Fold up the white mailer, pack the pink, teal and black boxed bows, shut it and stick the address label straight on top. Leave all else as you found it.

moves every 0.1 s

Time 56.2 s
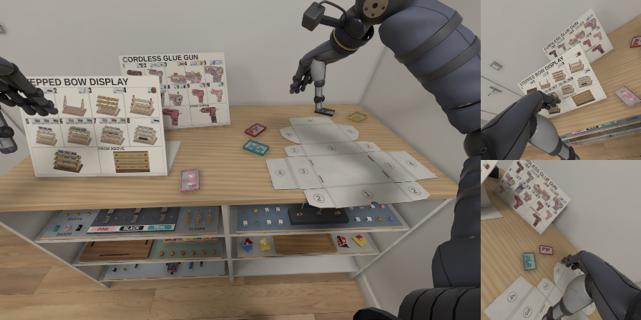C541 R541546363500600500472500596096t515488623i521606624m504606625r487607622l472604602e607542308 L414537314500600500528500404096t515512623i521394624m504394625r487393622l472396602e370526239 E484541

hold
E509499
E533496
E566492
E599489
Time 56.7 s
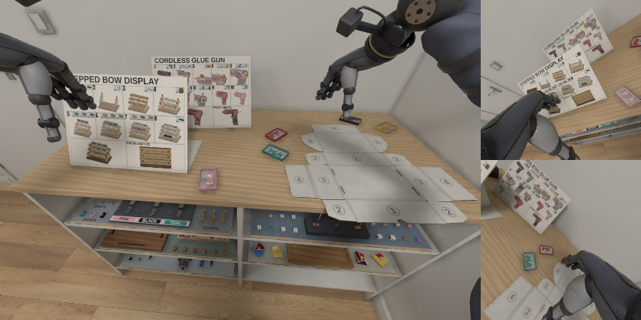C540 R563547354500600500488500599096t515488623i521606624m504606625r487607622l472604602e619543289 L430538327500600500512500401096t515512623i521394624m504394625r487393622l472396602e373526261 E493540

E623486
E634485
E631485
E613487
E581491
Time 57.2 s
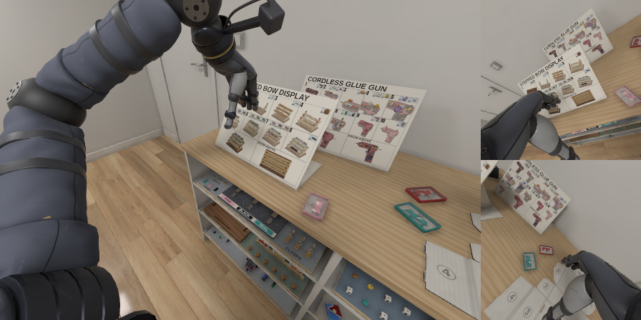C536 R628548286500600500553500585096t515488623i521606624m504606625r487607622l472604602e631544200 L506539348500600500447500415096t515512623i521394624m504394625r487393622l472396602e421528331 E532536

E546495
hold
hold
hold
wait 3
R500499500 L500499500
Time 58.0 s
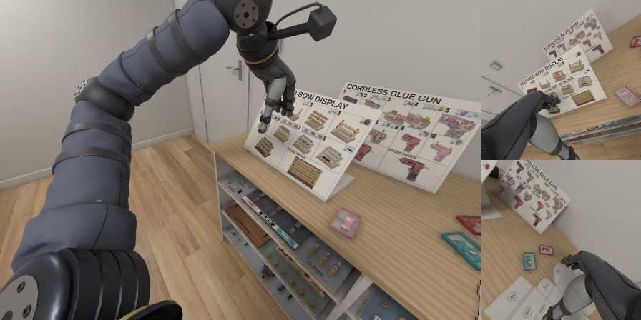C535 R634549271500600500562500579096t515488623i521606624m504606625r487607622l472604602e628545185 L520540346500600500438500421096t515512623i521394624m504394625r487393622l472396602e433528339 E538535

R500496500e500496500 L500496500e500496500
R500490500e500490500 L500490500e500490500
R500485500e500485500 L500485500e500485500
R499480499e500481500 L500481499e500481500
R499476500e500478501 L500476499e501478500
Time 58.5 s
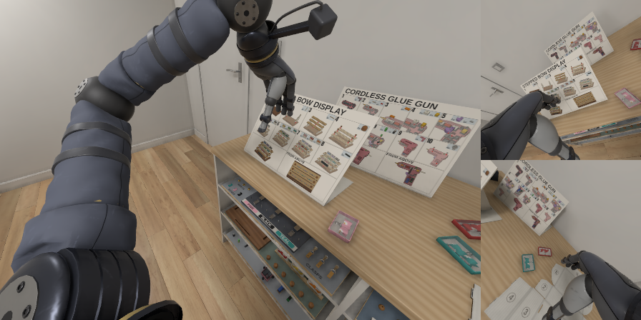C535 R634548271500600500562500579096t515488623i521606624m504606625r487607622l472604602e628544186 L520539346500600500438500421096t515512623i521394624m504394625r487393622l472396602e433528339 E538535

R500474500e500477502 L499473500e501477500
R500475500e500477501 L499475500e501477500
R500478500e500478500 L500478500e500478500
R500480500e500479499 L500480500e500479500
R500480500e500479500 L500480500e500479500
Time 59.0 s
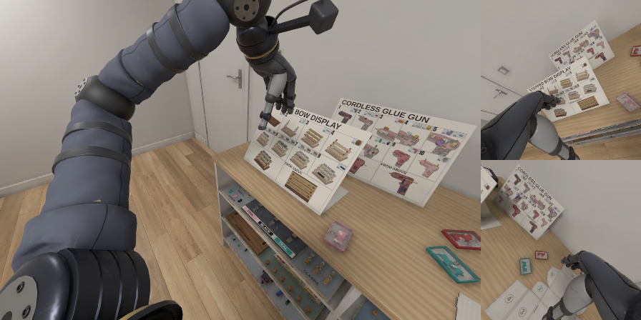C535 R634547271500600500562500579096t515488623i521606624m504606625r487607622l472604602e628544186 L520538346500600500438500421096t515512623i521394624m504394625r487393622l472396602e434528339 E538535

R500478500e500479500 L500479500e500479500
R500478500e500479500 L500479500e500479500
R500478500e500479500 L500478500e500479500
R500480500e500480499 L500480499e500479500
R500479500e500479500 L500479499e500479500
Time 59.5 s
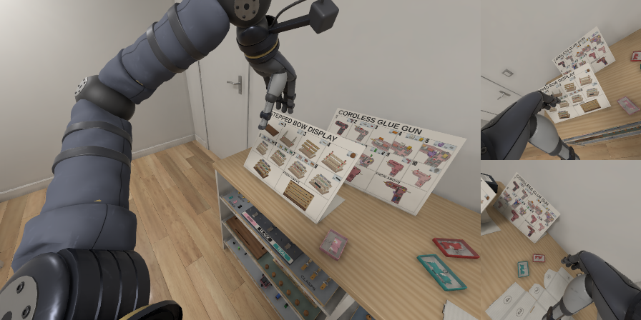C535 R634547272500600500562500579096t515488623i521606624m504606625r487607622l472604602e628544186 L520538346500600500438500421096t515512623i521394624m504394625r487393622l472396602e434527339 E538535

R500479499e500479499 L500479500e500479500
R500479500e500479500 L500479500e500479500
R500480500e500480500 L500479500e500479500
R500480500e500480500 L500480500e499480500
R500480500e500480499 L500481500e499480500
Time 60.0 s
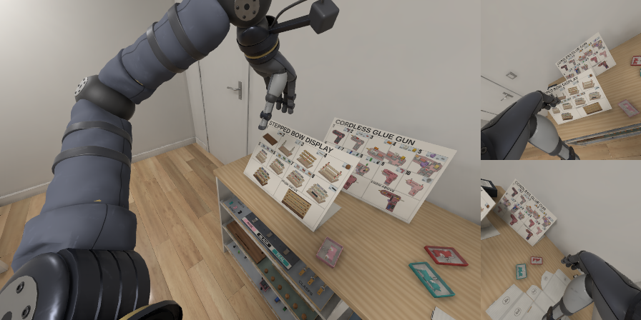C535 R634547271500600500562500579096t515488623i521606624m504606625r487607622l472604602e628543186 L520538346500600500438500421096t515512623i521394624m504394625r487393622l472396602e434526339 E538535

R500480500e500480499 L499481500e499480500
R499483500e500481498 L499483500e499481500
R499489500e500485497 L500488500e498485501
R500495500 L500494500
hold
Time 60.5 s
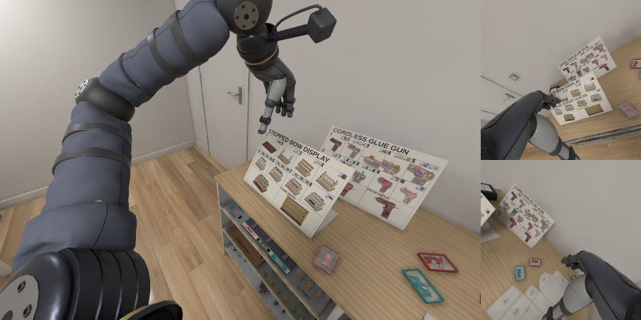C535 R634549272500600500562500579096t515488623i521606624m504606625r487607622l472604602e628545185 L520540346500600500438500421096t515512623i521394624m504394625r487393622l472396602e433529339 E538535

hold
R500498500
hold
hold
R499500500
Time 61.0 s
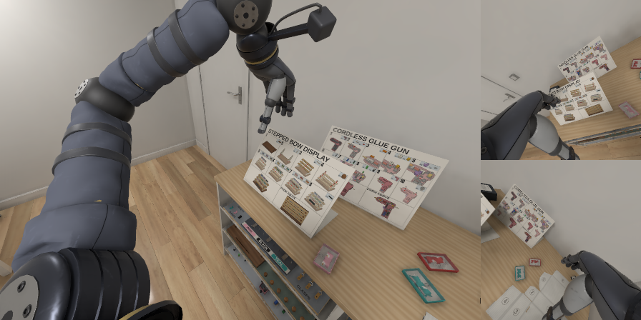C535 R634549271500600500562500579096t515488623i521606624m504606625r487607622l472604602e628545186 L520540346500600500438500421096t515512623i521394624m504394625r487393622l472396602e433528339 E538535

R498502502500499501500
R496505505500498503500
R494509509501497505500
R490512512501496506500 L500500500
R487515514501496508500
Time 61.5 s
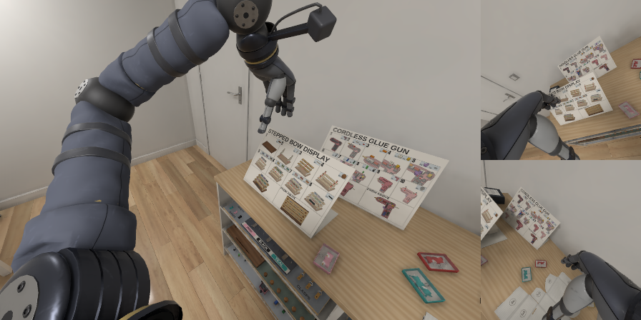C535 R631552275494600501558503581096t515488623i521606624m504606625r487607622l472604602e628546187 L520540346500600500438500421096t515512623i521394624m504394625r487393622l472396602e433528339 E538535

R484518517502495511500
R481521519502494513500
R477523521503494516500
R473525522503494518500
R470525523503494520500
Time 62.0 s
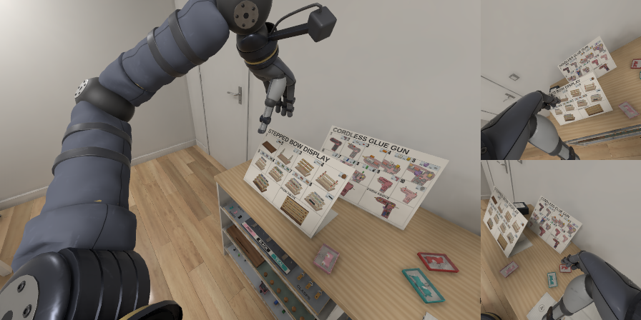C535 R618564286467594503547514587096t515488623i521606624m504606625r487607622l472604602e629553192 L520540346500600500438500421096t515512623i521394624m504394625r487393622l472396602e433528339 E538535

R467525523504495523500
R465525523504496526500
R464525523503498528500e499524510
R464523523503500531500e498524509
R464520522502502533500
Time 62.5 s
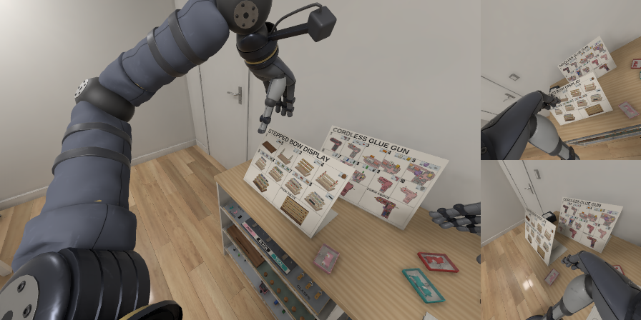C535 R597577299426567505530528591096t515488623i521606624m504606625r487607622l472604602e629565198 L520540346500600500438500421096t515512623i521394624m504394625r487393622l472396602e433528339 E538535

R467519522501504535500
R471518523500507537500
R477518523499510539500e491536504
R484519522497512541500e489536501
R490514517496513542500e488534496
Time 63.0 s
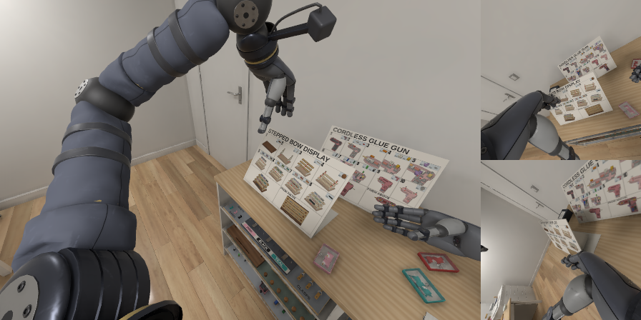C535 R582584312402502518517546587096t515488623i521606624m504606625r487607622l472604602e624584201 L520540346500600500438500421096t515512623i521394624m504394625r487393622l472396602e433528339 E538535

R497501507497512538500e491525489
R503489497498511534500e495514483
R508484493497510531500e496509480
R512487493495511531500e496507480
R519488498494513532500e496506483
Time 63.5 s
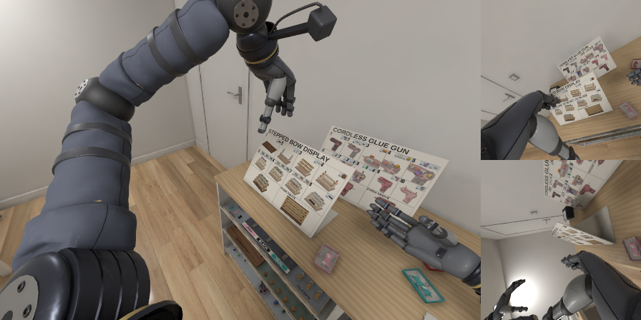C535 R586578313426445539501557582096t515488623i521606624m504606625r487607622l472604602e621593193 L520540346500600500438500421096t515512623i521394624m504394625r487393622l472396602e433528339 E538535

R530483508493517534500e495509490
R541477518493521536500e494512500
R545479520491522536500
R544488516489520536500
R540498511487517537500
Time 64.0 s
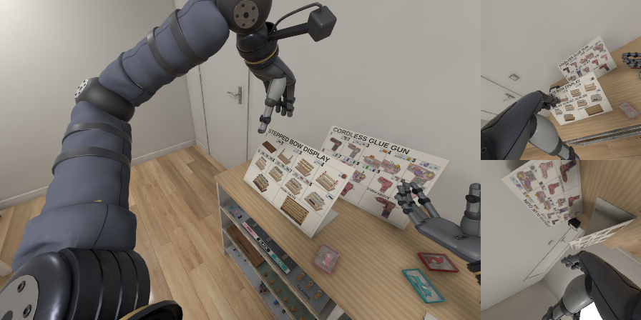C535 R606568320483425564490566575096t515488623i521606624m504606625r487607622l472604602e618598192 L520540346500600500438500421096t515512623i521394624m504394625r487393622l472396602e433528339 E538535

R533508506485514537500e491515508
R525516501484511536500e489517508
R514524498482508535500e490516507
R505528494481505534500e490514507
R498531491481503535500e490513507
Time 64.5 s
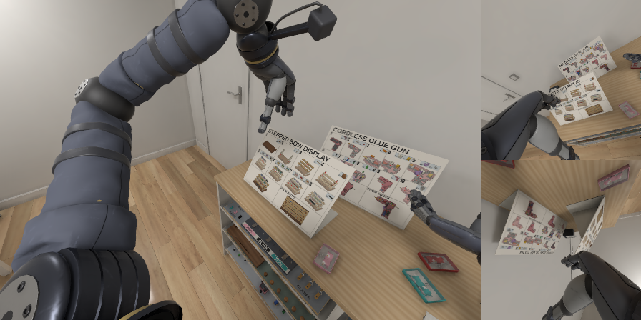C535 R622579322544463582454569556096t515488623i521606624m504606625r487607622l472604602e613606196 L520540346500600500438500421096t515512623i521394624m504394625r487393622l472396602e433528339 E538535

R499532490482506539500e489513511
R505532491484511541500e489513515
R509530492487516540500e489511516
R509528492489518537500e490510515
R507526491489519535500e490509515
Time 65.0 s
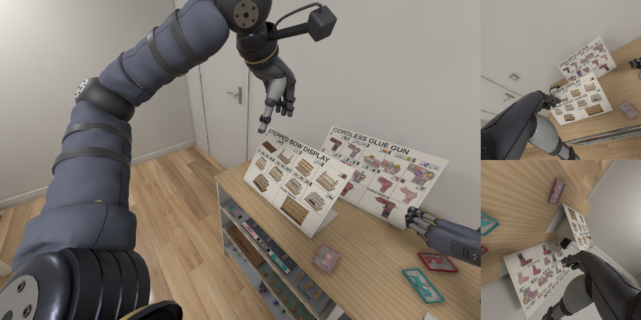C535 R625597317564521574426540553096t515488623i521606624m504606625r487607622l472604602e607612203 L520540346500600500438500421096t515512623i521394624m504394625r487393622l472396602e433528339 E538535

R503524490490519533500e490508515
R500522489490519531500e490507513
R498522489490519530500e491507512
R496519489491519529500e491506512
R494517489491518526500e491506511
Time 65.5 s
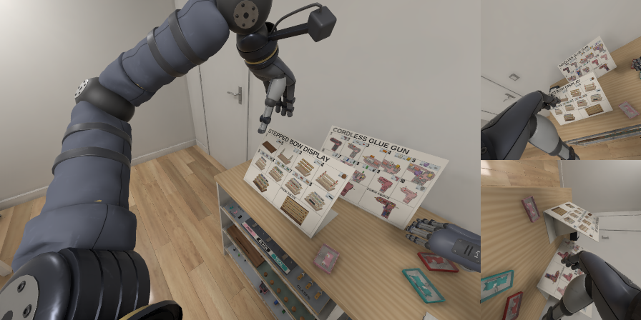C535 R625613309554574539436506577096t515488623i521606624m504606625r487607622l472604602e602616210 L520540346500600500438500421096t515512623i521394624m504394625r487393622l472396602e433528339 E538535

R493515489491517524500e492505510
R492513490491516523500e492505509
R492512490492515521500e492504509
R491510491492513518500e493504508
R492509492493512516500e494503507
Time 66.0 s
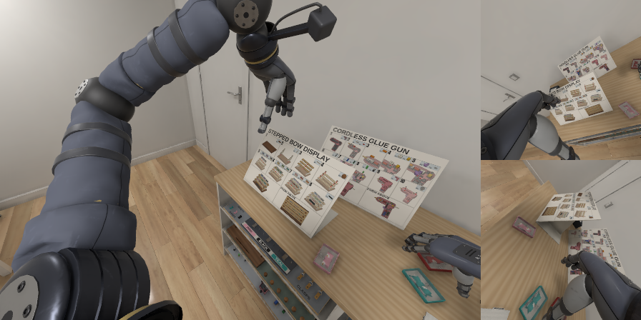C535 R620621303529595516459498591096t515488623i521606624m504606625r487607622l472604602e598619214 L520540346500600500438500421096t515512623i521394624m504394625r487393622l472396602e433528339 E538535

R493506493493511514500e494502506
R493506494494510512500
R493504495495508510500
R495504496495506509500
R496503497496505507500
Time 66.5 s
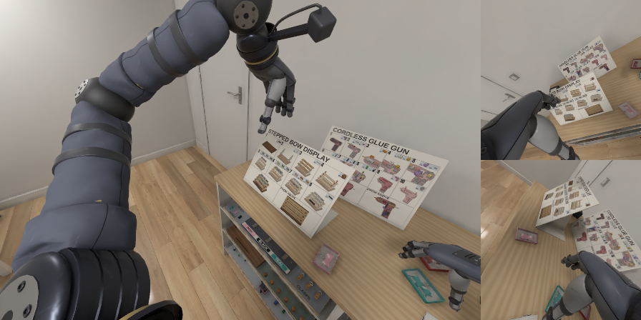C535 R615624299505600500477501597096t515488623i521606624m504606625r487607622l472604602e595620217 L520540346500600500438500421096t515512623i521394624m504394625r487393622l472396602e433528339 E538535

R497502498498504504500
R498501498499502502500
hold
hold
R500500500500500500500
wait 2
R500499500 L500500500
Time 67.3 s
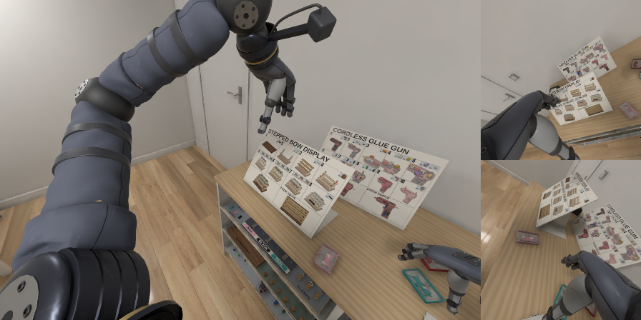C535 R614625298501600498481503598096t515488623i521606624m504606625r487607622l472604602e595620217 L520540346500600500438500421096t515512623i521394624m504394625r487393622l472396602e433528339 E538535

L502502500
L504506501501501501500
L506509502501503501500e506507504
L509512502501504502500e509512507
L511516502501504502500e512514508
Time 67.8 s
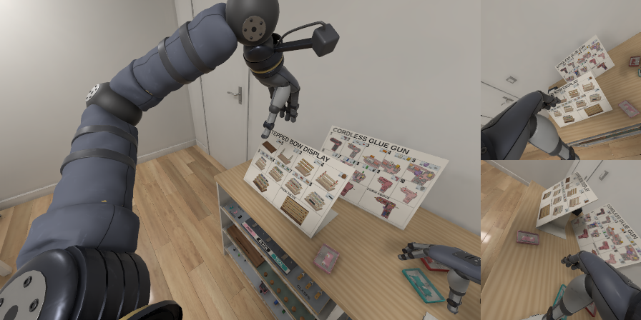C535 R614625298501600498481502598096t515488623i521606624m504606625r487607622l472604602e595620218 L523544347498600501435499424096t515512623i521394624m504394625r487393622l472396602e436531341 E538535

L512519502502504502500e511515508
L513522502502505502500e511518508
L514525501501506501500e513522508
L515527501501506501500e514525508
L516529501501506501500e514529508
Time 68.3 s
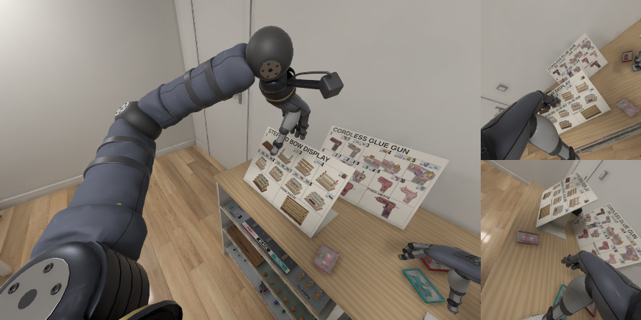C535 R614625298501600498481502598096t515488623i521606624m504606625r487607622l472604602e595620218 L530557348495600504428499431096t515512623i521394624m504394625r487393622l472396602e443542345 E538535

L515532500501507501500e514534507
L514534499501507500500e513537505
Re500500499 L513534498501506500500e511538503
L512535497500505499500e512539500
L511536497500504499500e509542498
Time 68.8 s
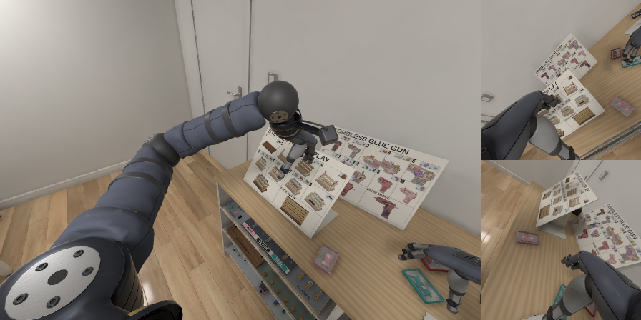C535 R614625298501600498481502598096t515488623i521606624m504606625r487607622l472604602e595620217 L538577347496600506420500440096t515512623i521394624m504394625r487393622l472396602e449562347 E538535

L509536497499504498500e506543495
L506535497499503498500e502543493
L503535498499502498500e503543489
L501534498e500542487
L499533497499500499500e498539485
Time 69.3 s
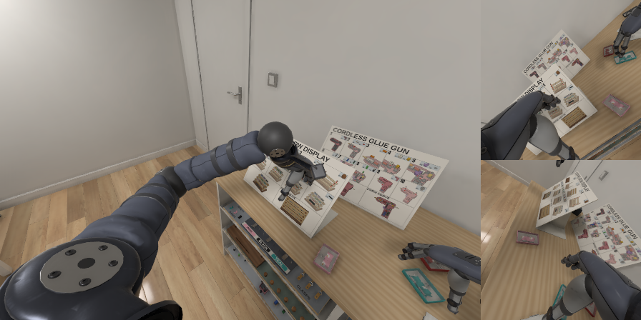C535 R614625298501600498481502598096t515488623i521606624m504606625r487607622l472604602e595620217 L540595346499600504418502443096t515512623i521394624m504394625r487393622l472396602e451585342 E538535

L496532497498499499500e497538483
L494530498498498499500e495535482
L493528499499498499500e493530482
L492525499499498499500e493527482
L492522499499497500500e494523483
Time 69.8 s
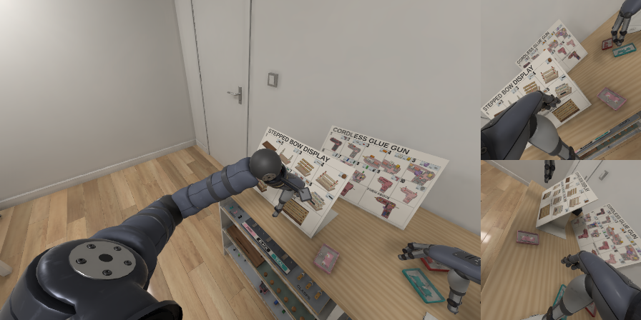C535 R614625298501600498481503598096t515488623i521606624m504606625r487607622l472604602e595620217 L537609345501600501420501441096t515512623i521394624m504394625r487393622l472396602e448603333 E538535

L492519499499497501500e494519485
L493517499500498501500e495516487
L493514499500498500500e495513489
L495509500500498500500e496509492
L497506500e498505495
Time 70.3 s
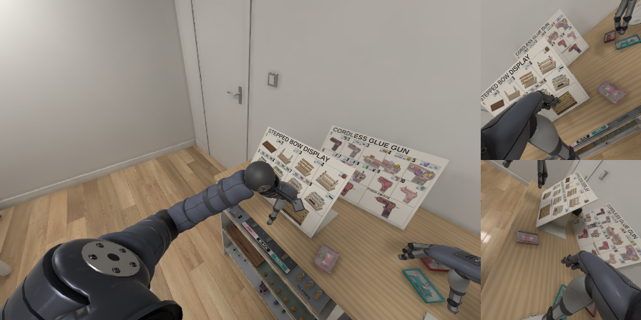C535 R614625298501600498481503598096t515488623i521606624m504606625r487607622l472604602e595620217 L533618345500600500422500437096t515512623i521394624m504394625r487393622l472396602e445611326 E538535

hold
hold
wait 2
B500500499
B500500494
B500500484
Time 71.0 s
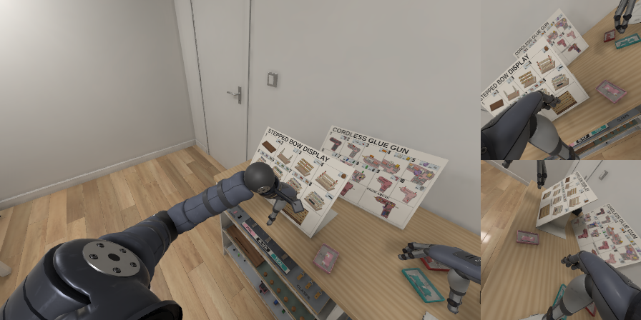C535 R614625298501600498481503598096t515488623i521606624m504606625r487607622l472604602e595620217 L533618345500600500422500437096t515512623i521394624m504394625r487393622l472396602e446612326 E538535

L500500499 B500500472
R501500499 B500500462
L501500499 B500500453
R501500498 B500500445
L501499500 B500500438
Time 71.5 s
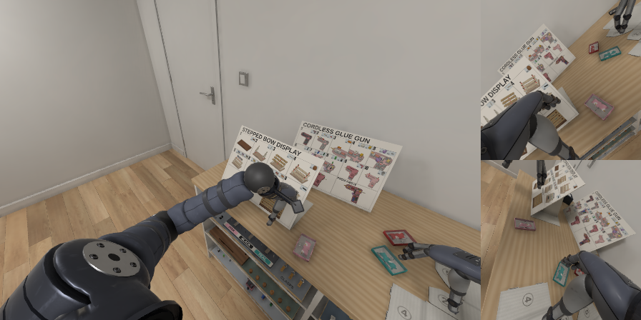C535 R614625298501600498481503598096t515488623i521606624m504606625r487607622l472604602e595620217 L533619345500600500422500437096t515512623i521394624m504394625r487393622l472396602e445612325 E538535

L501499499 B500500432
L501500499 B500500427
B500500423
B500500421
R500500499500501500500 B500500421
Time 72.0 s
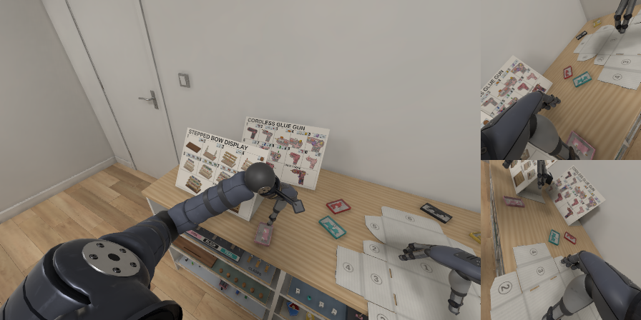C535 R614625298501600498481502598096t515488623i521606624m504606625r487607622l472604602e595620217 L533619344500600500422500437096t515512623i521394624m504394625r487393622l472396602e445612325 E538535

B500500422
R500500500500500500500 B500500424
B500500428
B500500434
B500500441
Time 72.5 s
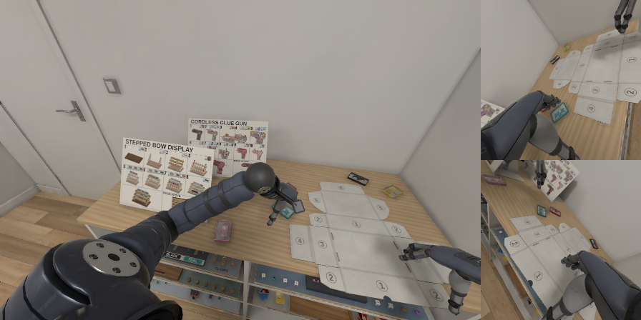C535 R614625298500600498482502598096t515488623i521606624m504606625r487607622l472604602e595620217 L533619345500600500422500437096t515512623i521394624m504394625r487393622l472396602e445612326 E538535

B500500449
B500500458
R499499501 B500500467
L499500500 B500500477
R499500501 L498500500 B500500488
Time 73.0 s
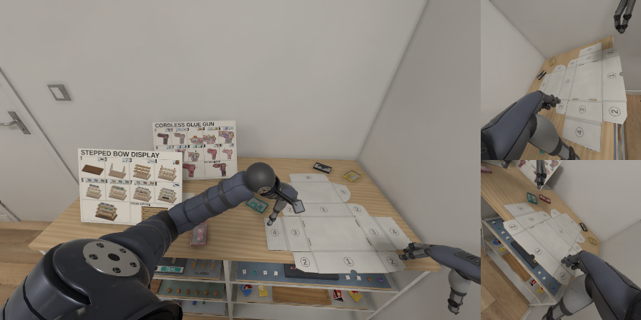C535 R614625298500600498482502598096t515488623i521606624m504606625r487607622l472604602e595620217 L533618345500600500422500437096t515512623i521394624m504394625r487393622l472396602e445612326 E538535

R498500501 L498500501 B504500497
B516500501
B532500501
B544500501
B547500501
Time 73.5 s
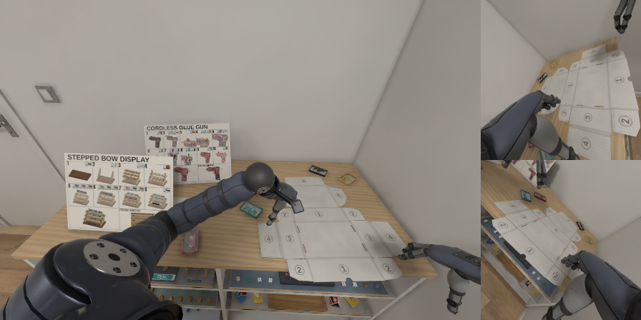C535 R614624299501600498482502598096t515488623i521606624m504606625r487607622l472604602e595620218 L533618345500600501422501437096t515512623i521394624m504394625r487393622l472396602e446612326 E538535

B541500501
B528500500
B511500502
B501500512
L497497496 B498500529
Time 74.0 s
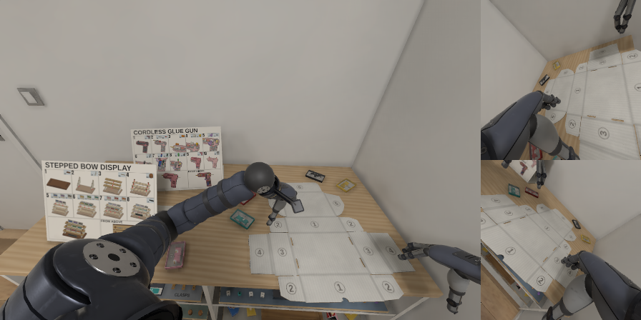C535 R614625298500600497482503598096t515488623i521606624m504606625r487607622l472604602e594620217 L533619345500600500422500437096t515512623i521394624m504394625r487393622l472396602e445612325 E538535

R499499501 L498499500 B499500546
B500500556
R499501503499499500500 L499501503 B500500559
B500500553
B500500540
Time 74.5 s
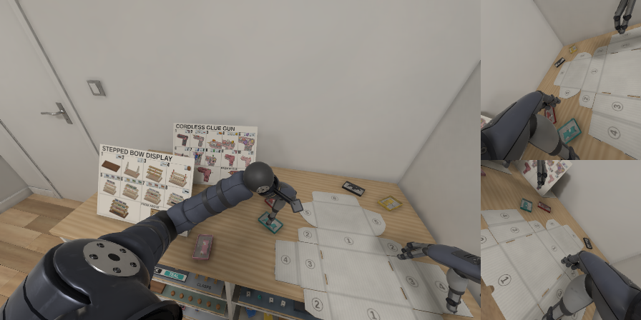C535 R614625298500600497481503598096t515488623i521606624m504606625r487607622l472604602e595620217 L533618345500600500423500437096t515512623i521394624m504394625r487393622l472396602e445611325 E538535

B500500522
L502501499
R503501499 L503501499
hold
hold
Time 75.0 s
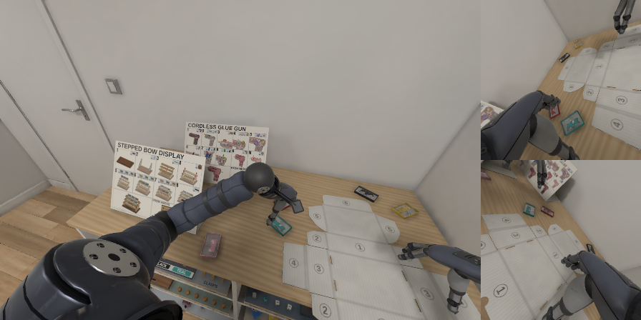C535 R614625298500600497481503598096t515488623i521606624m504606625r487607622l472604602e595620218 L533619345500600500422500437096t515512623i521394624m504394625r487393622l472396602e445612326 E538535

hold
hold
hold
E498501
E481510
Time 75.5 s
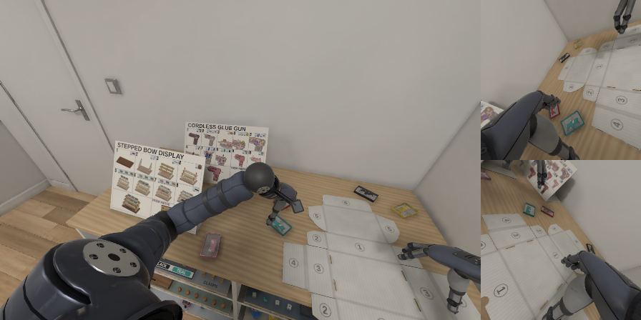C535 R614625299500600497481503598096t515488623i521606624m504606625r487607622l472604602e595620218 L533619345500600500423500437096t515512623i521394624m504394625r487393622l472396602e445612325 E538535

E452526
E419544
E396557
E390560
E403553
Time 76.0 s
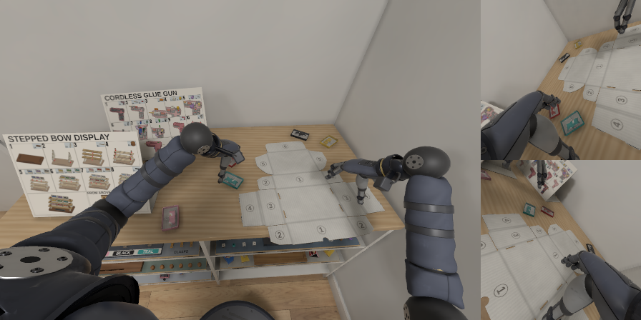C548 R576620341502600497443503582096t515488623i521606624m504606625r487607622l472604602e591615259 L483614351500600500454500411096t515512623i521394624m504394625r487393622l472396602e410607298 E515548

E433537
hold
hold
hold
hold
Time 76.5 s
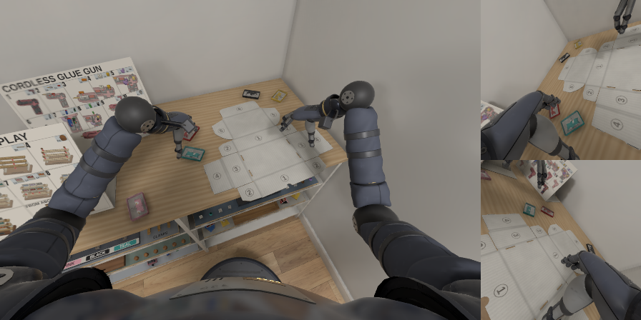C555 R549617357502600498426503567096t515488623i521606624m504606625r487607622l472604602e581612281 L456611346500600500476500403096t515512623i521394624m504394625r487393622l472396602e397604278 E501555

hold
hold
R502510507t500501501i500499501m500498500r500498500l500499501 L498509506t500499500i500501500m500502500r500502500l500501501
R504522515t500510501i500490501m500490500r500490500l500493504 L496518512t500490501i500510501m500510500r500510500l500507504
R504532522500499500500t500506502i500496501m500496500r500493500l500495503 L495527518t500491501i500513501m500512500r500512500l500508504
R505537526t500510502i500495501m500496500r500494500l500495503 L494532522500499500500t500492501i500506501m500511500r500511500l501508504
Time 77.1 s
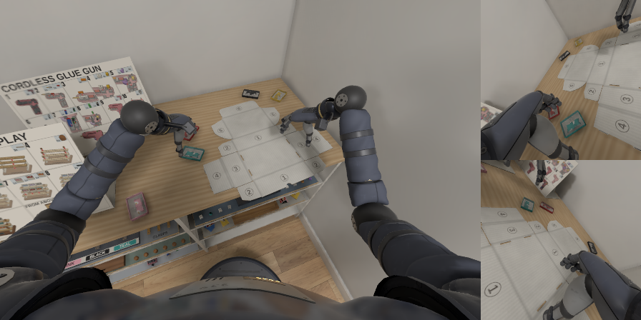C555 R549626363502600498425503566089t515495624i521599625m504600625r488599622l472599605e581612282 L454618350500600500476500403086t515504624i521404625m504403625r488402622l472402605e397605276 E501555

R505534523t500502500i500499500m500501500 L493535524t500494500i500504500m500505500r500505500l500502501
R505526518t500505500i500497500m500498500 L493534522500499500500t500496501i500502500m500499500l500503501
R503514510t500506500i500496500m500497500 L494528518t500492501i500505500m500499500l500502501
Rt500509501i500495501 L495521514t500499500i500499500m500501500
Rt500496499i500501500m500499500 L498511508t500496500i500501500m500503500
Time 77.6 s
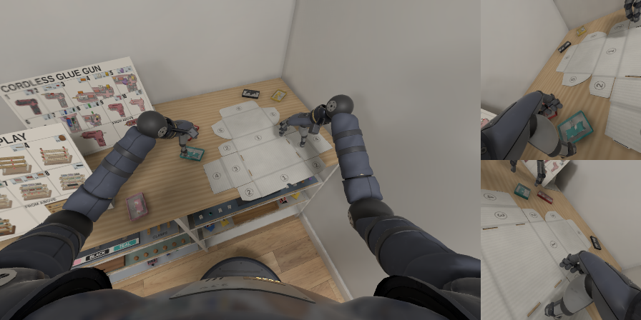C555 R551637371502600498425503566077t515504626i521594626m504597625r488597622l472597606e579611284 L451634361500600500477500403073t515496625i521409626m504406625r488407622l472406608e400608275 E501555

Rt500499499i500499500m500499500 Lt500493500i500503500m500504500
Rt500494498i500502499m500499500 L500500500t500501500i500501500m500501500
Rt500500499i500500499m500498500 Lt500505499i500499500m500499500
Rt500497500i500502500m500499500 L500502500
Ri500501500 L500513500
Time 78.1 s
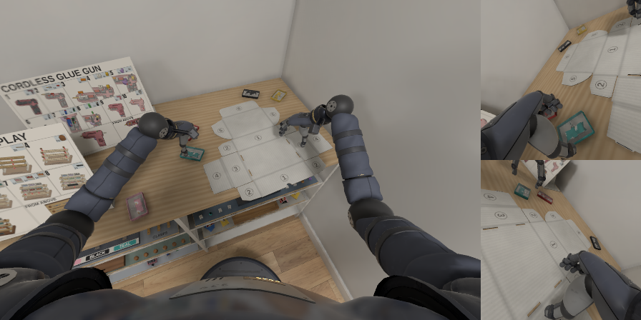C555 R551637371502600498425503566080t515500624i521595625m504596625r488597622l472597606e579611284 L451635362500600500477500403074t515497624i521409626m504408625r488407622l472407608e400608275 E501555

Rt500498500 L500525500
L500528500500501500500
L500525500
L500514500
L500505500
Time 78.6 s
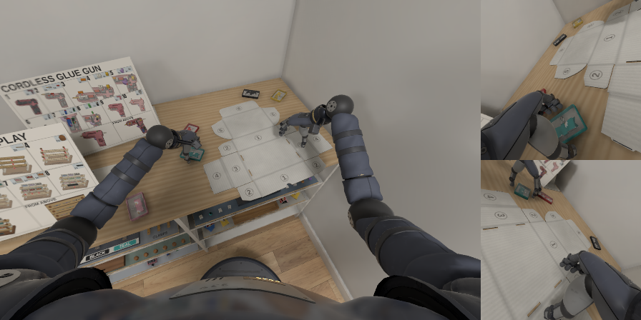C555 R551637371502600498425503566083t515498624i521596625m504596625r488597622l472597606e579611284 L451647362500600500476500403075t515498624i521409626m504408625r488407622l472407608e401611272 E501555

L500500500
hold
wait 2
Lt500494500i500504500m500505500r500505500l500504501
hold
Lt500494500i500504500m500505500r500505500l500505501
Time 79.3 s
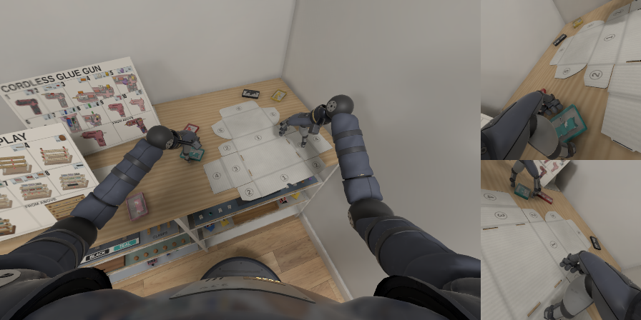C555 R551637371502600498425503566083t515498624i521596625m504596625r488597622l472597606e579611284 L451647362500600500477500403068t515494624i521412626m504412625r488411622l472410609e401611272 E501555

Lt500494500i500504500m500505500r500505500l500507500
Lt500495500i500504500m500505500r500505500l500506500
Lt500495500i500504500m500505500r500505500l500505500
Lt500496500i500504500m500505500r500505500l500506500
Lt500496500i500505500m500505500r500505500l500506500
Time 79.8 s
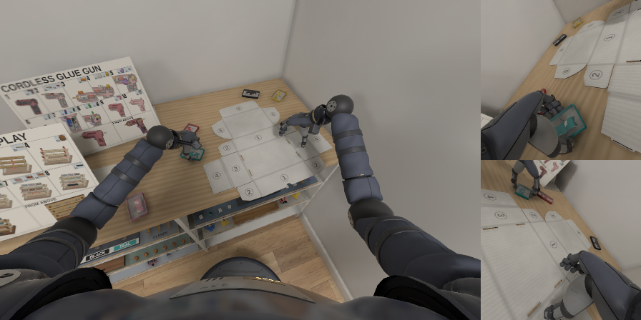C555 R551637371502600498425503566083t515498624i521596625m504596625r488597622l472597606e579611284 L451647362500600500477500403055t515488624i521418626m504419625r488418622l472420609e401611272 E501555

Lt500501500m499500500r500505500l500506500
Lt500499500i500500499m500501500r500505500l500501500
Lt500493500i500501500r500500499l500499500
Lt500488499i500504499m500503499r500501500
Lt500487499i500506500m500503499r500502500
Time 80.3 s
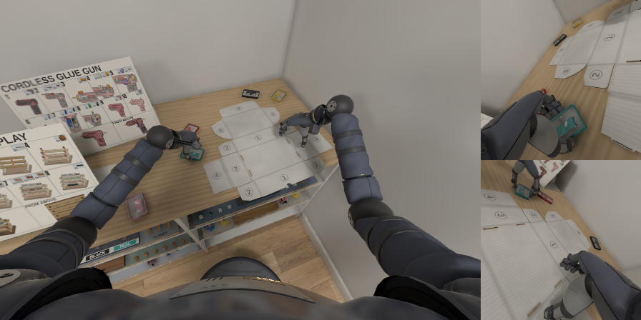C555 R551637371502600498425503566083t515498624i521596625m504596625r488597622l472597606e579611284 L451647362500600500477500403053t516487624i521419625m504420625r487421621l472423609e401611272 E501555

Lt500489499m500504499
Lt500488499i500507500m500505500l500501500
hold
Lm500504499
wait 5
L500492500
L499478500500499500500
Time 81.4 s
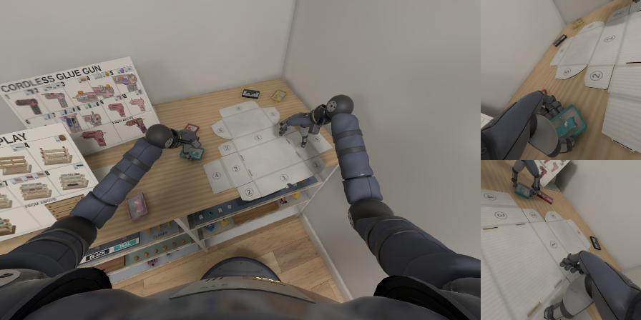C555 R551637371502600498425503566083t515498624i521596625m504596625r488597622l472597606e579611284 L451645362500600500477500403052t516487624i521420626m504421625r487421622l472424609e401611272 E501555

L487472500500495500500
L468479499500489500500
L453490498500484500500
L447498498500482500500
L446501498500481500500
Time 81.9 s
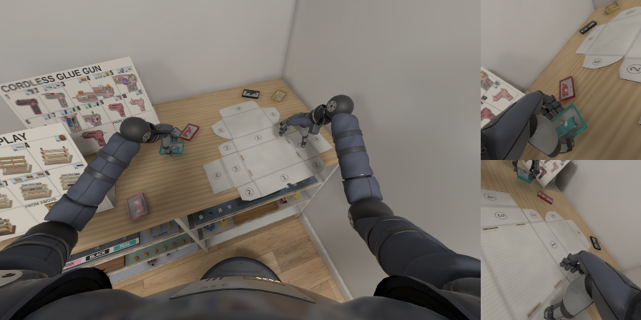C555 R551637371502600498425503566083t515498624i521596625m504596625r488597622l472597606e579611284 L430638362500600500502500400052t516487624i521420626m504421625r487421622l472424609e394608269 E501555

L446502498500481500500
L451501498500482500500
L458501499500485501500
L471501499500490501500
L487500499t499488499i500506499
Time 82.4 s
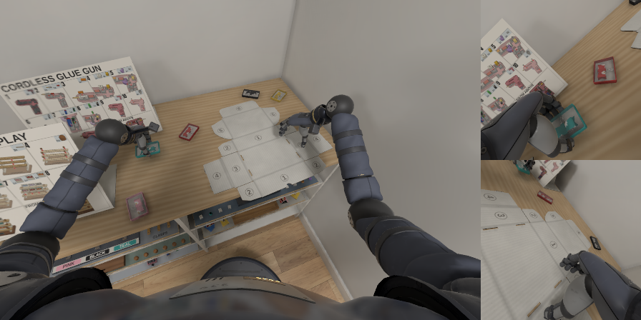C555 R551637371502600498425503566083t515498624i521596625m504596625r488597622l472597606e579611284 L408638361500600500528500404052t516487624i521420626m504421625r487421622l472424609e388606262 E501555

L498500500500499500500
hold
hold
hold
L500510500
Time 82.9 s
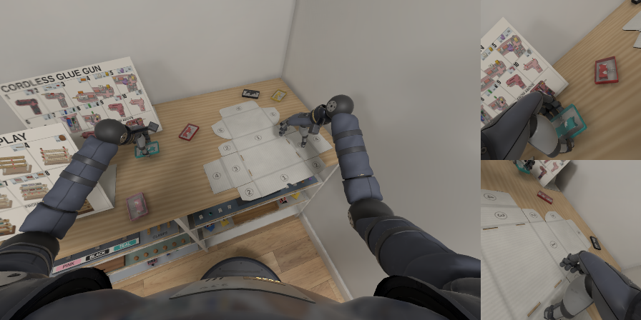C555 R551637371502600498425503566083t515498624i521596625m504596625r488597622l472597606e579611284 L408639361500600500528500404052t515487624i521421625m504421625r487421622l472424609e388605262 E501555

L500519500
L500522499
L500517500
L500510500
hold
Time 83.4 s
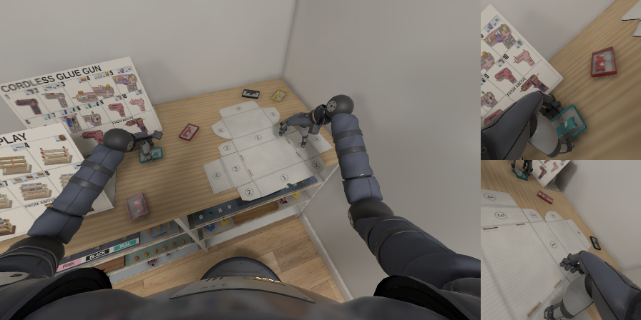C555 R551637371502600498425503566083t515498624i521596625m504596625r488597622l472597606e579611284 L408647361500600500528500404052t515487624i521421625m504421625r487421622l472424609e390608261 E501555

hold
Lt499490499i500504500m500502500
Lt500497500i500501500m500501500r500501500
Lt500501500i500499500m500499500r500499500l500499500
Lt500502500i500498500m500498500r500498500l500497500
Lt500503500i500497500m500497500r500496500l500496500
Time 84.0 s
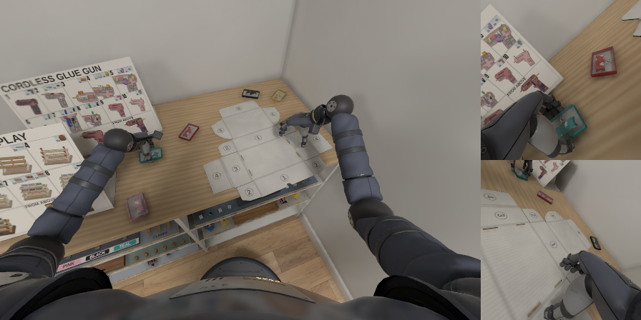C555 R551637371502600498425503566083t515498624i521596625m504596625r488597622l472597606e579611284 L408647361500600500528500404056t515489625i521418625m504419625r487420622l472422609e390608261 E501555

Lt500504500i500496500m500496500r500495500l500495500
Lt500511500i500489500m500489500r500487500l500484498
Lt500512500i500488500m500487500r500486500l500483497
Li500491500
hold
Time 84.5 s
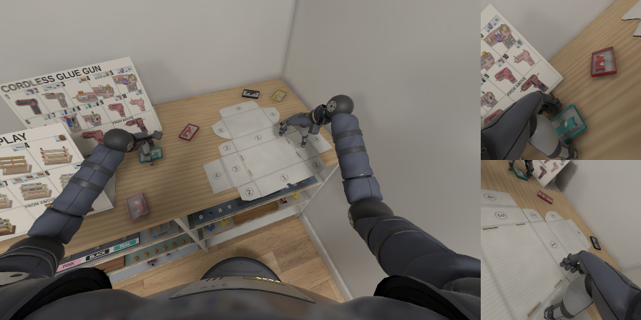C555 R551637371502600498425503566083t515498624i521596625m504596625r488597622l472597606e579611284 L408647361500600500528500404082t515502625i521405626m504405625r487404622l472403606e390608261 E501555

hold
hold
L501498500t500499500
L501486500
L502473500e493491506
L513468499500501500500
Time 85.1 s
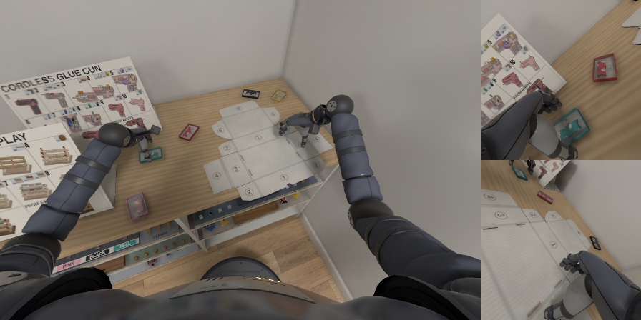C555 R551637371502600498425503566083t515498624i521596625m504596625r488597622l472597606e579611284 L409640361500600500528500404083t515502625i521404626m504404625r487403622l472403606e389606262 E501555

L527471497499503500500
L541483496499504500500
L548494496500504500500
L552500496500505500500
L552501495499505500500
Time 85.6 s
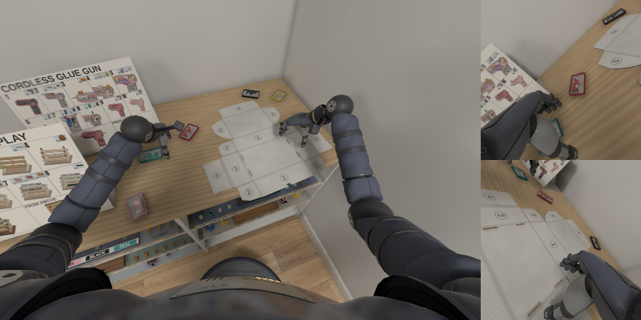C555 R551637371502600498425503566083t515498624i521596625m504596625r488597622l472597606e579611284 L433634359500600500521500402083t515502625i521404626m504404625r487403622l472403606e396609268 E501555

L552500495499505500500
L551500495500505500500
L552500496500504500500
L552501495499504499500e528506515
L551501495499505499500
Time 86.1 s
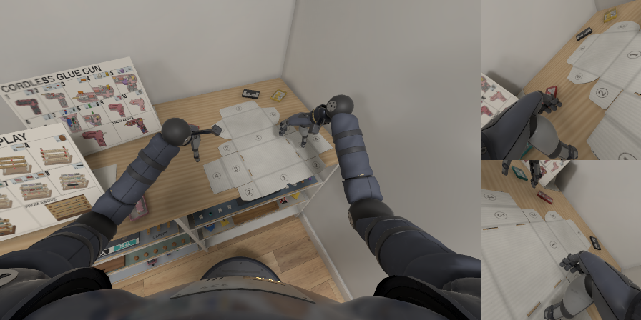C555 R551637371502600498425503566083t515498624i521596625m504596625r488597622l472597606e579611284 L461634356500600498512498401083t515502625i521404626m504404625r487403622l472403606e411614276 E501555

L551500495500505500500
L552500495500505500500
L552500495500505500500
L551500495499505500500e531499514
L551501496499505500500e525492519
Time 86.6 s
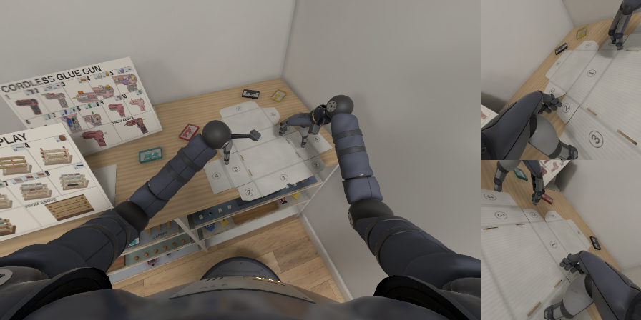C555 R551637371502600498425503566083t515498624i521596625m504596625r488597622l472597606e579611284 L489634353499600498503498400083t515502625i521404626m504404625r487403622l472403606e428616284 E501555

L551503496500505499500e526492517
R500503500 L547507496500504499500e529497509
R500514500 L533520496500503500500e521503500
R500525499 L517531498
R499526499 L505530499
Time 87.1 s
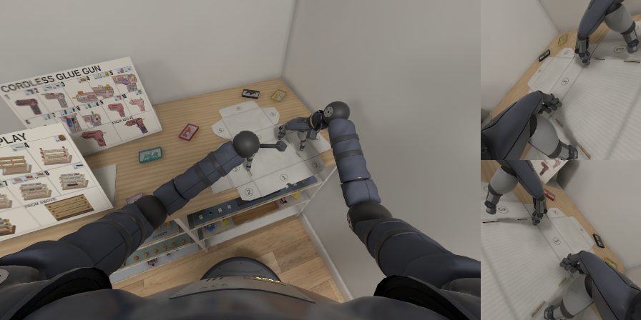C555 R551644371502600498425503566083t515498624i521596625m504596625r488597622l472597606e578612283 L507644352499600497498497400083t515502625i521404626m504404625r487403622l472403606e440615287 E501555

R499519500 L500519500500500499500
R499510500 L500510499
hold
hold
Rm500501500
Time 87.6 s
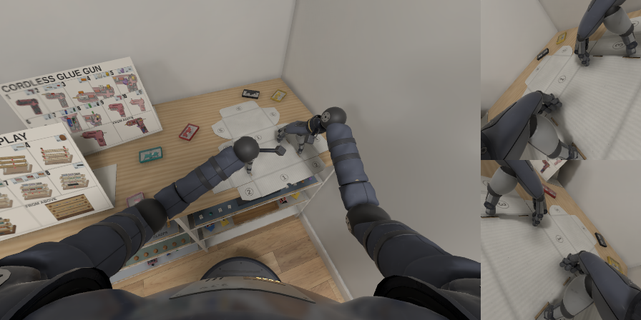C555 R551647371502600499425502566082t515498624i521596625m504595625r488597622l472597606e578614282 L507647352500600498498498400083t515502625i521404626m503404625r487403622l472403606e440616286 E501555

L499503500m502500501
R499503499m500501501 L497502500499501500500
R496502497499502500500 L494502500499503500500
R492502494499504500500m501502501 L489503501499504500500
R488503492499505500500 L483503501498505500500
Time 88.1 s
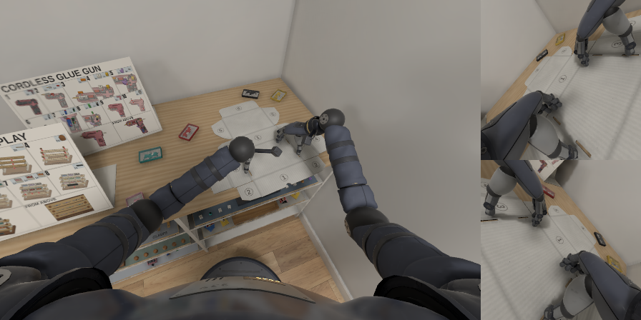C555 R549647370501600499427502569083t515498624i521596625m503596625r488597622l472597606e577615280 L505647352500600499494499400083t515502625i521404626m506404625r487403622l472403606e437616285 E501555

R483503489499507499500 L477503501498507500500m499500500
R479503487499508499500 L474503501499508500500m498501500
R477503485499509500500 L471503502499509500500
R476503484498510500500m502500501e491510486 L470502502498510501500
R475502483498510499500e495508487 L469502502498510501500m498501501
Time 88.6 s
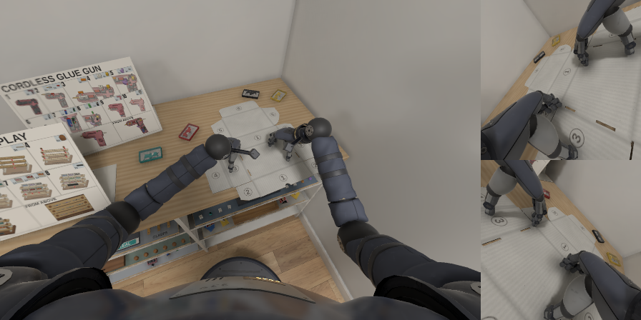C555 R539647364501600499439501580083t515498624i521596625m504597625r488597622l472597606e573621273 L493647353499600498478498402083t515502625i521404626m505404625r487403622l472403606e423615283 E501555

R474503483499510499500e498506489 L470502502499510500500
R475503484499510500500m501499500e501504491 L472503501499510500500
R477503485498509500500e502502494 L474503501499509501500m498501501
R481503488498507500500m501499500e502501497 L477503501498507501500
R484503490498506500500m501499500e498502497 L481503501498506500500
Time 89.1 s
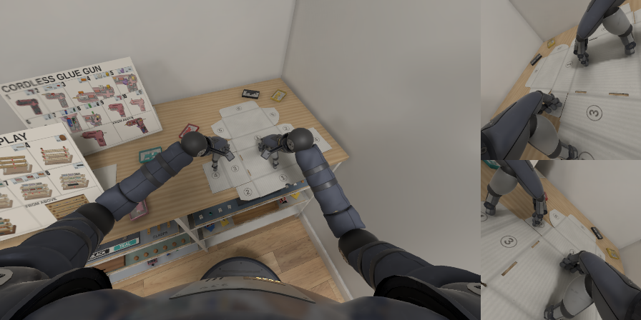C555 R526647356501600499455501589083t515498624i521596625m504597625r488597622l472597606e573623268 L479647354499600499460498408084t515502625i521404626m504403626r487403622l472403606e409611281 E501555

R488503492499504500500 L486503501499504500500
R492503495499503500500m501498500 L490503501499502501500m499503500
R496502497
R498502499
Rm500498501
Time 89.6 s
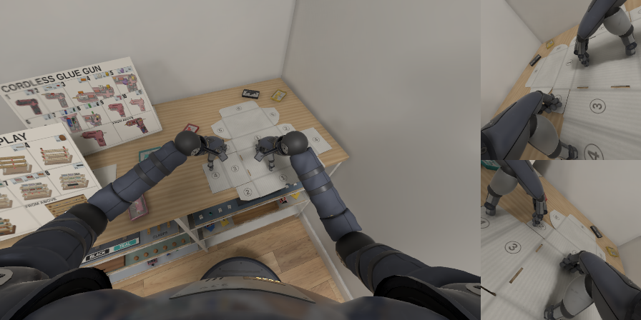C555 R523647354501600499459501591083t515498624i521596625m504596625r488597622l472597606e571624267 L476647354499600499457499410083t515502625i521404626m504404625r487403622l472403606e406609280 E501555

hold
R500500499 L497501500
R501489499 L498491500m500503501
R504477500500498499500 L500480497
R518475503503493499500m500501500 L509475487504499504500m501500500
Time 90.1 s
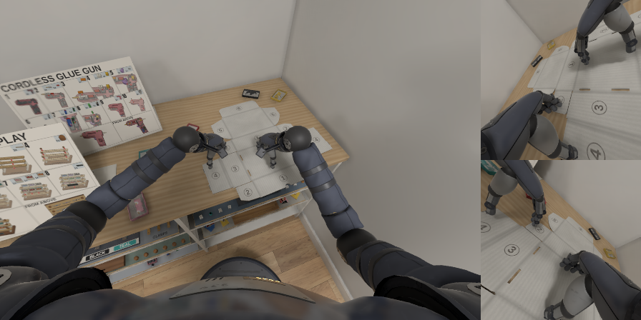C555 R525641353502600499456501590082t515498624i521596625m504595626r488597622l472597606e572623268 L476642352498600499458498409082t515502625i521404626m503406626r487403622l472403606e406608280 E501555

R533482504506488498500 L518479475508497507500m501498499e507503501
R541489505509485498500 L525486467510495509500
R543494505509485498500 L527491465511495509500
R543497505509485498500 L527495464512495509500
R541498506509485497500 L526496465512495509500
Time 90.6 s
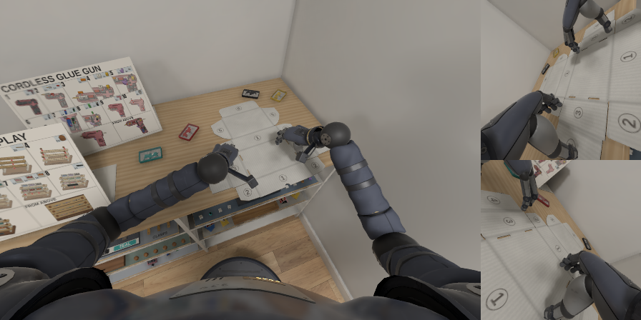C555 R547637357504599516433491574083t515498624i521596625m504596626r488597622l472597606e591617265 L489636335481597518465511407083t515502625i521404626m504404625r487403622l472403606e414614279 E501555

R541498506509485497500 L523496469510496508500
R543498505509485498500 L518496476508497507500
R543498505509485498500 L510498486504498504500
R541497506509485497500e520487494
R537497506508486497500e514490497
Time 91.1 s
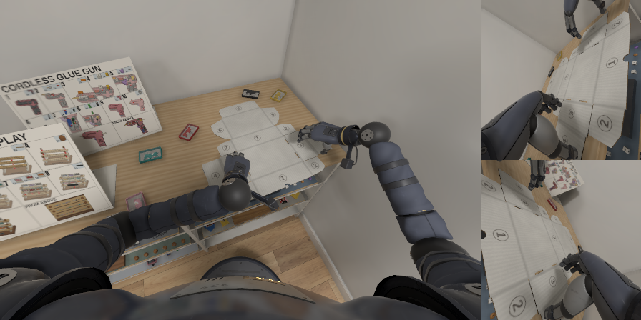C555 R570635361502594534415484550083t515498624i521596625m504596626r488597622l472597606e606610260 L495634327473593527468518407083t515502625i521404626m504404625r487403622l472403606e424619278 E501555

R531498504506488498500
R518498502504493499500
R506499501
L500500500
hold
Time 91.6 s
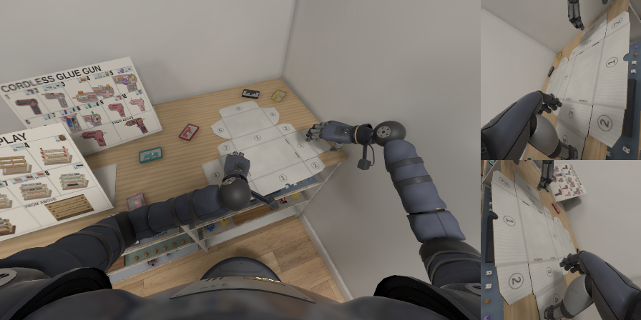C555 R576634362500592538411482541083t515498624i521596625m504596626r488597622l472597606e609607260 L495634327473593526468517407083t515502625i521404626m504404625r487403622l472403606e424618278 E501555

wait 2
Lt500501500i500499500m500501500
Lt499503500i498497500m500512499r500507500l500502501
Lt499506499i496494499m500539483r501534491l502520504
Lt500508499i495492499m501546464r502552468l506548493
Lt500507499m502535458r502543451l507555467
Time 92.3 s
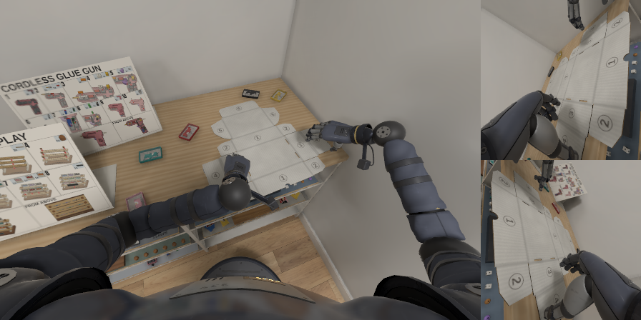C555 R576634362500592538411483542083t515498624i521596625m504596626r488597622l472597606e609607260 L495634327473593526468517407075t515506624i518399625m504434615r488428617l474417610e424618278 E501555

Lm502514472r501519459l504533451
Li499499500m501504488r501504480
Lm500501494l500499487
Lm500500495r501500498l501500498
Lr500500498l501500499
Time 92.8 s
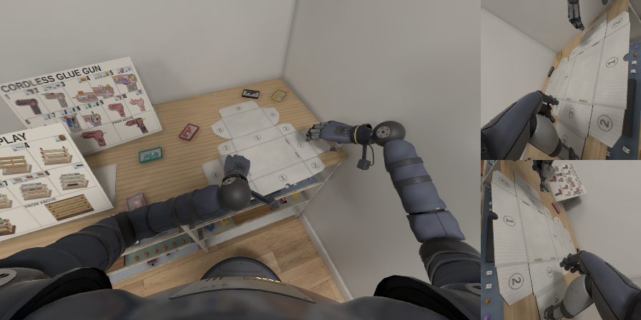C555 R576634362500592538411483542083t515498624i521596625m504596626r488597622l472597606e609607260 L495634327473593526468517407071t515512623i515395624m506457576r490460569l479462562e424618278 E501555

Ri500501500m500499500 Lr500500498l500499497
Rt500497500i498503500m500487498r500492500l501499501 Lr500500498l500499498
Rt500494499i496506499m500463483r500466491l502482504 Lr500500498
Rt500492499i495508499m501453460r502448469l506453494
Rt500493499i496505499m502467455r502457452l507445467
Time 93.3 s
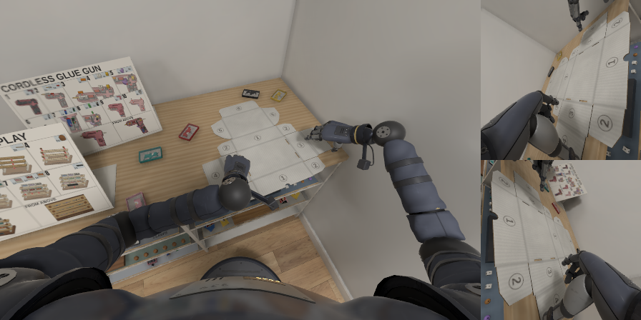C555 R576634362500592538411483542071t515490624i516604624m505550596r488550601l477558608e609607260 L495634327473593526468517407072t515512623i515395624m506457574r490460566l479461560e424618278 E501555

Ri498503499m501487473r502480457l503466450
Rr501496477l501492464
Rm500499495l500501486
Ri500503499r500500498
R500502500t500508501i500492500r500500498l500501496 L500501500t500487501i500508501
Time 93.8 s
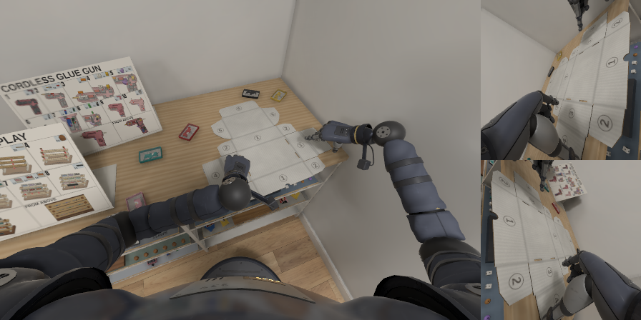C555 R576634362500592538411483542069t515488623i515602625m506544575r490540567l479538562e609607260 L495634327473593526468517407071t515511623i515395624m506457574r490460566l479461560e424618278 E501555

R500504500t500511501i500488500 L500503500t500484500i500511501
R499506499t500513501i500488498 L500506500t500486498i500512501
R499507499t500511496i500488487 L500508500t500490493i500513491e497499500
R499508500t500511490i500489484 L499509499t501489485i500513486
R499509500t501511484i500497492 L499509500t501490491i500510492
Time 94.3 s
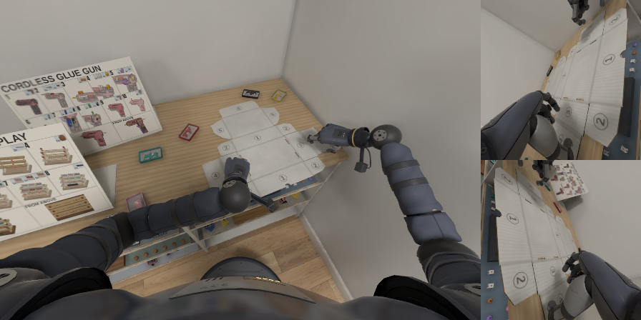C555 R576638362500593538411483542037t515509618i515579611m506544575r490540566l478539559e608608259 L495638327473593526468517407035t516487613i515419614m506457574r490460566l479461560e423618277 E501555

R499511500t501507490i500500498 L500511500t500487497i501512497m500500498r500499498l500499498
R499512500t500506500i501493496m500500498r500501499l501500499 L500512499t499500496i500501495m500499500r500499500l500499500
R499513499t499499501i500498497m501500500r500501500l501500500 L500513499t500494496i501505498m500500499r500500499l500500499
R499513499t499501498i500500501 L500513500t500505496i500495496m500500501r500500501l500500501
R500512500t500499495i500503500m500500501r500500501 L499512500t500498500i500502499m500500499r500500499l501500500
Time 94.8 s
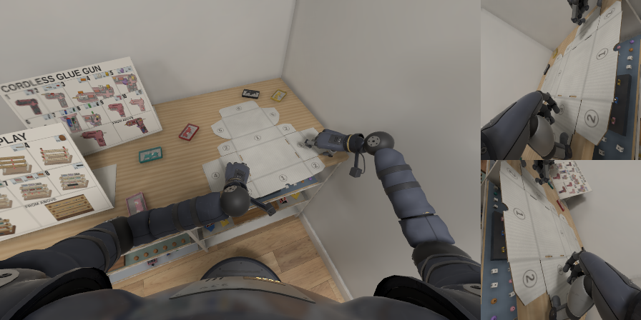C555 R576645362500593538411483542031t515515611i516578611m507544574r490541566l479539559e606610258 L495645327473593526468517407027t516482608i516424610m506457574r490460566l479461559e422620275 E501555

R500510500 L500510500t500505500i499496498m500500501r500500501l500500501
R500509500 L500509500
R500508500 L500508500i500497499
R500506500 L500507500
R500505500 L499505500
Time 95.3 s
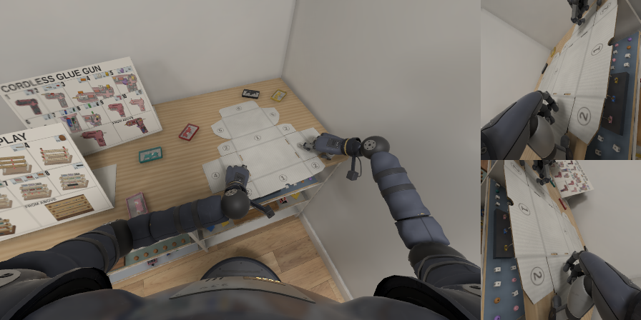C555 R576649362500593538411483542032t516514608i516579609m506544574r490540566l479539559e605611258 L495649327473593526468517407032t516486609i516421609m506457574r490460566l478461560e422620273 E501555

R500504500 L500504500
R500503500 L500503500
R500503500 L500503500
R500503500 L500503500
hold
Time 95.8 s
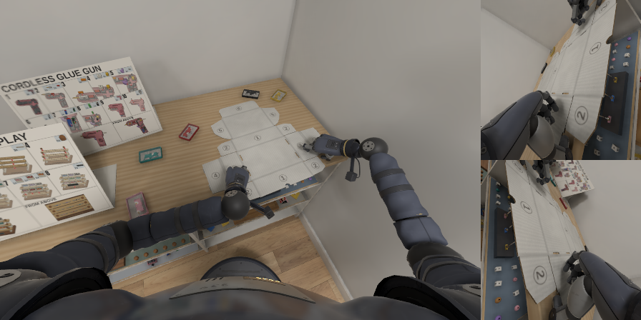C555 R576651362500592538411483542032t515514608i516579609m506544574r490540566l479539559e604612258 L495651327473593526468517407032t515485608i516421609m506457574r490460566l478461560e422621273 E501555

R500502500
L499502500
R500502500
hold
R498502500t501500501 L501502501t501501500
R495502498 L504503503
R493502498 L506502503
R494502498 L505502503t503501501
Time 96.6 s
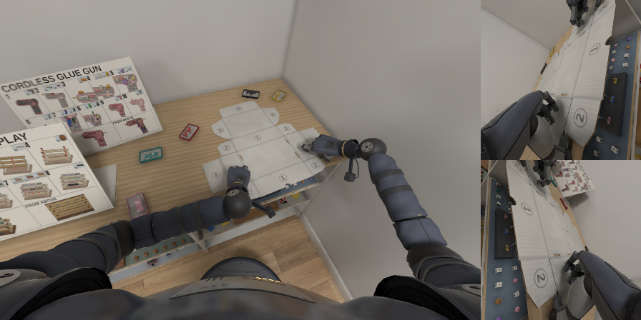C555 R574651361500592538411483542031t515515608i516579609m506544574r490540566l479539559e604612258 L496651328473593526468517407032t514485607i516421609m506457574r490460566l478461560e423621273 E501555

R494502497 L501501502
R492502494500502500500 L494501502500502500500e490496503
R487502489500505500500 L485501503501505500500t504500501
R480502484500507501500t504500501 L475502504501507500500
R475502480499508501500 L470502504500508500500
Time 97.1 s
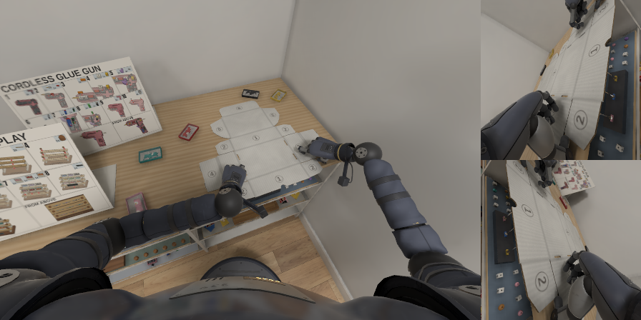C555 R569651357503592538413483547032t513514609i516579609m506544574r490540566l479539559e604614253 L491651329475592528462517409032t516486608i516421609m506457574r490460566l478461560e415618273 E501555

R473502479499509501500t506500500 L468502504500508500500
R476502482500508501500 L473502505500507500500
R482503487500505501500t507500500 L481502504500506500500
R488503492500503501500 L489502502
hold
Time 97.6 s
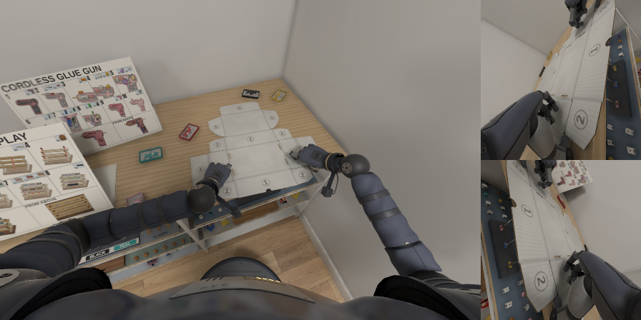C555 R561651350507592538419483556032t514514609i516579609m506544574r490540566l479539559e600618245 L479651331478593531452517414032t516486608i516421609m506457574r490460566l478461560e400611271 E501555

Rt507501499
L500502501t502501501
Rt508501499
R495502497499501500500 L498502501501501499500
R492502495499503500500 L494502502501502499500t502500501
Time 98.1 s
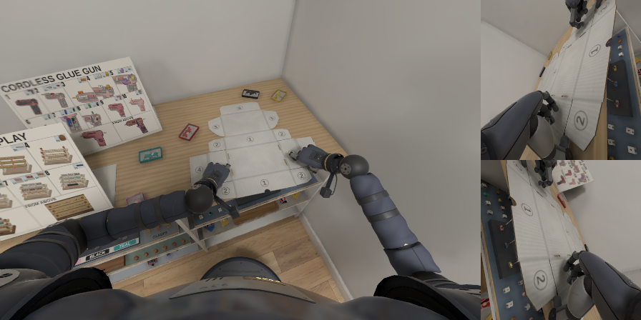C555 R560651349507592538419483557032t516514608i516579609m506544574r490540566l479539559e600618245 L478651331478593531451517414033t515486608i516421609m506457574r490460566l478461560e399611271 E501555

R485502490500504501500 L487502503500504500500e484488499
R478501486500506501500t506501500 L480502505500506500500e477482498
R473501482500508501500 L474502506500507500500e472478494
R470501480500509501500 L471503506500509499500t504499500e470475491
R470501480500510501500 L471502506500509499500e471474491
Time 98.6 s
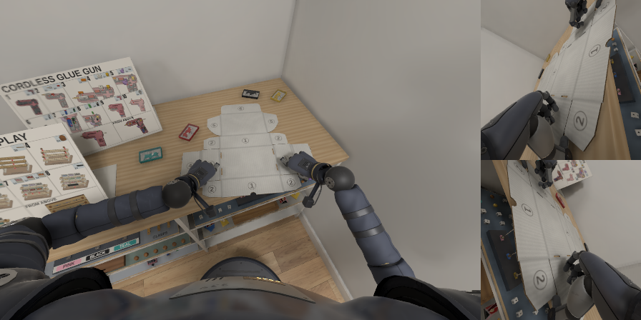C555 R549651341512592536428483567032t517514608i516579609m506544574r490540566l479539559e591624237 L465651334482593534440517422032t514486608i516421609m506457574r490460566l478461560e387601269 E501555

R471501481500509501500t504501500 L473502506500508500500
R476501485500507501500 L479502506500507499500
R482501490500506500500 L486502504500505499500t504500500
R489500494t503502499 L493502502
L498502501
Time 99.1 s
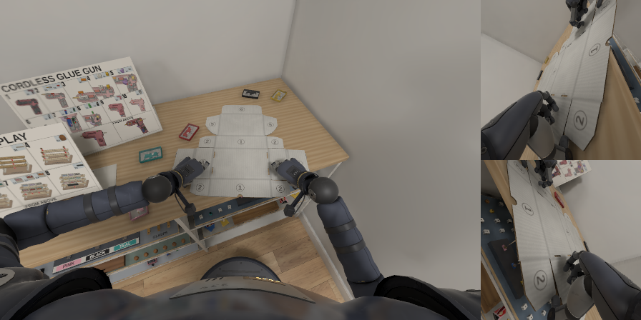C555 R541651335516592535434483574032t517514609i516579609m506544574r490540566l479539559e579628230 L457651336485593535433517427032t515485608i516421609m506457574r490460566l478461560e378591265 E501555

Rt502502499
R497500500 Lt504500501
Rt501502499
R497500500 Le502506496
Le505515487
Rt502502499 Le508522480
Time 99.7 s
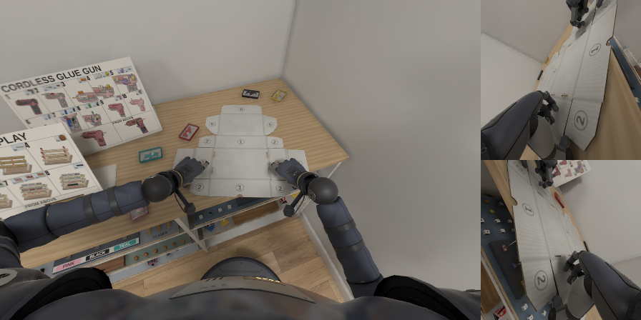C555 R541651335515592535434483574032t516514609i516579609m506544574r490540566l479539559e578628230 L457651336485593535433517427033t516486608i516421609m506457574r490460566l478461560e378594263 E501555

Lt504499500e511525478
Le513526477
Rt502502499 Le516527476
Le519528475
Le522528474
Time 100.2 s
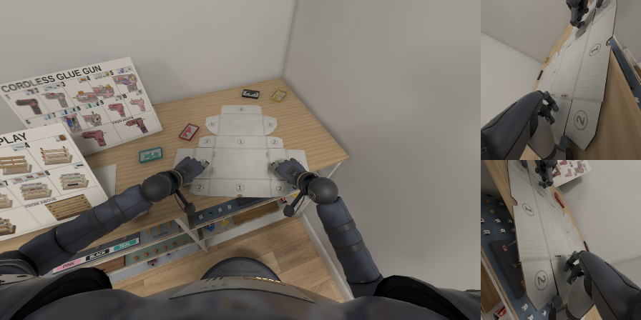C555 R541651335515592535434483574032t516514608i516579609m506544574r490540566l479539559e578628230 L457651336486593535433517427032t516486608i516421609m506457574r490460566l478461560e385606251 E501555

Le526528474
Rt502502499 L502503500500500500500e529527474
Le533526475
Le537526475
Le540525476
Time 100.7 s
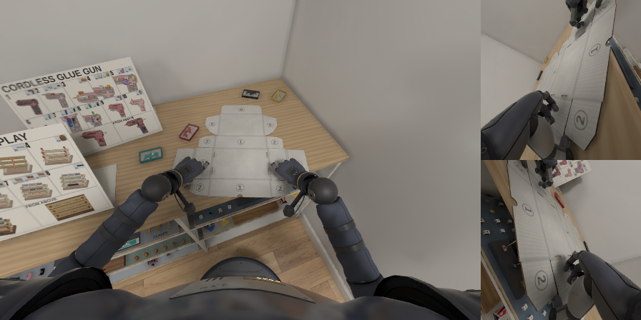C555 R541651335515592535434483574032t515514608i516579609m506544574r490540566l479539559e578628230 L457651336486593535433517428032t516486608i516421609m506457574r490460566l478461560e400620239 E501555

Rt502502499 Lt503499500e543522478
Le547520480
Le539514485
Rt503502499
hold
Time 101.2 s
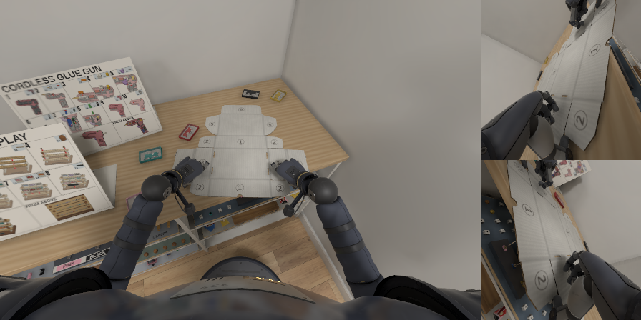C555 R541651335515592535434483574031t515515608i516579609m506544574r490540566l479539559e578628230 L457651336485593535433517428032t515486608i516421609m506457574r490460566l478461560e418628232 E501555

hold
hold
R497500501499501501500 L503503501500500499500
R497498501497500505500 L503500501498501495500t504499500
R497496501495499509500 L502498501495502491500
R498495501494498511500 L502497501493502489500t504498500
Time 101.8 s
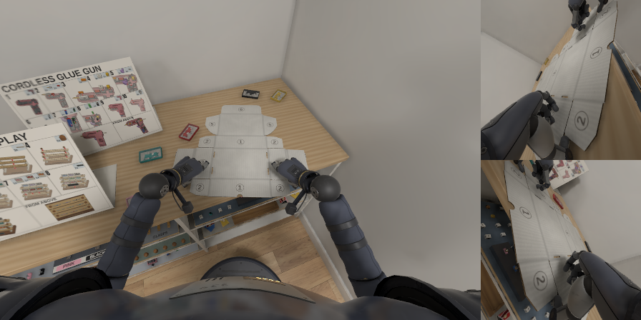C555 R541651335511594532435482574031t515515608i516579609m506544574r490540566l479539559e580628232 L457651336490594533433518428033t515486609i516421609m506457574r490460566l478461560e416627233 E501555

R498494500494497513500t504501499 L502495500493502487500e493498508
R498493499493497515500 L502493499493503485500
R498492499492497516500e508497509 L503491499492504484500t504497499
R497491500492496516500t505501499e506497509 L504490500492504484500
R495491500492496515500 L504491500492504485500t505496498
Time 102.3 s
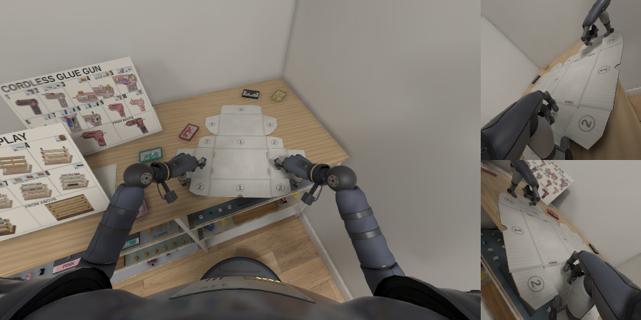C555 R540647334483597518436475572031t515515608i516579609m506544574r490540566l479539559e586626236 L458647336517597518434525430033t515487609i516421609m506457574r490460566l478461560e410625238 E501555

R495490500493496515500t505501500 L506491500492504486500
R494490500494496513500 L507490500493503487500
R492488500497499508500 L509487500497501492500
R488486500501501502500 L512485499501500498500
R483484499504501498500 L517484499503499502500
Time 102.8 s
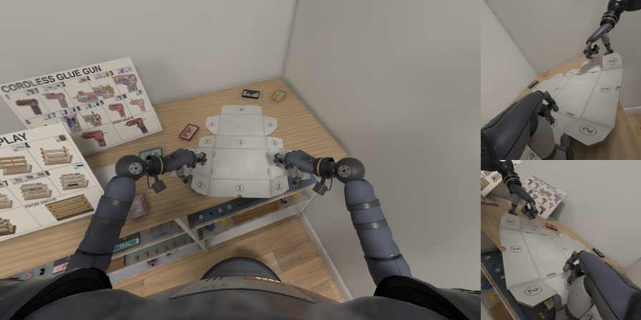C555 R537641334467594511437470571031t517515607i516579609m506544574r490540566l479539559e588625240 L461640335533594510435530430031t517484607i516421609m506457574r490460566l478461560e408624242 E501555

R479484500504502496500t503500501 L521485499504498503500
R476487501501504496500 L525488500502497504500t502500501
R473490501498505496500t501499501 L528490500499495504500e522508511
R471495501498506497500t500500501 L529494501498494503500t500500501e527509509
R470500502499507499500t499500500 L530500501498493501500t499500501
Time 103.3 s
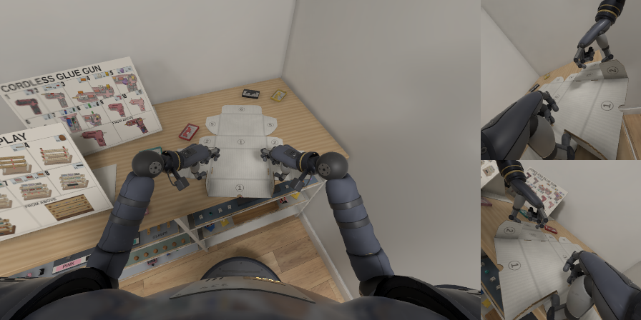C555 R525635335474596513439473575031t519515608i516579609m506544574r490540566l479539559e579628245 L473634335527596513437527427031t519484608i516421609m506457574r490460566l478461560e418627246 E501555

R472506502499508500500t498500500e478505500 L528506501499492500500
R475511501499508500500e486503499 L525511501500492500500t499500500e519505496
R480515501500505500500t499500500e492503497 L520514500500495500500t499500500e505502497
R485516500t499500500e498501497 L514516499500498500500t499501500e502501497
R490514500e500500498 L509514500t499501500e503501496
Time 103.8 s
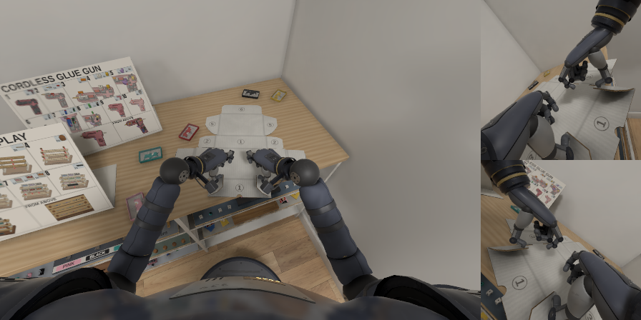C555 R511641336476596515448474582032t516515608i516579609m506544574r490540566l479539559e572630244 L486640336524596514446526420031t517485608i516421609m506457574r490460566l478461560e426630245 E501555

R495508500t499500500 L505509500t499501500
R503492500 L498492500t499501500
R510476501501500499500 L491475502501500501500t499501500
R519471511503500495500 L481471512503500505500
R528477523504499491500 L472477523504501509500
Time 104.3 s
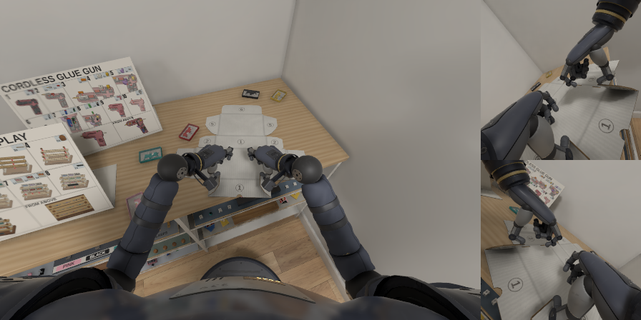C555 R515635338479596517447474581031t515515608i516579609m506544574r490540566l479539559e574629249 L483635338521596517445526420033t515486608i516421609m506457574r490460566l478461560e424629249 E501555

R533487533506498488500 L468487533506502512500
R535496538507498485500 L466496539507502515500
R535499539507498484500 L466499540508502516500
R535500539508498485500 L467500540509502515500
R531505540507499486500 L470505541508502513500
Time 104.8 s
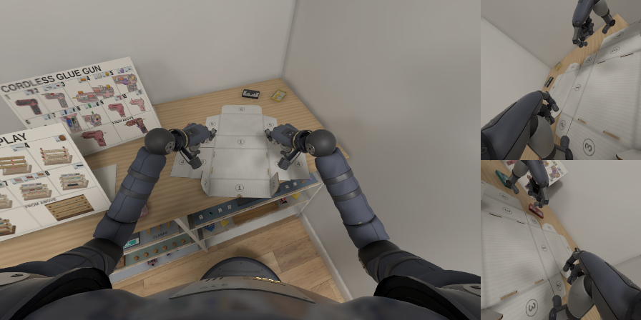C555 R532631355501596527439479577031t515515608i516579609m506544574r490540566l479539559e584621263 L466631356499596527437521425033t515486608i516421609m506457574r490460566l478461560e414622264 E501555

R526512542506499488500 L475512543506501511500
R518521544504499493500 L483521545504500507500
R511527543502500497500 L491527544502500504500e513494522
R505527537501500499500 L496527537e515495520
R502522529 L499522528e512496516
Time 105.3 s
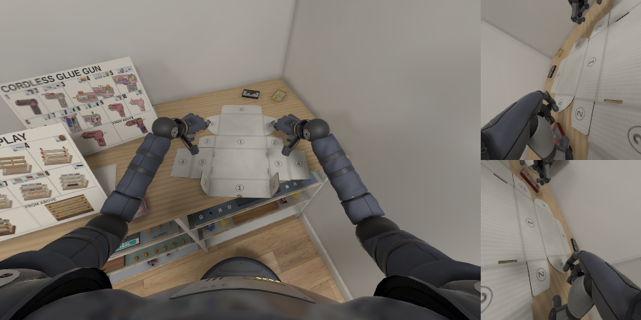C555 R544642380515593534435483574032t515515608i516579609m506544574r490540566l479539559e582616275 L455642382485593534433516427033t515486608i516421609m506457574r490460566l478461560e417617276 E501555

R500512515 L500513515
R499504504 L502504504
hold
hold
hold
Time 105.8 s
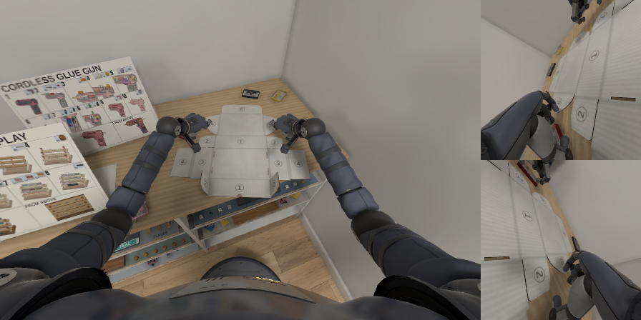C555 R544645385515593535435483574032t515515608i516579609m506544574r490540566l479539559e581615278 L455645386486593535433517427033t515486608i516421609m506457574r490460566l478461560e419616279 E501555

hold
R499507499 L500507500500501500500
R499513497 L500514500501502500500
R498515498 L500516500
R498512499500501500500 L502512500
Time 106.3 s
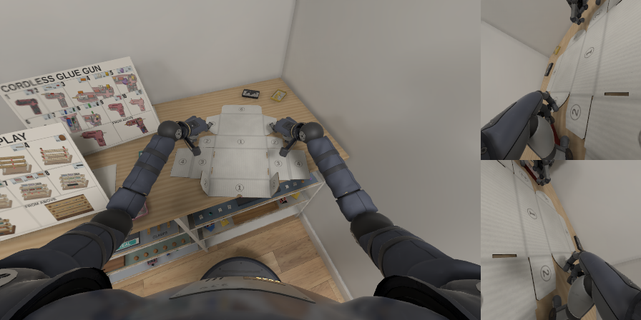C555 R544650384515593535435483574032t515515608i516579609m506544574r490540566l479539559e580616277 L455650386486592536432517429033t515486608i516421609m506457574r490460566l478461560e419616278 E501555

R495507500 L505506500
R493503500 L507504499t501500500
R493503500500500500500 L507503500
R496502500500500501500t502499500 L506503500499500499500t503500501
R498500500498499504500 L504500500497501495500
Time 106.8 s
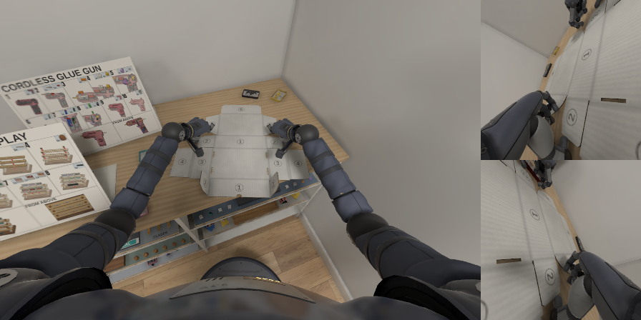C555 R541651384515593535436482575032t513515608i516579609m506544574r490540566l479539559e578617277 L458651386486592536432517429032t513486608i516421609m506457574r490460566l478461560e421617279 E501555

R499497500495498508500 L502498500495502492500t504500501
R500495501494498511500t504500500 L501497500493502489500t505499500
R500494501493497513500t504501500 L501495500492503487500t505499500
R498492500493497515500 L502492500492503485500t505499499
R498491499493496516500t504502499 L502491500492503484500
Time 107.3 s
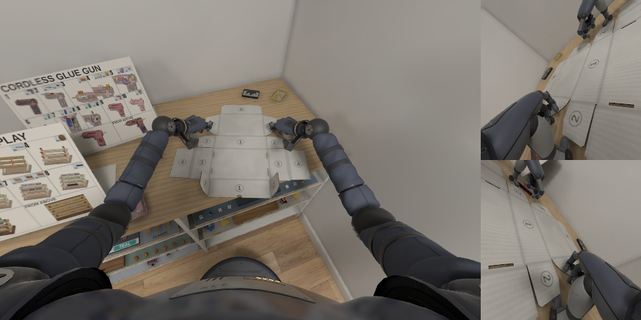C555 R541649384498597526436479574033t514513609i516579609m506544574r490540566l479539559e581613280 L458649386504597526432521429033t515487609i516421609m506457574r490460566l478461560e418613282 E501555

R497490500492496516500t505502499 L504491499492504485500t505498499
R495490500492496515500 L505490499492504485500t505498499
R494490500493496515500t506502499 L507490500492504485500t505497499
R492490500494496514500t506503499 L508490500493504487500
R490487500 L510488499
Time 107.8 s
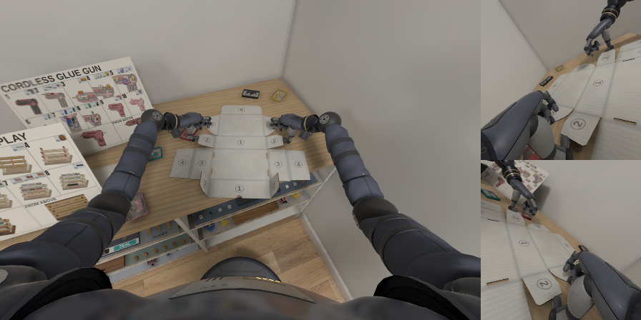C555 R539644383468594511437471572032t516514608i516579609m506544574r490540566l479539559e581610285 L460644385533594509434530431032t516486608i516421609m506457574r490460566l478461560e418609288 E501555

R487485500501500502500 L513485499501500498500t504498499
R483484499504502498500 L518484498504499502500
R479485500504502496500 L521485498504498504500
R475487501501503496500 L525488499501497504500
R473490502498505496500t501500501 L527490501499495504500t501500501
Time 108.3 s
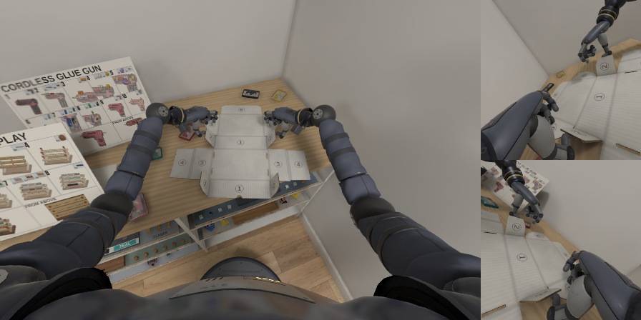C555 R530635384471595514438470573031t519516607i516579609m506544574r490540566l479539559e579610285 L469636385529595513435530431031t519484607i516421609m506457574r490460566l478461560e420610288 E501555

R471495502498506497500t500500501 L530495501498494503500t500500501
R470500502499507498500t499500501 L530500500498493501500t499500501
R472506501499508499500t499500500 L528506500499492500500t498500500
R475511501499508500500t499500500e489503500 L525511500500492500500t498500500e513505497
R480514501500505501500t499500500e497499501 L520514500500495500500e506502499
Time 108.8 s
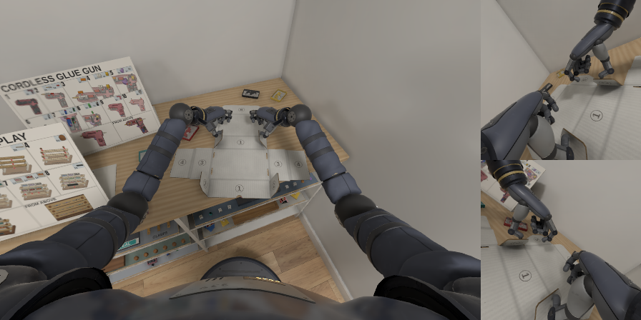C555 R515637384476596515447475581031t517515608i516579609m506544574r490540566l479539559e571611287 L484637385525596514444526422031t517485608i516421609m506457574r490460566l478461560e428612288 E501555

R486515501t499500500e501498502 L515515500500498500500t499501500e504501500
R491514501500501500500t499500500e500499501 L509514500e503501500
R496509500t499500500 L505509500e499499500
R502491500t499500500 L497491500
R510475498501500499500t499500500 L489474499501500501500
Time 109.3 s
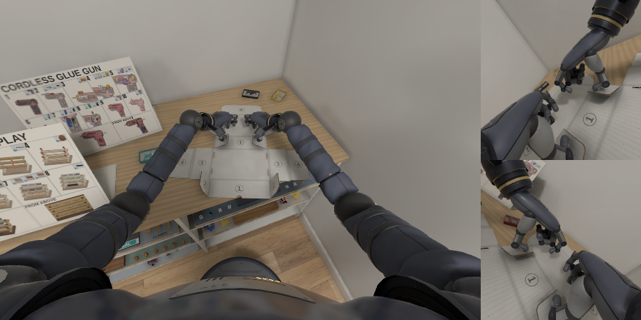C555 R511641385476596515449474582031t516515608i516579609m506544574r490540566l479539559e571610288 L488641385525596514445526421032t516486608i516421609m506457574r490460566l478461560e428612289 E501555

R523470491503499496500 L477471492502500504500
R535476482504499492500 L465477484504501508500
R542486476505499489500 L457485478506502511500
R544493472506498487500 L453493475507502513500
R546497471506498486500 L452497473507502514500
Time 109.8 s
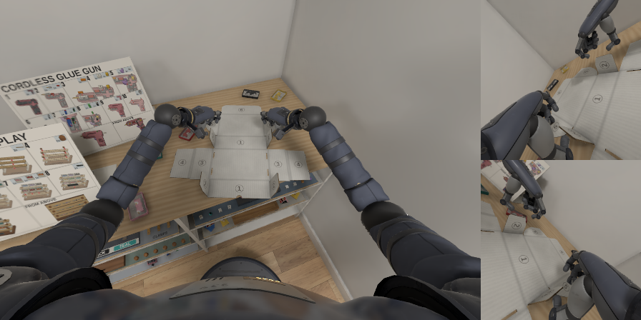C555 R530630375491597523444476579031t515515608i516579609m506544574r490540566l479539559e588610280 L468630377510597523440524424032t516486608i516421609m506457574r490460566l478461560e412611281 E501555

R546499471506498485500 L453498473507502514500
R546501471506498486500 L453501473507501513500
R545506471506498487500 L454506474506501512500
R541518473504499491500 L458519476504501509500
R535530477502499495500 L464530479503501506500
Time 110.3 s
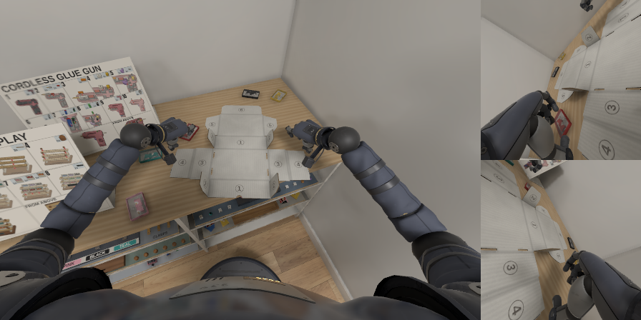C555 R556633360513593534436482575031t515515608i516579609m506544574r490540566l479539559e608607261 L442634363489593534433518428032t516486608i516421609m506457574r490460566l478461560e392608263 E501555

R526534482501500497500 L473534483
R518531487 L481530488
R510518493 L490518494
R503506498
L500501500
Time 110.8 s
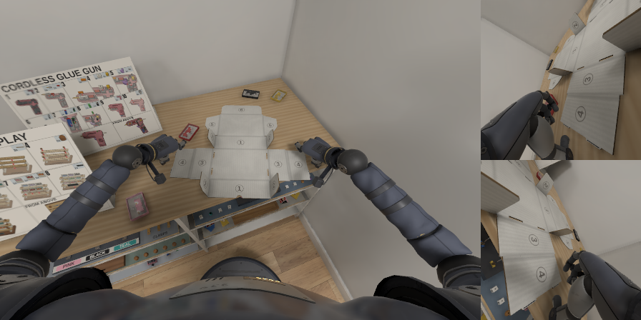C555 R564645354515592535436482575031t515515608i516579609m506544574r490540566l479539559e613606251 L433645357487592536432518429032t516486608i516421609m506457574r490460566l478461560e387607253 E501555

hold
R500501500 L500501500
R500507499 L500507499
R499514498 L500513498
R498515498 L501515498
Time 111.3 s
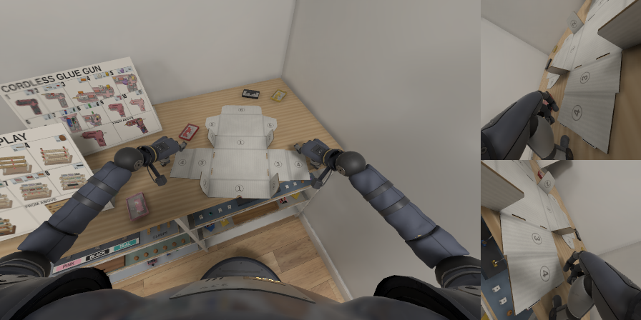C555 R564648354515593535436483575031t515515608i516579609m506544574r490540566l479539559e612607251 L433649357487593536432518428032t516486608i516421609m506457574r490460566l478461560e387608253 E501555

R497512499 L502512498
R495506500 L505507499
R493503500t501499500 L507504500
R493503501 L507503500
R495502501 L506503500
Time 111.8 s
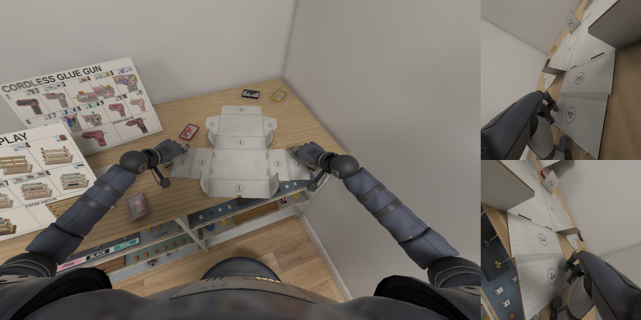C555 R562651354516592535436483575031t513515607i516579609m506544574r490540566l479539559e610609251 L436651357486592536432518429032t514485607i516421609m506457574r490460566l478461560e389610253 E501555

R497502500t503499501 Lt503500501
R498501500500499501500 L502502500499500499500t504500501
R498500500497499504500t505500501 L502501500497501496500
R499498500495499508500 L501499500495502492500t505500501
R500496500494498512500 L500496500493502489500
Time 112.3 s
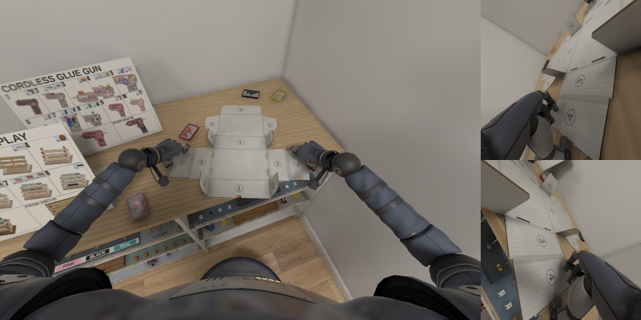C555 R561651354510594531436482575032t514514609i516579609m506544574r490540566l479539559e611608252 L436651357491594532432518429032t513486608i516421609m506457574r490460566l478461560e388608254 E501555

R500494500493497514500t505500500 L500494500493502487500t506500500
R499491500493497515500 L501492500493503485500
R499490499493496516500t504501499 L502490500492504484500
R498490499493496516500t504502499 L502490499492504484500
R497489501493496516500 L503490499492504484500t504498499
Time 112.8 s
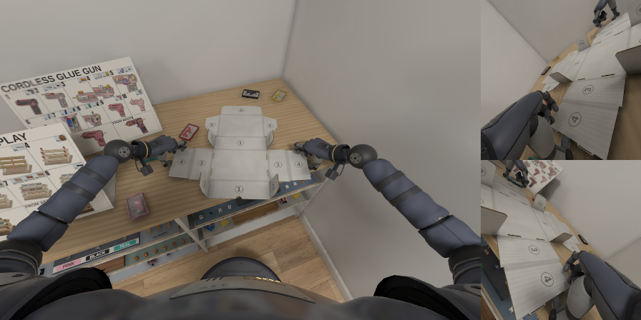C555 R561647353486597520436476573033t515513609i516579609m506544574r490540566l479539559e617601255 L436647356515597520433524430034t515487609i516421609m506457574r490460566l478461560e384603258 E501555

R496489500493496515500t505503498 L504489500492504485500
R495488500493496513500 L505488501493504487500t504498499
R493486500496498509500 L507486500496502491500t504497499
R491483500500500505500 L510484499
R489482499502500503500t503501500 L512481498501500498500
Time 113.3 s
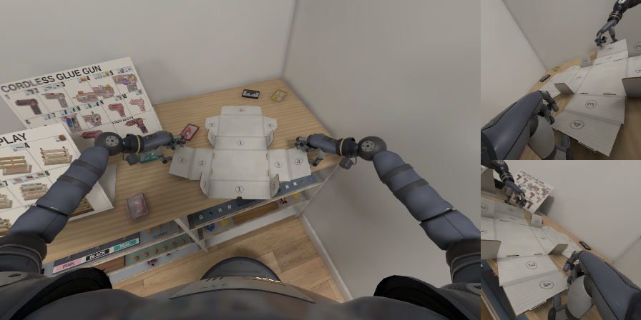C555 R559640353465593510438469572031t517515607i516579609m506544574r490540566l479539559e616600257 L439640356536593508435531431032t516486608i516421609m506457574r490460566l478461560e384602261 E501555

R488481499502500502500 L513480498502500498500t503498499
R486479500503500501500 L514480499503500498500
R487479500504501500500t501500500 L512481499504499500500t499500500
R492487500503501499500t498499501 L507487499503499500500t497501501
Rt497499501
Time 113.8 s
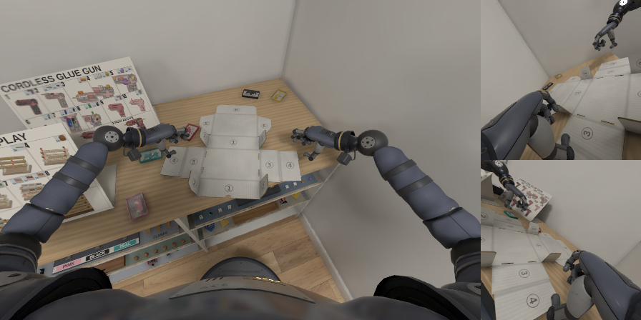C555 R553630353464592515438465570031t519515608i516579609m506544574r490540566l479539559e617599258 L445630355537592513435535432031t517484608i516421609m506457574r490460566l478461560e383601260 E501555

R500499500
Rt498500500 Lt499501500
R501501500500500499500 L499500501501500501500
R501504498502502494500 L492503501503499506500
R501507498505504488500 L484507501505497511500
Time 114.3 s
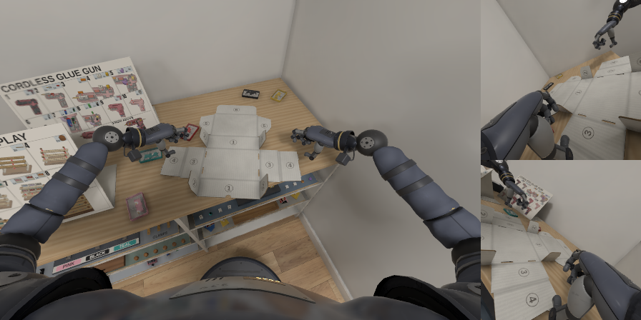C555 R553631353468593516438466571031t516515608i516579609m506544574r490540566l479539559e618598257 L443631356533593515435535433032t516485608i516421609m506457574r490460566l478461560e382600260 E501555

R502509497506505485500 L481509501506496514500
R502509497506505485500 L480510502507496515500
R502510498506505485500 L480510503507497516500
R502510499506506484500 L479510503507497516500
R502512498505506484500 L480511502507496515500
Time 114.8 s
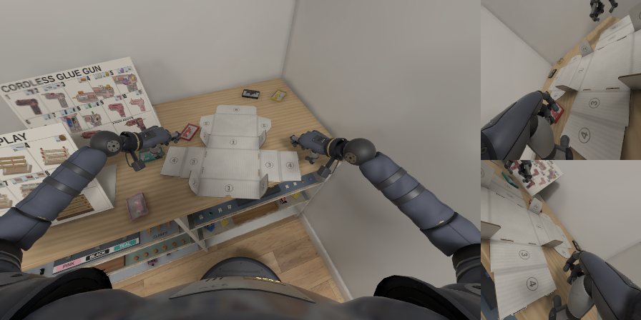C555 R555636352497596529437476574031t516515608i516579609m506544574r490540566l479539559e617600256 L431636357505596528431524432032t516485608i516421609m506457574r490460566l478461560e379597256 E501555

R502514498505505485500 L482515502507496514500
R500522499504504488500 L488523501505497511500
R498529500503502493500 L495530501503499507500
R498527500502501497500 L499527501
R499519500 L500519501
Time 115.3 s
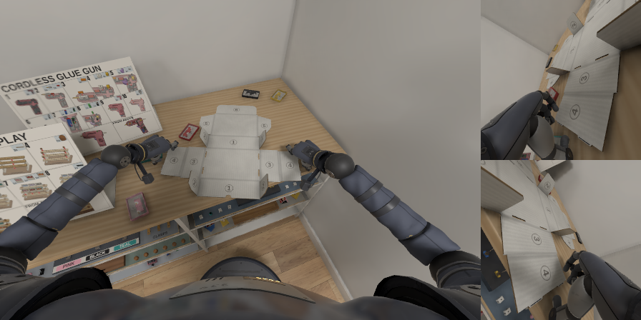C555 R556648352516593534438482576031t515515608i516579609m506544574r490540566l479539559e611608253 L425648359488593536430518431032t516485608i516421609m506457574r490460566l478461560e381601254 E501555

R499510500 L501510499
L501503499
L500501500500499500500
L500501500
hold
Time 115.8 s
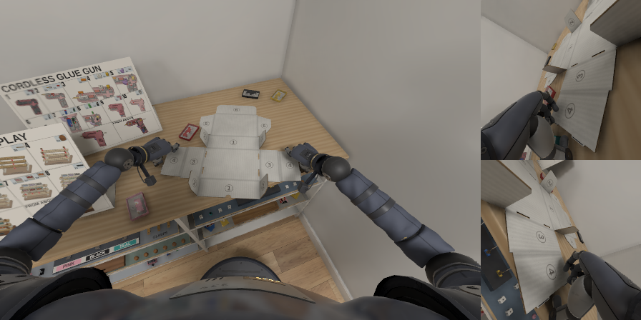C555 R555650352516592535438482576031t515515608i516579609m506544574r490540566l479539559e610609253 L425651359488593536431518430032t515485608i516421609m506457574r490460566l478461560e382602254 E501555

R500500500 Lt501500501
R497500500 L502501500
R494500500 L505501501500501500500
R494500500 L506501501t502501500
R496500500 L505501500
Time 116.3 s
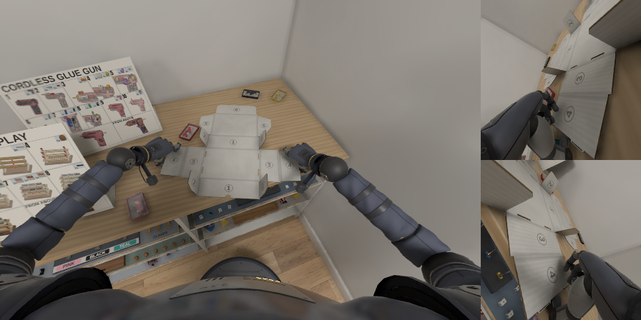C555 R554650352516592535438482576031t515515608i516579609m506544574r490540566l479539559e609610253 L427651359488593536430517431032t515485608i516421609m506457574r490460566l478461560e382603254 E501555

R501500501 L506501499
R506500502 L508501499500499500500
R513500504500499500500 L514501498500498500500t503500501
R518500506500498500500 L519501497
R518500505t501500500 L519501497500498499500
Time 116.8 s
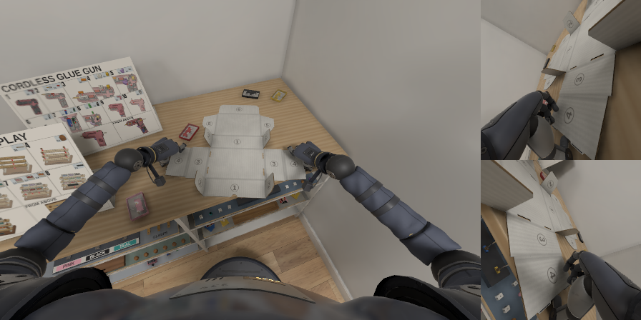C555 R559650354515592535436482575032t515515608i516579609m506544574r490540566l479539559e612607253 L433651358487593535431517430032t515486608i516421609m506457574r490460566l478461560e386606254 E501555

R514500504500499500500 L515501498
R507500502 L508501498500499500500
hold
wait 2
R499500500 L502502500
R498500500 L503501500
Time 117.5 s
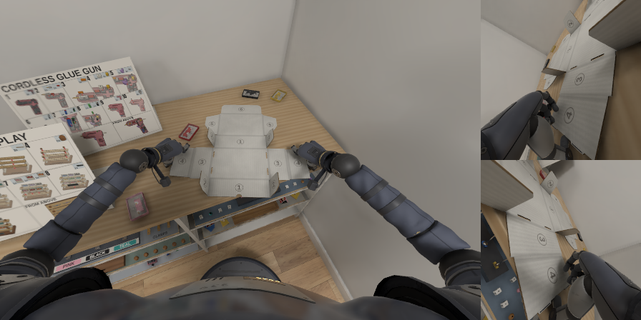C555 R562651355515592535436482575032t515514608i516579609m506544574r490540566l479539559e614605253 L436651357486593535432517429032t515486608i516421609m506457574r490460566l478461560e388608254 E501555

R498498500499499502500 L503499499499500498500t503500500
R498495501498499504500 L503495499498501496500
R499492501496499505500t502500499 L503492500497501494500
R498491500495499507500 L503490500496501492500
R497489500495498509500t503501499 L503488500494502491500e496494506
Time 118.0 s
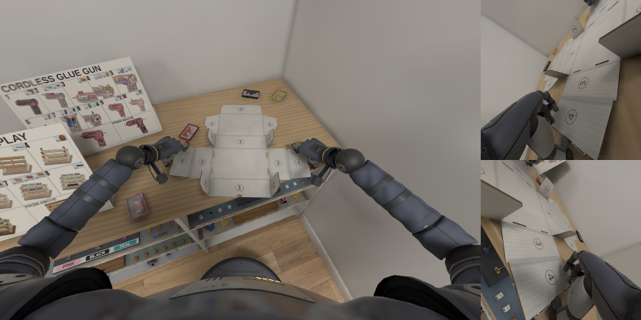C555 R561648355508595531436481574032t514514608i516579609m506544574r490540566l479539559e616601255 L437648357494595531432519429033t516486609i516421609m506457574r490460566l478461560e386606255 E501555

R496487499495498510500 L504486500494502491500t502499499e496494507
R495485500496499508500 L506484500496502492500
R493485500498499506500 L507484500498501494500
R495489500499499504500t504501500 L505489500499500496500t502499500
hold
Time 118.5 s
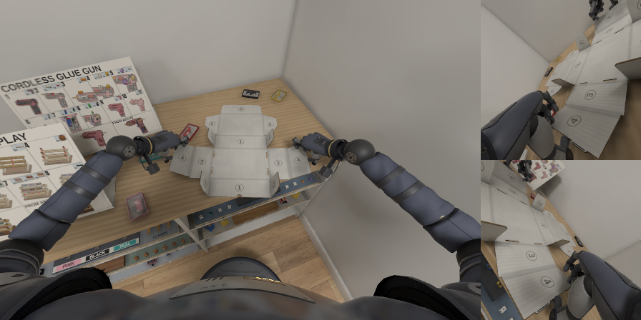C555 R559641354495597525436477573032t515514608i516579609m506544574r490540566l479539559e619597258 L439641357506597525433523429032t516486608i516421609m506457574r490460566l478461560e384603258 E501555

L502499500t502499500
hold
R497500500500500501500 L502498500t502499500
R494492500497499507500 L505491500501500498500
R491484500494497513500 L509483499503500496500
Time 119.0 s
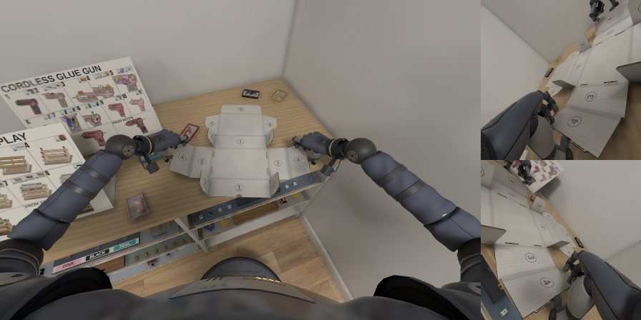C555 R558639354490597523436476573032t515514608i516579609m506544574r490540566l479539559e619596258 L440639357507596525433524430032t516486608i516421609m506457574r490460566l478461560e384603258 E501555

R489479500495497514500 L513478499504500495500
R487478500498497513500 L514478499503501494500
R484478499500497510500t503501501 L516477499503502493500
R484479500501498507500 L516477499503502494500
R489486500501499504500 L511485499
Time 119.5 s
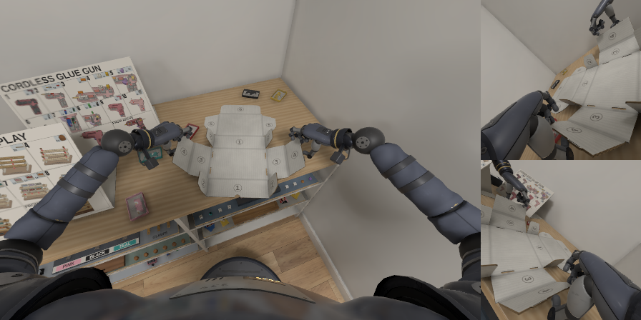C555 R551628354471594518438467571032t517514608i516579609m506544574r490540566l479539559e619595260 L446629357517594530434534433032t517485608i516421609m506457574r490460566l478461560e384603258 E501555

R496495500501499502500t501501500
Rt500501500 L501499500500500499500t500499500
hold
Rt499501500
hold
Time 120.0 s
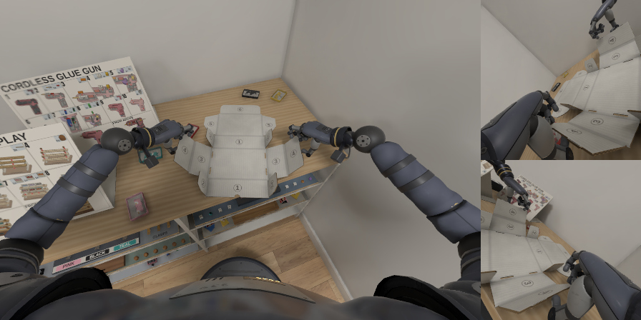C555 R549626354468593519438464569032t517514609i516579609m506544574r490540566l479539559e619595260 L448626356519593531435536433032t516485608i516421609m506457574r490460566l478461560e384603259 E501555

R498498500 L502499500t500500499
R488490499503500501500 L510490499501502496500t500500499
R476482499507500501500t500501499 L520481498502504493500t500500501
R469479499509500499500 L528478498501504493500t500500501
R465479499509501497500 L533480498499504494500
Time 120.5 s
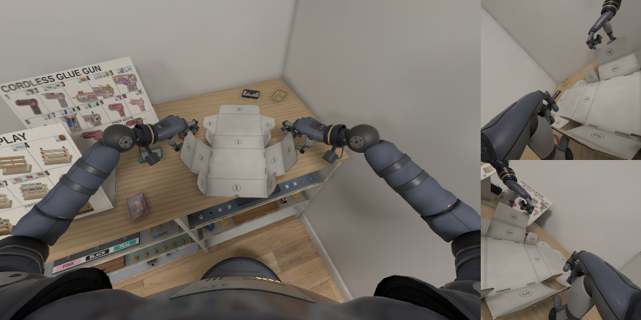C555 R541620354468591527438459566031t515515608i516579609m506544574r490540566l479539559e617597262 L456619356528591531435542437032t515486608i516421609m506457574r490460566l478461560e386604261 E501555

R462483500506500499500 L537484499500504495500
R461489501504499501500 L539489499502503496500
R462494500504500504500 L539493498504500496500
R463498499506503507500t501499500 L537497498506497494500
R467503499508504508500 L533503497508496492500t501500499
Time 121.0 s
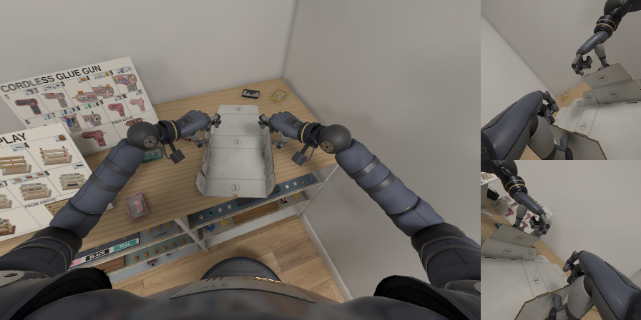C555 R522614354466587535439451563031t516515608i516579609m506544574r490540566l479539559e605607267 L475614355535587534436549440032t515485609i516421609m506457574r490460566l478461560e397611266 E501555

R472507499509505508500t501499501 L528507497509495491500
R478512500509505507500 L521512498508495492500
R483516499508505506500t500500501 L516516498507495493500t501500500
R488518499508505506500 L513518499507496494500
R491518499507504506500 L510518499507496494500
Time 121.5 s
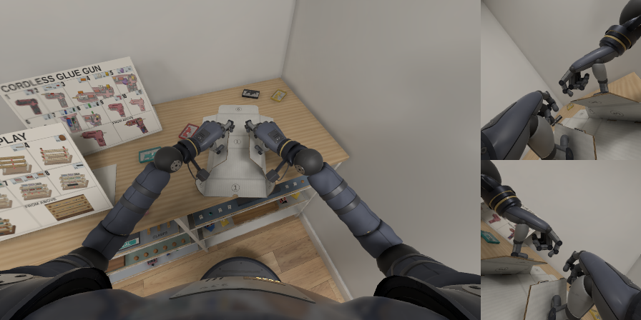C555 R508620355458574552453433558031t516515608i516579609m506544574r490540566l479539559e591620258 L489620355544574550451567444032t516485607i516421609m506457574r490460566l478461560e409622257 E501555

R492515500505503504500 L507515499505497496500t500501501
R496510500t500499500 L505510499
R506497501497498497500 L494498501497501502500
R519483502492495493500 L483484502492504507500
R529473501488493491500 L474475503490507510500e468476527
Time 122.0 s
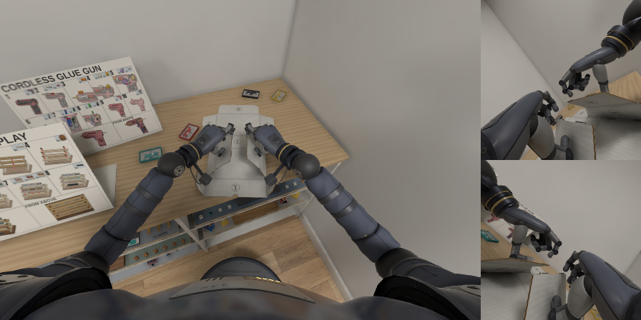C555 R510621355459575551452434558032t516514608i516579609m506544574r490540566l479539559e593619259 L487621355543575549450566444032t516486608i516421609m506457574r490460566l478461560e408621257 E501555

R534470501487493489500 L468472503489507510500
R533472501488494489500 L463469500489506510500
R526477501489494490500 L463469496490505510500
R504489502490492489500 L474475486494504506500
R481501505490491488500 L488483478497502502500
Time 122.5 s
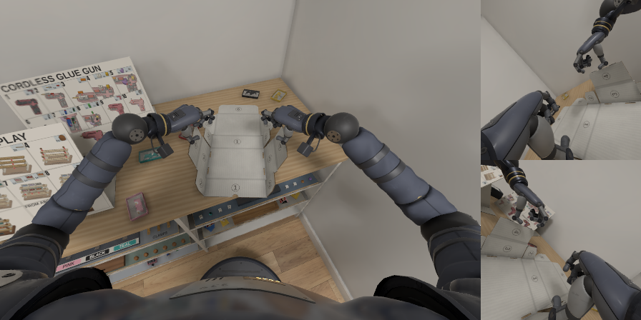C555 R523609355471591529433459563032t516514608i516579609m506544574r490540566l479539559e609598274 L470607352534589531434546440033t516486608i516421609m506457574r490460566l478461560e390605267 E501555

R466509507490491487500 L497492484
R461511507490491486500 L499498495
R460512507490491486500
R461514507490491487500
R464522506491492488500
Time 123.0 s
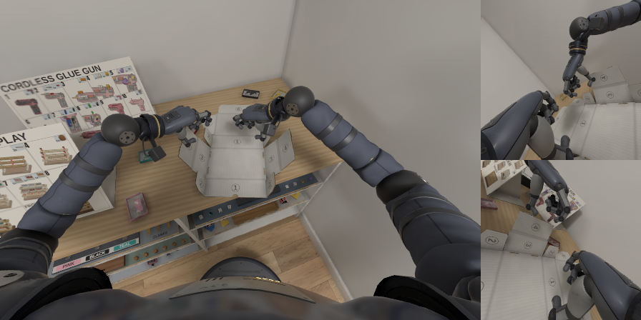C555 R504616357492599506417490554032t516514608i516579609m506544574r490540566l479539559e589594296 L469605348534589530434545440033t516486608i516421609m506457574r490460566l478461560e388603265 E501555

R470531505492493489500
R482536502496496494500
R494534500499498498500
R501521500
R502507500
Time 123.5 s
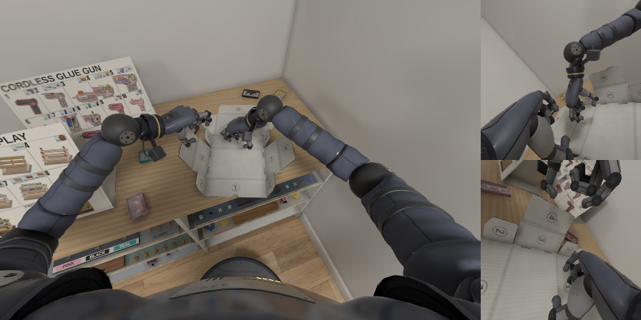C555 R496632358503600498412503548032t516514608i516579609m506544574r490540566l479539559e577595300 L469605348534589530434545440033t516486608i516421609m506457574r490460566l478461560e388603265 E501555

hold
hold
hold
Lt500501503i499497505
Lt501508511i498489513
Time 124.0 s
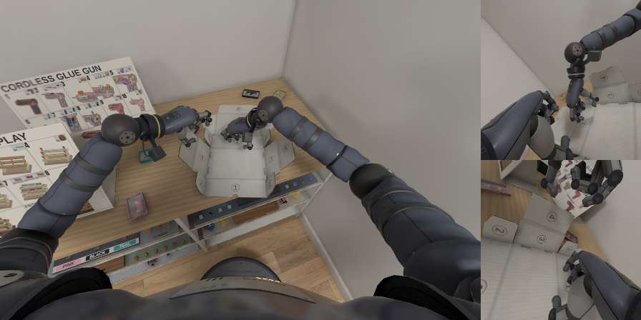C555 R496632359503600499413503548032t516514608i516579609m506544574r490540566l479539559e577596299 L469605348534589530434545440033t516486609i515420610m506457574r490460566l478461560e388603265 E501555

Lt501517514i499480514
Lt497521511i501482509
Lt500516504i502487502
Lt499509500
Lt500504499
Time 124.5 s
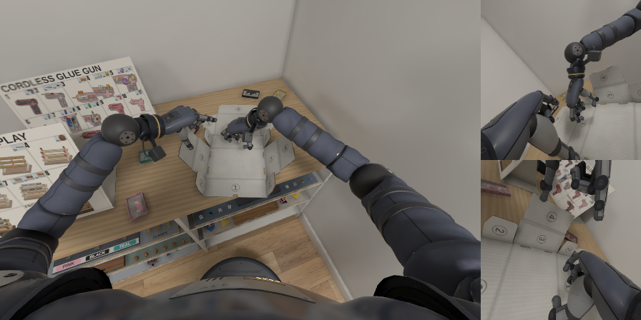C555 R496632359503600499413503548032t516514608i516579609m506544574r490540566l479539559e578596299 L469605348534589530434545440069t516509624i515396624m506457574r490460566l478461560e388603265 E501555

hold
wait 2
Rt500499503i500503505m500500504r500499501
Rt502492511i500512513m499501520r500498512l500499504
Rt500483515i502521515m498522542r498509538l500501526
Rt500478510i504518509m498555543r497540553l497524546
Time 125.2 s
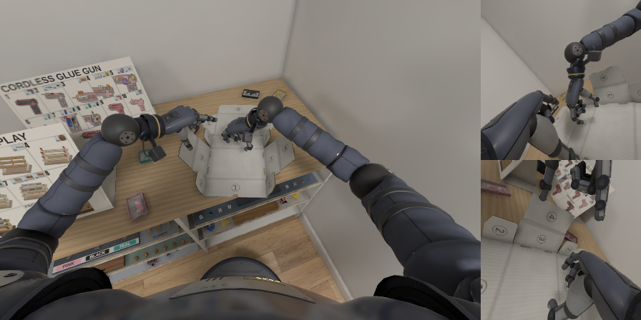C555 R496632359503600499413503548050t517505620i516594623m505547599r490538583l479536568e577596299 L469605348534589530434545440072t515512623i516394624m506457574r490460566l478461560e388604265 E501555

Rt499483503i505512501m499553527r496564539l492559538
Rt499492500m500535507r499548516l493562514
Rt499496500m500517500r501524500
Rr501512498l500514494
hold
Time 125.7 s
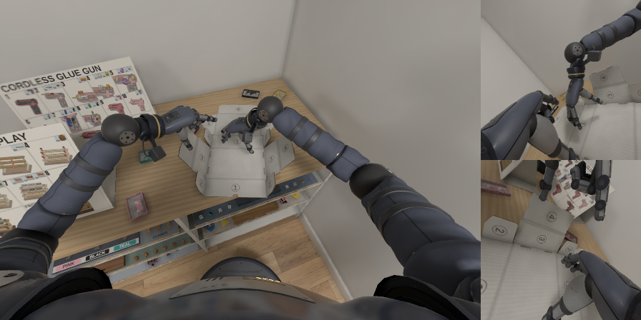C555 R496632359503600499413503548096t515488623i521606624m504605626r487601623l472603603e577596299 L469605348534589530434545440072t515512623i516394624m506457574r490460566l478461560e388604265 E501555

Rl500502499
hold
hold
hold
R499502500t500510502i500490502m500492500r500493500l500494503 L498506492500505503500t500488502i499513502
R498506500i500493502m500499500r500491500 L495513484500511506500t500483502i499517502
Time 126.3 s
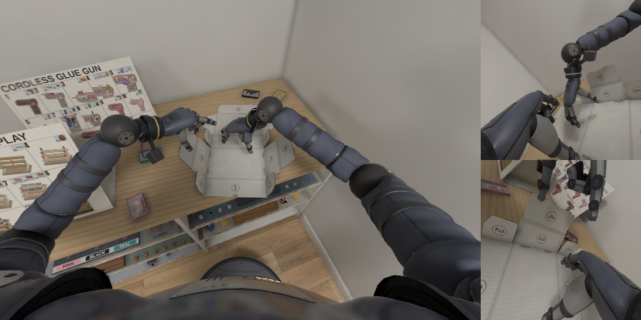C555 R496633359502600499413503548096t515490623i521603624m504604625r488605622l472603603e577596299 L469606347533590529432544442067t515509624i515398625m506457574r490460566l478461560e386603265 E501555

R498508499t500522504i500487503m500496501l500495503 L493517480499514507500t500486501i500515501
R498510499t500503500i500497500m500496500r500497500l500501500 L492518480499515507500t500490500i500511500
R497512500m500496499r500498500l500501500 L493518480499516507500t500491500i500510500
R497513501m500497499l500498501 L494518479499516507500t500489500i500511500
R496514500t500504500i500498500 L494518479499515507500t500490500i500511500
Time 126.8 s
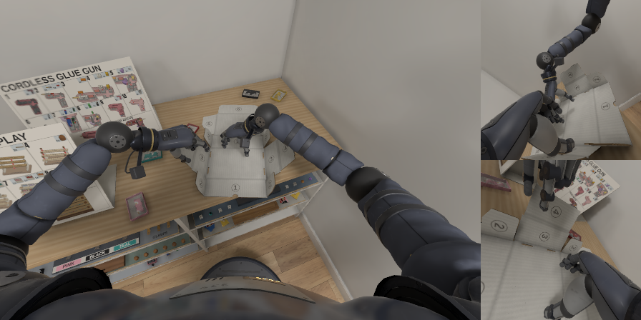C555 R495638359502600499413503548083t515499625i521595626m504598625r488597622l472599605e576598298 L465615335528594520413533464035t515488625i515421626m506457574r490460566l478461560e380597261 E501555

R496515499t500520501i500489501m500494501 L493518479499515508500t500491500i500512500
R496513499t500498500i500501500m500498501 L493518479499515508500t500491500i500506500
R498511500m500499500 L493518480498515507500t500498499i500505499
R498510500 L494517480498514507500t501484496i502518495m500500498r500500498l501500498
R499508500 L495515482499513506500t500497499i500503499m499500500r500500499l501500500
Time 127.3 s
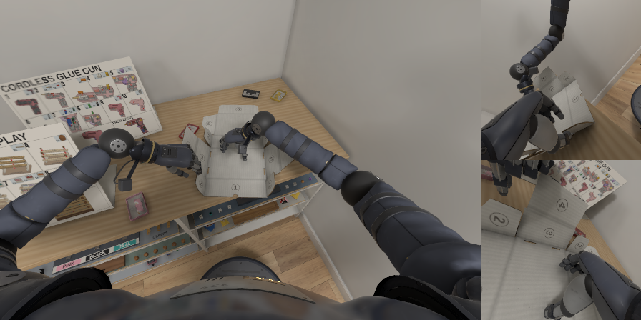C555 R493646358503600499413503548082t515499625i521595626m504596625r488596622l472597606e573600297 L460626322518598511402518491009t516472623i516440623m506457573r490460565l479461559e377594259 E501555

R500506500 L497508490500508504500t501487497i502510497m500500498r500500498l500500499
R500505500 L499503497t499504501i499491502m500500501r500500501l500500501
R500505500 L500500500
R500506500m500501500 Lt499506502
R500508499
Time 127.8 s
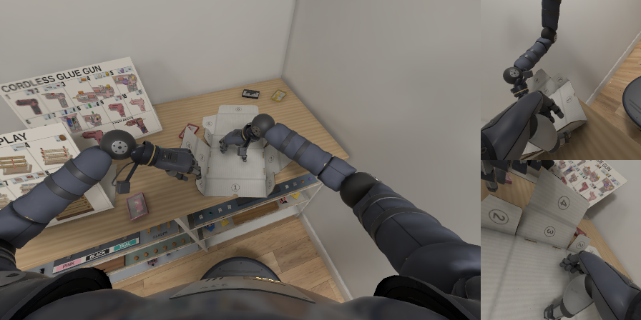C555 R493647359502600500413502548082t515498625i521595626m504594625r488596622l472597606e573601297 L460628321516598510401516496014t515474624i515433625m506457574r490460566l479461559e377594260 E501555

R501509499m500502501
R501509499m500503501
hold
Rm500504502
hold
Ri501501500
Ri500501500m500505502
hold
Rm500506502
hold
Rm500507501
Rm500508501
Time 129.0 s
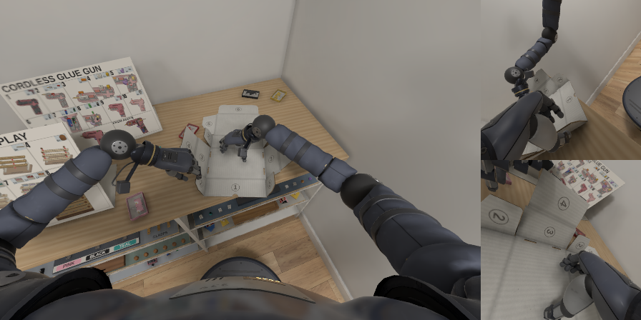C555 R492647359500600501413500549082t515498625i521596626m504594625r488596622l472597606e573602296 L460628321516598510401516496015t515474624i515432625m506457574r490460566l479461559e377594260 E501555

hold
Rm500508501
Rm500509501
L499501502
L499502503
Rm500510501
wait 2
L502511501499500499500t500494500i499503500
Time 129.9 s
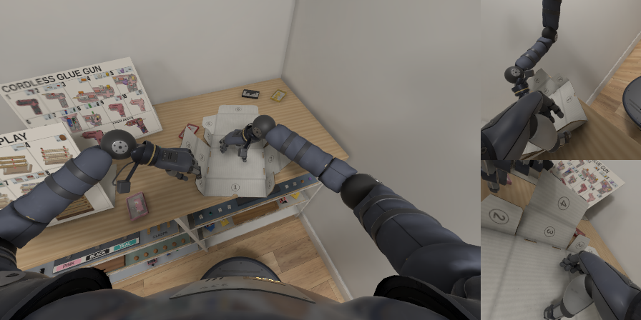C555 R493647359500600501413500549083t515498625i521596626m504595625r488596622l472597606e573602296 L460628322516598510401516496015t515474624i515432625m506457574r490460566l479461559e377594260 E501555

Rm500511501 L504521501
Rm500511500 L505525502500500499500t500494500i500504500
L506522502t500495500i500504500
L506513501500500503500t500496500i500504500
Rm500511500 L506503501500500506500t500496500i500504500
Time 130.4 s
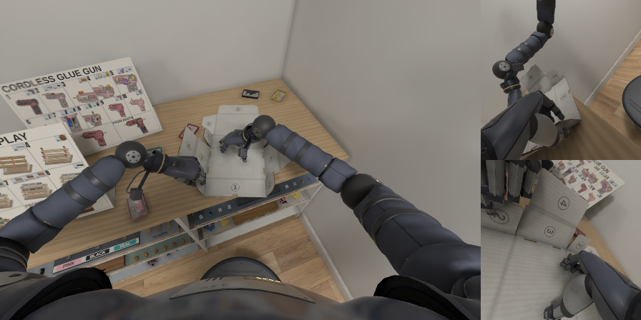C555 R493647359500600501413500549083t515498625i521596626m504595625r488596622l472597606e573602296 L463638321515598510401516496004t515466624i515437625m506457574r490460566l479461559e380599260 E501555

R500509500 L507500501499500507500t500496500i500505500
Rm500506501 L507500502499500508500t500495500i501505500
Rt500504500i500498500m500500501 L507500502500500508500t500495500i501505500
Rt500509501i500495501m500498501 L506499502500499507500t500495500i501505500
Rt500509501 L505497505499500506500t500496500i500505500
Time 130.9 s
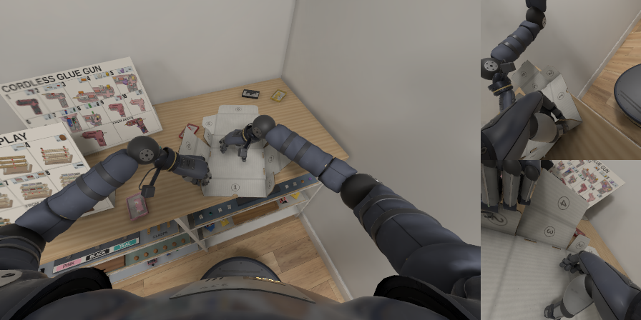C555 R492648359500600501413500549079t515500625i521594626m504594625r488596622l472597606e573602296 L466638321501600509400501495000t515460625i516444626m506457574r490460566l479461559e384600266 E501555

Rt500506500i500497500 L504494509499501506500t500497499i500502499
Rt500502500i500499500 L505492514500501507500t501490496i501508496m500500499r500500499l500500499
R501509499498500498500t500499500m500501501 L507493517500501508500t501482493i503515494m500500497r500500497l500500497
Rt500498500i500501500 L508494521500502509500t501479491i503519492l501500497
Rt500497500 L509495525500504509500m500500497r500500497
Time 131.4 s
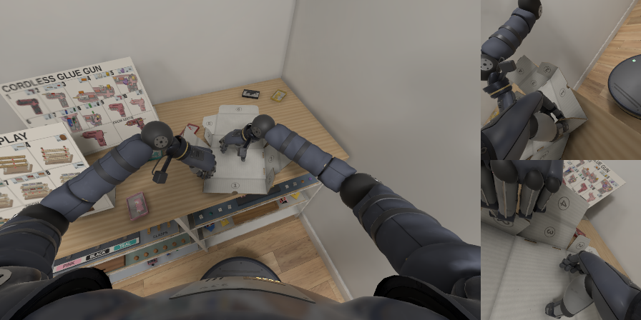C555 R492647360501600501413500549075t515504625i521594626m504594625r488596622l472597606e573602297 L469634328487599508401487498000t517458624i520446626m506457572r490460564l479461557e392600278 E501555

L508498527500505506500m500500497r500500497l501499498
L507501526501505503500i495518491m500500497r500500497l500500498
Rt500498500m501501501 L505504524501505500500t498480491m500500497r500500497l500500498
L503506523500504498500m500500497r500500497l500500498
L501508522500503496500t505480492i501517492m500500497l500499498
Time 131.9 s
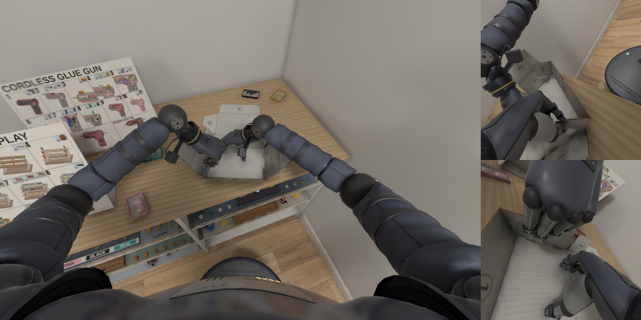C555 R493648360501600501413500549079t515500625i520595626m503595625r488596622l472597606e573602297 L472635340483598509402482507000t513459624i518448625m506456567r490460559l479460554e401599288 E501555

Rt500501500m501500501 L501509519500502495500i502516493m500500497r500499498l500499498
Rt500502500i500499500 L501506512501501496500
Rt500503500i500498500m501499501 Li503514494m500499498r499499498l500499499
hold
Rt500501500i500499500m501500501 Lt506477490r499499499l500499499
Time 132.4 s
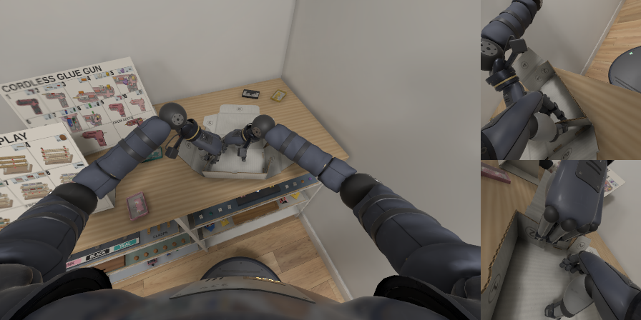C555 R492648360501600501413500549078t515501625i520594626m503595625r488596622l472597606e573602297 L472636344488599510401487508000t515459625i521448625m506456563r490459557l478459552e402599289 E501555

Li499516493m500499499r500498499
Rt500499500i501500500
Lt504480492
Ri500501500 L497501503500500500500t502490497i499508497
Rt500499500i500501500 L493498502500499501500t501500500i501500500r500501500
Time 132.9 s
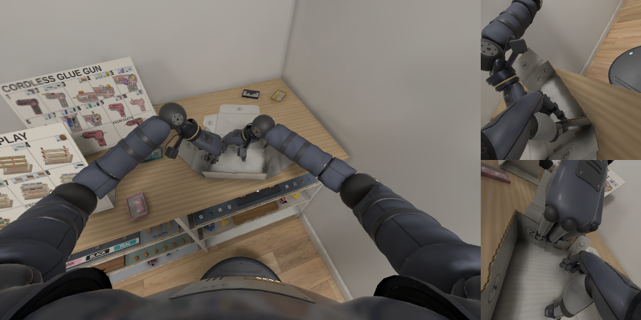C555 R492648360501600501413500549079t515501625i521594626m503595625r488596622l472597606e573602297 L472636344487599510401487508000t515459625i520448625m506455563r490457556l478458551e402599289 E501555

L489493497500496499500t501501500i501498500m500501501
Rt500498500 L485487490500492496500t500502499i501497500
L486476489500492495500t500503499i501496499
L491463494500496496500t499510499i499491500m500501503r500501502l500501502
R502509498t500500499 L496463510498499497500t499512500i498488501m500500506r500501506l500501503
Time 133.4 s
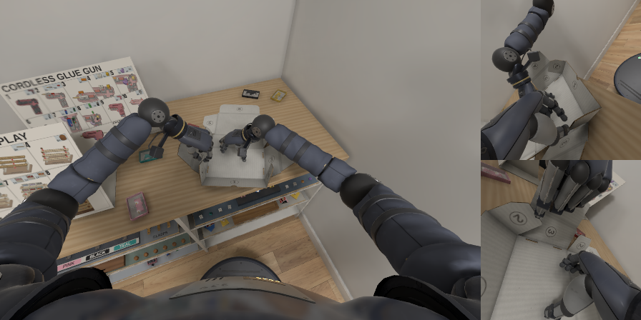C555 R493648360501600501413500549081t515499625i521595626m503595625r488596622l472597606e573602297 L466625340492599509400492498001t516465624i521442625m506456564r490458556l478458551e394596285 E501555

Rt500503500i500499500 L499475530497500497500i496491501m500500506r500501506l501502506
Rt500504500i500498500m501499501 L501488543496500497500i496496500m500500506r500501503l500501504
Rt500502500 L502496548496501497500m500501505r500500502l500500503
R501504499498501498500t500501500i500499500 L502501550496501497500i498499500r500500502l500500502
R500497501m501500501 L502502551496501498500m500500502r500500503
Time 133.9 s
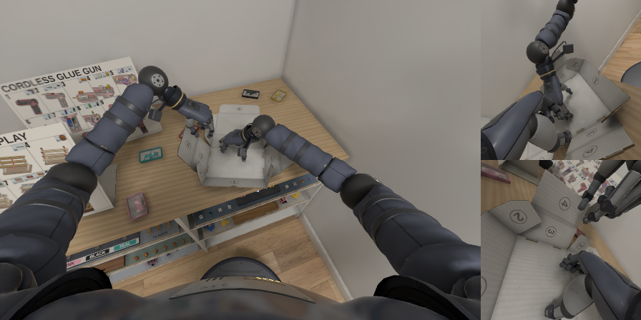C555 R493647359501600501413500550079t515501625i521594625m503596625r488596622l472597606e573602296 L466618361497600502400497500015t515474624i516433626m506457573r490459563l478460557e406590299 E501555

R503492494498498498500t500499500 L498507546497501495500
R509489481499492499500t500497500i500502500 L492514538498501491500r500500502l501500501
R514492472499487499500 L486521524499501489500
R515496469499486500500 L483523509500500489500l500501501
R514501469500486500500 L485519502501500491500l500501501
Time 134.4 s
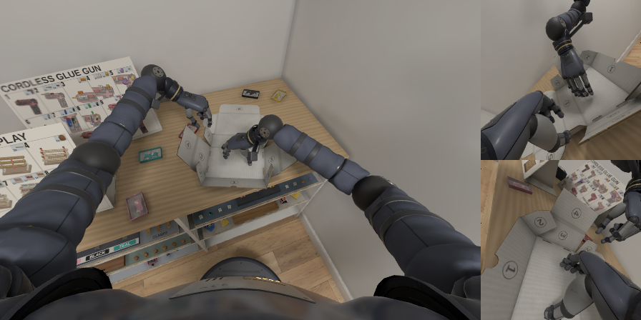C555 R497644350502600499407502538083t515498625i521596625m504596625r488596622l472597606e581601293 L463624378512599497401512501015t515474624i516432626m506457574r490460566l479460559e417585306 E501555

R514504470500486500500 L492510500
R510506478499490500500 L499502500
R505508490499495500500
R502510498
R500512501
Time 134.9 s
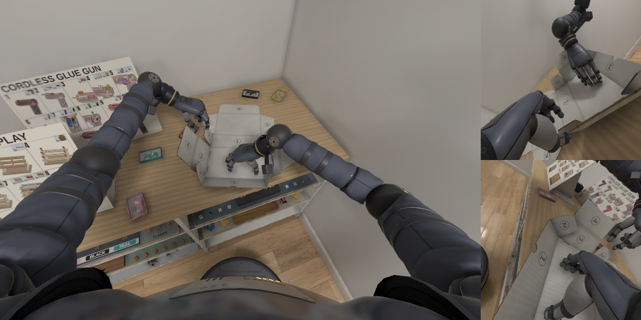C555 R502647340502600500402502521083t515498625i521596625m504595625r488596622l472597606e587603289 L461628378517598498402517502015t515474624i516432626m506457574r490460566l479461560e416587306 E501555

R500511500m500501500
R501510500
Rm499503501
Rm499503502
Rm499504502 Lt500499500i499502500
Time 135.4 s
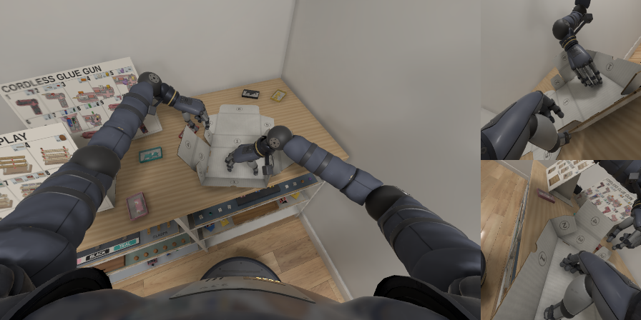C555 R501648340500600501402500521082t515497625i521596625m504594624r488596622l472597606e587603289 L461628378517599499401517502015t515474624i516432626m506457574r490460566l479461560e416587306 E501555

L501506501t500495500i500506500
Rm499505502 L504515501
Ri501500500m499506502 L506520501t500495500i501507500
L506520501t500496500i501506500
Rm499507502 L505514501500500502500t500496500i501507500
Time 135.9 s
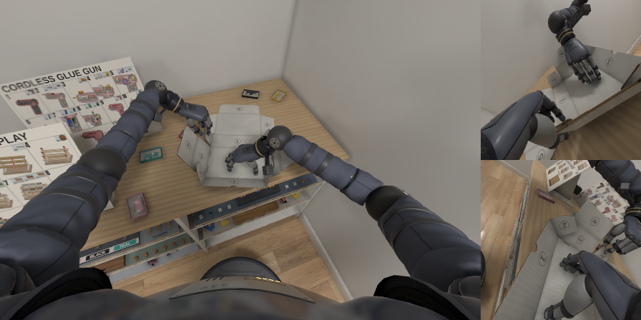C555 R501648340500600501402500521082t515498625i522596625m504594625r488596622l472597606e587603289 L463636378517599498401517501004t515468624i516441626m506457574r490460566l479461560e419589306 E501555

L506506501500500504500t500496500i500507500
Ri499500500m498508502 L507500501500500507500t500496500i500507499
R501510500 L508499501500500508500t499496500
Rm498509502 L508499502500500508500t500495500
L507500502500500508500t501496498i501505498
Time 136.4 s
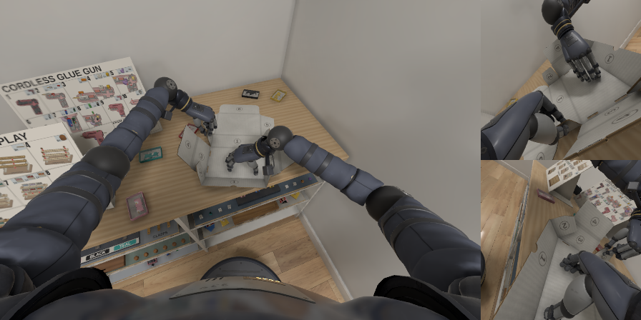C555 R501648341500600501402499521082t515498625i521596625m504594625r488596622l472597606e587603289 L466636378505600499400505502000t515464625i516448626m506457574r490460566l479461560e421588307 E501555

Rm498510502 L506500499503499507500t501489496i502513495m500500497r500500498l500499498
Rm498510501 L506499494506497507500t502483493i504519492r500500497l501500497
L506499489510494508500t502481493i504519492m500500497r500500497l501500497
Rm498511501 L508500485512492508500m500500497r500500497l501499497
L508502483513491508500m500500497r500500497l501500498
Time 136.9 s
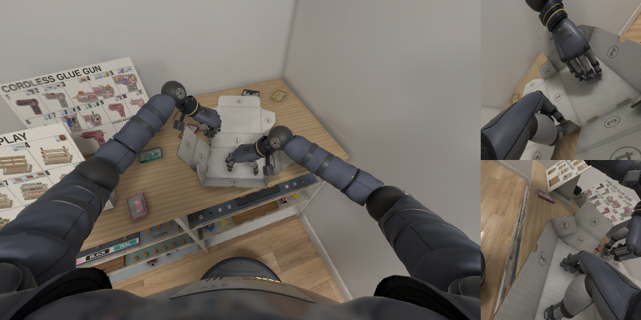C555 R502647340499600501402499520082t515498625i521596625m504594626r488596622l472597606e588603289 L470635374490599512401490493000t514462624i517450625m506456570r490460562l479461556e414593301 E501555

Rm498512501 L508504483513489508500m500500497r500500497l500500498
L508506484513488507500i504519491m500500497r500500497l500500498
Rm498504501 L509507484513488506500
Rm498499501 L508509483514488504500m500500497r500499497l500499498
Rm498495501 L508512484515488503500
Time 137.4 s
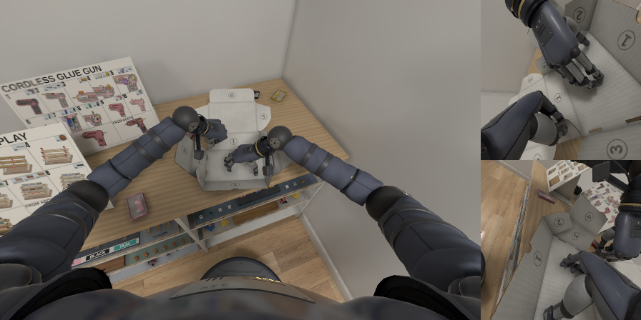C555 R501648340499600501402499520090t515496624i521596625m504607625r488596622l472597606e587603289 L473637366472589536408484465000t513462624i517450625m506456565r490459558l479460553e407601291 E501555

Rm498493501 L507515484516489502500t506482493m500499497l500499498
Rt499502500m498491501 L505518485516491501500r499499499
Rm499490501 L503520486517493501500
Rt499503500m499489502 L502523487518494500500
R503505501i501500500m500488502 L500521490513497500500t511485494i504520491r500498499l500499500
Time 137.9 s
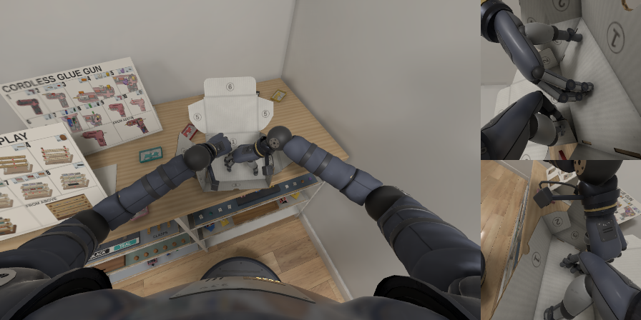C555 R501648341500600501402499521088t515496624i520596625m503604624r488596622l472597606e587603289 L476642361464574557414497449000t509460622i516448626m506455563r490458556l478459551e407612277 E501555

R504498501t500503500m500486502 L498517495t508484494
R507490502499501497500t500501500m501485501
R509481504499501498500t500499500m501490500 L498512500498500501500
R509472505m501502499
R507466505m501506499r500502499
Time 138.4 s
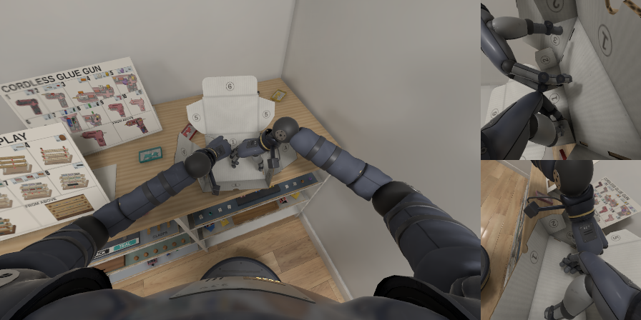C555 R506641340503600500402503522079t514498624i521596625m504589626r487595622l472597606e590600290 L476643359464571560414501448000t508459622i516448626m506455563r490457556l478458551e407614274 E501555

R508466502500504502500m500508499r500503499
R512471501499511505500m499508499r500501500 L498512500
R517477498498515507500m500503500
R520477497497517507500
R520476497497517507500m500499500
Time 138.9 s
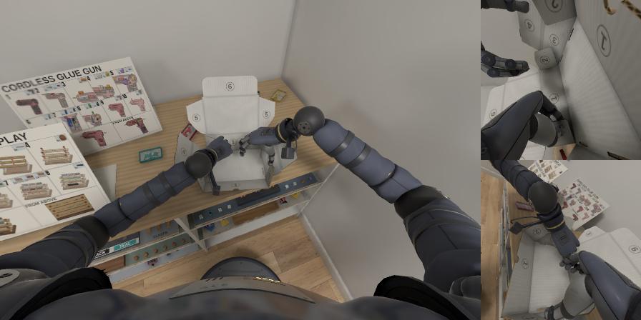C555 R514624339492600498410494544084t514498624i521596625m504597625r487597622l472597606e600597286 L476643359464571561414500448000t508459622i516448626m506455563r490457556l478458551e407614274 E501555

R519477497498517508500
R519477497498517508500
R520477496498517508500
R519478496498517508500
R519481496497517507500
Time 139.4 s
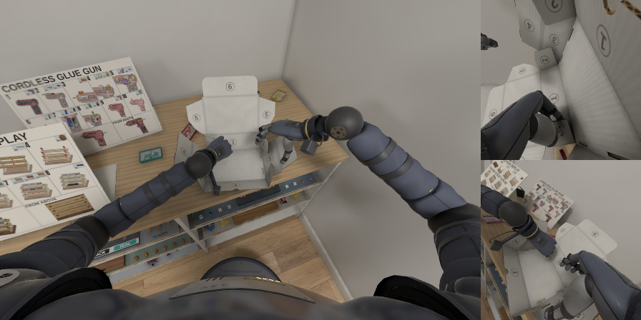C555 R524611337476597500431483570083t514498624i521596625m504596625r487597622l472597606e611595276 L476643359464571561414500448000t508459622i516448626m506455563r490457556l478458551e407614274 E501555

R519486497497517507500
R519491497498517508500
R520496496498517508500e518494474
R520500496498517507500
R519505496498517507500
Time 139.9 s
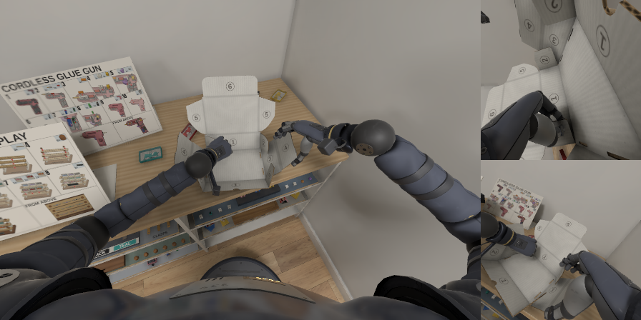C555 R535607334463593507460478589083t514498624i521596625m504596625r487597622l472597606e621592262 L476643359464571561414500448000t508459622i516448626m506455563r490457556l478458551e407614274 E501555

R519508496498516508500
R520510496497517508500
R520512496497517508500
R519512496498517508500
R519512496498517507500
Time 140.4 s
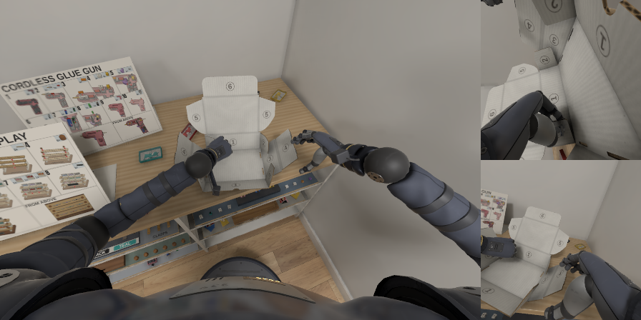C555 R545612331453587517494478597083t514498624i521596625m504596625r487597622l472597606e626591246 L476643359464571561414500448000t508459622i516448626m506455563r490457556l478458551e407614274 E501555

R519512495498517507500
R519512496498517507500
R513509497498512505500
R505504500499505502500
hold
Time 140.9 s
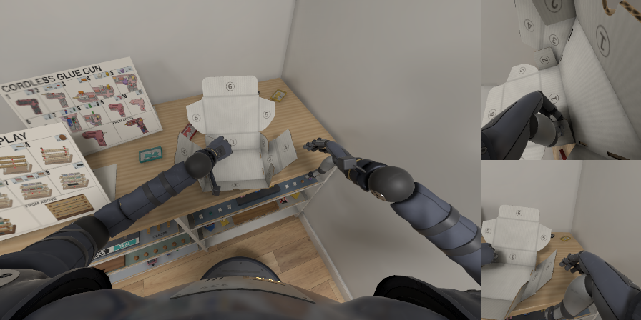C555 R552616330449583525516481597083t514498624i521596625m504596625r487597622l472597606e625593234 L476643359464571561414500448000t508459622i516448626m506455563r490457556l478458551e407614274 E501555

hold
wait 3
R499502502
hold
hold
hold
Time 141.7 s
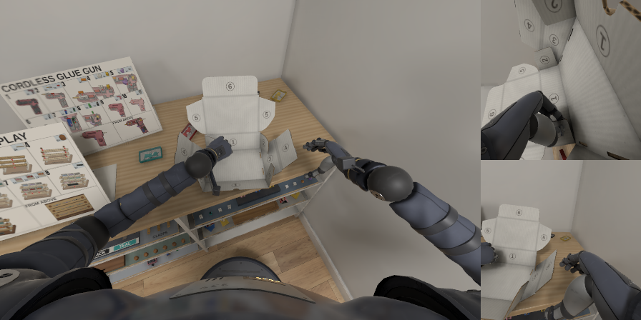C555 R552616330450583525516481597083t514498624i521596625m504596625r487597622l472597606e625594234 L476643359464571561414500448000t508459622i516448626m506455563r490457556l478458551e407614274 E501555

L497509499498499500500
L496508498498498500500
L496509496498497500500
L496510494498497500500
L495511493498497501500
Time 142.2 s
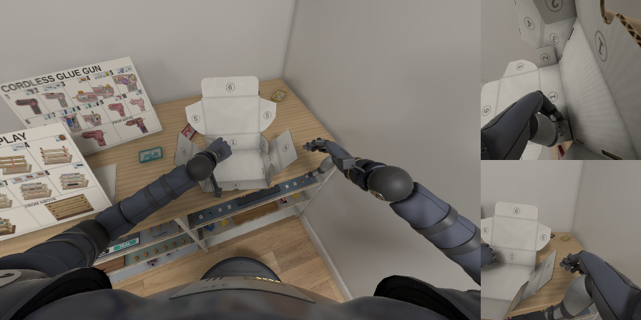C555 R552616330450583525516481597083t514498624i521596625m504596625r487597622l472597606e625593234 L475643357461571559417501444000t508459622i516448626m506455563r490457556l478458551e408616272 E501555

L495510493498497501500
L495510494498497500500
L496511495498497500500
L496510496498497501500
L497509497498497501500
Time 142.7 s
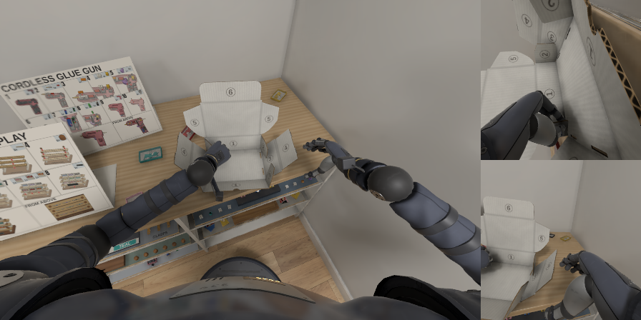C555 R552616330450583525516481597083t514498624i521596625m504596625r487597622l472597606e625593234 L474645354458571556420501440000t509459622i516448626m506455563r490457556l478458551e408617269 E501555

hold
L498507499
hold
hold
R499514505500497500500t501496500i500504500m500504500r500503500l500503499
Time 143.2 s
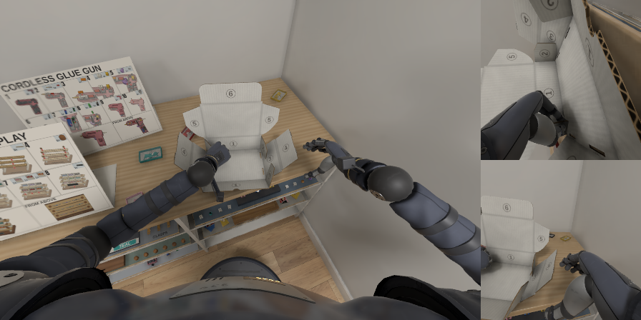C555 R552617330450583524515481597084t515498624i521596625m504596625r487597622l472597606e625593234 L473645354458571556421501439000t509460622i517448626m506455563r490457556l478458551e409618269 E501555

R496526509500493500500t501490499i499507500m500510501r500508500l500507496
R490524510500492501500i499506500
R483515508500493500500t500495499i500505499r500506500
R475502504502494500500
R470491500504496500500m500501499
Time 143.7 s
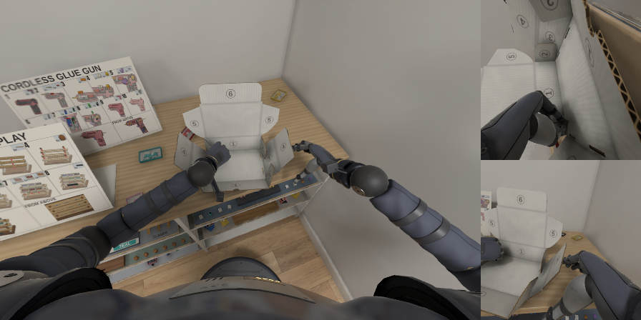C555 R544625333447583519503480598096t515488623i521605625m504606626r487606622l472601604e622598239 L473645354457571556421500439000t509460622i517448626m506455563r490457556l478458551e409618268 E501555

R466489498504497500500
R465493497504497500500
R466498498504499501500
R469504498502503501500
R478508497501509502500 L499510499499500501500
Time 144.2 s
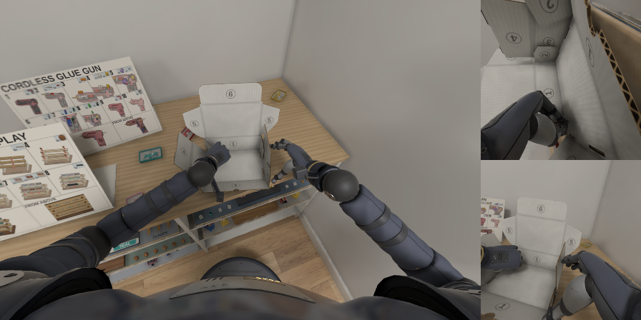C555 R525623332446581524504473596096t515488623i521606624m504607625r487607622l472601604e608613243 L473645354457571556421501439000t509460622i517448626m506455563r490457556l478458551e409618268 E501555

R486511497501514503500 L499515498500500501500t507484495
R490512497500517503500 L498519499
R491512497500518502500 L498519500e500501497
R491513495502517501500 L498518500e500500498
R492514493505515500500 Le500500498
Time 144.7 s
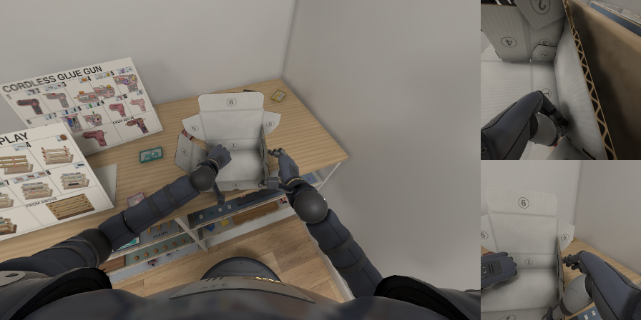C555 R521629330453577543534471589096t515488623i521607624m504607625r487607622l472601604e584627230 L474648354457569558421502439000t510462623i517449625m506455563r490457556l478458551e409619268 E501555

R496513489510511498500e470504458
R499512486514507495500e479498455
R500511488516505493500i500498501e478494456
R499510493515505493500e477494465
R496508502512506493500i500499500e479498484
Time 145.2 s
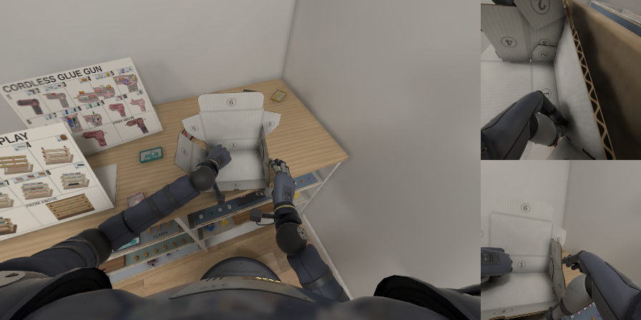C555 R520633325466567565541448575096t515488623i521606624m504607625r487607622l472601604e570626208 L474648355457569558421502439000t510462623i517450625m506455563r490457556l478458551e409619268 E501555

R495504511507507495500e482504503
R494497517498509499500e484509519
R493492519491510503500e485511531
R492490521490508504500e485511536
R492491523492507503500i501500500e488509537
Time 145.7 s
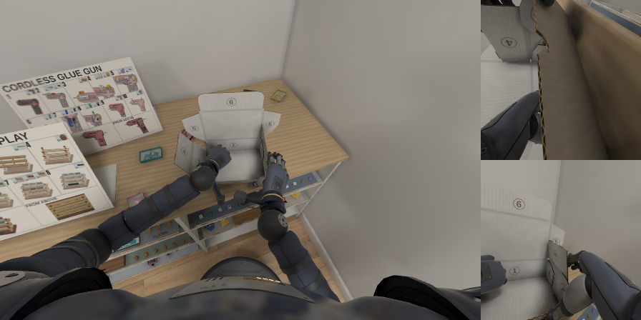C555 R517631333477570567553451569096t513486622i521606624m504607625r487607622l472601604e561630218 L474648355457569558421502439000t510462623i517450625m506455563r490457556l478458551e409618268 E501555

R494493525t503502501e497506538
R496496524e506503535
R498499517499499500500t505503501e507502522
R499500509t506505502e503501509
Rt507505502i501498500e500500503
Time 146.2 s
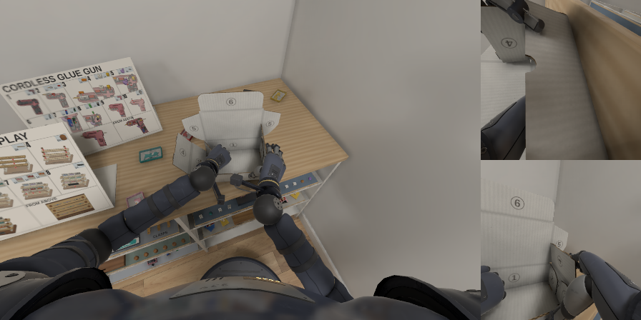C555 R516629339477572566554453570096t512485622i521606624m504607625r487607622l472601604e561631231 L474648355457569558421502439000t510462623i517449625m506455563r490457556l478458551e409618268 E501555

Rt507506503i501497501
Rt508507503i501495502
Rt508507503i501493503
Rt508507502i500493502
Rt508506502i500493501
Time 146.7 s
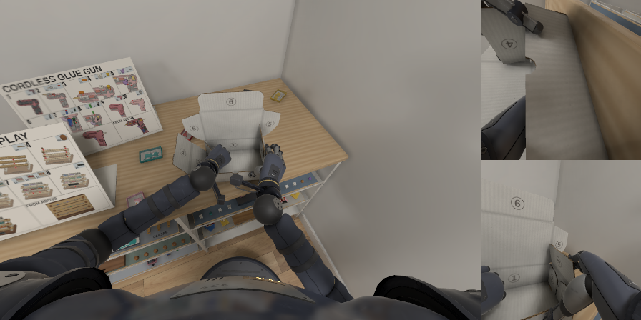C555 R516629339478572566554453570096t514487623i522603625m504607625r487607622l472602604e562632231 L474648355457569558421502439000t510462623i517449625m506455563r490457556l478458551e409619268 E501555

Rt508506502
Ri500495501
hold
R499502506497499501500i500494502e502500507
R498503511492497502500i499492502e509500522
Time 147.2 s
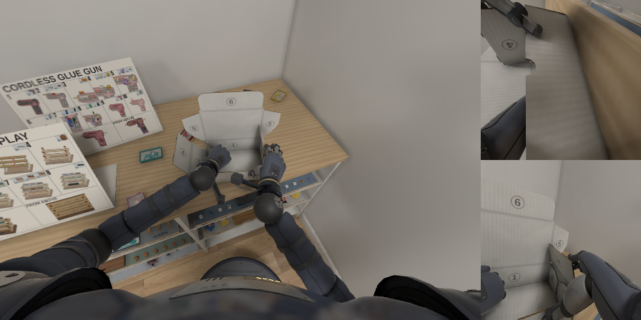C555 R516629340476574563554455572096t516488623i521600626m504607625r487607622l472602604e562632232 L474648355457569558421502439000t510461623i517449625m506455563r490457556l478458551e409619268 E501555

R497505515487494502500e516498535
R496506515485492500500e520495540
R495505512485492497500i501495501e516494539
R493504509486493493500e506494536
R492505508487495489500i502494501e501493536
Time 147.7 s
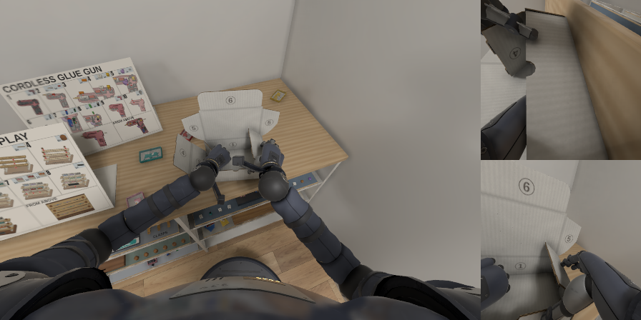C555 R514630344476587542543471586096t517489624i519596626m504607625r487607622l472602603e569629250 L474648355457569558421502439000t510461623i517449625m506455563r490457556l478458551e409619268 E501555

R492506508488497487500t503504501e500491539 L497517500496500500500
R492506508488497486500e499489540
R493506508488498486500e495488537
R494506507487498488500t502503501i503498501e489490530
R495507507486498491500t502504501e487492522
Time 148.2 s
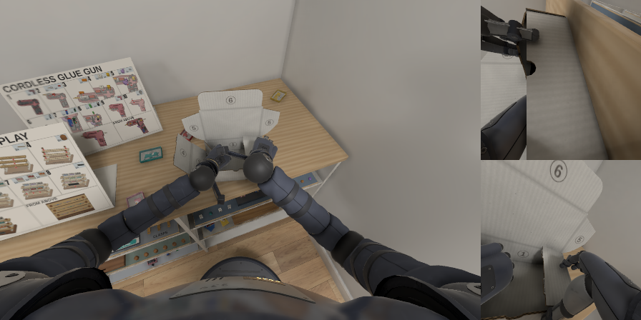C555 R513631345495596526535477591096t517488623i520594627m504607625r487607622l472603603e567624269 L474648355458569558421503439000t509461623i517449625m506455563r490457556l478458551e409618268 E501555

R496508507487498495500t502504500e489494516
R498508505
Ri503499501
R499509504496499500500t503503500i502499500m501499501
Rt502502500i502499500m501498501
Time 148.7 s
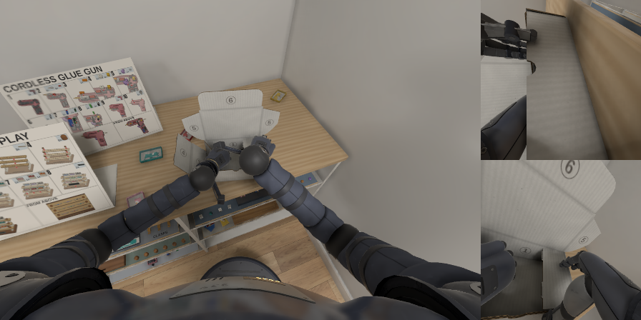C555 R512632346499598518534483593096t516490622i521594627m503608624r487607622l472603603e564623273 L474648355458569559421503439000t509461623i517449625m506455563r490457556l478458551e409619269 E501555

Ri502501499m501497502
Rt502503502i502504499
Rt502504501i502507498
Rt502504501i502509497m502497501
Rt502503500i502511496
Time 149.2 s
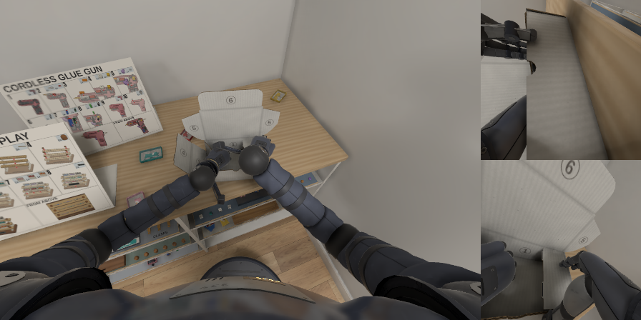C555 R512632346500598518534483593096t516489622i522597627m503608625r487607622l472603603e564623273 L474648355458569559421503439000t509461623i517449625m506455563r490457556l478458551e409619268 E501555

Ri502512496
R500508504t502503501i501511496m502496502
Ri500510496
Rt502504501i500509496m503495502 Lt507483494
L497513500t504492498i502509497
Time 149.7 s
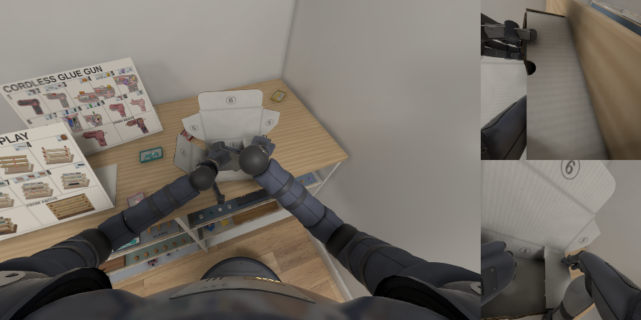C555 R512632346500598518534483593096t516489622i522607624m503608625r487607622l472603603e564623273 L474648355458569558421503439000t509461623i517449625m506455563r490457556l478458551e409619268 E501555

Rt502504501i499502499m503495502 L497505500t500501500i500499500
Ri499499500 L496494499498500499500t500502500i500499500
Rm503494502 L495481499501500497500t500503500i500498500
Ri499501500 L490468497504499495500t500503500i499497500
Rm501492502 L485459495506499493500t502508500i499489499m500501503r500502502l500501502
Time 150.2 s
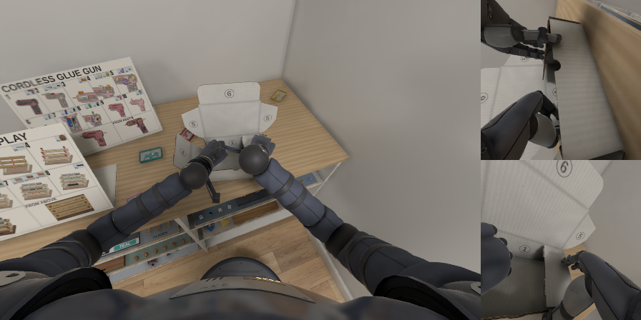C555 R512632346499598518534483593096t516490623i521606624m505609625r487607622l472603603e564623272 L471637352462570560421509439000t509466624i516445626m506455563r490457556l478458551e405617266 E501555

L480456495505500492500t504510501i499487500m500500504r500501504
Rm500490503 L477457495502500491500t504508501m500503505r500502507l501502505
L477464494497500490500t503502500m500501507l501501503e469477498
Rt501502500m500489502 L480473492492500488500t502500500m500500505r500500504e470475499
L482480491489500488500m500499504r500500502l500500502
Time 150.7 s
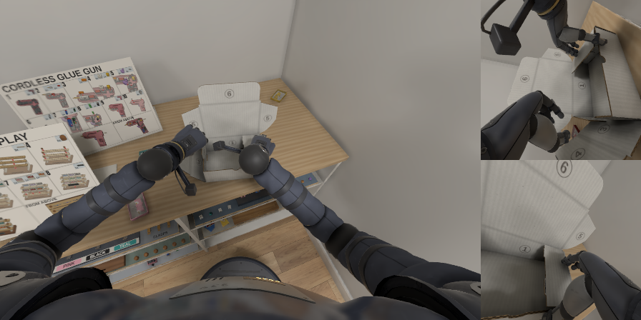C555 R512632346499598518534483593096t516490623i521606624m505610625r487607622l472603603e565623272 L461619348474577559424522439013t514473624i516433626m506457571r490459563l479460556e390606264 E501555

Rt500503501m500488502 L484485490487501489500r500500502
Rm500487502 L485486491486501489500m500500502
L486486491486501488500r500500501l500500502
Rm500486502 L486487491486501488500r500501501
Rt501503500m499486502 L486487491486501489500
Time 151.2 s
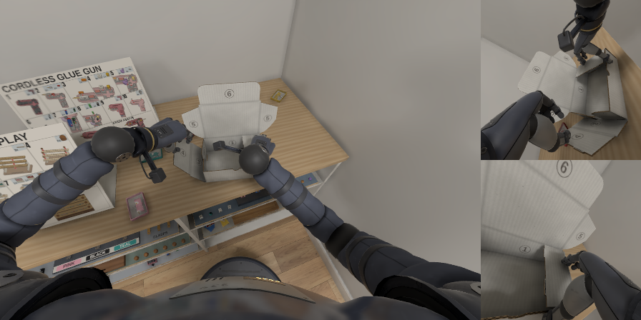C555 R512632346499598518533483593096t515490623i521606624m505609625r487607622l472603603e565622272 L453610341496593535428522434014t515474624i516433626m507457574r490460566l478460559e377593262 E501555

Rt501502500 L490491494490500492500l501501501
Rt501503500i501499500m499485502 L496496498
Rt501503501
Rm500484502
hold
Rm500483502
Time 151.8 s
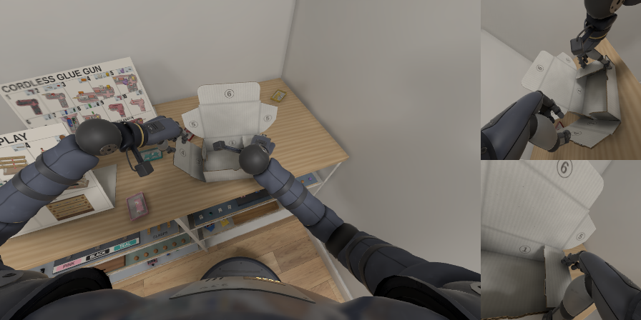C555 R512632346499598518533483593096t515489622i521605624m504608625r487607622l472603603e565622272 L451608339500595530429521433014t515474624i516433626m507457574r490460566l479461560e374588260 E501555

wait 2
Rm499482503 L501501500
Ri500498501
Ri500497501
Ri499496501m500481502
Ri499495501
Rm500481502
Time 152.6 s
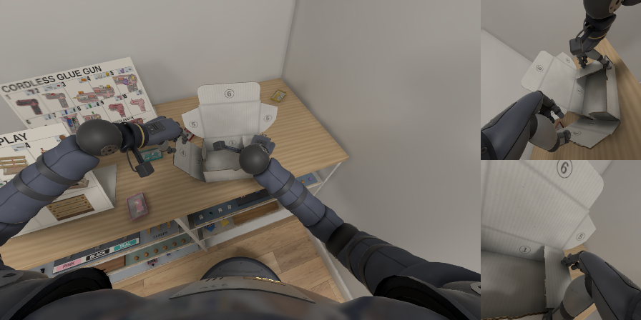C555 R512632346499598518533483593096t515489622i521603625m504608625r487607622l472603603e565622272 L451608339500595530429521433014t515474624i516433626m507457574r490460566l479461560e374588260 E501555

Ri500495501m500481502 Lt500503501i500495501m500500504r500500501
Ri500494501m500480502 Lt500514502i500483502m499498518r500502510l500500502
Ri500493502 Lt500527501i502475501m497479540r498492536l501500523
Rt502503501 Lt501532498i502470498m496447545r496462552l497480545
Ri500494501m499483502 Lt501525496i505478496m499447529r495435541l491446541
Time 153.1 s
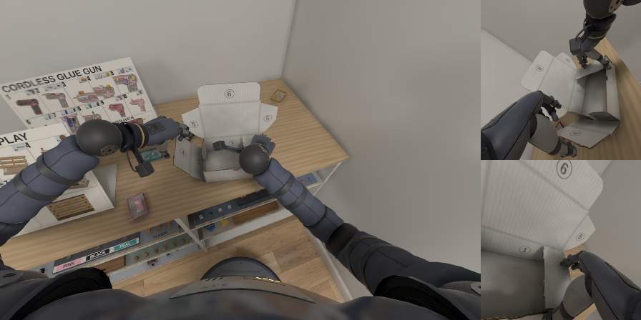C555 R512631346499598519533483593096t515489622i521599626m505604625r487607622l472603603e565622272 L451608339500595530429521433063t515499626i517406627m504435617r488451605l479460587e374588260 E501555

Ri500494501 Lm501464508r499444517l492437517
Ri500495501m499486502 Lt500505499m501482500r502475501l497461499
Rt501503500i500494502m499487502 Li501499500r502490498l500483493
Rm499489502 Lm500495500
Ri500498500
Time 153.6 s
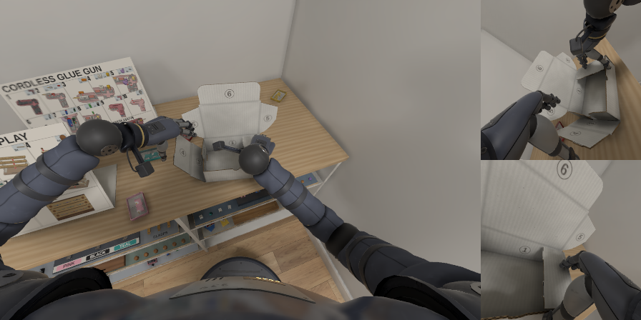C555 R512631346500598519533482593093t515490622i521594627m504602626r487607622l472603603e565622272 L451608339500595530429521433096t515512623i521394624m504394625r488394622l472399604e374588260 E501555

Rt502503501i500499500m499490502 L499501502499500499500t500496501i500508501m500505500r500504500l500505502
Ri500501499m499491502 L495501501499500496500t500489501i500516501m500512500r500512500l500511505
Rm499492502 L491502501499500493500t500486501i500514501m500512500r500512500l500512504
Ri500501500 L489502500499500491500t500487500i500512500m500512500r500511500l500513502
Rm499493502 L489502500499499490500t500488500i500512500m500512500r500512500l500512500
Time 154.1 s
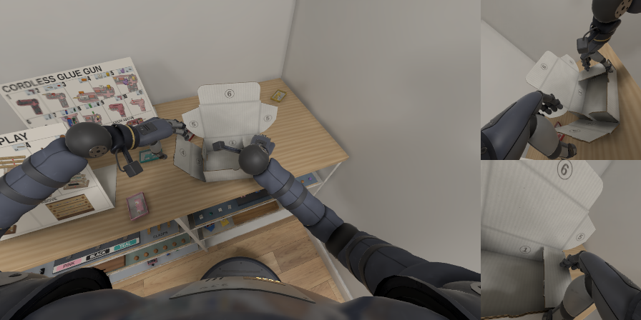C555 R512631346500598519533483593094t516491623i521597626m504603626r487607622l472603603e565622272 L448609339511595528432528432069t515496624i521413625m504410625r488409622l473417610e371585255 E501555

Rt502502500 L489502500499499490500t500488500i500511500m500512500r500512500l500510500
Rm500494502 L489502500499499491500t500488500i500511500m500512500r500512500l500503500
Rt503501500i500500499 L488502501499499491500t500489500i500505500m500511500r500511500l500502500
Ri500501500m500495502 L488502501499500491500t500497500i500504500m500505500r500505500
L489502501499500491500t500497500i500502500m500503500r500503500
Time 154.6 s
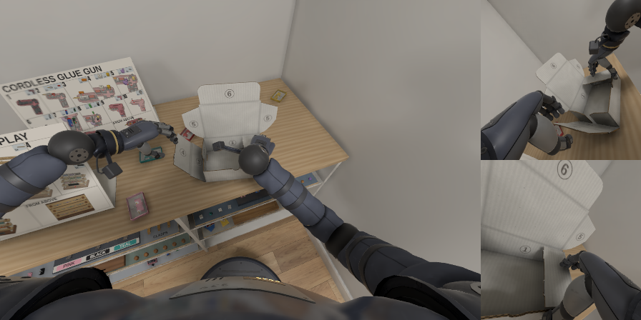C555 R512631346500598519533483593095t516491623i521598626m504604626r487607622l472603603e565623272 L442609338527592527439539431042t515482624i521426625m504425625r488425622l473424609e365575247 E501555

Rm499496501 L489503501499499490500t500499500
Ri500500499 L489504501499499490500t500492498i500505499m500503499
Ri500501499m499496501 L489504501499499491500t500498500i500502500m500501500
Ri500502499m499497501 L489505501499500491500i500499500
L490507500499500491500
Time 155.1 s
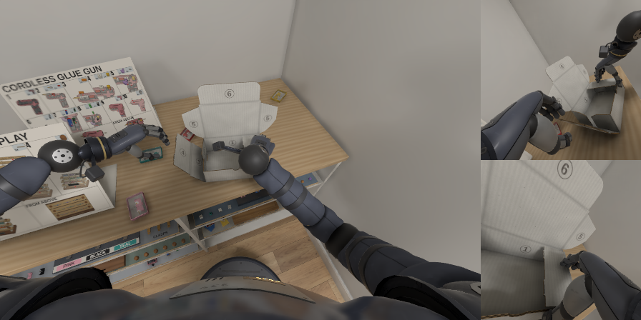C555 R512631346500598518533483593095t516491623i521599626m504604625r487607622l472603603e565622272 L436611337543586527448548430036t515479624i521428625m504427625r488426622l473424609e363571241 E501555

Ri500502500m499497502 L491511500499499490500
Rm500498502 L492515501499499491500
Ri500505499 L496520501499500494500
Rt502500500 L500524502499500496500
Ri500503499m500498502 L503525503
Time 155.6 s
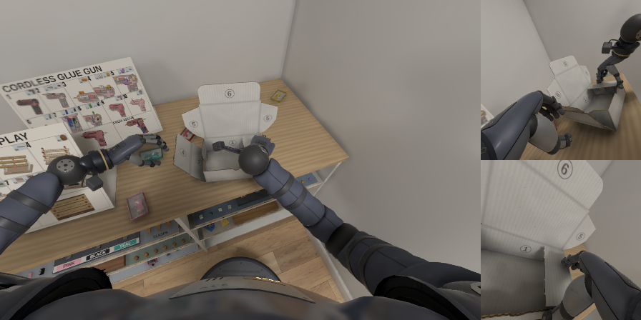C555 R512631346500598518533483593096t517491623i521605625m504605626r487607622l472603603e565623272 L434619337553580526455553429037t515479624i521427625m504427625r488426622l473424609e370588235 E501555

L504524502
Rm500499501 L504520502
L504515502
Rm500500501 L502508502
hold
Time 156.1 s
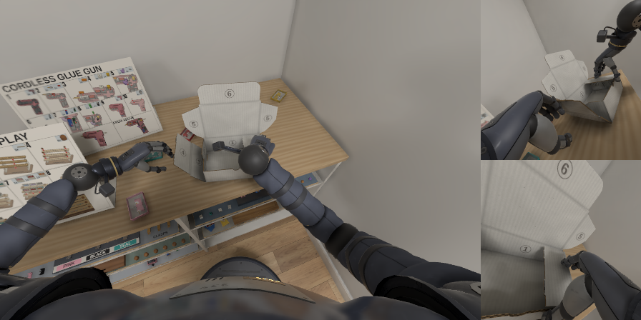C555 R512631346500598518533483593096t517491623i521603625m504605625r487607622l472603603e565623272 L436628337554580526455553429037t515479624i521427625m504427625r488426622l473424609e374594235 E501555

hold
Rm500500501
hold
Rm499497501
L500501503
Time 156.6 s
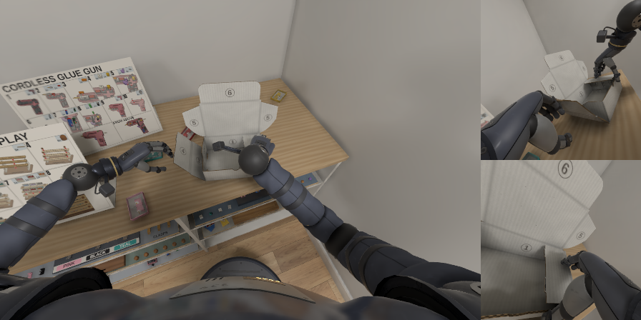C555 R512632346499598518533483593096t517490622i521603625m504608625r487607622l472603603e565623272 L436628337553580526455553429037t515479624i521427625m504427625r488426622l473424609e374594234 E501555

Rt500501500
Rm500496501
Rt500502500
R502508501m500495501
Ri501503499m501495502
Rm501494502
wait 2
Rm501493503
hold
Rt500502501
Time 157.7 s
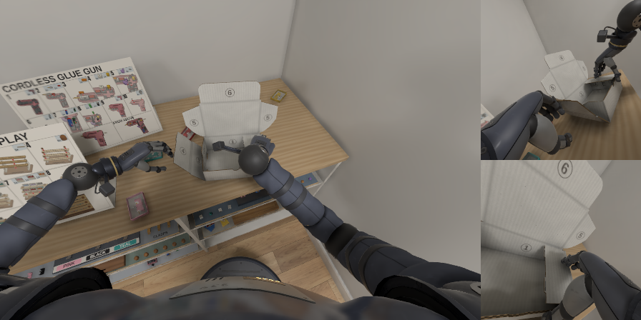C555 R512632346500598518533483593096t517490622i521606624m504608625r487607622l472603603e565623272 L436628337553580526455553429037t515479624i521427625m504427625r488426622l473424609e374594235 E501555

Rm500492502
hold
Rt500503501
hold
Rm500492502
Rt500503500
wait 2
Rm500491501
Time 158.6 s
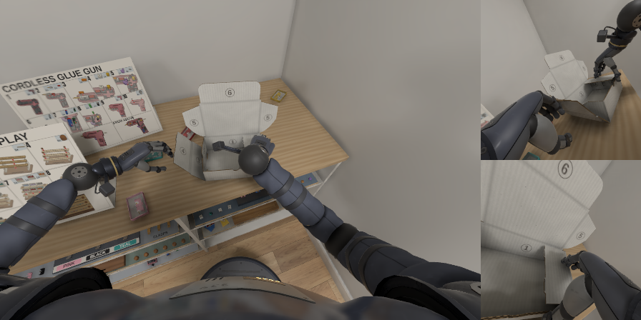C555 R512632346499598518533483593096t516490622i521606624m504607625r487607622l472603603e565623272 L436628337553580526455553429037t515479624i521427625m504427625r488426622l473424609e374594235 E501555

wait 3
Rm500491502
hold
Rm500490503
hold
Rt500502501
hold
Rm500490502
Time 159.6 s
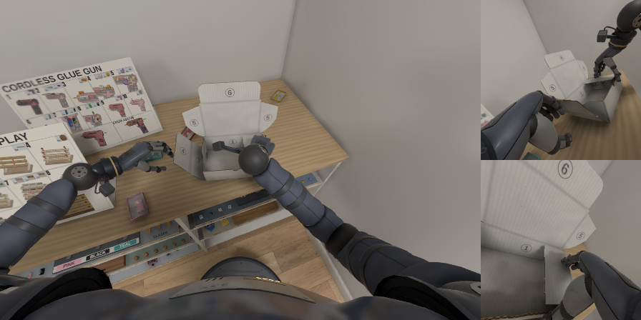C555 R512632346499598518533483593096t516489622i521606624m504607625r487607622l472603603e565623272 L436628337553580526455553429037t515479624i521427625m504427625r488426622l473424609e374594235 E501555

hold
hold
Rt500503500
hold
Rm499490502
hold
hold
hold
hold
hold
hold
hold
hold
hold
hold
hold
hold
hold
Rm499489502
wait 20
Rt501503501
hold
hold
Rt501503501
hold
hold
hold
hold
hold
hold
hold
hold
hold
Rm499489502
hold
hold
hold
hold
hold
hold
hold
hold
hold
hold
hold
hold
hold
hold
hold
hold
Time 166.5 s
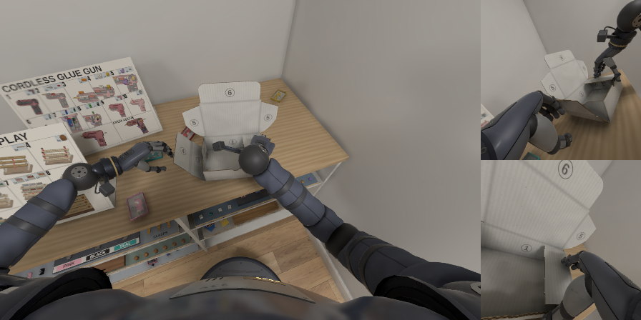C555 R512632346499598518533483593096t516489622i521606624m504606625r487607622l472603603e565622272 L436628337553580526455553429037t515479624i521427625m504427625r488426622l473424609e374594235 E501555

L502500502
L509496506
L517492510
L526489511500502501500
L532489508500504501500e496493524
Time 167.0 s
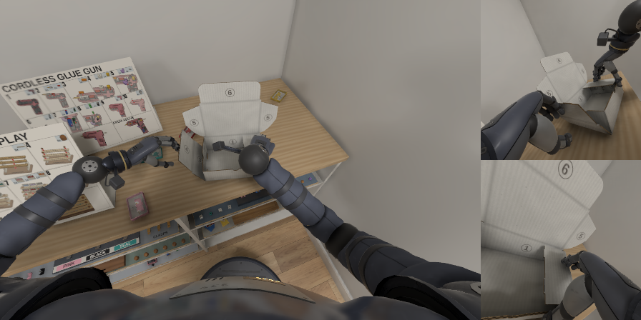C555 R512632346499598518533483593096t516489622i521606624m504606625r487607622l472603603e565622272 L444624340553581525453553430037t515479624i521427625m504427625r488426622l473424609e373593240 E501555

L535491506500505502500e499495526
L535496506500505504500
L532503507501508505500
L526509507502510507500
L517512507503512508500
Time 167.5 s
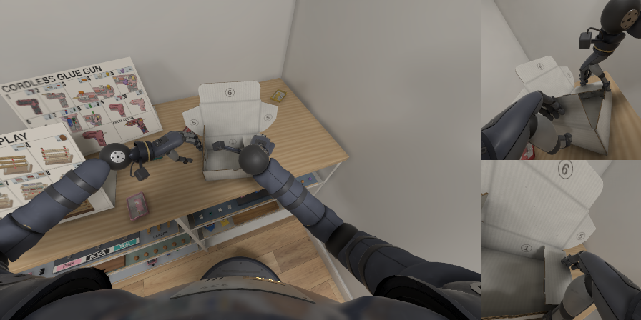C555 R512632346499598518533483593096t516489622i521606624m504606625r487607622l472603603e565622272 L459624343549585520440550437037t515479624i521427625m504427625r488426622l473424609e377595254 E501555

L511513506503515508500
L508513505503516508500
L506511505502516508500
L504510506502516508500
L503509506502516509500i501501501
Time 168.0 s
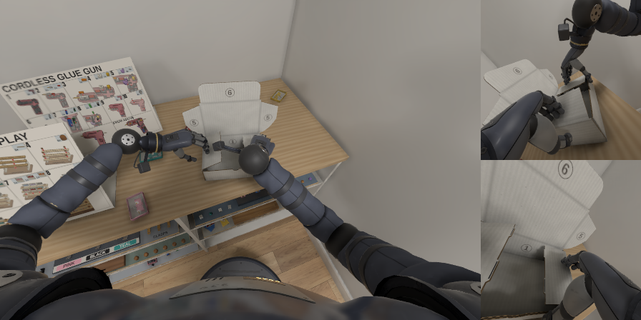C555 R512632346499598518533483593096t516489622i521606624m504607625r487607622l472603603e565622272 L463629345540591511417541463038t515479624i521425625m504427625r488426622l473424609e383599265 E501555

L503508505501516510500
L503508505501515511500
L506510504501511511500i500503500
L511513503499507511500i500503499
L515514503497506513500i500502499m500497502
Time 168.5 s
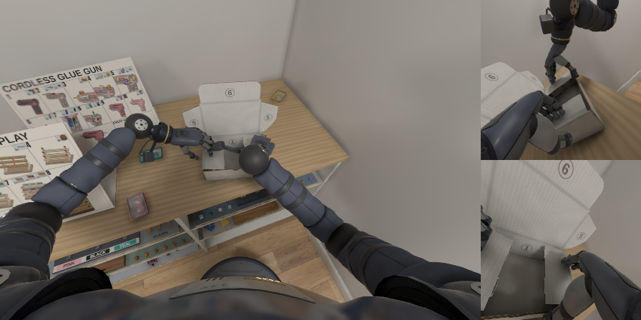C555 R512632346499598518533483593096t516490622i521606624m504607625r487607622l472603603e565622273 L466633347525597505405525483036t515479624i521428626m504429624r488426622l473424609e389598277 E501555

L517513504496506516500
L512509504496503518500i500499500m500498502
Rm500488502 L506507502497501519500
L503507501498500518500
L503508502497499518500
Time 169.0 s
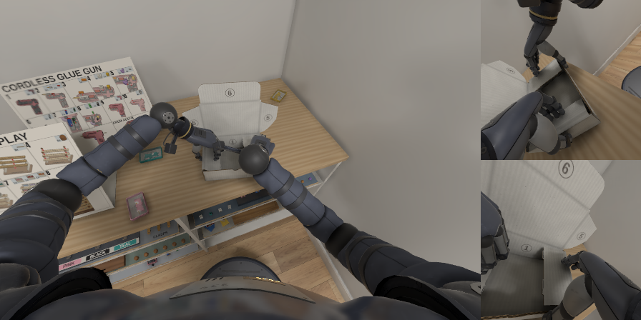C555 R512632346499598518533483593096t516490622i521606624m504606625r487607622l472603603e565622272 L469636348495600500401495487039t515480625i521427625m504425626r488426622l473424609e396594289 E501555

L502511502497499518500
L500514502498500518500m499501500
L498517501498500516500m499502500
Rm499489502 L497518501498500514500
L498512501499500508500
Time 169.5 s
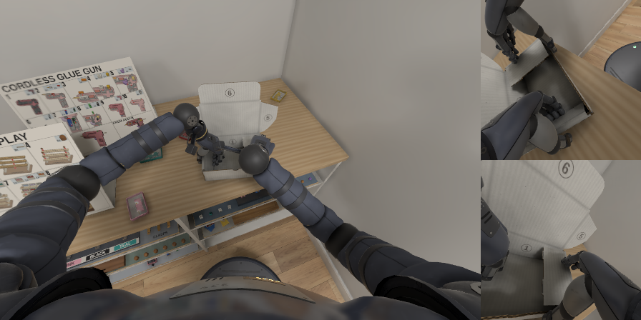C555 R512632346499598518533483593096t516490622i521606624m504606625r487607622l472603603e565622272 L468643348465593495407464487038t515479625i521427625m503426626r488426622l473424609e405593296 E501555

Lm501502499
hold
hold
Rm499489502
hold
L501502500
hold
hold
Rm499489502
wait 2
Lt500499500
Li500501500r500502500l500501500
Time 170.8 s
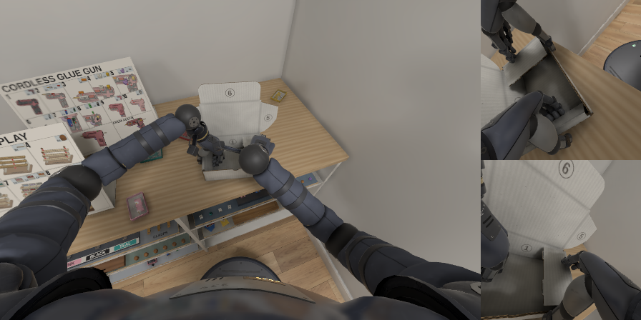C555 R512632346499598518533483593096t516490622i521606624m504606625r487607622l472603603e565622272 L468645347463593495408463487038t515480624i521427625m504427625r488426622l473424609e405593297 E501555

L500501500i500505500m500500501r500505500l500504500
L499500500r500505500
Lt500496500i500501500m500501500r500505500l500505500
L499500501t502479495i499508498m500505498
L499499501t504465488i499516495m500510497r500505499
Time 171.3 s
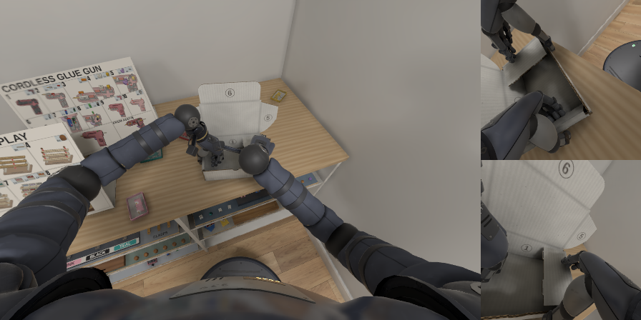C555 R512632346499598518533483593096t516490622i521606624m504606625r487607622l472603603e565622272 L467644347463593495408463487024t515470623i521433625m504430625r488432622l472430609e405593296 E501555

L499499501t504463484i499521493m500511496r500508498
Rt501502500m499489502 Lt503473487r500504499
L503499501t503475488i500518494m500508498r500504499l500505500
L503498501t503475488i500518493m500508498r500504499l500506500
Rt502502501 Lt503474487i500519493m501509498l500506500
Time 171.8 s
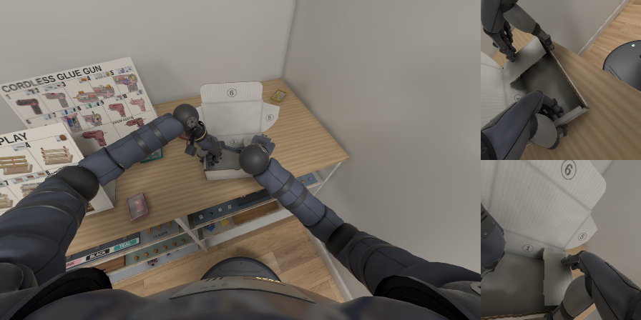C555 R512632346500598518533483593096t514490622i521606624m503607625r487607622l472603603e565622272 L467644347463593495408463487007t516461621i521441623m504438623r488438620l472435609e404593296 E501555

Rt503501501m501489502 L501499501t503471485i499519492m501509497l500505500
Lm500509497
Lt503470485i498520492m500510497l500502500
Rt503502500m501489502 L500500501l500502500
hold
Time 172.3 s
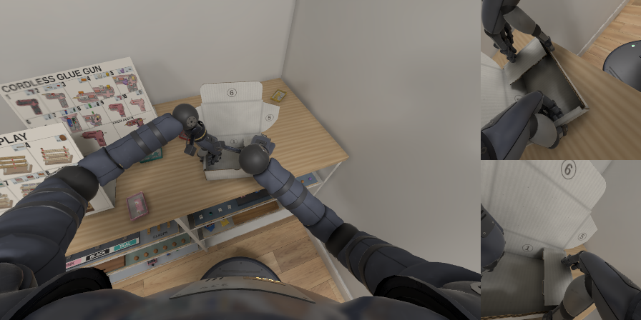C555 R512632346500598518533483593096t515490622i521606624m503607625r487607622l472603603e565622272 L467644347464593495408463487006t515461622i518441624m504439624r488439620l472440609e404593296 E501555

Lt504469484i502521491m501511495
hold
L500500501
hold
hold
Rm501488502
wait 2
R500504499t501507503i500497501m501490501r500498500l500498501
R500500499t500508503i500489501m501487500r500489500l500491504
R500490498t499507502i500488501m500487500r500489500l500491504 Lt504470484m500512494r500502500
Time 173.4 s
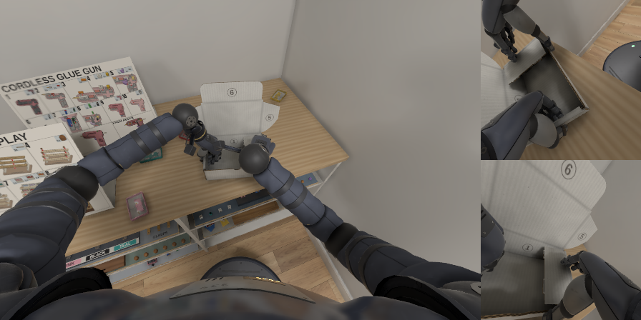C555 R512631345500599517533484593096t515491623i521601626m504604625r487602622l472598606e564622272 L467643347464593495408463487006t514461622i517441624m504439624r488440620l472441609e404592296 E501555

R501479497t500504501i500490499m500487500r500489500
R500466493t500506501i500502500m500503500r500498500l500504498
R497461489t500512501i500499501m500501501r500497500l499503499
R495464488t500514500i500497500
R494474489500499500500t500511500i500494500m500497500
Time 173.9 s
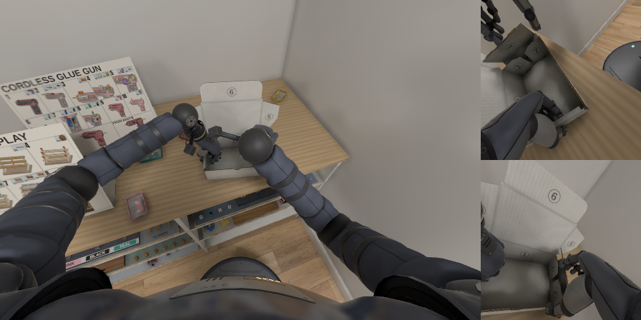C555 R511616341499599515533486593076t515504625i521594626m504596626r487593622l473592608e559619278 L467643347464593495408463487006t514461622i517442624m504440624r487440620l472441609e404592296 E501555

R490490489502494498500t500496499i500501499
R485503488504489497500t500493499i500500499m500496499
R482510486505487497500 Lt505470485r500503499
R480511486505486497500i500499500
R480512486505485496500e511503494
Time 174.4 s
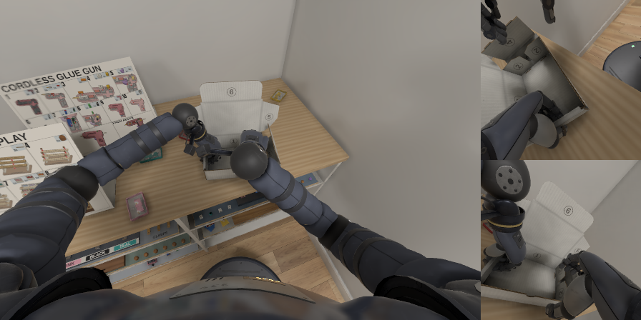C555 R503615334500598522514479597073t515503624i521590625m504591625r487592622l472592608e560620276 L467643347464593495408463487006t514462622i517442624m504440624r487441620l472441609e404592296 E501555

R480511486506485496500e512502495
R480511486506485497500e511502494
R480511486506486497500 Lm501512493
R482511487505486497500
R481511488505487497500
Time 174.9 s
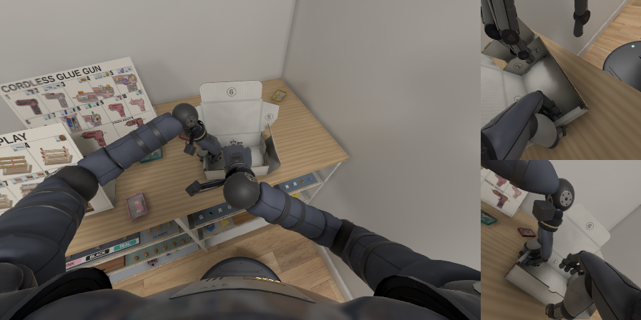C555 R493620328500595532489469594073t515503624i521591625m504591625r487592622l472592608e566621273 L467643347464593495408463487006t514462622i517442624m504440623r487441620l472441609e404592296 E501555

R477512490505487497500
R472513493505487497500
R467513500503492498500e486499505
R467514507501497500500e479499507
R478516507 Lt504470486m501512494
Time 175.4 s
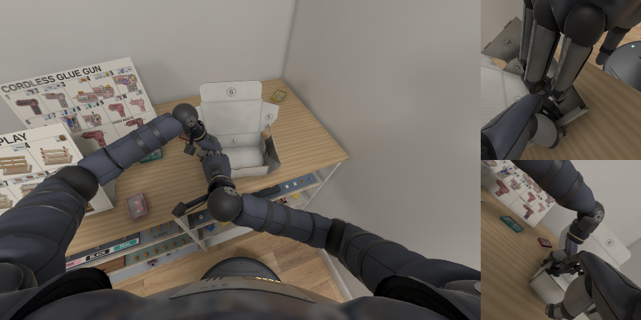C555 R476628326497592539469463587073t515503624i521591625m504591625r487592622l472592608e560621275 L467643347464593495408463487006t514462622i517442624m504440623r487441620l472441609e404592296 E501555

R491517503
R499514500
R501511499
R501512500
R501516501
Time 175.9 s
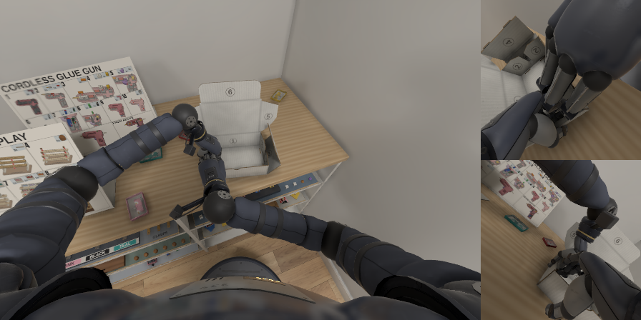C555 R474634327496592540469461587074t515503624i521593625m504591625r487592622l472592608e560623273 L466644347464593495408464487006t514462623i517442624m504440623r487441620l472441609e404593296 E501555

R501515501 Lm500513493
R502513501498500498500i501494501
Ri501492502
Ri501491502
Ri502490502
Ri502489502
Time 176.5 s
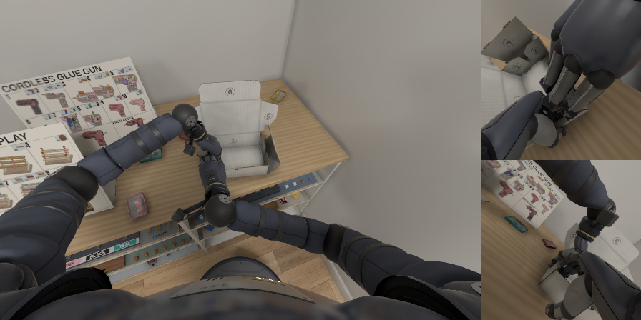C555 R473635327495590542469458585076t515503624i520596624m504591625r487592622l472592608e561623272 L466644347464593495408464487006t513462623i517442624m503440623r487441620l472441609e404593296 E501555

Ri502487502 Lt504477490i503518492m501510495r500502500
Ri502487502 L501500501t501492497i501506498m500503498r500501500
Ri502486502 L501502501t500501500i499499500m500499500r500499500l500499500
Ri502485502 Lt500501500i499498500m500498500r500498500l500498500
Ri502484501
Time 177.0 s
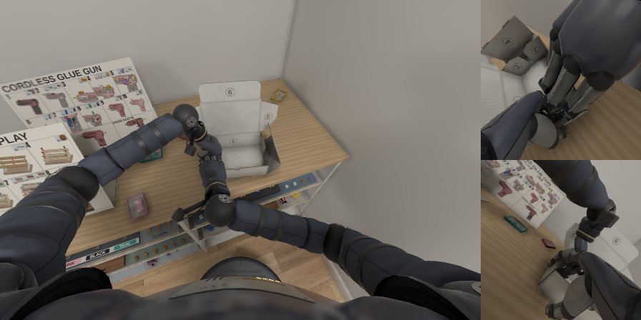C555 R474635327495590543469458585075t515503624i521595625m504591625r487592622l472592608e561623272 L467644347463593495408463487011t512465623i517439624m503439623r487440621l472440609e404593296 E501555

Ri502484501
Ri501483501 Lm500501500
Ri501483501 Lm500503500
Ri501482501 Lt500498499i500501500
R501511501t500506500i501487501m500496500r500496500l500495501 Lt503503501i503500501m501497502r501502501l500505500
R501507501t500513500i500484500m500488500r500489500l500487501 L499499501i504502501m501496502r501503501l501506500
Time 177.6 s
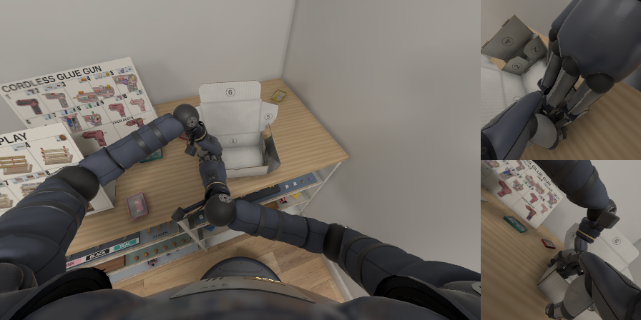C555 R473635327495590543469458585073t515504624i521594625m504590625r487591622l472590609e561623272 L467644347463593495408463487012t513466623i517439625m503439624r487439621l472440610e404593296 E501555

R502501500t500513500i500486500m500488500r500489500 L499498501t502503501r500504501l501506500
R506493498t500512500m500488500r500488500l500493499 Li502504500r500501500l500504500
R512485496t500503500i500486500m500495500r500495500l500499499e506496506 Lt501486496i500507498m500504499r500503499l500496500
R516477500498498500500t500502500i500487500m500495500r500495500l500497500 Lt504470488i499514494m500509497r501505498
R518470505499496502500t500502500i500495500r500497500l500498500 Lt505461480i499520490m501511495r501506498
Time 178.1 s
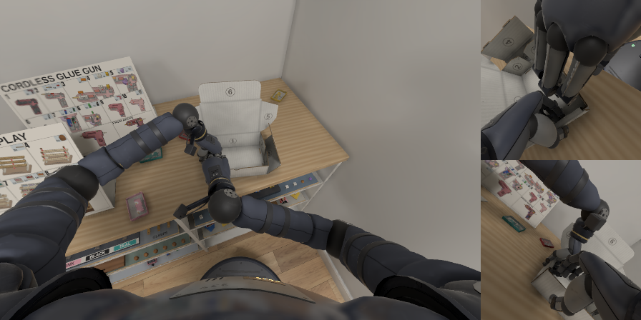C555 R478628326496592539467462586043t515518624i521578625m504575625r488577622l473577609e564621274 L467643347463593495408463487007t515463623i521442625m504440624r488442622l472442610e404592296 E501555

R522464507499494503500i500496500 Lt505466481r501507497
R525458509499493504500t500502500i500499500 Lt505465481i497522490m500509497l500502500
R526456510499493504500t500508499i500496500m500498500e526482519 Lt503465481m500508497
R526455510499493504500t500502500i500499500m499500500
R527455510499492504500t500508499i500496500m500498500
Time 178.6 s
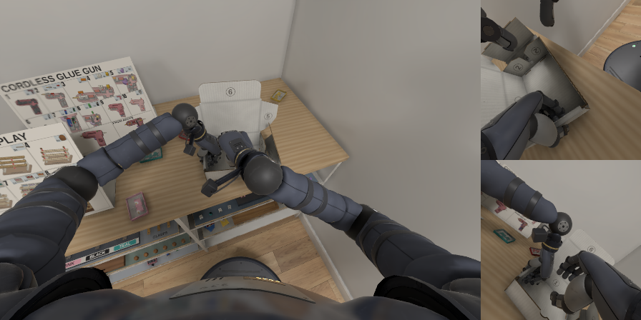C555 R491606331484592536460460583033t515524624i521572625m504572625r488574622l473576609e576614282 L467643347464593496408464487006t517462623i523443625m504441624r488443621l472443610e404592295 E501555

R527455510499492504500t500497500i500501500m500501500
R527455510499493504500
R527456510499493504500
R529459512498492505500
R532467513498491505500
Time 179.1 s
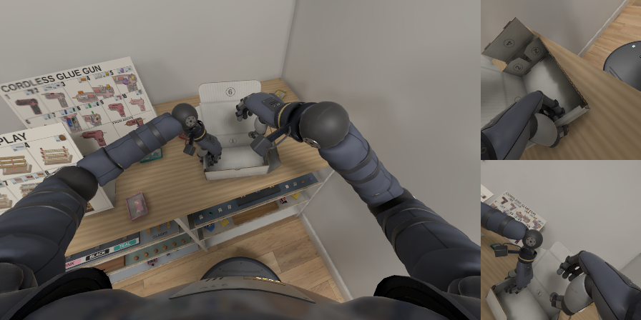C555 R504584335474591532452458577036t515522624i521573625m504573625r488574622l473576609e590601289 L467643347464593496408464487006t517462623i523442625m504441624r488443621l472443610e404592295 E501555

R534494513499490506500
R534522512499490506500
R532540512499491506500
R528545511499492505500
R526547511499493504500
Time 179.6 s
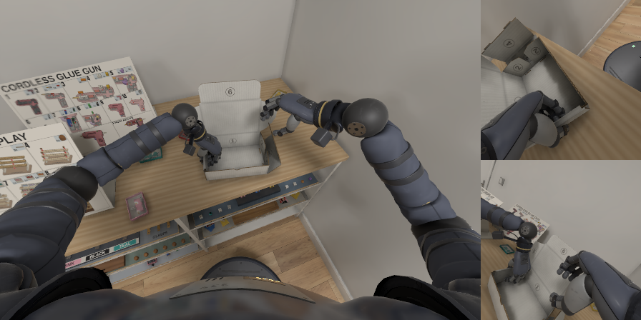C555 R522592343458588524443454568037t515521624i521573625m504573625r488574622l473576609e608602271 L466643347464593496408464487006t517462623i523442625m504441624r488443621l472443610e403593295 E501555

R526546511499493504500
R527546510499493504500
R527546510499492504500
R526546511500492504500 Lt502465481i497523489
R525544511500493504500
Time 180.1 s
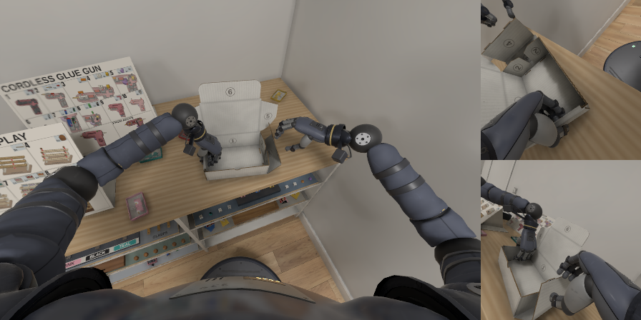C555 R536617348449584516438451561037t515521624i521573625m504573625r488574622l473576609e613603259 L467643347464593496408464487006t516462623i522442625m504441624r488443621l472443610e404592295 E501555

R521539508499494504500
R517530506500495503500
R509516504500497501500
R503505501
hold
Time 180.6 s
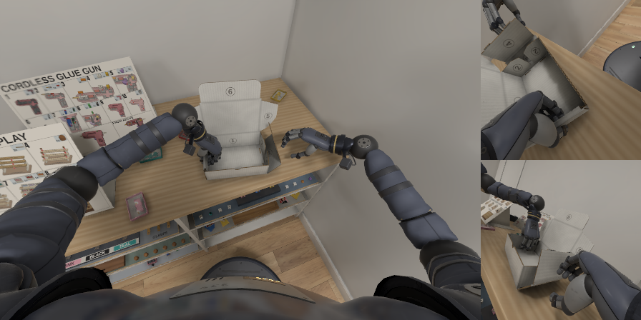C555 R544630351444582511436448557037t515521624i521573625m504573625r488574622l473576609e609608258 L467643347464593495408464487006t515462623i519442625m504441624r488443621l472443610e404592295 E501555

hold
hold
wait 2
R500499500
hold
hold
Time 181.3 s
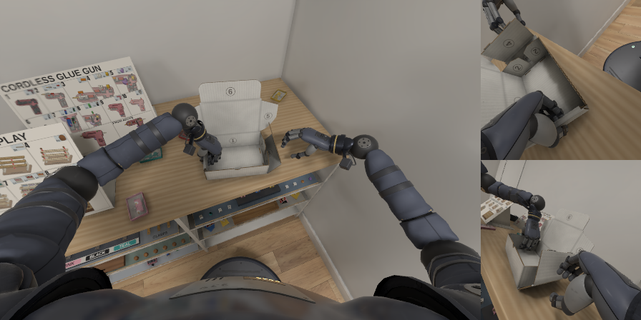C555 R544629351444582511436449557037t515521624i521573625m504573625r488574622l473576609e609607258 L467643347464593495408464487006t515462623i519442625m504441624r488443621l472443610e404592295 E501555

hold
R493507505500499500500
R485512509500497500500
R475505506501495498500
R468496500502493495500
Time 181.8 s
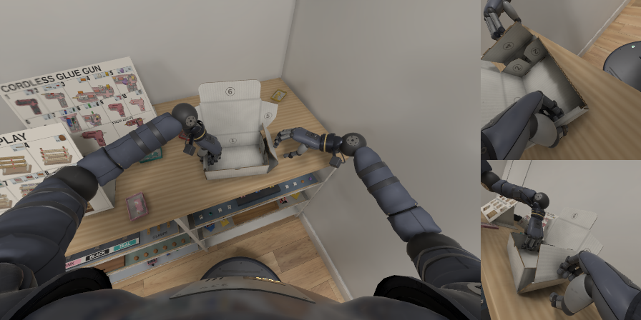C555 R536632353445583509431449552037t515521624i521573625m504573625r488574622l473576609e605609263 L467643347464593495408464487006t515462623i519442625m504441624r488443621l472443610e404592295 E501555

R467494498504491493500
R472496499504489493500t500499501
R482497502504486493500i500500501
R492498504505484493500
R495498504505483494500
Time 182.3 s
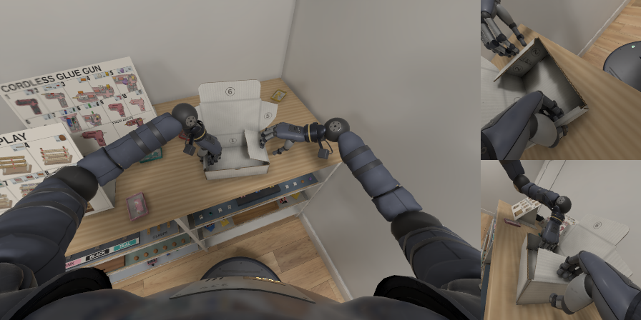C555 R526630353454589504416455532037t515520625i521573626m504573625r488574622l473576609e600607274 L467643347464593495408464487006t515462623i519442625m504441624r488443621l472443610e404592295 E501555

R495500504504483493500
R496502504504483492500
R496505504504484491500
R495508503504487492500
R493510502503490491500
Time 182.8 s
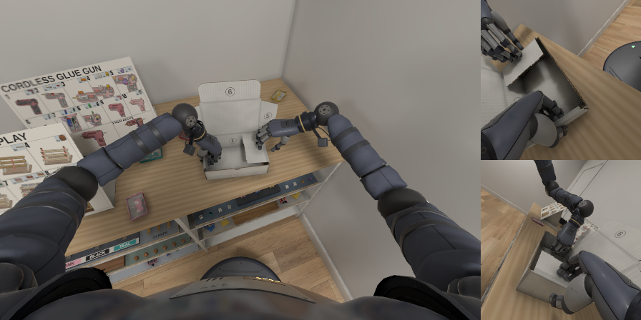C555 R524631355466594500406466502037t515520625i521573626m504572624r488574622l473576609e593602286 L467643347464593495408464487006t515462623i519442625m504441624r488443621l472443610e404593295 E501555

R487511500501491487500m500502502
R481511499500493483500m500503503
R484511499500496481500m500503503
R491508500501499481500m500502502
R496507500502500481500
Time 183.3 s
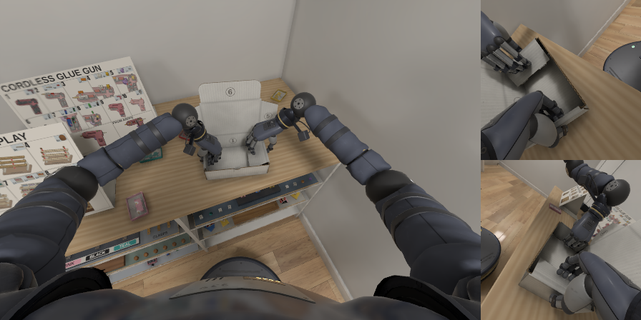C555 R518635355495600499401495491039t515520625i521573626m504574626r488574622l473576609e587596295 L467643347464593495407464487006t514462623i519442625m504441624r488443621l472443610e404593295 E501555

R497507500502500481500
R499510500502500481500t500501500m500499500
R500514500502500481500t500502499
R501517501501500482500i500500499m500498499 Lt505466482i500522490
R503518501501500485500t500500499
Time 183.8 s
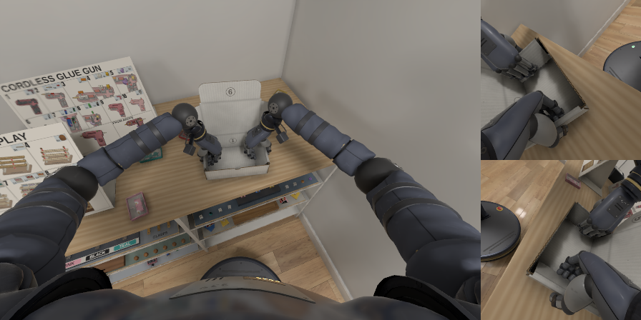C555 R519641355530595503405530491037t515521624i521573626m504574626r488574622l473576609e580592301 L467643347464593495408464487006t515462623i521442625m504441624r488443621l472443610e404592295 E501555

R503512501501500492500t500499500m500498499
hold
hold
R500500499500500500500
L499501500499500502500
hold
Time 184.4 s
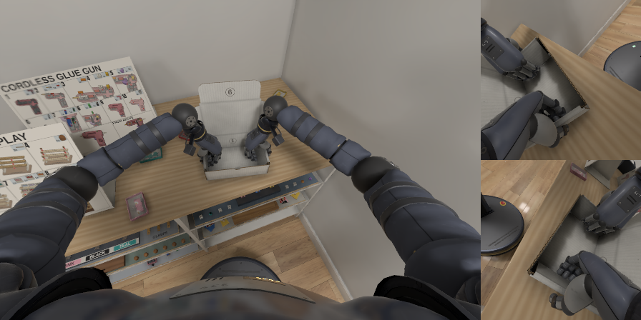C555 R520644355537593504408537491038t515520624i521573625m504573625r488574622l473576609e578592302 L467643347464593495408464487006t516462623i524443625m505441624r488443621l472443610e404592295 E501555

Rr500497500l500497500
Rt500505500i500498500m500499500r500494500l500494500
Rt500507499i500497500m500498500
hold
R501500500t501506499i500496500m500496499r500497499l500498500
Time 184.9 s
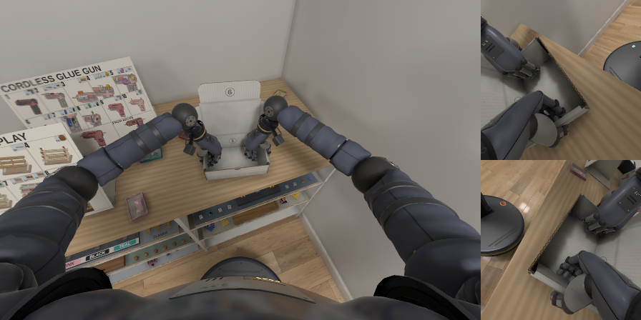C555 R520644355537593504408537491032t515524623i521571625m504572625r487570622l472570609e578592302 L467643347464593495408464487006t516462623i524443625m505441624r488443621l472443610e404592295 E501555

R501499500t501506499i500496499m500495499r500497499
Rt500507499i500495499m500495499r500497499l500498500
R501499500t500507499i500495499m500495499l500498500
R501498500t500507499i500495499
Rt500507499i500495499m500495499l500498500
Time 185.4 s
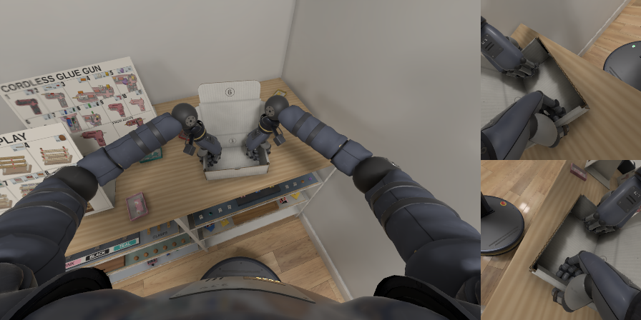C555 R521644355537593503408537491020t515531623i521566624m504567624r487567621l472568609e578592302 L466643347464593495408464487006t516462623i524443625m505441624r488443621l472443610e404592295 E501555

Rt500508498i500494499m500495499r500499500l500498500
R500499500t501509498m500495499l500497500
Rt501511497i499494499m500494499r500499500
R500498500t501512497i499493499r500499500l500498500
R500498500t501513496i500492498m500493498r500499500l500498500
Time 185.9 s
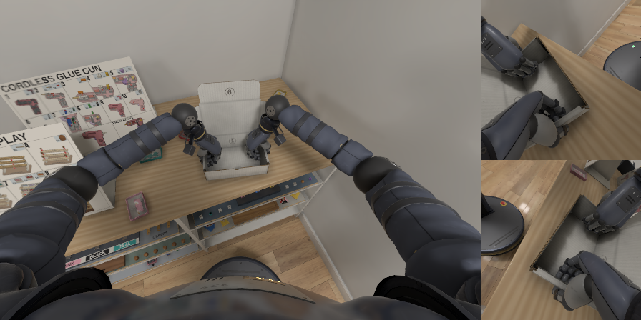C555 R521644355537593503407537491015t515534623i521563624m504565625r487565621l472564609e579592301 L466643347464593495408464487006t516462623i524443625m505441624r488443621l472443610e404592295 E501555

Rt501514496i500491498m500493498r500498500l500498500
R500499500t501515495i500491497m501492497l500498500 Li495523489
Rt501516494i499491497r500498500l500498500 L501500500
Rt501517494i499491497m500494498r500498500l500498500
Rt502517494
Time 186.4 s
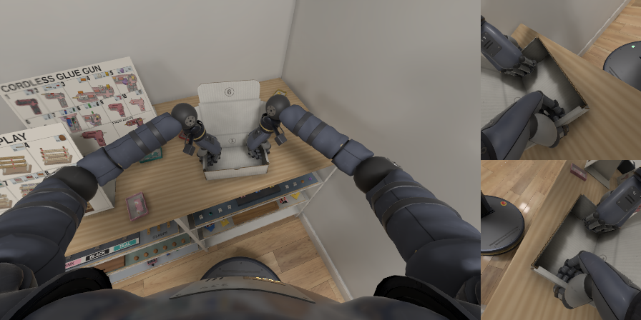C555 R521643355537593503408537491007t515537622i520558624m504560624r488563621l472561609e579592301 L466643347464593495408464487006t516463623i522443625m504442624r488443621l472443610e404592295 E501555

Rt502518493i500491497m500494498r500498500
R499499500t502520492i500490497r500498499l501498500 L502501502500499502500t501482493i498512496m500504499r500503499
Rt503521491m501493497r500498499 L503502504500497502500t501500500i500501500m500501500r500501500
Rt503523490i500489496m500492497r500498500 L503502505t500501500i500499500m500498500r500498500l500498500
Rt503524489i500488495l500499500 L503502504t500501500i501497500m500496500r500497500l500497500
Rt503525489i499487495m500492497 L503502502500499501500t500501499i501495500m500495500r500495500l500495500
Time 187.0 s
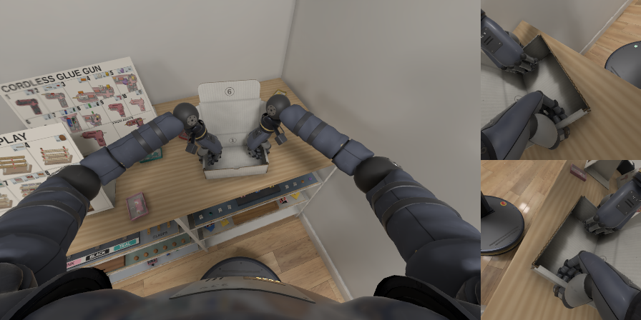C555 R521643355537593504407537491006t515537623i521558624m504559624r488559621l473558609e579592302 L467644348464593494408463485012t516468624i522441625m504440624r488441621l472442610e405593296 E501555

Rt503526488i499487495r500498499 L503501501500499499500t500506500i500490500m500492501r500491500l500492500
L502499501501500496500t499516500i500481500m500484501r500485500l500482500
Rt503528487i500486495m501491497r500498499 L499495500502500491500t499526500i499472499m500482502r500479500l499479501
Rt503529486i500485494m501490496 L497491499502500486500t499531498i499477500m500477501r500478501l500476499
L496488499502500485500t500516499i499488500m500478499r500484500l501485498
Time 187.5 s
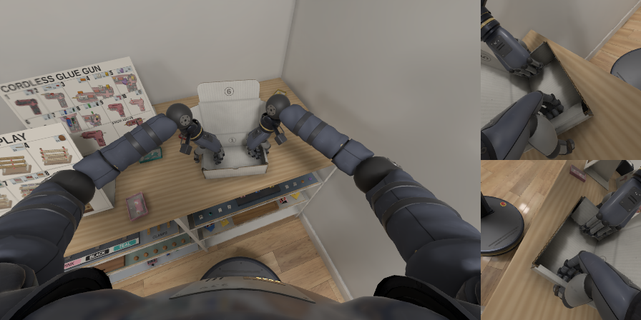C555 R521643355536593504407536491006t516538623i521558624m504559624r487558620l473558609e579592301 L468642348476597496404476484066t515495624i522412625m504417626r488417622l471415610e401594292 E501555

Rt503530485i499484493 L497481500502500486500t500503500m500481498
Rt503531484i498483492r501498500 L498472501502500487500t500496501i499501500m499488498l500497499e484493492
L498469500502500489500m500503500
Rt503533483i498482492m500489495r500497499 L498470500502500492500t500498500i500501500m500509501
L503479497502496495500m500509501
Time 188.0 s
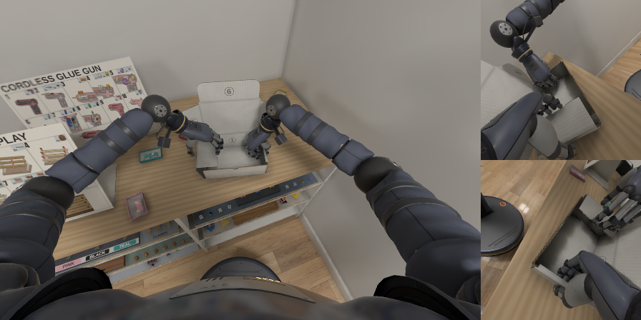C555 R521643355536593504407536491005t516538623i521558624m504559624r488558621l473558609e579592301 L467628348498600500401498484076t515498624i521409625m504404625r488409621l472407608e393591288 E501555

Rt504534482r500497499 L511490494503489497500t500499500m500505501
L517498491504485497500
L519500490505484497500
L519500489505483497500
L519499489505483497500
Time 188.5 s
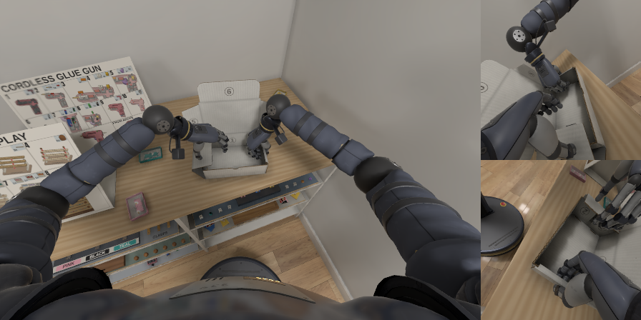C555 R521643355536593504407536491005t516538623i521558624m504559624r488558620l473558609e579592301 L475626345502600507408505462073t515497624i521409625m504409625r488409621l472407608e392594283 E501555

L520499489505483497500
L520499490505483497500
L519500490505483497500
L519500489505483498500
L519499489505483498500
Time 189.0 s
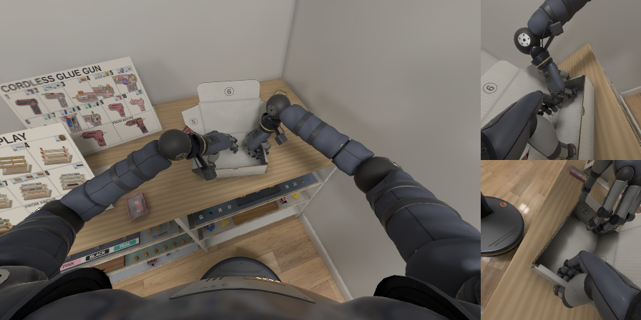C555 R521643355536593504407536491005t516538623i521558624m504559624r488558620l473558609e579592301 L486625339503598519427515433073t515497624i521409625m504409625r488409621l472407608e398604279 E501555

L520499490505483497500
L520500490505482497500
L519500490505482498500
L519499490505483498500
L519499490506483498500
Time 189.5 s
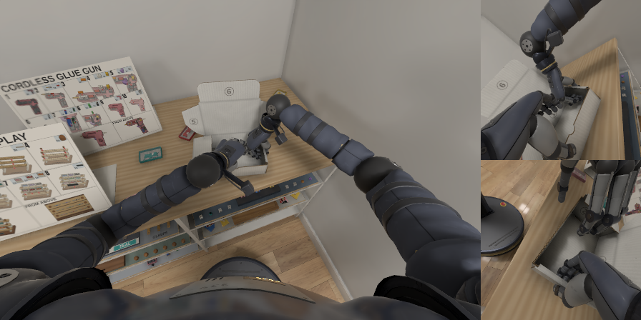C555 R521643355536593504407536491005t516538623i521558624m504559624r488558620l473558609e579592301 L497625333501596528454525415073t515497624i521409625m504409625r488409621l472407608e415617275 E501555

L519499490506483498500
L519499491505484498500
Rt503533482r501496499 L520500493504485498500
L523502495504485498500e537507496
L528505501504487498500e537503500
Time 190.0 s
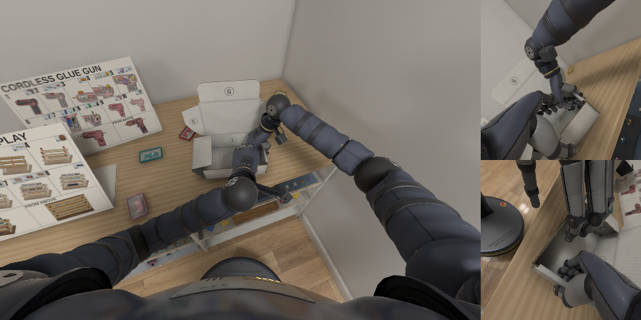C555 R521643355536593504407536491005t516538623i521558624m504559624r488558621l473558609e579592301 L508625329495593536483535408073t515497624i521409625m504409625r488409621l472407608e435624271 E501555

L532509511503493499500
L527513514501497500500
L515517509
L505517503
L500513500
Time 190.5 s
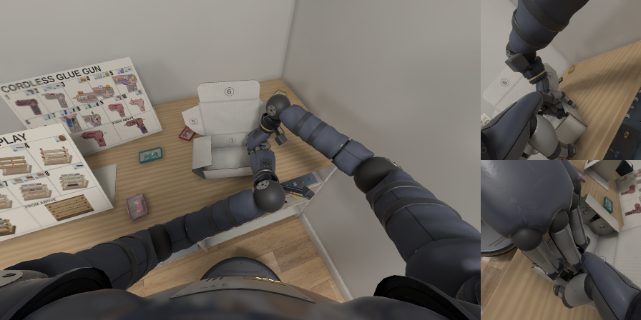C555 R521643355536593504407536491005t516538623i521558624m504559624r488558621l473558609e579592301 L519632334493592538490537408073t515497624i521409625m504409625r488409621l472407608e446624271 E501555

L499511500
L500514500
L499515501
L498514501i501503501
L498512502497500501500i501505502
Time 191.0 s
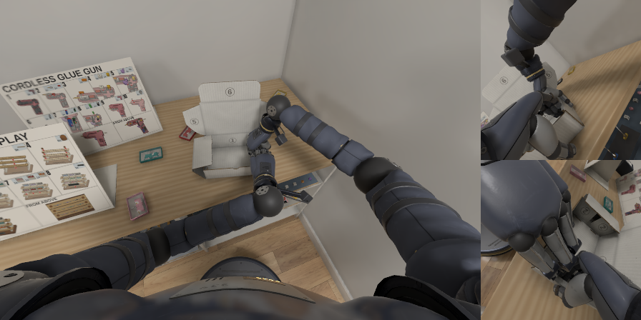C555 R521644356536593504407536491005t515538623i521558624m504559625r488558621l473558609e579592302 L519635334495591541490540409075t515497624i520405624m504409625r488409621l472407608e445625270 E501555

Li502507502
Rt503533483r500495498 Li502508502
Li502509502
Li502510502
R498500500t501517493i499490496m500494497r500498499 Li503511502
R496501501500500498500t501500500i500499500m500499500r501500500 Li503512501
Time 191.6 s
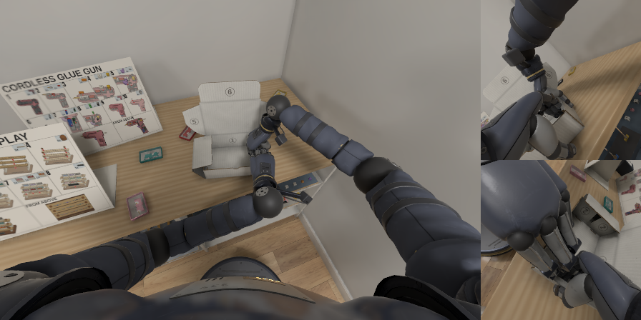C555 R521644356536593504407536491006t515538623i521558624m504559625r488558621l473558609e579592302 L519635334495591542490541410075t515497624i520405625m504409625r488409621l472407608e444625270 E501555

R495502501t500499500i500502500m500502500r500502500l500502500 Li503512501
Rt500499500i500503500m500503500r500503500l500503500 Li502513501
Li502513501
Rt500502499i500501500m500501500 Li502514501
Rt500503499i500499500
Li502515501
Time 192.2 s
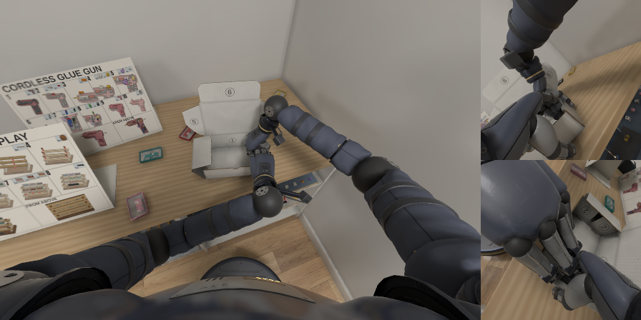C555 R520644356537593504408538491013t515533623i521560624m504562624r488561621l473561609e578592302 L519635334495591542491541410074t515497624i521406625m504409625r488409621l472407608e444625270 E501555

Rt500504499
L499513501i502516501
Rt500505499 L499514501
L499515501i502516501
L499517501i502517501
Rt501506498 L499518501
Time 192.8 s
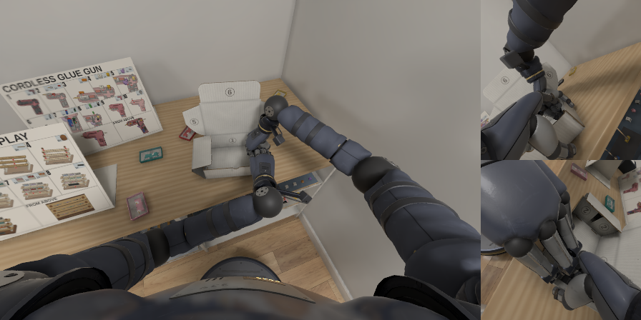C555 R521644356537593504408538491012t515533623i521560624m504562624r488561621l473561609e578592303 L519635335495590543491542410074t515497624i521407625m504409625r488409621l472407608e444625270 E501555

L498518501i502518501
L498518501i502519501
Rt501500501i500503501m500501501r500500501l500502500 Li502520501
Rt501502500i500501500r500497501l500499500 Li502521501
Rt501506499i500498500m500499500 Li502522501
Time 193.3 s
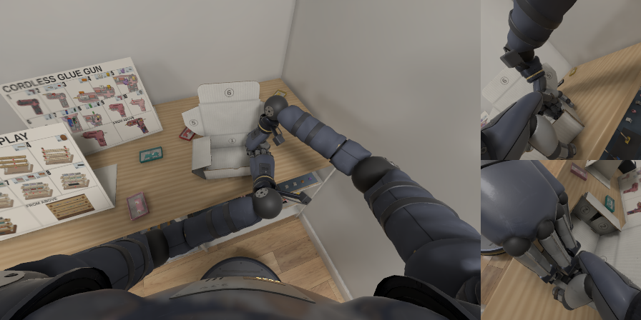C555 R520644356537593504408538491014t514532624i521561625m504563625r488560622l472562610e578592303 L519636335496590544491543410075t515497624i521406625m504409625r488409621l472407608e444626270 E501555

R498501502t501498501i500501501m500501500r500503500l500504500
Rm500501500 Li502523500
Rm500501500 Li502524500
Ri500501500 L498513501t500490501i500516501m500508500r500509500l500508501
L499506501t500487501m500512500r500512500l500512501e502498506
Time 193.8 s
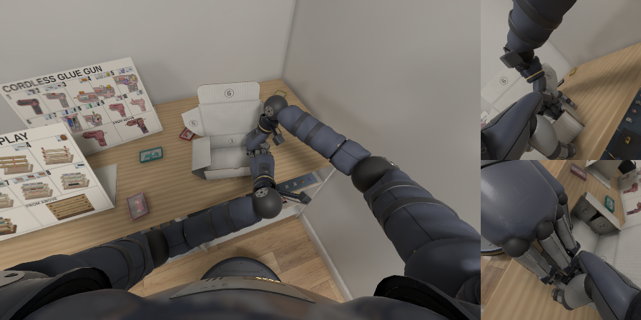C555 R520644356537593504408538491018t515529625i521562626m504563625r488563622l472565610e578592303 L519635335496590543491543410072t515495624i521406625m504411626r488411621l472410609e444626269 E501555

L496498499t500488500i500515501m500512500r500512500l500512500
Rt501502500 L491490496t500492500m500510500l500505500
L482487495495501501500t500498500i500512500m500505500r500505500l500505500
Rt500502500 L472488498495503500500t500498500i499510500m500504500r500504500
L461490502495505499500t500497500i500505500
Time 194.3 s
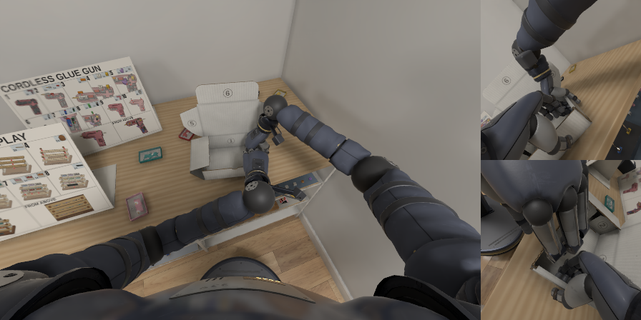C555 R520644355537593504408537491017t516531625i521562626m504563625r488563622l472565610e577592302 L512630332495593537488536408044t515483625i521422626m504426626r488425621l472424609e439625270 E501555

L452490505494506499500t500500499i500502500m500501500e451493501
Rt499500500 L446490505493507499500t500493499i500503499m500502499e444488501
L445489505493508498500t500498500i500502500m500500499e442484498
L445489505493508498500t500499500m500499500e442480494
L445489505493507498500e443474492
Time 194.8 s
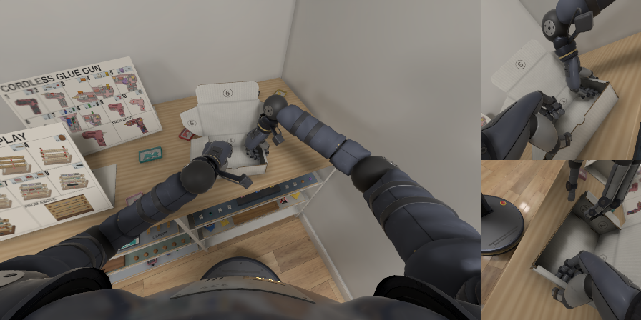C555 R520644355537593504408538491016t515531625i521562626m504563625r488563622l472565610e578592302 L484624335502597526476525406037t515478624i521427626m504427625r488426621l472424609e410618269 E501555

L446489504493507498500
L446489504493507498500
L446490505493507498500
L446490505493507498500
L446490504492507498500
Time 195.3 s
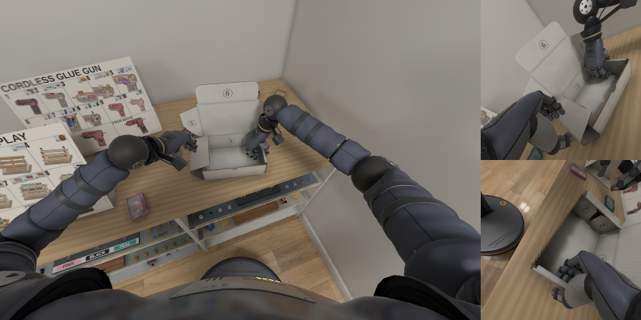C555 R520644355537593504408538491016t515531625i521562626m504563625r488563622l472565610e578592302 L454619337508599513464515408038t515479624i521427626m504426625r488426621l472424609e381598260 E501555

L446489504492507498500
L446489505493508498500
L447491505494508498500
L460499504496508495500
L481513504500509490500
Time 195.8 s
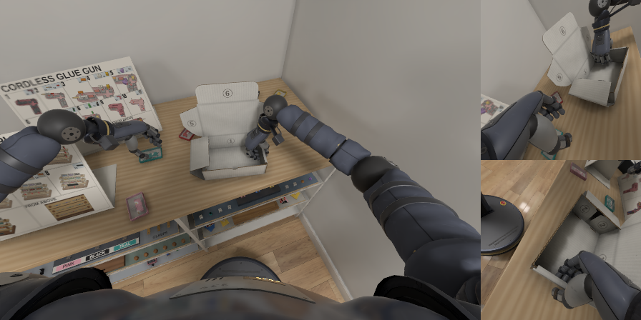C555 R520644355537593504408538491016t515531625i521562626m504563625r488563622l472565610e578592302 L428614339512599501453506412038t515479624i521427626m504426625r488426621l472424609e366575251 E501555

L504526504505508487500
L523535503509506486500
L533539502510506486500
L535542501510506486500
L528541501508504489500
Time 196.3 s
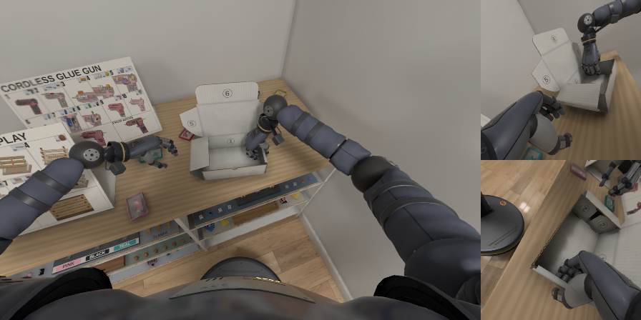C555 R520644355537593504408538491016t515531625i521562626m504563625r488563622l472565610e578592302 L437630341537592509446529421038t515479624i521427626m504426625r488426621l472424609e373591246 E501555

L516538500505502494500
L507527500503501497500
L503513500
hold
hold
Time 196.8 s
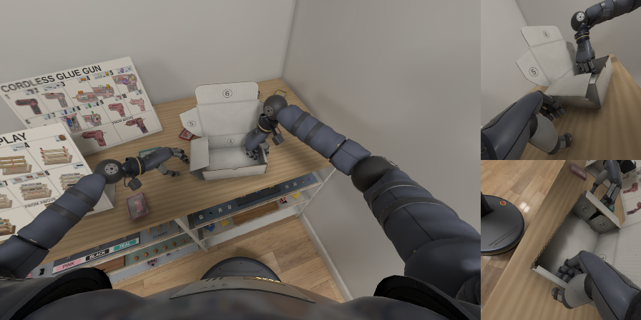C555 R520644355537593504408538491016t515531625i521562626m504563625r488563622l472565610e578592302 L443644341546588514447540425038t515479624i521427626m504426625r488426621l472424609e380602245 E501555

hold
hold
L499499499
L499498499
hold
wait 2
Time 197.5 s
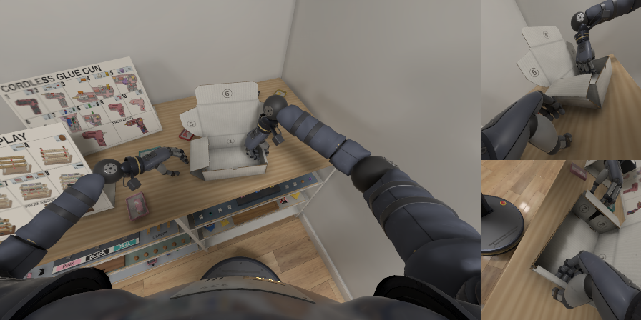C555 R520644355537593504408538491016t515531625i521562626m504563625r488563622l472565610e578592302 L443643341545588514447540425038t515479624i521427626m504426625r488426621l472424609e379601244 E501555

R497498500t500506500i500494500m500495500r500495500l500494500 L510492499500500501500
R494497499500499500500 L520484499500501502500
Rt500501499i500498499m500498500r500495500 L526481502501504506500
Rt502515495i499492497m500497498r500496499l500496500 L527483505503508509500
Rt503527488i499486494m501494496 L519487505507511509500
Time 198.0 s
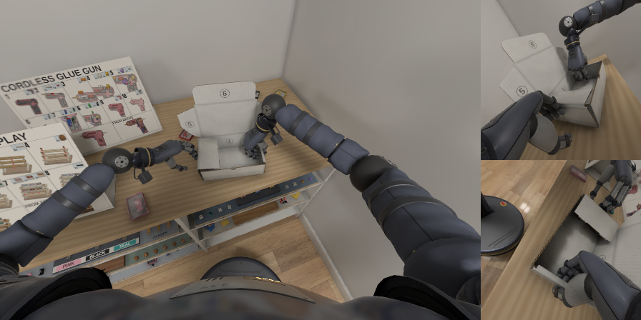C555 R518643355537593504408537490009t515535624i521559625m504560625r488558622l472559610e577592302 L453636342539591513439536430037t515479624i521427626m504426625r488426621l472424609e379599251 E501555

Rt503530486i499484493m501493496r500496498 L510491503510512509500
Ri499484493m500493497r501495498 L504493502510512507500i500499500
Rt504529486i499483493m500492497 L503493502508514506500i500496500
L503494504504516504500
Ri499484494 L504494506500518503500i501493501
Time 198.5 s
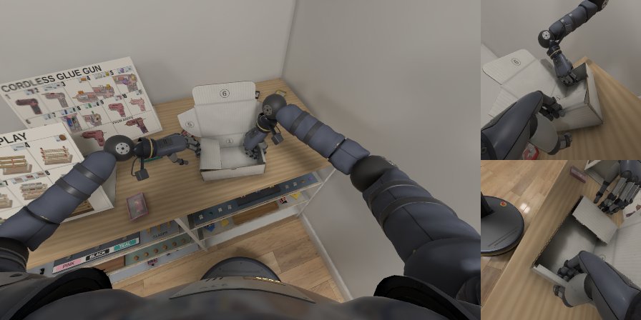C555 R519643355536593504408537490006t515538623i521558625m504559624r488558621l472557610e577592302 L455633344531593518419536453035t515479624i520432624m504426625r488426621l472424609e380599258 E501555

Rt503527488i499485494m500493497 L505494506497518506500i501492501
Rt503526488r500496498 L507493505496517509500i501491501
R498500500t503524489i500486494m500494497 L508494505496515510500i501490501
Rt503524490 L508497504496513511500i501489501
Rt503523490i500487495m501495498r500497499 L506503503497509509500i501488502
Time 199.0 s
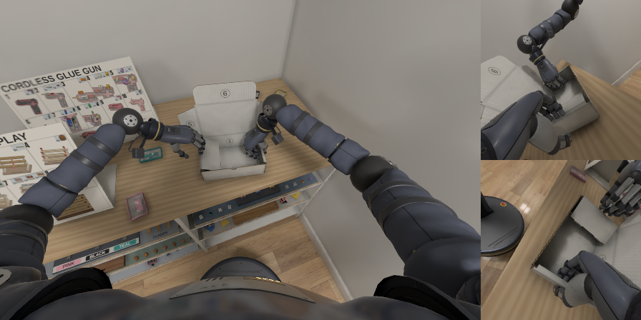C555 R519643355536593504407537490006t515537623i520557625m504559624r488558621l472557610e577592302 L457629346518598505404519478035t515479624i521431624m504428625r488426621l472424609e386596274 E501555

L504509501498505505500
Rt503524490 L502511500499503502500i500487502
L502511500i500486502
L502508500m500497501
L503504499499499499500i500485502
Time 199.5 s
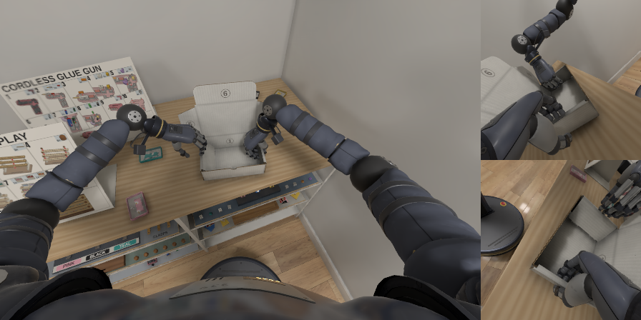C555 R519643355537593504408537490006t515537623i521558625m504559624r487558621l472557610e577592303 L458630347515599503403515483036t515479624i521429624m504428625r488426621l472424609e388596277 E501555

L506503500500498496500
L509504500501497493500i500498500m499496502
L511505500501498493500i500508499m499492503
L513507500i500509499m499491503
L516508502499501503500i500506500m500499500
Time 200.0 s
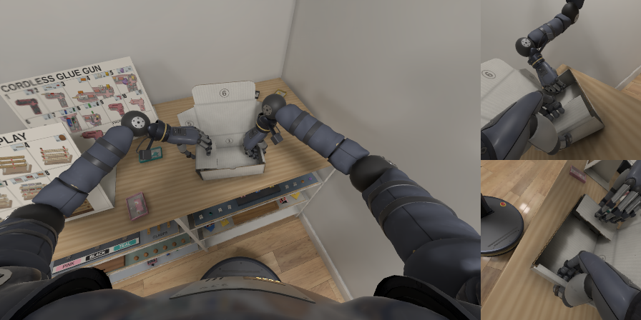C555 R518643355536593504407537490006t515537623i521558625m504559624r487558621l472557610e577592302 L463632347523597505405523481040t515479624i521425625m503424626r488426621l472424609e389599275 E501555

Rt502523491r501496499 L519511503498503510500t500496500i499500500m501503499r500504500l500504500
L514509503497502515500t501490499i500502500m501505499
L508507502497501517500
L506507501497500518500t501488498
L505508500497500519500t501490498m500501500
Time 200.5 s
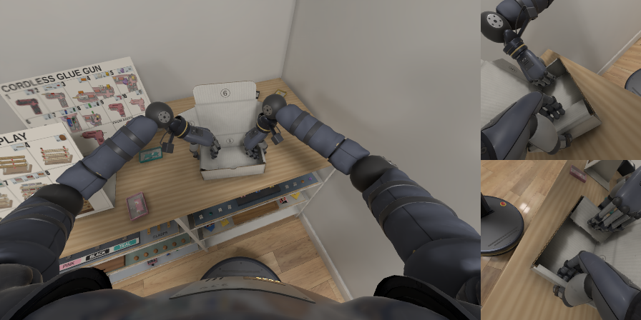C555 R519643355537593504408537490006t515537624i521558625m504559624r488558621l472557610e577592303 L467636348493600499402493483036t515479624i521427625m504429625r488430621l472428609e397597286 E501555

L504511500496500519500t500492499i500499500m500499500
L502515500496500518500t500495499i500498500
Rt502522491i499488495r500496498 L500519500497500516500t500496500i500497500
L499519499498500514500t500497500
L499512499499500508500i500498500m500499500
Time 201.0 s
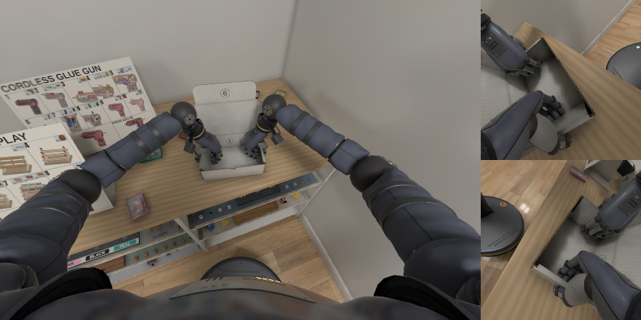C555 R518643355536593504407537490006t515537624i520558625m504559624r487558621l472557610e577592302 L466643348464593494408463484040t514481624i521424625m504428625r488430621l472428609e405595295 E501555

L500506499499500503500t501495499i499500500
Rt502523490i500487495 Lt501490499i500502500m500501500
Lt501487498i500504500m500503500r500501500
Lt501482496i500507499m500504499r500502500
Lt502477494i500509498m500506498r500503499
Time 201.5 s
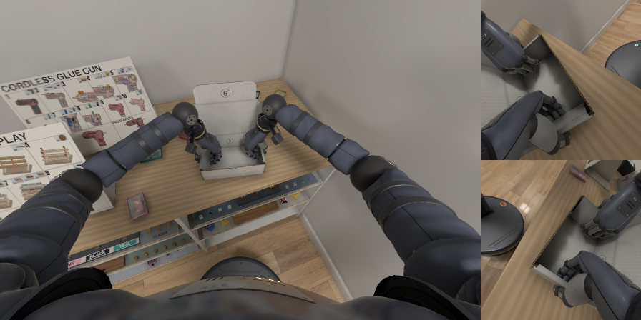C555 R519643355537593504408537490006t515537623i521558625m504559624r487558621l472557610e577592302 L466643348463593494409462484031t515474623i521429625m504428625r488430621l472428609e406594295 E501555

L501502499t502478495i500509498m500509498r500504499
Lt502480495i500508498r500503500l500502500
Lt502480494i499507498m500505499l500504500
Rt502525490m500495498 L503501499t502479493i499506499m500505499r500502500l500504500
L503501499t502477492r500503499l501503500
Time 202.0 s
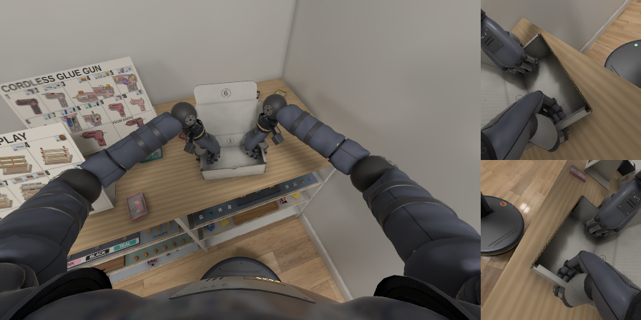C555 R519643355537593504408537490006t515537624i521557625m504559624r487558621l472557610e577592302 L465643348462592494409462484014t515467622i520439623m504437623r488435621l472432609e405594295 E501555

L503500499t502477492i500505499m500504500l501503500
L503500499t502476491i500506498m500504499r500502500l500503500
Lt503475490i500507498m500505499l500503500
Rt502524490 L504500499t503475489i500507498m500505499r500501500l500503500
Lt503474489i500507498m500505499r500502500l500503500
L504500499t503472487i500508497m500506498
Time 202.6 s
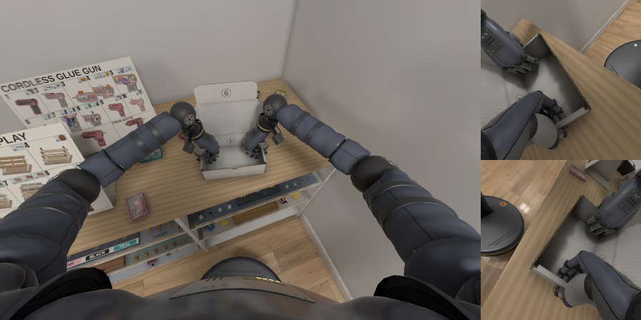C555 R519643355537593504407537490006t515537624i521557625m504558624r487558621l472557610e577592302 L464643348462592494409462484007t515463622i520443623m504440624r488438621l472437609e405594295 E501555

L503500499t504471487r500502500
Lt504471486i500508497m500507497r500502499
Lt504470485i500509497r500503499
Lt504469485
Lt504469484i500510496m501508497
Lt505468483i499511496
Rt501518493i500491496m500496498r501497499 Lt505467482i499511495m500509496r500502500
R495500499t500506498i500497499m500499499r500499500 Lm500509496
R493501500t500499500i500501500m500501500r500501500l500501500
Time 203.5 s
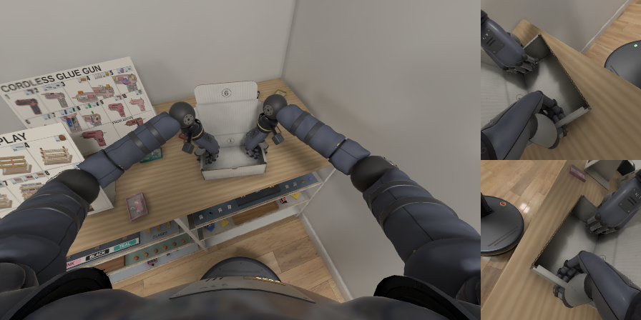C555 R519644355537593504407537491007t515535624i521557625m504558624r488557621l472557610e577592302 L464643348463593494409463484006t515462622i520443623m504440624r488441620l472438609e404594294 E501555

R493501500t500499500i500503500m500503500r500503500l500503500 Lr500503499
R494500500t500499499i500504500m500504500r500504500l500504500
R494500499500500500500t500500499i500505500m500505500r500505500l500505500
R495498499500500502500t501491500i500512501m500512501r500511500l500515500
R497495499500500507500t501482500i500520501m500517501r500517501l500522500
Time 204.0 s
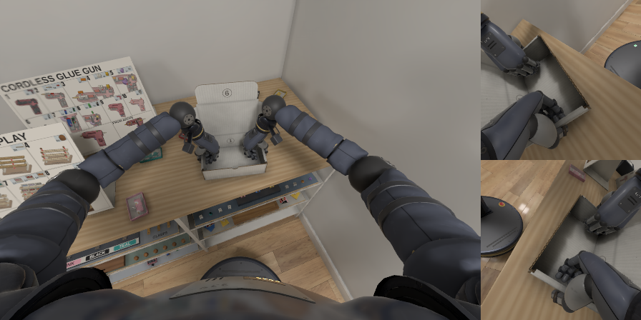C555 R518644356535594504407535491025t514525624i521565625m504566624r488565621l472565610e576592302 L465643348463593494409463484006t515462622i520442623m504440624r488441620l472438609e404594294 E501555

R499492499499500512500t501472499i500525501m500523501r500523501l500523500
R502489500498500514500t501473498i500519500m500518501l500518498 Lt504468483r501504499
R503485500498500515500t500487499m500511500r500512499l501509498
R503477500499500514500t500501501l501504499
R502470501499500511500t500507501e513494498
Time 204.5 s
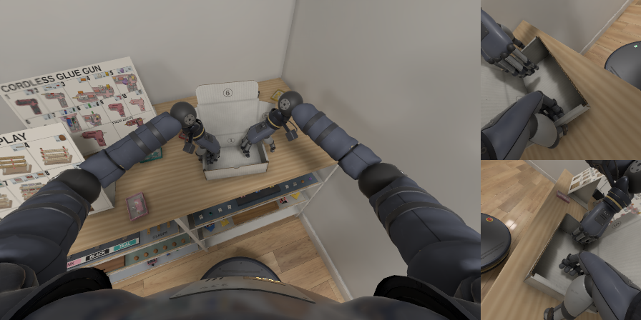C555 R517638355513599501401513490079t515496623i521590626m504590625r488589622l472591609e583594298 L465643348464593494408463484006t515461622i520441623m504439624r488441621l472438609e405594295 E501555

R502469501499500508500
R500473499499501507500t500503500 Lt503470484m501511496r500505498
R495485494501507505500
R489496488503513504500
R485499486504516504500
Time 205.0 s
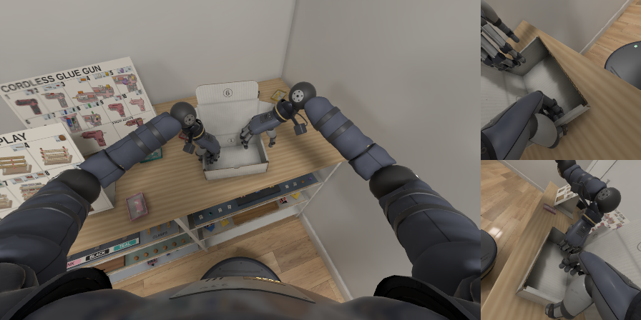C555 R515626353498600503400498500073t515503624i521591626m504591625r488591621l472593608e588594296 L465643348464593494408463484006t515461622i520441623m505439624r488441621l472438609e405594294 E501555

R484499485504517504500
R484500485504517504500
R485500485504517504500
R484500485504517504500
R484500485504517504500 Li500512496m500511495r500506497
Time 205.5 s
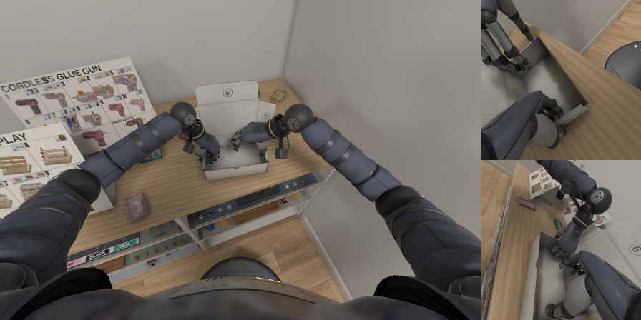C555 R506625345493599512406490531073t515503624i521591626m504591625r488591621l472593608e592602287 L465643348464593494408463484006t515461622i520441623m505439624r488441621l472438609e404594295 E501555

R484500485504517504500
R484499484504517504500
R484499484504517504500
R484500485504517504500
R484500486504517504500
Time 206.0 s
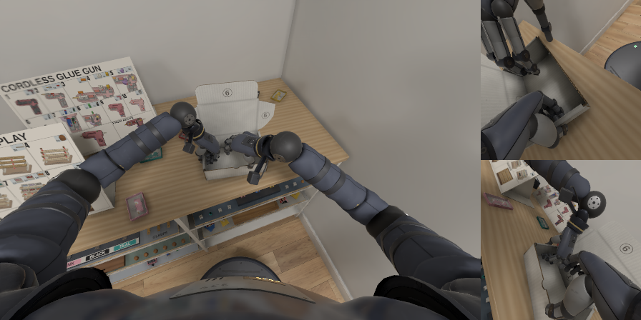C555 R498625338491597521419480556073t515503624i521591626m504591625r488591621l472593608e587612278 L465643348464593494408463484006t515461622i520441623m505439624r487441620l472438609e404594295 E501555

R484500486504517504500
R484500485504517503500
R484499485504517503500
R484499486504517503500
R484500487504516503500 Lt502471485r501506497
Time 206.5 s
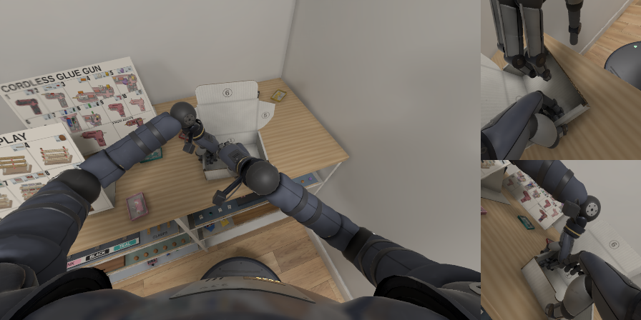C555 R489624329493595532446470578073t515503624i521591626m504591625r488591621l472593608e572623268 L465643348464593494408463484006t515461622i520441623m505439624r487441620l472438609e405594295 E501555

R481501489504516503500
R476503491504515503500
R469507498503510502500
R466511505502505501500
R476515506e484499502
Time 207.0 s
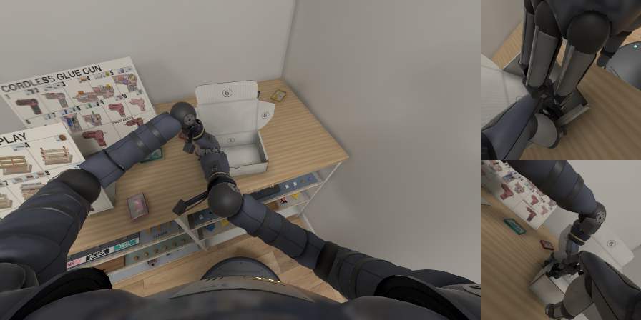C555 R475627327496592538466463586073t515503624i521591626m504591625r488591621l472593608e553627262 L465643348464593494408463484006t515461622i520441623m505440624r488442620l472438609e405594295 E501555

R490517503
R499515502
R500512500
R500511500
R500512500
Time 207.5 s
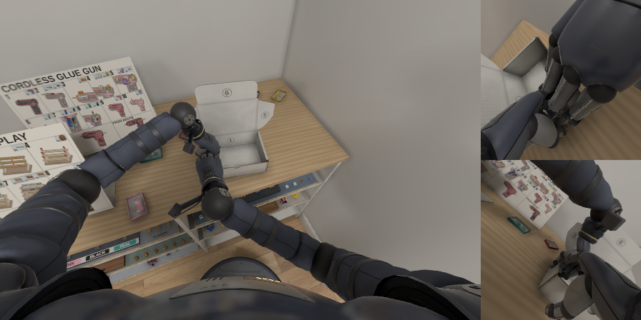C555 R471634328495592539466462586074t515503624i521593625m504591625r488591621l472593608e553628261 L465643348464593494408463484006t515461622i520441623m505440624r488442620l472438609e405594295 E501555

R502514500i500498500
R502514501i500495500
R503513502i499492501
R503513502i499490502
Ri499488502
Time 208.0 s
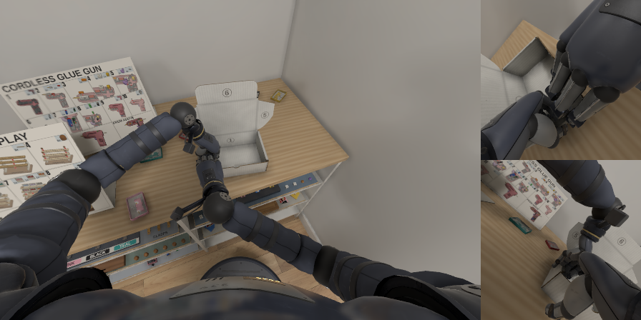C555 R471636328494591542466459584077t515503624i521598624m504591625r488591621l472593608e554628259 L465643348464593494408463484006t515461622i520441623m504440624r488442620l472438609e405594295 E501555

Ri499486502
Ri499485502
Ri499483502
Ri499482502 Lt501478490i500509497m500509496r501505498
Ri499481502 L499502501t500492497i500503499m500503499r500502499
Ri499480502 L499503502t500501500i500499500m500499500r500499500l500499500
Ri499478501
Ri499477501 L499503502
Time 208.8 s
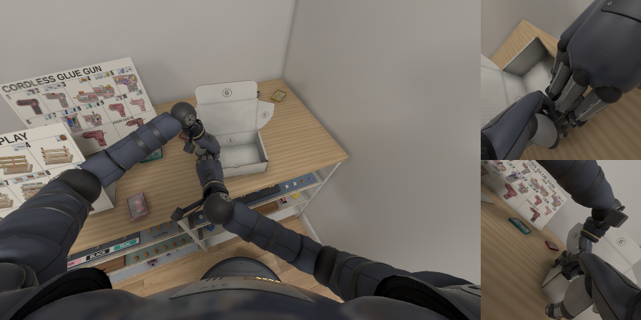C555 R471636328493590542466458584076t515503624i521597625m504591625r488591621l472593608e554628260 L465643348463593494409463484009t515463622i520440623m504439624r488441620l472437609e405595295 E501555

Ri499476501
Ri499475501 L499502502t500502502i500496502m500499501r500496502l500501500
Ri499474500m501501500 Lt501498500i500498501m500500501r500497502
Ri499473500 Lt501492498i500502500m500502500
Ri499473500 Lt500505501i501501501m500500501r500499500l500497500
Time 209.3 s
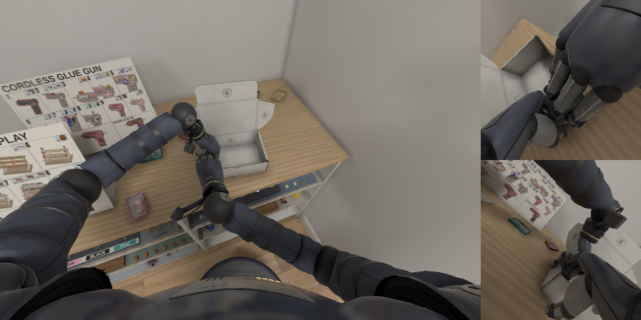C555 R471636328493590542466458584075t515503624i522596625m504590625r488591621l472593608e554628259 L465644348463593494409462484010t515462623i520437625m504438625r488437622l472438609e405595295 E501555

Ri499472500 Lt499508502
Ri499471499 L500501502t499509502
Ri498470499 L500502502t500503501
Ri498470499 L500502502
Ri498469499 Lm499500499
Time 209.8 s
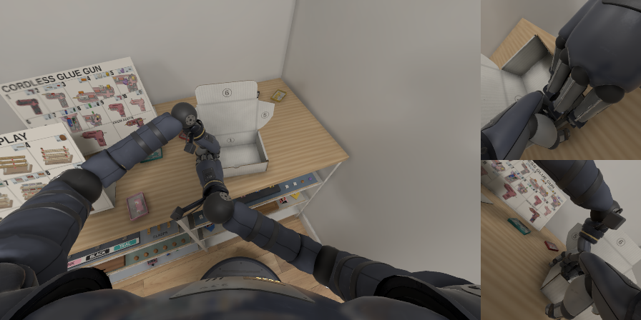C555 R471636328493590543466458584074t515503624i522595625m504590625r488591621l472593608e554628259 L465644349463593494409462484018t515470625i522437626m504437626r488437621l472435609e405595295 E501555

Rm500502500 Li499500499
Ri498468498
Ri498467498 L502500501500499500500t500493500i500501500r500504500l500505500
L505499501500496500500i500499500m501500500
R504510500i499466498 L506499501500496500500t500493499r500504500l500505500
R504504500 L505499501t501490497i500504499m501502500r500501500l501502500
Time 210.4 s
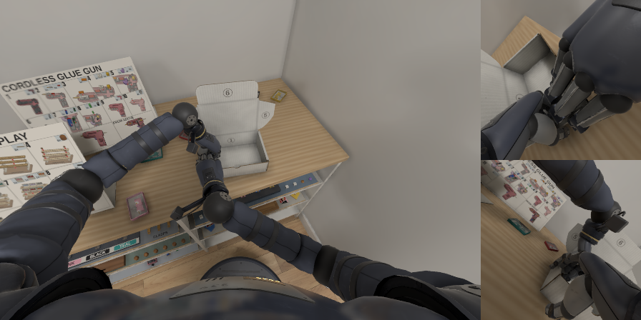C555 R471635329494590543466458584073t515503624i521592625m504590625r488591621l472593608e554628260 L466644349463593492409462480015t515466625i521436625m504437625r488439622l472440609e406595295 E501555

R504500500 L503499501500499500500t503475489i500513496m500507498r500503499
R503498499 Lt505463480i499520492m500510495r500506498
R505497499496499498500i499480496 Lt505464479i499520492m500511495r501507497
R510496500497496498500i499488497m500499500 Lm500512495
R511496501498496499500i499497499 Lt504466480i499520491
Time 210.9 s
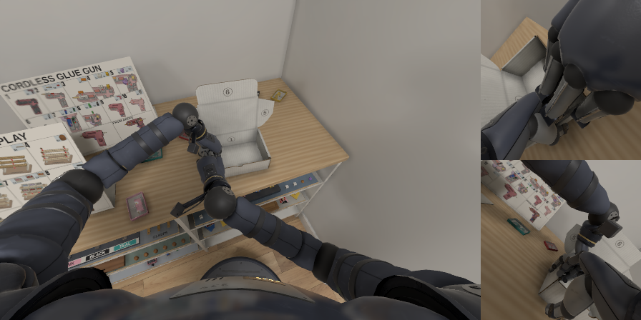C555 R472632328494592540464461585062t515503624i520568624m504592625r488591621l472593608e555628261 L467644348464593492409463480006t517459623i522439625m504438625r488440621l473441609e406595295 E501555

Ri499504501 Li498521491m501511495r500504498
Ri499508501 Lr500503499
R502500501500500499500i500512501
Ri500514501
Ri500514501
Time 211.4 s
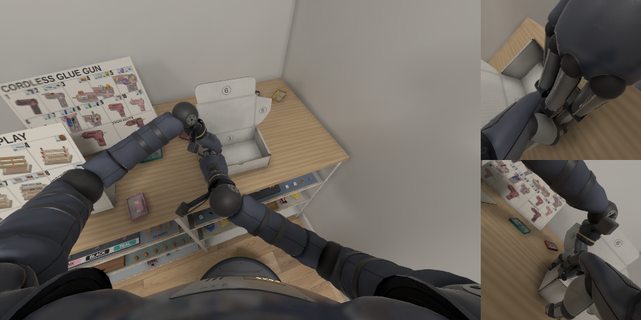C555 R475631328494592538461462584067t515503624i520580625m504591625r488591621l472593608e557627261 L467643348464593492409464480005t517459623i521439625m504439625r488442621l473441609e406595295 E501555

Ri501510500 L499501500
R499498499t500498500i501508500m500502500r500503500l500502499
R496496498e497499504 Lt502467481
R494494497
R496491498l500500501
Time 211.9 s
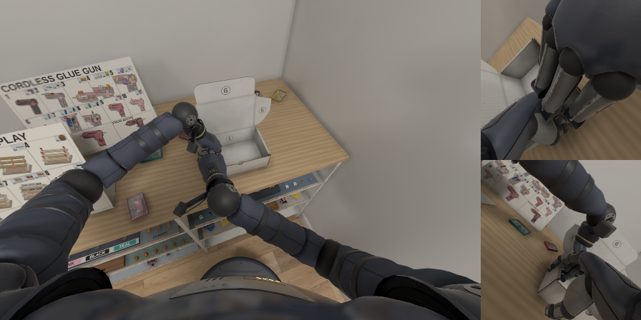C555 R473630328494592538461462584076t515502624i521592626m504593625r488593621l472594607e555627263 L466643348464593492409464480005t517459623i521439625m504439625r488442621l473441609e406595295 E501555

R498491498
R499495499l500499500
Rl500501500
R500500500
Lt501467481i498522491
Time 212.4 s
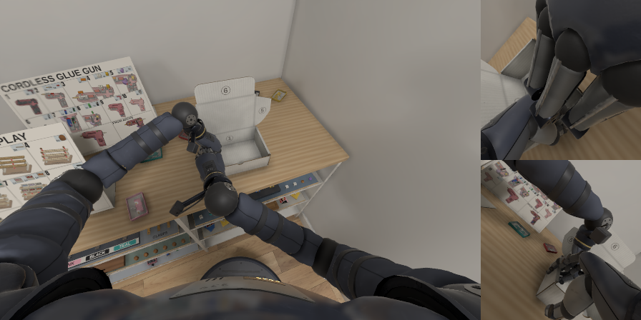C555 R473627327494592538461462584076t515501624i521592626m504593625r488593621l472594608e554627263 L466643348464593492409464480005t517459623i521439625m504439625r488442621l473441609e406595295 E501555

R503501501500498500500t500502500i500501500r500498500l500499500
R511504504500494500500t500508501i500498500m500498500
R517508506500492500500t500502500i500501500m500499500
R515511506500493500500t500507500i500497500m500497500
R510512504500495500500t500497500i500499500m500499500l500498501
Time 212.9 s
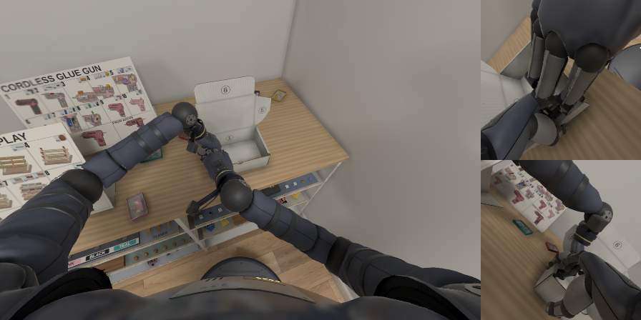C555 R478630329491592538453463580070t515506625i521592626m504591625r488592621l472593608e563626264 L466643348464593492409464480005t514459623i516440624m504439624r488442621l473441609e405595295 E501555

R504511502
R501510500
R500510499l500501500 Li504522490
R500511500
R500512500
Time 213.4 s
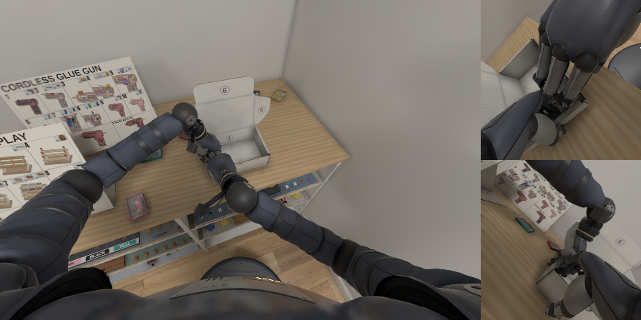C555 R479634330489591539452461579074t515503625i520594625m504590625r488592621l472592608e566626262 L466644349464593492409464480005t514459623i516440624m504439624r488442621l473441609e405595295 E501555

R500513500498500499500i501496500
hold
Ri502493500
Ri502492501
Ri503491501
Ri503490502
Ri503489502
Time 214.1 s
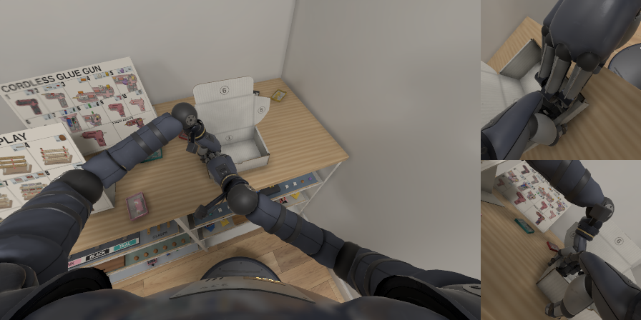C555 R479635330487591540453459578075t515503625i520595624m504590625r488592621l472592608e567627261 L466644349464593492409464480005t514459623i516440624m504439624r488442621l473441609e405595295 E501555

Ri503488502 Lt502479491i503516494m500507497r500501500
Ri503488502 L501499500t500496499i501503500m500501500
Ri502487502 Lt500501500i499499500m500499500r500499500l500499500
Ri502487502 Lt500501500i499498500m500498500r500498500l500497500
Ri502486501
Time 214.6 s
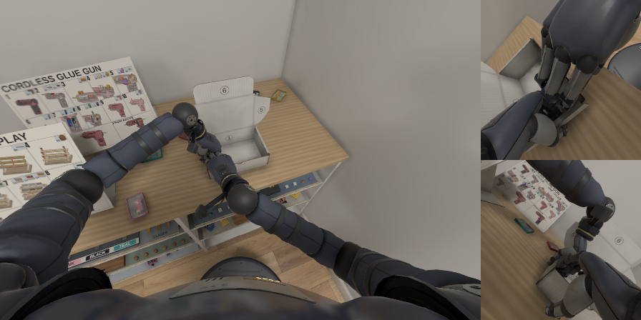C555 R479635330487591540453459578074t515503625i521594625m504590625r488592621l472592608e567627261 L466644349464593492409463480011t514462623i516437625m504437625r488440621l473439609e405595295 E501555

Ri502486501 Lm500501499
R500510500i502485501 Li500502499m500502500
R500511500 L500501501t500499499i500504499
R500512500i502485500 Li500504500
R500514499i502484500 Lt501499499i500504500
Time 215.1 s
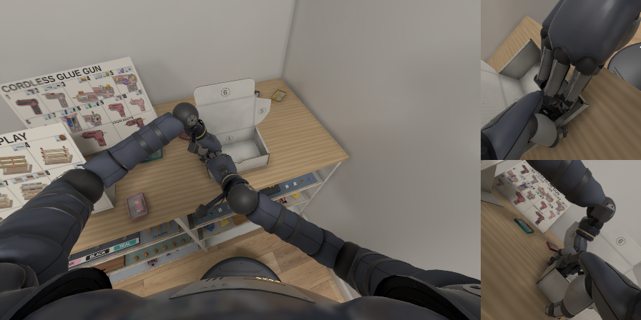C555 R479635330487591540453458578074t515503625i521593625m504590625r488592621l472592608e567627261 L466644349463593492410463480010t514463623i516438625m503438625r488439621l473438609e406595295 E501555

R500515499 Lt501498499i500504500
R499516499i502483501 Li501505499
R499516500i501482501
Ri501481501 L499501501t501497499i501505498
hold
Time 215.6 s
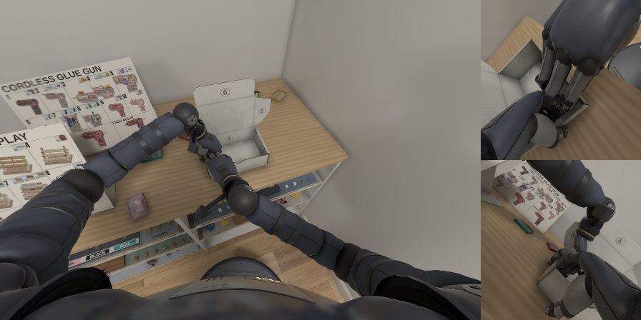C555 R478635330486590541453457577074t515503625i521594625m504590625r488592621l472592608e567627261 L466644349463593492410463480010t514463623i516439625m503439625r488439621l473438609e406595296 E501555

Ri502480500 Lt501496499i501506498
hold
Ri502479500
hold
R500513499t500498499i502481501m500502500r500502500l500502499 Lt500506500i500499499m500494500r500493500l500491500
R500506499 Lt501514500i502492499m500489500r500489500l499487500
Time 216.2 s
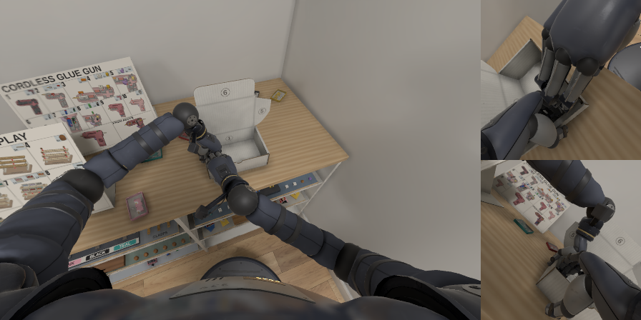C555 R478635330486590541453457578074t515503625i521593625m504591625r488592621l472592608e567627261 L466644349463593492410463480011t514464623i517439624m503437625r488438621l473436609e406595295 E501555

R501496499t500498500e498496511 L500501501500498500500t501517501i502489500r500489500l500490500
R505484498i501481501 L504502503500492500500t501511502i504490501l500494500
R515471499i499505500 L507501504500489500500t500504501
R533472498i499515500 L506500502500493499500i502498501l500499500
R544478500i499515499 L502498500501498496500m501499501
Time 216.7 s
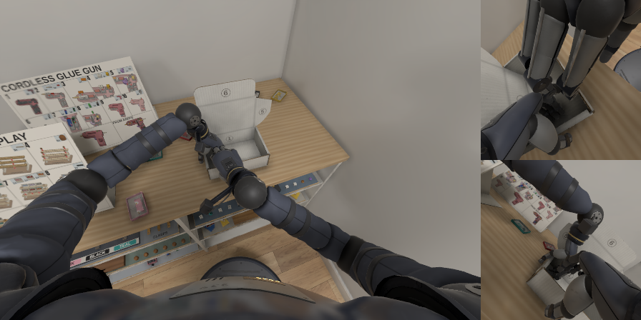C555 R484627329489592538452462579070t515501625i522580626m504592625r488593621l473592608e572625264 L469644349465593488412463470037t515480624i521427625m503428625r488427621l472424609e408596295 E501555

R542485503i499509499 L500496500503499491500
R531490504e529490501 L498492500505500487500
R514495502 L496489499505500485500
L496483499505500486500
L497475499505500488500
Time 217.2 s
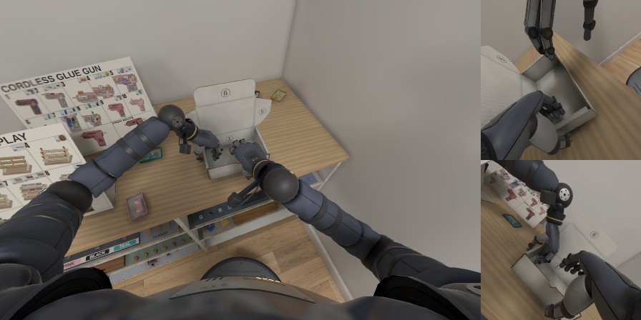C555 R500621330489592537452462579077t515501625i521592625m504592625r488593621l473592608e583621264 L468640349484599494407483467038t515479624i521427625m504427626r488427621l472424609e399597288 E501555

L498469499504500490500
L499470499502500492500
L500477499501500494500
L499488500
R500500500
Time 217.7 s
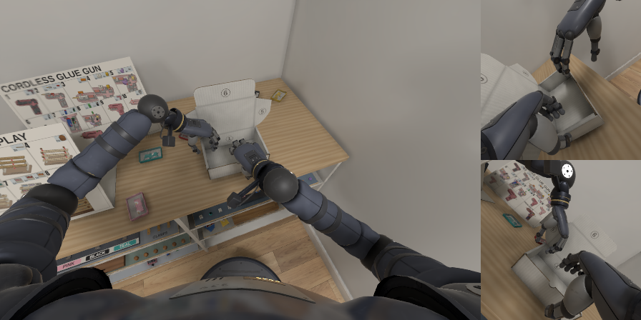C555 R499621330490592537452463579077t515501625i521592625m504592625r488593621l473592608e583621264 L468626349500600500406500467038t515479624i521427625m504427626r488427621l472424609e394595286 E501555

hold
hold
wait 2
L501500499
hold
hold
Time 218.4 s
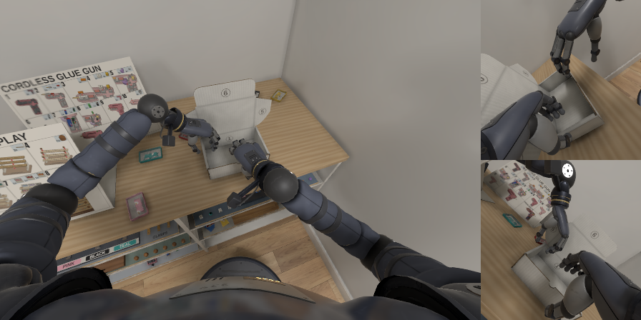C555 R500621330490592537452463579077t515501625i521592625m504592625r488593621l473592608e583621264 L468626349500600500406500467038t515479624i521427625m504427626r488427621l472424609e395595286 E501555

hold
R512499496498497499500t500506500i500493500m500493500r500492500l500493501 L486498493500499500500t500507500i500493500m500494499r500493501l500493500
R525498492495493498500t500511500i500487500m500488500r500487500l500487501 L472497486500498500500t500515500i500485500m500485499r500485501l500485499
R536497488493490497500t500511500i500488500m500488500r500487500 L461496481500497500500t500518500i500483500m500483500r500484500l500484498
R543496486492488496500t500510500i500488500m500488500r500488500 L454496478500497500500r500488499
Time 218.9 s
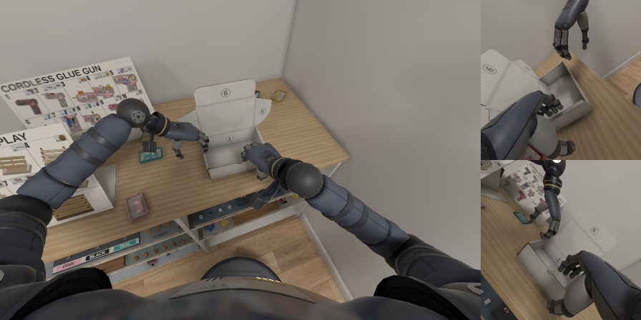C555 R511620326489595529442471576053t515511625i521580625m504580625r488580621l473578610e595616264 L455625343500600500407500464069t515495624i521411626m504411625r488411622l472408608e386593278 E501555

R546496486491487496500t500510500i500489500m500488500r500489500l499494499 L452498475500496500500t500506500
R546497486490487496500t500509500i500495500m500495500r500495500l500497500 L454500472500496500500r500498500
R546497485490487496500t500504500r500496500l500496500 L457505468500496500500e466467455
R544496485491488497500t500503499i500496500m500498500l500498500 L459510465500496500500e469459455
R538497488492490497500t500503500i500497500 L461513464499496500500e474450459
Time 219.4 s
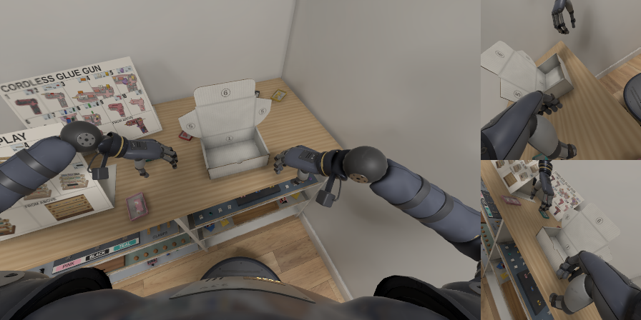C555 R536618318492599511424487563035t515521624i521570625m504571625r488571621l472573609e623592256 L431627326500600501410500457075t515498624i521409625m504408625r488408621l472407608e367576254 E501555

R529498491493492498500t500504500i500499500m500499500 L463514463499497500500
R516499495496495499500t500508498i500497499m500498499 L464515462500497500500
Rt500501500i500501500m500499500 L465515463500497500500
Ri500501500 L469513469500497500500
L475509476500497500500
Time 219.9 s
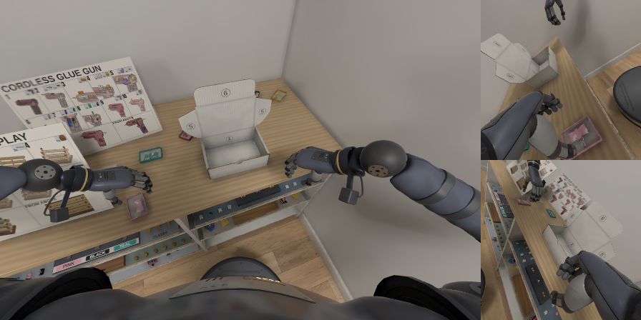C555 R542618316493600506420491559030t515524624i521570625m504569625r488571621l472573609e629583253 L413635307500600501413500451075t515498624i521409625m504408625r488408622l472407607e361540243 E501555

L485505486
hold
hold
hold
L501513500
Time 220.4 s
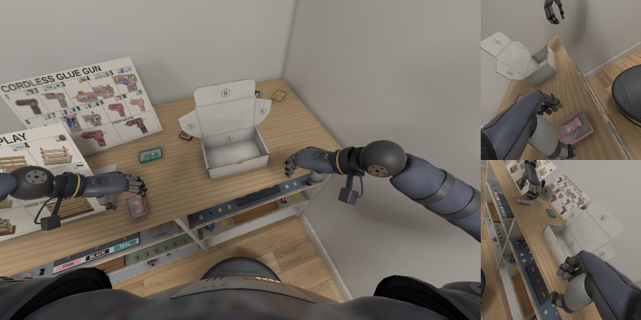C555 R542618316493600505420491559031t515524624i521570625m504569625r488571621l472573609e629583253 L411636305500600501413500451075t515498624i521409625m504408625r488408622l472407607e362536242 E501555

L501526501500499500500
L501530501
L500525500
L500515500
hold
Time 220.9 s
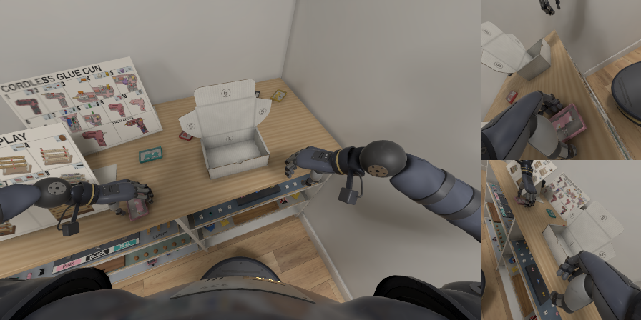C555 R542618316493600505420491559031t515524624i521570625m504569625r488571621l472573609e629583253 L411648305500600500413501450075t515498624i521409625m505409625r488408622l472407607e361548242 E501555

hold
hold
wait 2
Lm499500500
L499499500
hold
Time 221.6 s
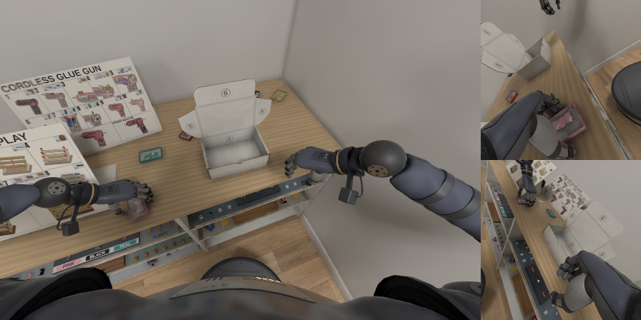C555 R542618316493600505420491559031t515524624i521570625m504569625r488571621l472573609e629583253 L411648305500600501413500450075t515498624i521409625m504408625r488408622l472407607e361548243 E501555

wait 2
Lt500495500i500505500m500505500r500505500l500510502
hold
Lt500495500i500505500m500505500r500505500l500508501
Lt500495500i500505500m500505500r500505500l500505500
Li500505500m500505500r500505500l500504500
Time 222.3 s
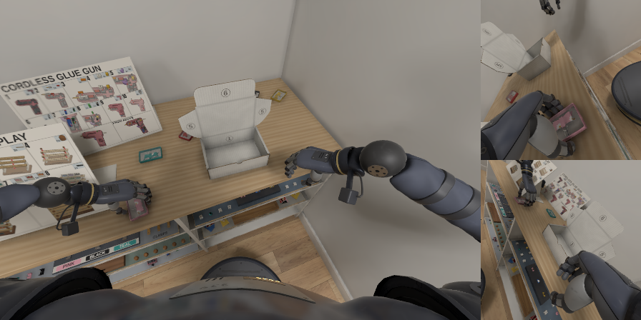C555 R542618316493600505420491559031t515524624i521570625m504569625r488571621l472573609e629583253 L411648305500600501413500450063t515492624i521415625m504415625r488414622l472418609e361548242 E501555

Lt500496500i500505500m500505500r500505500l500504500
Lt500495500i500505500m500505500r500505500l500505500
Li500505500m500505500r500505500
Lt500501500i500501500m500505500r500505500l500505500
Lt500496500i500501500m500500499r500505500l500499500
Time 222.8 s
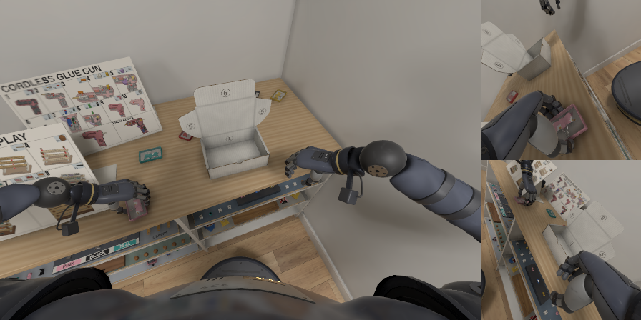C555 R542618316493600505420491559031t515524624i521570625m504569625r488571621l472573609e629583253 L411648305500600501413500450054t515489624i521421626m504421626r488421622l472424609e361548242 E501555

Lt500490499i500503499m500500499r500501500
Lt500485498i500505499m501501499
Lt500487499r500501500
Lt500488499i500507500m500504500l500502500
Lm500505500
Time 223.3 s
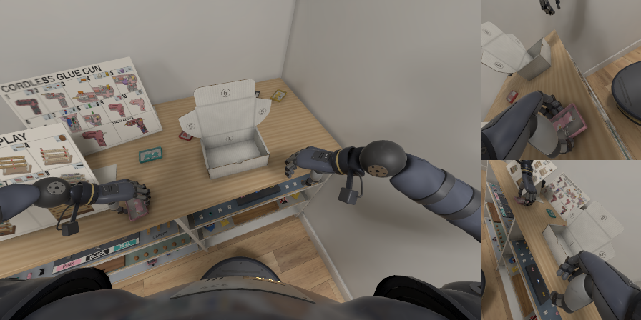C555 R542618316493600505420491559031t515524624i521570625m504569625r488571621l472573609e629583253 L411648305500600501413500450052t516487624i521421625m504420625r487421622l472423609e361548242 E501555

hold
hold
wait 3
L501493501
L502480504499498500500
L506470514500494500500
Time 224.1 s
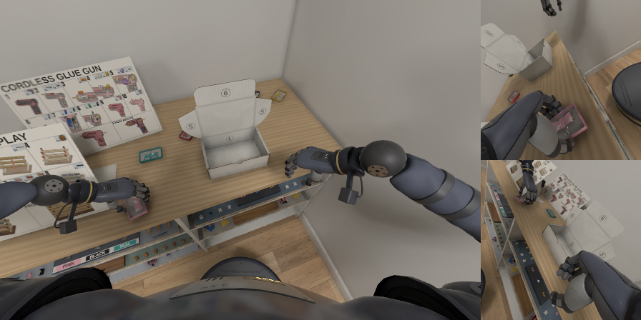C555 R542618316493600505420491559031t515524624i521570625m504569625r488571621l472573609e629583253 L411644306500600500414500449052t516488624i521421626m504421626r487421622l472425609e361545242 E501555

L513467526500489500500
L518469535500485500500
L520472539499483500500t499488499
L522475539500482500500
L525479537500481500500
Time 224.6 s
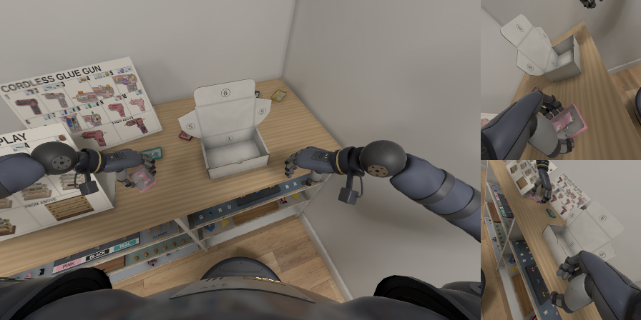C555 R542618316493600505420491559031t515524624i521570625m504569625r488571621l472573609e629583253 L421628324500600500430500428052t515488624i521421626m504421626r487421622l472425609e361558244 E501555

L531485533500480500500
L538491528501481500500
L543497523501481500500
L546500521500481500500
L547501520500482500500
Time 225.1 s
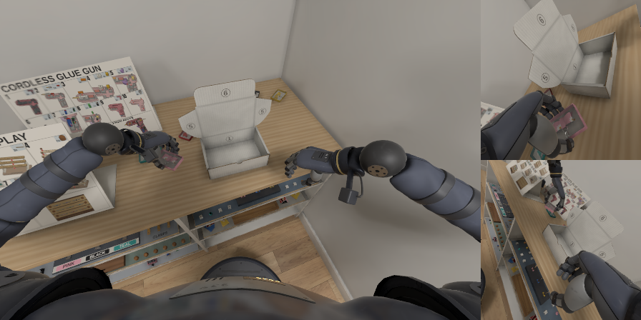C555 R542618316493600505420491559031t515524624i521570625m504569625r488571621l472573609e629583253 L441624338500600500460500408052t515488624i521421626m504421626r487421622l472425609e376591261 E501555

L547501519501482501500
L547501519501482501500
L547500519500482500500
L547500519500481500500
L546501519501481500500
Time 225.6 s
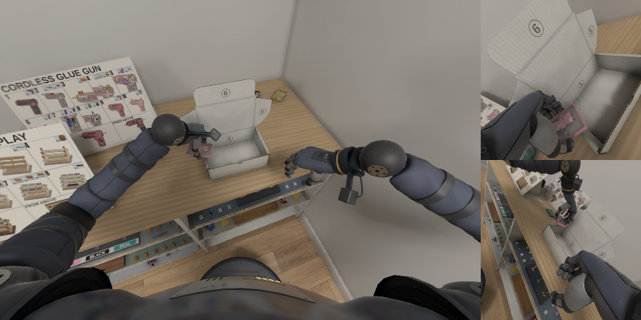C555 R542618316493600505420491559031t515524624i521570625m504569625r488571621l472573609e629583253 L464624348500600500490500400052t515488624i521421626m504421626r487421622l472425609e404607282 E501555

L546501519501482500500
L546501519500482500500
L543501518500484500500
L537501515500486500500
L525500510501490500500e530493512
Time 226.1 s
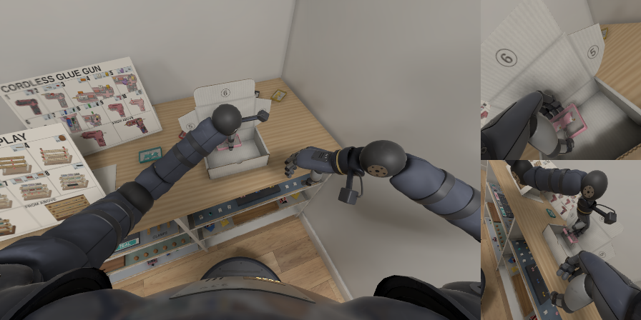C555 R542618316493600505420491559031t515524624i521570625m504569625r488571621l472573609e628583253 L490625359500600499526499403052t515488624i521421626m504421626r487421622l472425609e434608294 E501555

L511500504
hold
hold
hold
hold
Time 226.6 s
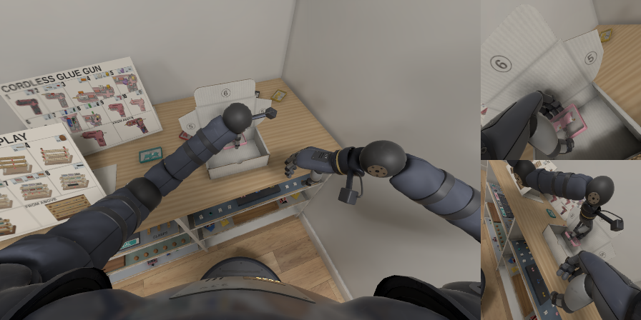C555 R542618316493600505420491559031t515524624i521570625m504569625r488571621l472573609e629583253 L493625360500600501530500404052t515488624i521421626m504421626r487421622l472425609e437607296 E501555

hold
L500500500
hold
hold
hold
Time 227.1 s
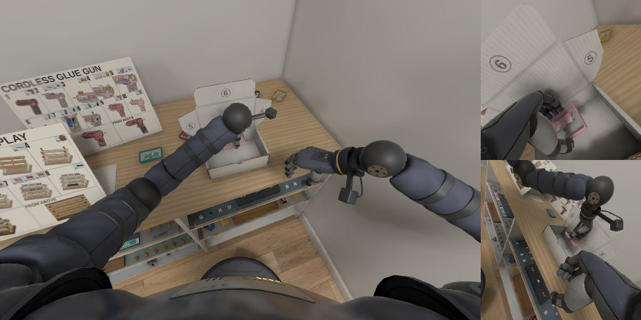C555 R542618316493600505420491559031t515524624i521570625m504569625r488571621l472573609e629583253 L493625360500600500529500404052t515488624i521421626m504421626r487421622l472425609e437607296 E501555

L500514500
L500529499
L499539499t499487499m500503499r501502499
L499541500
L500536500
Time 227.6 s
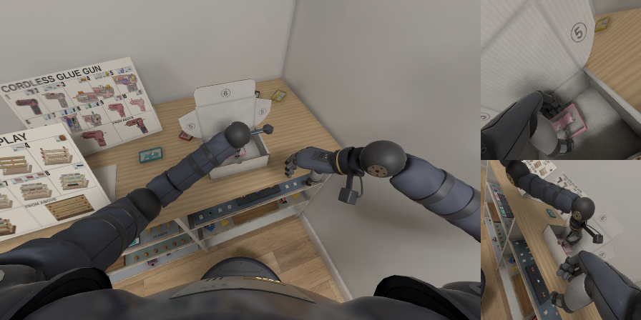C555 R542618316493600505420491559031t515524624i521570625m504569625r488571621l472573609e629583253 L493642360500600500529500404052t515488624i521421626m504421625r488421621l472425609e436612291 E501555

L500526499500501500500
L500513499
hold
L500500500
hold
Lt501490499i499505499r500501500
Lt500497500i500502500m500501500
Lt500501500i500499500m500499500r500499500l500499500
Lt500502500i500498500m500498500r500498500l500497500
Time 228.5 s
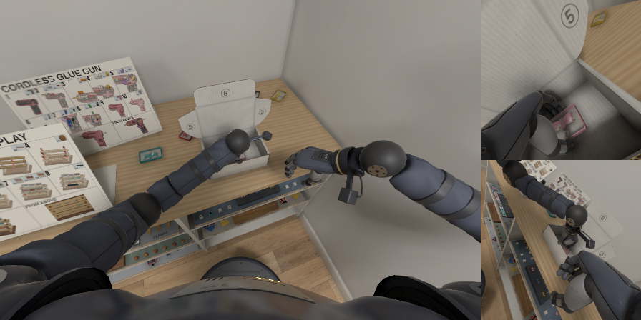C555 R542618316493600505420491559031t515524624i521570625m504569625r488571621l472573609e629583253 L493647360500600500529500404055t515490624i521420626m504420625r488420621l472425609e436613288 E501555

Lt500503500i500496500m500496500r500496500l500496500
Lt500504500i500496500m500495500r500495500l500495500
Lt500509500i500489500m500490500r500489500l500485498
Lt500507500i500491500l500486498
Lm500494500
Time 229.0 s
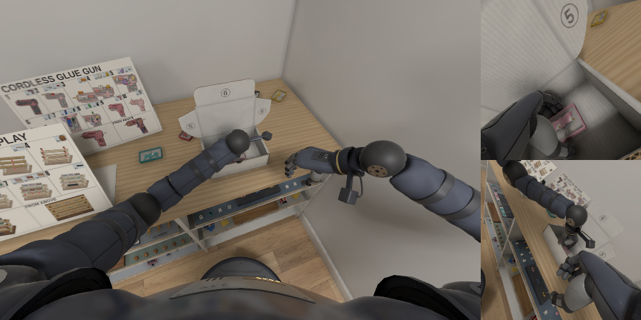C555 R542618316493600505420491559031t515524624i521570625m504569625r488571621l472573609e629583253 L493647360500600500529500404074t515498624i521409626m504410625r488409621l472408608e436613288 E501555

hold
Lm500498500
hold
L500497500
L500486500e499495507
L499472500
L497459500m500501500
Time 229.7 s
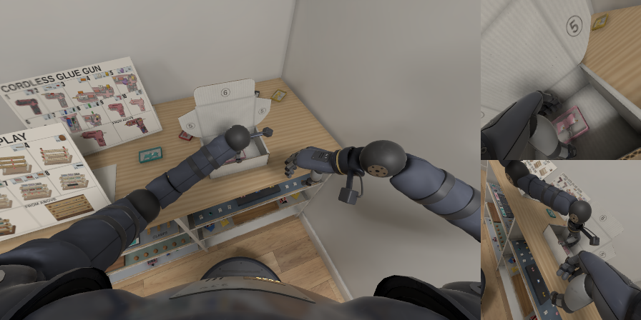C555 R542618316493600505420491559031t515524624i521570625m504569625r488571621l472573609e629583253 L493641360500600500529500404076t514499624i521408626m504407625r488408621l472407607e435612291 E501555

L494453497
L481460491500499500500
L466473484
L456486480e462501489
L452496479
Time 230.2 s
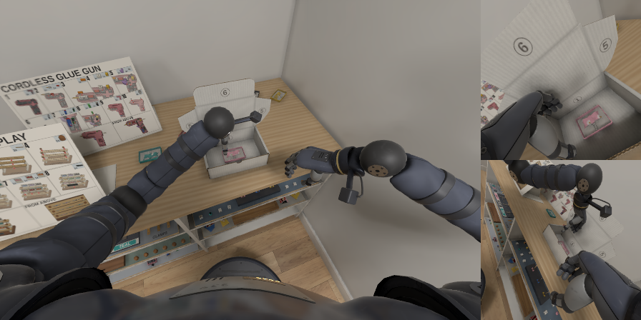C555 R542618316493600505420491559031t515524624i521570625m504569625r488571621l472573609e629583253 L480623354500600501529501404076t515499624i521408626m504408625r488408621l472407607e425609291 E501555

L451500478499499500500
L453501478
L453500478
L452500479e456493470
L450502483e456489468
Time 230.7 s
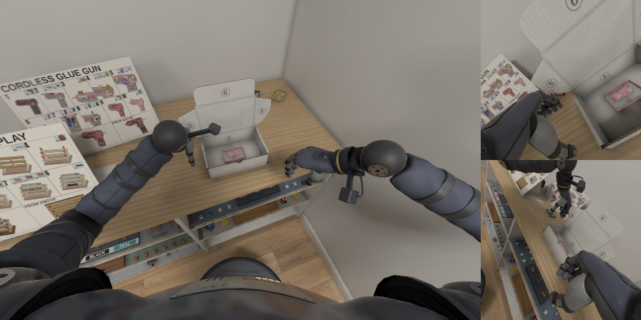C555 R542618316493600505420491559031t515524624i521570625m504569625r488571621l472573609e629583253 L454623342500600500530500405076t515499624i521408626m504408625r488408621l472407607e401609276 E501555

L450504490500499500500e459486468
L452508503
L454511516
L456513525500499501500
L458514529
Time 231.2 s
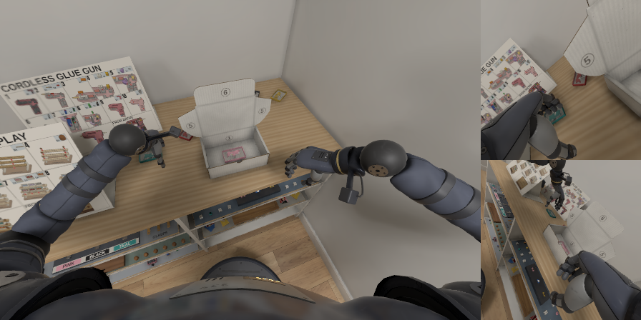C555 R542618316493600505420491559031t515524624i521570625m504569625r488571621l472573609e629583253 L430627344500600500531500405076t515499624i521408626m504408625r488408621l472407607e385602263 E501555

L460515530
L461514529500499500500
L466512525
L473510520
L485506512
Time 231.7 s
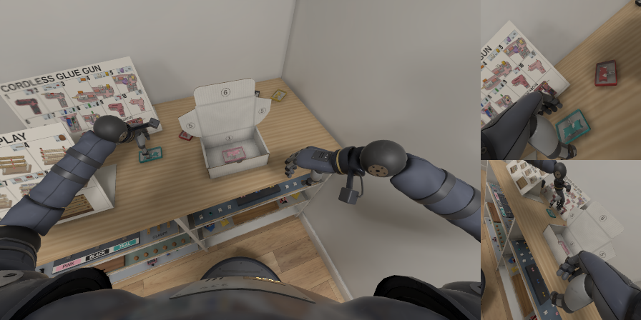C555 R542618316493600505420491559031t515524624i521570625m504569625r488571621l472573609e629583253 L409635360500600500532500405076t515499624i521408626m504408625r488408621l472407607e383599264 E501555

hold
hold
hold
hold
hold
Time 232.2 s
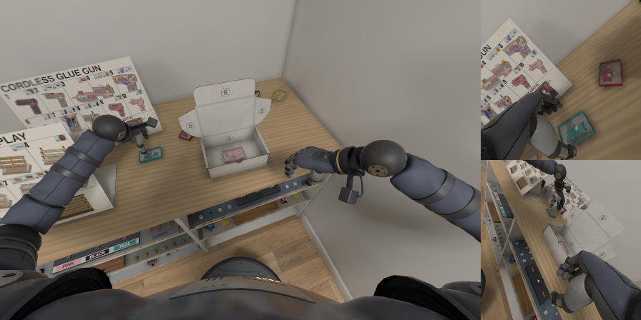C555 R542618316493600505420491559031t515524624i521570625m504569625r488571621l472573609e629583253 L407635361500600500532500405076t515499624i521408626m504408625r488408621l472407607e383599264 E501555

L501514499500501500500
L501526499500502500500
L501530499
L500525500
L500515499
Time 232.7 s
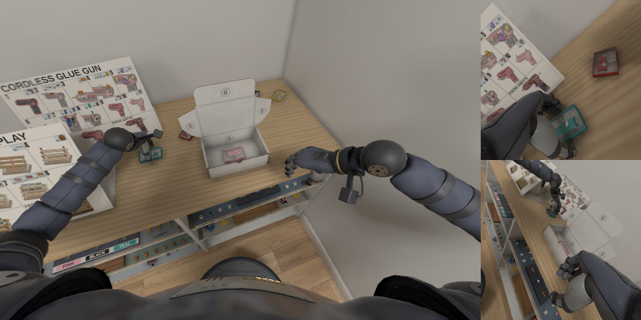C555 R542618316493600505420491559031t515524624i521570625m504569625r488571621l472573609e629583253 L408647361500600500531500405076t515499624i521408626m504408625r488408621l472407607e385602262 E501555

hold
hold
hold
Lt500496500i500503500m500504500r500505500l501509502
Lt500495500i500504500m500505500l501510502
Li500504500m500505500r500505500l500509501
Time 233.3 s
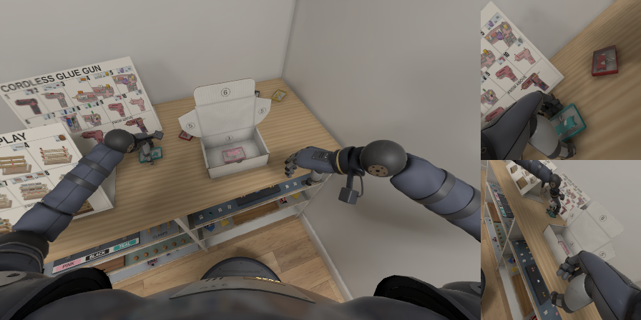C555 R542618316493600505420491559031t515524624i521570625m504569625r488571621l472573609e629583253 L408648361500600500531500405070t515496624i521411626m504412625r488412621l473414609e385602262 E501555

Lt500496500i500504500m500505500r500505500l500505500
Lt500496500i500504500m500505500r500505500l500504500
Lt500496500i500504500m500505500r500505500l500505500
Lt500496500i500505500m500505500r500505500l500505500
Lt500495500i500504500m500505500r500505500l500505500
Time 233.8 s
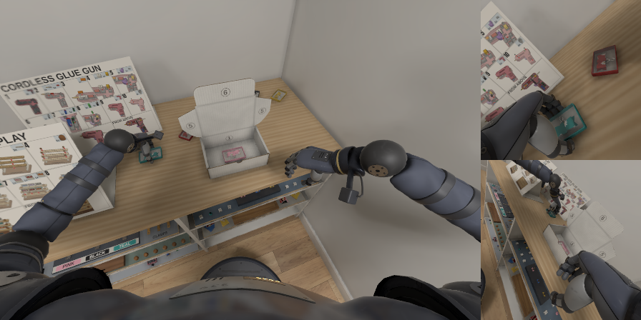C555 R542618316493600505420491559031t515524624i521570625m504569625r488571621l472573609e629583253 L408648361500600500531500405057t515490624i521417626m504419625r488419621l473423609e385602262 E501555

Lt500495500i500505500m500505500r500505500l500505500
Lt500501500i500505500m500501500r500505500l500505500
Li500505500r500499500l500505500
Lt500495500i500501500m500501500r499500500l500497500
Lt501488499i500501499m500503499r500501500
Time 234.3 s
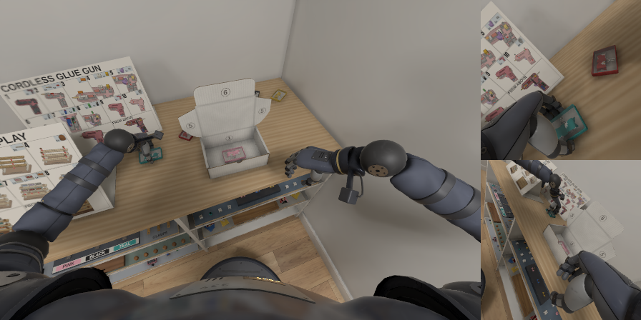C555 R542618316493600505420491559031t515524624i521570625m504569625r488571621l472573609e629583253 L408648361500600500531500405054t515491624i521422626m504422626r488422622l472429609e385602262 E501555

Lt501484499i500504499m500504499
Lt500487499
Lt500487499i500507500m500505499l500501500
Ll500501500
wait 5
L501498500
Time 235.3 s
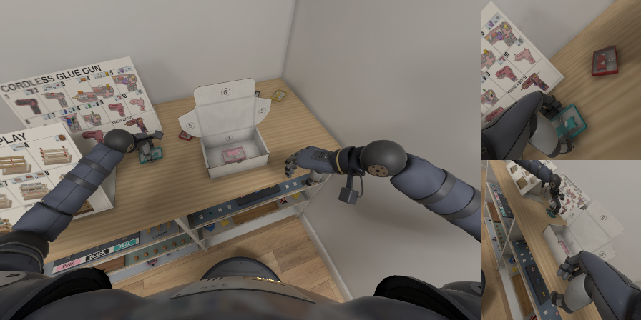C555 R542618316493600505420491559031t515524624i521570625m504569625r488571621l472573609e629583253 L408648361500600500531500405052t516488624i521421626m504422625r488422622l472426609e385602262 E501555

L503487498
L507475495e493491502
L519471486
L531473477
L537477472
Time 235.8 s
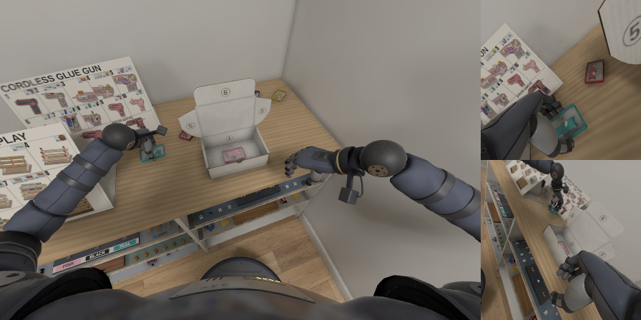C555 R542618316493600505420491559031t515524624i521570625m504569625r488571621l472573609e629583253 L416636355500600500531500405052t516488624i521421626m504422625r488422622l472426609e383600262 E501555

L538479471
L539480471t499487499m501505499
L540480473
L544482480500501500500
L548486489
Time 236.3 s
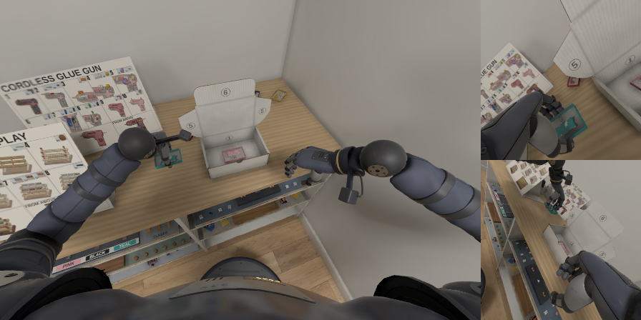C555 R542618316493600505420491559031t515524624i521570625m504569625r488571621l472573609e629583253 L437626341500600501530501405052t515488625i521421626m504422625r488422622l472426609e389605265 E501555

L550492502
L550497513e540509535
L548500519499501500500
R500500500 L547501521
L548502521
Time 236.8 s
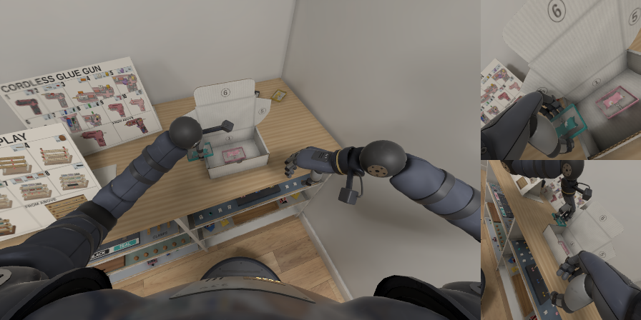C555 R542618316493600505420491559031t515524624i521570625m504569625r488571621l472573609e629583253 L467624348499600500529500404052t515488625i521421626m504422625r488422622l472426609e411610282 E501555

L548501521
L548501522
L546501521
L540501518e533492517
L531501514
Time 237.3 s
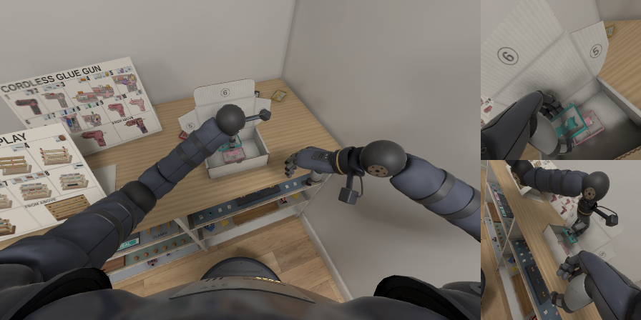C555 R542618316493600505420491559031t515524624i521570625m504569625r488571621l472573609e628583253 L490625359499600500529500404052t515488625i521421626m504422625r488422622l472426609e433608294 E501555

L517500508
hold
hold
L499500499
hold
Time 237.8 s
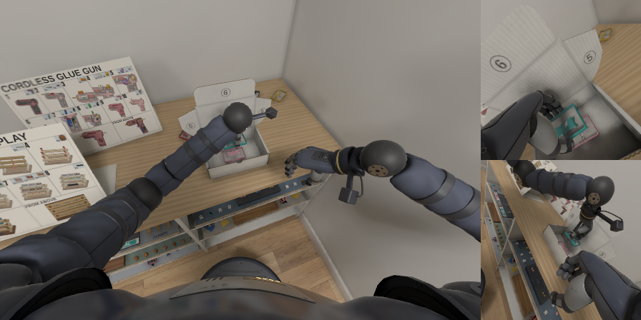C555 R542618316493600505420491559031t515524624i521570625m504569625r488571621l472573609e629583253 L493625360500600500529500404052t515488625i521421626m504422625r488422622l472426609e437607296 E501555

hold
L500512500
L499525501
L499533501
L499535501
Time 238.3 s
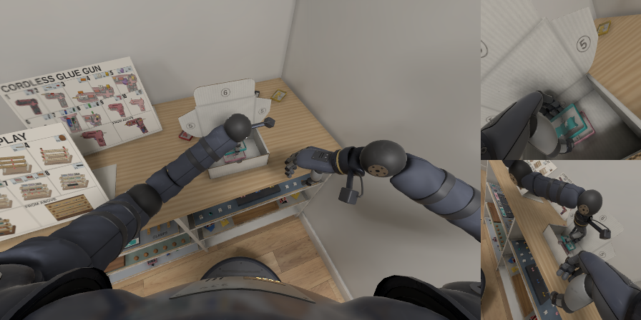C555 R542618316493600505420491559031t515524624i521570625m504569625r488571621l472573609e629583253 L493636361500600500529500404052t515488625i521421626m504422625r488422622l472426609e437610293 E501555

L499530501
L500522500
L500512500
hold
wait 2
Lt501487499
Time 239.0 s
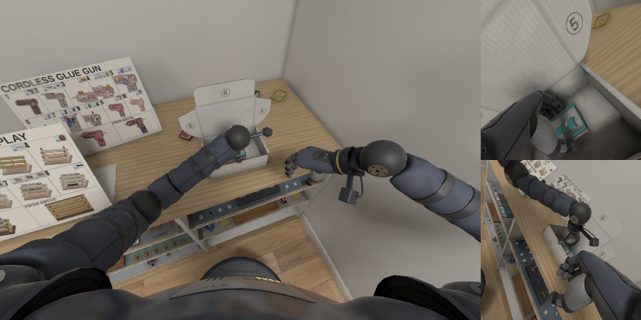C555 R542618316493600505420491559031t515524624i521570625m504569625r488571621l472573609e629583253 L493644361500600500529500404052t515488625i521421626m504422625r488422622l472426609e436612290 E501555

Lt501490499i500505499m500503499
Lt500497500i500502500m500501500r500501500
Lt499501500i500499500m500499500r500499500l500499500
Lt499502500i500498500m500498500r500497500l500497500
Lt500503500i500496500m500496500r500496500l500496500
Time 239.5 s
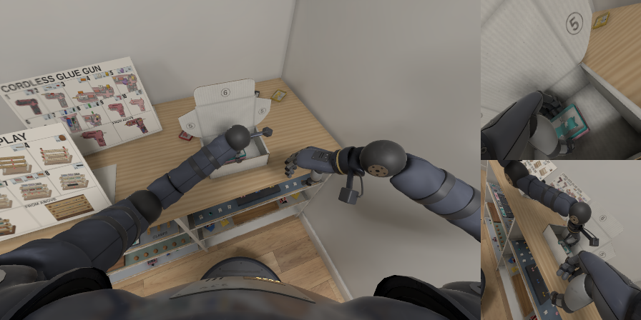C555 R542618316493600505420491559031t515524624i521570625m504569625r488571621l472573609e629583253 L493644361500600500529500404055t515490625i521420626m504420626r488421622l472425609e436612290 E501555

Lt500504500i500496500m500496500r500495500l500495500
Lt500506500i500491500m500491500r500491500l501487500
Lt500504500i500493500m500493500
hold
Lm500498500l500497499
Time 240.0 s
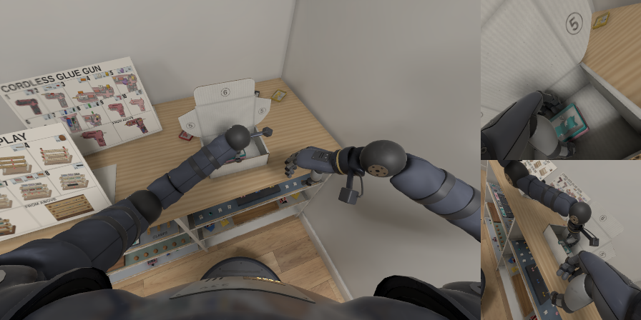C555 R542618316493600505420491559031t515524624i521570625m504569625r488571621l472573609e629583253 L493644361500600500529500404070t515496625i522411626m504411626r488411622l473411609e436612290 E501555

hold
hold
L499498499t500499500
L497486497500502500500
L493473494500505500500e486494505
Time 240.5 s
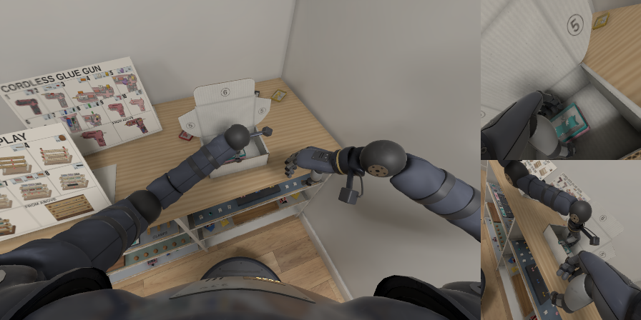C555 R542618316493600505420491559031t515524624i521570625m504569625r488571621l472573609e629583253 L492641360499600500528500404070t515496625i522411626m504411626r488411622l473408608e435612290 E501555

L485468485501511499500e471494500
L476469476501516499500
L471472472501518500500
L470475472501519500500
L471477472501519499500
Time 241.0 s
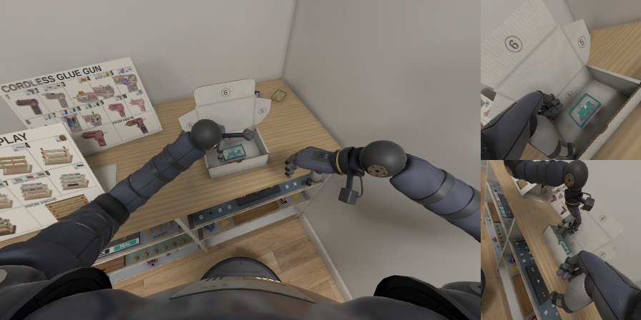C555 R542618316493600505420491559031t515524624i521570625m504569625r488571621l472573609e629583253 L480626349501600503500503400070t515496625i522411626m504410626r488411622l473408608e415610286 E501555

L471480472501519499500
L470485472501520500500
L469490471501520500500
L469496470501519500500
L469500471501519499500
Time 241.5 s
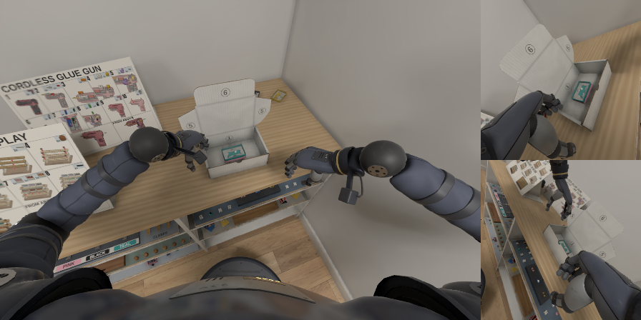C555 R542618316493600505420491559031t515524624i521570625m504569625r488571621l472573609e629583253 L464618333502600505464506407070t515496625i522411626m504410626r488411622l473408608e389601270 E501555

L469503471501519499500e449461457
L469504471501518500500
L472504473501517500500
L476503477501515499500
L486501487501509499500
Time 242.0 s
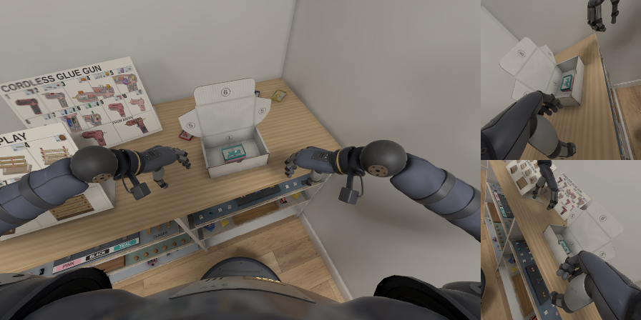C555 R542618316493600505420491559031t515524624i521570625m504569625r488571621l472573609e629583253 L449620318505600507436508424070t515496625i522411626m504410626r488411622l473408608e366576249 E501555

L495500496
hold
hold
hold
Re496510497 L500500500
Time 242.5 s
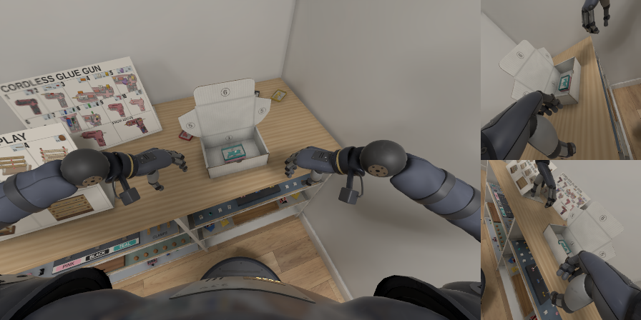C555 R542618316493600505420491559031t515524624i521570625m504569625r488571621l472573609e629583253 L447620317506600507434509425070t515496625i522411626m504410626r488411622l473408608e364572247 E501555

Re489523494
Re484531493
Re480534493
Re477536493
Re473536493
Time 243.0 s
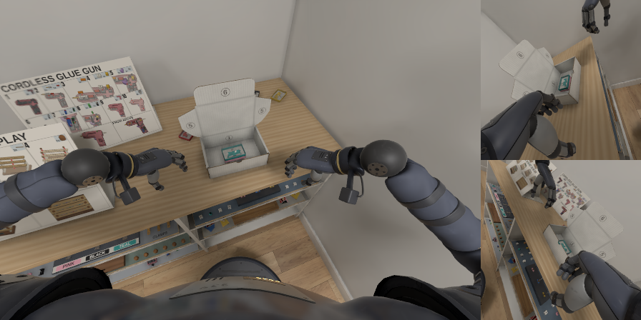C555 R542618316493600505420491559031t515524624i521570625m504569625r488571621l472573609e620599249 L447620317506600507434509425070t515496625i522411626m504410626r488411622l473408608e364572248 E501555

Re469535494
Re466534496
Re463532497
Re460530498
Re458527500
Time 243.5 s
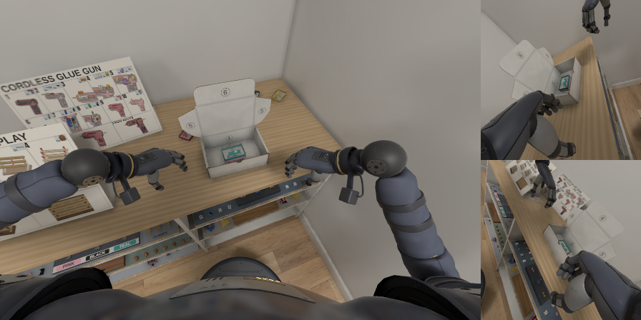C555 R542618316492600505420491559031t515524624i521570625m504569625r488571621l472573609e601617246 L447620317506600507434509425070t515496625i522411626m504410626r488411622l473408608e364572248 E501555

Re456524502
Re457520503
Re472511502
hold
hold
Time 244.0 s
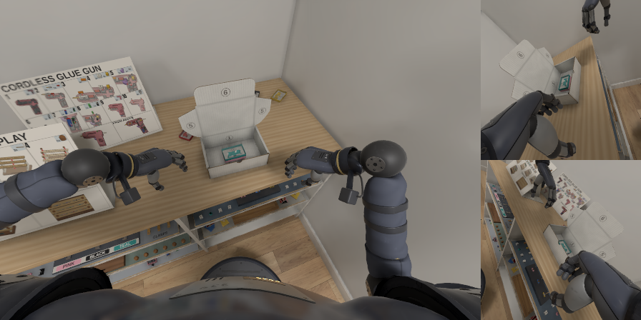C555 R542618315493600505420491559031t515524624i521570625m504569625r488571621l472573609e584626246 L448620317506600507434509425070t515496625i522411626m504410626r488411622l473408608e365572248 E501555

hold
hold
B500500499
B500500495
B500500487
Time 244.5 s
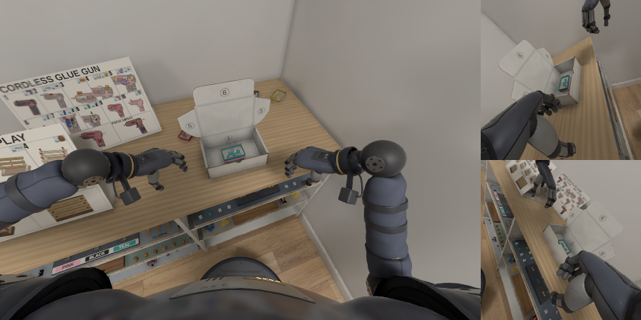C555 R542618316493600505420491559031t515524624i521570625m504569625r488571621l472573609e585626247 L448620317506600507434509425070t515496625i522411626m504410626r488411622l473408608e365572248 E501555

B500500477
L501500500 B500500468
R501500500 B500500460
L501500500 B500500452
R501500499 B500500445
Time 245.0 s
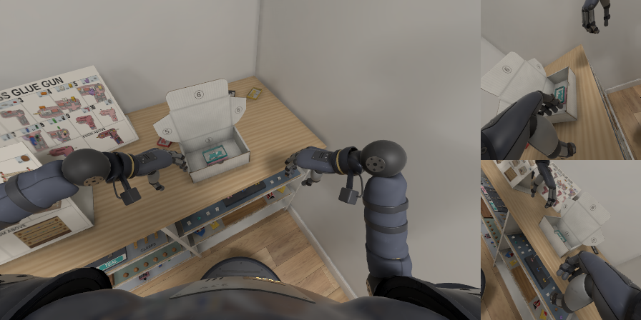C555 R542618316493600505420491559031t515524624i521570625m504569625r488571621l472573609e584626248 L448620317506600507434509425070t515496625i522411626m504410626r488411622l473408608e364572245 E501555

B500500439
R501500500 L501500500 B500500434
B500500429
B500500424
L501499500 B500500421
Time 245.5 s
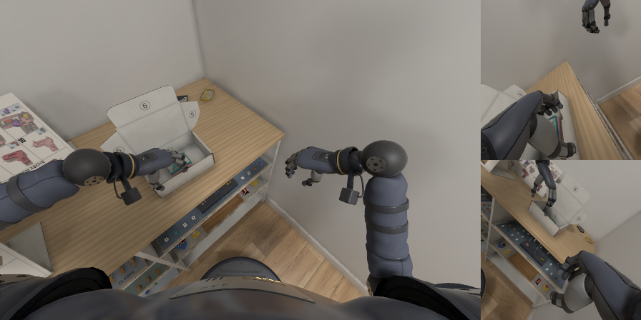C555 R542618315493600505420491559031t515524624i521570625m504569625r488571621l472573609e584626249 L448620317506600507434509425070t515496625i522411626m504410626r488411622l473408608e364573244 E501555

B500500419
B500500419
L500500500 B500500418
B500500419
B500500421
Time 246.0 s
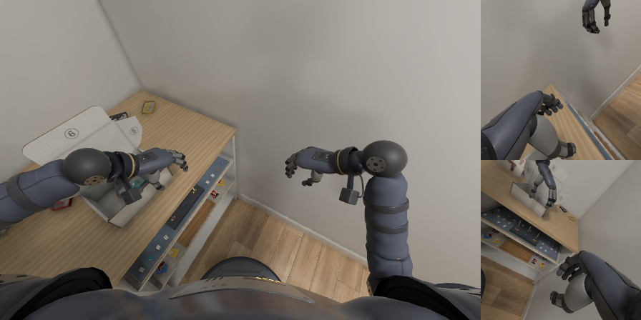C555 R542618315493600505420491559031t515524624i521570625m504569625r488571621l472573609e585626246 L448620317506600507434509425070t515496625i522411626m504410626r488411622l473408608e365573248 E501555

B500500424
B500500428
B500500433
B500500439
B500500445
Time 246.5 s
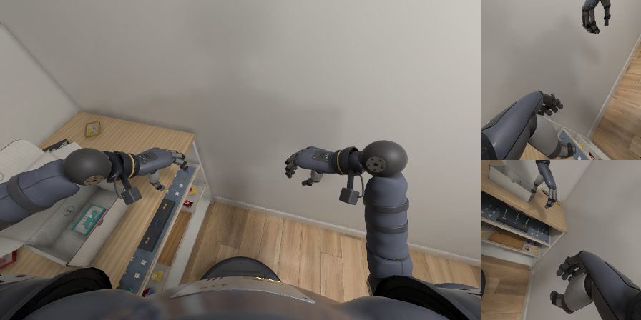C555 R542618315493600505420491559031t515524624i521570625m504569625r488571621l472573609e584626248 L448620317506600507434509425070t515496625i522411626m504410626r488411622l473408608e364573245 E501555

B500500452
L499500499 B500500460
B500500469
B500500477
R499500500 B500500485
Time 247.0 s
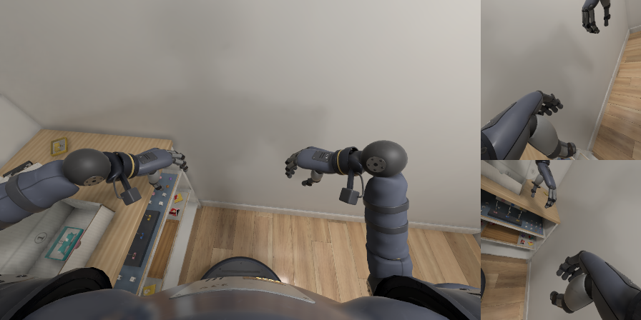C555 R542618315493600505420491559031t515524624i521570625m504569625r488571621l472573609e584626247 L448620317506600507434509425070t515496625i522411626m504410626r488411622l473408608e364573247 E501555

L499500500
B502500505
B506500517
B510500529
R498500502 L499501501 B513501540
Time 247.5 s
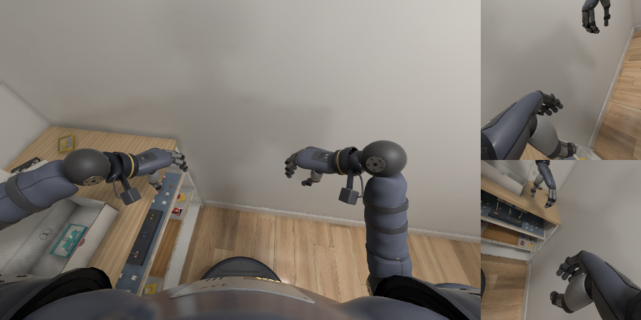C555 R542618316493600506420491559031t515524624i521570625m504569625r488571621l472573609e585626245 L447620317506600507434509425070t515496625i522411626m504410626r488411622l473408608e365572249 E501555

B517501549
L499500500 B520501557
L499500500 B522501563
L499500500 B524502570
B526502574
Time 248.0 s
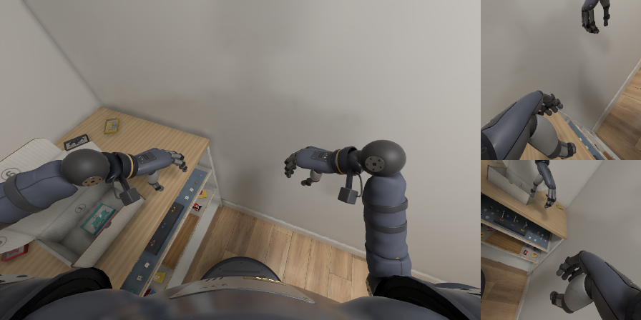C555 R542618316493600505420491559031t515524624i521570625m504569625r488571621l472573609e585626243 L447620317506600507434509425070t515496625i522411626m504410626r488411622l473408608e365572250 E501555

R499500500 B527502576
B527502576
R500500500500499500500 B526502577
B526502574
B524502570
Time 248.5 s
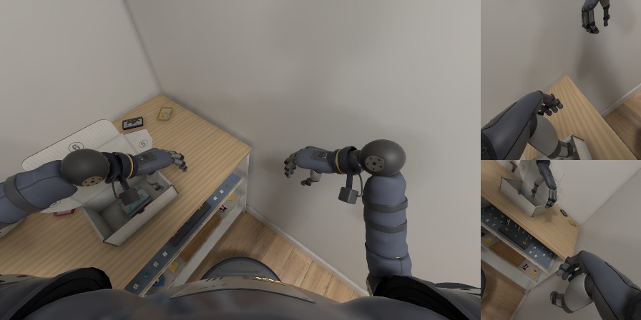C555 R542618316493600505419491558031t515524624i521570625m504569625r488571621l472573609e585626243 L447620317506600507434509425070t515496625i522411626m504410626r488411622l473408608e365572250 E501555

B522502564
B520502556
B517501547
B513501538
B510501529
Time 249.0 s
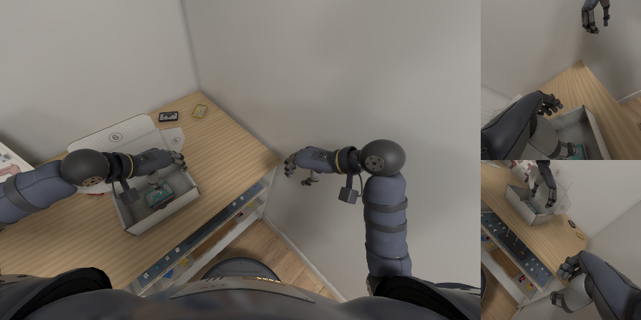C555 R542618316493600505419491558031t515524624i521570625m504569625r488571621l472573609e585625245 L447620317506600507434509425070t515496625i522411626m504410626r488411622l473408608e365571248 E501555

R501500498500501500500 L501499499 B506501518
B502501507
B500501506
R501499499 B500501513
L501500500 B500501522
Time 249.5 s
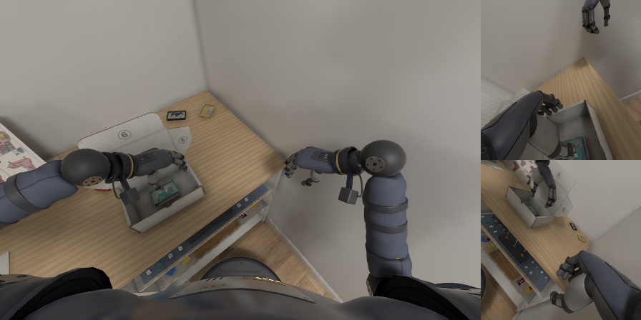C555 R542618316493600505420491559031t515524624i521570625m504569625r488571621l472573609e584626247 L447620317506600507434509425070t515496625i522411626m504410626r488411622l473408608e364572248 E501555

L499501501 B500501529
R499500501 B500501536
L499500499 B500501544
B500501551
B500501557
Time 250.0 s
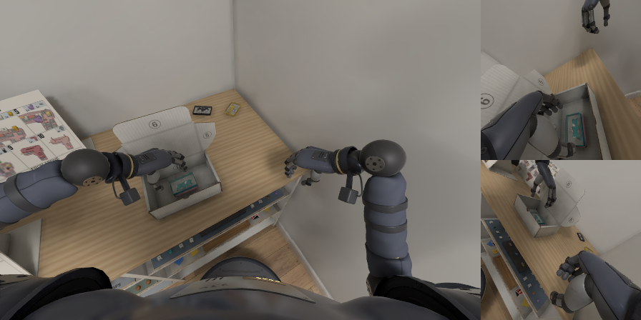C555 R542618316493600505420491559031t515524624i521570625m504569625r488571621l472573609e584626247 L447620317506600507434509425070t515496625i522411626m504410626r488411622l473408608e364572247 E501555

R499500500 B499501562
B499501566
B500501571
B500501575
R499500500 L499500500 B499501578
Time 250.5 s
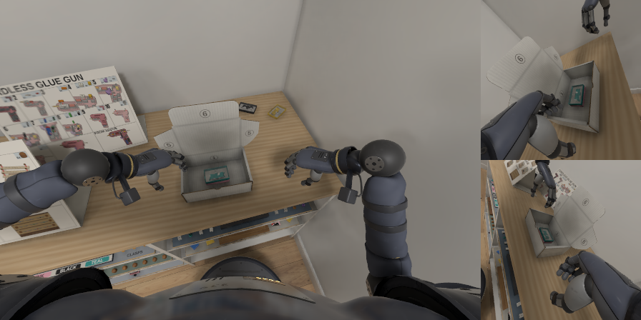C555 R542618316493600505420491559031t515524624i521570625m504569625r488571621l472573609e585626244 L447620317506600507434509425070t515496625i522411626m504410626r488411622l473408608e365572251 E501555

B499501581
B499501583
B499501583
B499501582
B500501581
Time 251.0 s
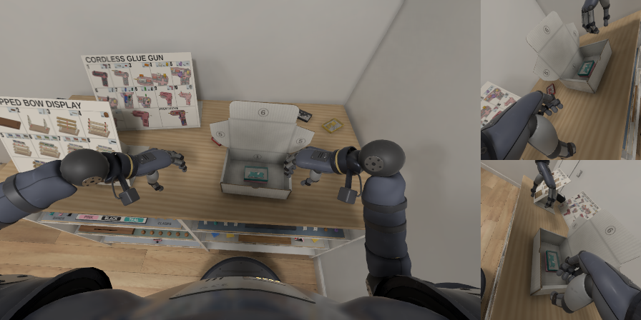C555 R541618316493600505420491559031t515524624i521570625m504569625r488571621l472573609e585626244 L447620317506600507434509425070t515496625i522411626m504410626r488411622l473408608e365571251 E501555

B500501580
B499501577
B498501573
B499501570
B499501566
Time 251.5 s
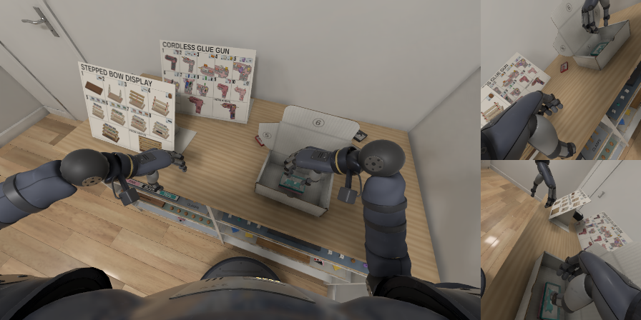C555 R542618316493600505420491559031t515524624i521570625m504569625r488571621l472573609e585626245 L447620317506600507434509425070t515496625i522411626m504410626r488411622l473408608e365571251 E501555

B499501559
R501500500 B499501553
L501500500 B499501547
B499501540
B499501533
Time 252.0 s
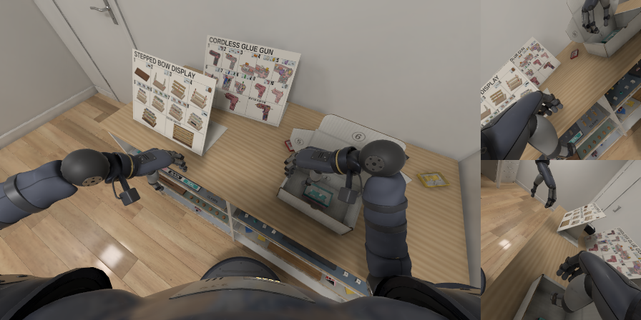C555 R542618316493600505420491559031t515524624i521570625m504569625r488571621l472573609e585626246 L447620317506600507434509425070t515496625i522411626m504410626r488411622l473408608e365572249 E501555

R501500500 B499501525
L501499500 B500501517
L502499500 B500501509
R501500500
hold
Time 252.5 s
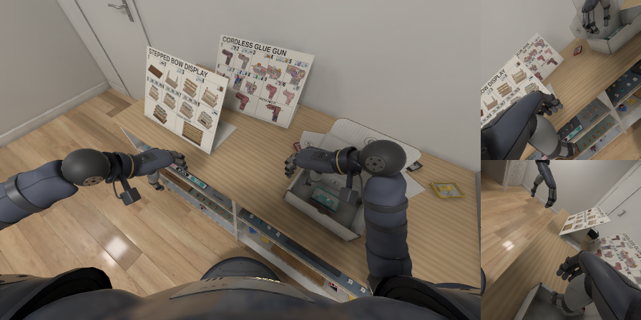C555 R542618315493600505420491559031t515524624i521570625m504569625r488571621l472573609e585626247 L448620317506600507434509425070t515496625i522411626m504410626r488411622l473408608e364572247 E501555

hold
hold
hold
R513500493499502500500t500496500i500504500m500505500r500504500l500504500e520493489 Lt500497500i499503500m500504500r500504500l500504501 B500500500
R528501485498504500500t500487500i500512500m500513500r500513500l500511500e531489476 Lt500489500i499511500m500512500r500512500l500512501
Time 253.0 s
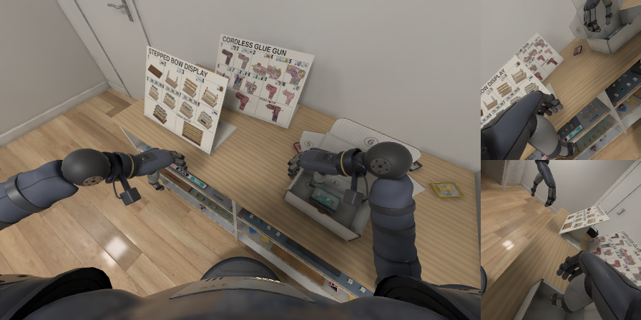C555 R546618313494600504421492561036t515522625i521573625m504572625r488573621l472575609e588624245 L448620317506600507434509425066t515494625i521412626m504413626r488413622l473412609e365572247 E501555

R540501478497505500500t500480500i500520500m500519500r500519500l501516499e526490467 Lt500489500m500512500r500512500l500512500
R546501475497506500500t500475500i500524500m500522500r500521500l500519497e517492463 Lt500490500i500510500m500512500r500512500l500510500
R548501474496506500500t500476499i500521500m500524500r500524500l500518494e513492462 Lt500490500i500511500m500506500r500505500l500504500
R548502475496506500500t500484498l500512495e519486460 Lt500492500i500506500m500506500r500505500l500505500
R548502475496506499500i500507498l500508496e521481459 Lt500497500i500505500r500504500
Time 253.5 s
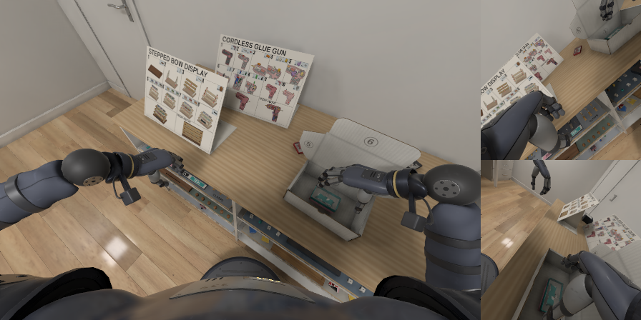C555 R568619301493600500428495569096t515490624i521603625m504604626r487605622l473600605e599619225 L448620317506600507434509425036t515479625i521428626m504427626r488427622l473425609e365572248 E501555

R549502474496506499500i500503499 Li500503499m500502499r500503500l500503500
R549502473497506500500 Lt500495499i500505499m500502499
R548503473497505500500e507482464 Lt500498500i501500500m500501500
R546504472497504499500e506481466 Li500499500
R546505471498504499500
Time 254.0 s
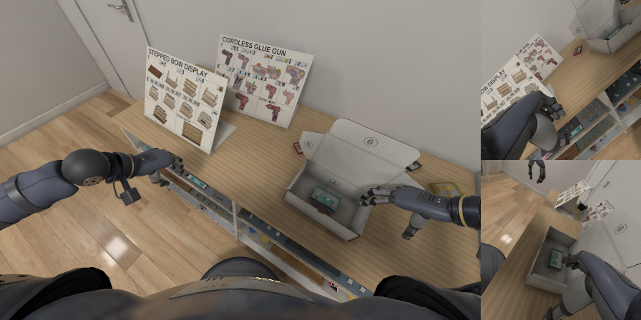C555 R597621285493600495435499576096t515488623i521606624m504606626r487607622l472604602e603610205 L448620317506600507434509425031t515476625i521431625m504430625r488430622l473427609e365572248 E501555

R546507470499504500500e498486472 Li500499500
R546507471499503500500e502482473
R548508479500504498500e504486484
R549509491502505496500
R545509512503507493500
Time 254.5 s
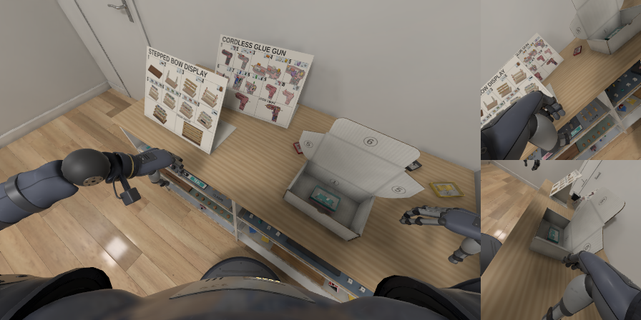C555 R623625275496600497442500582096t515488623i521606624m504606626r487607622l472604602e604603195 L448620317506600507434509425031t515476625i521430625m504430625r488430622l473428609e364572248 E501555

R540508530504508491500
R535508539505509490500
R532507543505509490500
R530507545505508491500
R528507546505507492500
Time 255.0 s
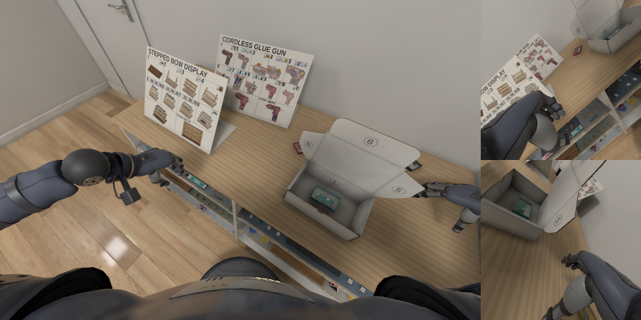C555 R642629297512599505456501590096t515488623i521606624m504606626r487607622l472604602e612603208 L448620317506600507434509425031t515476625i521430625m504430625r488430622l473428609e364572248 E501555

R525506548504505493500
R522506551504503494500
R520506552503501495500
R519505553502501496500
R519505553502501496500
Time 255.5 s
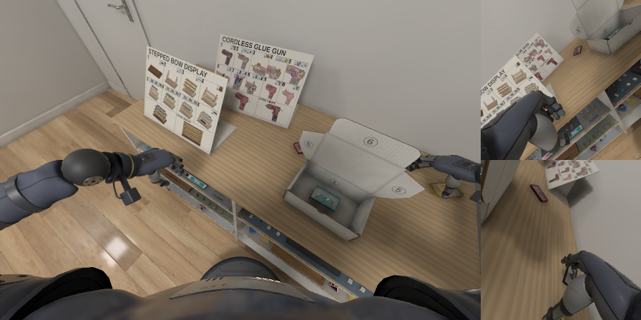C555 R655632324521597508460501592096t515488623i521606624m504606626r487607622l472604602e621599228 L448620317506600507434509425031t515476625i521430625m504430625r488430622l473428609e364572248 E501555

R518505553503500496500
R518505553503500495500
R518504552502501495500
R515504546502501496500
R511503537502500497500
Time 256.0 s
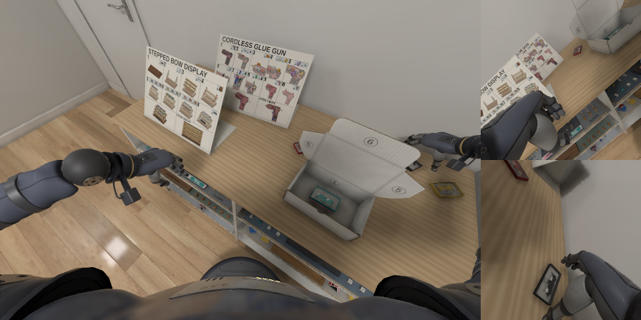C555 R665635349527596511461501592096t515488623i521606624m504606626r487607622l472604602e622593255 L448620317506600507434509425031t515476625i521430625m504430625r488430622l473428609e364572247 E501555

R506501521
R501499508
hold
hold
R500513501
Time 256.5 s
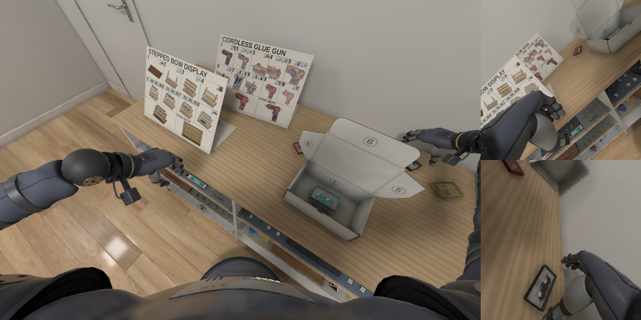C555 R666636353529595512460500592096t515488623i521606624m504606626r487607622l472604602e621592261 L448620317506600507434509425031t515476625i521430625m504430625r488430622l473428609e364572248 E501555

R500526502500501500500
R500530502
R500525501
R499514500
R499504500
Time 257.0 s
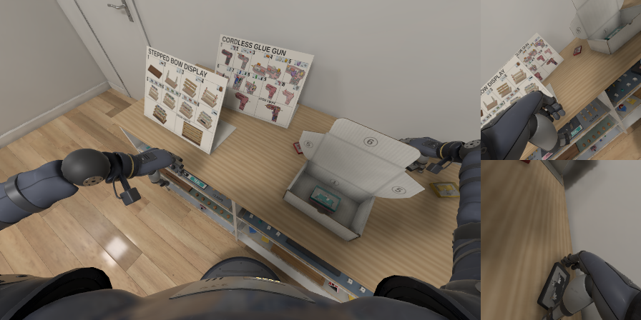C555 R666648354528595511461500592096t515488623i521606624m504606626r487607622l472604602e618595264 L448620317506600507434509425031t515476625i521430625m504430625r488430622l473428609e364572248 E501555

hold
hold
Rt500504501i500492501m500496500r500496500l500497502
Rt500505501i500491501r500495500l500496502
Rt500506501i500492501m500496500r500495500l500496502
Rt500507501i500494501m500495500r500495500
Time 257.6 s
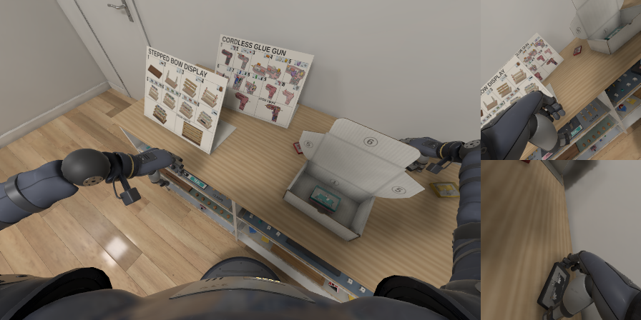C555 R666648354528595512461500592091t515493624i521597625m504602625r488602622l472600605e618595264 L448620317506600507434509425031t515476625i521430625m504430625r488430622l473428609e364572248 E501555

Rt500506500i500494500r500495500l499500500
Rt500501500i500501500m500495500r500495500
Ri500501500m500495500r500495500l500501500
Rm500495500r500495500
Rt500503501m500501500r500496500l501499501
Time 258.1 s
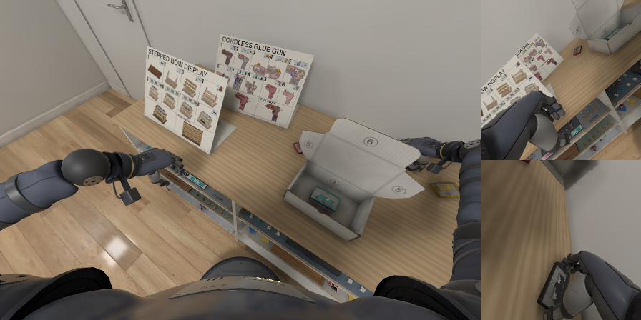C555 R666648354528595511461500592086t515494624i521596625m504595625r488594622l472600604e618595264 L448620317506600507434509425031t515476625i521430625m504430625r488430622l473428609e364572248 E501555

Rt500508501i500497500m500501500l501492504
R500500500t500513502i500495501m500499500
Rt500513501i500493501m500496500
Rm500495500
hold
Rt500510501i499492501
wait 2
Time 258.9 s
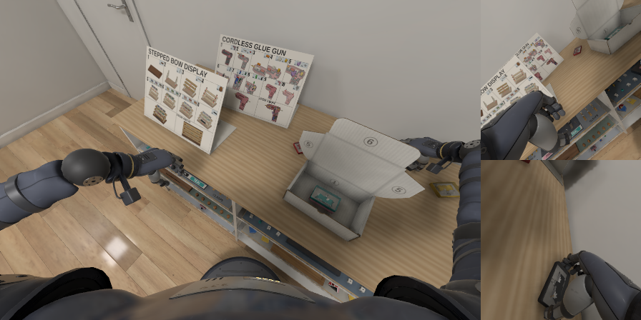C555 R666648354528595512461500592084t515498625i521596625m504597625r488592622l473591609e618595264 L448620317506600507434509425031t515476625i521430625m504430625r488430622l473428609e364572248 E501555

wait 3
R500498500
R499485499
R498473494
R493472479500500502500
R486478462499500503500
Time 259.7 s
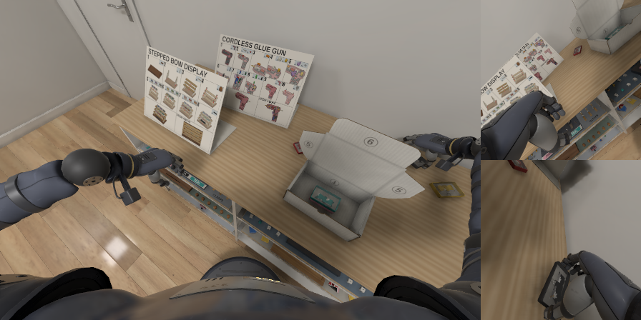C555 R664639350528595511461500592083t515498625i521596625m504597625r488592622l473591609e621594257 L448620317506600507434509425031t515476625i521430625m504430625r488430622l473428609e364572247 E501555

R482485453499499503500e508507446
R481490450499499504500e503507447
R481492450498499504500e498507450
R481492450498499504500
R481492450498499504500
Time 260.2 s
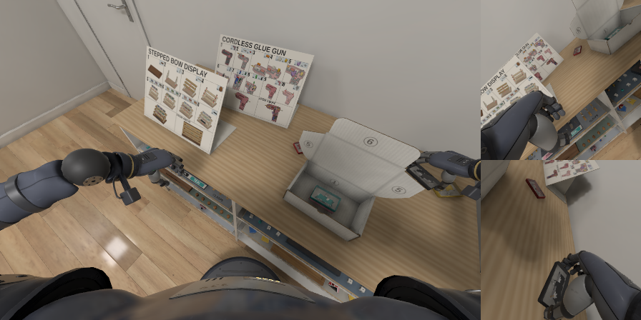C555 R654633323522597510460500592083t515498625i521596625m504597625r488592622l473591609e622598228 L448620317506600507434509425031t515476625i521430625m504430625r488430622l473428609e364572248 E501555

R481493449498499504500
R480493450497499505500
R478493451497497506500
R475493453496495507500
R472493455495494508500
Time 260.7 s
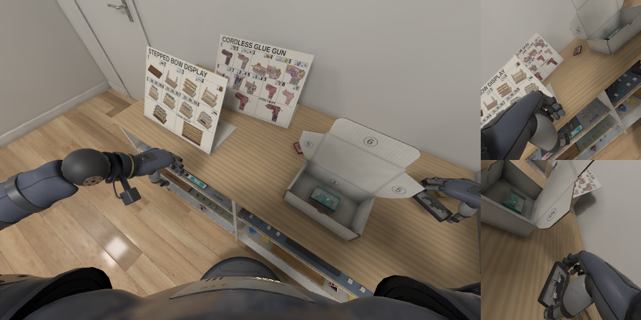C555 R643629299514599507456500590083t515498625i521596625m504597625r488592622l473591609e613602207 L448620317506600507434509425031t515476625i521430625m504430625r488430622l473428609e364572248 E501555

R470493457494493509500t499510501i500493501
R468493458494491509500
R465493462495491509500
R461493468495491509500
R456493485495493507500
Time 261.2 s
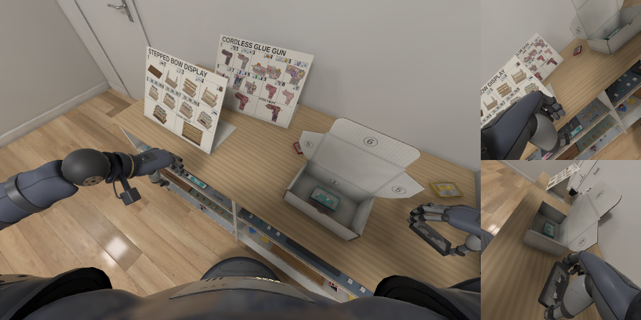C555 R623624276498600498442501581083t515498624i521596625m504597625r488592622l473591609e605601194 L448620317506600507434509425031t515476625i521430625m504430625r488430622l473428609e364572248 E501555

R453492504497494505500
R453493519499496503500
R455494528500497501500
R456495532502497499500
R457497533504496497500
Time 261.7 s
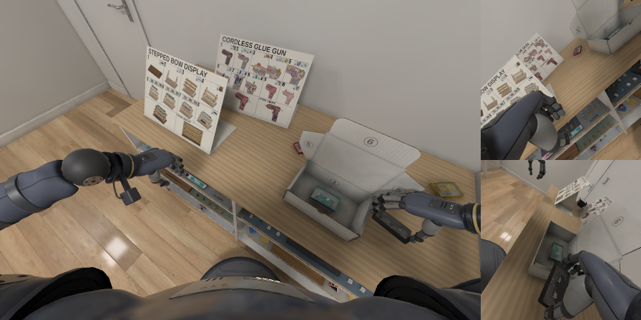C555 R600621283495600495436501577083t515498624i521596625m504597625r488591622l473591609e608603199 L448620317506600507434509425031t515476625i521430625m504430625r488430622l473428609e364572248 E501555

R459501534508495493500
R461504535511494490500
R463506534512493489500
R466507532513493489500e501510526
R471507529512494490500e497512524
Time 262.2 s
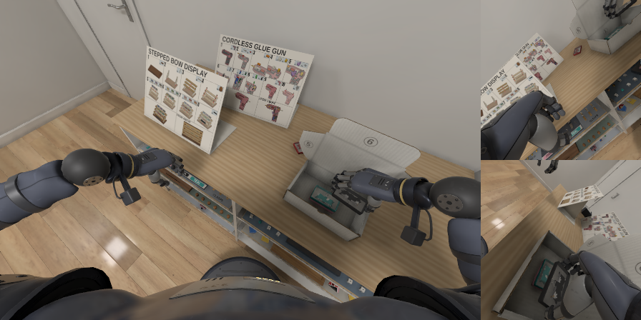C555 R577623303513598513427500569083t514498624i521596625m504597625r488591622l473591609e612606213 L448620317506600507434509425031t515476625i521430625m504430625r488430622l473428609e364572248 E501555

R476505524510495491500
R486503514507497495500
R495501505
R500500500501500500500
R501500500t501510501
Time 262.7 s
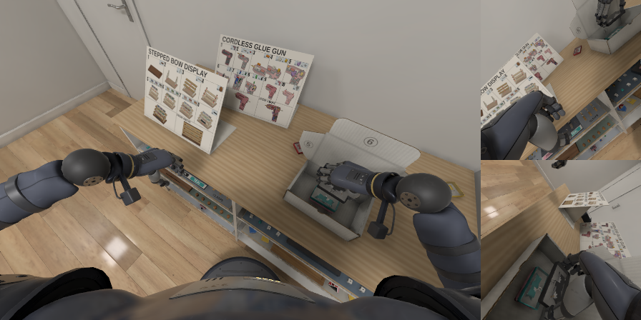C555 R571625310520595523424500565083t514498624i521596625m504597625r488591622l473591609e611609219 L448620317506600507434509425031t515476625i521430625m504430625r488430622l473428609e364572248 E501555

R500502500
R500511500
R500520500
R500526500
R500528500
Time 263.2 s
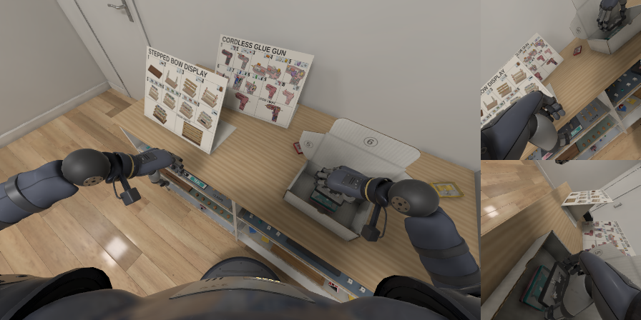C555 R571632311520595523424500565084t515497624i521596625m504596625r488591622l473591609e608610216 L448620317506600507434509425031t515476625i521430625m504430625r488430622l473428609e364572248 E501555

R500524500
R500518500
R500510500
hold
hold
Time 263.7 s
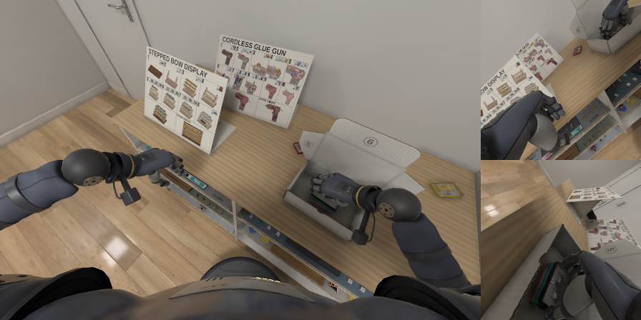C555 R571640311520595524424500565084t515497624i521596625m504596625r488591622l473591609e606611213 L448620317506600507434509425031t515476625i521430625m504430625r488430622l473428609e364572248 E501555

hold
Rt500505501i500496501m500498500
Rt500501500i500499500m500499500l500501500
Rt500499500i500502500m500502500r500502500
Rt500498500i500503500m500503500r500503500l500503499
Rt500497500i500504500m500504500r500505500l500504499
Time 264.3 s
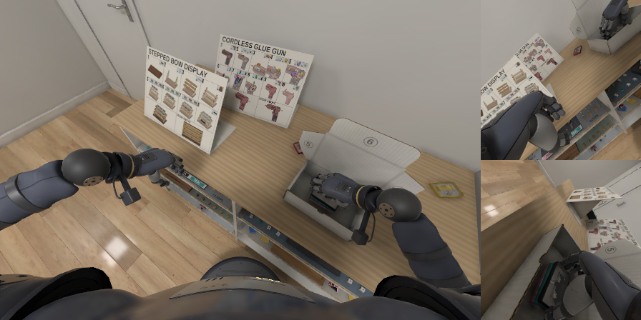C555 R571640311520595524424500565089t515495624i521599625m504599625r488594622l473593608e606611213 L448620317506600507434509425031t515476625i521430625m504430625r488430622l473428609e364572248 E501555

Rt500494499i500505499m500506500r500509500l500509496
Ri500505499m500505500r500509500l500508496
Rr500508500l499508496
Rr500504500
hold
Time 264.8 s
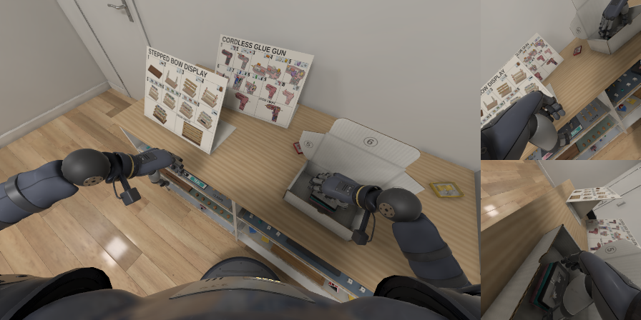C555 R571640311520595524424500565096t515490623i521605624m504604625r488605622l473602604e606611213 L448620317506600507434509425031t515476625i521430625m504430625r488430622l473428609e364572248 E501555

hold
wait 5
R500492500e500501503
R500477500e505499509
R494465503499500502500e510498521
R485458507496500505500e511500536
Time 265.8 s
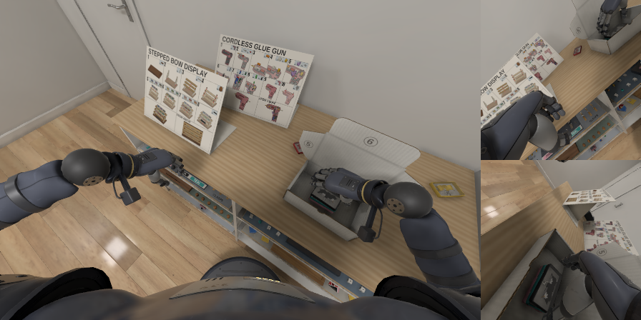C555 R571634311520595523424500565096t515489623i521605624m504604625r488605622l472603603e608610217 L448620317506600507434509425031t515476625i521430625m504430625r488430622l473428609e364572248 E501555

R474462511493500510500e506504549
R464472515491500514500e496509554
R461481516490500514500e488511551
R464486514491500513500
R475490509494500509500
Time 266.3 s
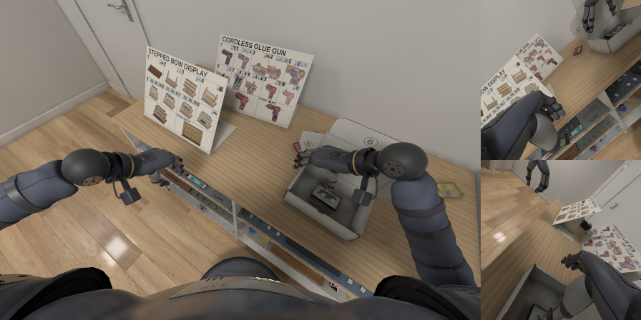C555 R553618317500600509425494566096t515489623i521605624m504604625r488605622l472603603e605614243 L448620317506600507434509425031t515476625i521430625m504430625r488430622l473428609e364572247 E501555

R489495504
hold
hold
hold
hold
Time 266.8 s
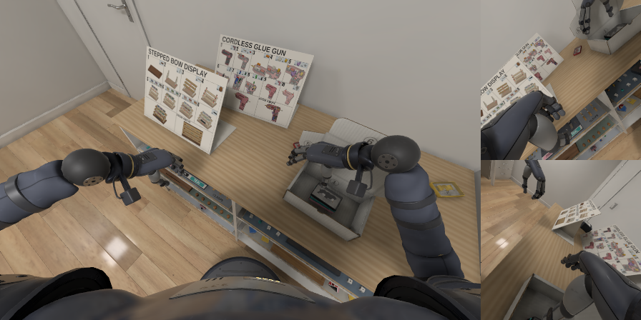C555 R549616319494600505425492566096t515489623i521605624m504604625r488605622l472603603e604615246 L448620317506600507434509425031t515476625i521430625m504430625r488430622l473428609e364572248 E501555

hold
hold
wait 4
B500500499
B495500490
B487500474
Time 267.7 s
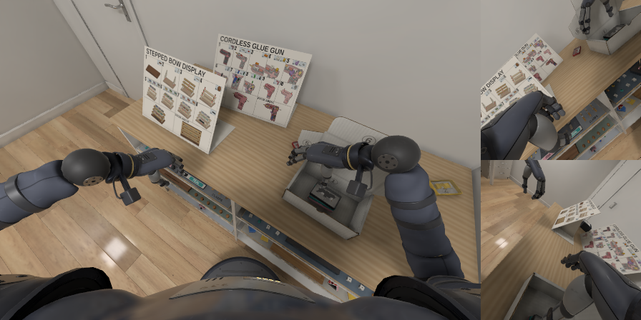C556 R549616318494600505425492566096t515489623i521605624m504604625r488605622l472603603e604615247 L448620317506600507434509425031t515476625i521430625m504430625r488430622l473428609e364572246 E501555

L501499499 B479501456
R502499496 L502498497 B474501444
B470502438
R500500499500500501500 B470502438
B473501444
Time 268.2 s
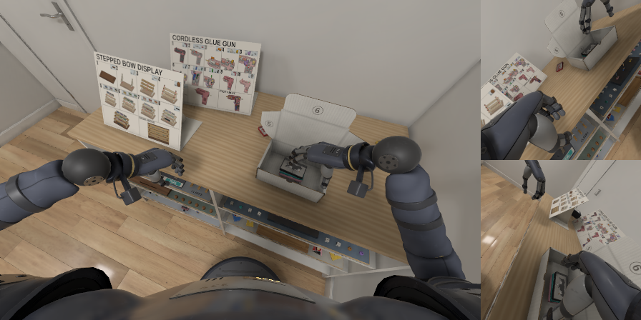C555 R549616318493600506425491566096t515489623i521605624m504604625r488605622l472603603e603615250 L448620317506600507434509425031t515476625i521430625m504430625r488430622l473428609e364573247 E501555

B479501457
R499500501 B486501471
R499500502
L499501502
hold
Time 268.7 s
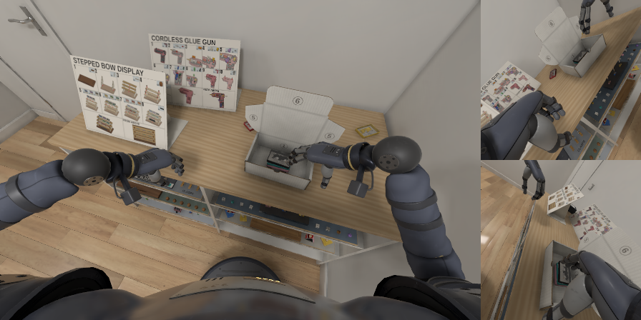C555 R549616318493600505425491566096t515489623i521605624m504604625r488605622l472603603e604615246 L448620317506600507434509425031t515476625i521430625m504430625r488430622l473428609e365573248 E501555

hold
R500500499
hold
hold
hold
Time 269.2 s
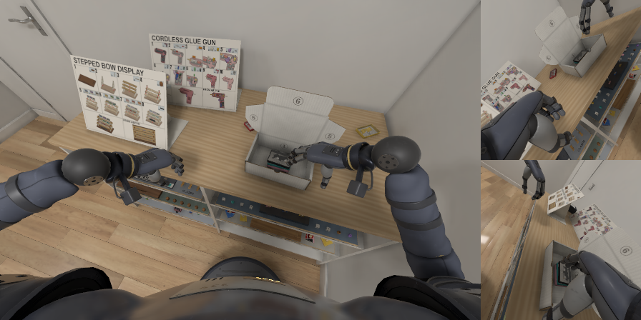C555 R549616319493600505425491566096t515489623i521605624m504604625r488605622l472603603e604615246 L448620317506600507434509425031t515476625i521430625m504430625r488430622l473428609e364572248 E501555

hold
hold
hold
hold
hold
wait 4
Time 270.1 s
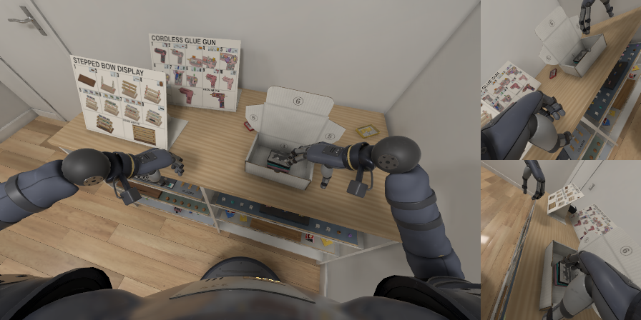C555 R549616319493600505425491566096t515489623i521605624m504604625r488605622l472603603e604615246 L448620317506600507434509425031t515476625i521430625m504430625r488430622l473428609e365572248 E501555

hold
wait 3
R506494505500506502500t500511501i500490501m500494500r500494500l500495503 L508496511499498498500
R513488511499511504500t500516501i500485501m500488500r500488500l500491505 L516492522498497497500
R516486514498513505500t500514500i500487500m500488500r500489500l500491504 L523489532497496495500
R517486515498514506500t500512500i500489500m500488500r500489500l500490504 L528487538497495494500
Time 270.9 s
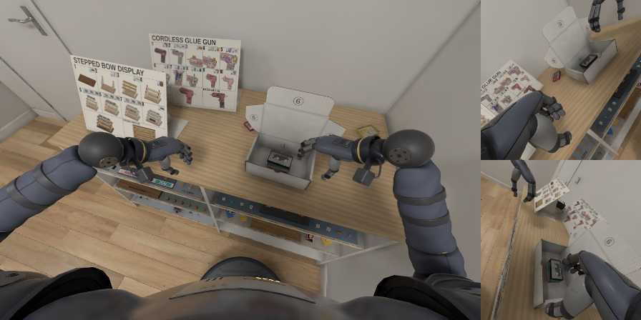C555 R554611323488599505437489577070t515505624i521589625m504592625r488594622l473592608e604615247 L455616327511599504439510422031t515476625i521430625m504430625r488430622l473428609e371584256 E501555

R517486514499515506500t500514500i500488500m500488500r500489500l500487502 L530486540497494494500
R517485513499515506500t500515500i500488500m500488500r500488500l500489500 L529485540497494495500
R517484513499515505500t500512500i500488500m500488500r500488500l500491499 L529485539497494494500
R516485514499515505500t500504500i500495500m500488500r500488500l500492499 L529486539497494494500
R517486514499515505500t500501500i500495500m500495500r500495500l500495500 L529486539497494494500
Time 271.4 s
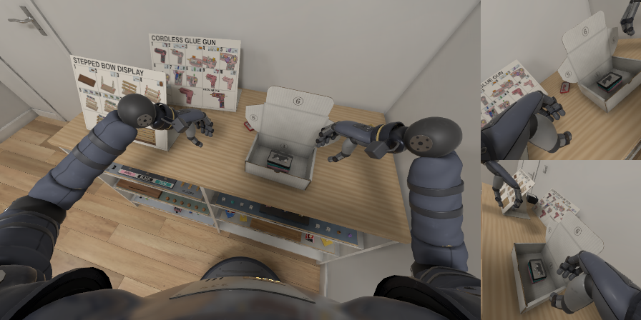C555 R562604330480598507460485591037t515521624i521574625m504575625r488576622l473576609e604614251 L470609347521598499448511415031t515476625i521430625m504430625r488430622l473428609e390596280 E501555

R517485514499515506500t500502500i500496500m500495500r500495500l500496500e497499511 L530486539497494494500
R517485514499515506500i500497500m500499500r500496500e496498513 L532485537497494494500
R515486514498514505500t501513497i500493498m500495498 L534486534497494494500
R515487514499514505500t500503500i500498500m500498500 L537486530498494494500
R514488514499515505500t500498500i500501500m500500501 L539485527498493494500
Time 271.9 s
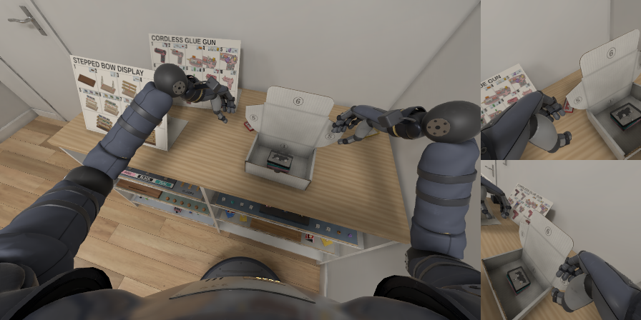C555 R571595339472595512492485598025t515528624i521567625m504569625r488570622l473572609e603613257 L491601368533594496460510409031t515476625i521430625m504430625r488430622l473428609e410595297 E501555

R512490515499515505500t499494501i500503501m500501501 L541485526497494493500
R510491516499515505500m500501500 L540486525497494494500
R508494518499515506500 L534488521498495495500
R507495518499514506500 L527490516499496496500
R505497518499514505500 L514495509499497497500
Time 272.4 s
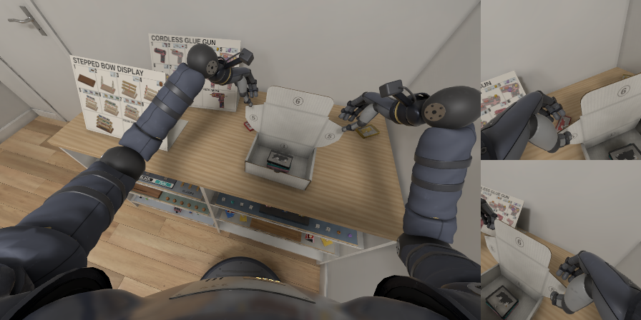C555 R576592348466592519520488597031t515524624i521570625m504570625r488570622l473572609e601611264 L510594379542591494469508405031t515476625i521430625m504430625r488430622l473428609e429590307 E501555

R504499518499514505500 L504498502
R503504515499512504500
R502509511499509503500
R501507506500505502500
R501502502
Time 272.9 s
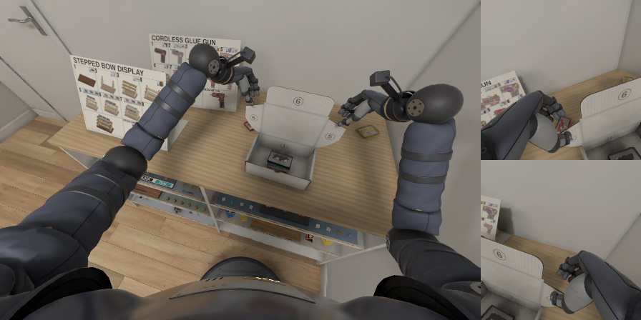C555 R577594355463590523537491593031t515524624i521570625m504570625r488570622l473572609e597612268 L510594379543590494470509405031t515476625i521430625m504430625r488430622l473428609e431590308 E501555

hold
hold
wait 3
L499499500
hold
hold
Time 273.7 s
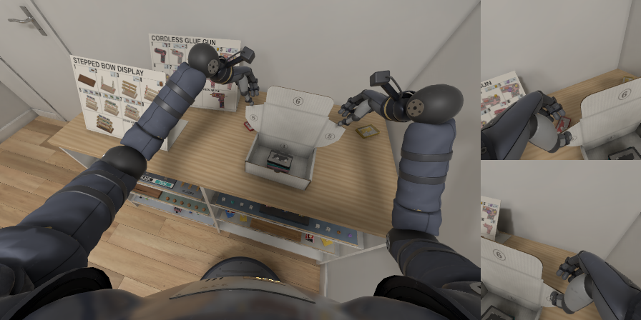C555 R577594355463590523537491593031t515524624i521570625m504570625r488570622l473572609e597612268 L510594379543590494470509405031t515476625i521430625m504430625r488430622l473428609e430590308 E501555

L500500500
hold
R500505500499501500500t500504500i500495500m500495500r500494500l500495500 L501505500t500494500i500505500m500505500r500505500l500504500
R501513500498501500500 L501513500499499501500
R501519500t500504500i500494500m500495500r500494500l500495500 L501519500t500494500i500505500m500505500r500506500l500505500
R501521499t500504500i500494500m500495500r500494500l500495500 L501521500t500495500i500505500m500505500r500506500l500505500
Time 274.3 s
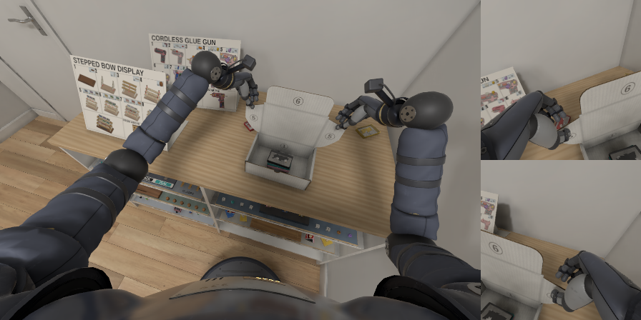C555 R577600355464591522538493592021t515528624i521564626m504565625r488564622l472567609e596614265 L510600379542591494470507405020t515470625i521435625m504436625r488436622l473432609e431592307 E501555

R500518499i500494500m500495500r500494500l500495500 L500519500t500495500i500505500m500505500r500506500l500505500
R500513499t500503501i500494500m500495500r500494500l500495500 L500513500t500495500i500505500m500505500r500506500l500505500
R500508500t500503501i500494500m500495500r500494500l500495500 L499508499t500495500i500505500m500505500r500506500l500506500
R500503500t500505500i500494500m500495500r500494500l500495500 Lt500495500i500505500m500505500r500506500l500506500
Rt500507500i500494500m500494500r500494500l500495500 L500500500t500495500i500505500m500505500r500506500l500506500
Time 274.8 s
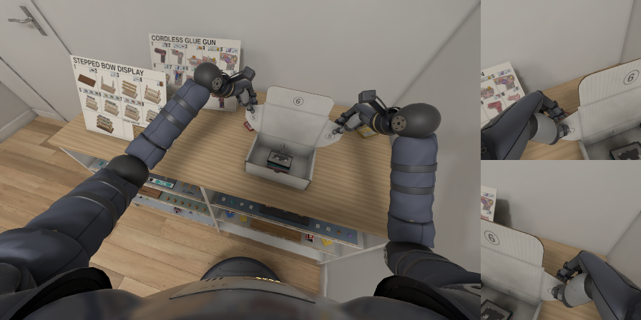C555 R577605355464590522538493592007t515534625i521554626m504556626r488554622l472558609e595616261 L510605379542590494470508405004t515463625i521443626m504444626r488445622l472442609e431595305 E501555

Rt500507500i500495500m500494500l500495500 Lt500494500i500505500m500505500r500505500l500506500
R495500502500499500500t500506500m500495500l500495500 L495499500499499500500t500499500i500506500m500505500r500501499
R488500507500497500500t500508497i499494498m500498499r500498499l500493500 L485500499499496500500t502483493i499507497m500503498r500504498l500504500
R479500511500495500500t503524490i498486494m500495497r501496498 L475500498500494500500t504467483i499514492m500507495r501505498
R473500514500493500500t505537479i498479489m501491494r501494497 L468500497500493500500t506457474i498519488m500509493r501505498
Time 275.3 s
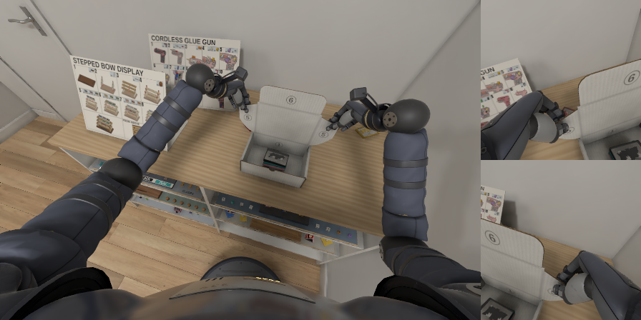C555 R572605357463590520534493594000t515538625i520551626m504551625r488551622l472550609e593616264 L504605379542591496475507403000t516460624i521447625m504447625r487447622l472448610e426596303 E501555

R470500515500492500500t506541475i499477488m501490494 L464500496500492500500t505460476i498521489m501510494r501506497
R468500516500492500500t506542475i499475487m501490494 L462499495500492500500i497522489m501511494l500501500e472504487
R467499516500492500500t505540477 L462499494500492500500e471503486
R466499517500491500500t505539477m499489494 L461499494500491500500t505462477i498523488r501505498
R466499517500491500500 L462500495500491500500
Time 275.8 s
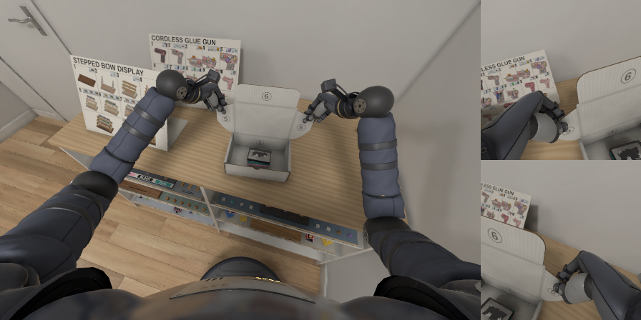C555 R553605367460591513516493598000t516540624i521552626m505551625r488550621l472549609e587614275 L482605376542591503492508401000t516458624i521446625m503447624r488448621l472449610e412598296 E501555

R468499515500492500500 L465500495499492500500
R472499513500493500500 L469499495499493500500
R476499511501494500500 L474499495500494500500
R484499507 L483500497500495500500
R493499503500499501500 L492500499
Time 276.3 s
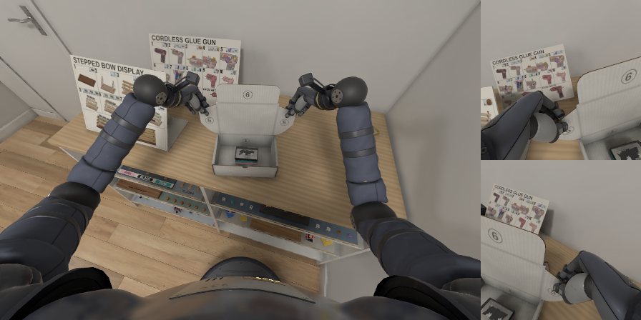C555 R540605372459591509506493600000t516540624i521552626m503551625r488550621l472549609e581612283 L469605374542590508503507400000t516458624i521446625m503447624r488448621l472449610e404599289 E501555

hold
R502500500500500500500
hold
R501500499499503500500 L500499499499498500500
R500499499497509500500 L500499500497493500500
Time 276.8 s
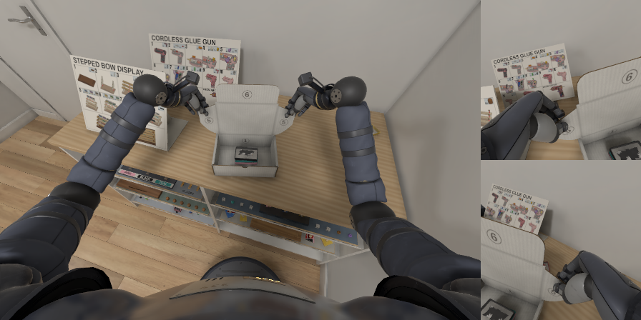C555 R540605372458590509509494599000t516540624i521552626m503551625r488550621l472549609e580612283 L469605374542590508505506400000t516458624i521446625m503447624r488448621l472449610e403599289 E501555

R500500496498514499500 L500499497498488501500
R499500490503515499500 L501500491503485501500t504462477
R498500485506516500500 L501500485506484500500
R497500483506517500500 L502500483507484499500
R497501483507516500500 L503501483507484499500
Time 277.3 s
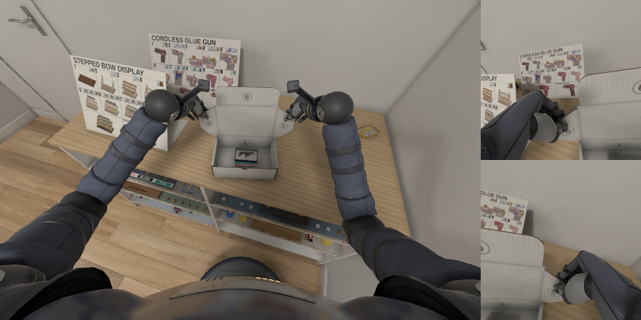C555 R539605367464589527538487592000t515540624i521551626m503551625r487551622l472549609e575617277 L469605369537589526533513406000t515458624i521446625m503447625r488448622l472449610e406604286 E501555

R496503484508516501500 L504503484508484499500
R495504484509516502500e496513478 L505503484509484498500e509515487
R494505483509515502500e499510478 L505504483509485497500
R493506485508513502500e497509480 L506505484508487497500
R492506487507512502500e498507485 L508505486507488497500
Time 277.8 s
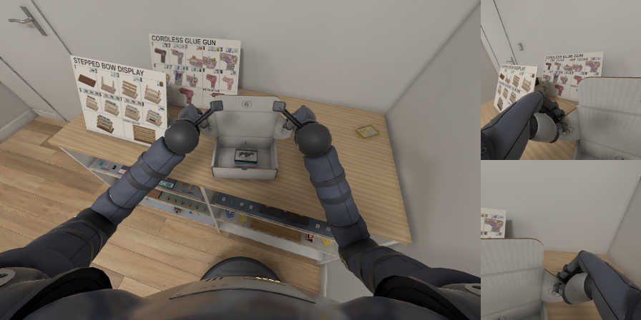C555 R538606360472583548560476577000t515540624i521552626m503551625r488550621l472549609e573624265 L470607362531583547556524420000t515458624i521446625m503447625r488448621l472449610e411613279 E501555

R490507489506510503500t504539477i497473486m502490495e498506488 L509505488507490497500
R489507491505508503500e493506488 L511505490506492498500t504463478i498524487m502511494r500504498
R488506492504505502500e491505491 L512505492504495498500
R486505494503502501500i497471484r500498499e495503495 L513504494502497498500i498527486r500501500
R487505497502500501500e499501499 L512503496501499499500
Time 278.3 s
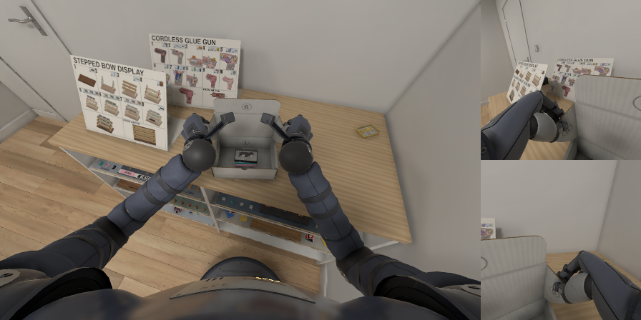C555 R534608355477576561571470563000t518541624i521555627m506550624r488546619l472549609e571626260 L474608357526576560569529433000t517457623i521443626m505449624r488451620l472449610e417618275 E501555

R490504499t502537478i497468483m499492496r500499500e499500501 Lt501465479i498529485m500509496r500502500
Re499500501
R494503501499498500500 L505502500
Rt500537478i497469484m501494497r500499500 Lm501507496r501502499
hold
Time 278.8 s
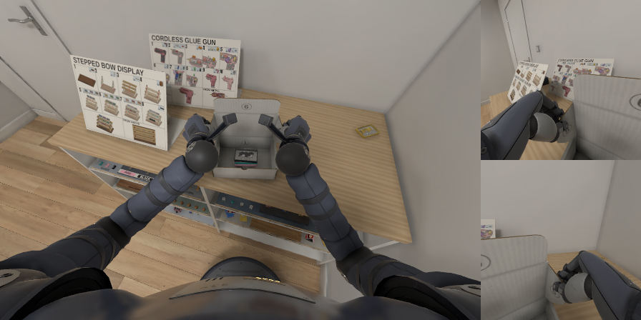C555 R533608355478575562572470562000t518542624i521556627m505549624r488545620l472549609e570626260 L475608356525576560569529434000t518457623i520443626m504449624r488454619l472449610e419618275 E501555

R494504499498498500500t499520492i499483494m500497499 L505503498t499481492i499516494m500504498r500501500
R494506495497497500500t500499500i499500500m499499500r500501500 L505505494498503500500t499500500i500501500m499500500r499499501
R493507494497495499500t500498500i499501500m499501500r500502500l500502500 L506506493497505501500t500501500i500499500m499499500r499497501l500498500
R493506497497493498500t499498499i500504500m500503499r500504500l500503500 L506505496497507502500t500502500i501498500m500497500r500496500l500497500
R493504499496489497500t499497499i500503499m500504499r500505500l500504500 L507504499497511503500t499503499i500498499m500496500r500495500l500495500
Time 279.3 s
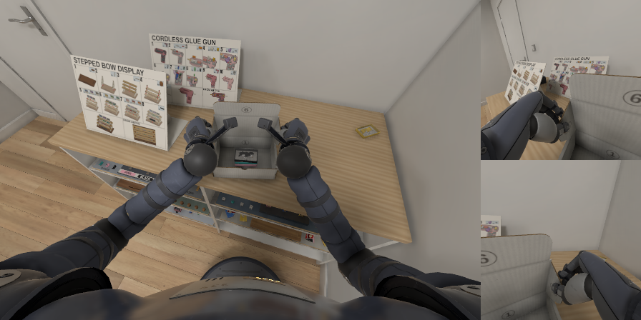C555 R532609352475578558568471568002t519538624i520560628m504551624r488548619l472551609e571627259 L476609354528577557564529429002t518459624i520437627m503447624r488451620l472447610e418619274 E501555

R494503501496485496500t498492500i500508498m500509500r500508500l500511500 L506503501497515504500t498509500i500496499m500492501r500492500l500490500
R495503501497483496500t497482500i500513495m500517501r499519502l499518500 L505502501496517505500t497520500i501489498m500485501r499482501l500484500
R495502501497482496500t497481500i501515495m500518501r499522502l500517500e527490504 L504502501496519505500t497524500i501487498m500485501r500484501l500483500
R497501501497481496500t498490500i501510496m500513501 L504502500497519505500t499513500i502490497m501488500r500489501
R498500501497481496500i502503498r500508500l501508500 L502501500498519504500t500503500r500491501l501493499e474483503
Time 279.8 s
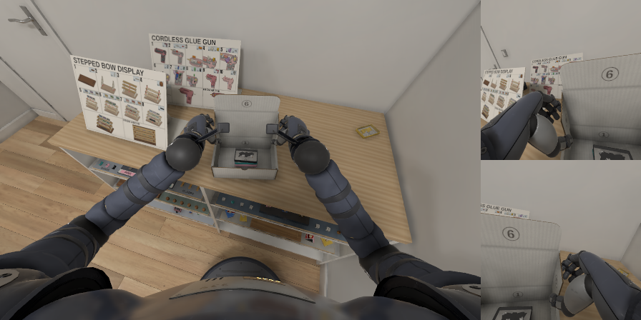C555 R530610352465583544541471586042t515520624i520582622m504572625r487572621l472571609e583622261 L478610353537583542537529412044t515482624i521418624m504429625r488432621l472427610e407614274 E501555

R499500500498481496500i502497500 L501500501498519504500t500497500m500497500
R499500500499481496500i502494501 L500500501499519504500i501504500l500498500
R507499502498483497500i502492501 L494499502498517503500i501506501
R520496506495487498500i502491501 L482497506496513502500i501507501
R528487510493491499500i501493501 L473490511494509502500i501506501
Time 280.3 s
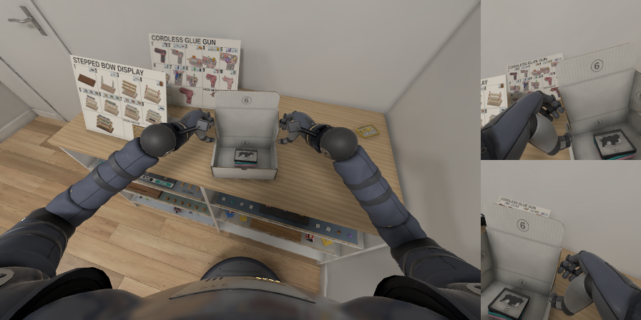C555 R533609352460587530514474595039t515520624i522576623m504573625r487573621l472576609e599614263 L475610354542586528509526404040t515479624i521423624m504427625r487427622l472424609e393603275 E501555

R529476512493493499500i500495501 L470480514493506501500i501504501
R519467504494495499500i499498501 L477469511494504501500
R503461491495496500500i499501501 L491459504i499502501e493475517
R488470477493496500500 L504454503500502502500
R478487466491495500500 L512455509501502504500
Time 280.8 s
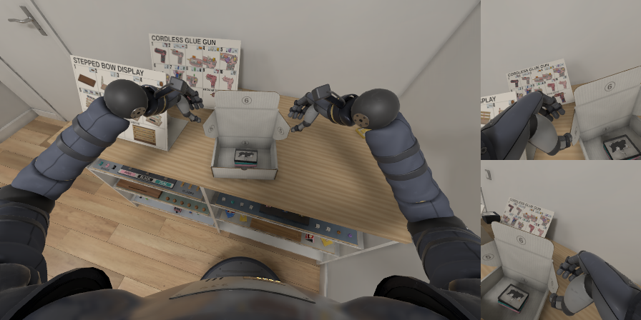C555 R538593348458590513504487599037t515520624i521572625m504573625r487573621l472576609e606602274 L468590359541590518501520402037t515479624i521427626m504427625r487427622l472424609e387589283 E501555

R471505464490493500500 L517458517502503505500
R468518468490494500500 L520459521502503506500
R467528477492496500500 L526467519501503505500
R468536488496497500500 L535479513501502504500
R472542495 L538491507501501503500
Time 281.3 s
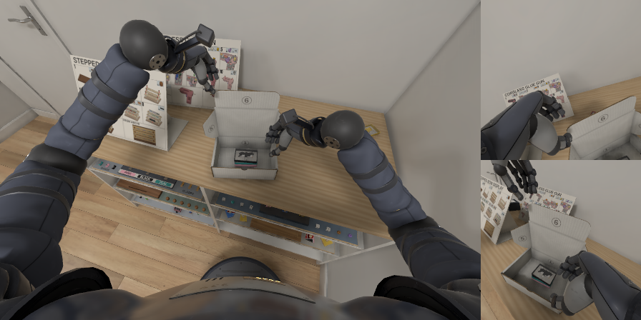C555 R521607335458591498495500600037t515520624i521572625m504573625r487573621l472576609e598608274 L482573367533592519494522403037t515479624i521428626m504427625r487427622l472424609e403579302 E501555

R476546499 L534500503
R483544500e493514483 L524504500
R492538500 L510503499
R498526500
R500512500
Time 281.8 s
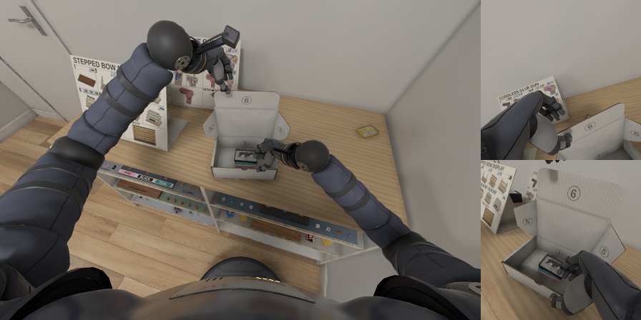C555 R515626335458591498495500600037t515520624i521572625m504573625r487573621l472576609e595615266 L490574368533593519494522403037t515479624i521428626m504427625r487427622l472424609e411579307 E501555

L500500500
hold
hold
R498507497500502500500t500504500i500496500m500496500r500496500l500495500 L499507501500502500500t500496501i500506500m500504501r500505500l500505500
R495515495500503500500 L499513501499503500500
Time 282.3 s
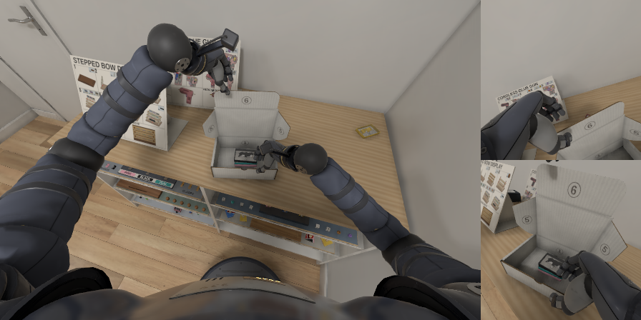C555 R514628334458591499497500600033t515522624i521570625m504571625r487571621l472573609e594616264 L490576368533593518492522403033t515477625i521431626m504429626r487429622l472427609e410580306 E501555

R496518496i500496500m500495500r500496500l500495500 L499515501t500496500i500506500m500505500r500505500l500505500
R499517499t500503500i500496500m500495500r500496500l500495500 L499514501t500494500i500506500m500506500r500505500l500505500
R500514500i500496500m500496500r500496500l500495500 L500511501i500506500m500506500r500505500l500505500
R500509500t500503500i500496500m500495500r500496500l500495500 L501507500t500495500i500507500m500506500r500505500l501505500
Rt500503500i500496500m500495500r500496500l500494500 L500503500t500495500i500507500m500506500r500505500l501506500
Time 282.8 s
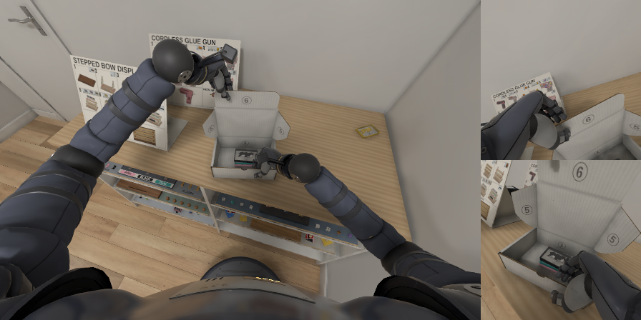C555 R513635334458591499498500600024t515526624i521565625m504565625r487566621l472566609e594618260 L490582368533593517492521403018t515471625i521439626m504437626r487437622l472434609e409583304 E501555

Rt500503500i500496500m500495500r500496500l500494500 Lt500495500i500507500m500506500r500505500l500506500
R500500500t500504500i500495500m500495500r500496500l500494500 Lt500495500i500507500m500506500r500505500l500505500
Ri500495500m500495500r500496500l500494500 L500500500t500495499i500506499m500506499r500505500l500506500
Rt500504500i500495500m500495500r500496500l501494500 Lt500494500m500506500r500505500l500506500
Rt499504500i500495500m500495500r500496500l501495500 Lm500505500r500505500l500506500
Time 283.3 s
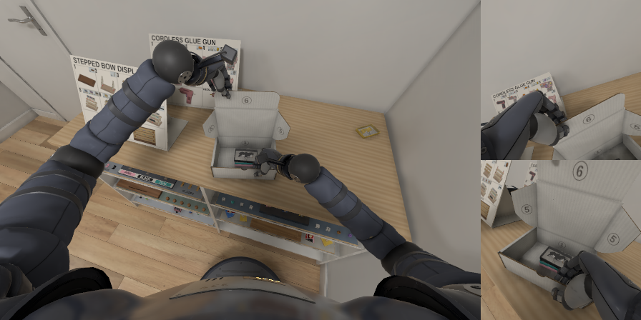C555 R513636334458591499498500600010t516531624i521557625m504556625r487559621l472555610e594618260 L490582369533593517492521403001t515464625i521448626m504447626r487445622l472444610e409584304 E501555

Rt499504500i500495500m500495500r500496500 L500500501503500500500t501486495i499510497m501503498r500509500l500508500
Rt500504500i500495500m500496500r500495500 L500501501507500499500t503472486i498519492m501506496
Rt500504500i500496500m500497500r500495500 L500502499511500499500t505462476i497526486m501509493e490507491
Rt500504500r500496500 L500503498514500499500t505463478r502508496
Ri500499499m500500499 L500504499515500499500t505463479i496528486m500510495l501502499
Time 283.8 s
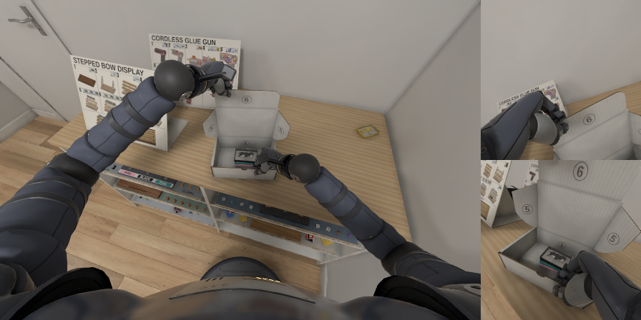C555 R513636334458591499498500600001t515536624i521552626m504551626r487552621l473553609e594618260 L490582369534589531492536407000t516460623i522448626m504449624r487451623l472451610e406587301 E501555

Rt502515495i499491496m501495497r500495500l500496500 L500506501514500499500r502508496
Rt504529486i498482492m501491495 L500510506514500499500i496529485m501510495
Rt506538477i497476487m501487493r501494497 L501514510515500500500
Rt505537478r502492496 L501519512514500500500
Ri497475487m501487493 L501523514512499500500
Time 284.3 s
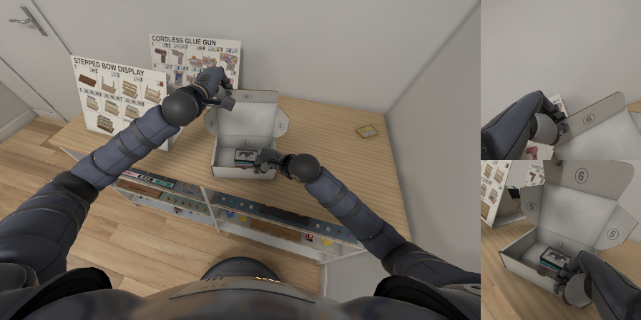C555 R514635334458591499498500600000t516540623i521551625m505551625r487550622l473550610e594618261 L490584373536576554492561421000t517460623i522448626m503450624r487452622l472452609e404595294 E501555

Rt505536479r502494497 L501527517511499499500
L501530518511499499500
L501531518510499499500
L501531517510499499500t504462478i497527486m502509496r502509495
L501530514510499499500
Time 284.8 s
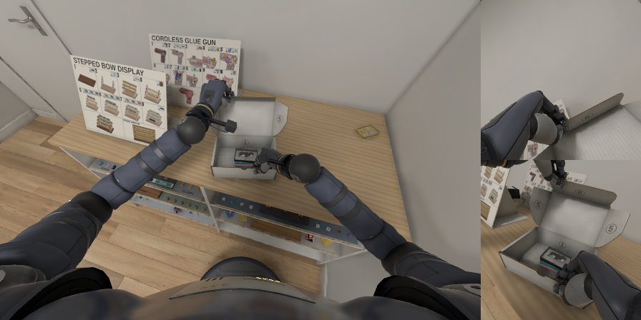C555 R513635334458591499498500600000t515539623i522551626m502550625r488549621l473549609e594618260 L490596383536560571493578438000t516461624i521450626m504449624r486450623l472452609e409606286 E501555

L501530510510499499500e520526480
L501528507509500499500e522525479
L501525505507500499500
L501521502507499498500i497525487m500508496l501500500
L500519500506499499500
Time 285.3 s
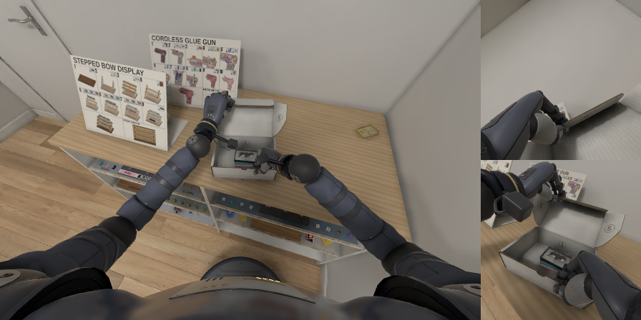C555 R513636334458591499498500600000t515539623i522551625m502550625r488549621l473549609e594618260 L491606386537546581494588453000t515462624i521451625m504449625r486450623l472452609e421619275 E501555

L500515499
L500506497
L499491488
L498479477497500499500
L498476467496500499500
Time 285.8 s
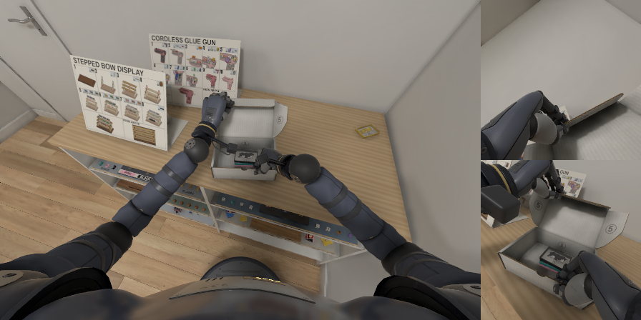C555 R513636333458591499498500600000t515538624i521550625m502549624r488549621l473549609e594618260 L490601379536545581493588454000t515462624i521451625m504449625r486450622l472452609e419620272 E501555

L498479462t505460477i497524487m501507496r503511495e469491495
L498485458e475495487
L497491457e481500480
L497498458e487504475
Rt504538478i497477488r500496498 L498503462498500499500e491505474
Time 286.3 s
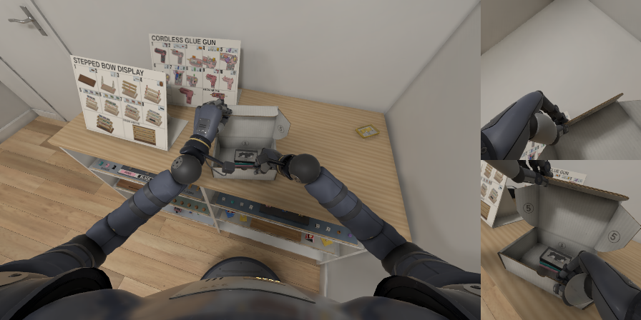C555 R513636334458591499498500600000t515538624i521550625m502549625r488549621l473549609e594618260 L489593356536546581493588453000t515462624i521450625m505449624r486449623l472452609e407619264 E501555

L498506471e494504477
L498508480498500499500m500507497r503512494l499500500e496504482
L499507490e498502490
hold
Lr504512493l502501499
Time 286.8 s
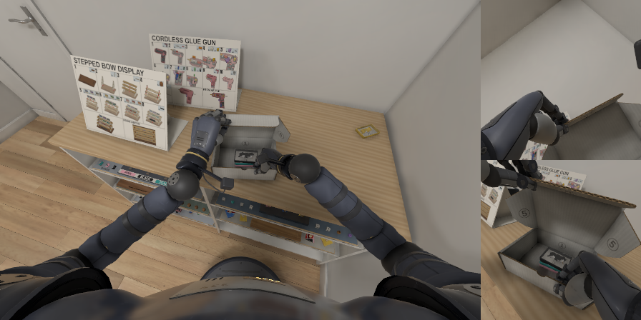C555 R513635334458591499498500600000t515539623i521550625m502550625r487549621l473549609e594618260 L489594348537545581493588454000t515462624i521451625m505449624r486450623l471452609e405620256 E501555

L499505502
hold
Lr500508495l500500501
Rt502520492i499488495m502493497r501497499 Lt502478491i499512495m500503499r499504498l499500500
Rt500499500i500499500m500499500r500499500 Lt500501500i500501500m500501500r500501500l500500499
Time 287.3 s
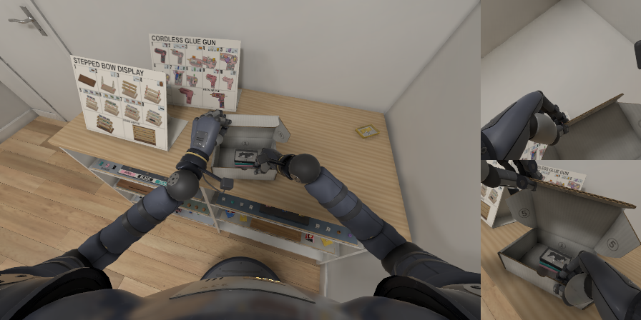C555 R513636334458591499498500600000t515538624i522551626m502550625r487549622l473549609e594618260 L489594348537545581493588454000t516463624i522450626m505449625r488449622l472452609e405620256 E501555

Rt500499500i500501500m500501500r500502500l500502500 Lt500501500i499499500m500499500r501499500l499498500
Rt500498499i500504500m500503499r500503500l500503500 Lt500502500i499497500m500497500r500498500l500497500
Rt500498499i500507500m499504499r500505500l500505500 Lt500501499i500494501m500495500r500496500l499496500
Rt500494500i500512500m498512501r500508500l499511500 Lt500505499i500487500m500491500r500489500l500489500
Rt500485500i499519498m500516501r499519501l499519500 Lt500514499i501477499m500486500r501486500l500481501
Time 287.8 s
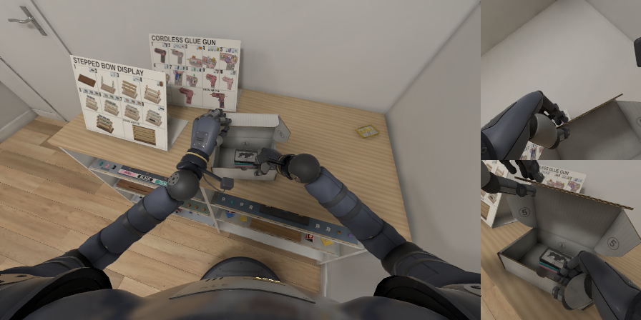C555 R513636334458591499498500600008t515533623i521556626m501556625r487555621l473556609e594618260 L489595348537546581494588452009t515468624i521446627m505443624r489443622l471447608e405620256 E501555

Rt500479501i500521499m501522501r498525501l499520501 Lt500520500i500474498m500478501r500479500l500477501
Rt500476501i500524500m501522500r499522500l499523501 Lt500523500i500475499m500476501r499477500l500474501
Rt500475500i500525500m502522500r502522500l501523498 Lt500524500i499475500m500476501r499474500l498474498
Ri500519500m502520500r502518500l501517496 Li500482500m499480500r499480499l501483497
Rt500492500r501514499l501511496 Lr499488499l502490496
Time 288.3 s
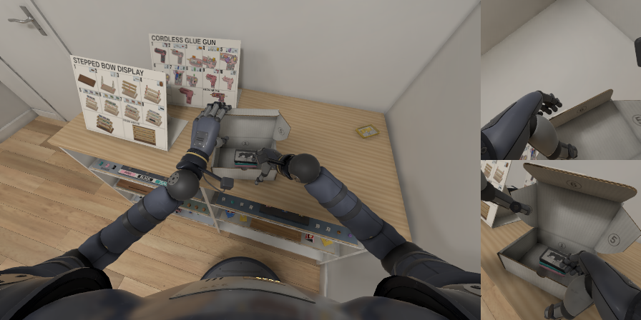C555 R513636334458591499498500600078t515499624i521593625m503590626r487591623l472591609e594618260 L489595348537547580494588452079t515501624i521406625m504408626r488408622l470407608e405620256 E501555

Rt500498500l500507497 Ll502495498
Rr500503499l500505498 Lr500498500
hold
hold
R500496500 L499493501497500500500
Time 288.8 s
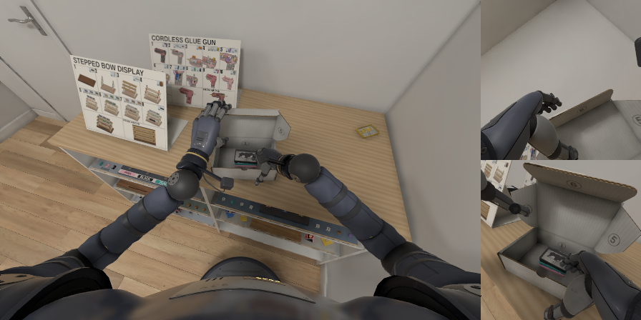C555 R513636334458591499498500600084t515497625i521596625m503596626r487598621l472598606e594618260 L489595348537547580494588452086t515504624i521403625m504403625r488402622l472403606e405620256 E501555

R500489500 L498482501491500501500
R500481500 L495479500486500503500
R500476499 L490487498483500505500
R500471499501499500500 L486492497482501507500
R500468499502497500500 L485494497482501507500e482470528
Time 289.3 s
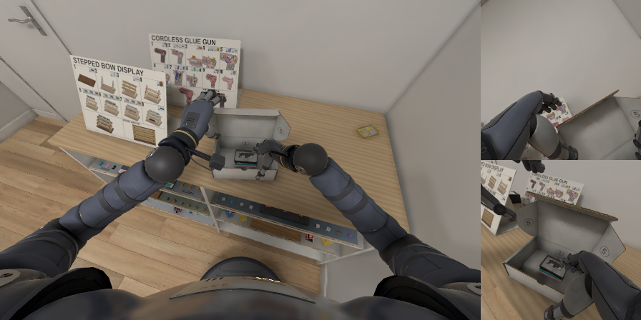C555 R513623333458591500497499600084t515497625i521596625m503596626r487598621l472598606e593616265 L483588347532570564487570429086t515504624i521403625m504403625r488402622l472403606e398609271 E501555

R500461500504496500500 L485495498482501507500
R500453500505495501500 L485495498482501507500
R500448500505494501500 L485495498482501507500
R500446500505493501500e502479530 L486496498482501507500
R500446500505493501500 L485496498482501507500
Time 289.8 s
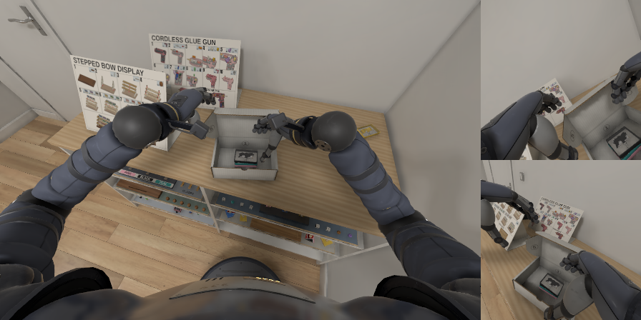C555 R513596333456590504486489599084t515497625i521596625m503596626r487598621l472598606e594608277 L475587345522591536479540411086t515504624i521403625m504403625r488402622l472403606e392595283 E501555

R500447500505493501500 L485496498482501507500
R501448502506493501500 L490497502488504505500
R503450505508491501500 L497499508497510500500
R507460510509489501500 L500501512503514496500
R510474517511487502500 L501503513506515495500
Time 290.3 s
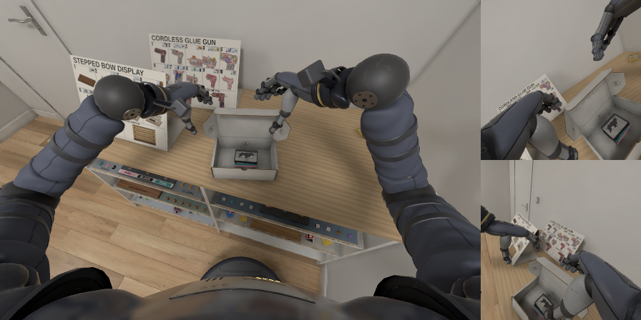C555 R515573336454589508472477593084t515497625i521596625m503596626r487598621l472598606e594596290 L471586347522595522465529411086t515504624i521403625m504403625r488402622l472403606e389589285 E501555

R513487522512486502500 L502503514507516495500
R515495524512486502500 L503503515506516495500
R516499525512487502500 L502502515506515495500
R516501526512487502500 L501502514506515495500
R515501525512486502500 L501502514507515494500
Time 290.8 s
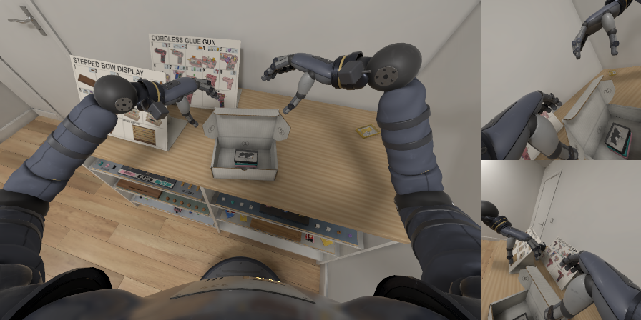C555 R523569351448584515449455573084t515497625i521596625m503596626r487598621l472598606e600596286 L473587356539589524443544431086t515504624i521403625m504403625r488402622l472403606e385589281 E501555

R514501525512486502500 L502503515507515494500
R515502525512486502500 L502503515506515495500
R515505525513486502500 L502503515506516495500
R513512523513487501500 L502503515506516495500
R511523520512487501500 L502504515506515495500
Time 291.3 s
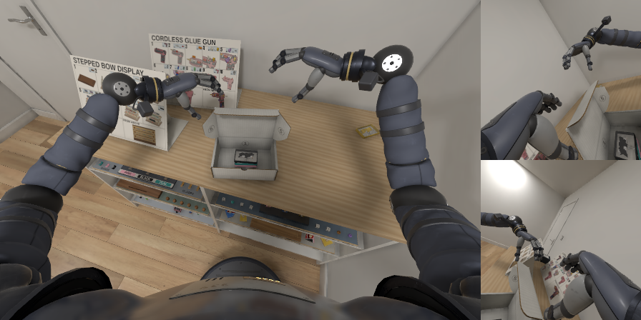C555 R530571363441579519436441549084t515497625i521596625m503596626r487598621l472598606e598597287 L475588363553582521432556452086t515504624i521403625m504403625r488402622l472403606e389591283 E501555

R509536514510488501500 L502505514507515495500
R505547507508491501500 L502508513507516495500
R501548502507493501500 L502513510506514496500
R500542500505495500500 L501520505505511497500
R500528499503497500500 L500518502503507498500
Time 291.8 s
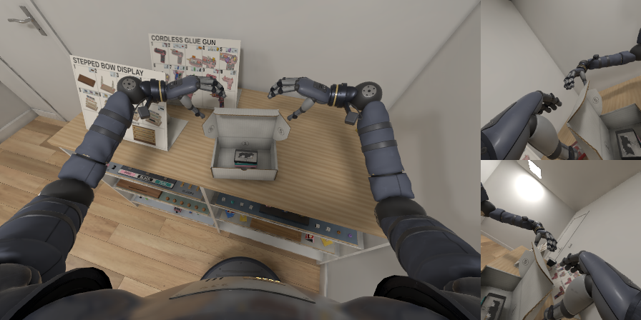C555 R532593367436574519431433529084t515497625i521596625m503596626r487598621l472598606e592606282 L476594369565575514428566478086t515504624i521403625m504403625r488402622l472403606e401597289 E501555

R500512499 L500509500501503499500
hold
hold
hold
R495501499499496494500 L504501498499503505500
R491503497498493489500 L508503495499505511500
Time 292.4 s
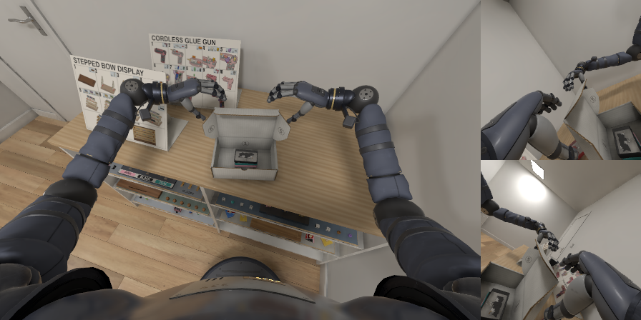C555 R532597366437575519430434527084t515497625i521596625m503596626r487598621l472598606e592606283 L476597369565575512428566480086t515504624i521403625m504403625r488402622l472403606e402597291 E501555

R490503497497492488500 L510503494499506513500
R490503496497493489500 L510503494498505512500
R489502496498497490500 L511502495498502509500
R488502496499502493500 L511502495499499507500
R489501496499505496500 L510501496500497505500
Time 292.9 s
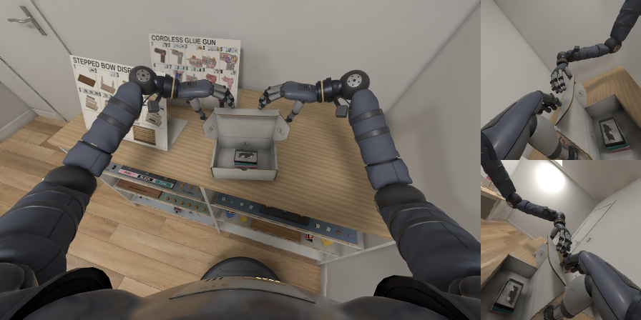C555 R526599364453588510415452523085t515496624i521597625m503596626r487598621l472598606e591600288 L482599366548587506414548484086t515504624i521403625m504403625r488402622l472403606e403592295 E501555

R491501496499506498500 L508500496500495502500e494498497
R492500497500505499500 L508500496500495501500
R491500498500504499500t501502500 L509500497500496501500t500498501
R490500498500503499500 L509501498500497501500t500497501
R490501497t501504501 L508501497t500496501
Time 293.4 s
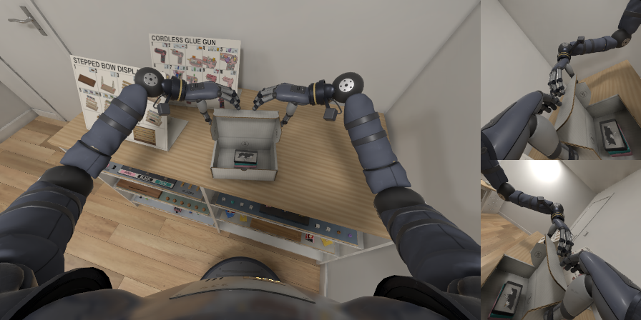C555 R522599363456589513416455530088t514493623i521597625m503596626r487598621l472598606e591602287 L486599364544589509414545477089t515506624i521403625m504403625r488402622l472403606e402591295 E501555

R494503492501499501500t502505501 L505503491501501499500t500495501i500501501
R497505485502496502500t502507502 L502505485502503498500t501494501
R498507481502495502500 L500507481502505497500t501494501
R498509481502495502500t502507502 L500509480502505497500t501494501
R498510481502494502500t503507501 L500511481502505498500t502494501
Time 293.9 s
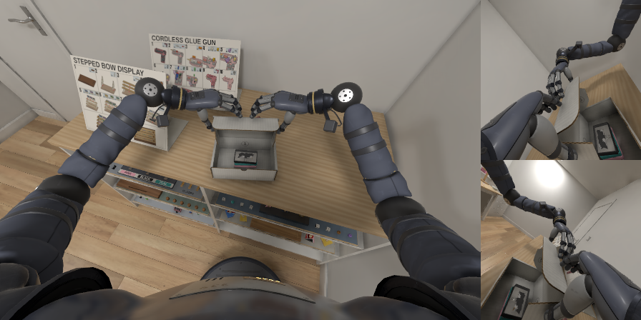C555 R520601357454588513416452525087t514495624i521597625m503596626r487598621l472598606e593606282 L487601358548587509414549483088t514505624i521403626m504403625r488402622l472403606e399595290 E501555

R499510483502495502500 L500511483501506498500t503494501
R499507490501497502500 L500508490t503494501
Rt503506501i499500501
R499501500 L501502499500500500500t504494501i499502500
hold
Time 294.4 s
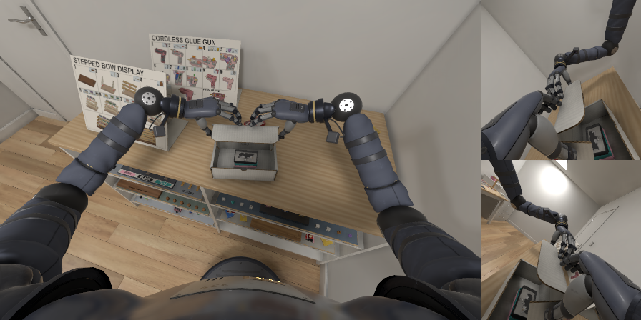C555 R520604351451586513416449519085t514497624i521598626m503596626r487598621l472598606e593608278 L487604352550586508415551489086t514503624i521403626m504403625r488402622l472403606e398597287 E501555

Rt503506501i500498500 L501501500
Li500502500
R499502499t504505501 L501502499t503495501
R499506492501498501500 L499507493501502499500
R498512485503497502500 L498512486503505498500i499502500
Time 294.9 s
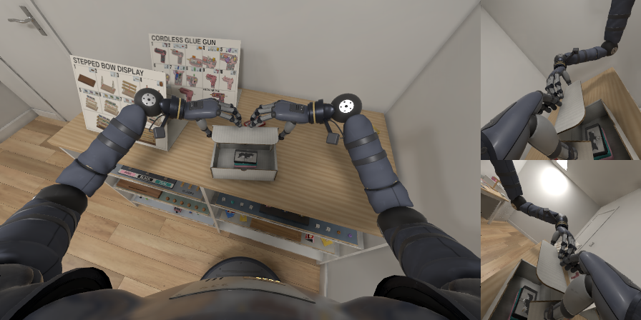C555 R519605350451586513416449518085t515497624i521598625m503596626r487598621l472598606e594609277 L487605352551586508415551489085t515503624i521403625m504403625r488402622l472403606e398598286 E501555

R498516482503496502500i500498500 L498516483503506498500t503496501
R499517483503495502500 L498518484503506497500
R500518485503494503500i500498500 L498518486503505497500t502497501
R502518488503493503500t502504500i499497500 L497518488503506498500
R508516492502490505500t501504500 L495515490502507501500t501498501
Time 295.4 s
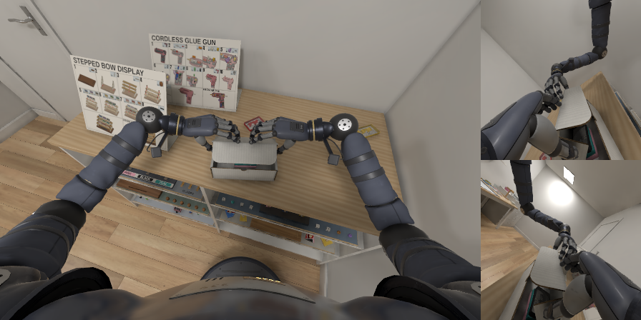C555 R519614341445583513417444506083t517498625i521597625m503596626r487598621l472598606e594614269 L486614343556583508417556503084t516502625i521403625m504403625r488402622l472403606e397603279 E501555

R513514495500488508500 L493509493501506504500t501499500
R512514497499491511500t500502501 L492497497498498505500i500503501
R507514497499495513500t499500501i501500501 L492486499495489505500t500499500
R505512496498497514500t499499500 L494483498494485505500t499501500i501501501
R504510498498497513500t499499500 L497486497495484505500t498502499i501498500e482486495
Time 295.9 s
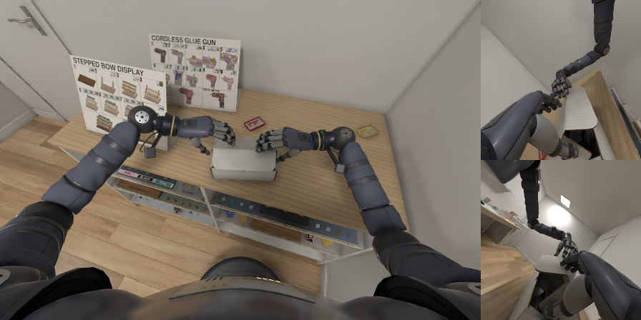C555 R523620339429571504429430495083t517499625i521598625m503596626r487598621l472598606e590617266 L482613341549587507413549496082t517501625i520405626m504403625r488402622l472403606e391600277 E501555

R503506500498498508500t499499500 L501492497495483505500e484487495
R500505500t499496499 L503496497494483504500
Rt499494499 L503497496494483504500t500501500
R498504500500500500500t499493499 L503496496494484505500
Rt499492499m501500500 L504496496495484505500
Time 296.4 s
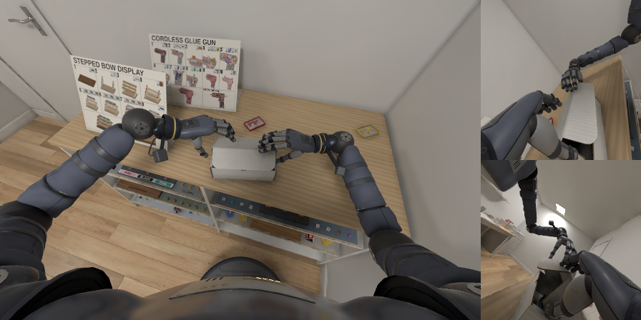C555 R525621338423564501436423495079t515502625i521597626m503597626r487598621l472598606e589618266 L482609339538592512415539464085t515503624i521403626m504403625r488402622l472403606e386594276 E501555

Rt499491498 L505497497495483504500
Rt499490498i499499500 L504497497494483504500
Rt499489498 L504497497494484505500
Rt499488498i499499500 L504498498494484505500
Rt499488497i500499499 L505498498494483505500
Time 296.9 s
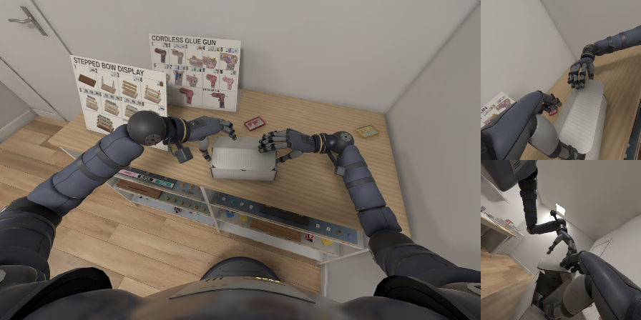C555 R525621338423563502437423495080t515501625i521596626m504597626r487598621l472598606e589618267 L484607337524596511429526434086t515503624i521403626m504403625r488402622l472403606e390596279 E501555

Rt499487497i500500499 L506501500494483505500
Rt499486497m500500499 L507504501494483505500
L508507503495483505500
Rt499486497i500501500 L510510504495484505500
Rt499485497 L512513506494484505500
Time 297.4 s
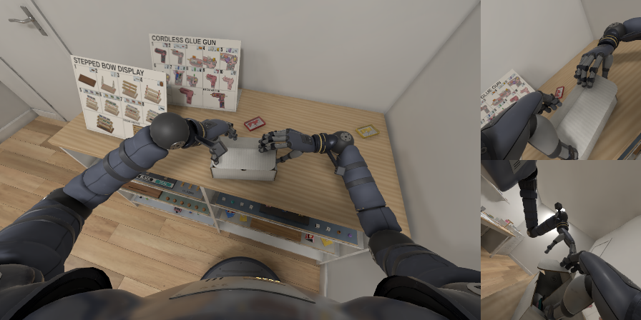C555 R525620338423563502437423495082t515500624i521596625m504597625r487598621l472598606e589618267 L488610337512599507453512413086t515503624i521403626m504403625r488402622l472403606e402601287 E501555

L512514507494484505500
Rt499485497m500500501 L512515507495484505500
L511514506495485505500
Rt498484496 L507508504497491503500
L503503502
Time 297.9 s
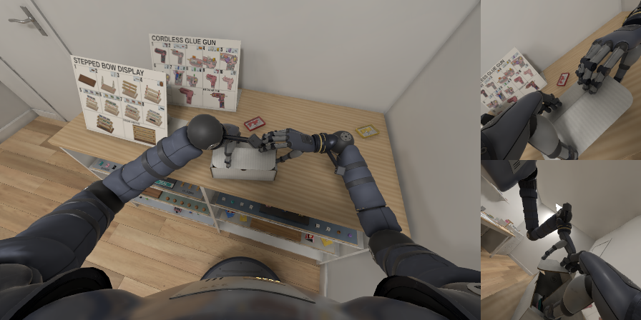C555 R524620338423563502437423495083t515499625i521597625m504597625r487598621l472598606e589618267 L493617339504600500476501403086t515504624i521403626m504403625r488402622l472403606e416604293 E501555

hold
hold
Rt499484495 L500501501t500499500
Rt499483495
L501502502
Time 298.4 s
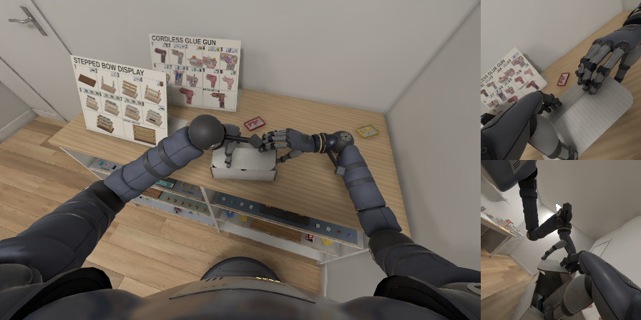C555 R524620338423563502437423495084t515498624i521597625m504597626r487598621l472598606e589618267 L493617339504600500477501403086t515504624i521403626m504403625r488402622l472403606e416604293 E501555

Rt499484496
Rt499485496 Li499500500
R500507501
Rt499486496
Rt499487496 Lm500504500r500504500l500504502
L500504502502499499500i501500500m500512500r500512500l500511503
Rt499487497 L500506503505499498500r500512500l500511503
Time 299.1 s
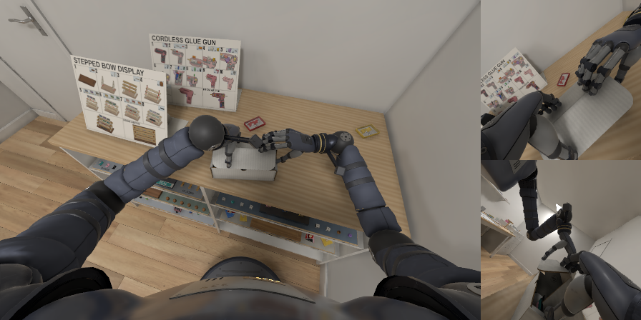C555 R524620338423563502437423495083t515499623i521597625m504597625r487598621l472598606e589618267 L493617340504600502477503403085t515504624i521403625m504406625r488408622l472408608e416605292 E501555

L500506502506500498500t500491501i500503501m500501500r500501500l500501500
L500506502506500498500i500504501l500494499
Rt500487497 L500505503507499498500
L500504504508499498500t501494501i500503500m500502500r500500499l500499500
L501504503509500497500m500501500r500501500
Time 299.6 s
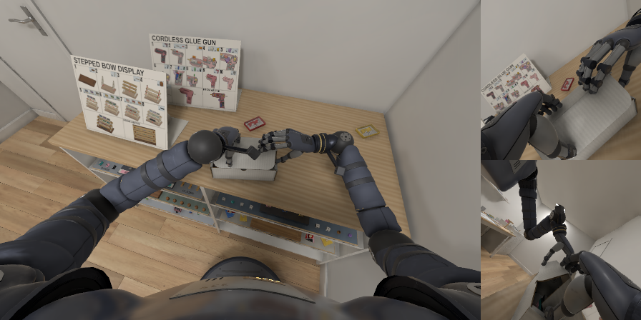C555 R524620338423563502437423495083t515499623i521597625m504597626r487598621l472598606e589618267 L493619341508599515479516404076t514498625i521407626m504408625r488409621l472407608e413607288 E501555

L501504503511500496500t501495501
Rt500487497 L501505503512500496500t501495500r500501500l500501500
L500505503512500496500r500501500e489504486
L501504502508500497500i500501500m500501500
L501503502505501498500t501497500i500502500m500502500r500502500l500501501
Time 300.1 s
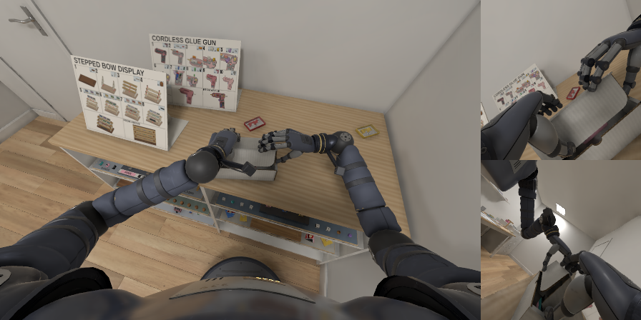C555 R524621339423563502437423494083t515499623i521597625m504597626r487598621l472598606e589618267 L494621343514594533480535408071t515494625i521408626m504408625r488411621l472409608e408610281 E501555

L501505501503501499500t501497500
L500506501502500499500t501496500i500502500m500502500r500502500l500502501
Lt500496500m500502500r500502500l500502500
L500502502501500500500t500496500i500502500m500502500r500502500l500503500
Lt500496500i500503500m500502500r500502500
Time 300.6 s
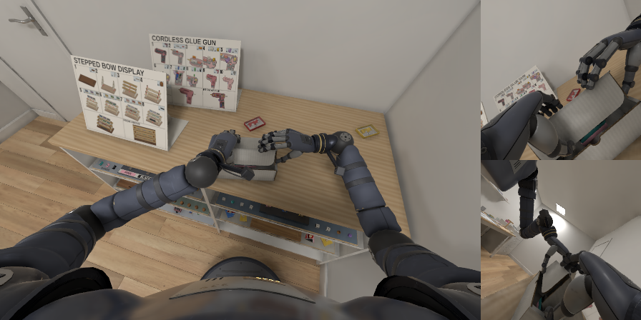C555 R524621339423563502437423494083t515499623i521597625m504597626r487598621l472598606e589618267 L494622343516592536480539410066t515492625i521411626m504412625r488414621l472413609e407611279 E501555

Lt500496500m500502500r500502500l500501500
R500501501500500500500 L500501501t500496500m500502500r500502500l500501500
Lt500495500i500503500m500502500
Lr500501500l500501500
Lm500503500r500501500
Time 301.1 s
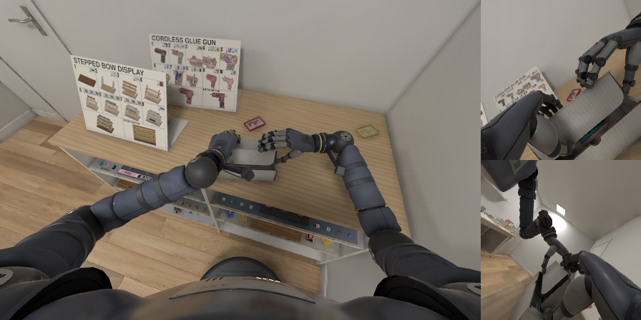C555 R524620338422563502437423494087t516495623i521597625m504597626r487598621l472598606e589618267 L494622343516592537480539410064t515491625i521412626m504413626r488417621l472415609e407611279 E501555

Li500503500r500502500l500501500
hold
R500507500499500499500 L501501500
R500510500498500499500
Lt500495500i500504500r500501500
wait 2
L500505499502500499500l500501500
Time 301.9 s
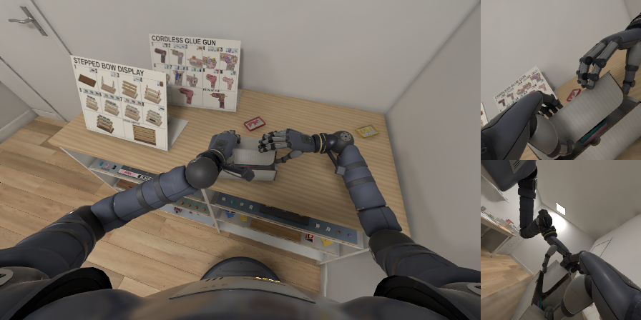C555 R525621339423564501436423495083t515499623i521597625m504597626r487598621l472598606e589618267 L494622343516592537480540410063t515491625i521412626m504413626r488417621l472416609e407611279 E501555

Rt501488497 L500509497504500499500
L500511496504501499500t501495500m500503500
L500511497
R499505500t502487498 L500510498495500501500
R500502500 L501508500489499503500
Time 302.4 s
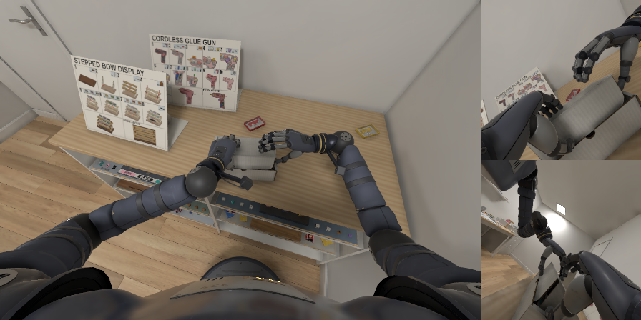C555 R525621339423564501436423495084t514498622i521597625m504597626r487598621l472598606e589618267 L494626341517590539480542412060t515488625i521412626m504413626r488417621l472417609e406612275 E501555

R506497500 L502508502486498505500i500504500m500504500r500502500
R513492500 L501509502484498505500t500499500m500504500r500501500
R519481501t500503502 L501509503483499505500i500501500m500502500
R520477500500502500500t499509504 L500510503484499505500t500495499i500504499m500505500r500501500l500501500
R512485499498507498500 L500509504485500505500t500492499l500503500e511493517
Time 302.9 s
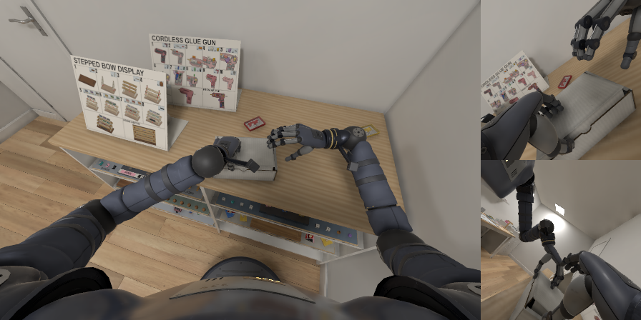C555 R532614338423564502436423496091t516491623i521597625m504597626r487598621l472598606e593616266 L494629340508599515480516403058t515489625i521417626m504415625r488418621l472417609e412610283 E501555

R502495499495513496500 L500506504487500504500t500490499i500504500m500505500e509492515
R497499498494516494500 L500506503492500503500t500488499i500503500m500506500r500501500l500503500
R497500498495516494500t499501500 Lt500494499l500503500
R497500498495516494500 L498494500t500493500m501505501
R497500499494517494500 L496482500t500492499i500502500m500505500r500501500
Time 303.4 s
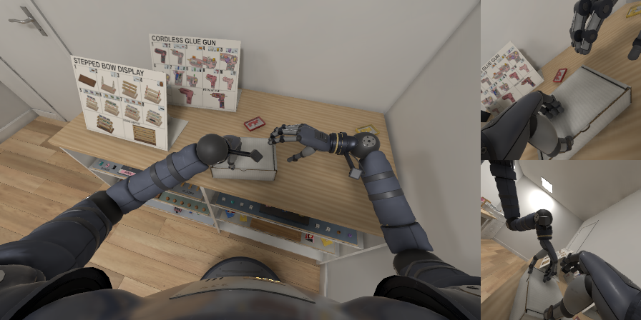C555 R532613337433572515431431522086t515496625i521597625m504597626r487598621l472598606e599616255 L494629341504600503479504402047t516482624i521421625m504420625r488420621l472422609e415608288 E501555

R497501498494517494500 L484476497t499505500i500497500m500498500r500499500l501495500
R497501497495516494500 L469479492501501500500m500497500
R496500497496513496500 L467488491502501500500l500496500
R497499499498507498500 L482496495r500499500
Ll500499500
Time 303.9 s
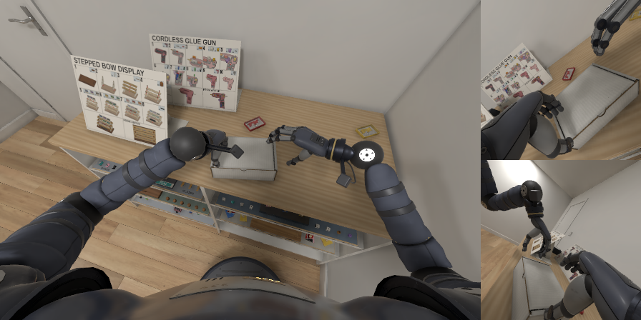C555 R531613337444579524434440544086t515496625i521597625m504597626r487598621l472598606e604615248 L483621338504600505478506403053t514487624i521419625m504419625r488419621l472417609e405605285 E501555

hold
hold
hold
hold
R498499498499505498500 L485499495501501500500
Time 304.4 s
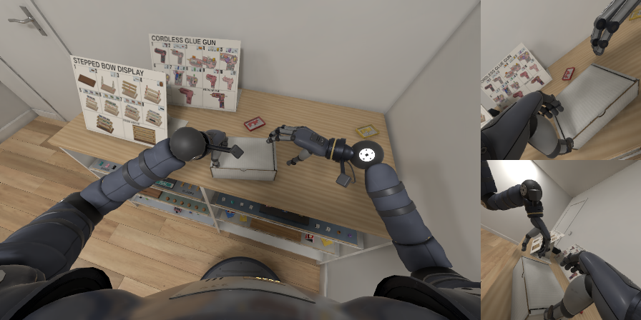C555 R531613337444579524434440544086t515496625i521597625m504597626r487598621l472598606e604615248 L483621338504600505478505403054t514487624i521419625m504419625r488418621l473416609e405605285 E501555

R497498497497510496500 L470499491502501500500
R495498496496513495500 L459499487503501500500
R495498497495515495500 L454499486503502500500
R496499498495516494500 L453499487502502500500
R497501499495517494500e480514499 L454500488502502500500
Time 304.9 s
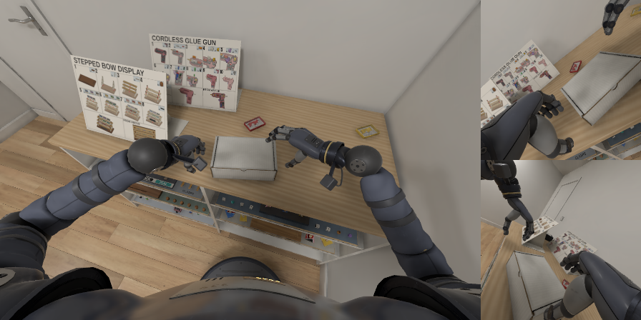C555 R530613336458586530442450564086t515496625i521597625m504597626r487598621l472598606e603616246 L462620332504599509475510404054t514487624i521419625m504419625r488418621l473416609e384597269 E501555

R497501499494517494500 L454500487502502500500
R497500499494517494500 L455499487503502501500e460448460
R496499499495517493500 L461499489
R497500499495517493500 L470500492501501500500
R498500500495517494500 L484500496
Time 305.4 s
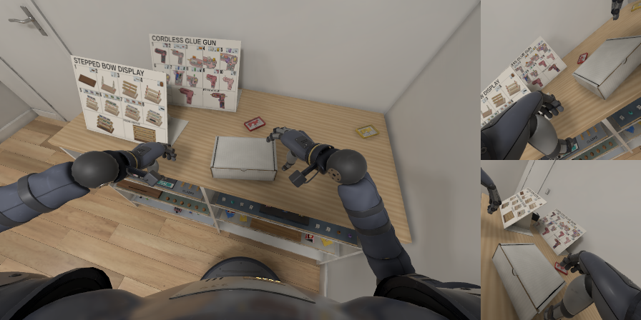C555 R528613335476592531459462583086t515496625i521597625m504597626r487598621l472598606e588624248 L441620326504599513472513405054t514487624i521419625m504419625r488418621l473416609e365572250 E501555

R497501501494516494500
R497501500494516494500
R497500500495515494500
R498500500497509496500
hold
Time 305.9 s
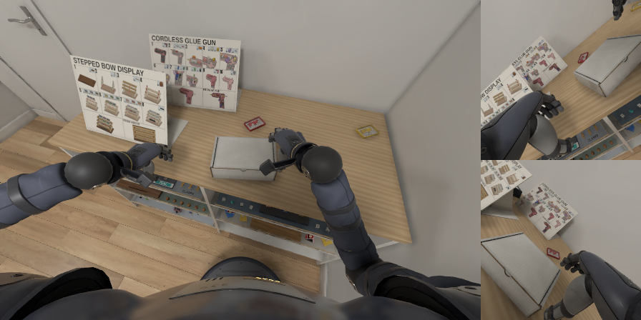C555 R528614335495597526482474595086t515496625i521597625m504597626r487598621l472598606e575627255 L439620325504599513472514405054t514487624i521419625m504419625r488418621l473416609e364570249 E501555

hold
hold
hold
hold
L499500499
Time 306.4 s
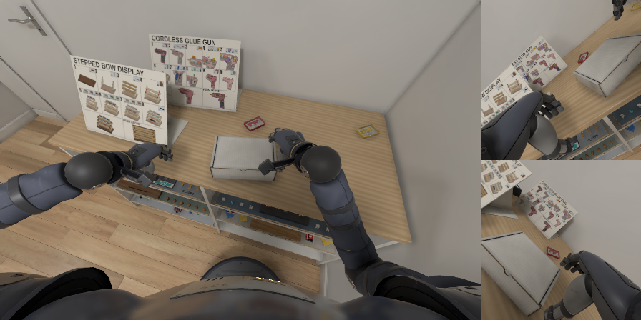C555 R528614335495597525482474595086t515496625i521597625m504597626r487598621l472598606e575627255 L439620325504599513472514405054t514487624i521419625m504419625r488418621l473416609e364570249 E501555

L499499499
hold
hold
hold
B500500502
B500500506
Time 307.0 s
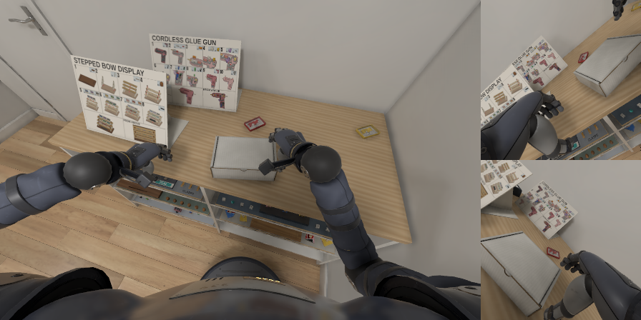C555 R528614335495597525482474595086t515496625i521597625m504597626r487598621l472598606e575627255 L438620325504599513472513405054t514487624i521419625m504419625r488418621l473416609e364569248 E501555

B501500514
B501500522
R499500500 B501500529
B501500535
L499500499 B501500542
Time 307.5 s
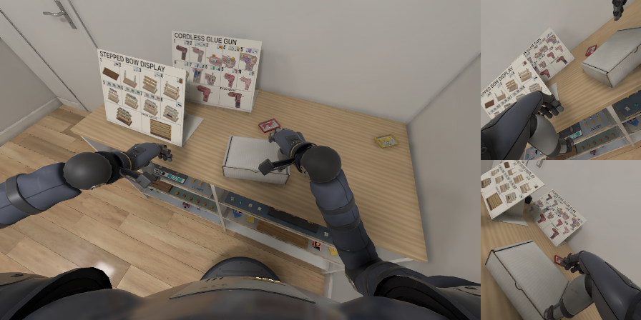C555 R528614335495597525482474595086t515496625i521597625m504597626r487598621l472598606e575627254 L438620325504599513472513405054t514487624i521419625m504419625r488418621l473416609e364569250 E501555

R499499500 B501500548
B501500554
R499500500 B501500559
B501500564
L500500499 B502500569
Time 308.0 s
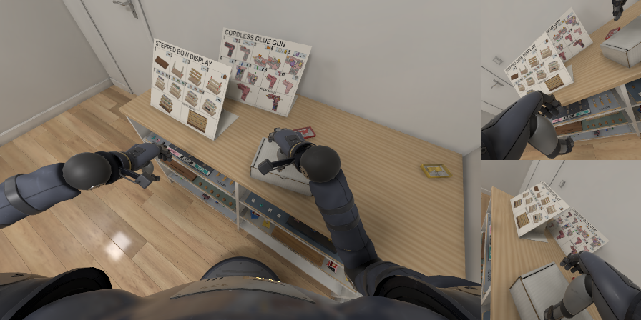C555 R527614335495597525482474595086t515496625i521597625m504597626r487598621l472598606e576627253 L438620325504599513472513405054t514487624i521419625m504419625r488418621l473416609e364569252 E501555

B502500573
B502500575
B501500578
B501500581
B502501583
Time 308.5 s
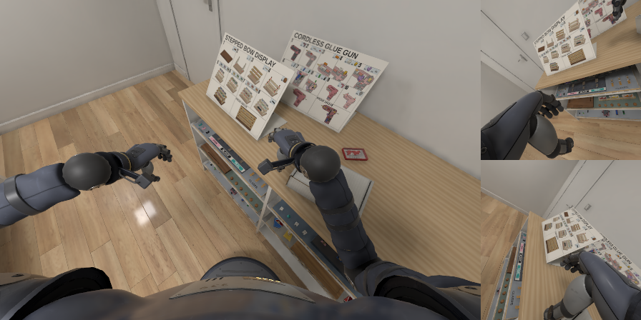C555 R527614335495597525482474595086t515496625i521597625m504597626r487598621l472598606e576627253 L438620325504599513472514405054t514487624i521419625m504419625r488418621l473416609e365568252 E501555

L499500499501499500500 B502501583
B502501583
R500500500 B502501583
L501499500 B502501582
B501501579
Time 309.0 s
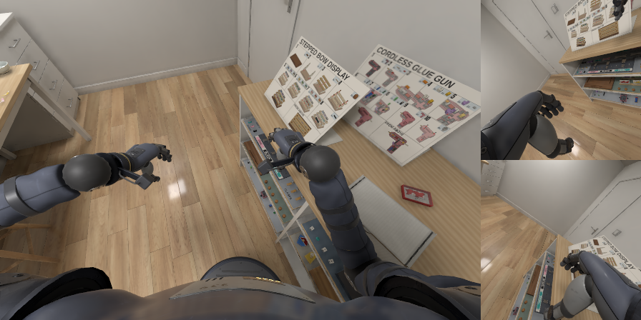C555 R527614335495597525482474595086t515496625i521597625m504597626r487598621l472598606e576627253 L438620325504599514473514405054t514487624i521419625m504419625r488418621l473416609e364568252 E501555

B501501577
B501501575
B501501571
B501501567
B501501562
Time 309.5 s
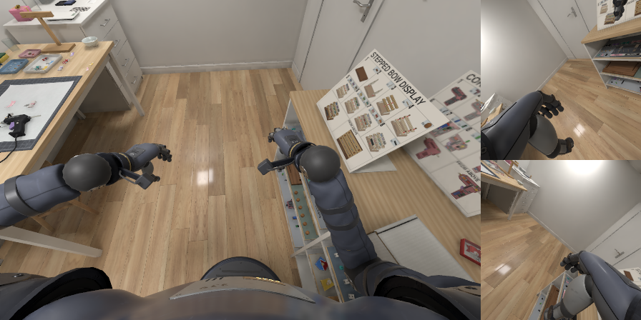C555 R527614335495597525482474595086t515496625i521597625m504597626r487598621l472598606e575627256 L438620325504599514473514405054t514487624i521419625m504419625r488418621l473416609e364568248 E501555

B501501557
B501501551
B501501546
L501500500 B500501539
R501500500 B500501532
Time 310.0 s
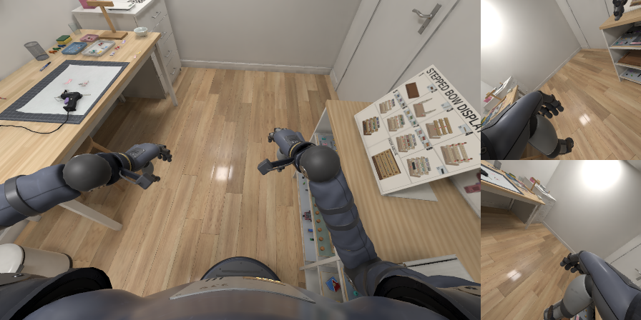C555 R527614335495597525482474595086t515496625i521597625m504597626r487598621l472598606e575627255 L438620325504599514473514405054t514487624i521419625m504419625r488418621l473416609e364568249 E501555

L501499500500501500500 B500501526
B500501519
R501500500 B500501511
R502500499 L501500501
B504501501
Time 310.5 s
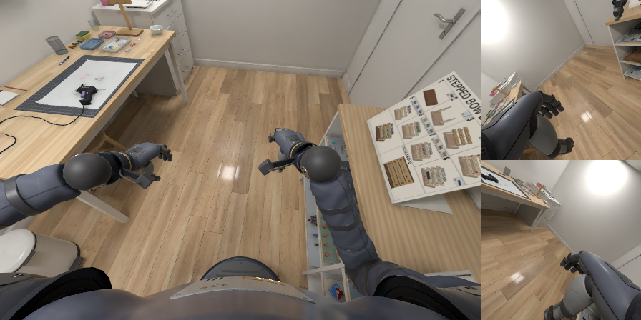C555 R528614335495597525482474595086t515496625i521597625m504597626r487598621l472598606e575627255 L438620325504599514472514405054t514487624i521419625m504419625r488418621l473416609e364569248 E501555

B511501500
B518501497
R499501503 B525501492
B532500491
B539500489
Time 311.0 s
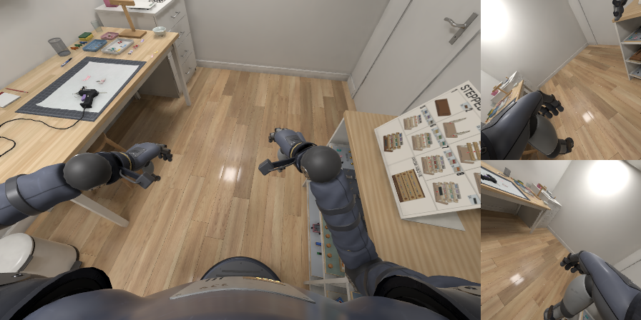C555 R528614335495597526482474595086t515496625i521597625m504597626r487598621l472598606e575627254 L438620325504599514472515405054t514487624i521419625m504419625r488418621l473416609e364569246 E501555

B545500490
L500501501 B551499490
B555499490
B560498492
B564498493
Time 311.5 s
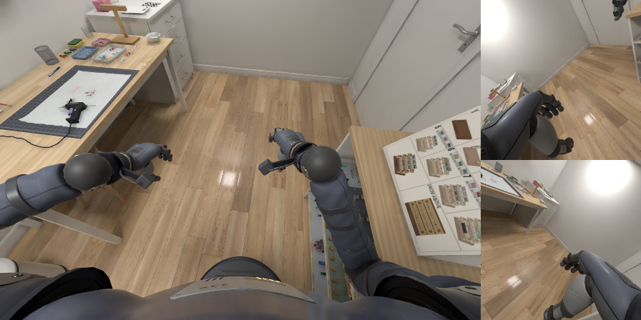C555 R528614335495597526482474595086t515496625i521597625m504597626r487598621l472598606e575627252 L438620325504599514472514405054t514487624i521419625m504419625r488418621l473416609e364569245 E501555

B567498495
B569498497
B570498498
B571498499
B572498500
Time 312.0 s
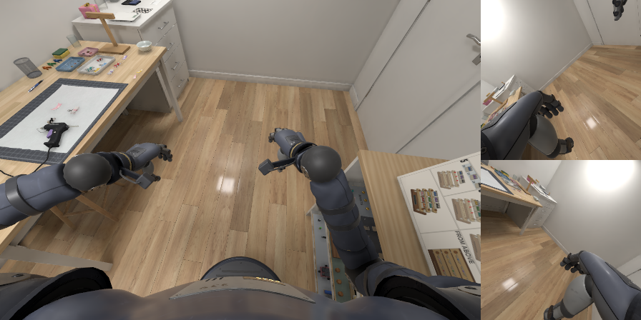C555 R528614335495597525482474595086t515496625i521597625m504597626r487598621l472598606e575627252 L438620325504599514472514405054t514487624i521419625m504419625r488418621l473416609e364569244 E501555

B572498501
B570499502
B568499503
B565499503
B561499502
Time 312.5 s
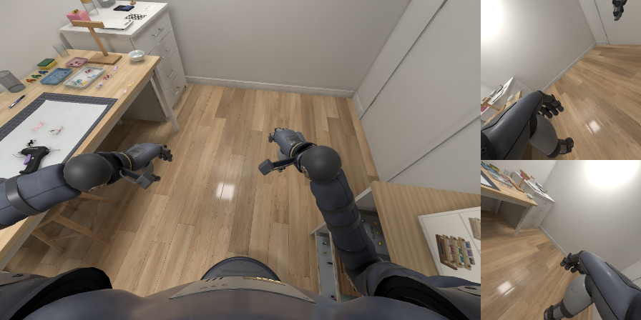C555 R528614335495597525482474595086t515496625i521597625m504597626r487598621l472598606e575627255 L438620325504599514472514405054t514487624i521419625m504419625r488418621l473416609e364569248 E501555

B557499503
B553499502
B548499502
B542500502
B535500503
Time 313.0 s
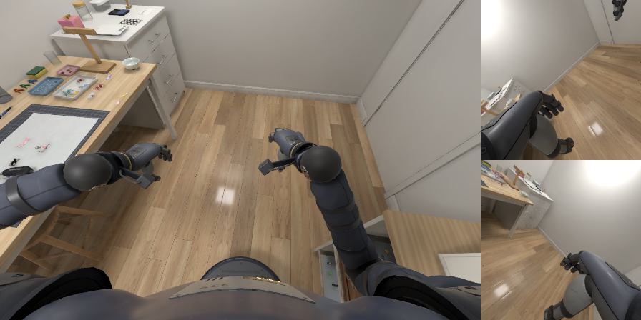C556 R528614334495597525482474595086t515496625i521597625m504597626r487598621l472598606e575627253 L438620325504599513472514405054t514487624i521419625m504419625r488418621l473416609e364569246 E501555

B528500501
B522500500
B515500500
B507500500
B503500497
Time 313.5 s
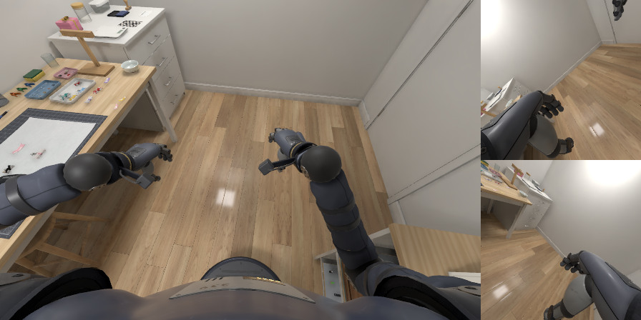C556 R528614334495597525482474595086t515496625i521597625m504597626r487598621l472598606e575627254 L438620325504599513472514405054t514487624i521419625m504419625r488418621l473416609e364569247 E501555

B504500490
B508499480
B513499470
R502502503 L502501503 B517499463
B521499458
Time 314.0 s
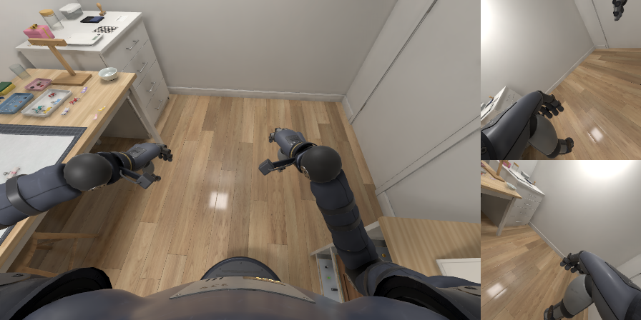C555 R528614335495597525482474595086t515496625i521597625m504597626r487598621l472598606e574627255 L439620325504599514472514405054t514487624i521419625m504419625r488418621l473416609e363569245 E501555

B524499451
B528498444
R501500500500501500500 L501500501 B531498438
B533498433
B535497429
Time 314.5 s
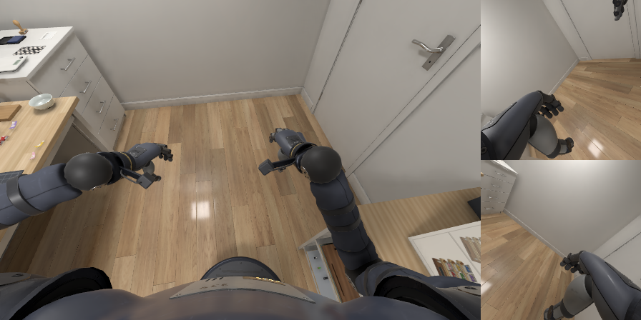C555 R528614334496597525483474595086t515496625i521597625m504597626r487598621l472598606e574627255 L439620325504599514472514405054t514487624i521419625m504419625r488418621l473416609e363569242 E501555

B536497424
R501500500 B538497422
B538497421
L501500501 B539497419
R501500500 B538497420
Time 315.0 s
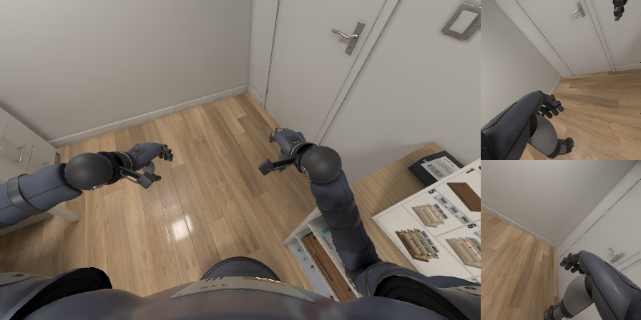C555 R528614335495597525483474595086t515496625i521597625m504597626r487598621l472598606e574627255 L439620325504599514472514405054t514487624i521419625m504419625r488418621l473416609e363570242 E501555

B537497422
B536497425
B535497428
B532497433
B529497439
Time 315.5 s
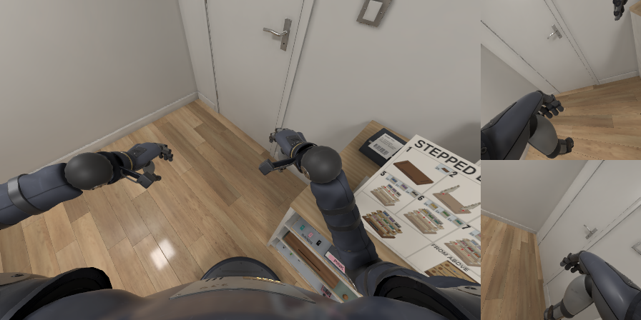C556 R528614334495597525483474595086t515496625i521597625m504597626r487598621l472598606e575627255 L439620325504599513472514405054t514487624i521419625m504419625r488418621l473416609e364570248 E501555

B527498446
L500499498 B524498454
B519498461
R499500499 B515498469
L499499498 B512499477
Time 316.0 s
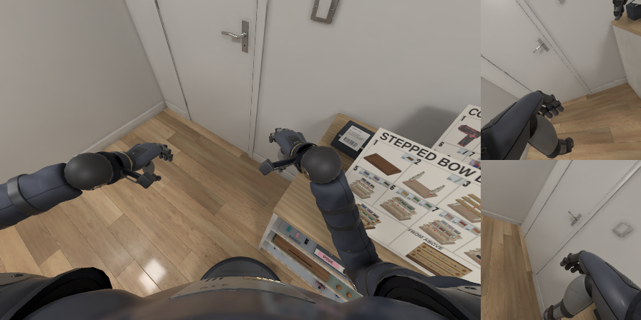C555 R528614334495597525483474595086t515496625i521597625m504597626r487598621l472598606e574627255 L439620325504599513472514405054t514487624i521419625m504419625r488418621l473416609e364570246 E501555

R499499499 B508499485
R499499500500499500500 L499500499 B503499493
hold
hold
L500499499
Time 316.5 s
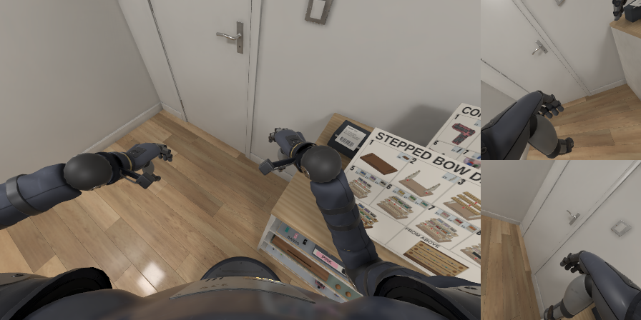C555 R528614335495597525482474595086t515496625i521597625m504597626r487598621l472598606e575627256 L438620325504599514472514405054t514487624i521419625m504419625r488418621l473416609e364569249 E501555

hold
hold
hold
hold
B500500500
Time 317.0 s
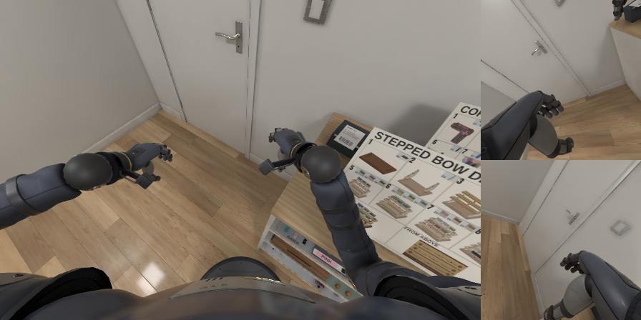C555 R528614335495597525482474595086t515496625i521597625m504597626r487598621l472598606e575627255 L438620325504599514472514405054t514487624i521419625m504419625r488418621l473416609e364569248 E501555

Ri500501501m500496499r500499500
Rt500497500i498503501m500481494r500486499l500495502
Rt500494499i496506499m501458478r501461488l503470503
Rt500493498i495506498m502456461r502449464l506446487
Rt500495499m502470461r502462451l506449459
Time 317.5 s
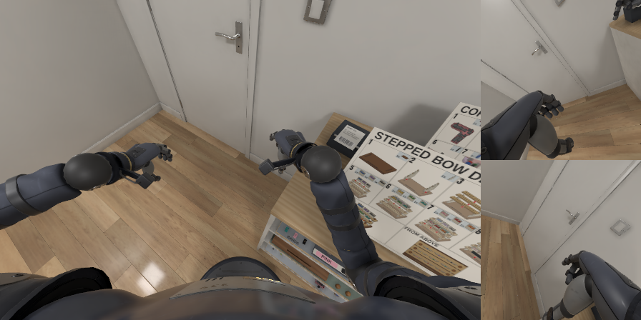C555 R528614335495597525482474595071t515490623i516604624m505549594r489548596l475550601e575627255 L438620325504599514472514405054t514487624i521419625m504419625r488418621l473416609e364569248 E501555

Rr502483464l506476453
Rr501497485
Rm500499494r500500497l499502489
Rm500500496r500500498l500501497
Rr500500498
Rr500500498
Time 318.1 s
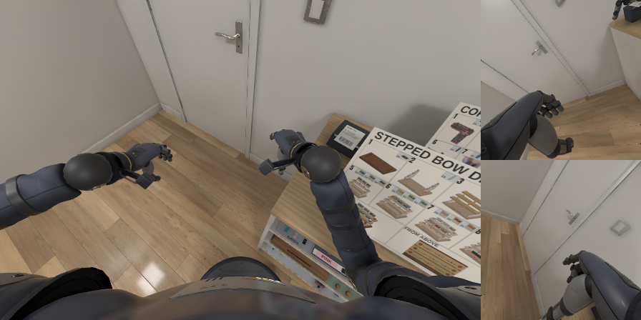C555 R528614335495597525482474595071t515488623i515605624m506543575r490540569l479539560e575627255 L438620325504599514472514405054t514487624i521419625m504419625r488418621l473416609e364569248 E501555

Rt501502501i500495502r500500497
R505501502501503499500t501510501i500483501
R512503504502506498500t500512501i500484501r500500498
R516505505503509496500t500512501i500489500
R519506506504510496500i500489500
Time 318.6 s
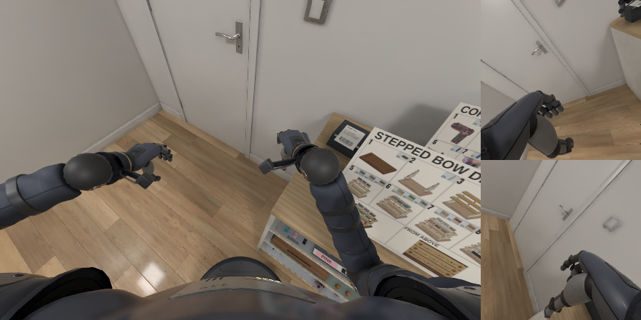C555 R533615337502596529491471595048t515502627i515587626m506543575r490540566l479539560e576627254 L438620325504599514472514405054t514487624i521419625m504419625r488418621l473416609e364569248 E501555

R519506507504510496500i500488500
R519506507504511496500t500503498i500489500
R519507507504511496500t500507499i500488500
R519506507504511495500t500509500i500489500
R519506507503511495500t500511500i500494500
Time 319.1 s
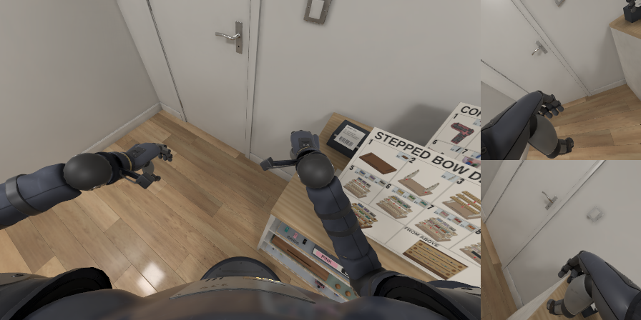C555 R543618340514593534506465594031t515510625i515569626m506543575r490540566l479539560e576628249 L438620325504599514472514405054t514487624i521419625m504419625r488418621l473416609e364569248 E501555

R519506506503511496500t500511500i500496500
R519506507504511496500t500511500
R519506507504510496500t500511500
R519506507504510495500t500507499i501492498m500500499r500500499l500500499
R519506507504511495500t499501500i499500500r500500499l500499500
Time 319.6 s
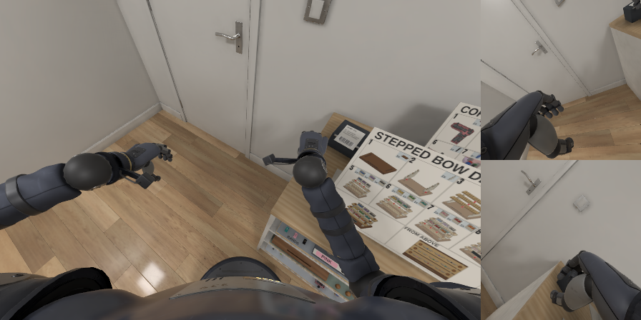C555 R555622345530589536522457587011t516526624i516562625m506543574r490540566l479539559e576628247 L438620325504599514472514405054t514487624i521419625m504419625r488418621l473416609e364569248 E501555

R519506507504511496500t499502500i499502500r500501500l500499500e500500501
R519506507504511496500r500500501l500500501
R519506508504510496500t500502500
R519506508504510496500
R519506507503511495500
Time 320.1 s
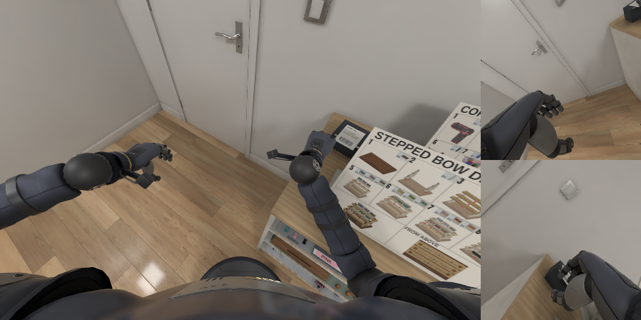C555 R566625349543583535536449578012t515527625i515565625m506543574r490540567l478539560e575628248 L438620325504599514472514405054t514487624i521419625m504419625r488418621l473416609e364569248 E501555

R519506507503511495500
R519506508504511496500
R520506508504511496500
R520506507504510496500
R519506507504510496500
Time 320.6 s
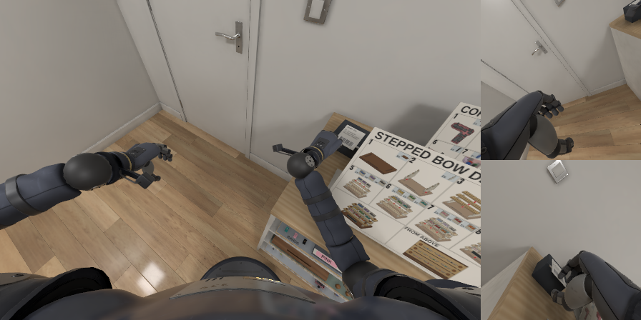C555 R578628353556577530546441566012t515527625i515565625m506543574r490540567l478539560e573628251 L438620325504599514472514405054t514487624i521419625m504419625r488418621l473416609e364569248 E501555

R519506508504511496500e499497511
R519506508503511496500
R518506508503510496500
R516505506503509496500
R510503504
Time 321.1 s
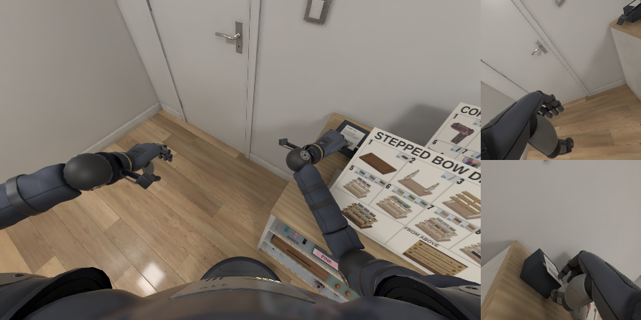C555 R587631356566571524552434554012t515527625i515565625m506543574r490540567l478539560e571627257 L438620325504599514472514405054t514487624i521419625m504419625r488418621l473416609e364569248 E501555

R503501501501502499500
hold
hold
R512501504
R523502508500499500500
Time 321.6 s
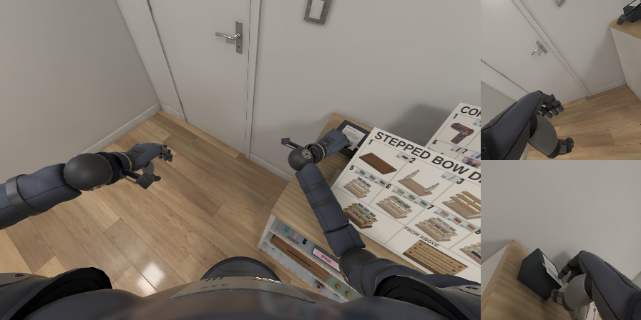C555 R591631358567570523552433552012t515527625i515565625m506543574r490540567l478539560e572627258 L438620325504599514472514405054t514487624i521419625m504419625r488418621l473416609e364569248 E501555

R525502511
R520501512
R511500508
hold
hold
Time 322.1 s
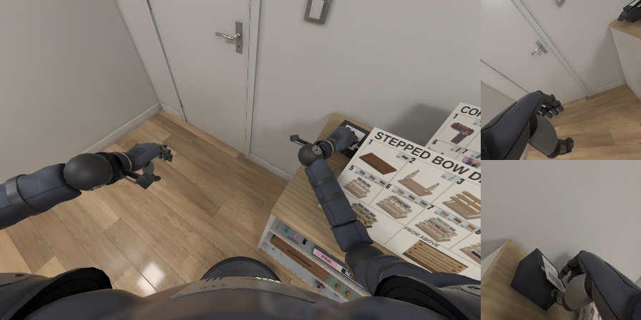C555 R598632361567570524552433553012t515527625i515565625m506543574r490540567l478539560e576625260 L438620325504599514472514405054t514487624i521419625m504419625r488418621l473416609e364569248 E501555

hold
Rt500505500i500496500
Rt500506500i500495500
hold
Rt500505500i501495500
Rt500505500i501495500
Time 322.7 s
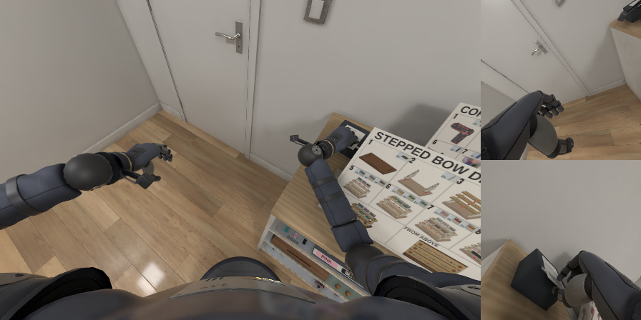C555 R598632361567570524552433553003t515534625i516560625m506543574r490540567l478539560e576625260 L438620325504599514472514405054t514487624i521419625m504419625r488418621l473416609e364569248 E501555

Rt500505500i501495500
Rt500505500i500495500
Rt500506500i499500500
Rt500503499i500497499
Rt501506497i501493497m500500499r500500498l501500498
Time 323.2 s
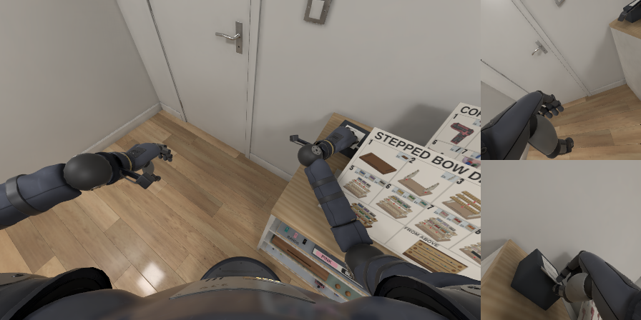C555 R598631361567570524552433553000t514538625i516558626m506543574r490540567l478539560e576625260 L438620325504599514472514405054t514487624i521419625m504419625r488418621l473416609e364569248 E501555

Rt501506497i501491497m500500497r500500497l501500497
Rr500500497
Rt501505499i501493498m500500497r500500497l500500497
Rm500500497r500500497
Rm500500497r500500497l500501498
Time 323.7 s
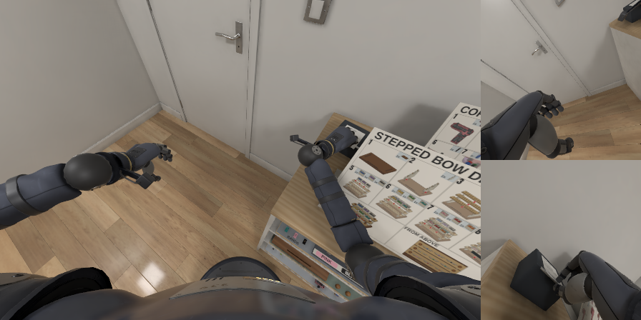C555 R598631362567570524552433553000t515539624i516556626m507543570r490540563l479539556e576625260 L438620325504599514472514405054t514487624i521419625m504419625r488418621l473416609e364569248 E501555

Rm500500497r500501498l500501498
Rr500501498
Rm500501498l500501499
R500499500
R496489497
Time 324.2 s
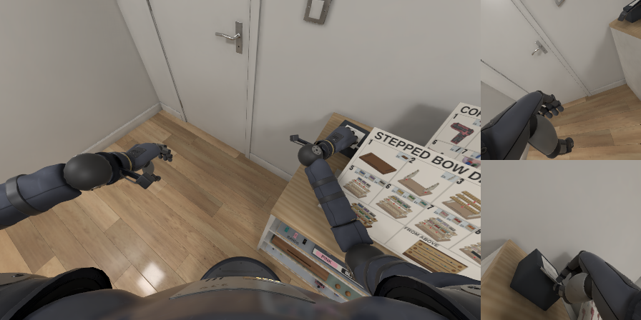C555 R598631361567570524552433553000t515540624i516556626m507545566r490541559l478541554e576625260 L438620325504599514472514405054t514487624i521419625m504419625r488418621l473416609e364569248 E501555

R492477494
R488463494t499502499i501494498r500501500e500499506
R488454497i500498499m500499501
R482455506
R474463514m500500501r500500501l501499501e489488532
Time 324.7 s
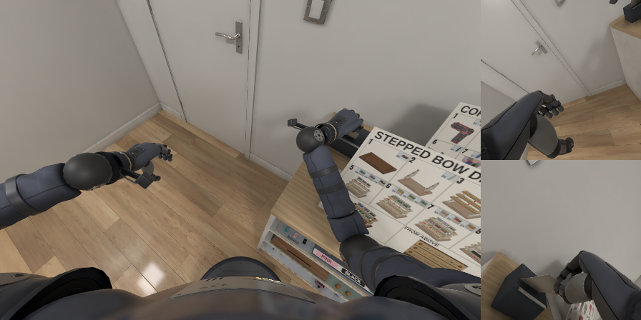C555 R590610361567571524552433553000t515541624i517553625m507544567r490542559l478541554e573624265 L438620325504599514472514405054t514487624i521419625m504419625r488418621l473416609e364569248 E501555

R465476522m500500501e489485536
R459487526500499500500e480486533
R455492522500496500500e474490524
R452493514501493500500e475494514
R450495503502490499500e481501502
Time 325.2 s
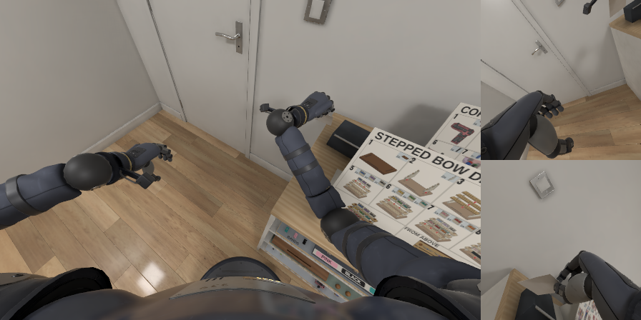C555 R569604371566570527549433555000t515541624i516553625m507544568r490541560l479540555e563618280 L438620325504599514472514405054t514487624i521419625m504419625r488418621l473416609e364569248 E501555

R450496493503487499500e486506493
R451498485503485499500e491509486
R452498482503484499500e495510484
R453499481503483499500e496509484
R453498481503483499500e503505490
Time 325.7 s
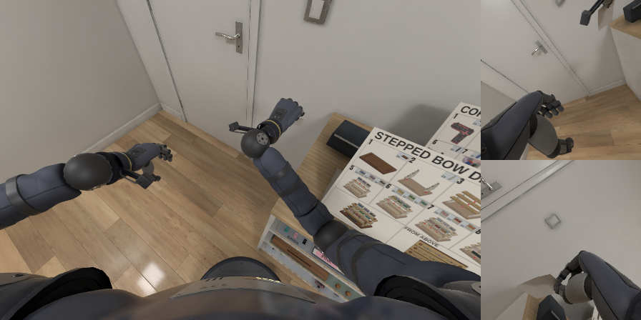C555 R539602364555566551529428563000t515541624i516553625m507544568r490541560l479540555e558622274 L438620325504599514472514405054t514487624i521419625m504419625r488418621l473416609e364569248 E501555

R453498480503483499500e507501497
R453499480502483499500e503502497
R453499481502483499500e497503494
R454499482503484499500e495503493
R461498484503486499500e496503495
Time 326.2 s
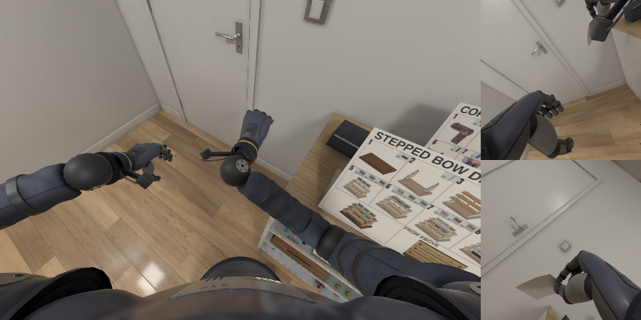C555 R512601354538562569507424565000t515541624i516553625m507544568r490541560l479540555e558623271 L438620325504599514472514405054t514487624i521419625m504419625r488418621l473416609e364569248 E501555

R470499488502489500500e497502497
R483500493501493500500
hold
hold
hold
hold
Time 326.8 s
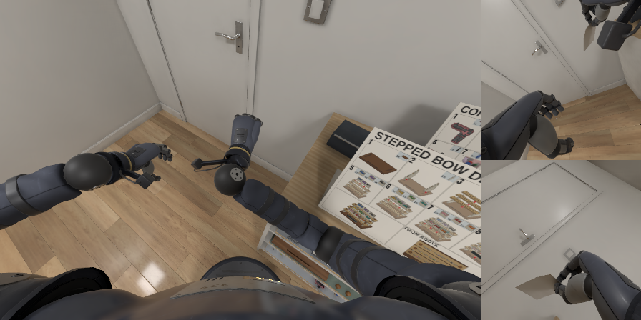C555 R506601352532561573501423564000t515541624i516553625m507544568r490541560l479540555e557624270 L438620325504599514472514405054t514487624i521419625m504419625r488418621l473416609e364569248 E501555

Rt500502500
B497500505
B493500514
B488500524
R498498498500500500500 B483499533
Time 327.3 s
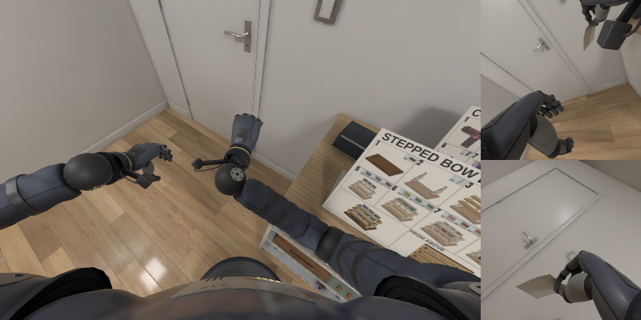C556 R506601352532561572501423564000t515541624i516553625m507544568r490541560l479540555e558624269 L438620325504599513472514405054t514487624i521419625m504419625r488418621l473416609e364569250 E501555

L499499498 B478499542
L499499498 B474499549
B470499555
R500500499 B467498563
B464498570
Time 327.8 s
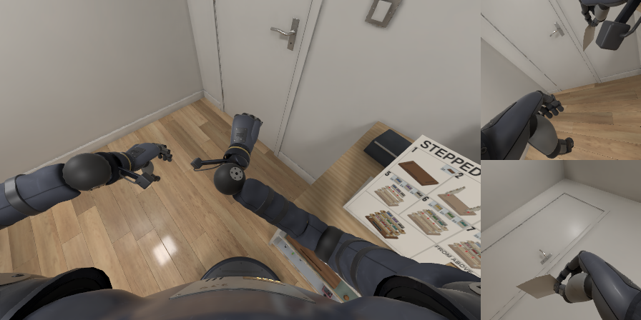C556 R506601352532561572501423564000t515541624i516553625m507544568r490541560l479540555e557624270 L438620325504599513472514405054t514487624i521419625m504419625r488418621l473416609e363568248 E501555

L499500498 B461497574
B459497576
B459497578
R501499499 B458497579
B458497580
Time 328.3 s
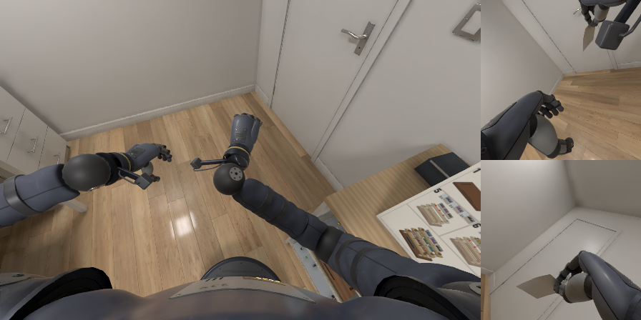C555 R505601352532561572501423564000t515541624i516553625m507544568r490541560l479540555e558624270 L438620325504599514472514405054t514487624i521419625m504419625r488418621l473416609e365568254 E501555

B459497578
B461497576
B462497572
B465497567
B468498560
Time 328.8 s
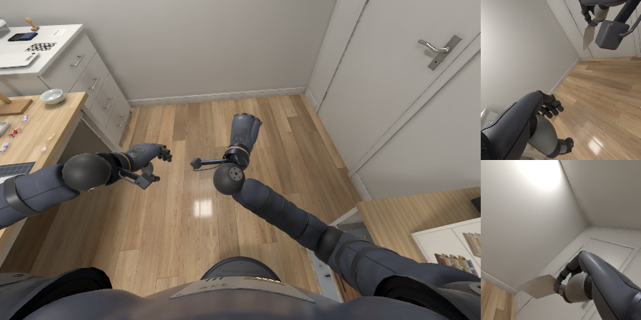C555 R506601352532561572501423564000t515541624i516553625m507544568r490541560l479540555e558624271 L438620325505599514472514405054t514487624i521419625m504419625r488418621l473416609e364568253 E501555

L501500501 B472498553
B475498546
R502501501 B480499538
L501500501 B484499528
B489499521
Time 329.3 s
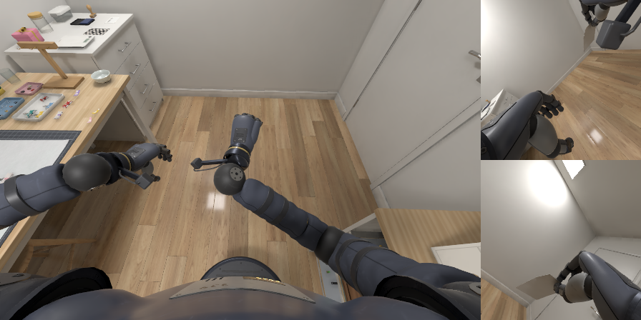C555 R506601352532561572501423564000t515541624i516553625m507544568r490541560l479540555e557624271 L438620325504599514472515405054t514487624i521419625m504419625r488418621l473416609e364568250 E501555

L502500502 B495499512
R501500501 B497499504
B493499502
B485499502
B477499500
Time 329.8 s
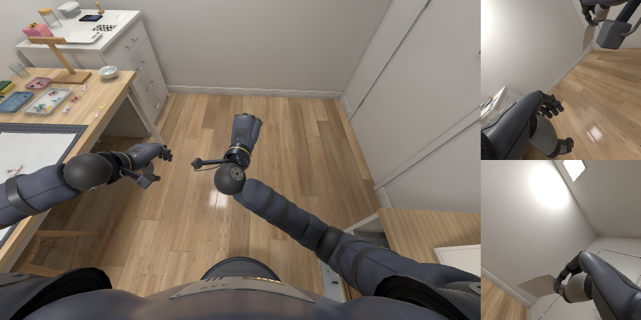C556 R506601352532561572501424565000t515541624i516553625m507544568r490541560l479540555e557624270 L438620325504599513472514405054t514487624i521419625m504419625r488418621l473416609e364569249 E501555

B468499496
B461500494
R501500499 B455500494
B449500495
B443500495
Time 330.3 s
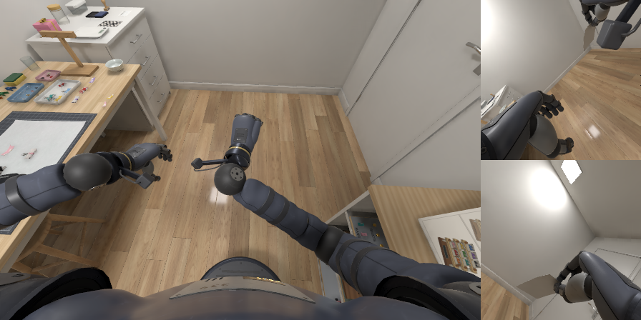C556 R506601352532561572501423564000t515541624i516553625m507544568r490541560l479540555e557624272 L438620325504599513472514405054t514487624i521419625m504419625r488418621l473416609e364569251 E501555

B439500495
B435501495
B432501495
B430501496
Rt501503499i500498500 B430501498
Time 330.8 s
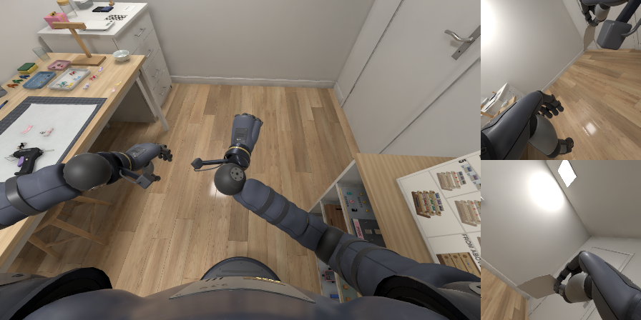C555 R506601352532561572501423564000t515541624i516553625m507544568r490541560l479540555e557624274 L438620325504599514472514405054t514487624i521419625m504419625r488418621l473416609e364569252 E501555

B430501498
B431501499
Ri500497499 B432501500
B435501500
B439501501
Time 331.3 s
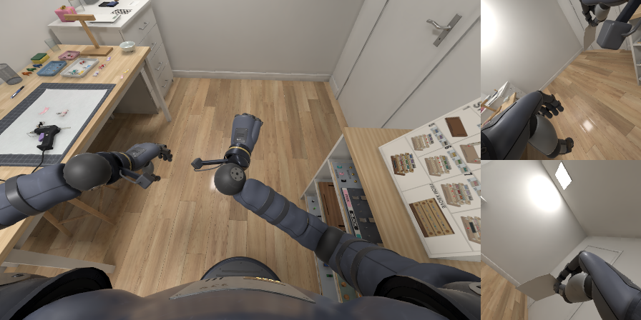C555 R506601352532561572501423564000t515541624i516553625m507544568r490541560l479540555e557624274 L438620325504599514472514405054t514487624i521419625m504419625r488418621l473416609e364569252 E501555

B444501501
B450501502
B456500502
B462500502
B470500500
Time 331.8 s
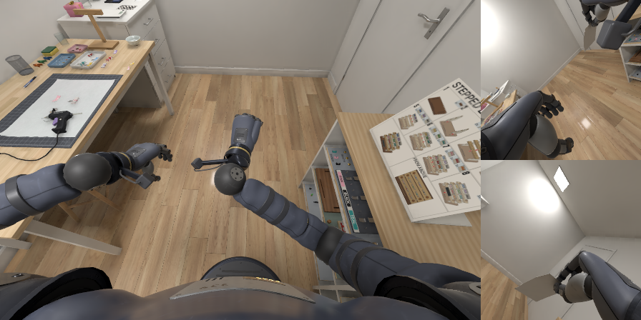C555 R506601352532561572501423564000t515541624i516553625m507544568r490541560l479540555e557624272 L438620325504599514472515405054t514487624i521419625m504419625r488418621l473416609e364569250 E501555

B478500499
B485500500
hold
B499500498
B500500492
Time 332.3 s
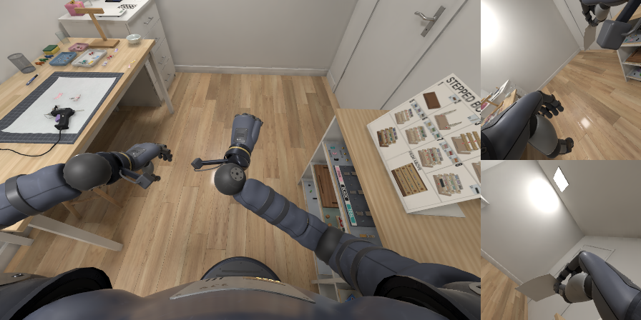C555 R506601352532561572501423564000t515541624i516553625m507544568r490541560l479540555e557624270 L438620325504599514472514405054t514487624i521419625m504419625r488418621l473416609e364569248 E501555

B499500483
B499500475
R502499499 L502499499 B499500468
B499501462
B499501455
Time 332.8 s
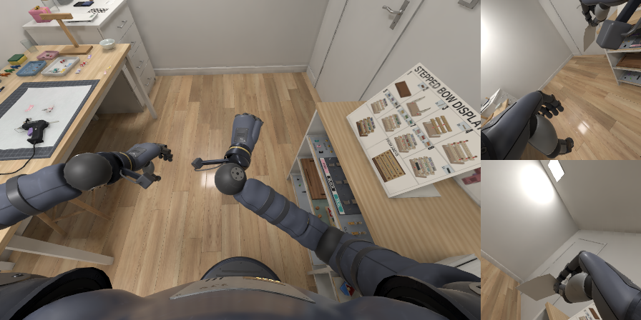C555 R506601352532561572501423564000t515541624i516553625m507544568r490541560l479540555e556624271 L439620325504599514472514405054t514487624i521419625m504419625r488418621l473416609e363569246 E501555

B499501449
L501500500 B498501444
R501500499 B498501439
B498501434
R501500500 B498501429
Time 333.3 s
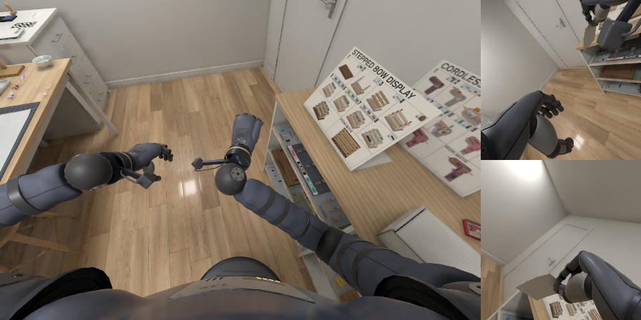C555 R506601352532561572501423564000t515541624i516553625m507544568r490541560l479540555e556624271 L439620325504599514472514405054t514487624i521419625m504419625r488418621l473416609e363570245 E501555

B498501426
R501500500500501500500 B498501423
B498501420
B497501418
B497501417
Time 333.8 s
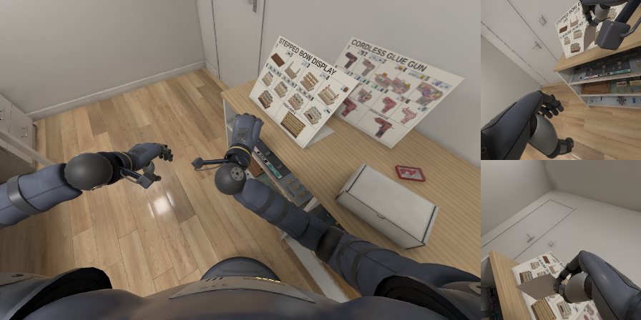C555 R507601352533561572502423564000t515541624i516553625m507544568r490541560l479540555e556624272 L439620325504599514472514405054t514487624i521419625m504419625r488418621l473416609e363570244 E501555

B498501417
B498501417
L500500501 B498501418
B498501419
B498501421
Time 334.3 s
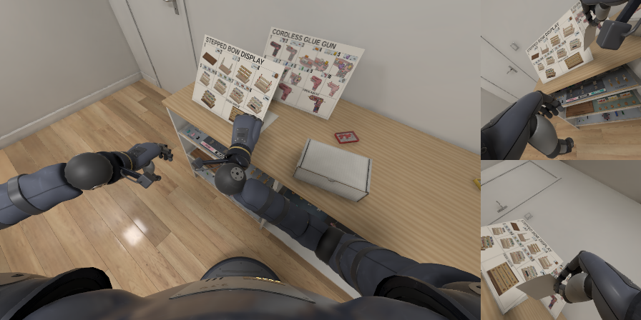C555 R507601352533561572502423564000t515541624i516553625m507544568r490541560l479540555e556624272 L439620325504599514472514405054t514487624i521419625m504419625r488418621l473416609e363570244 E501555

B498501424
B499501428
B499501432
B499501436
B499501441
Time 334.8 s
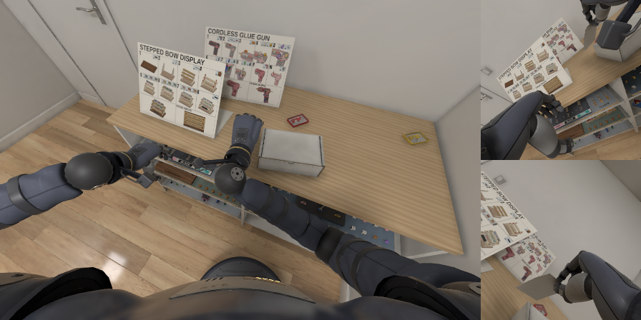C555 R507601352533561572502423564000t515541624i516553625m507544568r490541560l479540555e557624270 L439620325504599514472514405054t514487624i521419625m504419625r488418621l473416609e364570248 E501555

R500499499 B499501447
B499501453
R499500500 B499501459
R499500500 L499500499 B499501466
Rt499503499 B500501473
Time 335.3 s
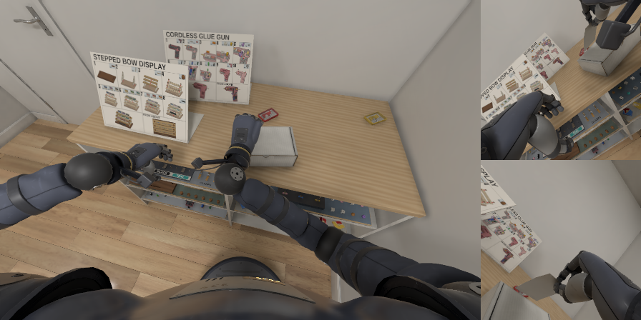C555 R506601352533561572502423564000t515541624i516553625m507544568r490541560l479540555e557624270 L439620325504599514472514405054t514487624i521419625m504419625r488418621l473416609e364569248 E501555

R499499499 B500501480
B500501486
R499500500500499500500 L499500499
hold
hold
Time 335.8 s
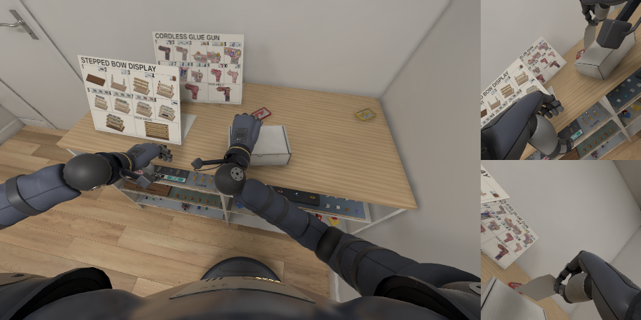C555 R506601352532561572501423564000t515541624i516553625m507544568r490541560l479540555e557624270 L438620325504599514472514405054t514487624i521419625m504419625r488418621l473416609e364569248 E501555

hold
hold
R505504503502500501500 L509500509499504501500t501496500i500503500m500503500r500503500l500503500 B500500500
R509507506503500502500 L520500519499509501500t501495500i500505500m500505500r500505500l500505500
R514512510505500503500 L529499529498512501500i500505500r500505500
R518515513506500504500 L534499534498515502500t500496500i500505500m500504500r500505500l500504500
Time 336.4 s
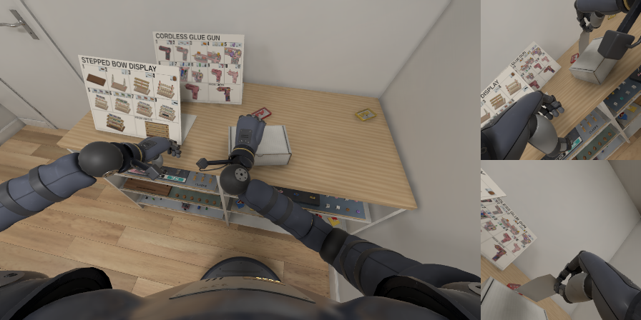C555 R509604355531559575503421561000t515541624i516553625m507544568r490541560l479540555e561624269 L446620333505599511462512408045t515483624i521423625m504423625r488423621l473420609e369580257 E501555

R518515513506500504500 L537499535498516502500t500497500i500504500m500504500r500505500l500505500
R516515510506500503500 L537499535498516502500t500497500i500504500m500504500r500505500
R511516505505500502500 L537498535498516502500t500497500i500504500m500504500r500505500l500505500
R507517501503500502500 L536498535498516502500t500497500i500504500m500504500r500505500l500505500
R503515499 L536499534498516502500t500497500i500504500m500504500r500505500l500505500
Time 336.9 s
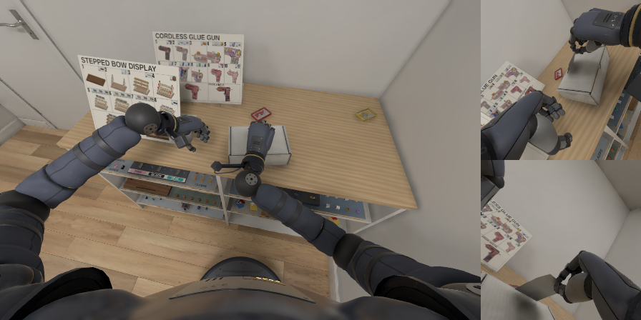C555 R516612359528553580508416553000t515541624i516553625m507544568r490541560l479540555e569625265 L466619352503600505435506424034t515479624i521430625m504429625r488430622l472428609e388591282 E501555

R501514497 L536499534498516502500t500497500i500504500m500504500r500505500l500505500
R500512496e503500498 L537499535498516502500t500496500i500504500m500504500r500505500l500505500
R500512496 L535499534499515502500i500504500m500504500r500505500l500505500
R500511497 L530499529499513501500t500496500i500504500m500504500r500505500l500505500
R500512496 L523499522499510501500t500496500i500504500m500504500r500505500l500505500
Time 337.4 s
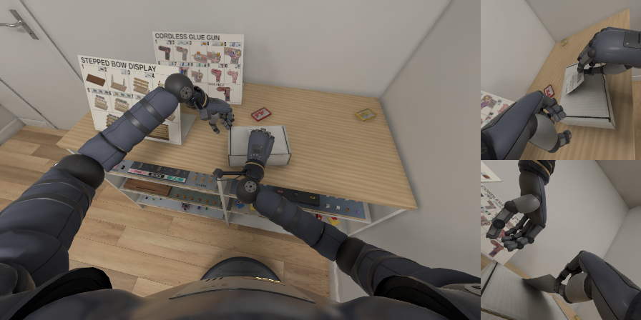C555 R516619357527553580508416553000t515541624i516553625m507544568r490541560l479540555e570625263 L484619369500600500416500446023t516474624i521436625m504436625r488438622l472436609e409588302 E501555

R500511496 L512499512500506500500t499496500i500504500m500504500r500505500l500505500
R500512496t501503499 L503500504t499496500i500504500m500504500r500505500l500505500
R500512496 L499500500t500496500i500504500m500504500r500505500l500506500
R500510496 Lt500496500i500504500m500504500r500505500l500506500
R500506498 Lt500496500i500504500m500504500r500504500
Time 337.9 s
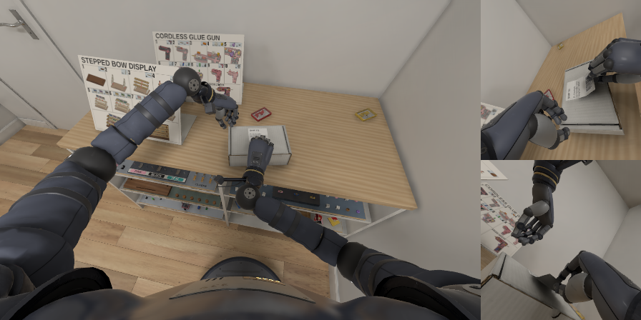C555 R517625356527553580508415553000t515541624i516553625m507544568r490541560l479540555e571626260 L488619373500600500413500451012t515468624i521441625m504441625r488446622l472444609e414587305 E501555

Lt500496500i500505500m500504500
Lt500496500i500505500m500504500
Lt500495500i500505500m500505500
L502500500t500495500
L511502502t500495500
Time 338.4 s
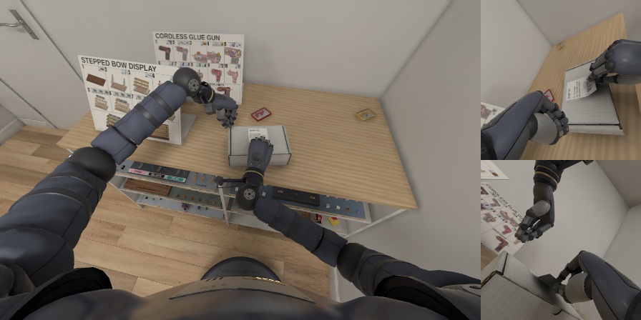C555 R517626355528553580508416553000t515541624i516553625m507544568r490541560l479540555e571626260 L488619373500600500413501450000t515461624i521449626m504449625r488449622l472447609e414587305 E501555

L523504503t500498500m499500500
L535506503t501489496i499507497m500503499
L542508504t503475489i499515494m501507497
L545510504t504471485i498517492m501508496
L543512503t503481492i498512495m500505498
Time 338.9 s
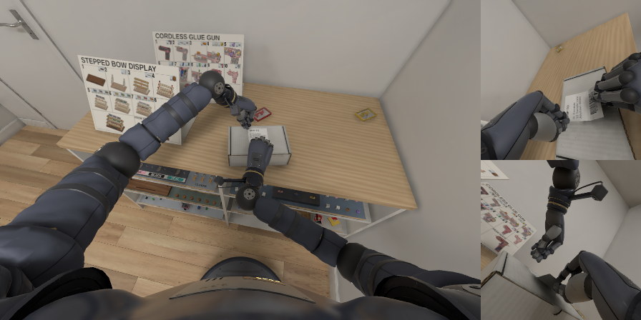C555 R517626355527553580508416553000t515541624i516553625m507544568r490541560l479540555e570626260 L506623375500600500413500450000t515453622i525451625m504451625r488449622l472447609e429587309 E501555

L532516502t501494497i496505498m500502499
L520518501t500503501i497500500m500499500
L509517500500500500500t500503500i498501500
L503512500
L499508500
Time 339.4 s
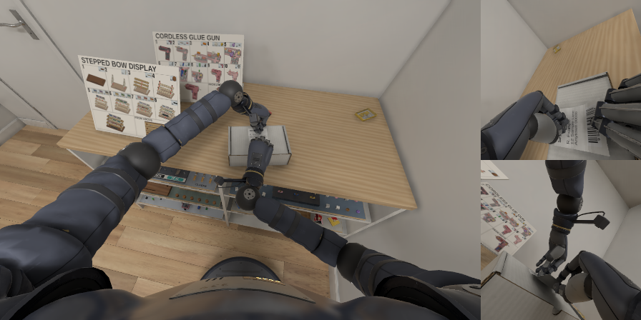C555 R517626355528553580508416553000t515541624i516553625m507544568r490541560l479540555e570626260 L517630376500600500413500450000t513457623i522451625m504450624r488449622l472447609e439589310 E501555

Lt503485494i499508497m500503499
L499507500t505470485i498516492m500507497
Lt507464478i498520489m501510495
Li498520489
Lm502509495
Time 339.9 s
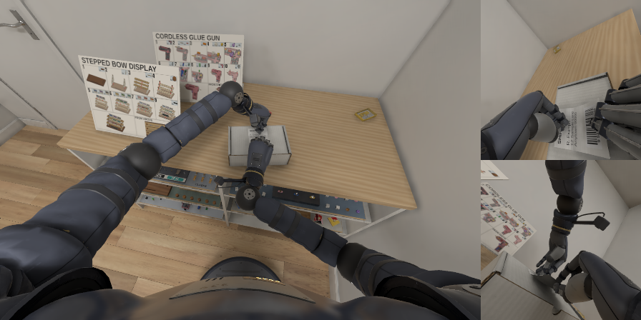C555 R517626356527553580508415553000t515541624i516553625m507544568r490541560l479540555e570626261 L517630376501600501413501450000t512452621i520452625m503451624r488449622l472447609e439589310 E501555

Rt500503499 Lt508468480i498520489
Rt500501500i500499500
Rt500499500i500501500
Rt500498500i500502500 Lt507473483i498517491m502508496
Rt500496500i500504500 Lt505480488i499512494m502506497
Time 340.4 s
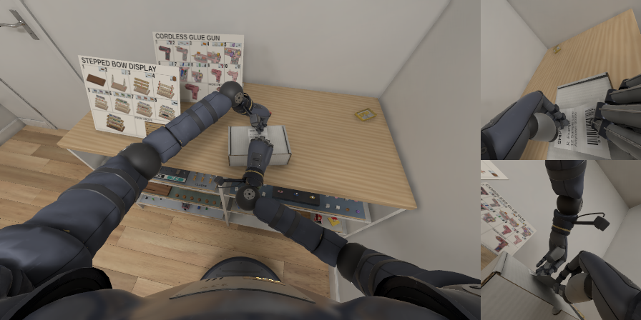C555 R517626355527553580508415553000t515540624i516554625m507544568r490541560l479540555e570626261 L517630376501600501413501450000t512450620i521453624m502452624r488449622l472447609e439589310 E501555

Rt500495500i499505500 Lt504488493i500508497m502503499
Rt500491500i499507500m500500502r500500502l500500502 Lt503496497i503503499m501501500
Rt500492500i499506500m500499503r500498503l500500503 Lt502504500i504498501m501499501
Rt500493500m500500505r500499504 Lt500506501i501496502m500499502
Rm500499503l500500502 Lt499505501i501495502m500498502
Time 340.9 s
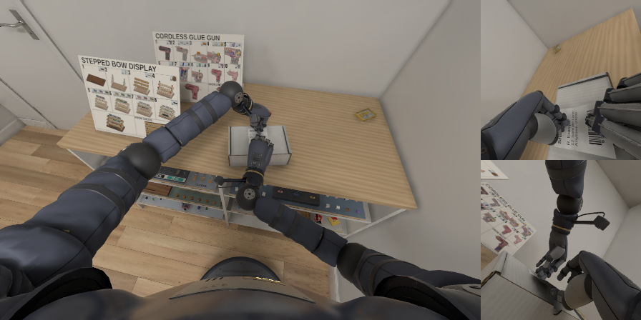C555 R517626356528553580508415553008t515529624i515562625m507543571r490540563l479540557e570626261 L517630376501600501413501450000t513454620i523454624m503451624r488449622l472447609e439589310 E501555

Rm500500502 Lt499505501
Rm499500502r500500502l500500501
Lm499497502
Rt499501499l500499501 Li502495501
hold
R500499499t499502500 Lt498504501
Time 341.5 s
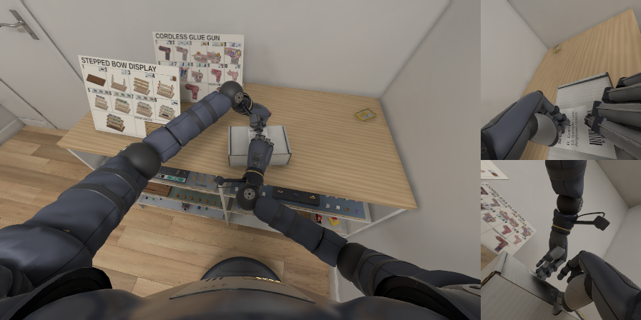C555 R517626356527553580508415553009t515528624i515563625m506543574r490540566l478539559e570626261 L517630376501600501413501450000t513455620i523453624m503452624r488449622l472447609e439589310 E501555

R500498497
R500498496 Lt498504500m499496503
R500498496 Lt498505500i502494502
R500498496t501501500
R500498495
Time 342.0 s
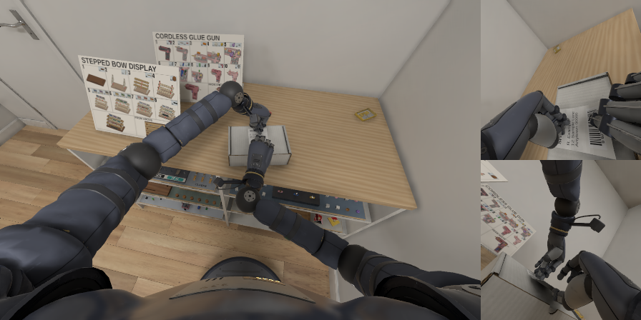C555 R517625353527553580508416553008t515530624i515563625m506543574r490540566l478539559e571627259 L517630376501600501413501450000t513457619i524453625m503452624r488449622l472447609e439589310 E501555

R501497494
R501497494
Li501497501
R500500500 Li500498501
Lt499501501i499498501
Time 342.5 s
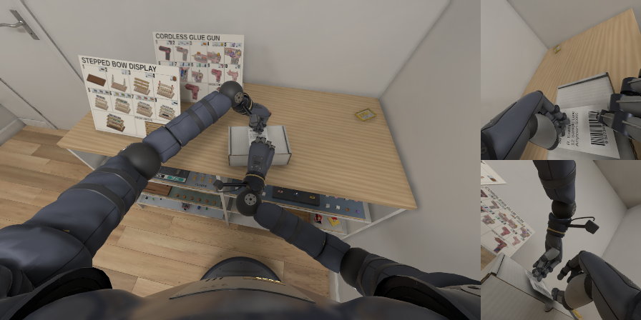C555 R517623351527553580508415553008t515530624i515563625m506543574r490540566l478539559e572627258 L517630376501600501413501450000t512459620i524451625m503451624r488449622l472447609e439589310 E501555

Li499499500
Lt499494498i499503499m499499501
Lt499500500i499500500m499497502
R500501501
hold
R500501502
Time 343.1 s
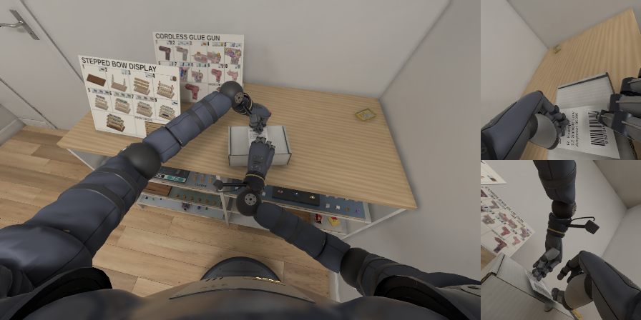C555 R517624351527553580508415553008t515530624i515563625m506543574r490540566l478539559e572627258 L517630376501600501413501450000t512459620i522452625m503451624r488449622l472447609e439589310 E501555

hold
hold
hold
R507495492
R516490484
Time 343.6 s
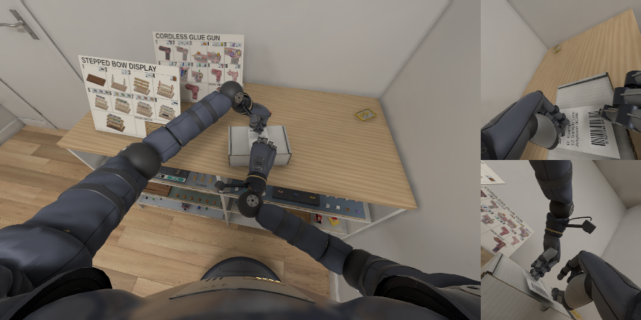C555 R518623349528553580508415553008t515530624i515563625m506543574r490540566l478539559e573627257 L517630376501600501413501450000t512459620i522452625m503452624r488449622l472447609e440589310 E501555

R530488486e530495489 Li499500500
R542488495e539490492 L497506500
R547488503e541486493 L497501500i500501500
R547487508e539483495 L497495499499499501500
R546486511e537481498 L498493492t499499501
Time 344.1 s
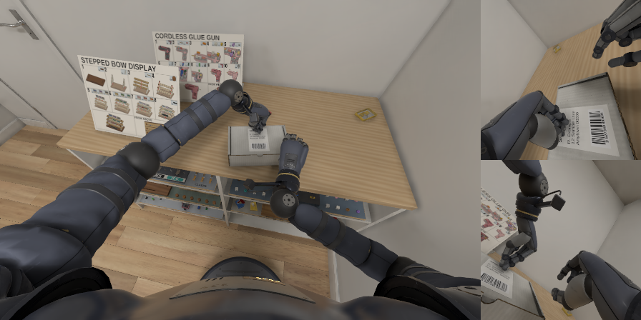C555 R539616347527553580508416553008t515530624i515563625m506543574r490540566l478539559e592621252 L516629375500600500413500450000t511459620i521452625m502449626r488449622l472447609e438588310 E501555

R543486512e534480499 L500494483t500493498i499504498m500501499e487502498
R537487511e528481499 L501500478t502478491i498512495m501506497
R529489509e521484499 L500504479t503474487i498515493m501508496
R516494505 L500509487t502485493i499509496m501505498
L499511496t501495498i500501500m502504498
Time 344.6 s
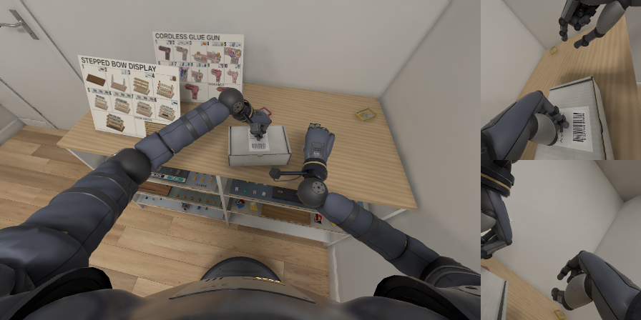C555 R557610352527553580508416553008t515530624i515563625m506543574r490540566l478539559e606612251 L517630366500600501414500450000t510452619i521458623m501448626r488449622l472447609e433591307 E501555

R500501500 L499508500t500504501i501495502m502502499
L499507499t500506501i500495502m501501500
R500501501 L500501499t500505501
L500496497
L500494490i501497501
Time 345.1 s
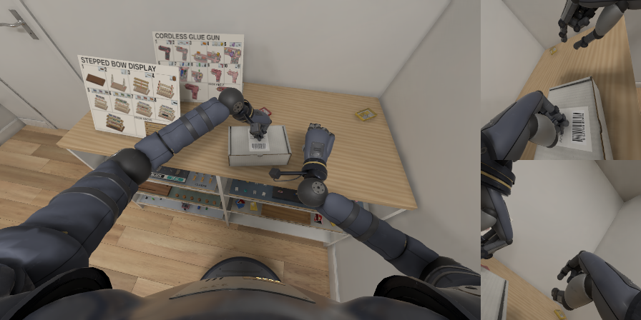C555 R557610352527553580508416553008t515530624i515563625m506543574r490540566l478539559e606612251 L517629365500600500414500450000t510455619i521455624m502448626r488449622l472447609e433591307 E501555

L500494483
L500499478
L501505479
L501510488m501502499
L500511497
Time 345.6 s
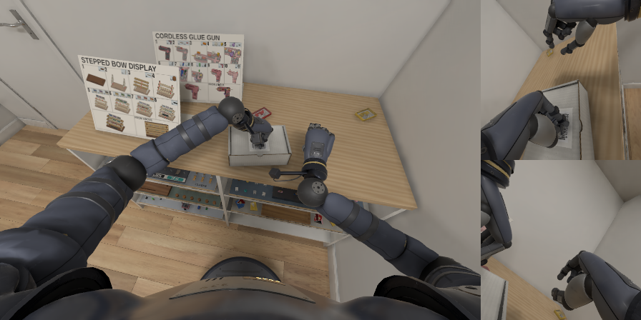C555 R557610352527553580508416553008t515530624i515563625m506543574r490540566l478539559e606612251 L517630357500600500414500450000t510456619i522455624m502449626r488449622l472447609e429595305 E501555

L500507500
hold
L499506499
Lm500500501
Lt500503501
hold
Rt500495500i500505500 L499504499m499500501
Rt500491500i500509500 L498492499t500508502i501492503m499495502r499495501l499495501
L495479500t500518502i501482503m499483503r499485501l499486501
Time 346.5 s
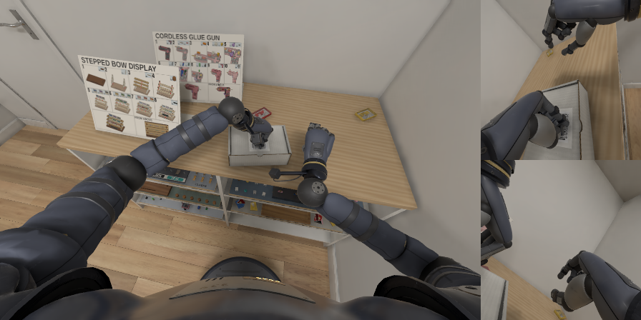C555 R557610352527553580508416553011t515528624i516565625m506543575r490540566l478539559e606612251 L517630357500600500414500450000t510457620i522455624m502449626r488449622l472446609e429595305 E501555

L480471502t500523502i501477502m500480501r499481500l500482500
L463472503t501517501i500481500m501484499r501488499l501486499
L454475504t502508501i499488499r501491499l501492499
L452478505t502502501m501497499l501496499
L452479505t502500501m501499499r500497500
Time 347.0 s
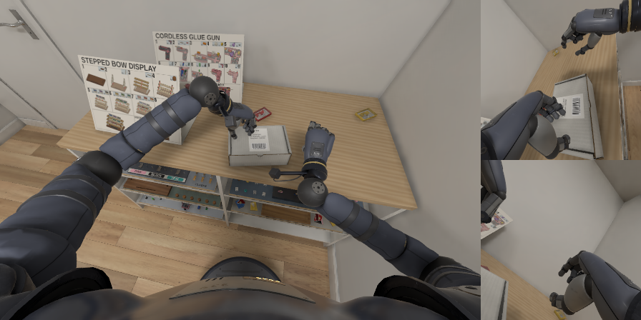C555 R557610352527553580508415553021t515521624i516572625m506543575r490540566l478539559e606612251 L499615358500600500414500450038t511481623i522428626m503427626r488428622l472426609e415589304 E501555

L453479504t502499501
L459482503
L468486503
L483492502
L495498501t501499501
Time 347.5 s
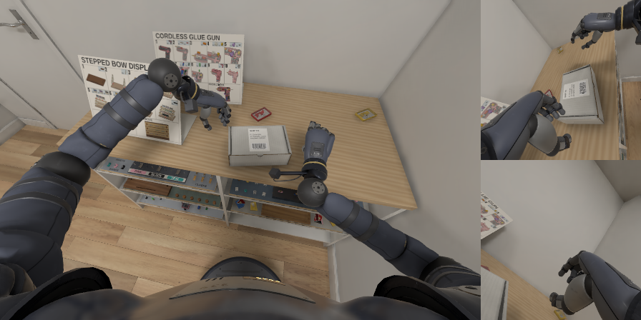C555 R557610352527553580508415553021t515521624i516572625m506543575r490540566l478539559e606612251 L480607360500600500413500450038t513480624i522427626m503427626r488427622l473425609e403585300 E501555

Lm501501500
Lt502499501
hold
Lt501500500
R500500499
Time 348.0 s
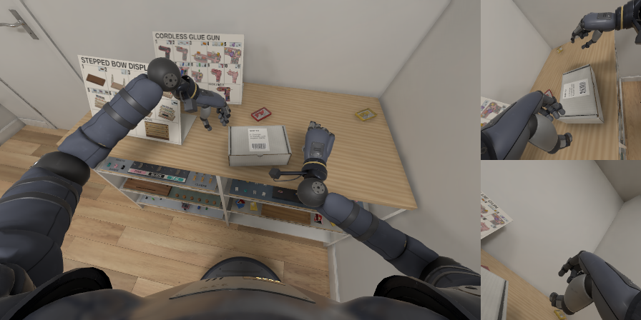C555 R557610352527553580508416553021t515521624i516572625m506543575r490540566l478539559e606612251 L479607360500600500413500450037t515479625i522427626m504428626r488427622l473425609e402584300 E501555

R500499499
R500499499
hold
hold
hold
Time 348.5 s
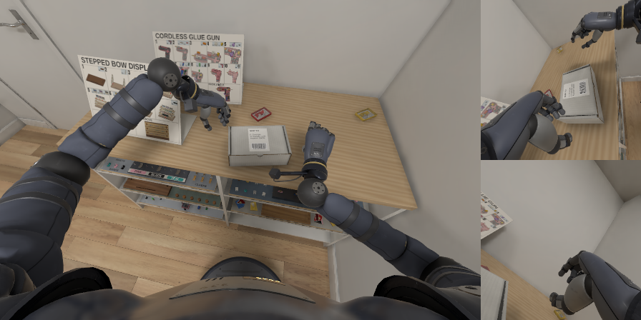C555 R557610352527553580508416553021t515521624i516572625m506543575r490540566l478539559e606612251 L479607360500600500414500450037t515479625i522427626m504428626r488427622l473425609e402584300 E501555

hold
hold
hold
hold
hold
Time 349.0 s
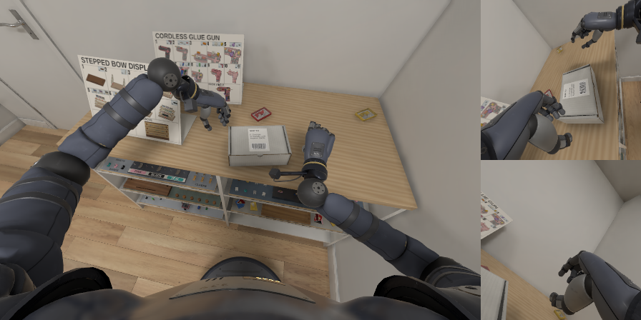C555 R557610352527553580508416553021t515521624i516572625m506543575r490540566l478539559e606612251 L479607360500600500414500450037t515479625i522427626m504428626r488427622l473425609e402584300 E501555

done
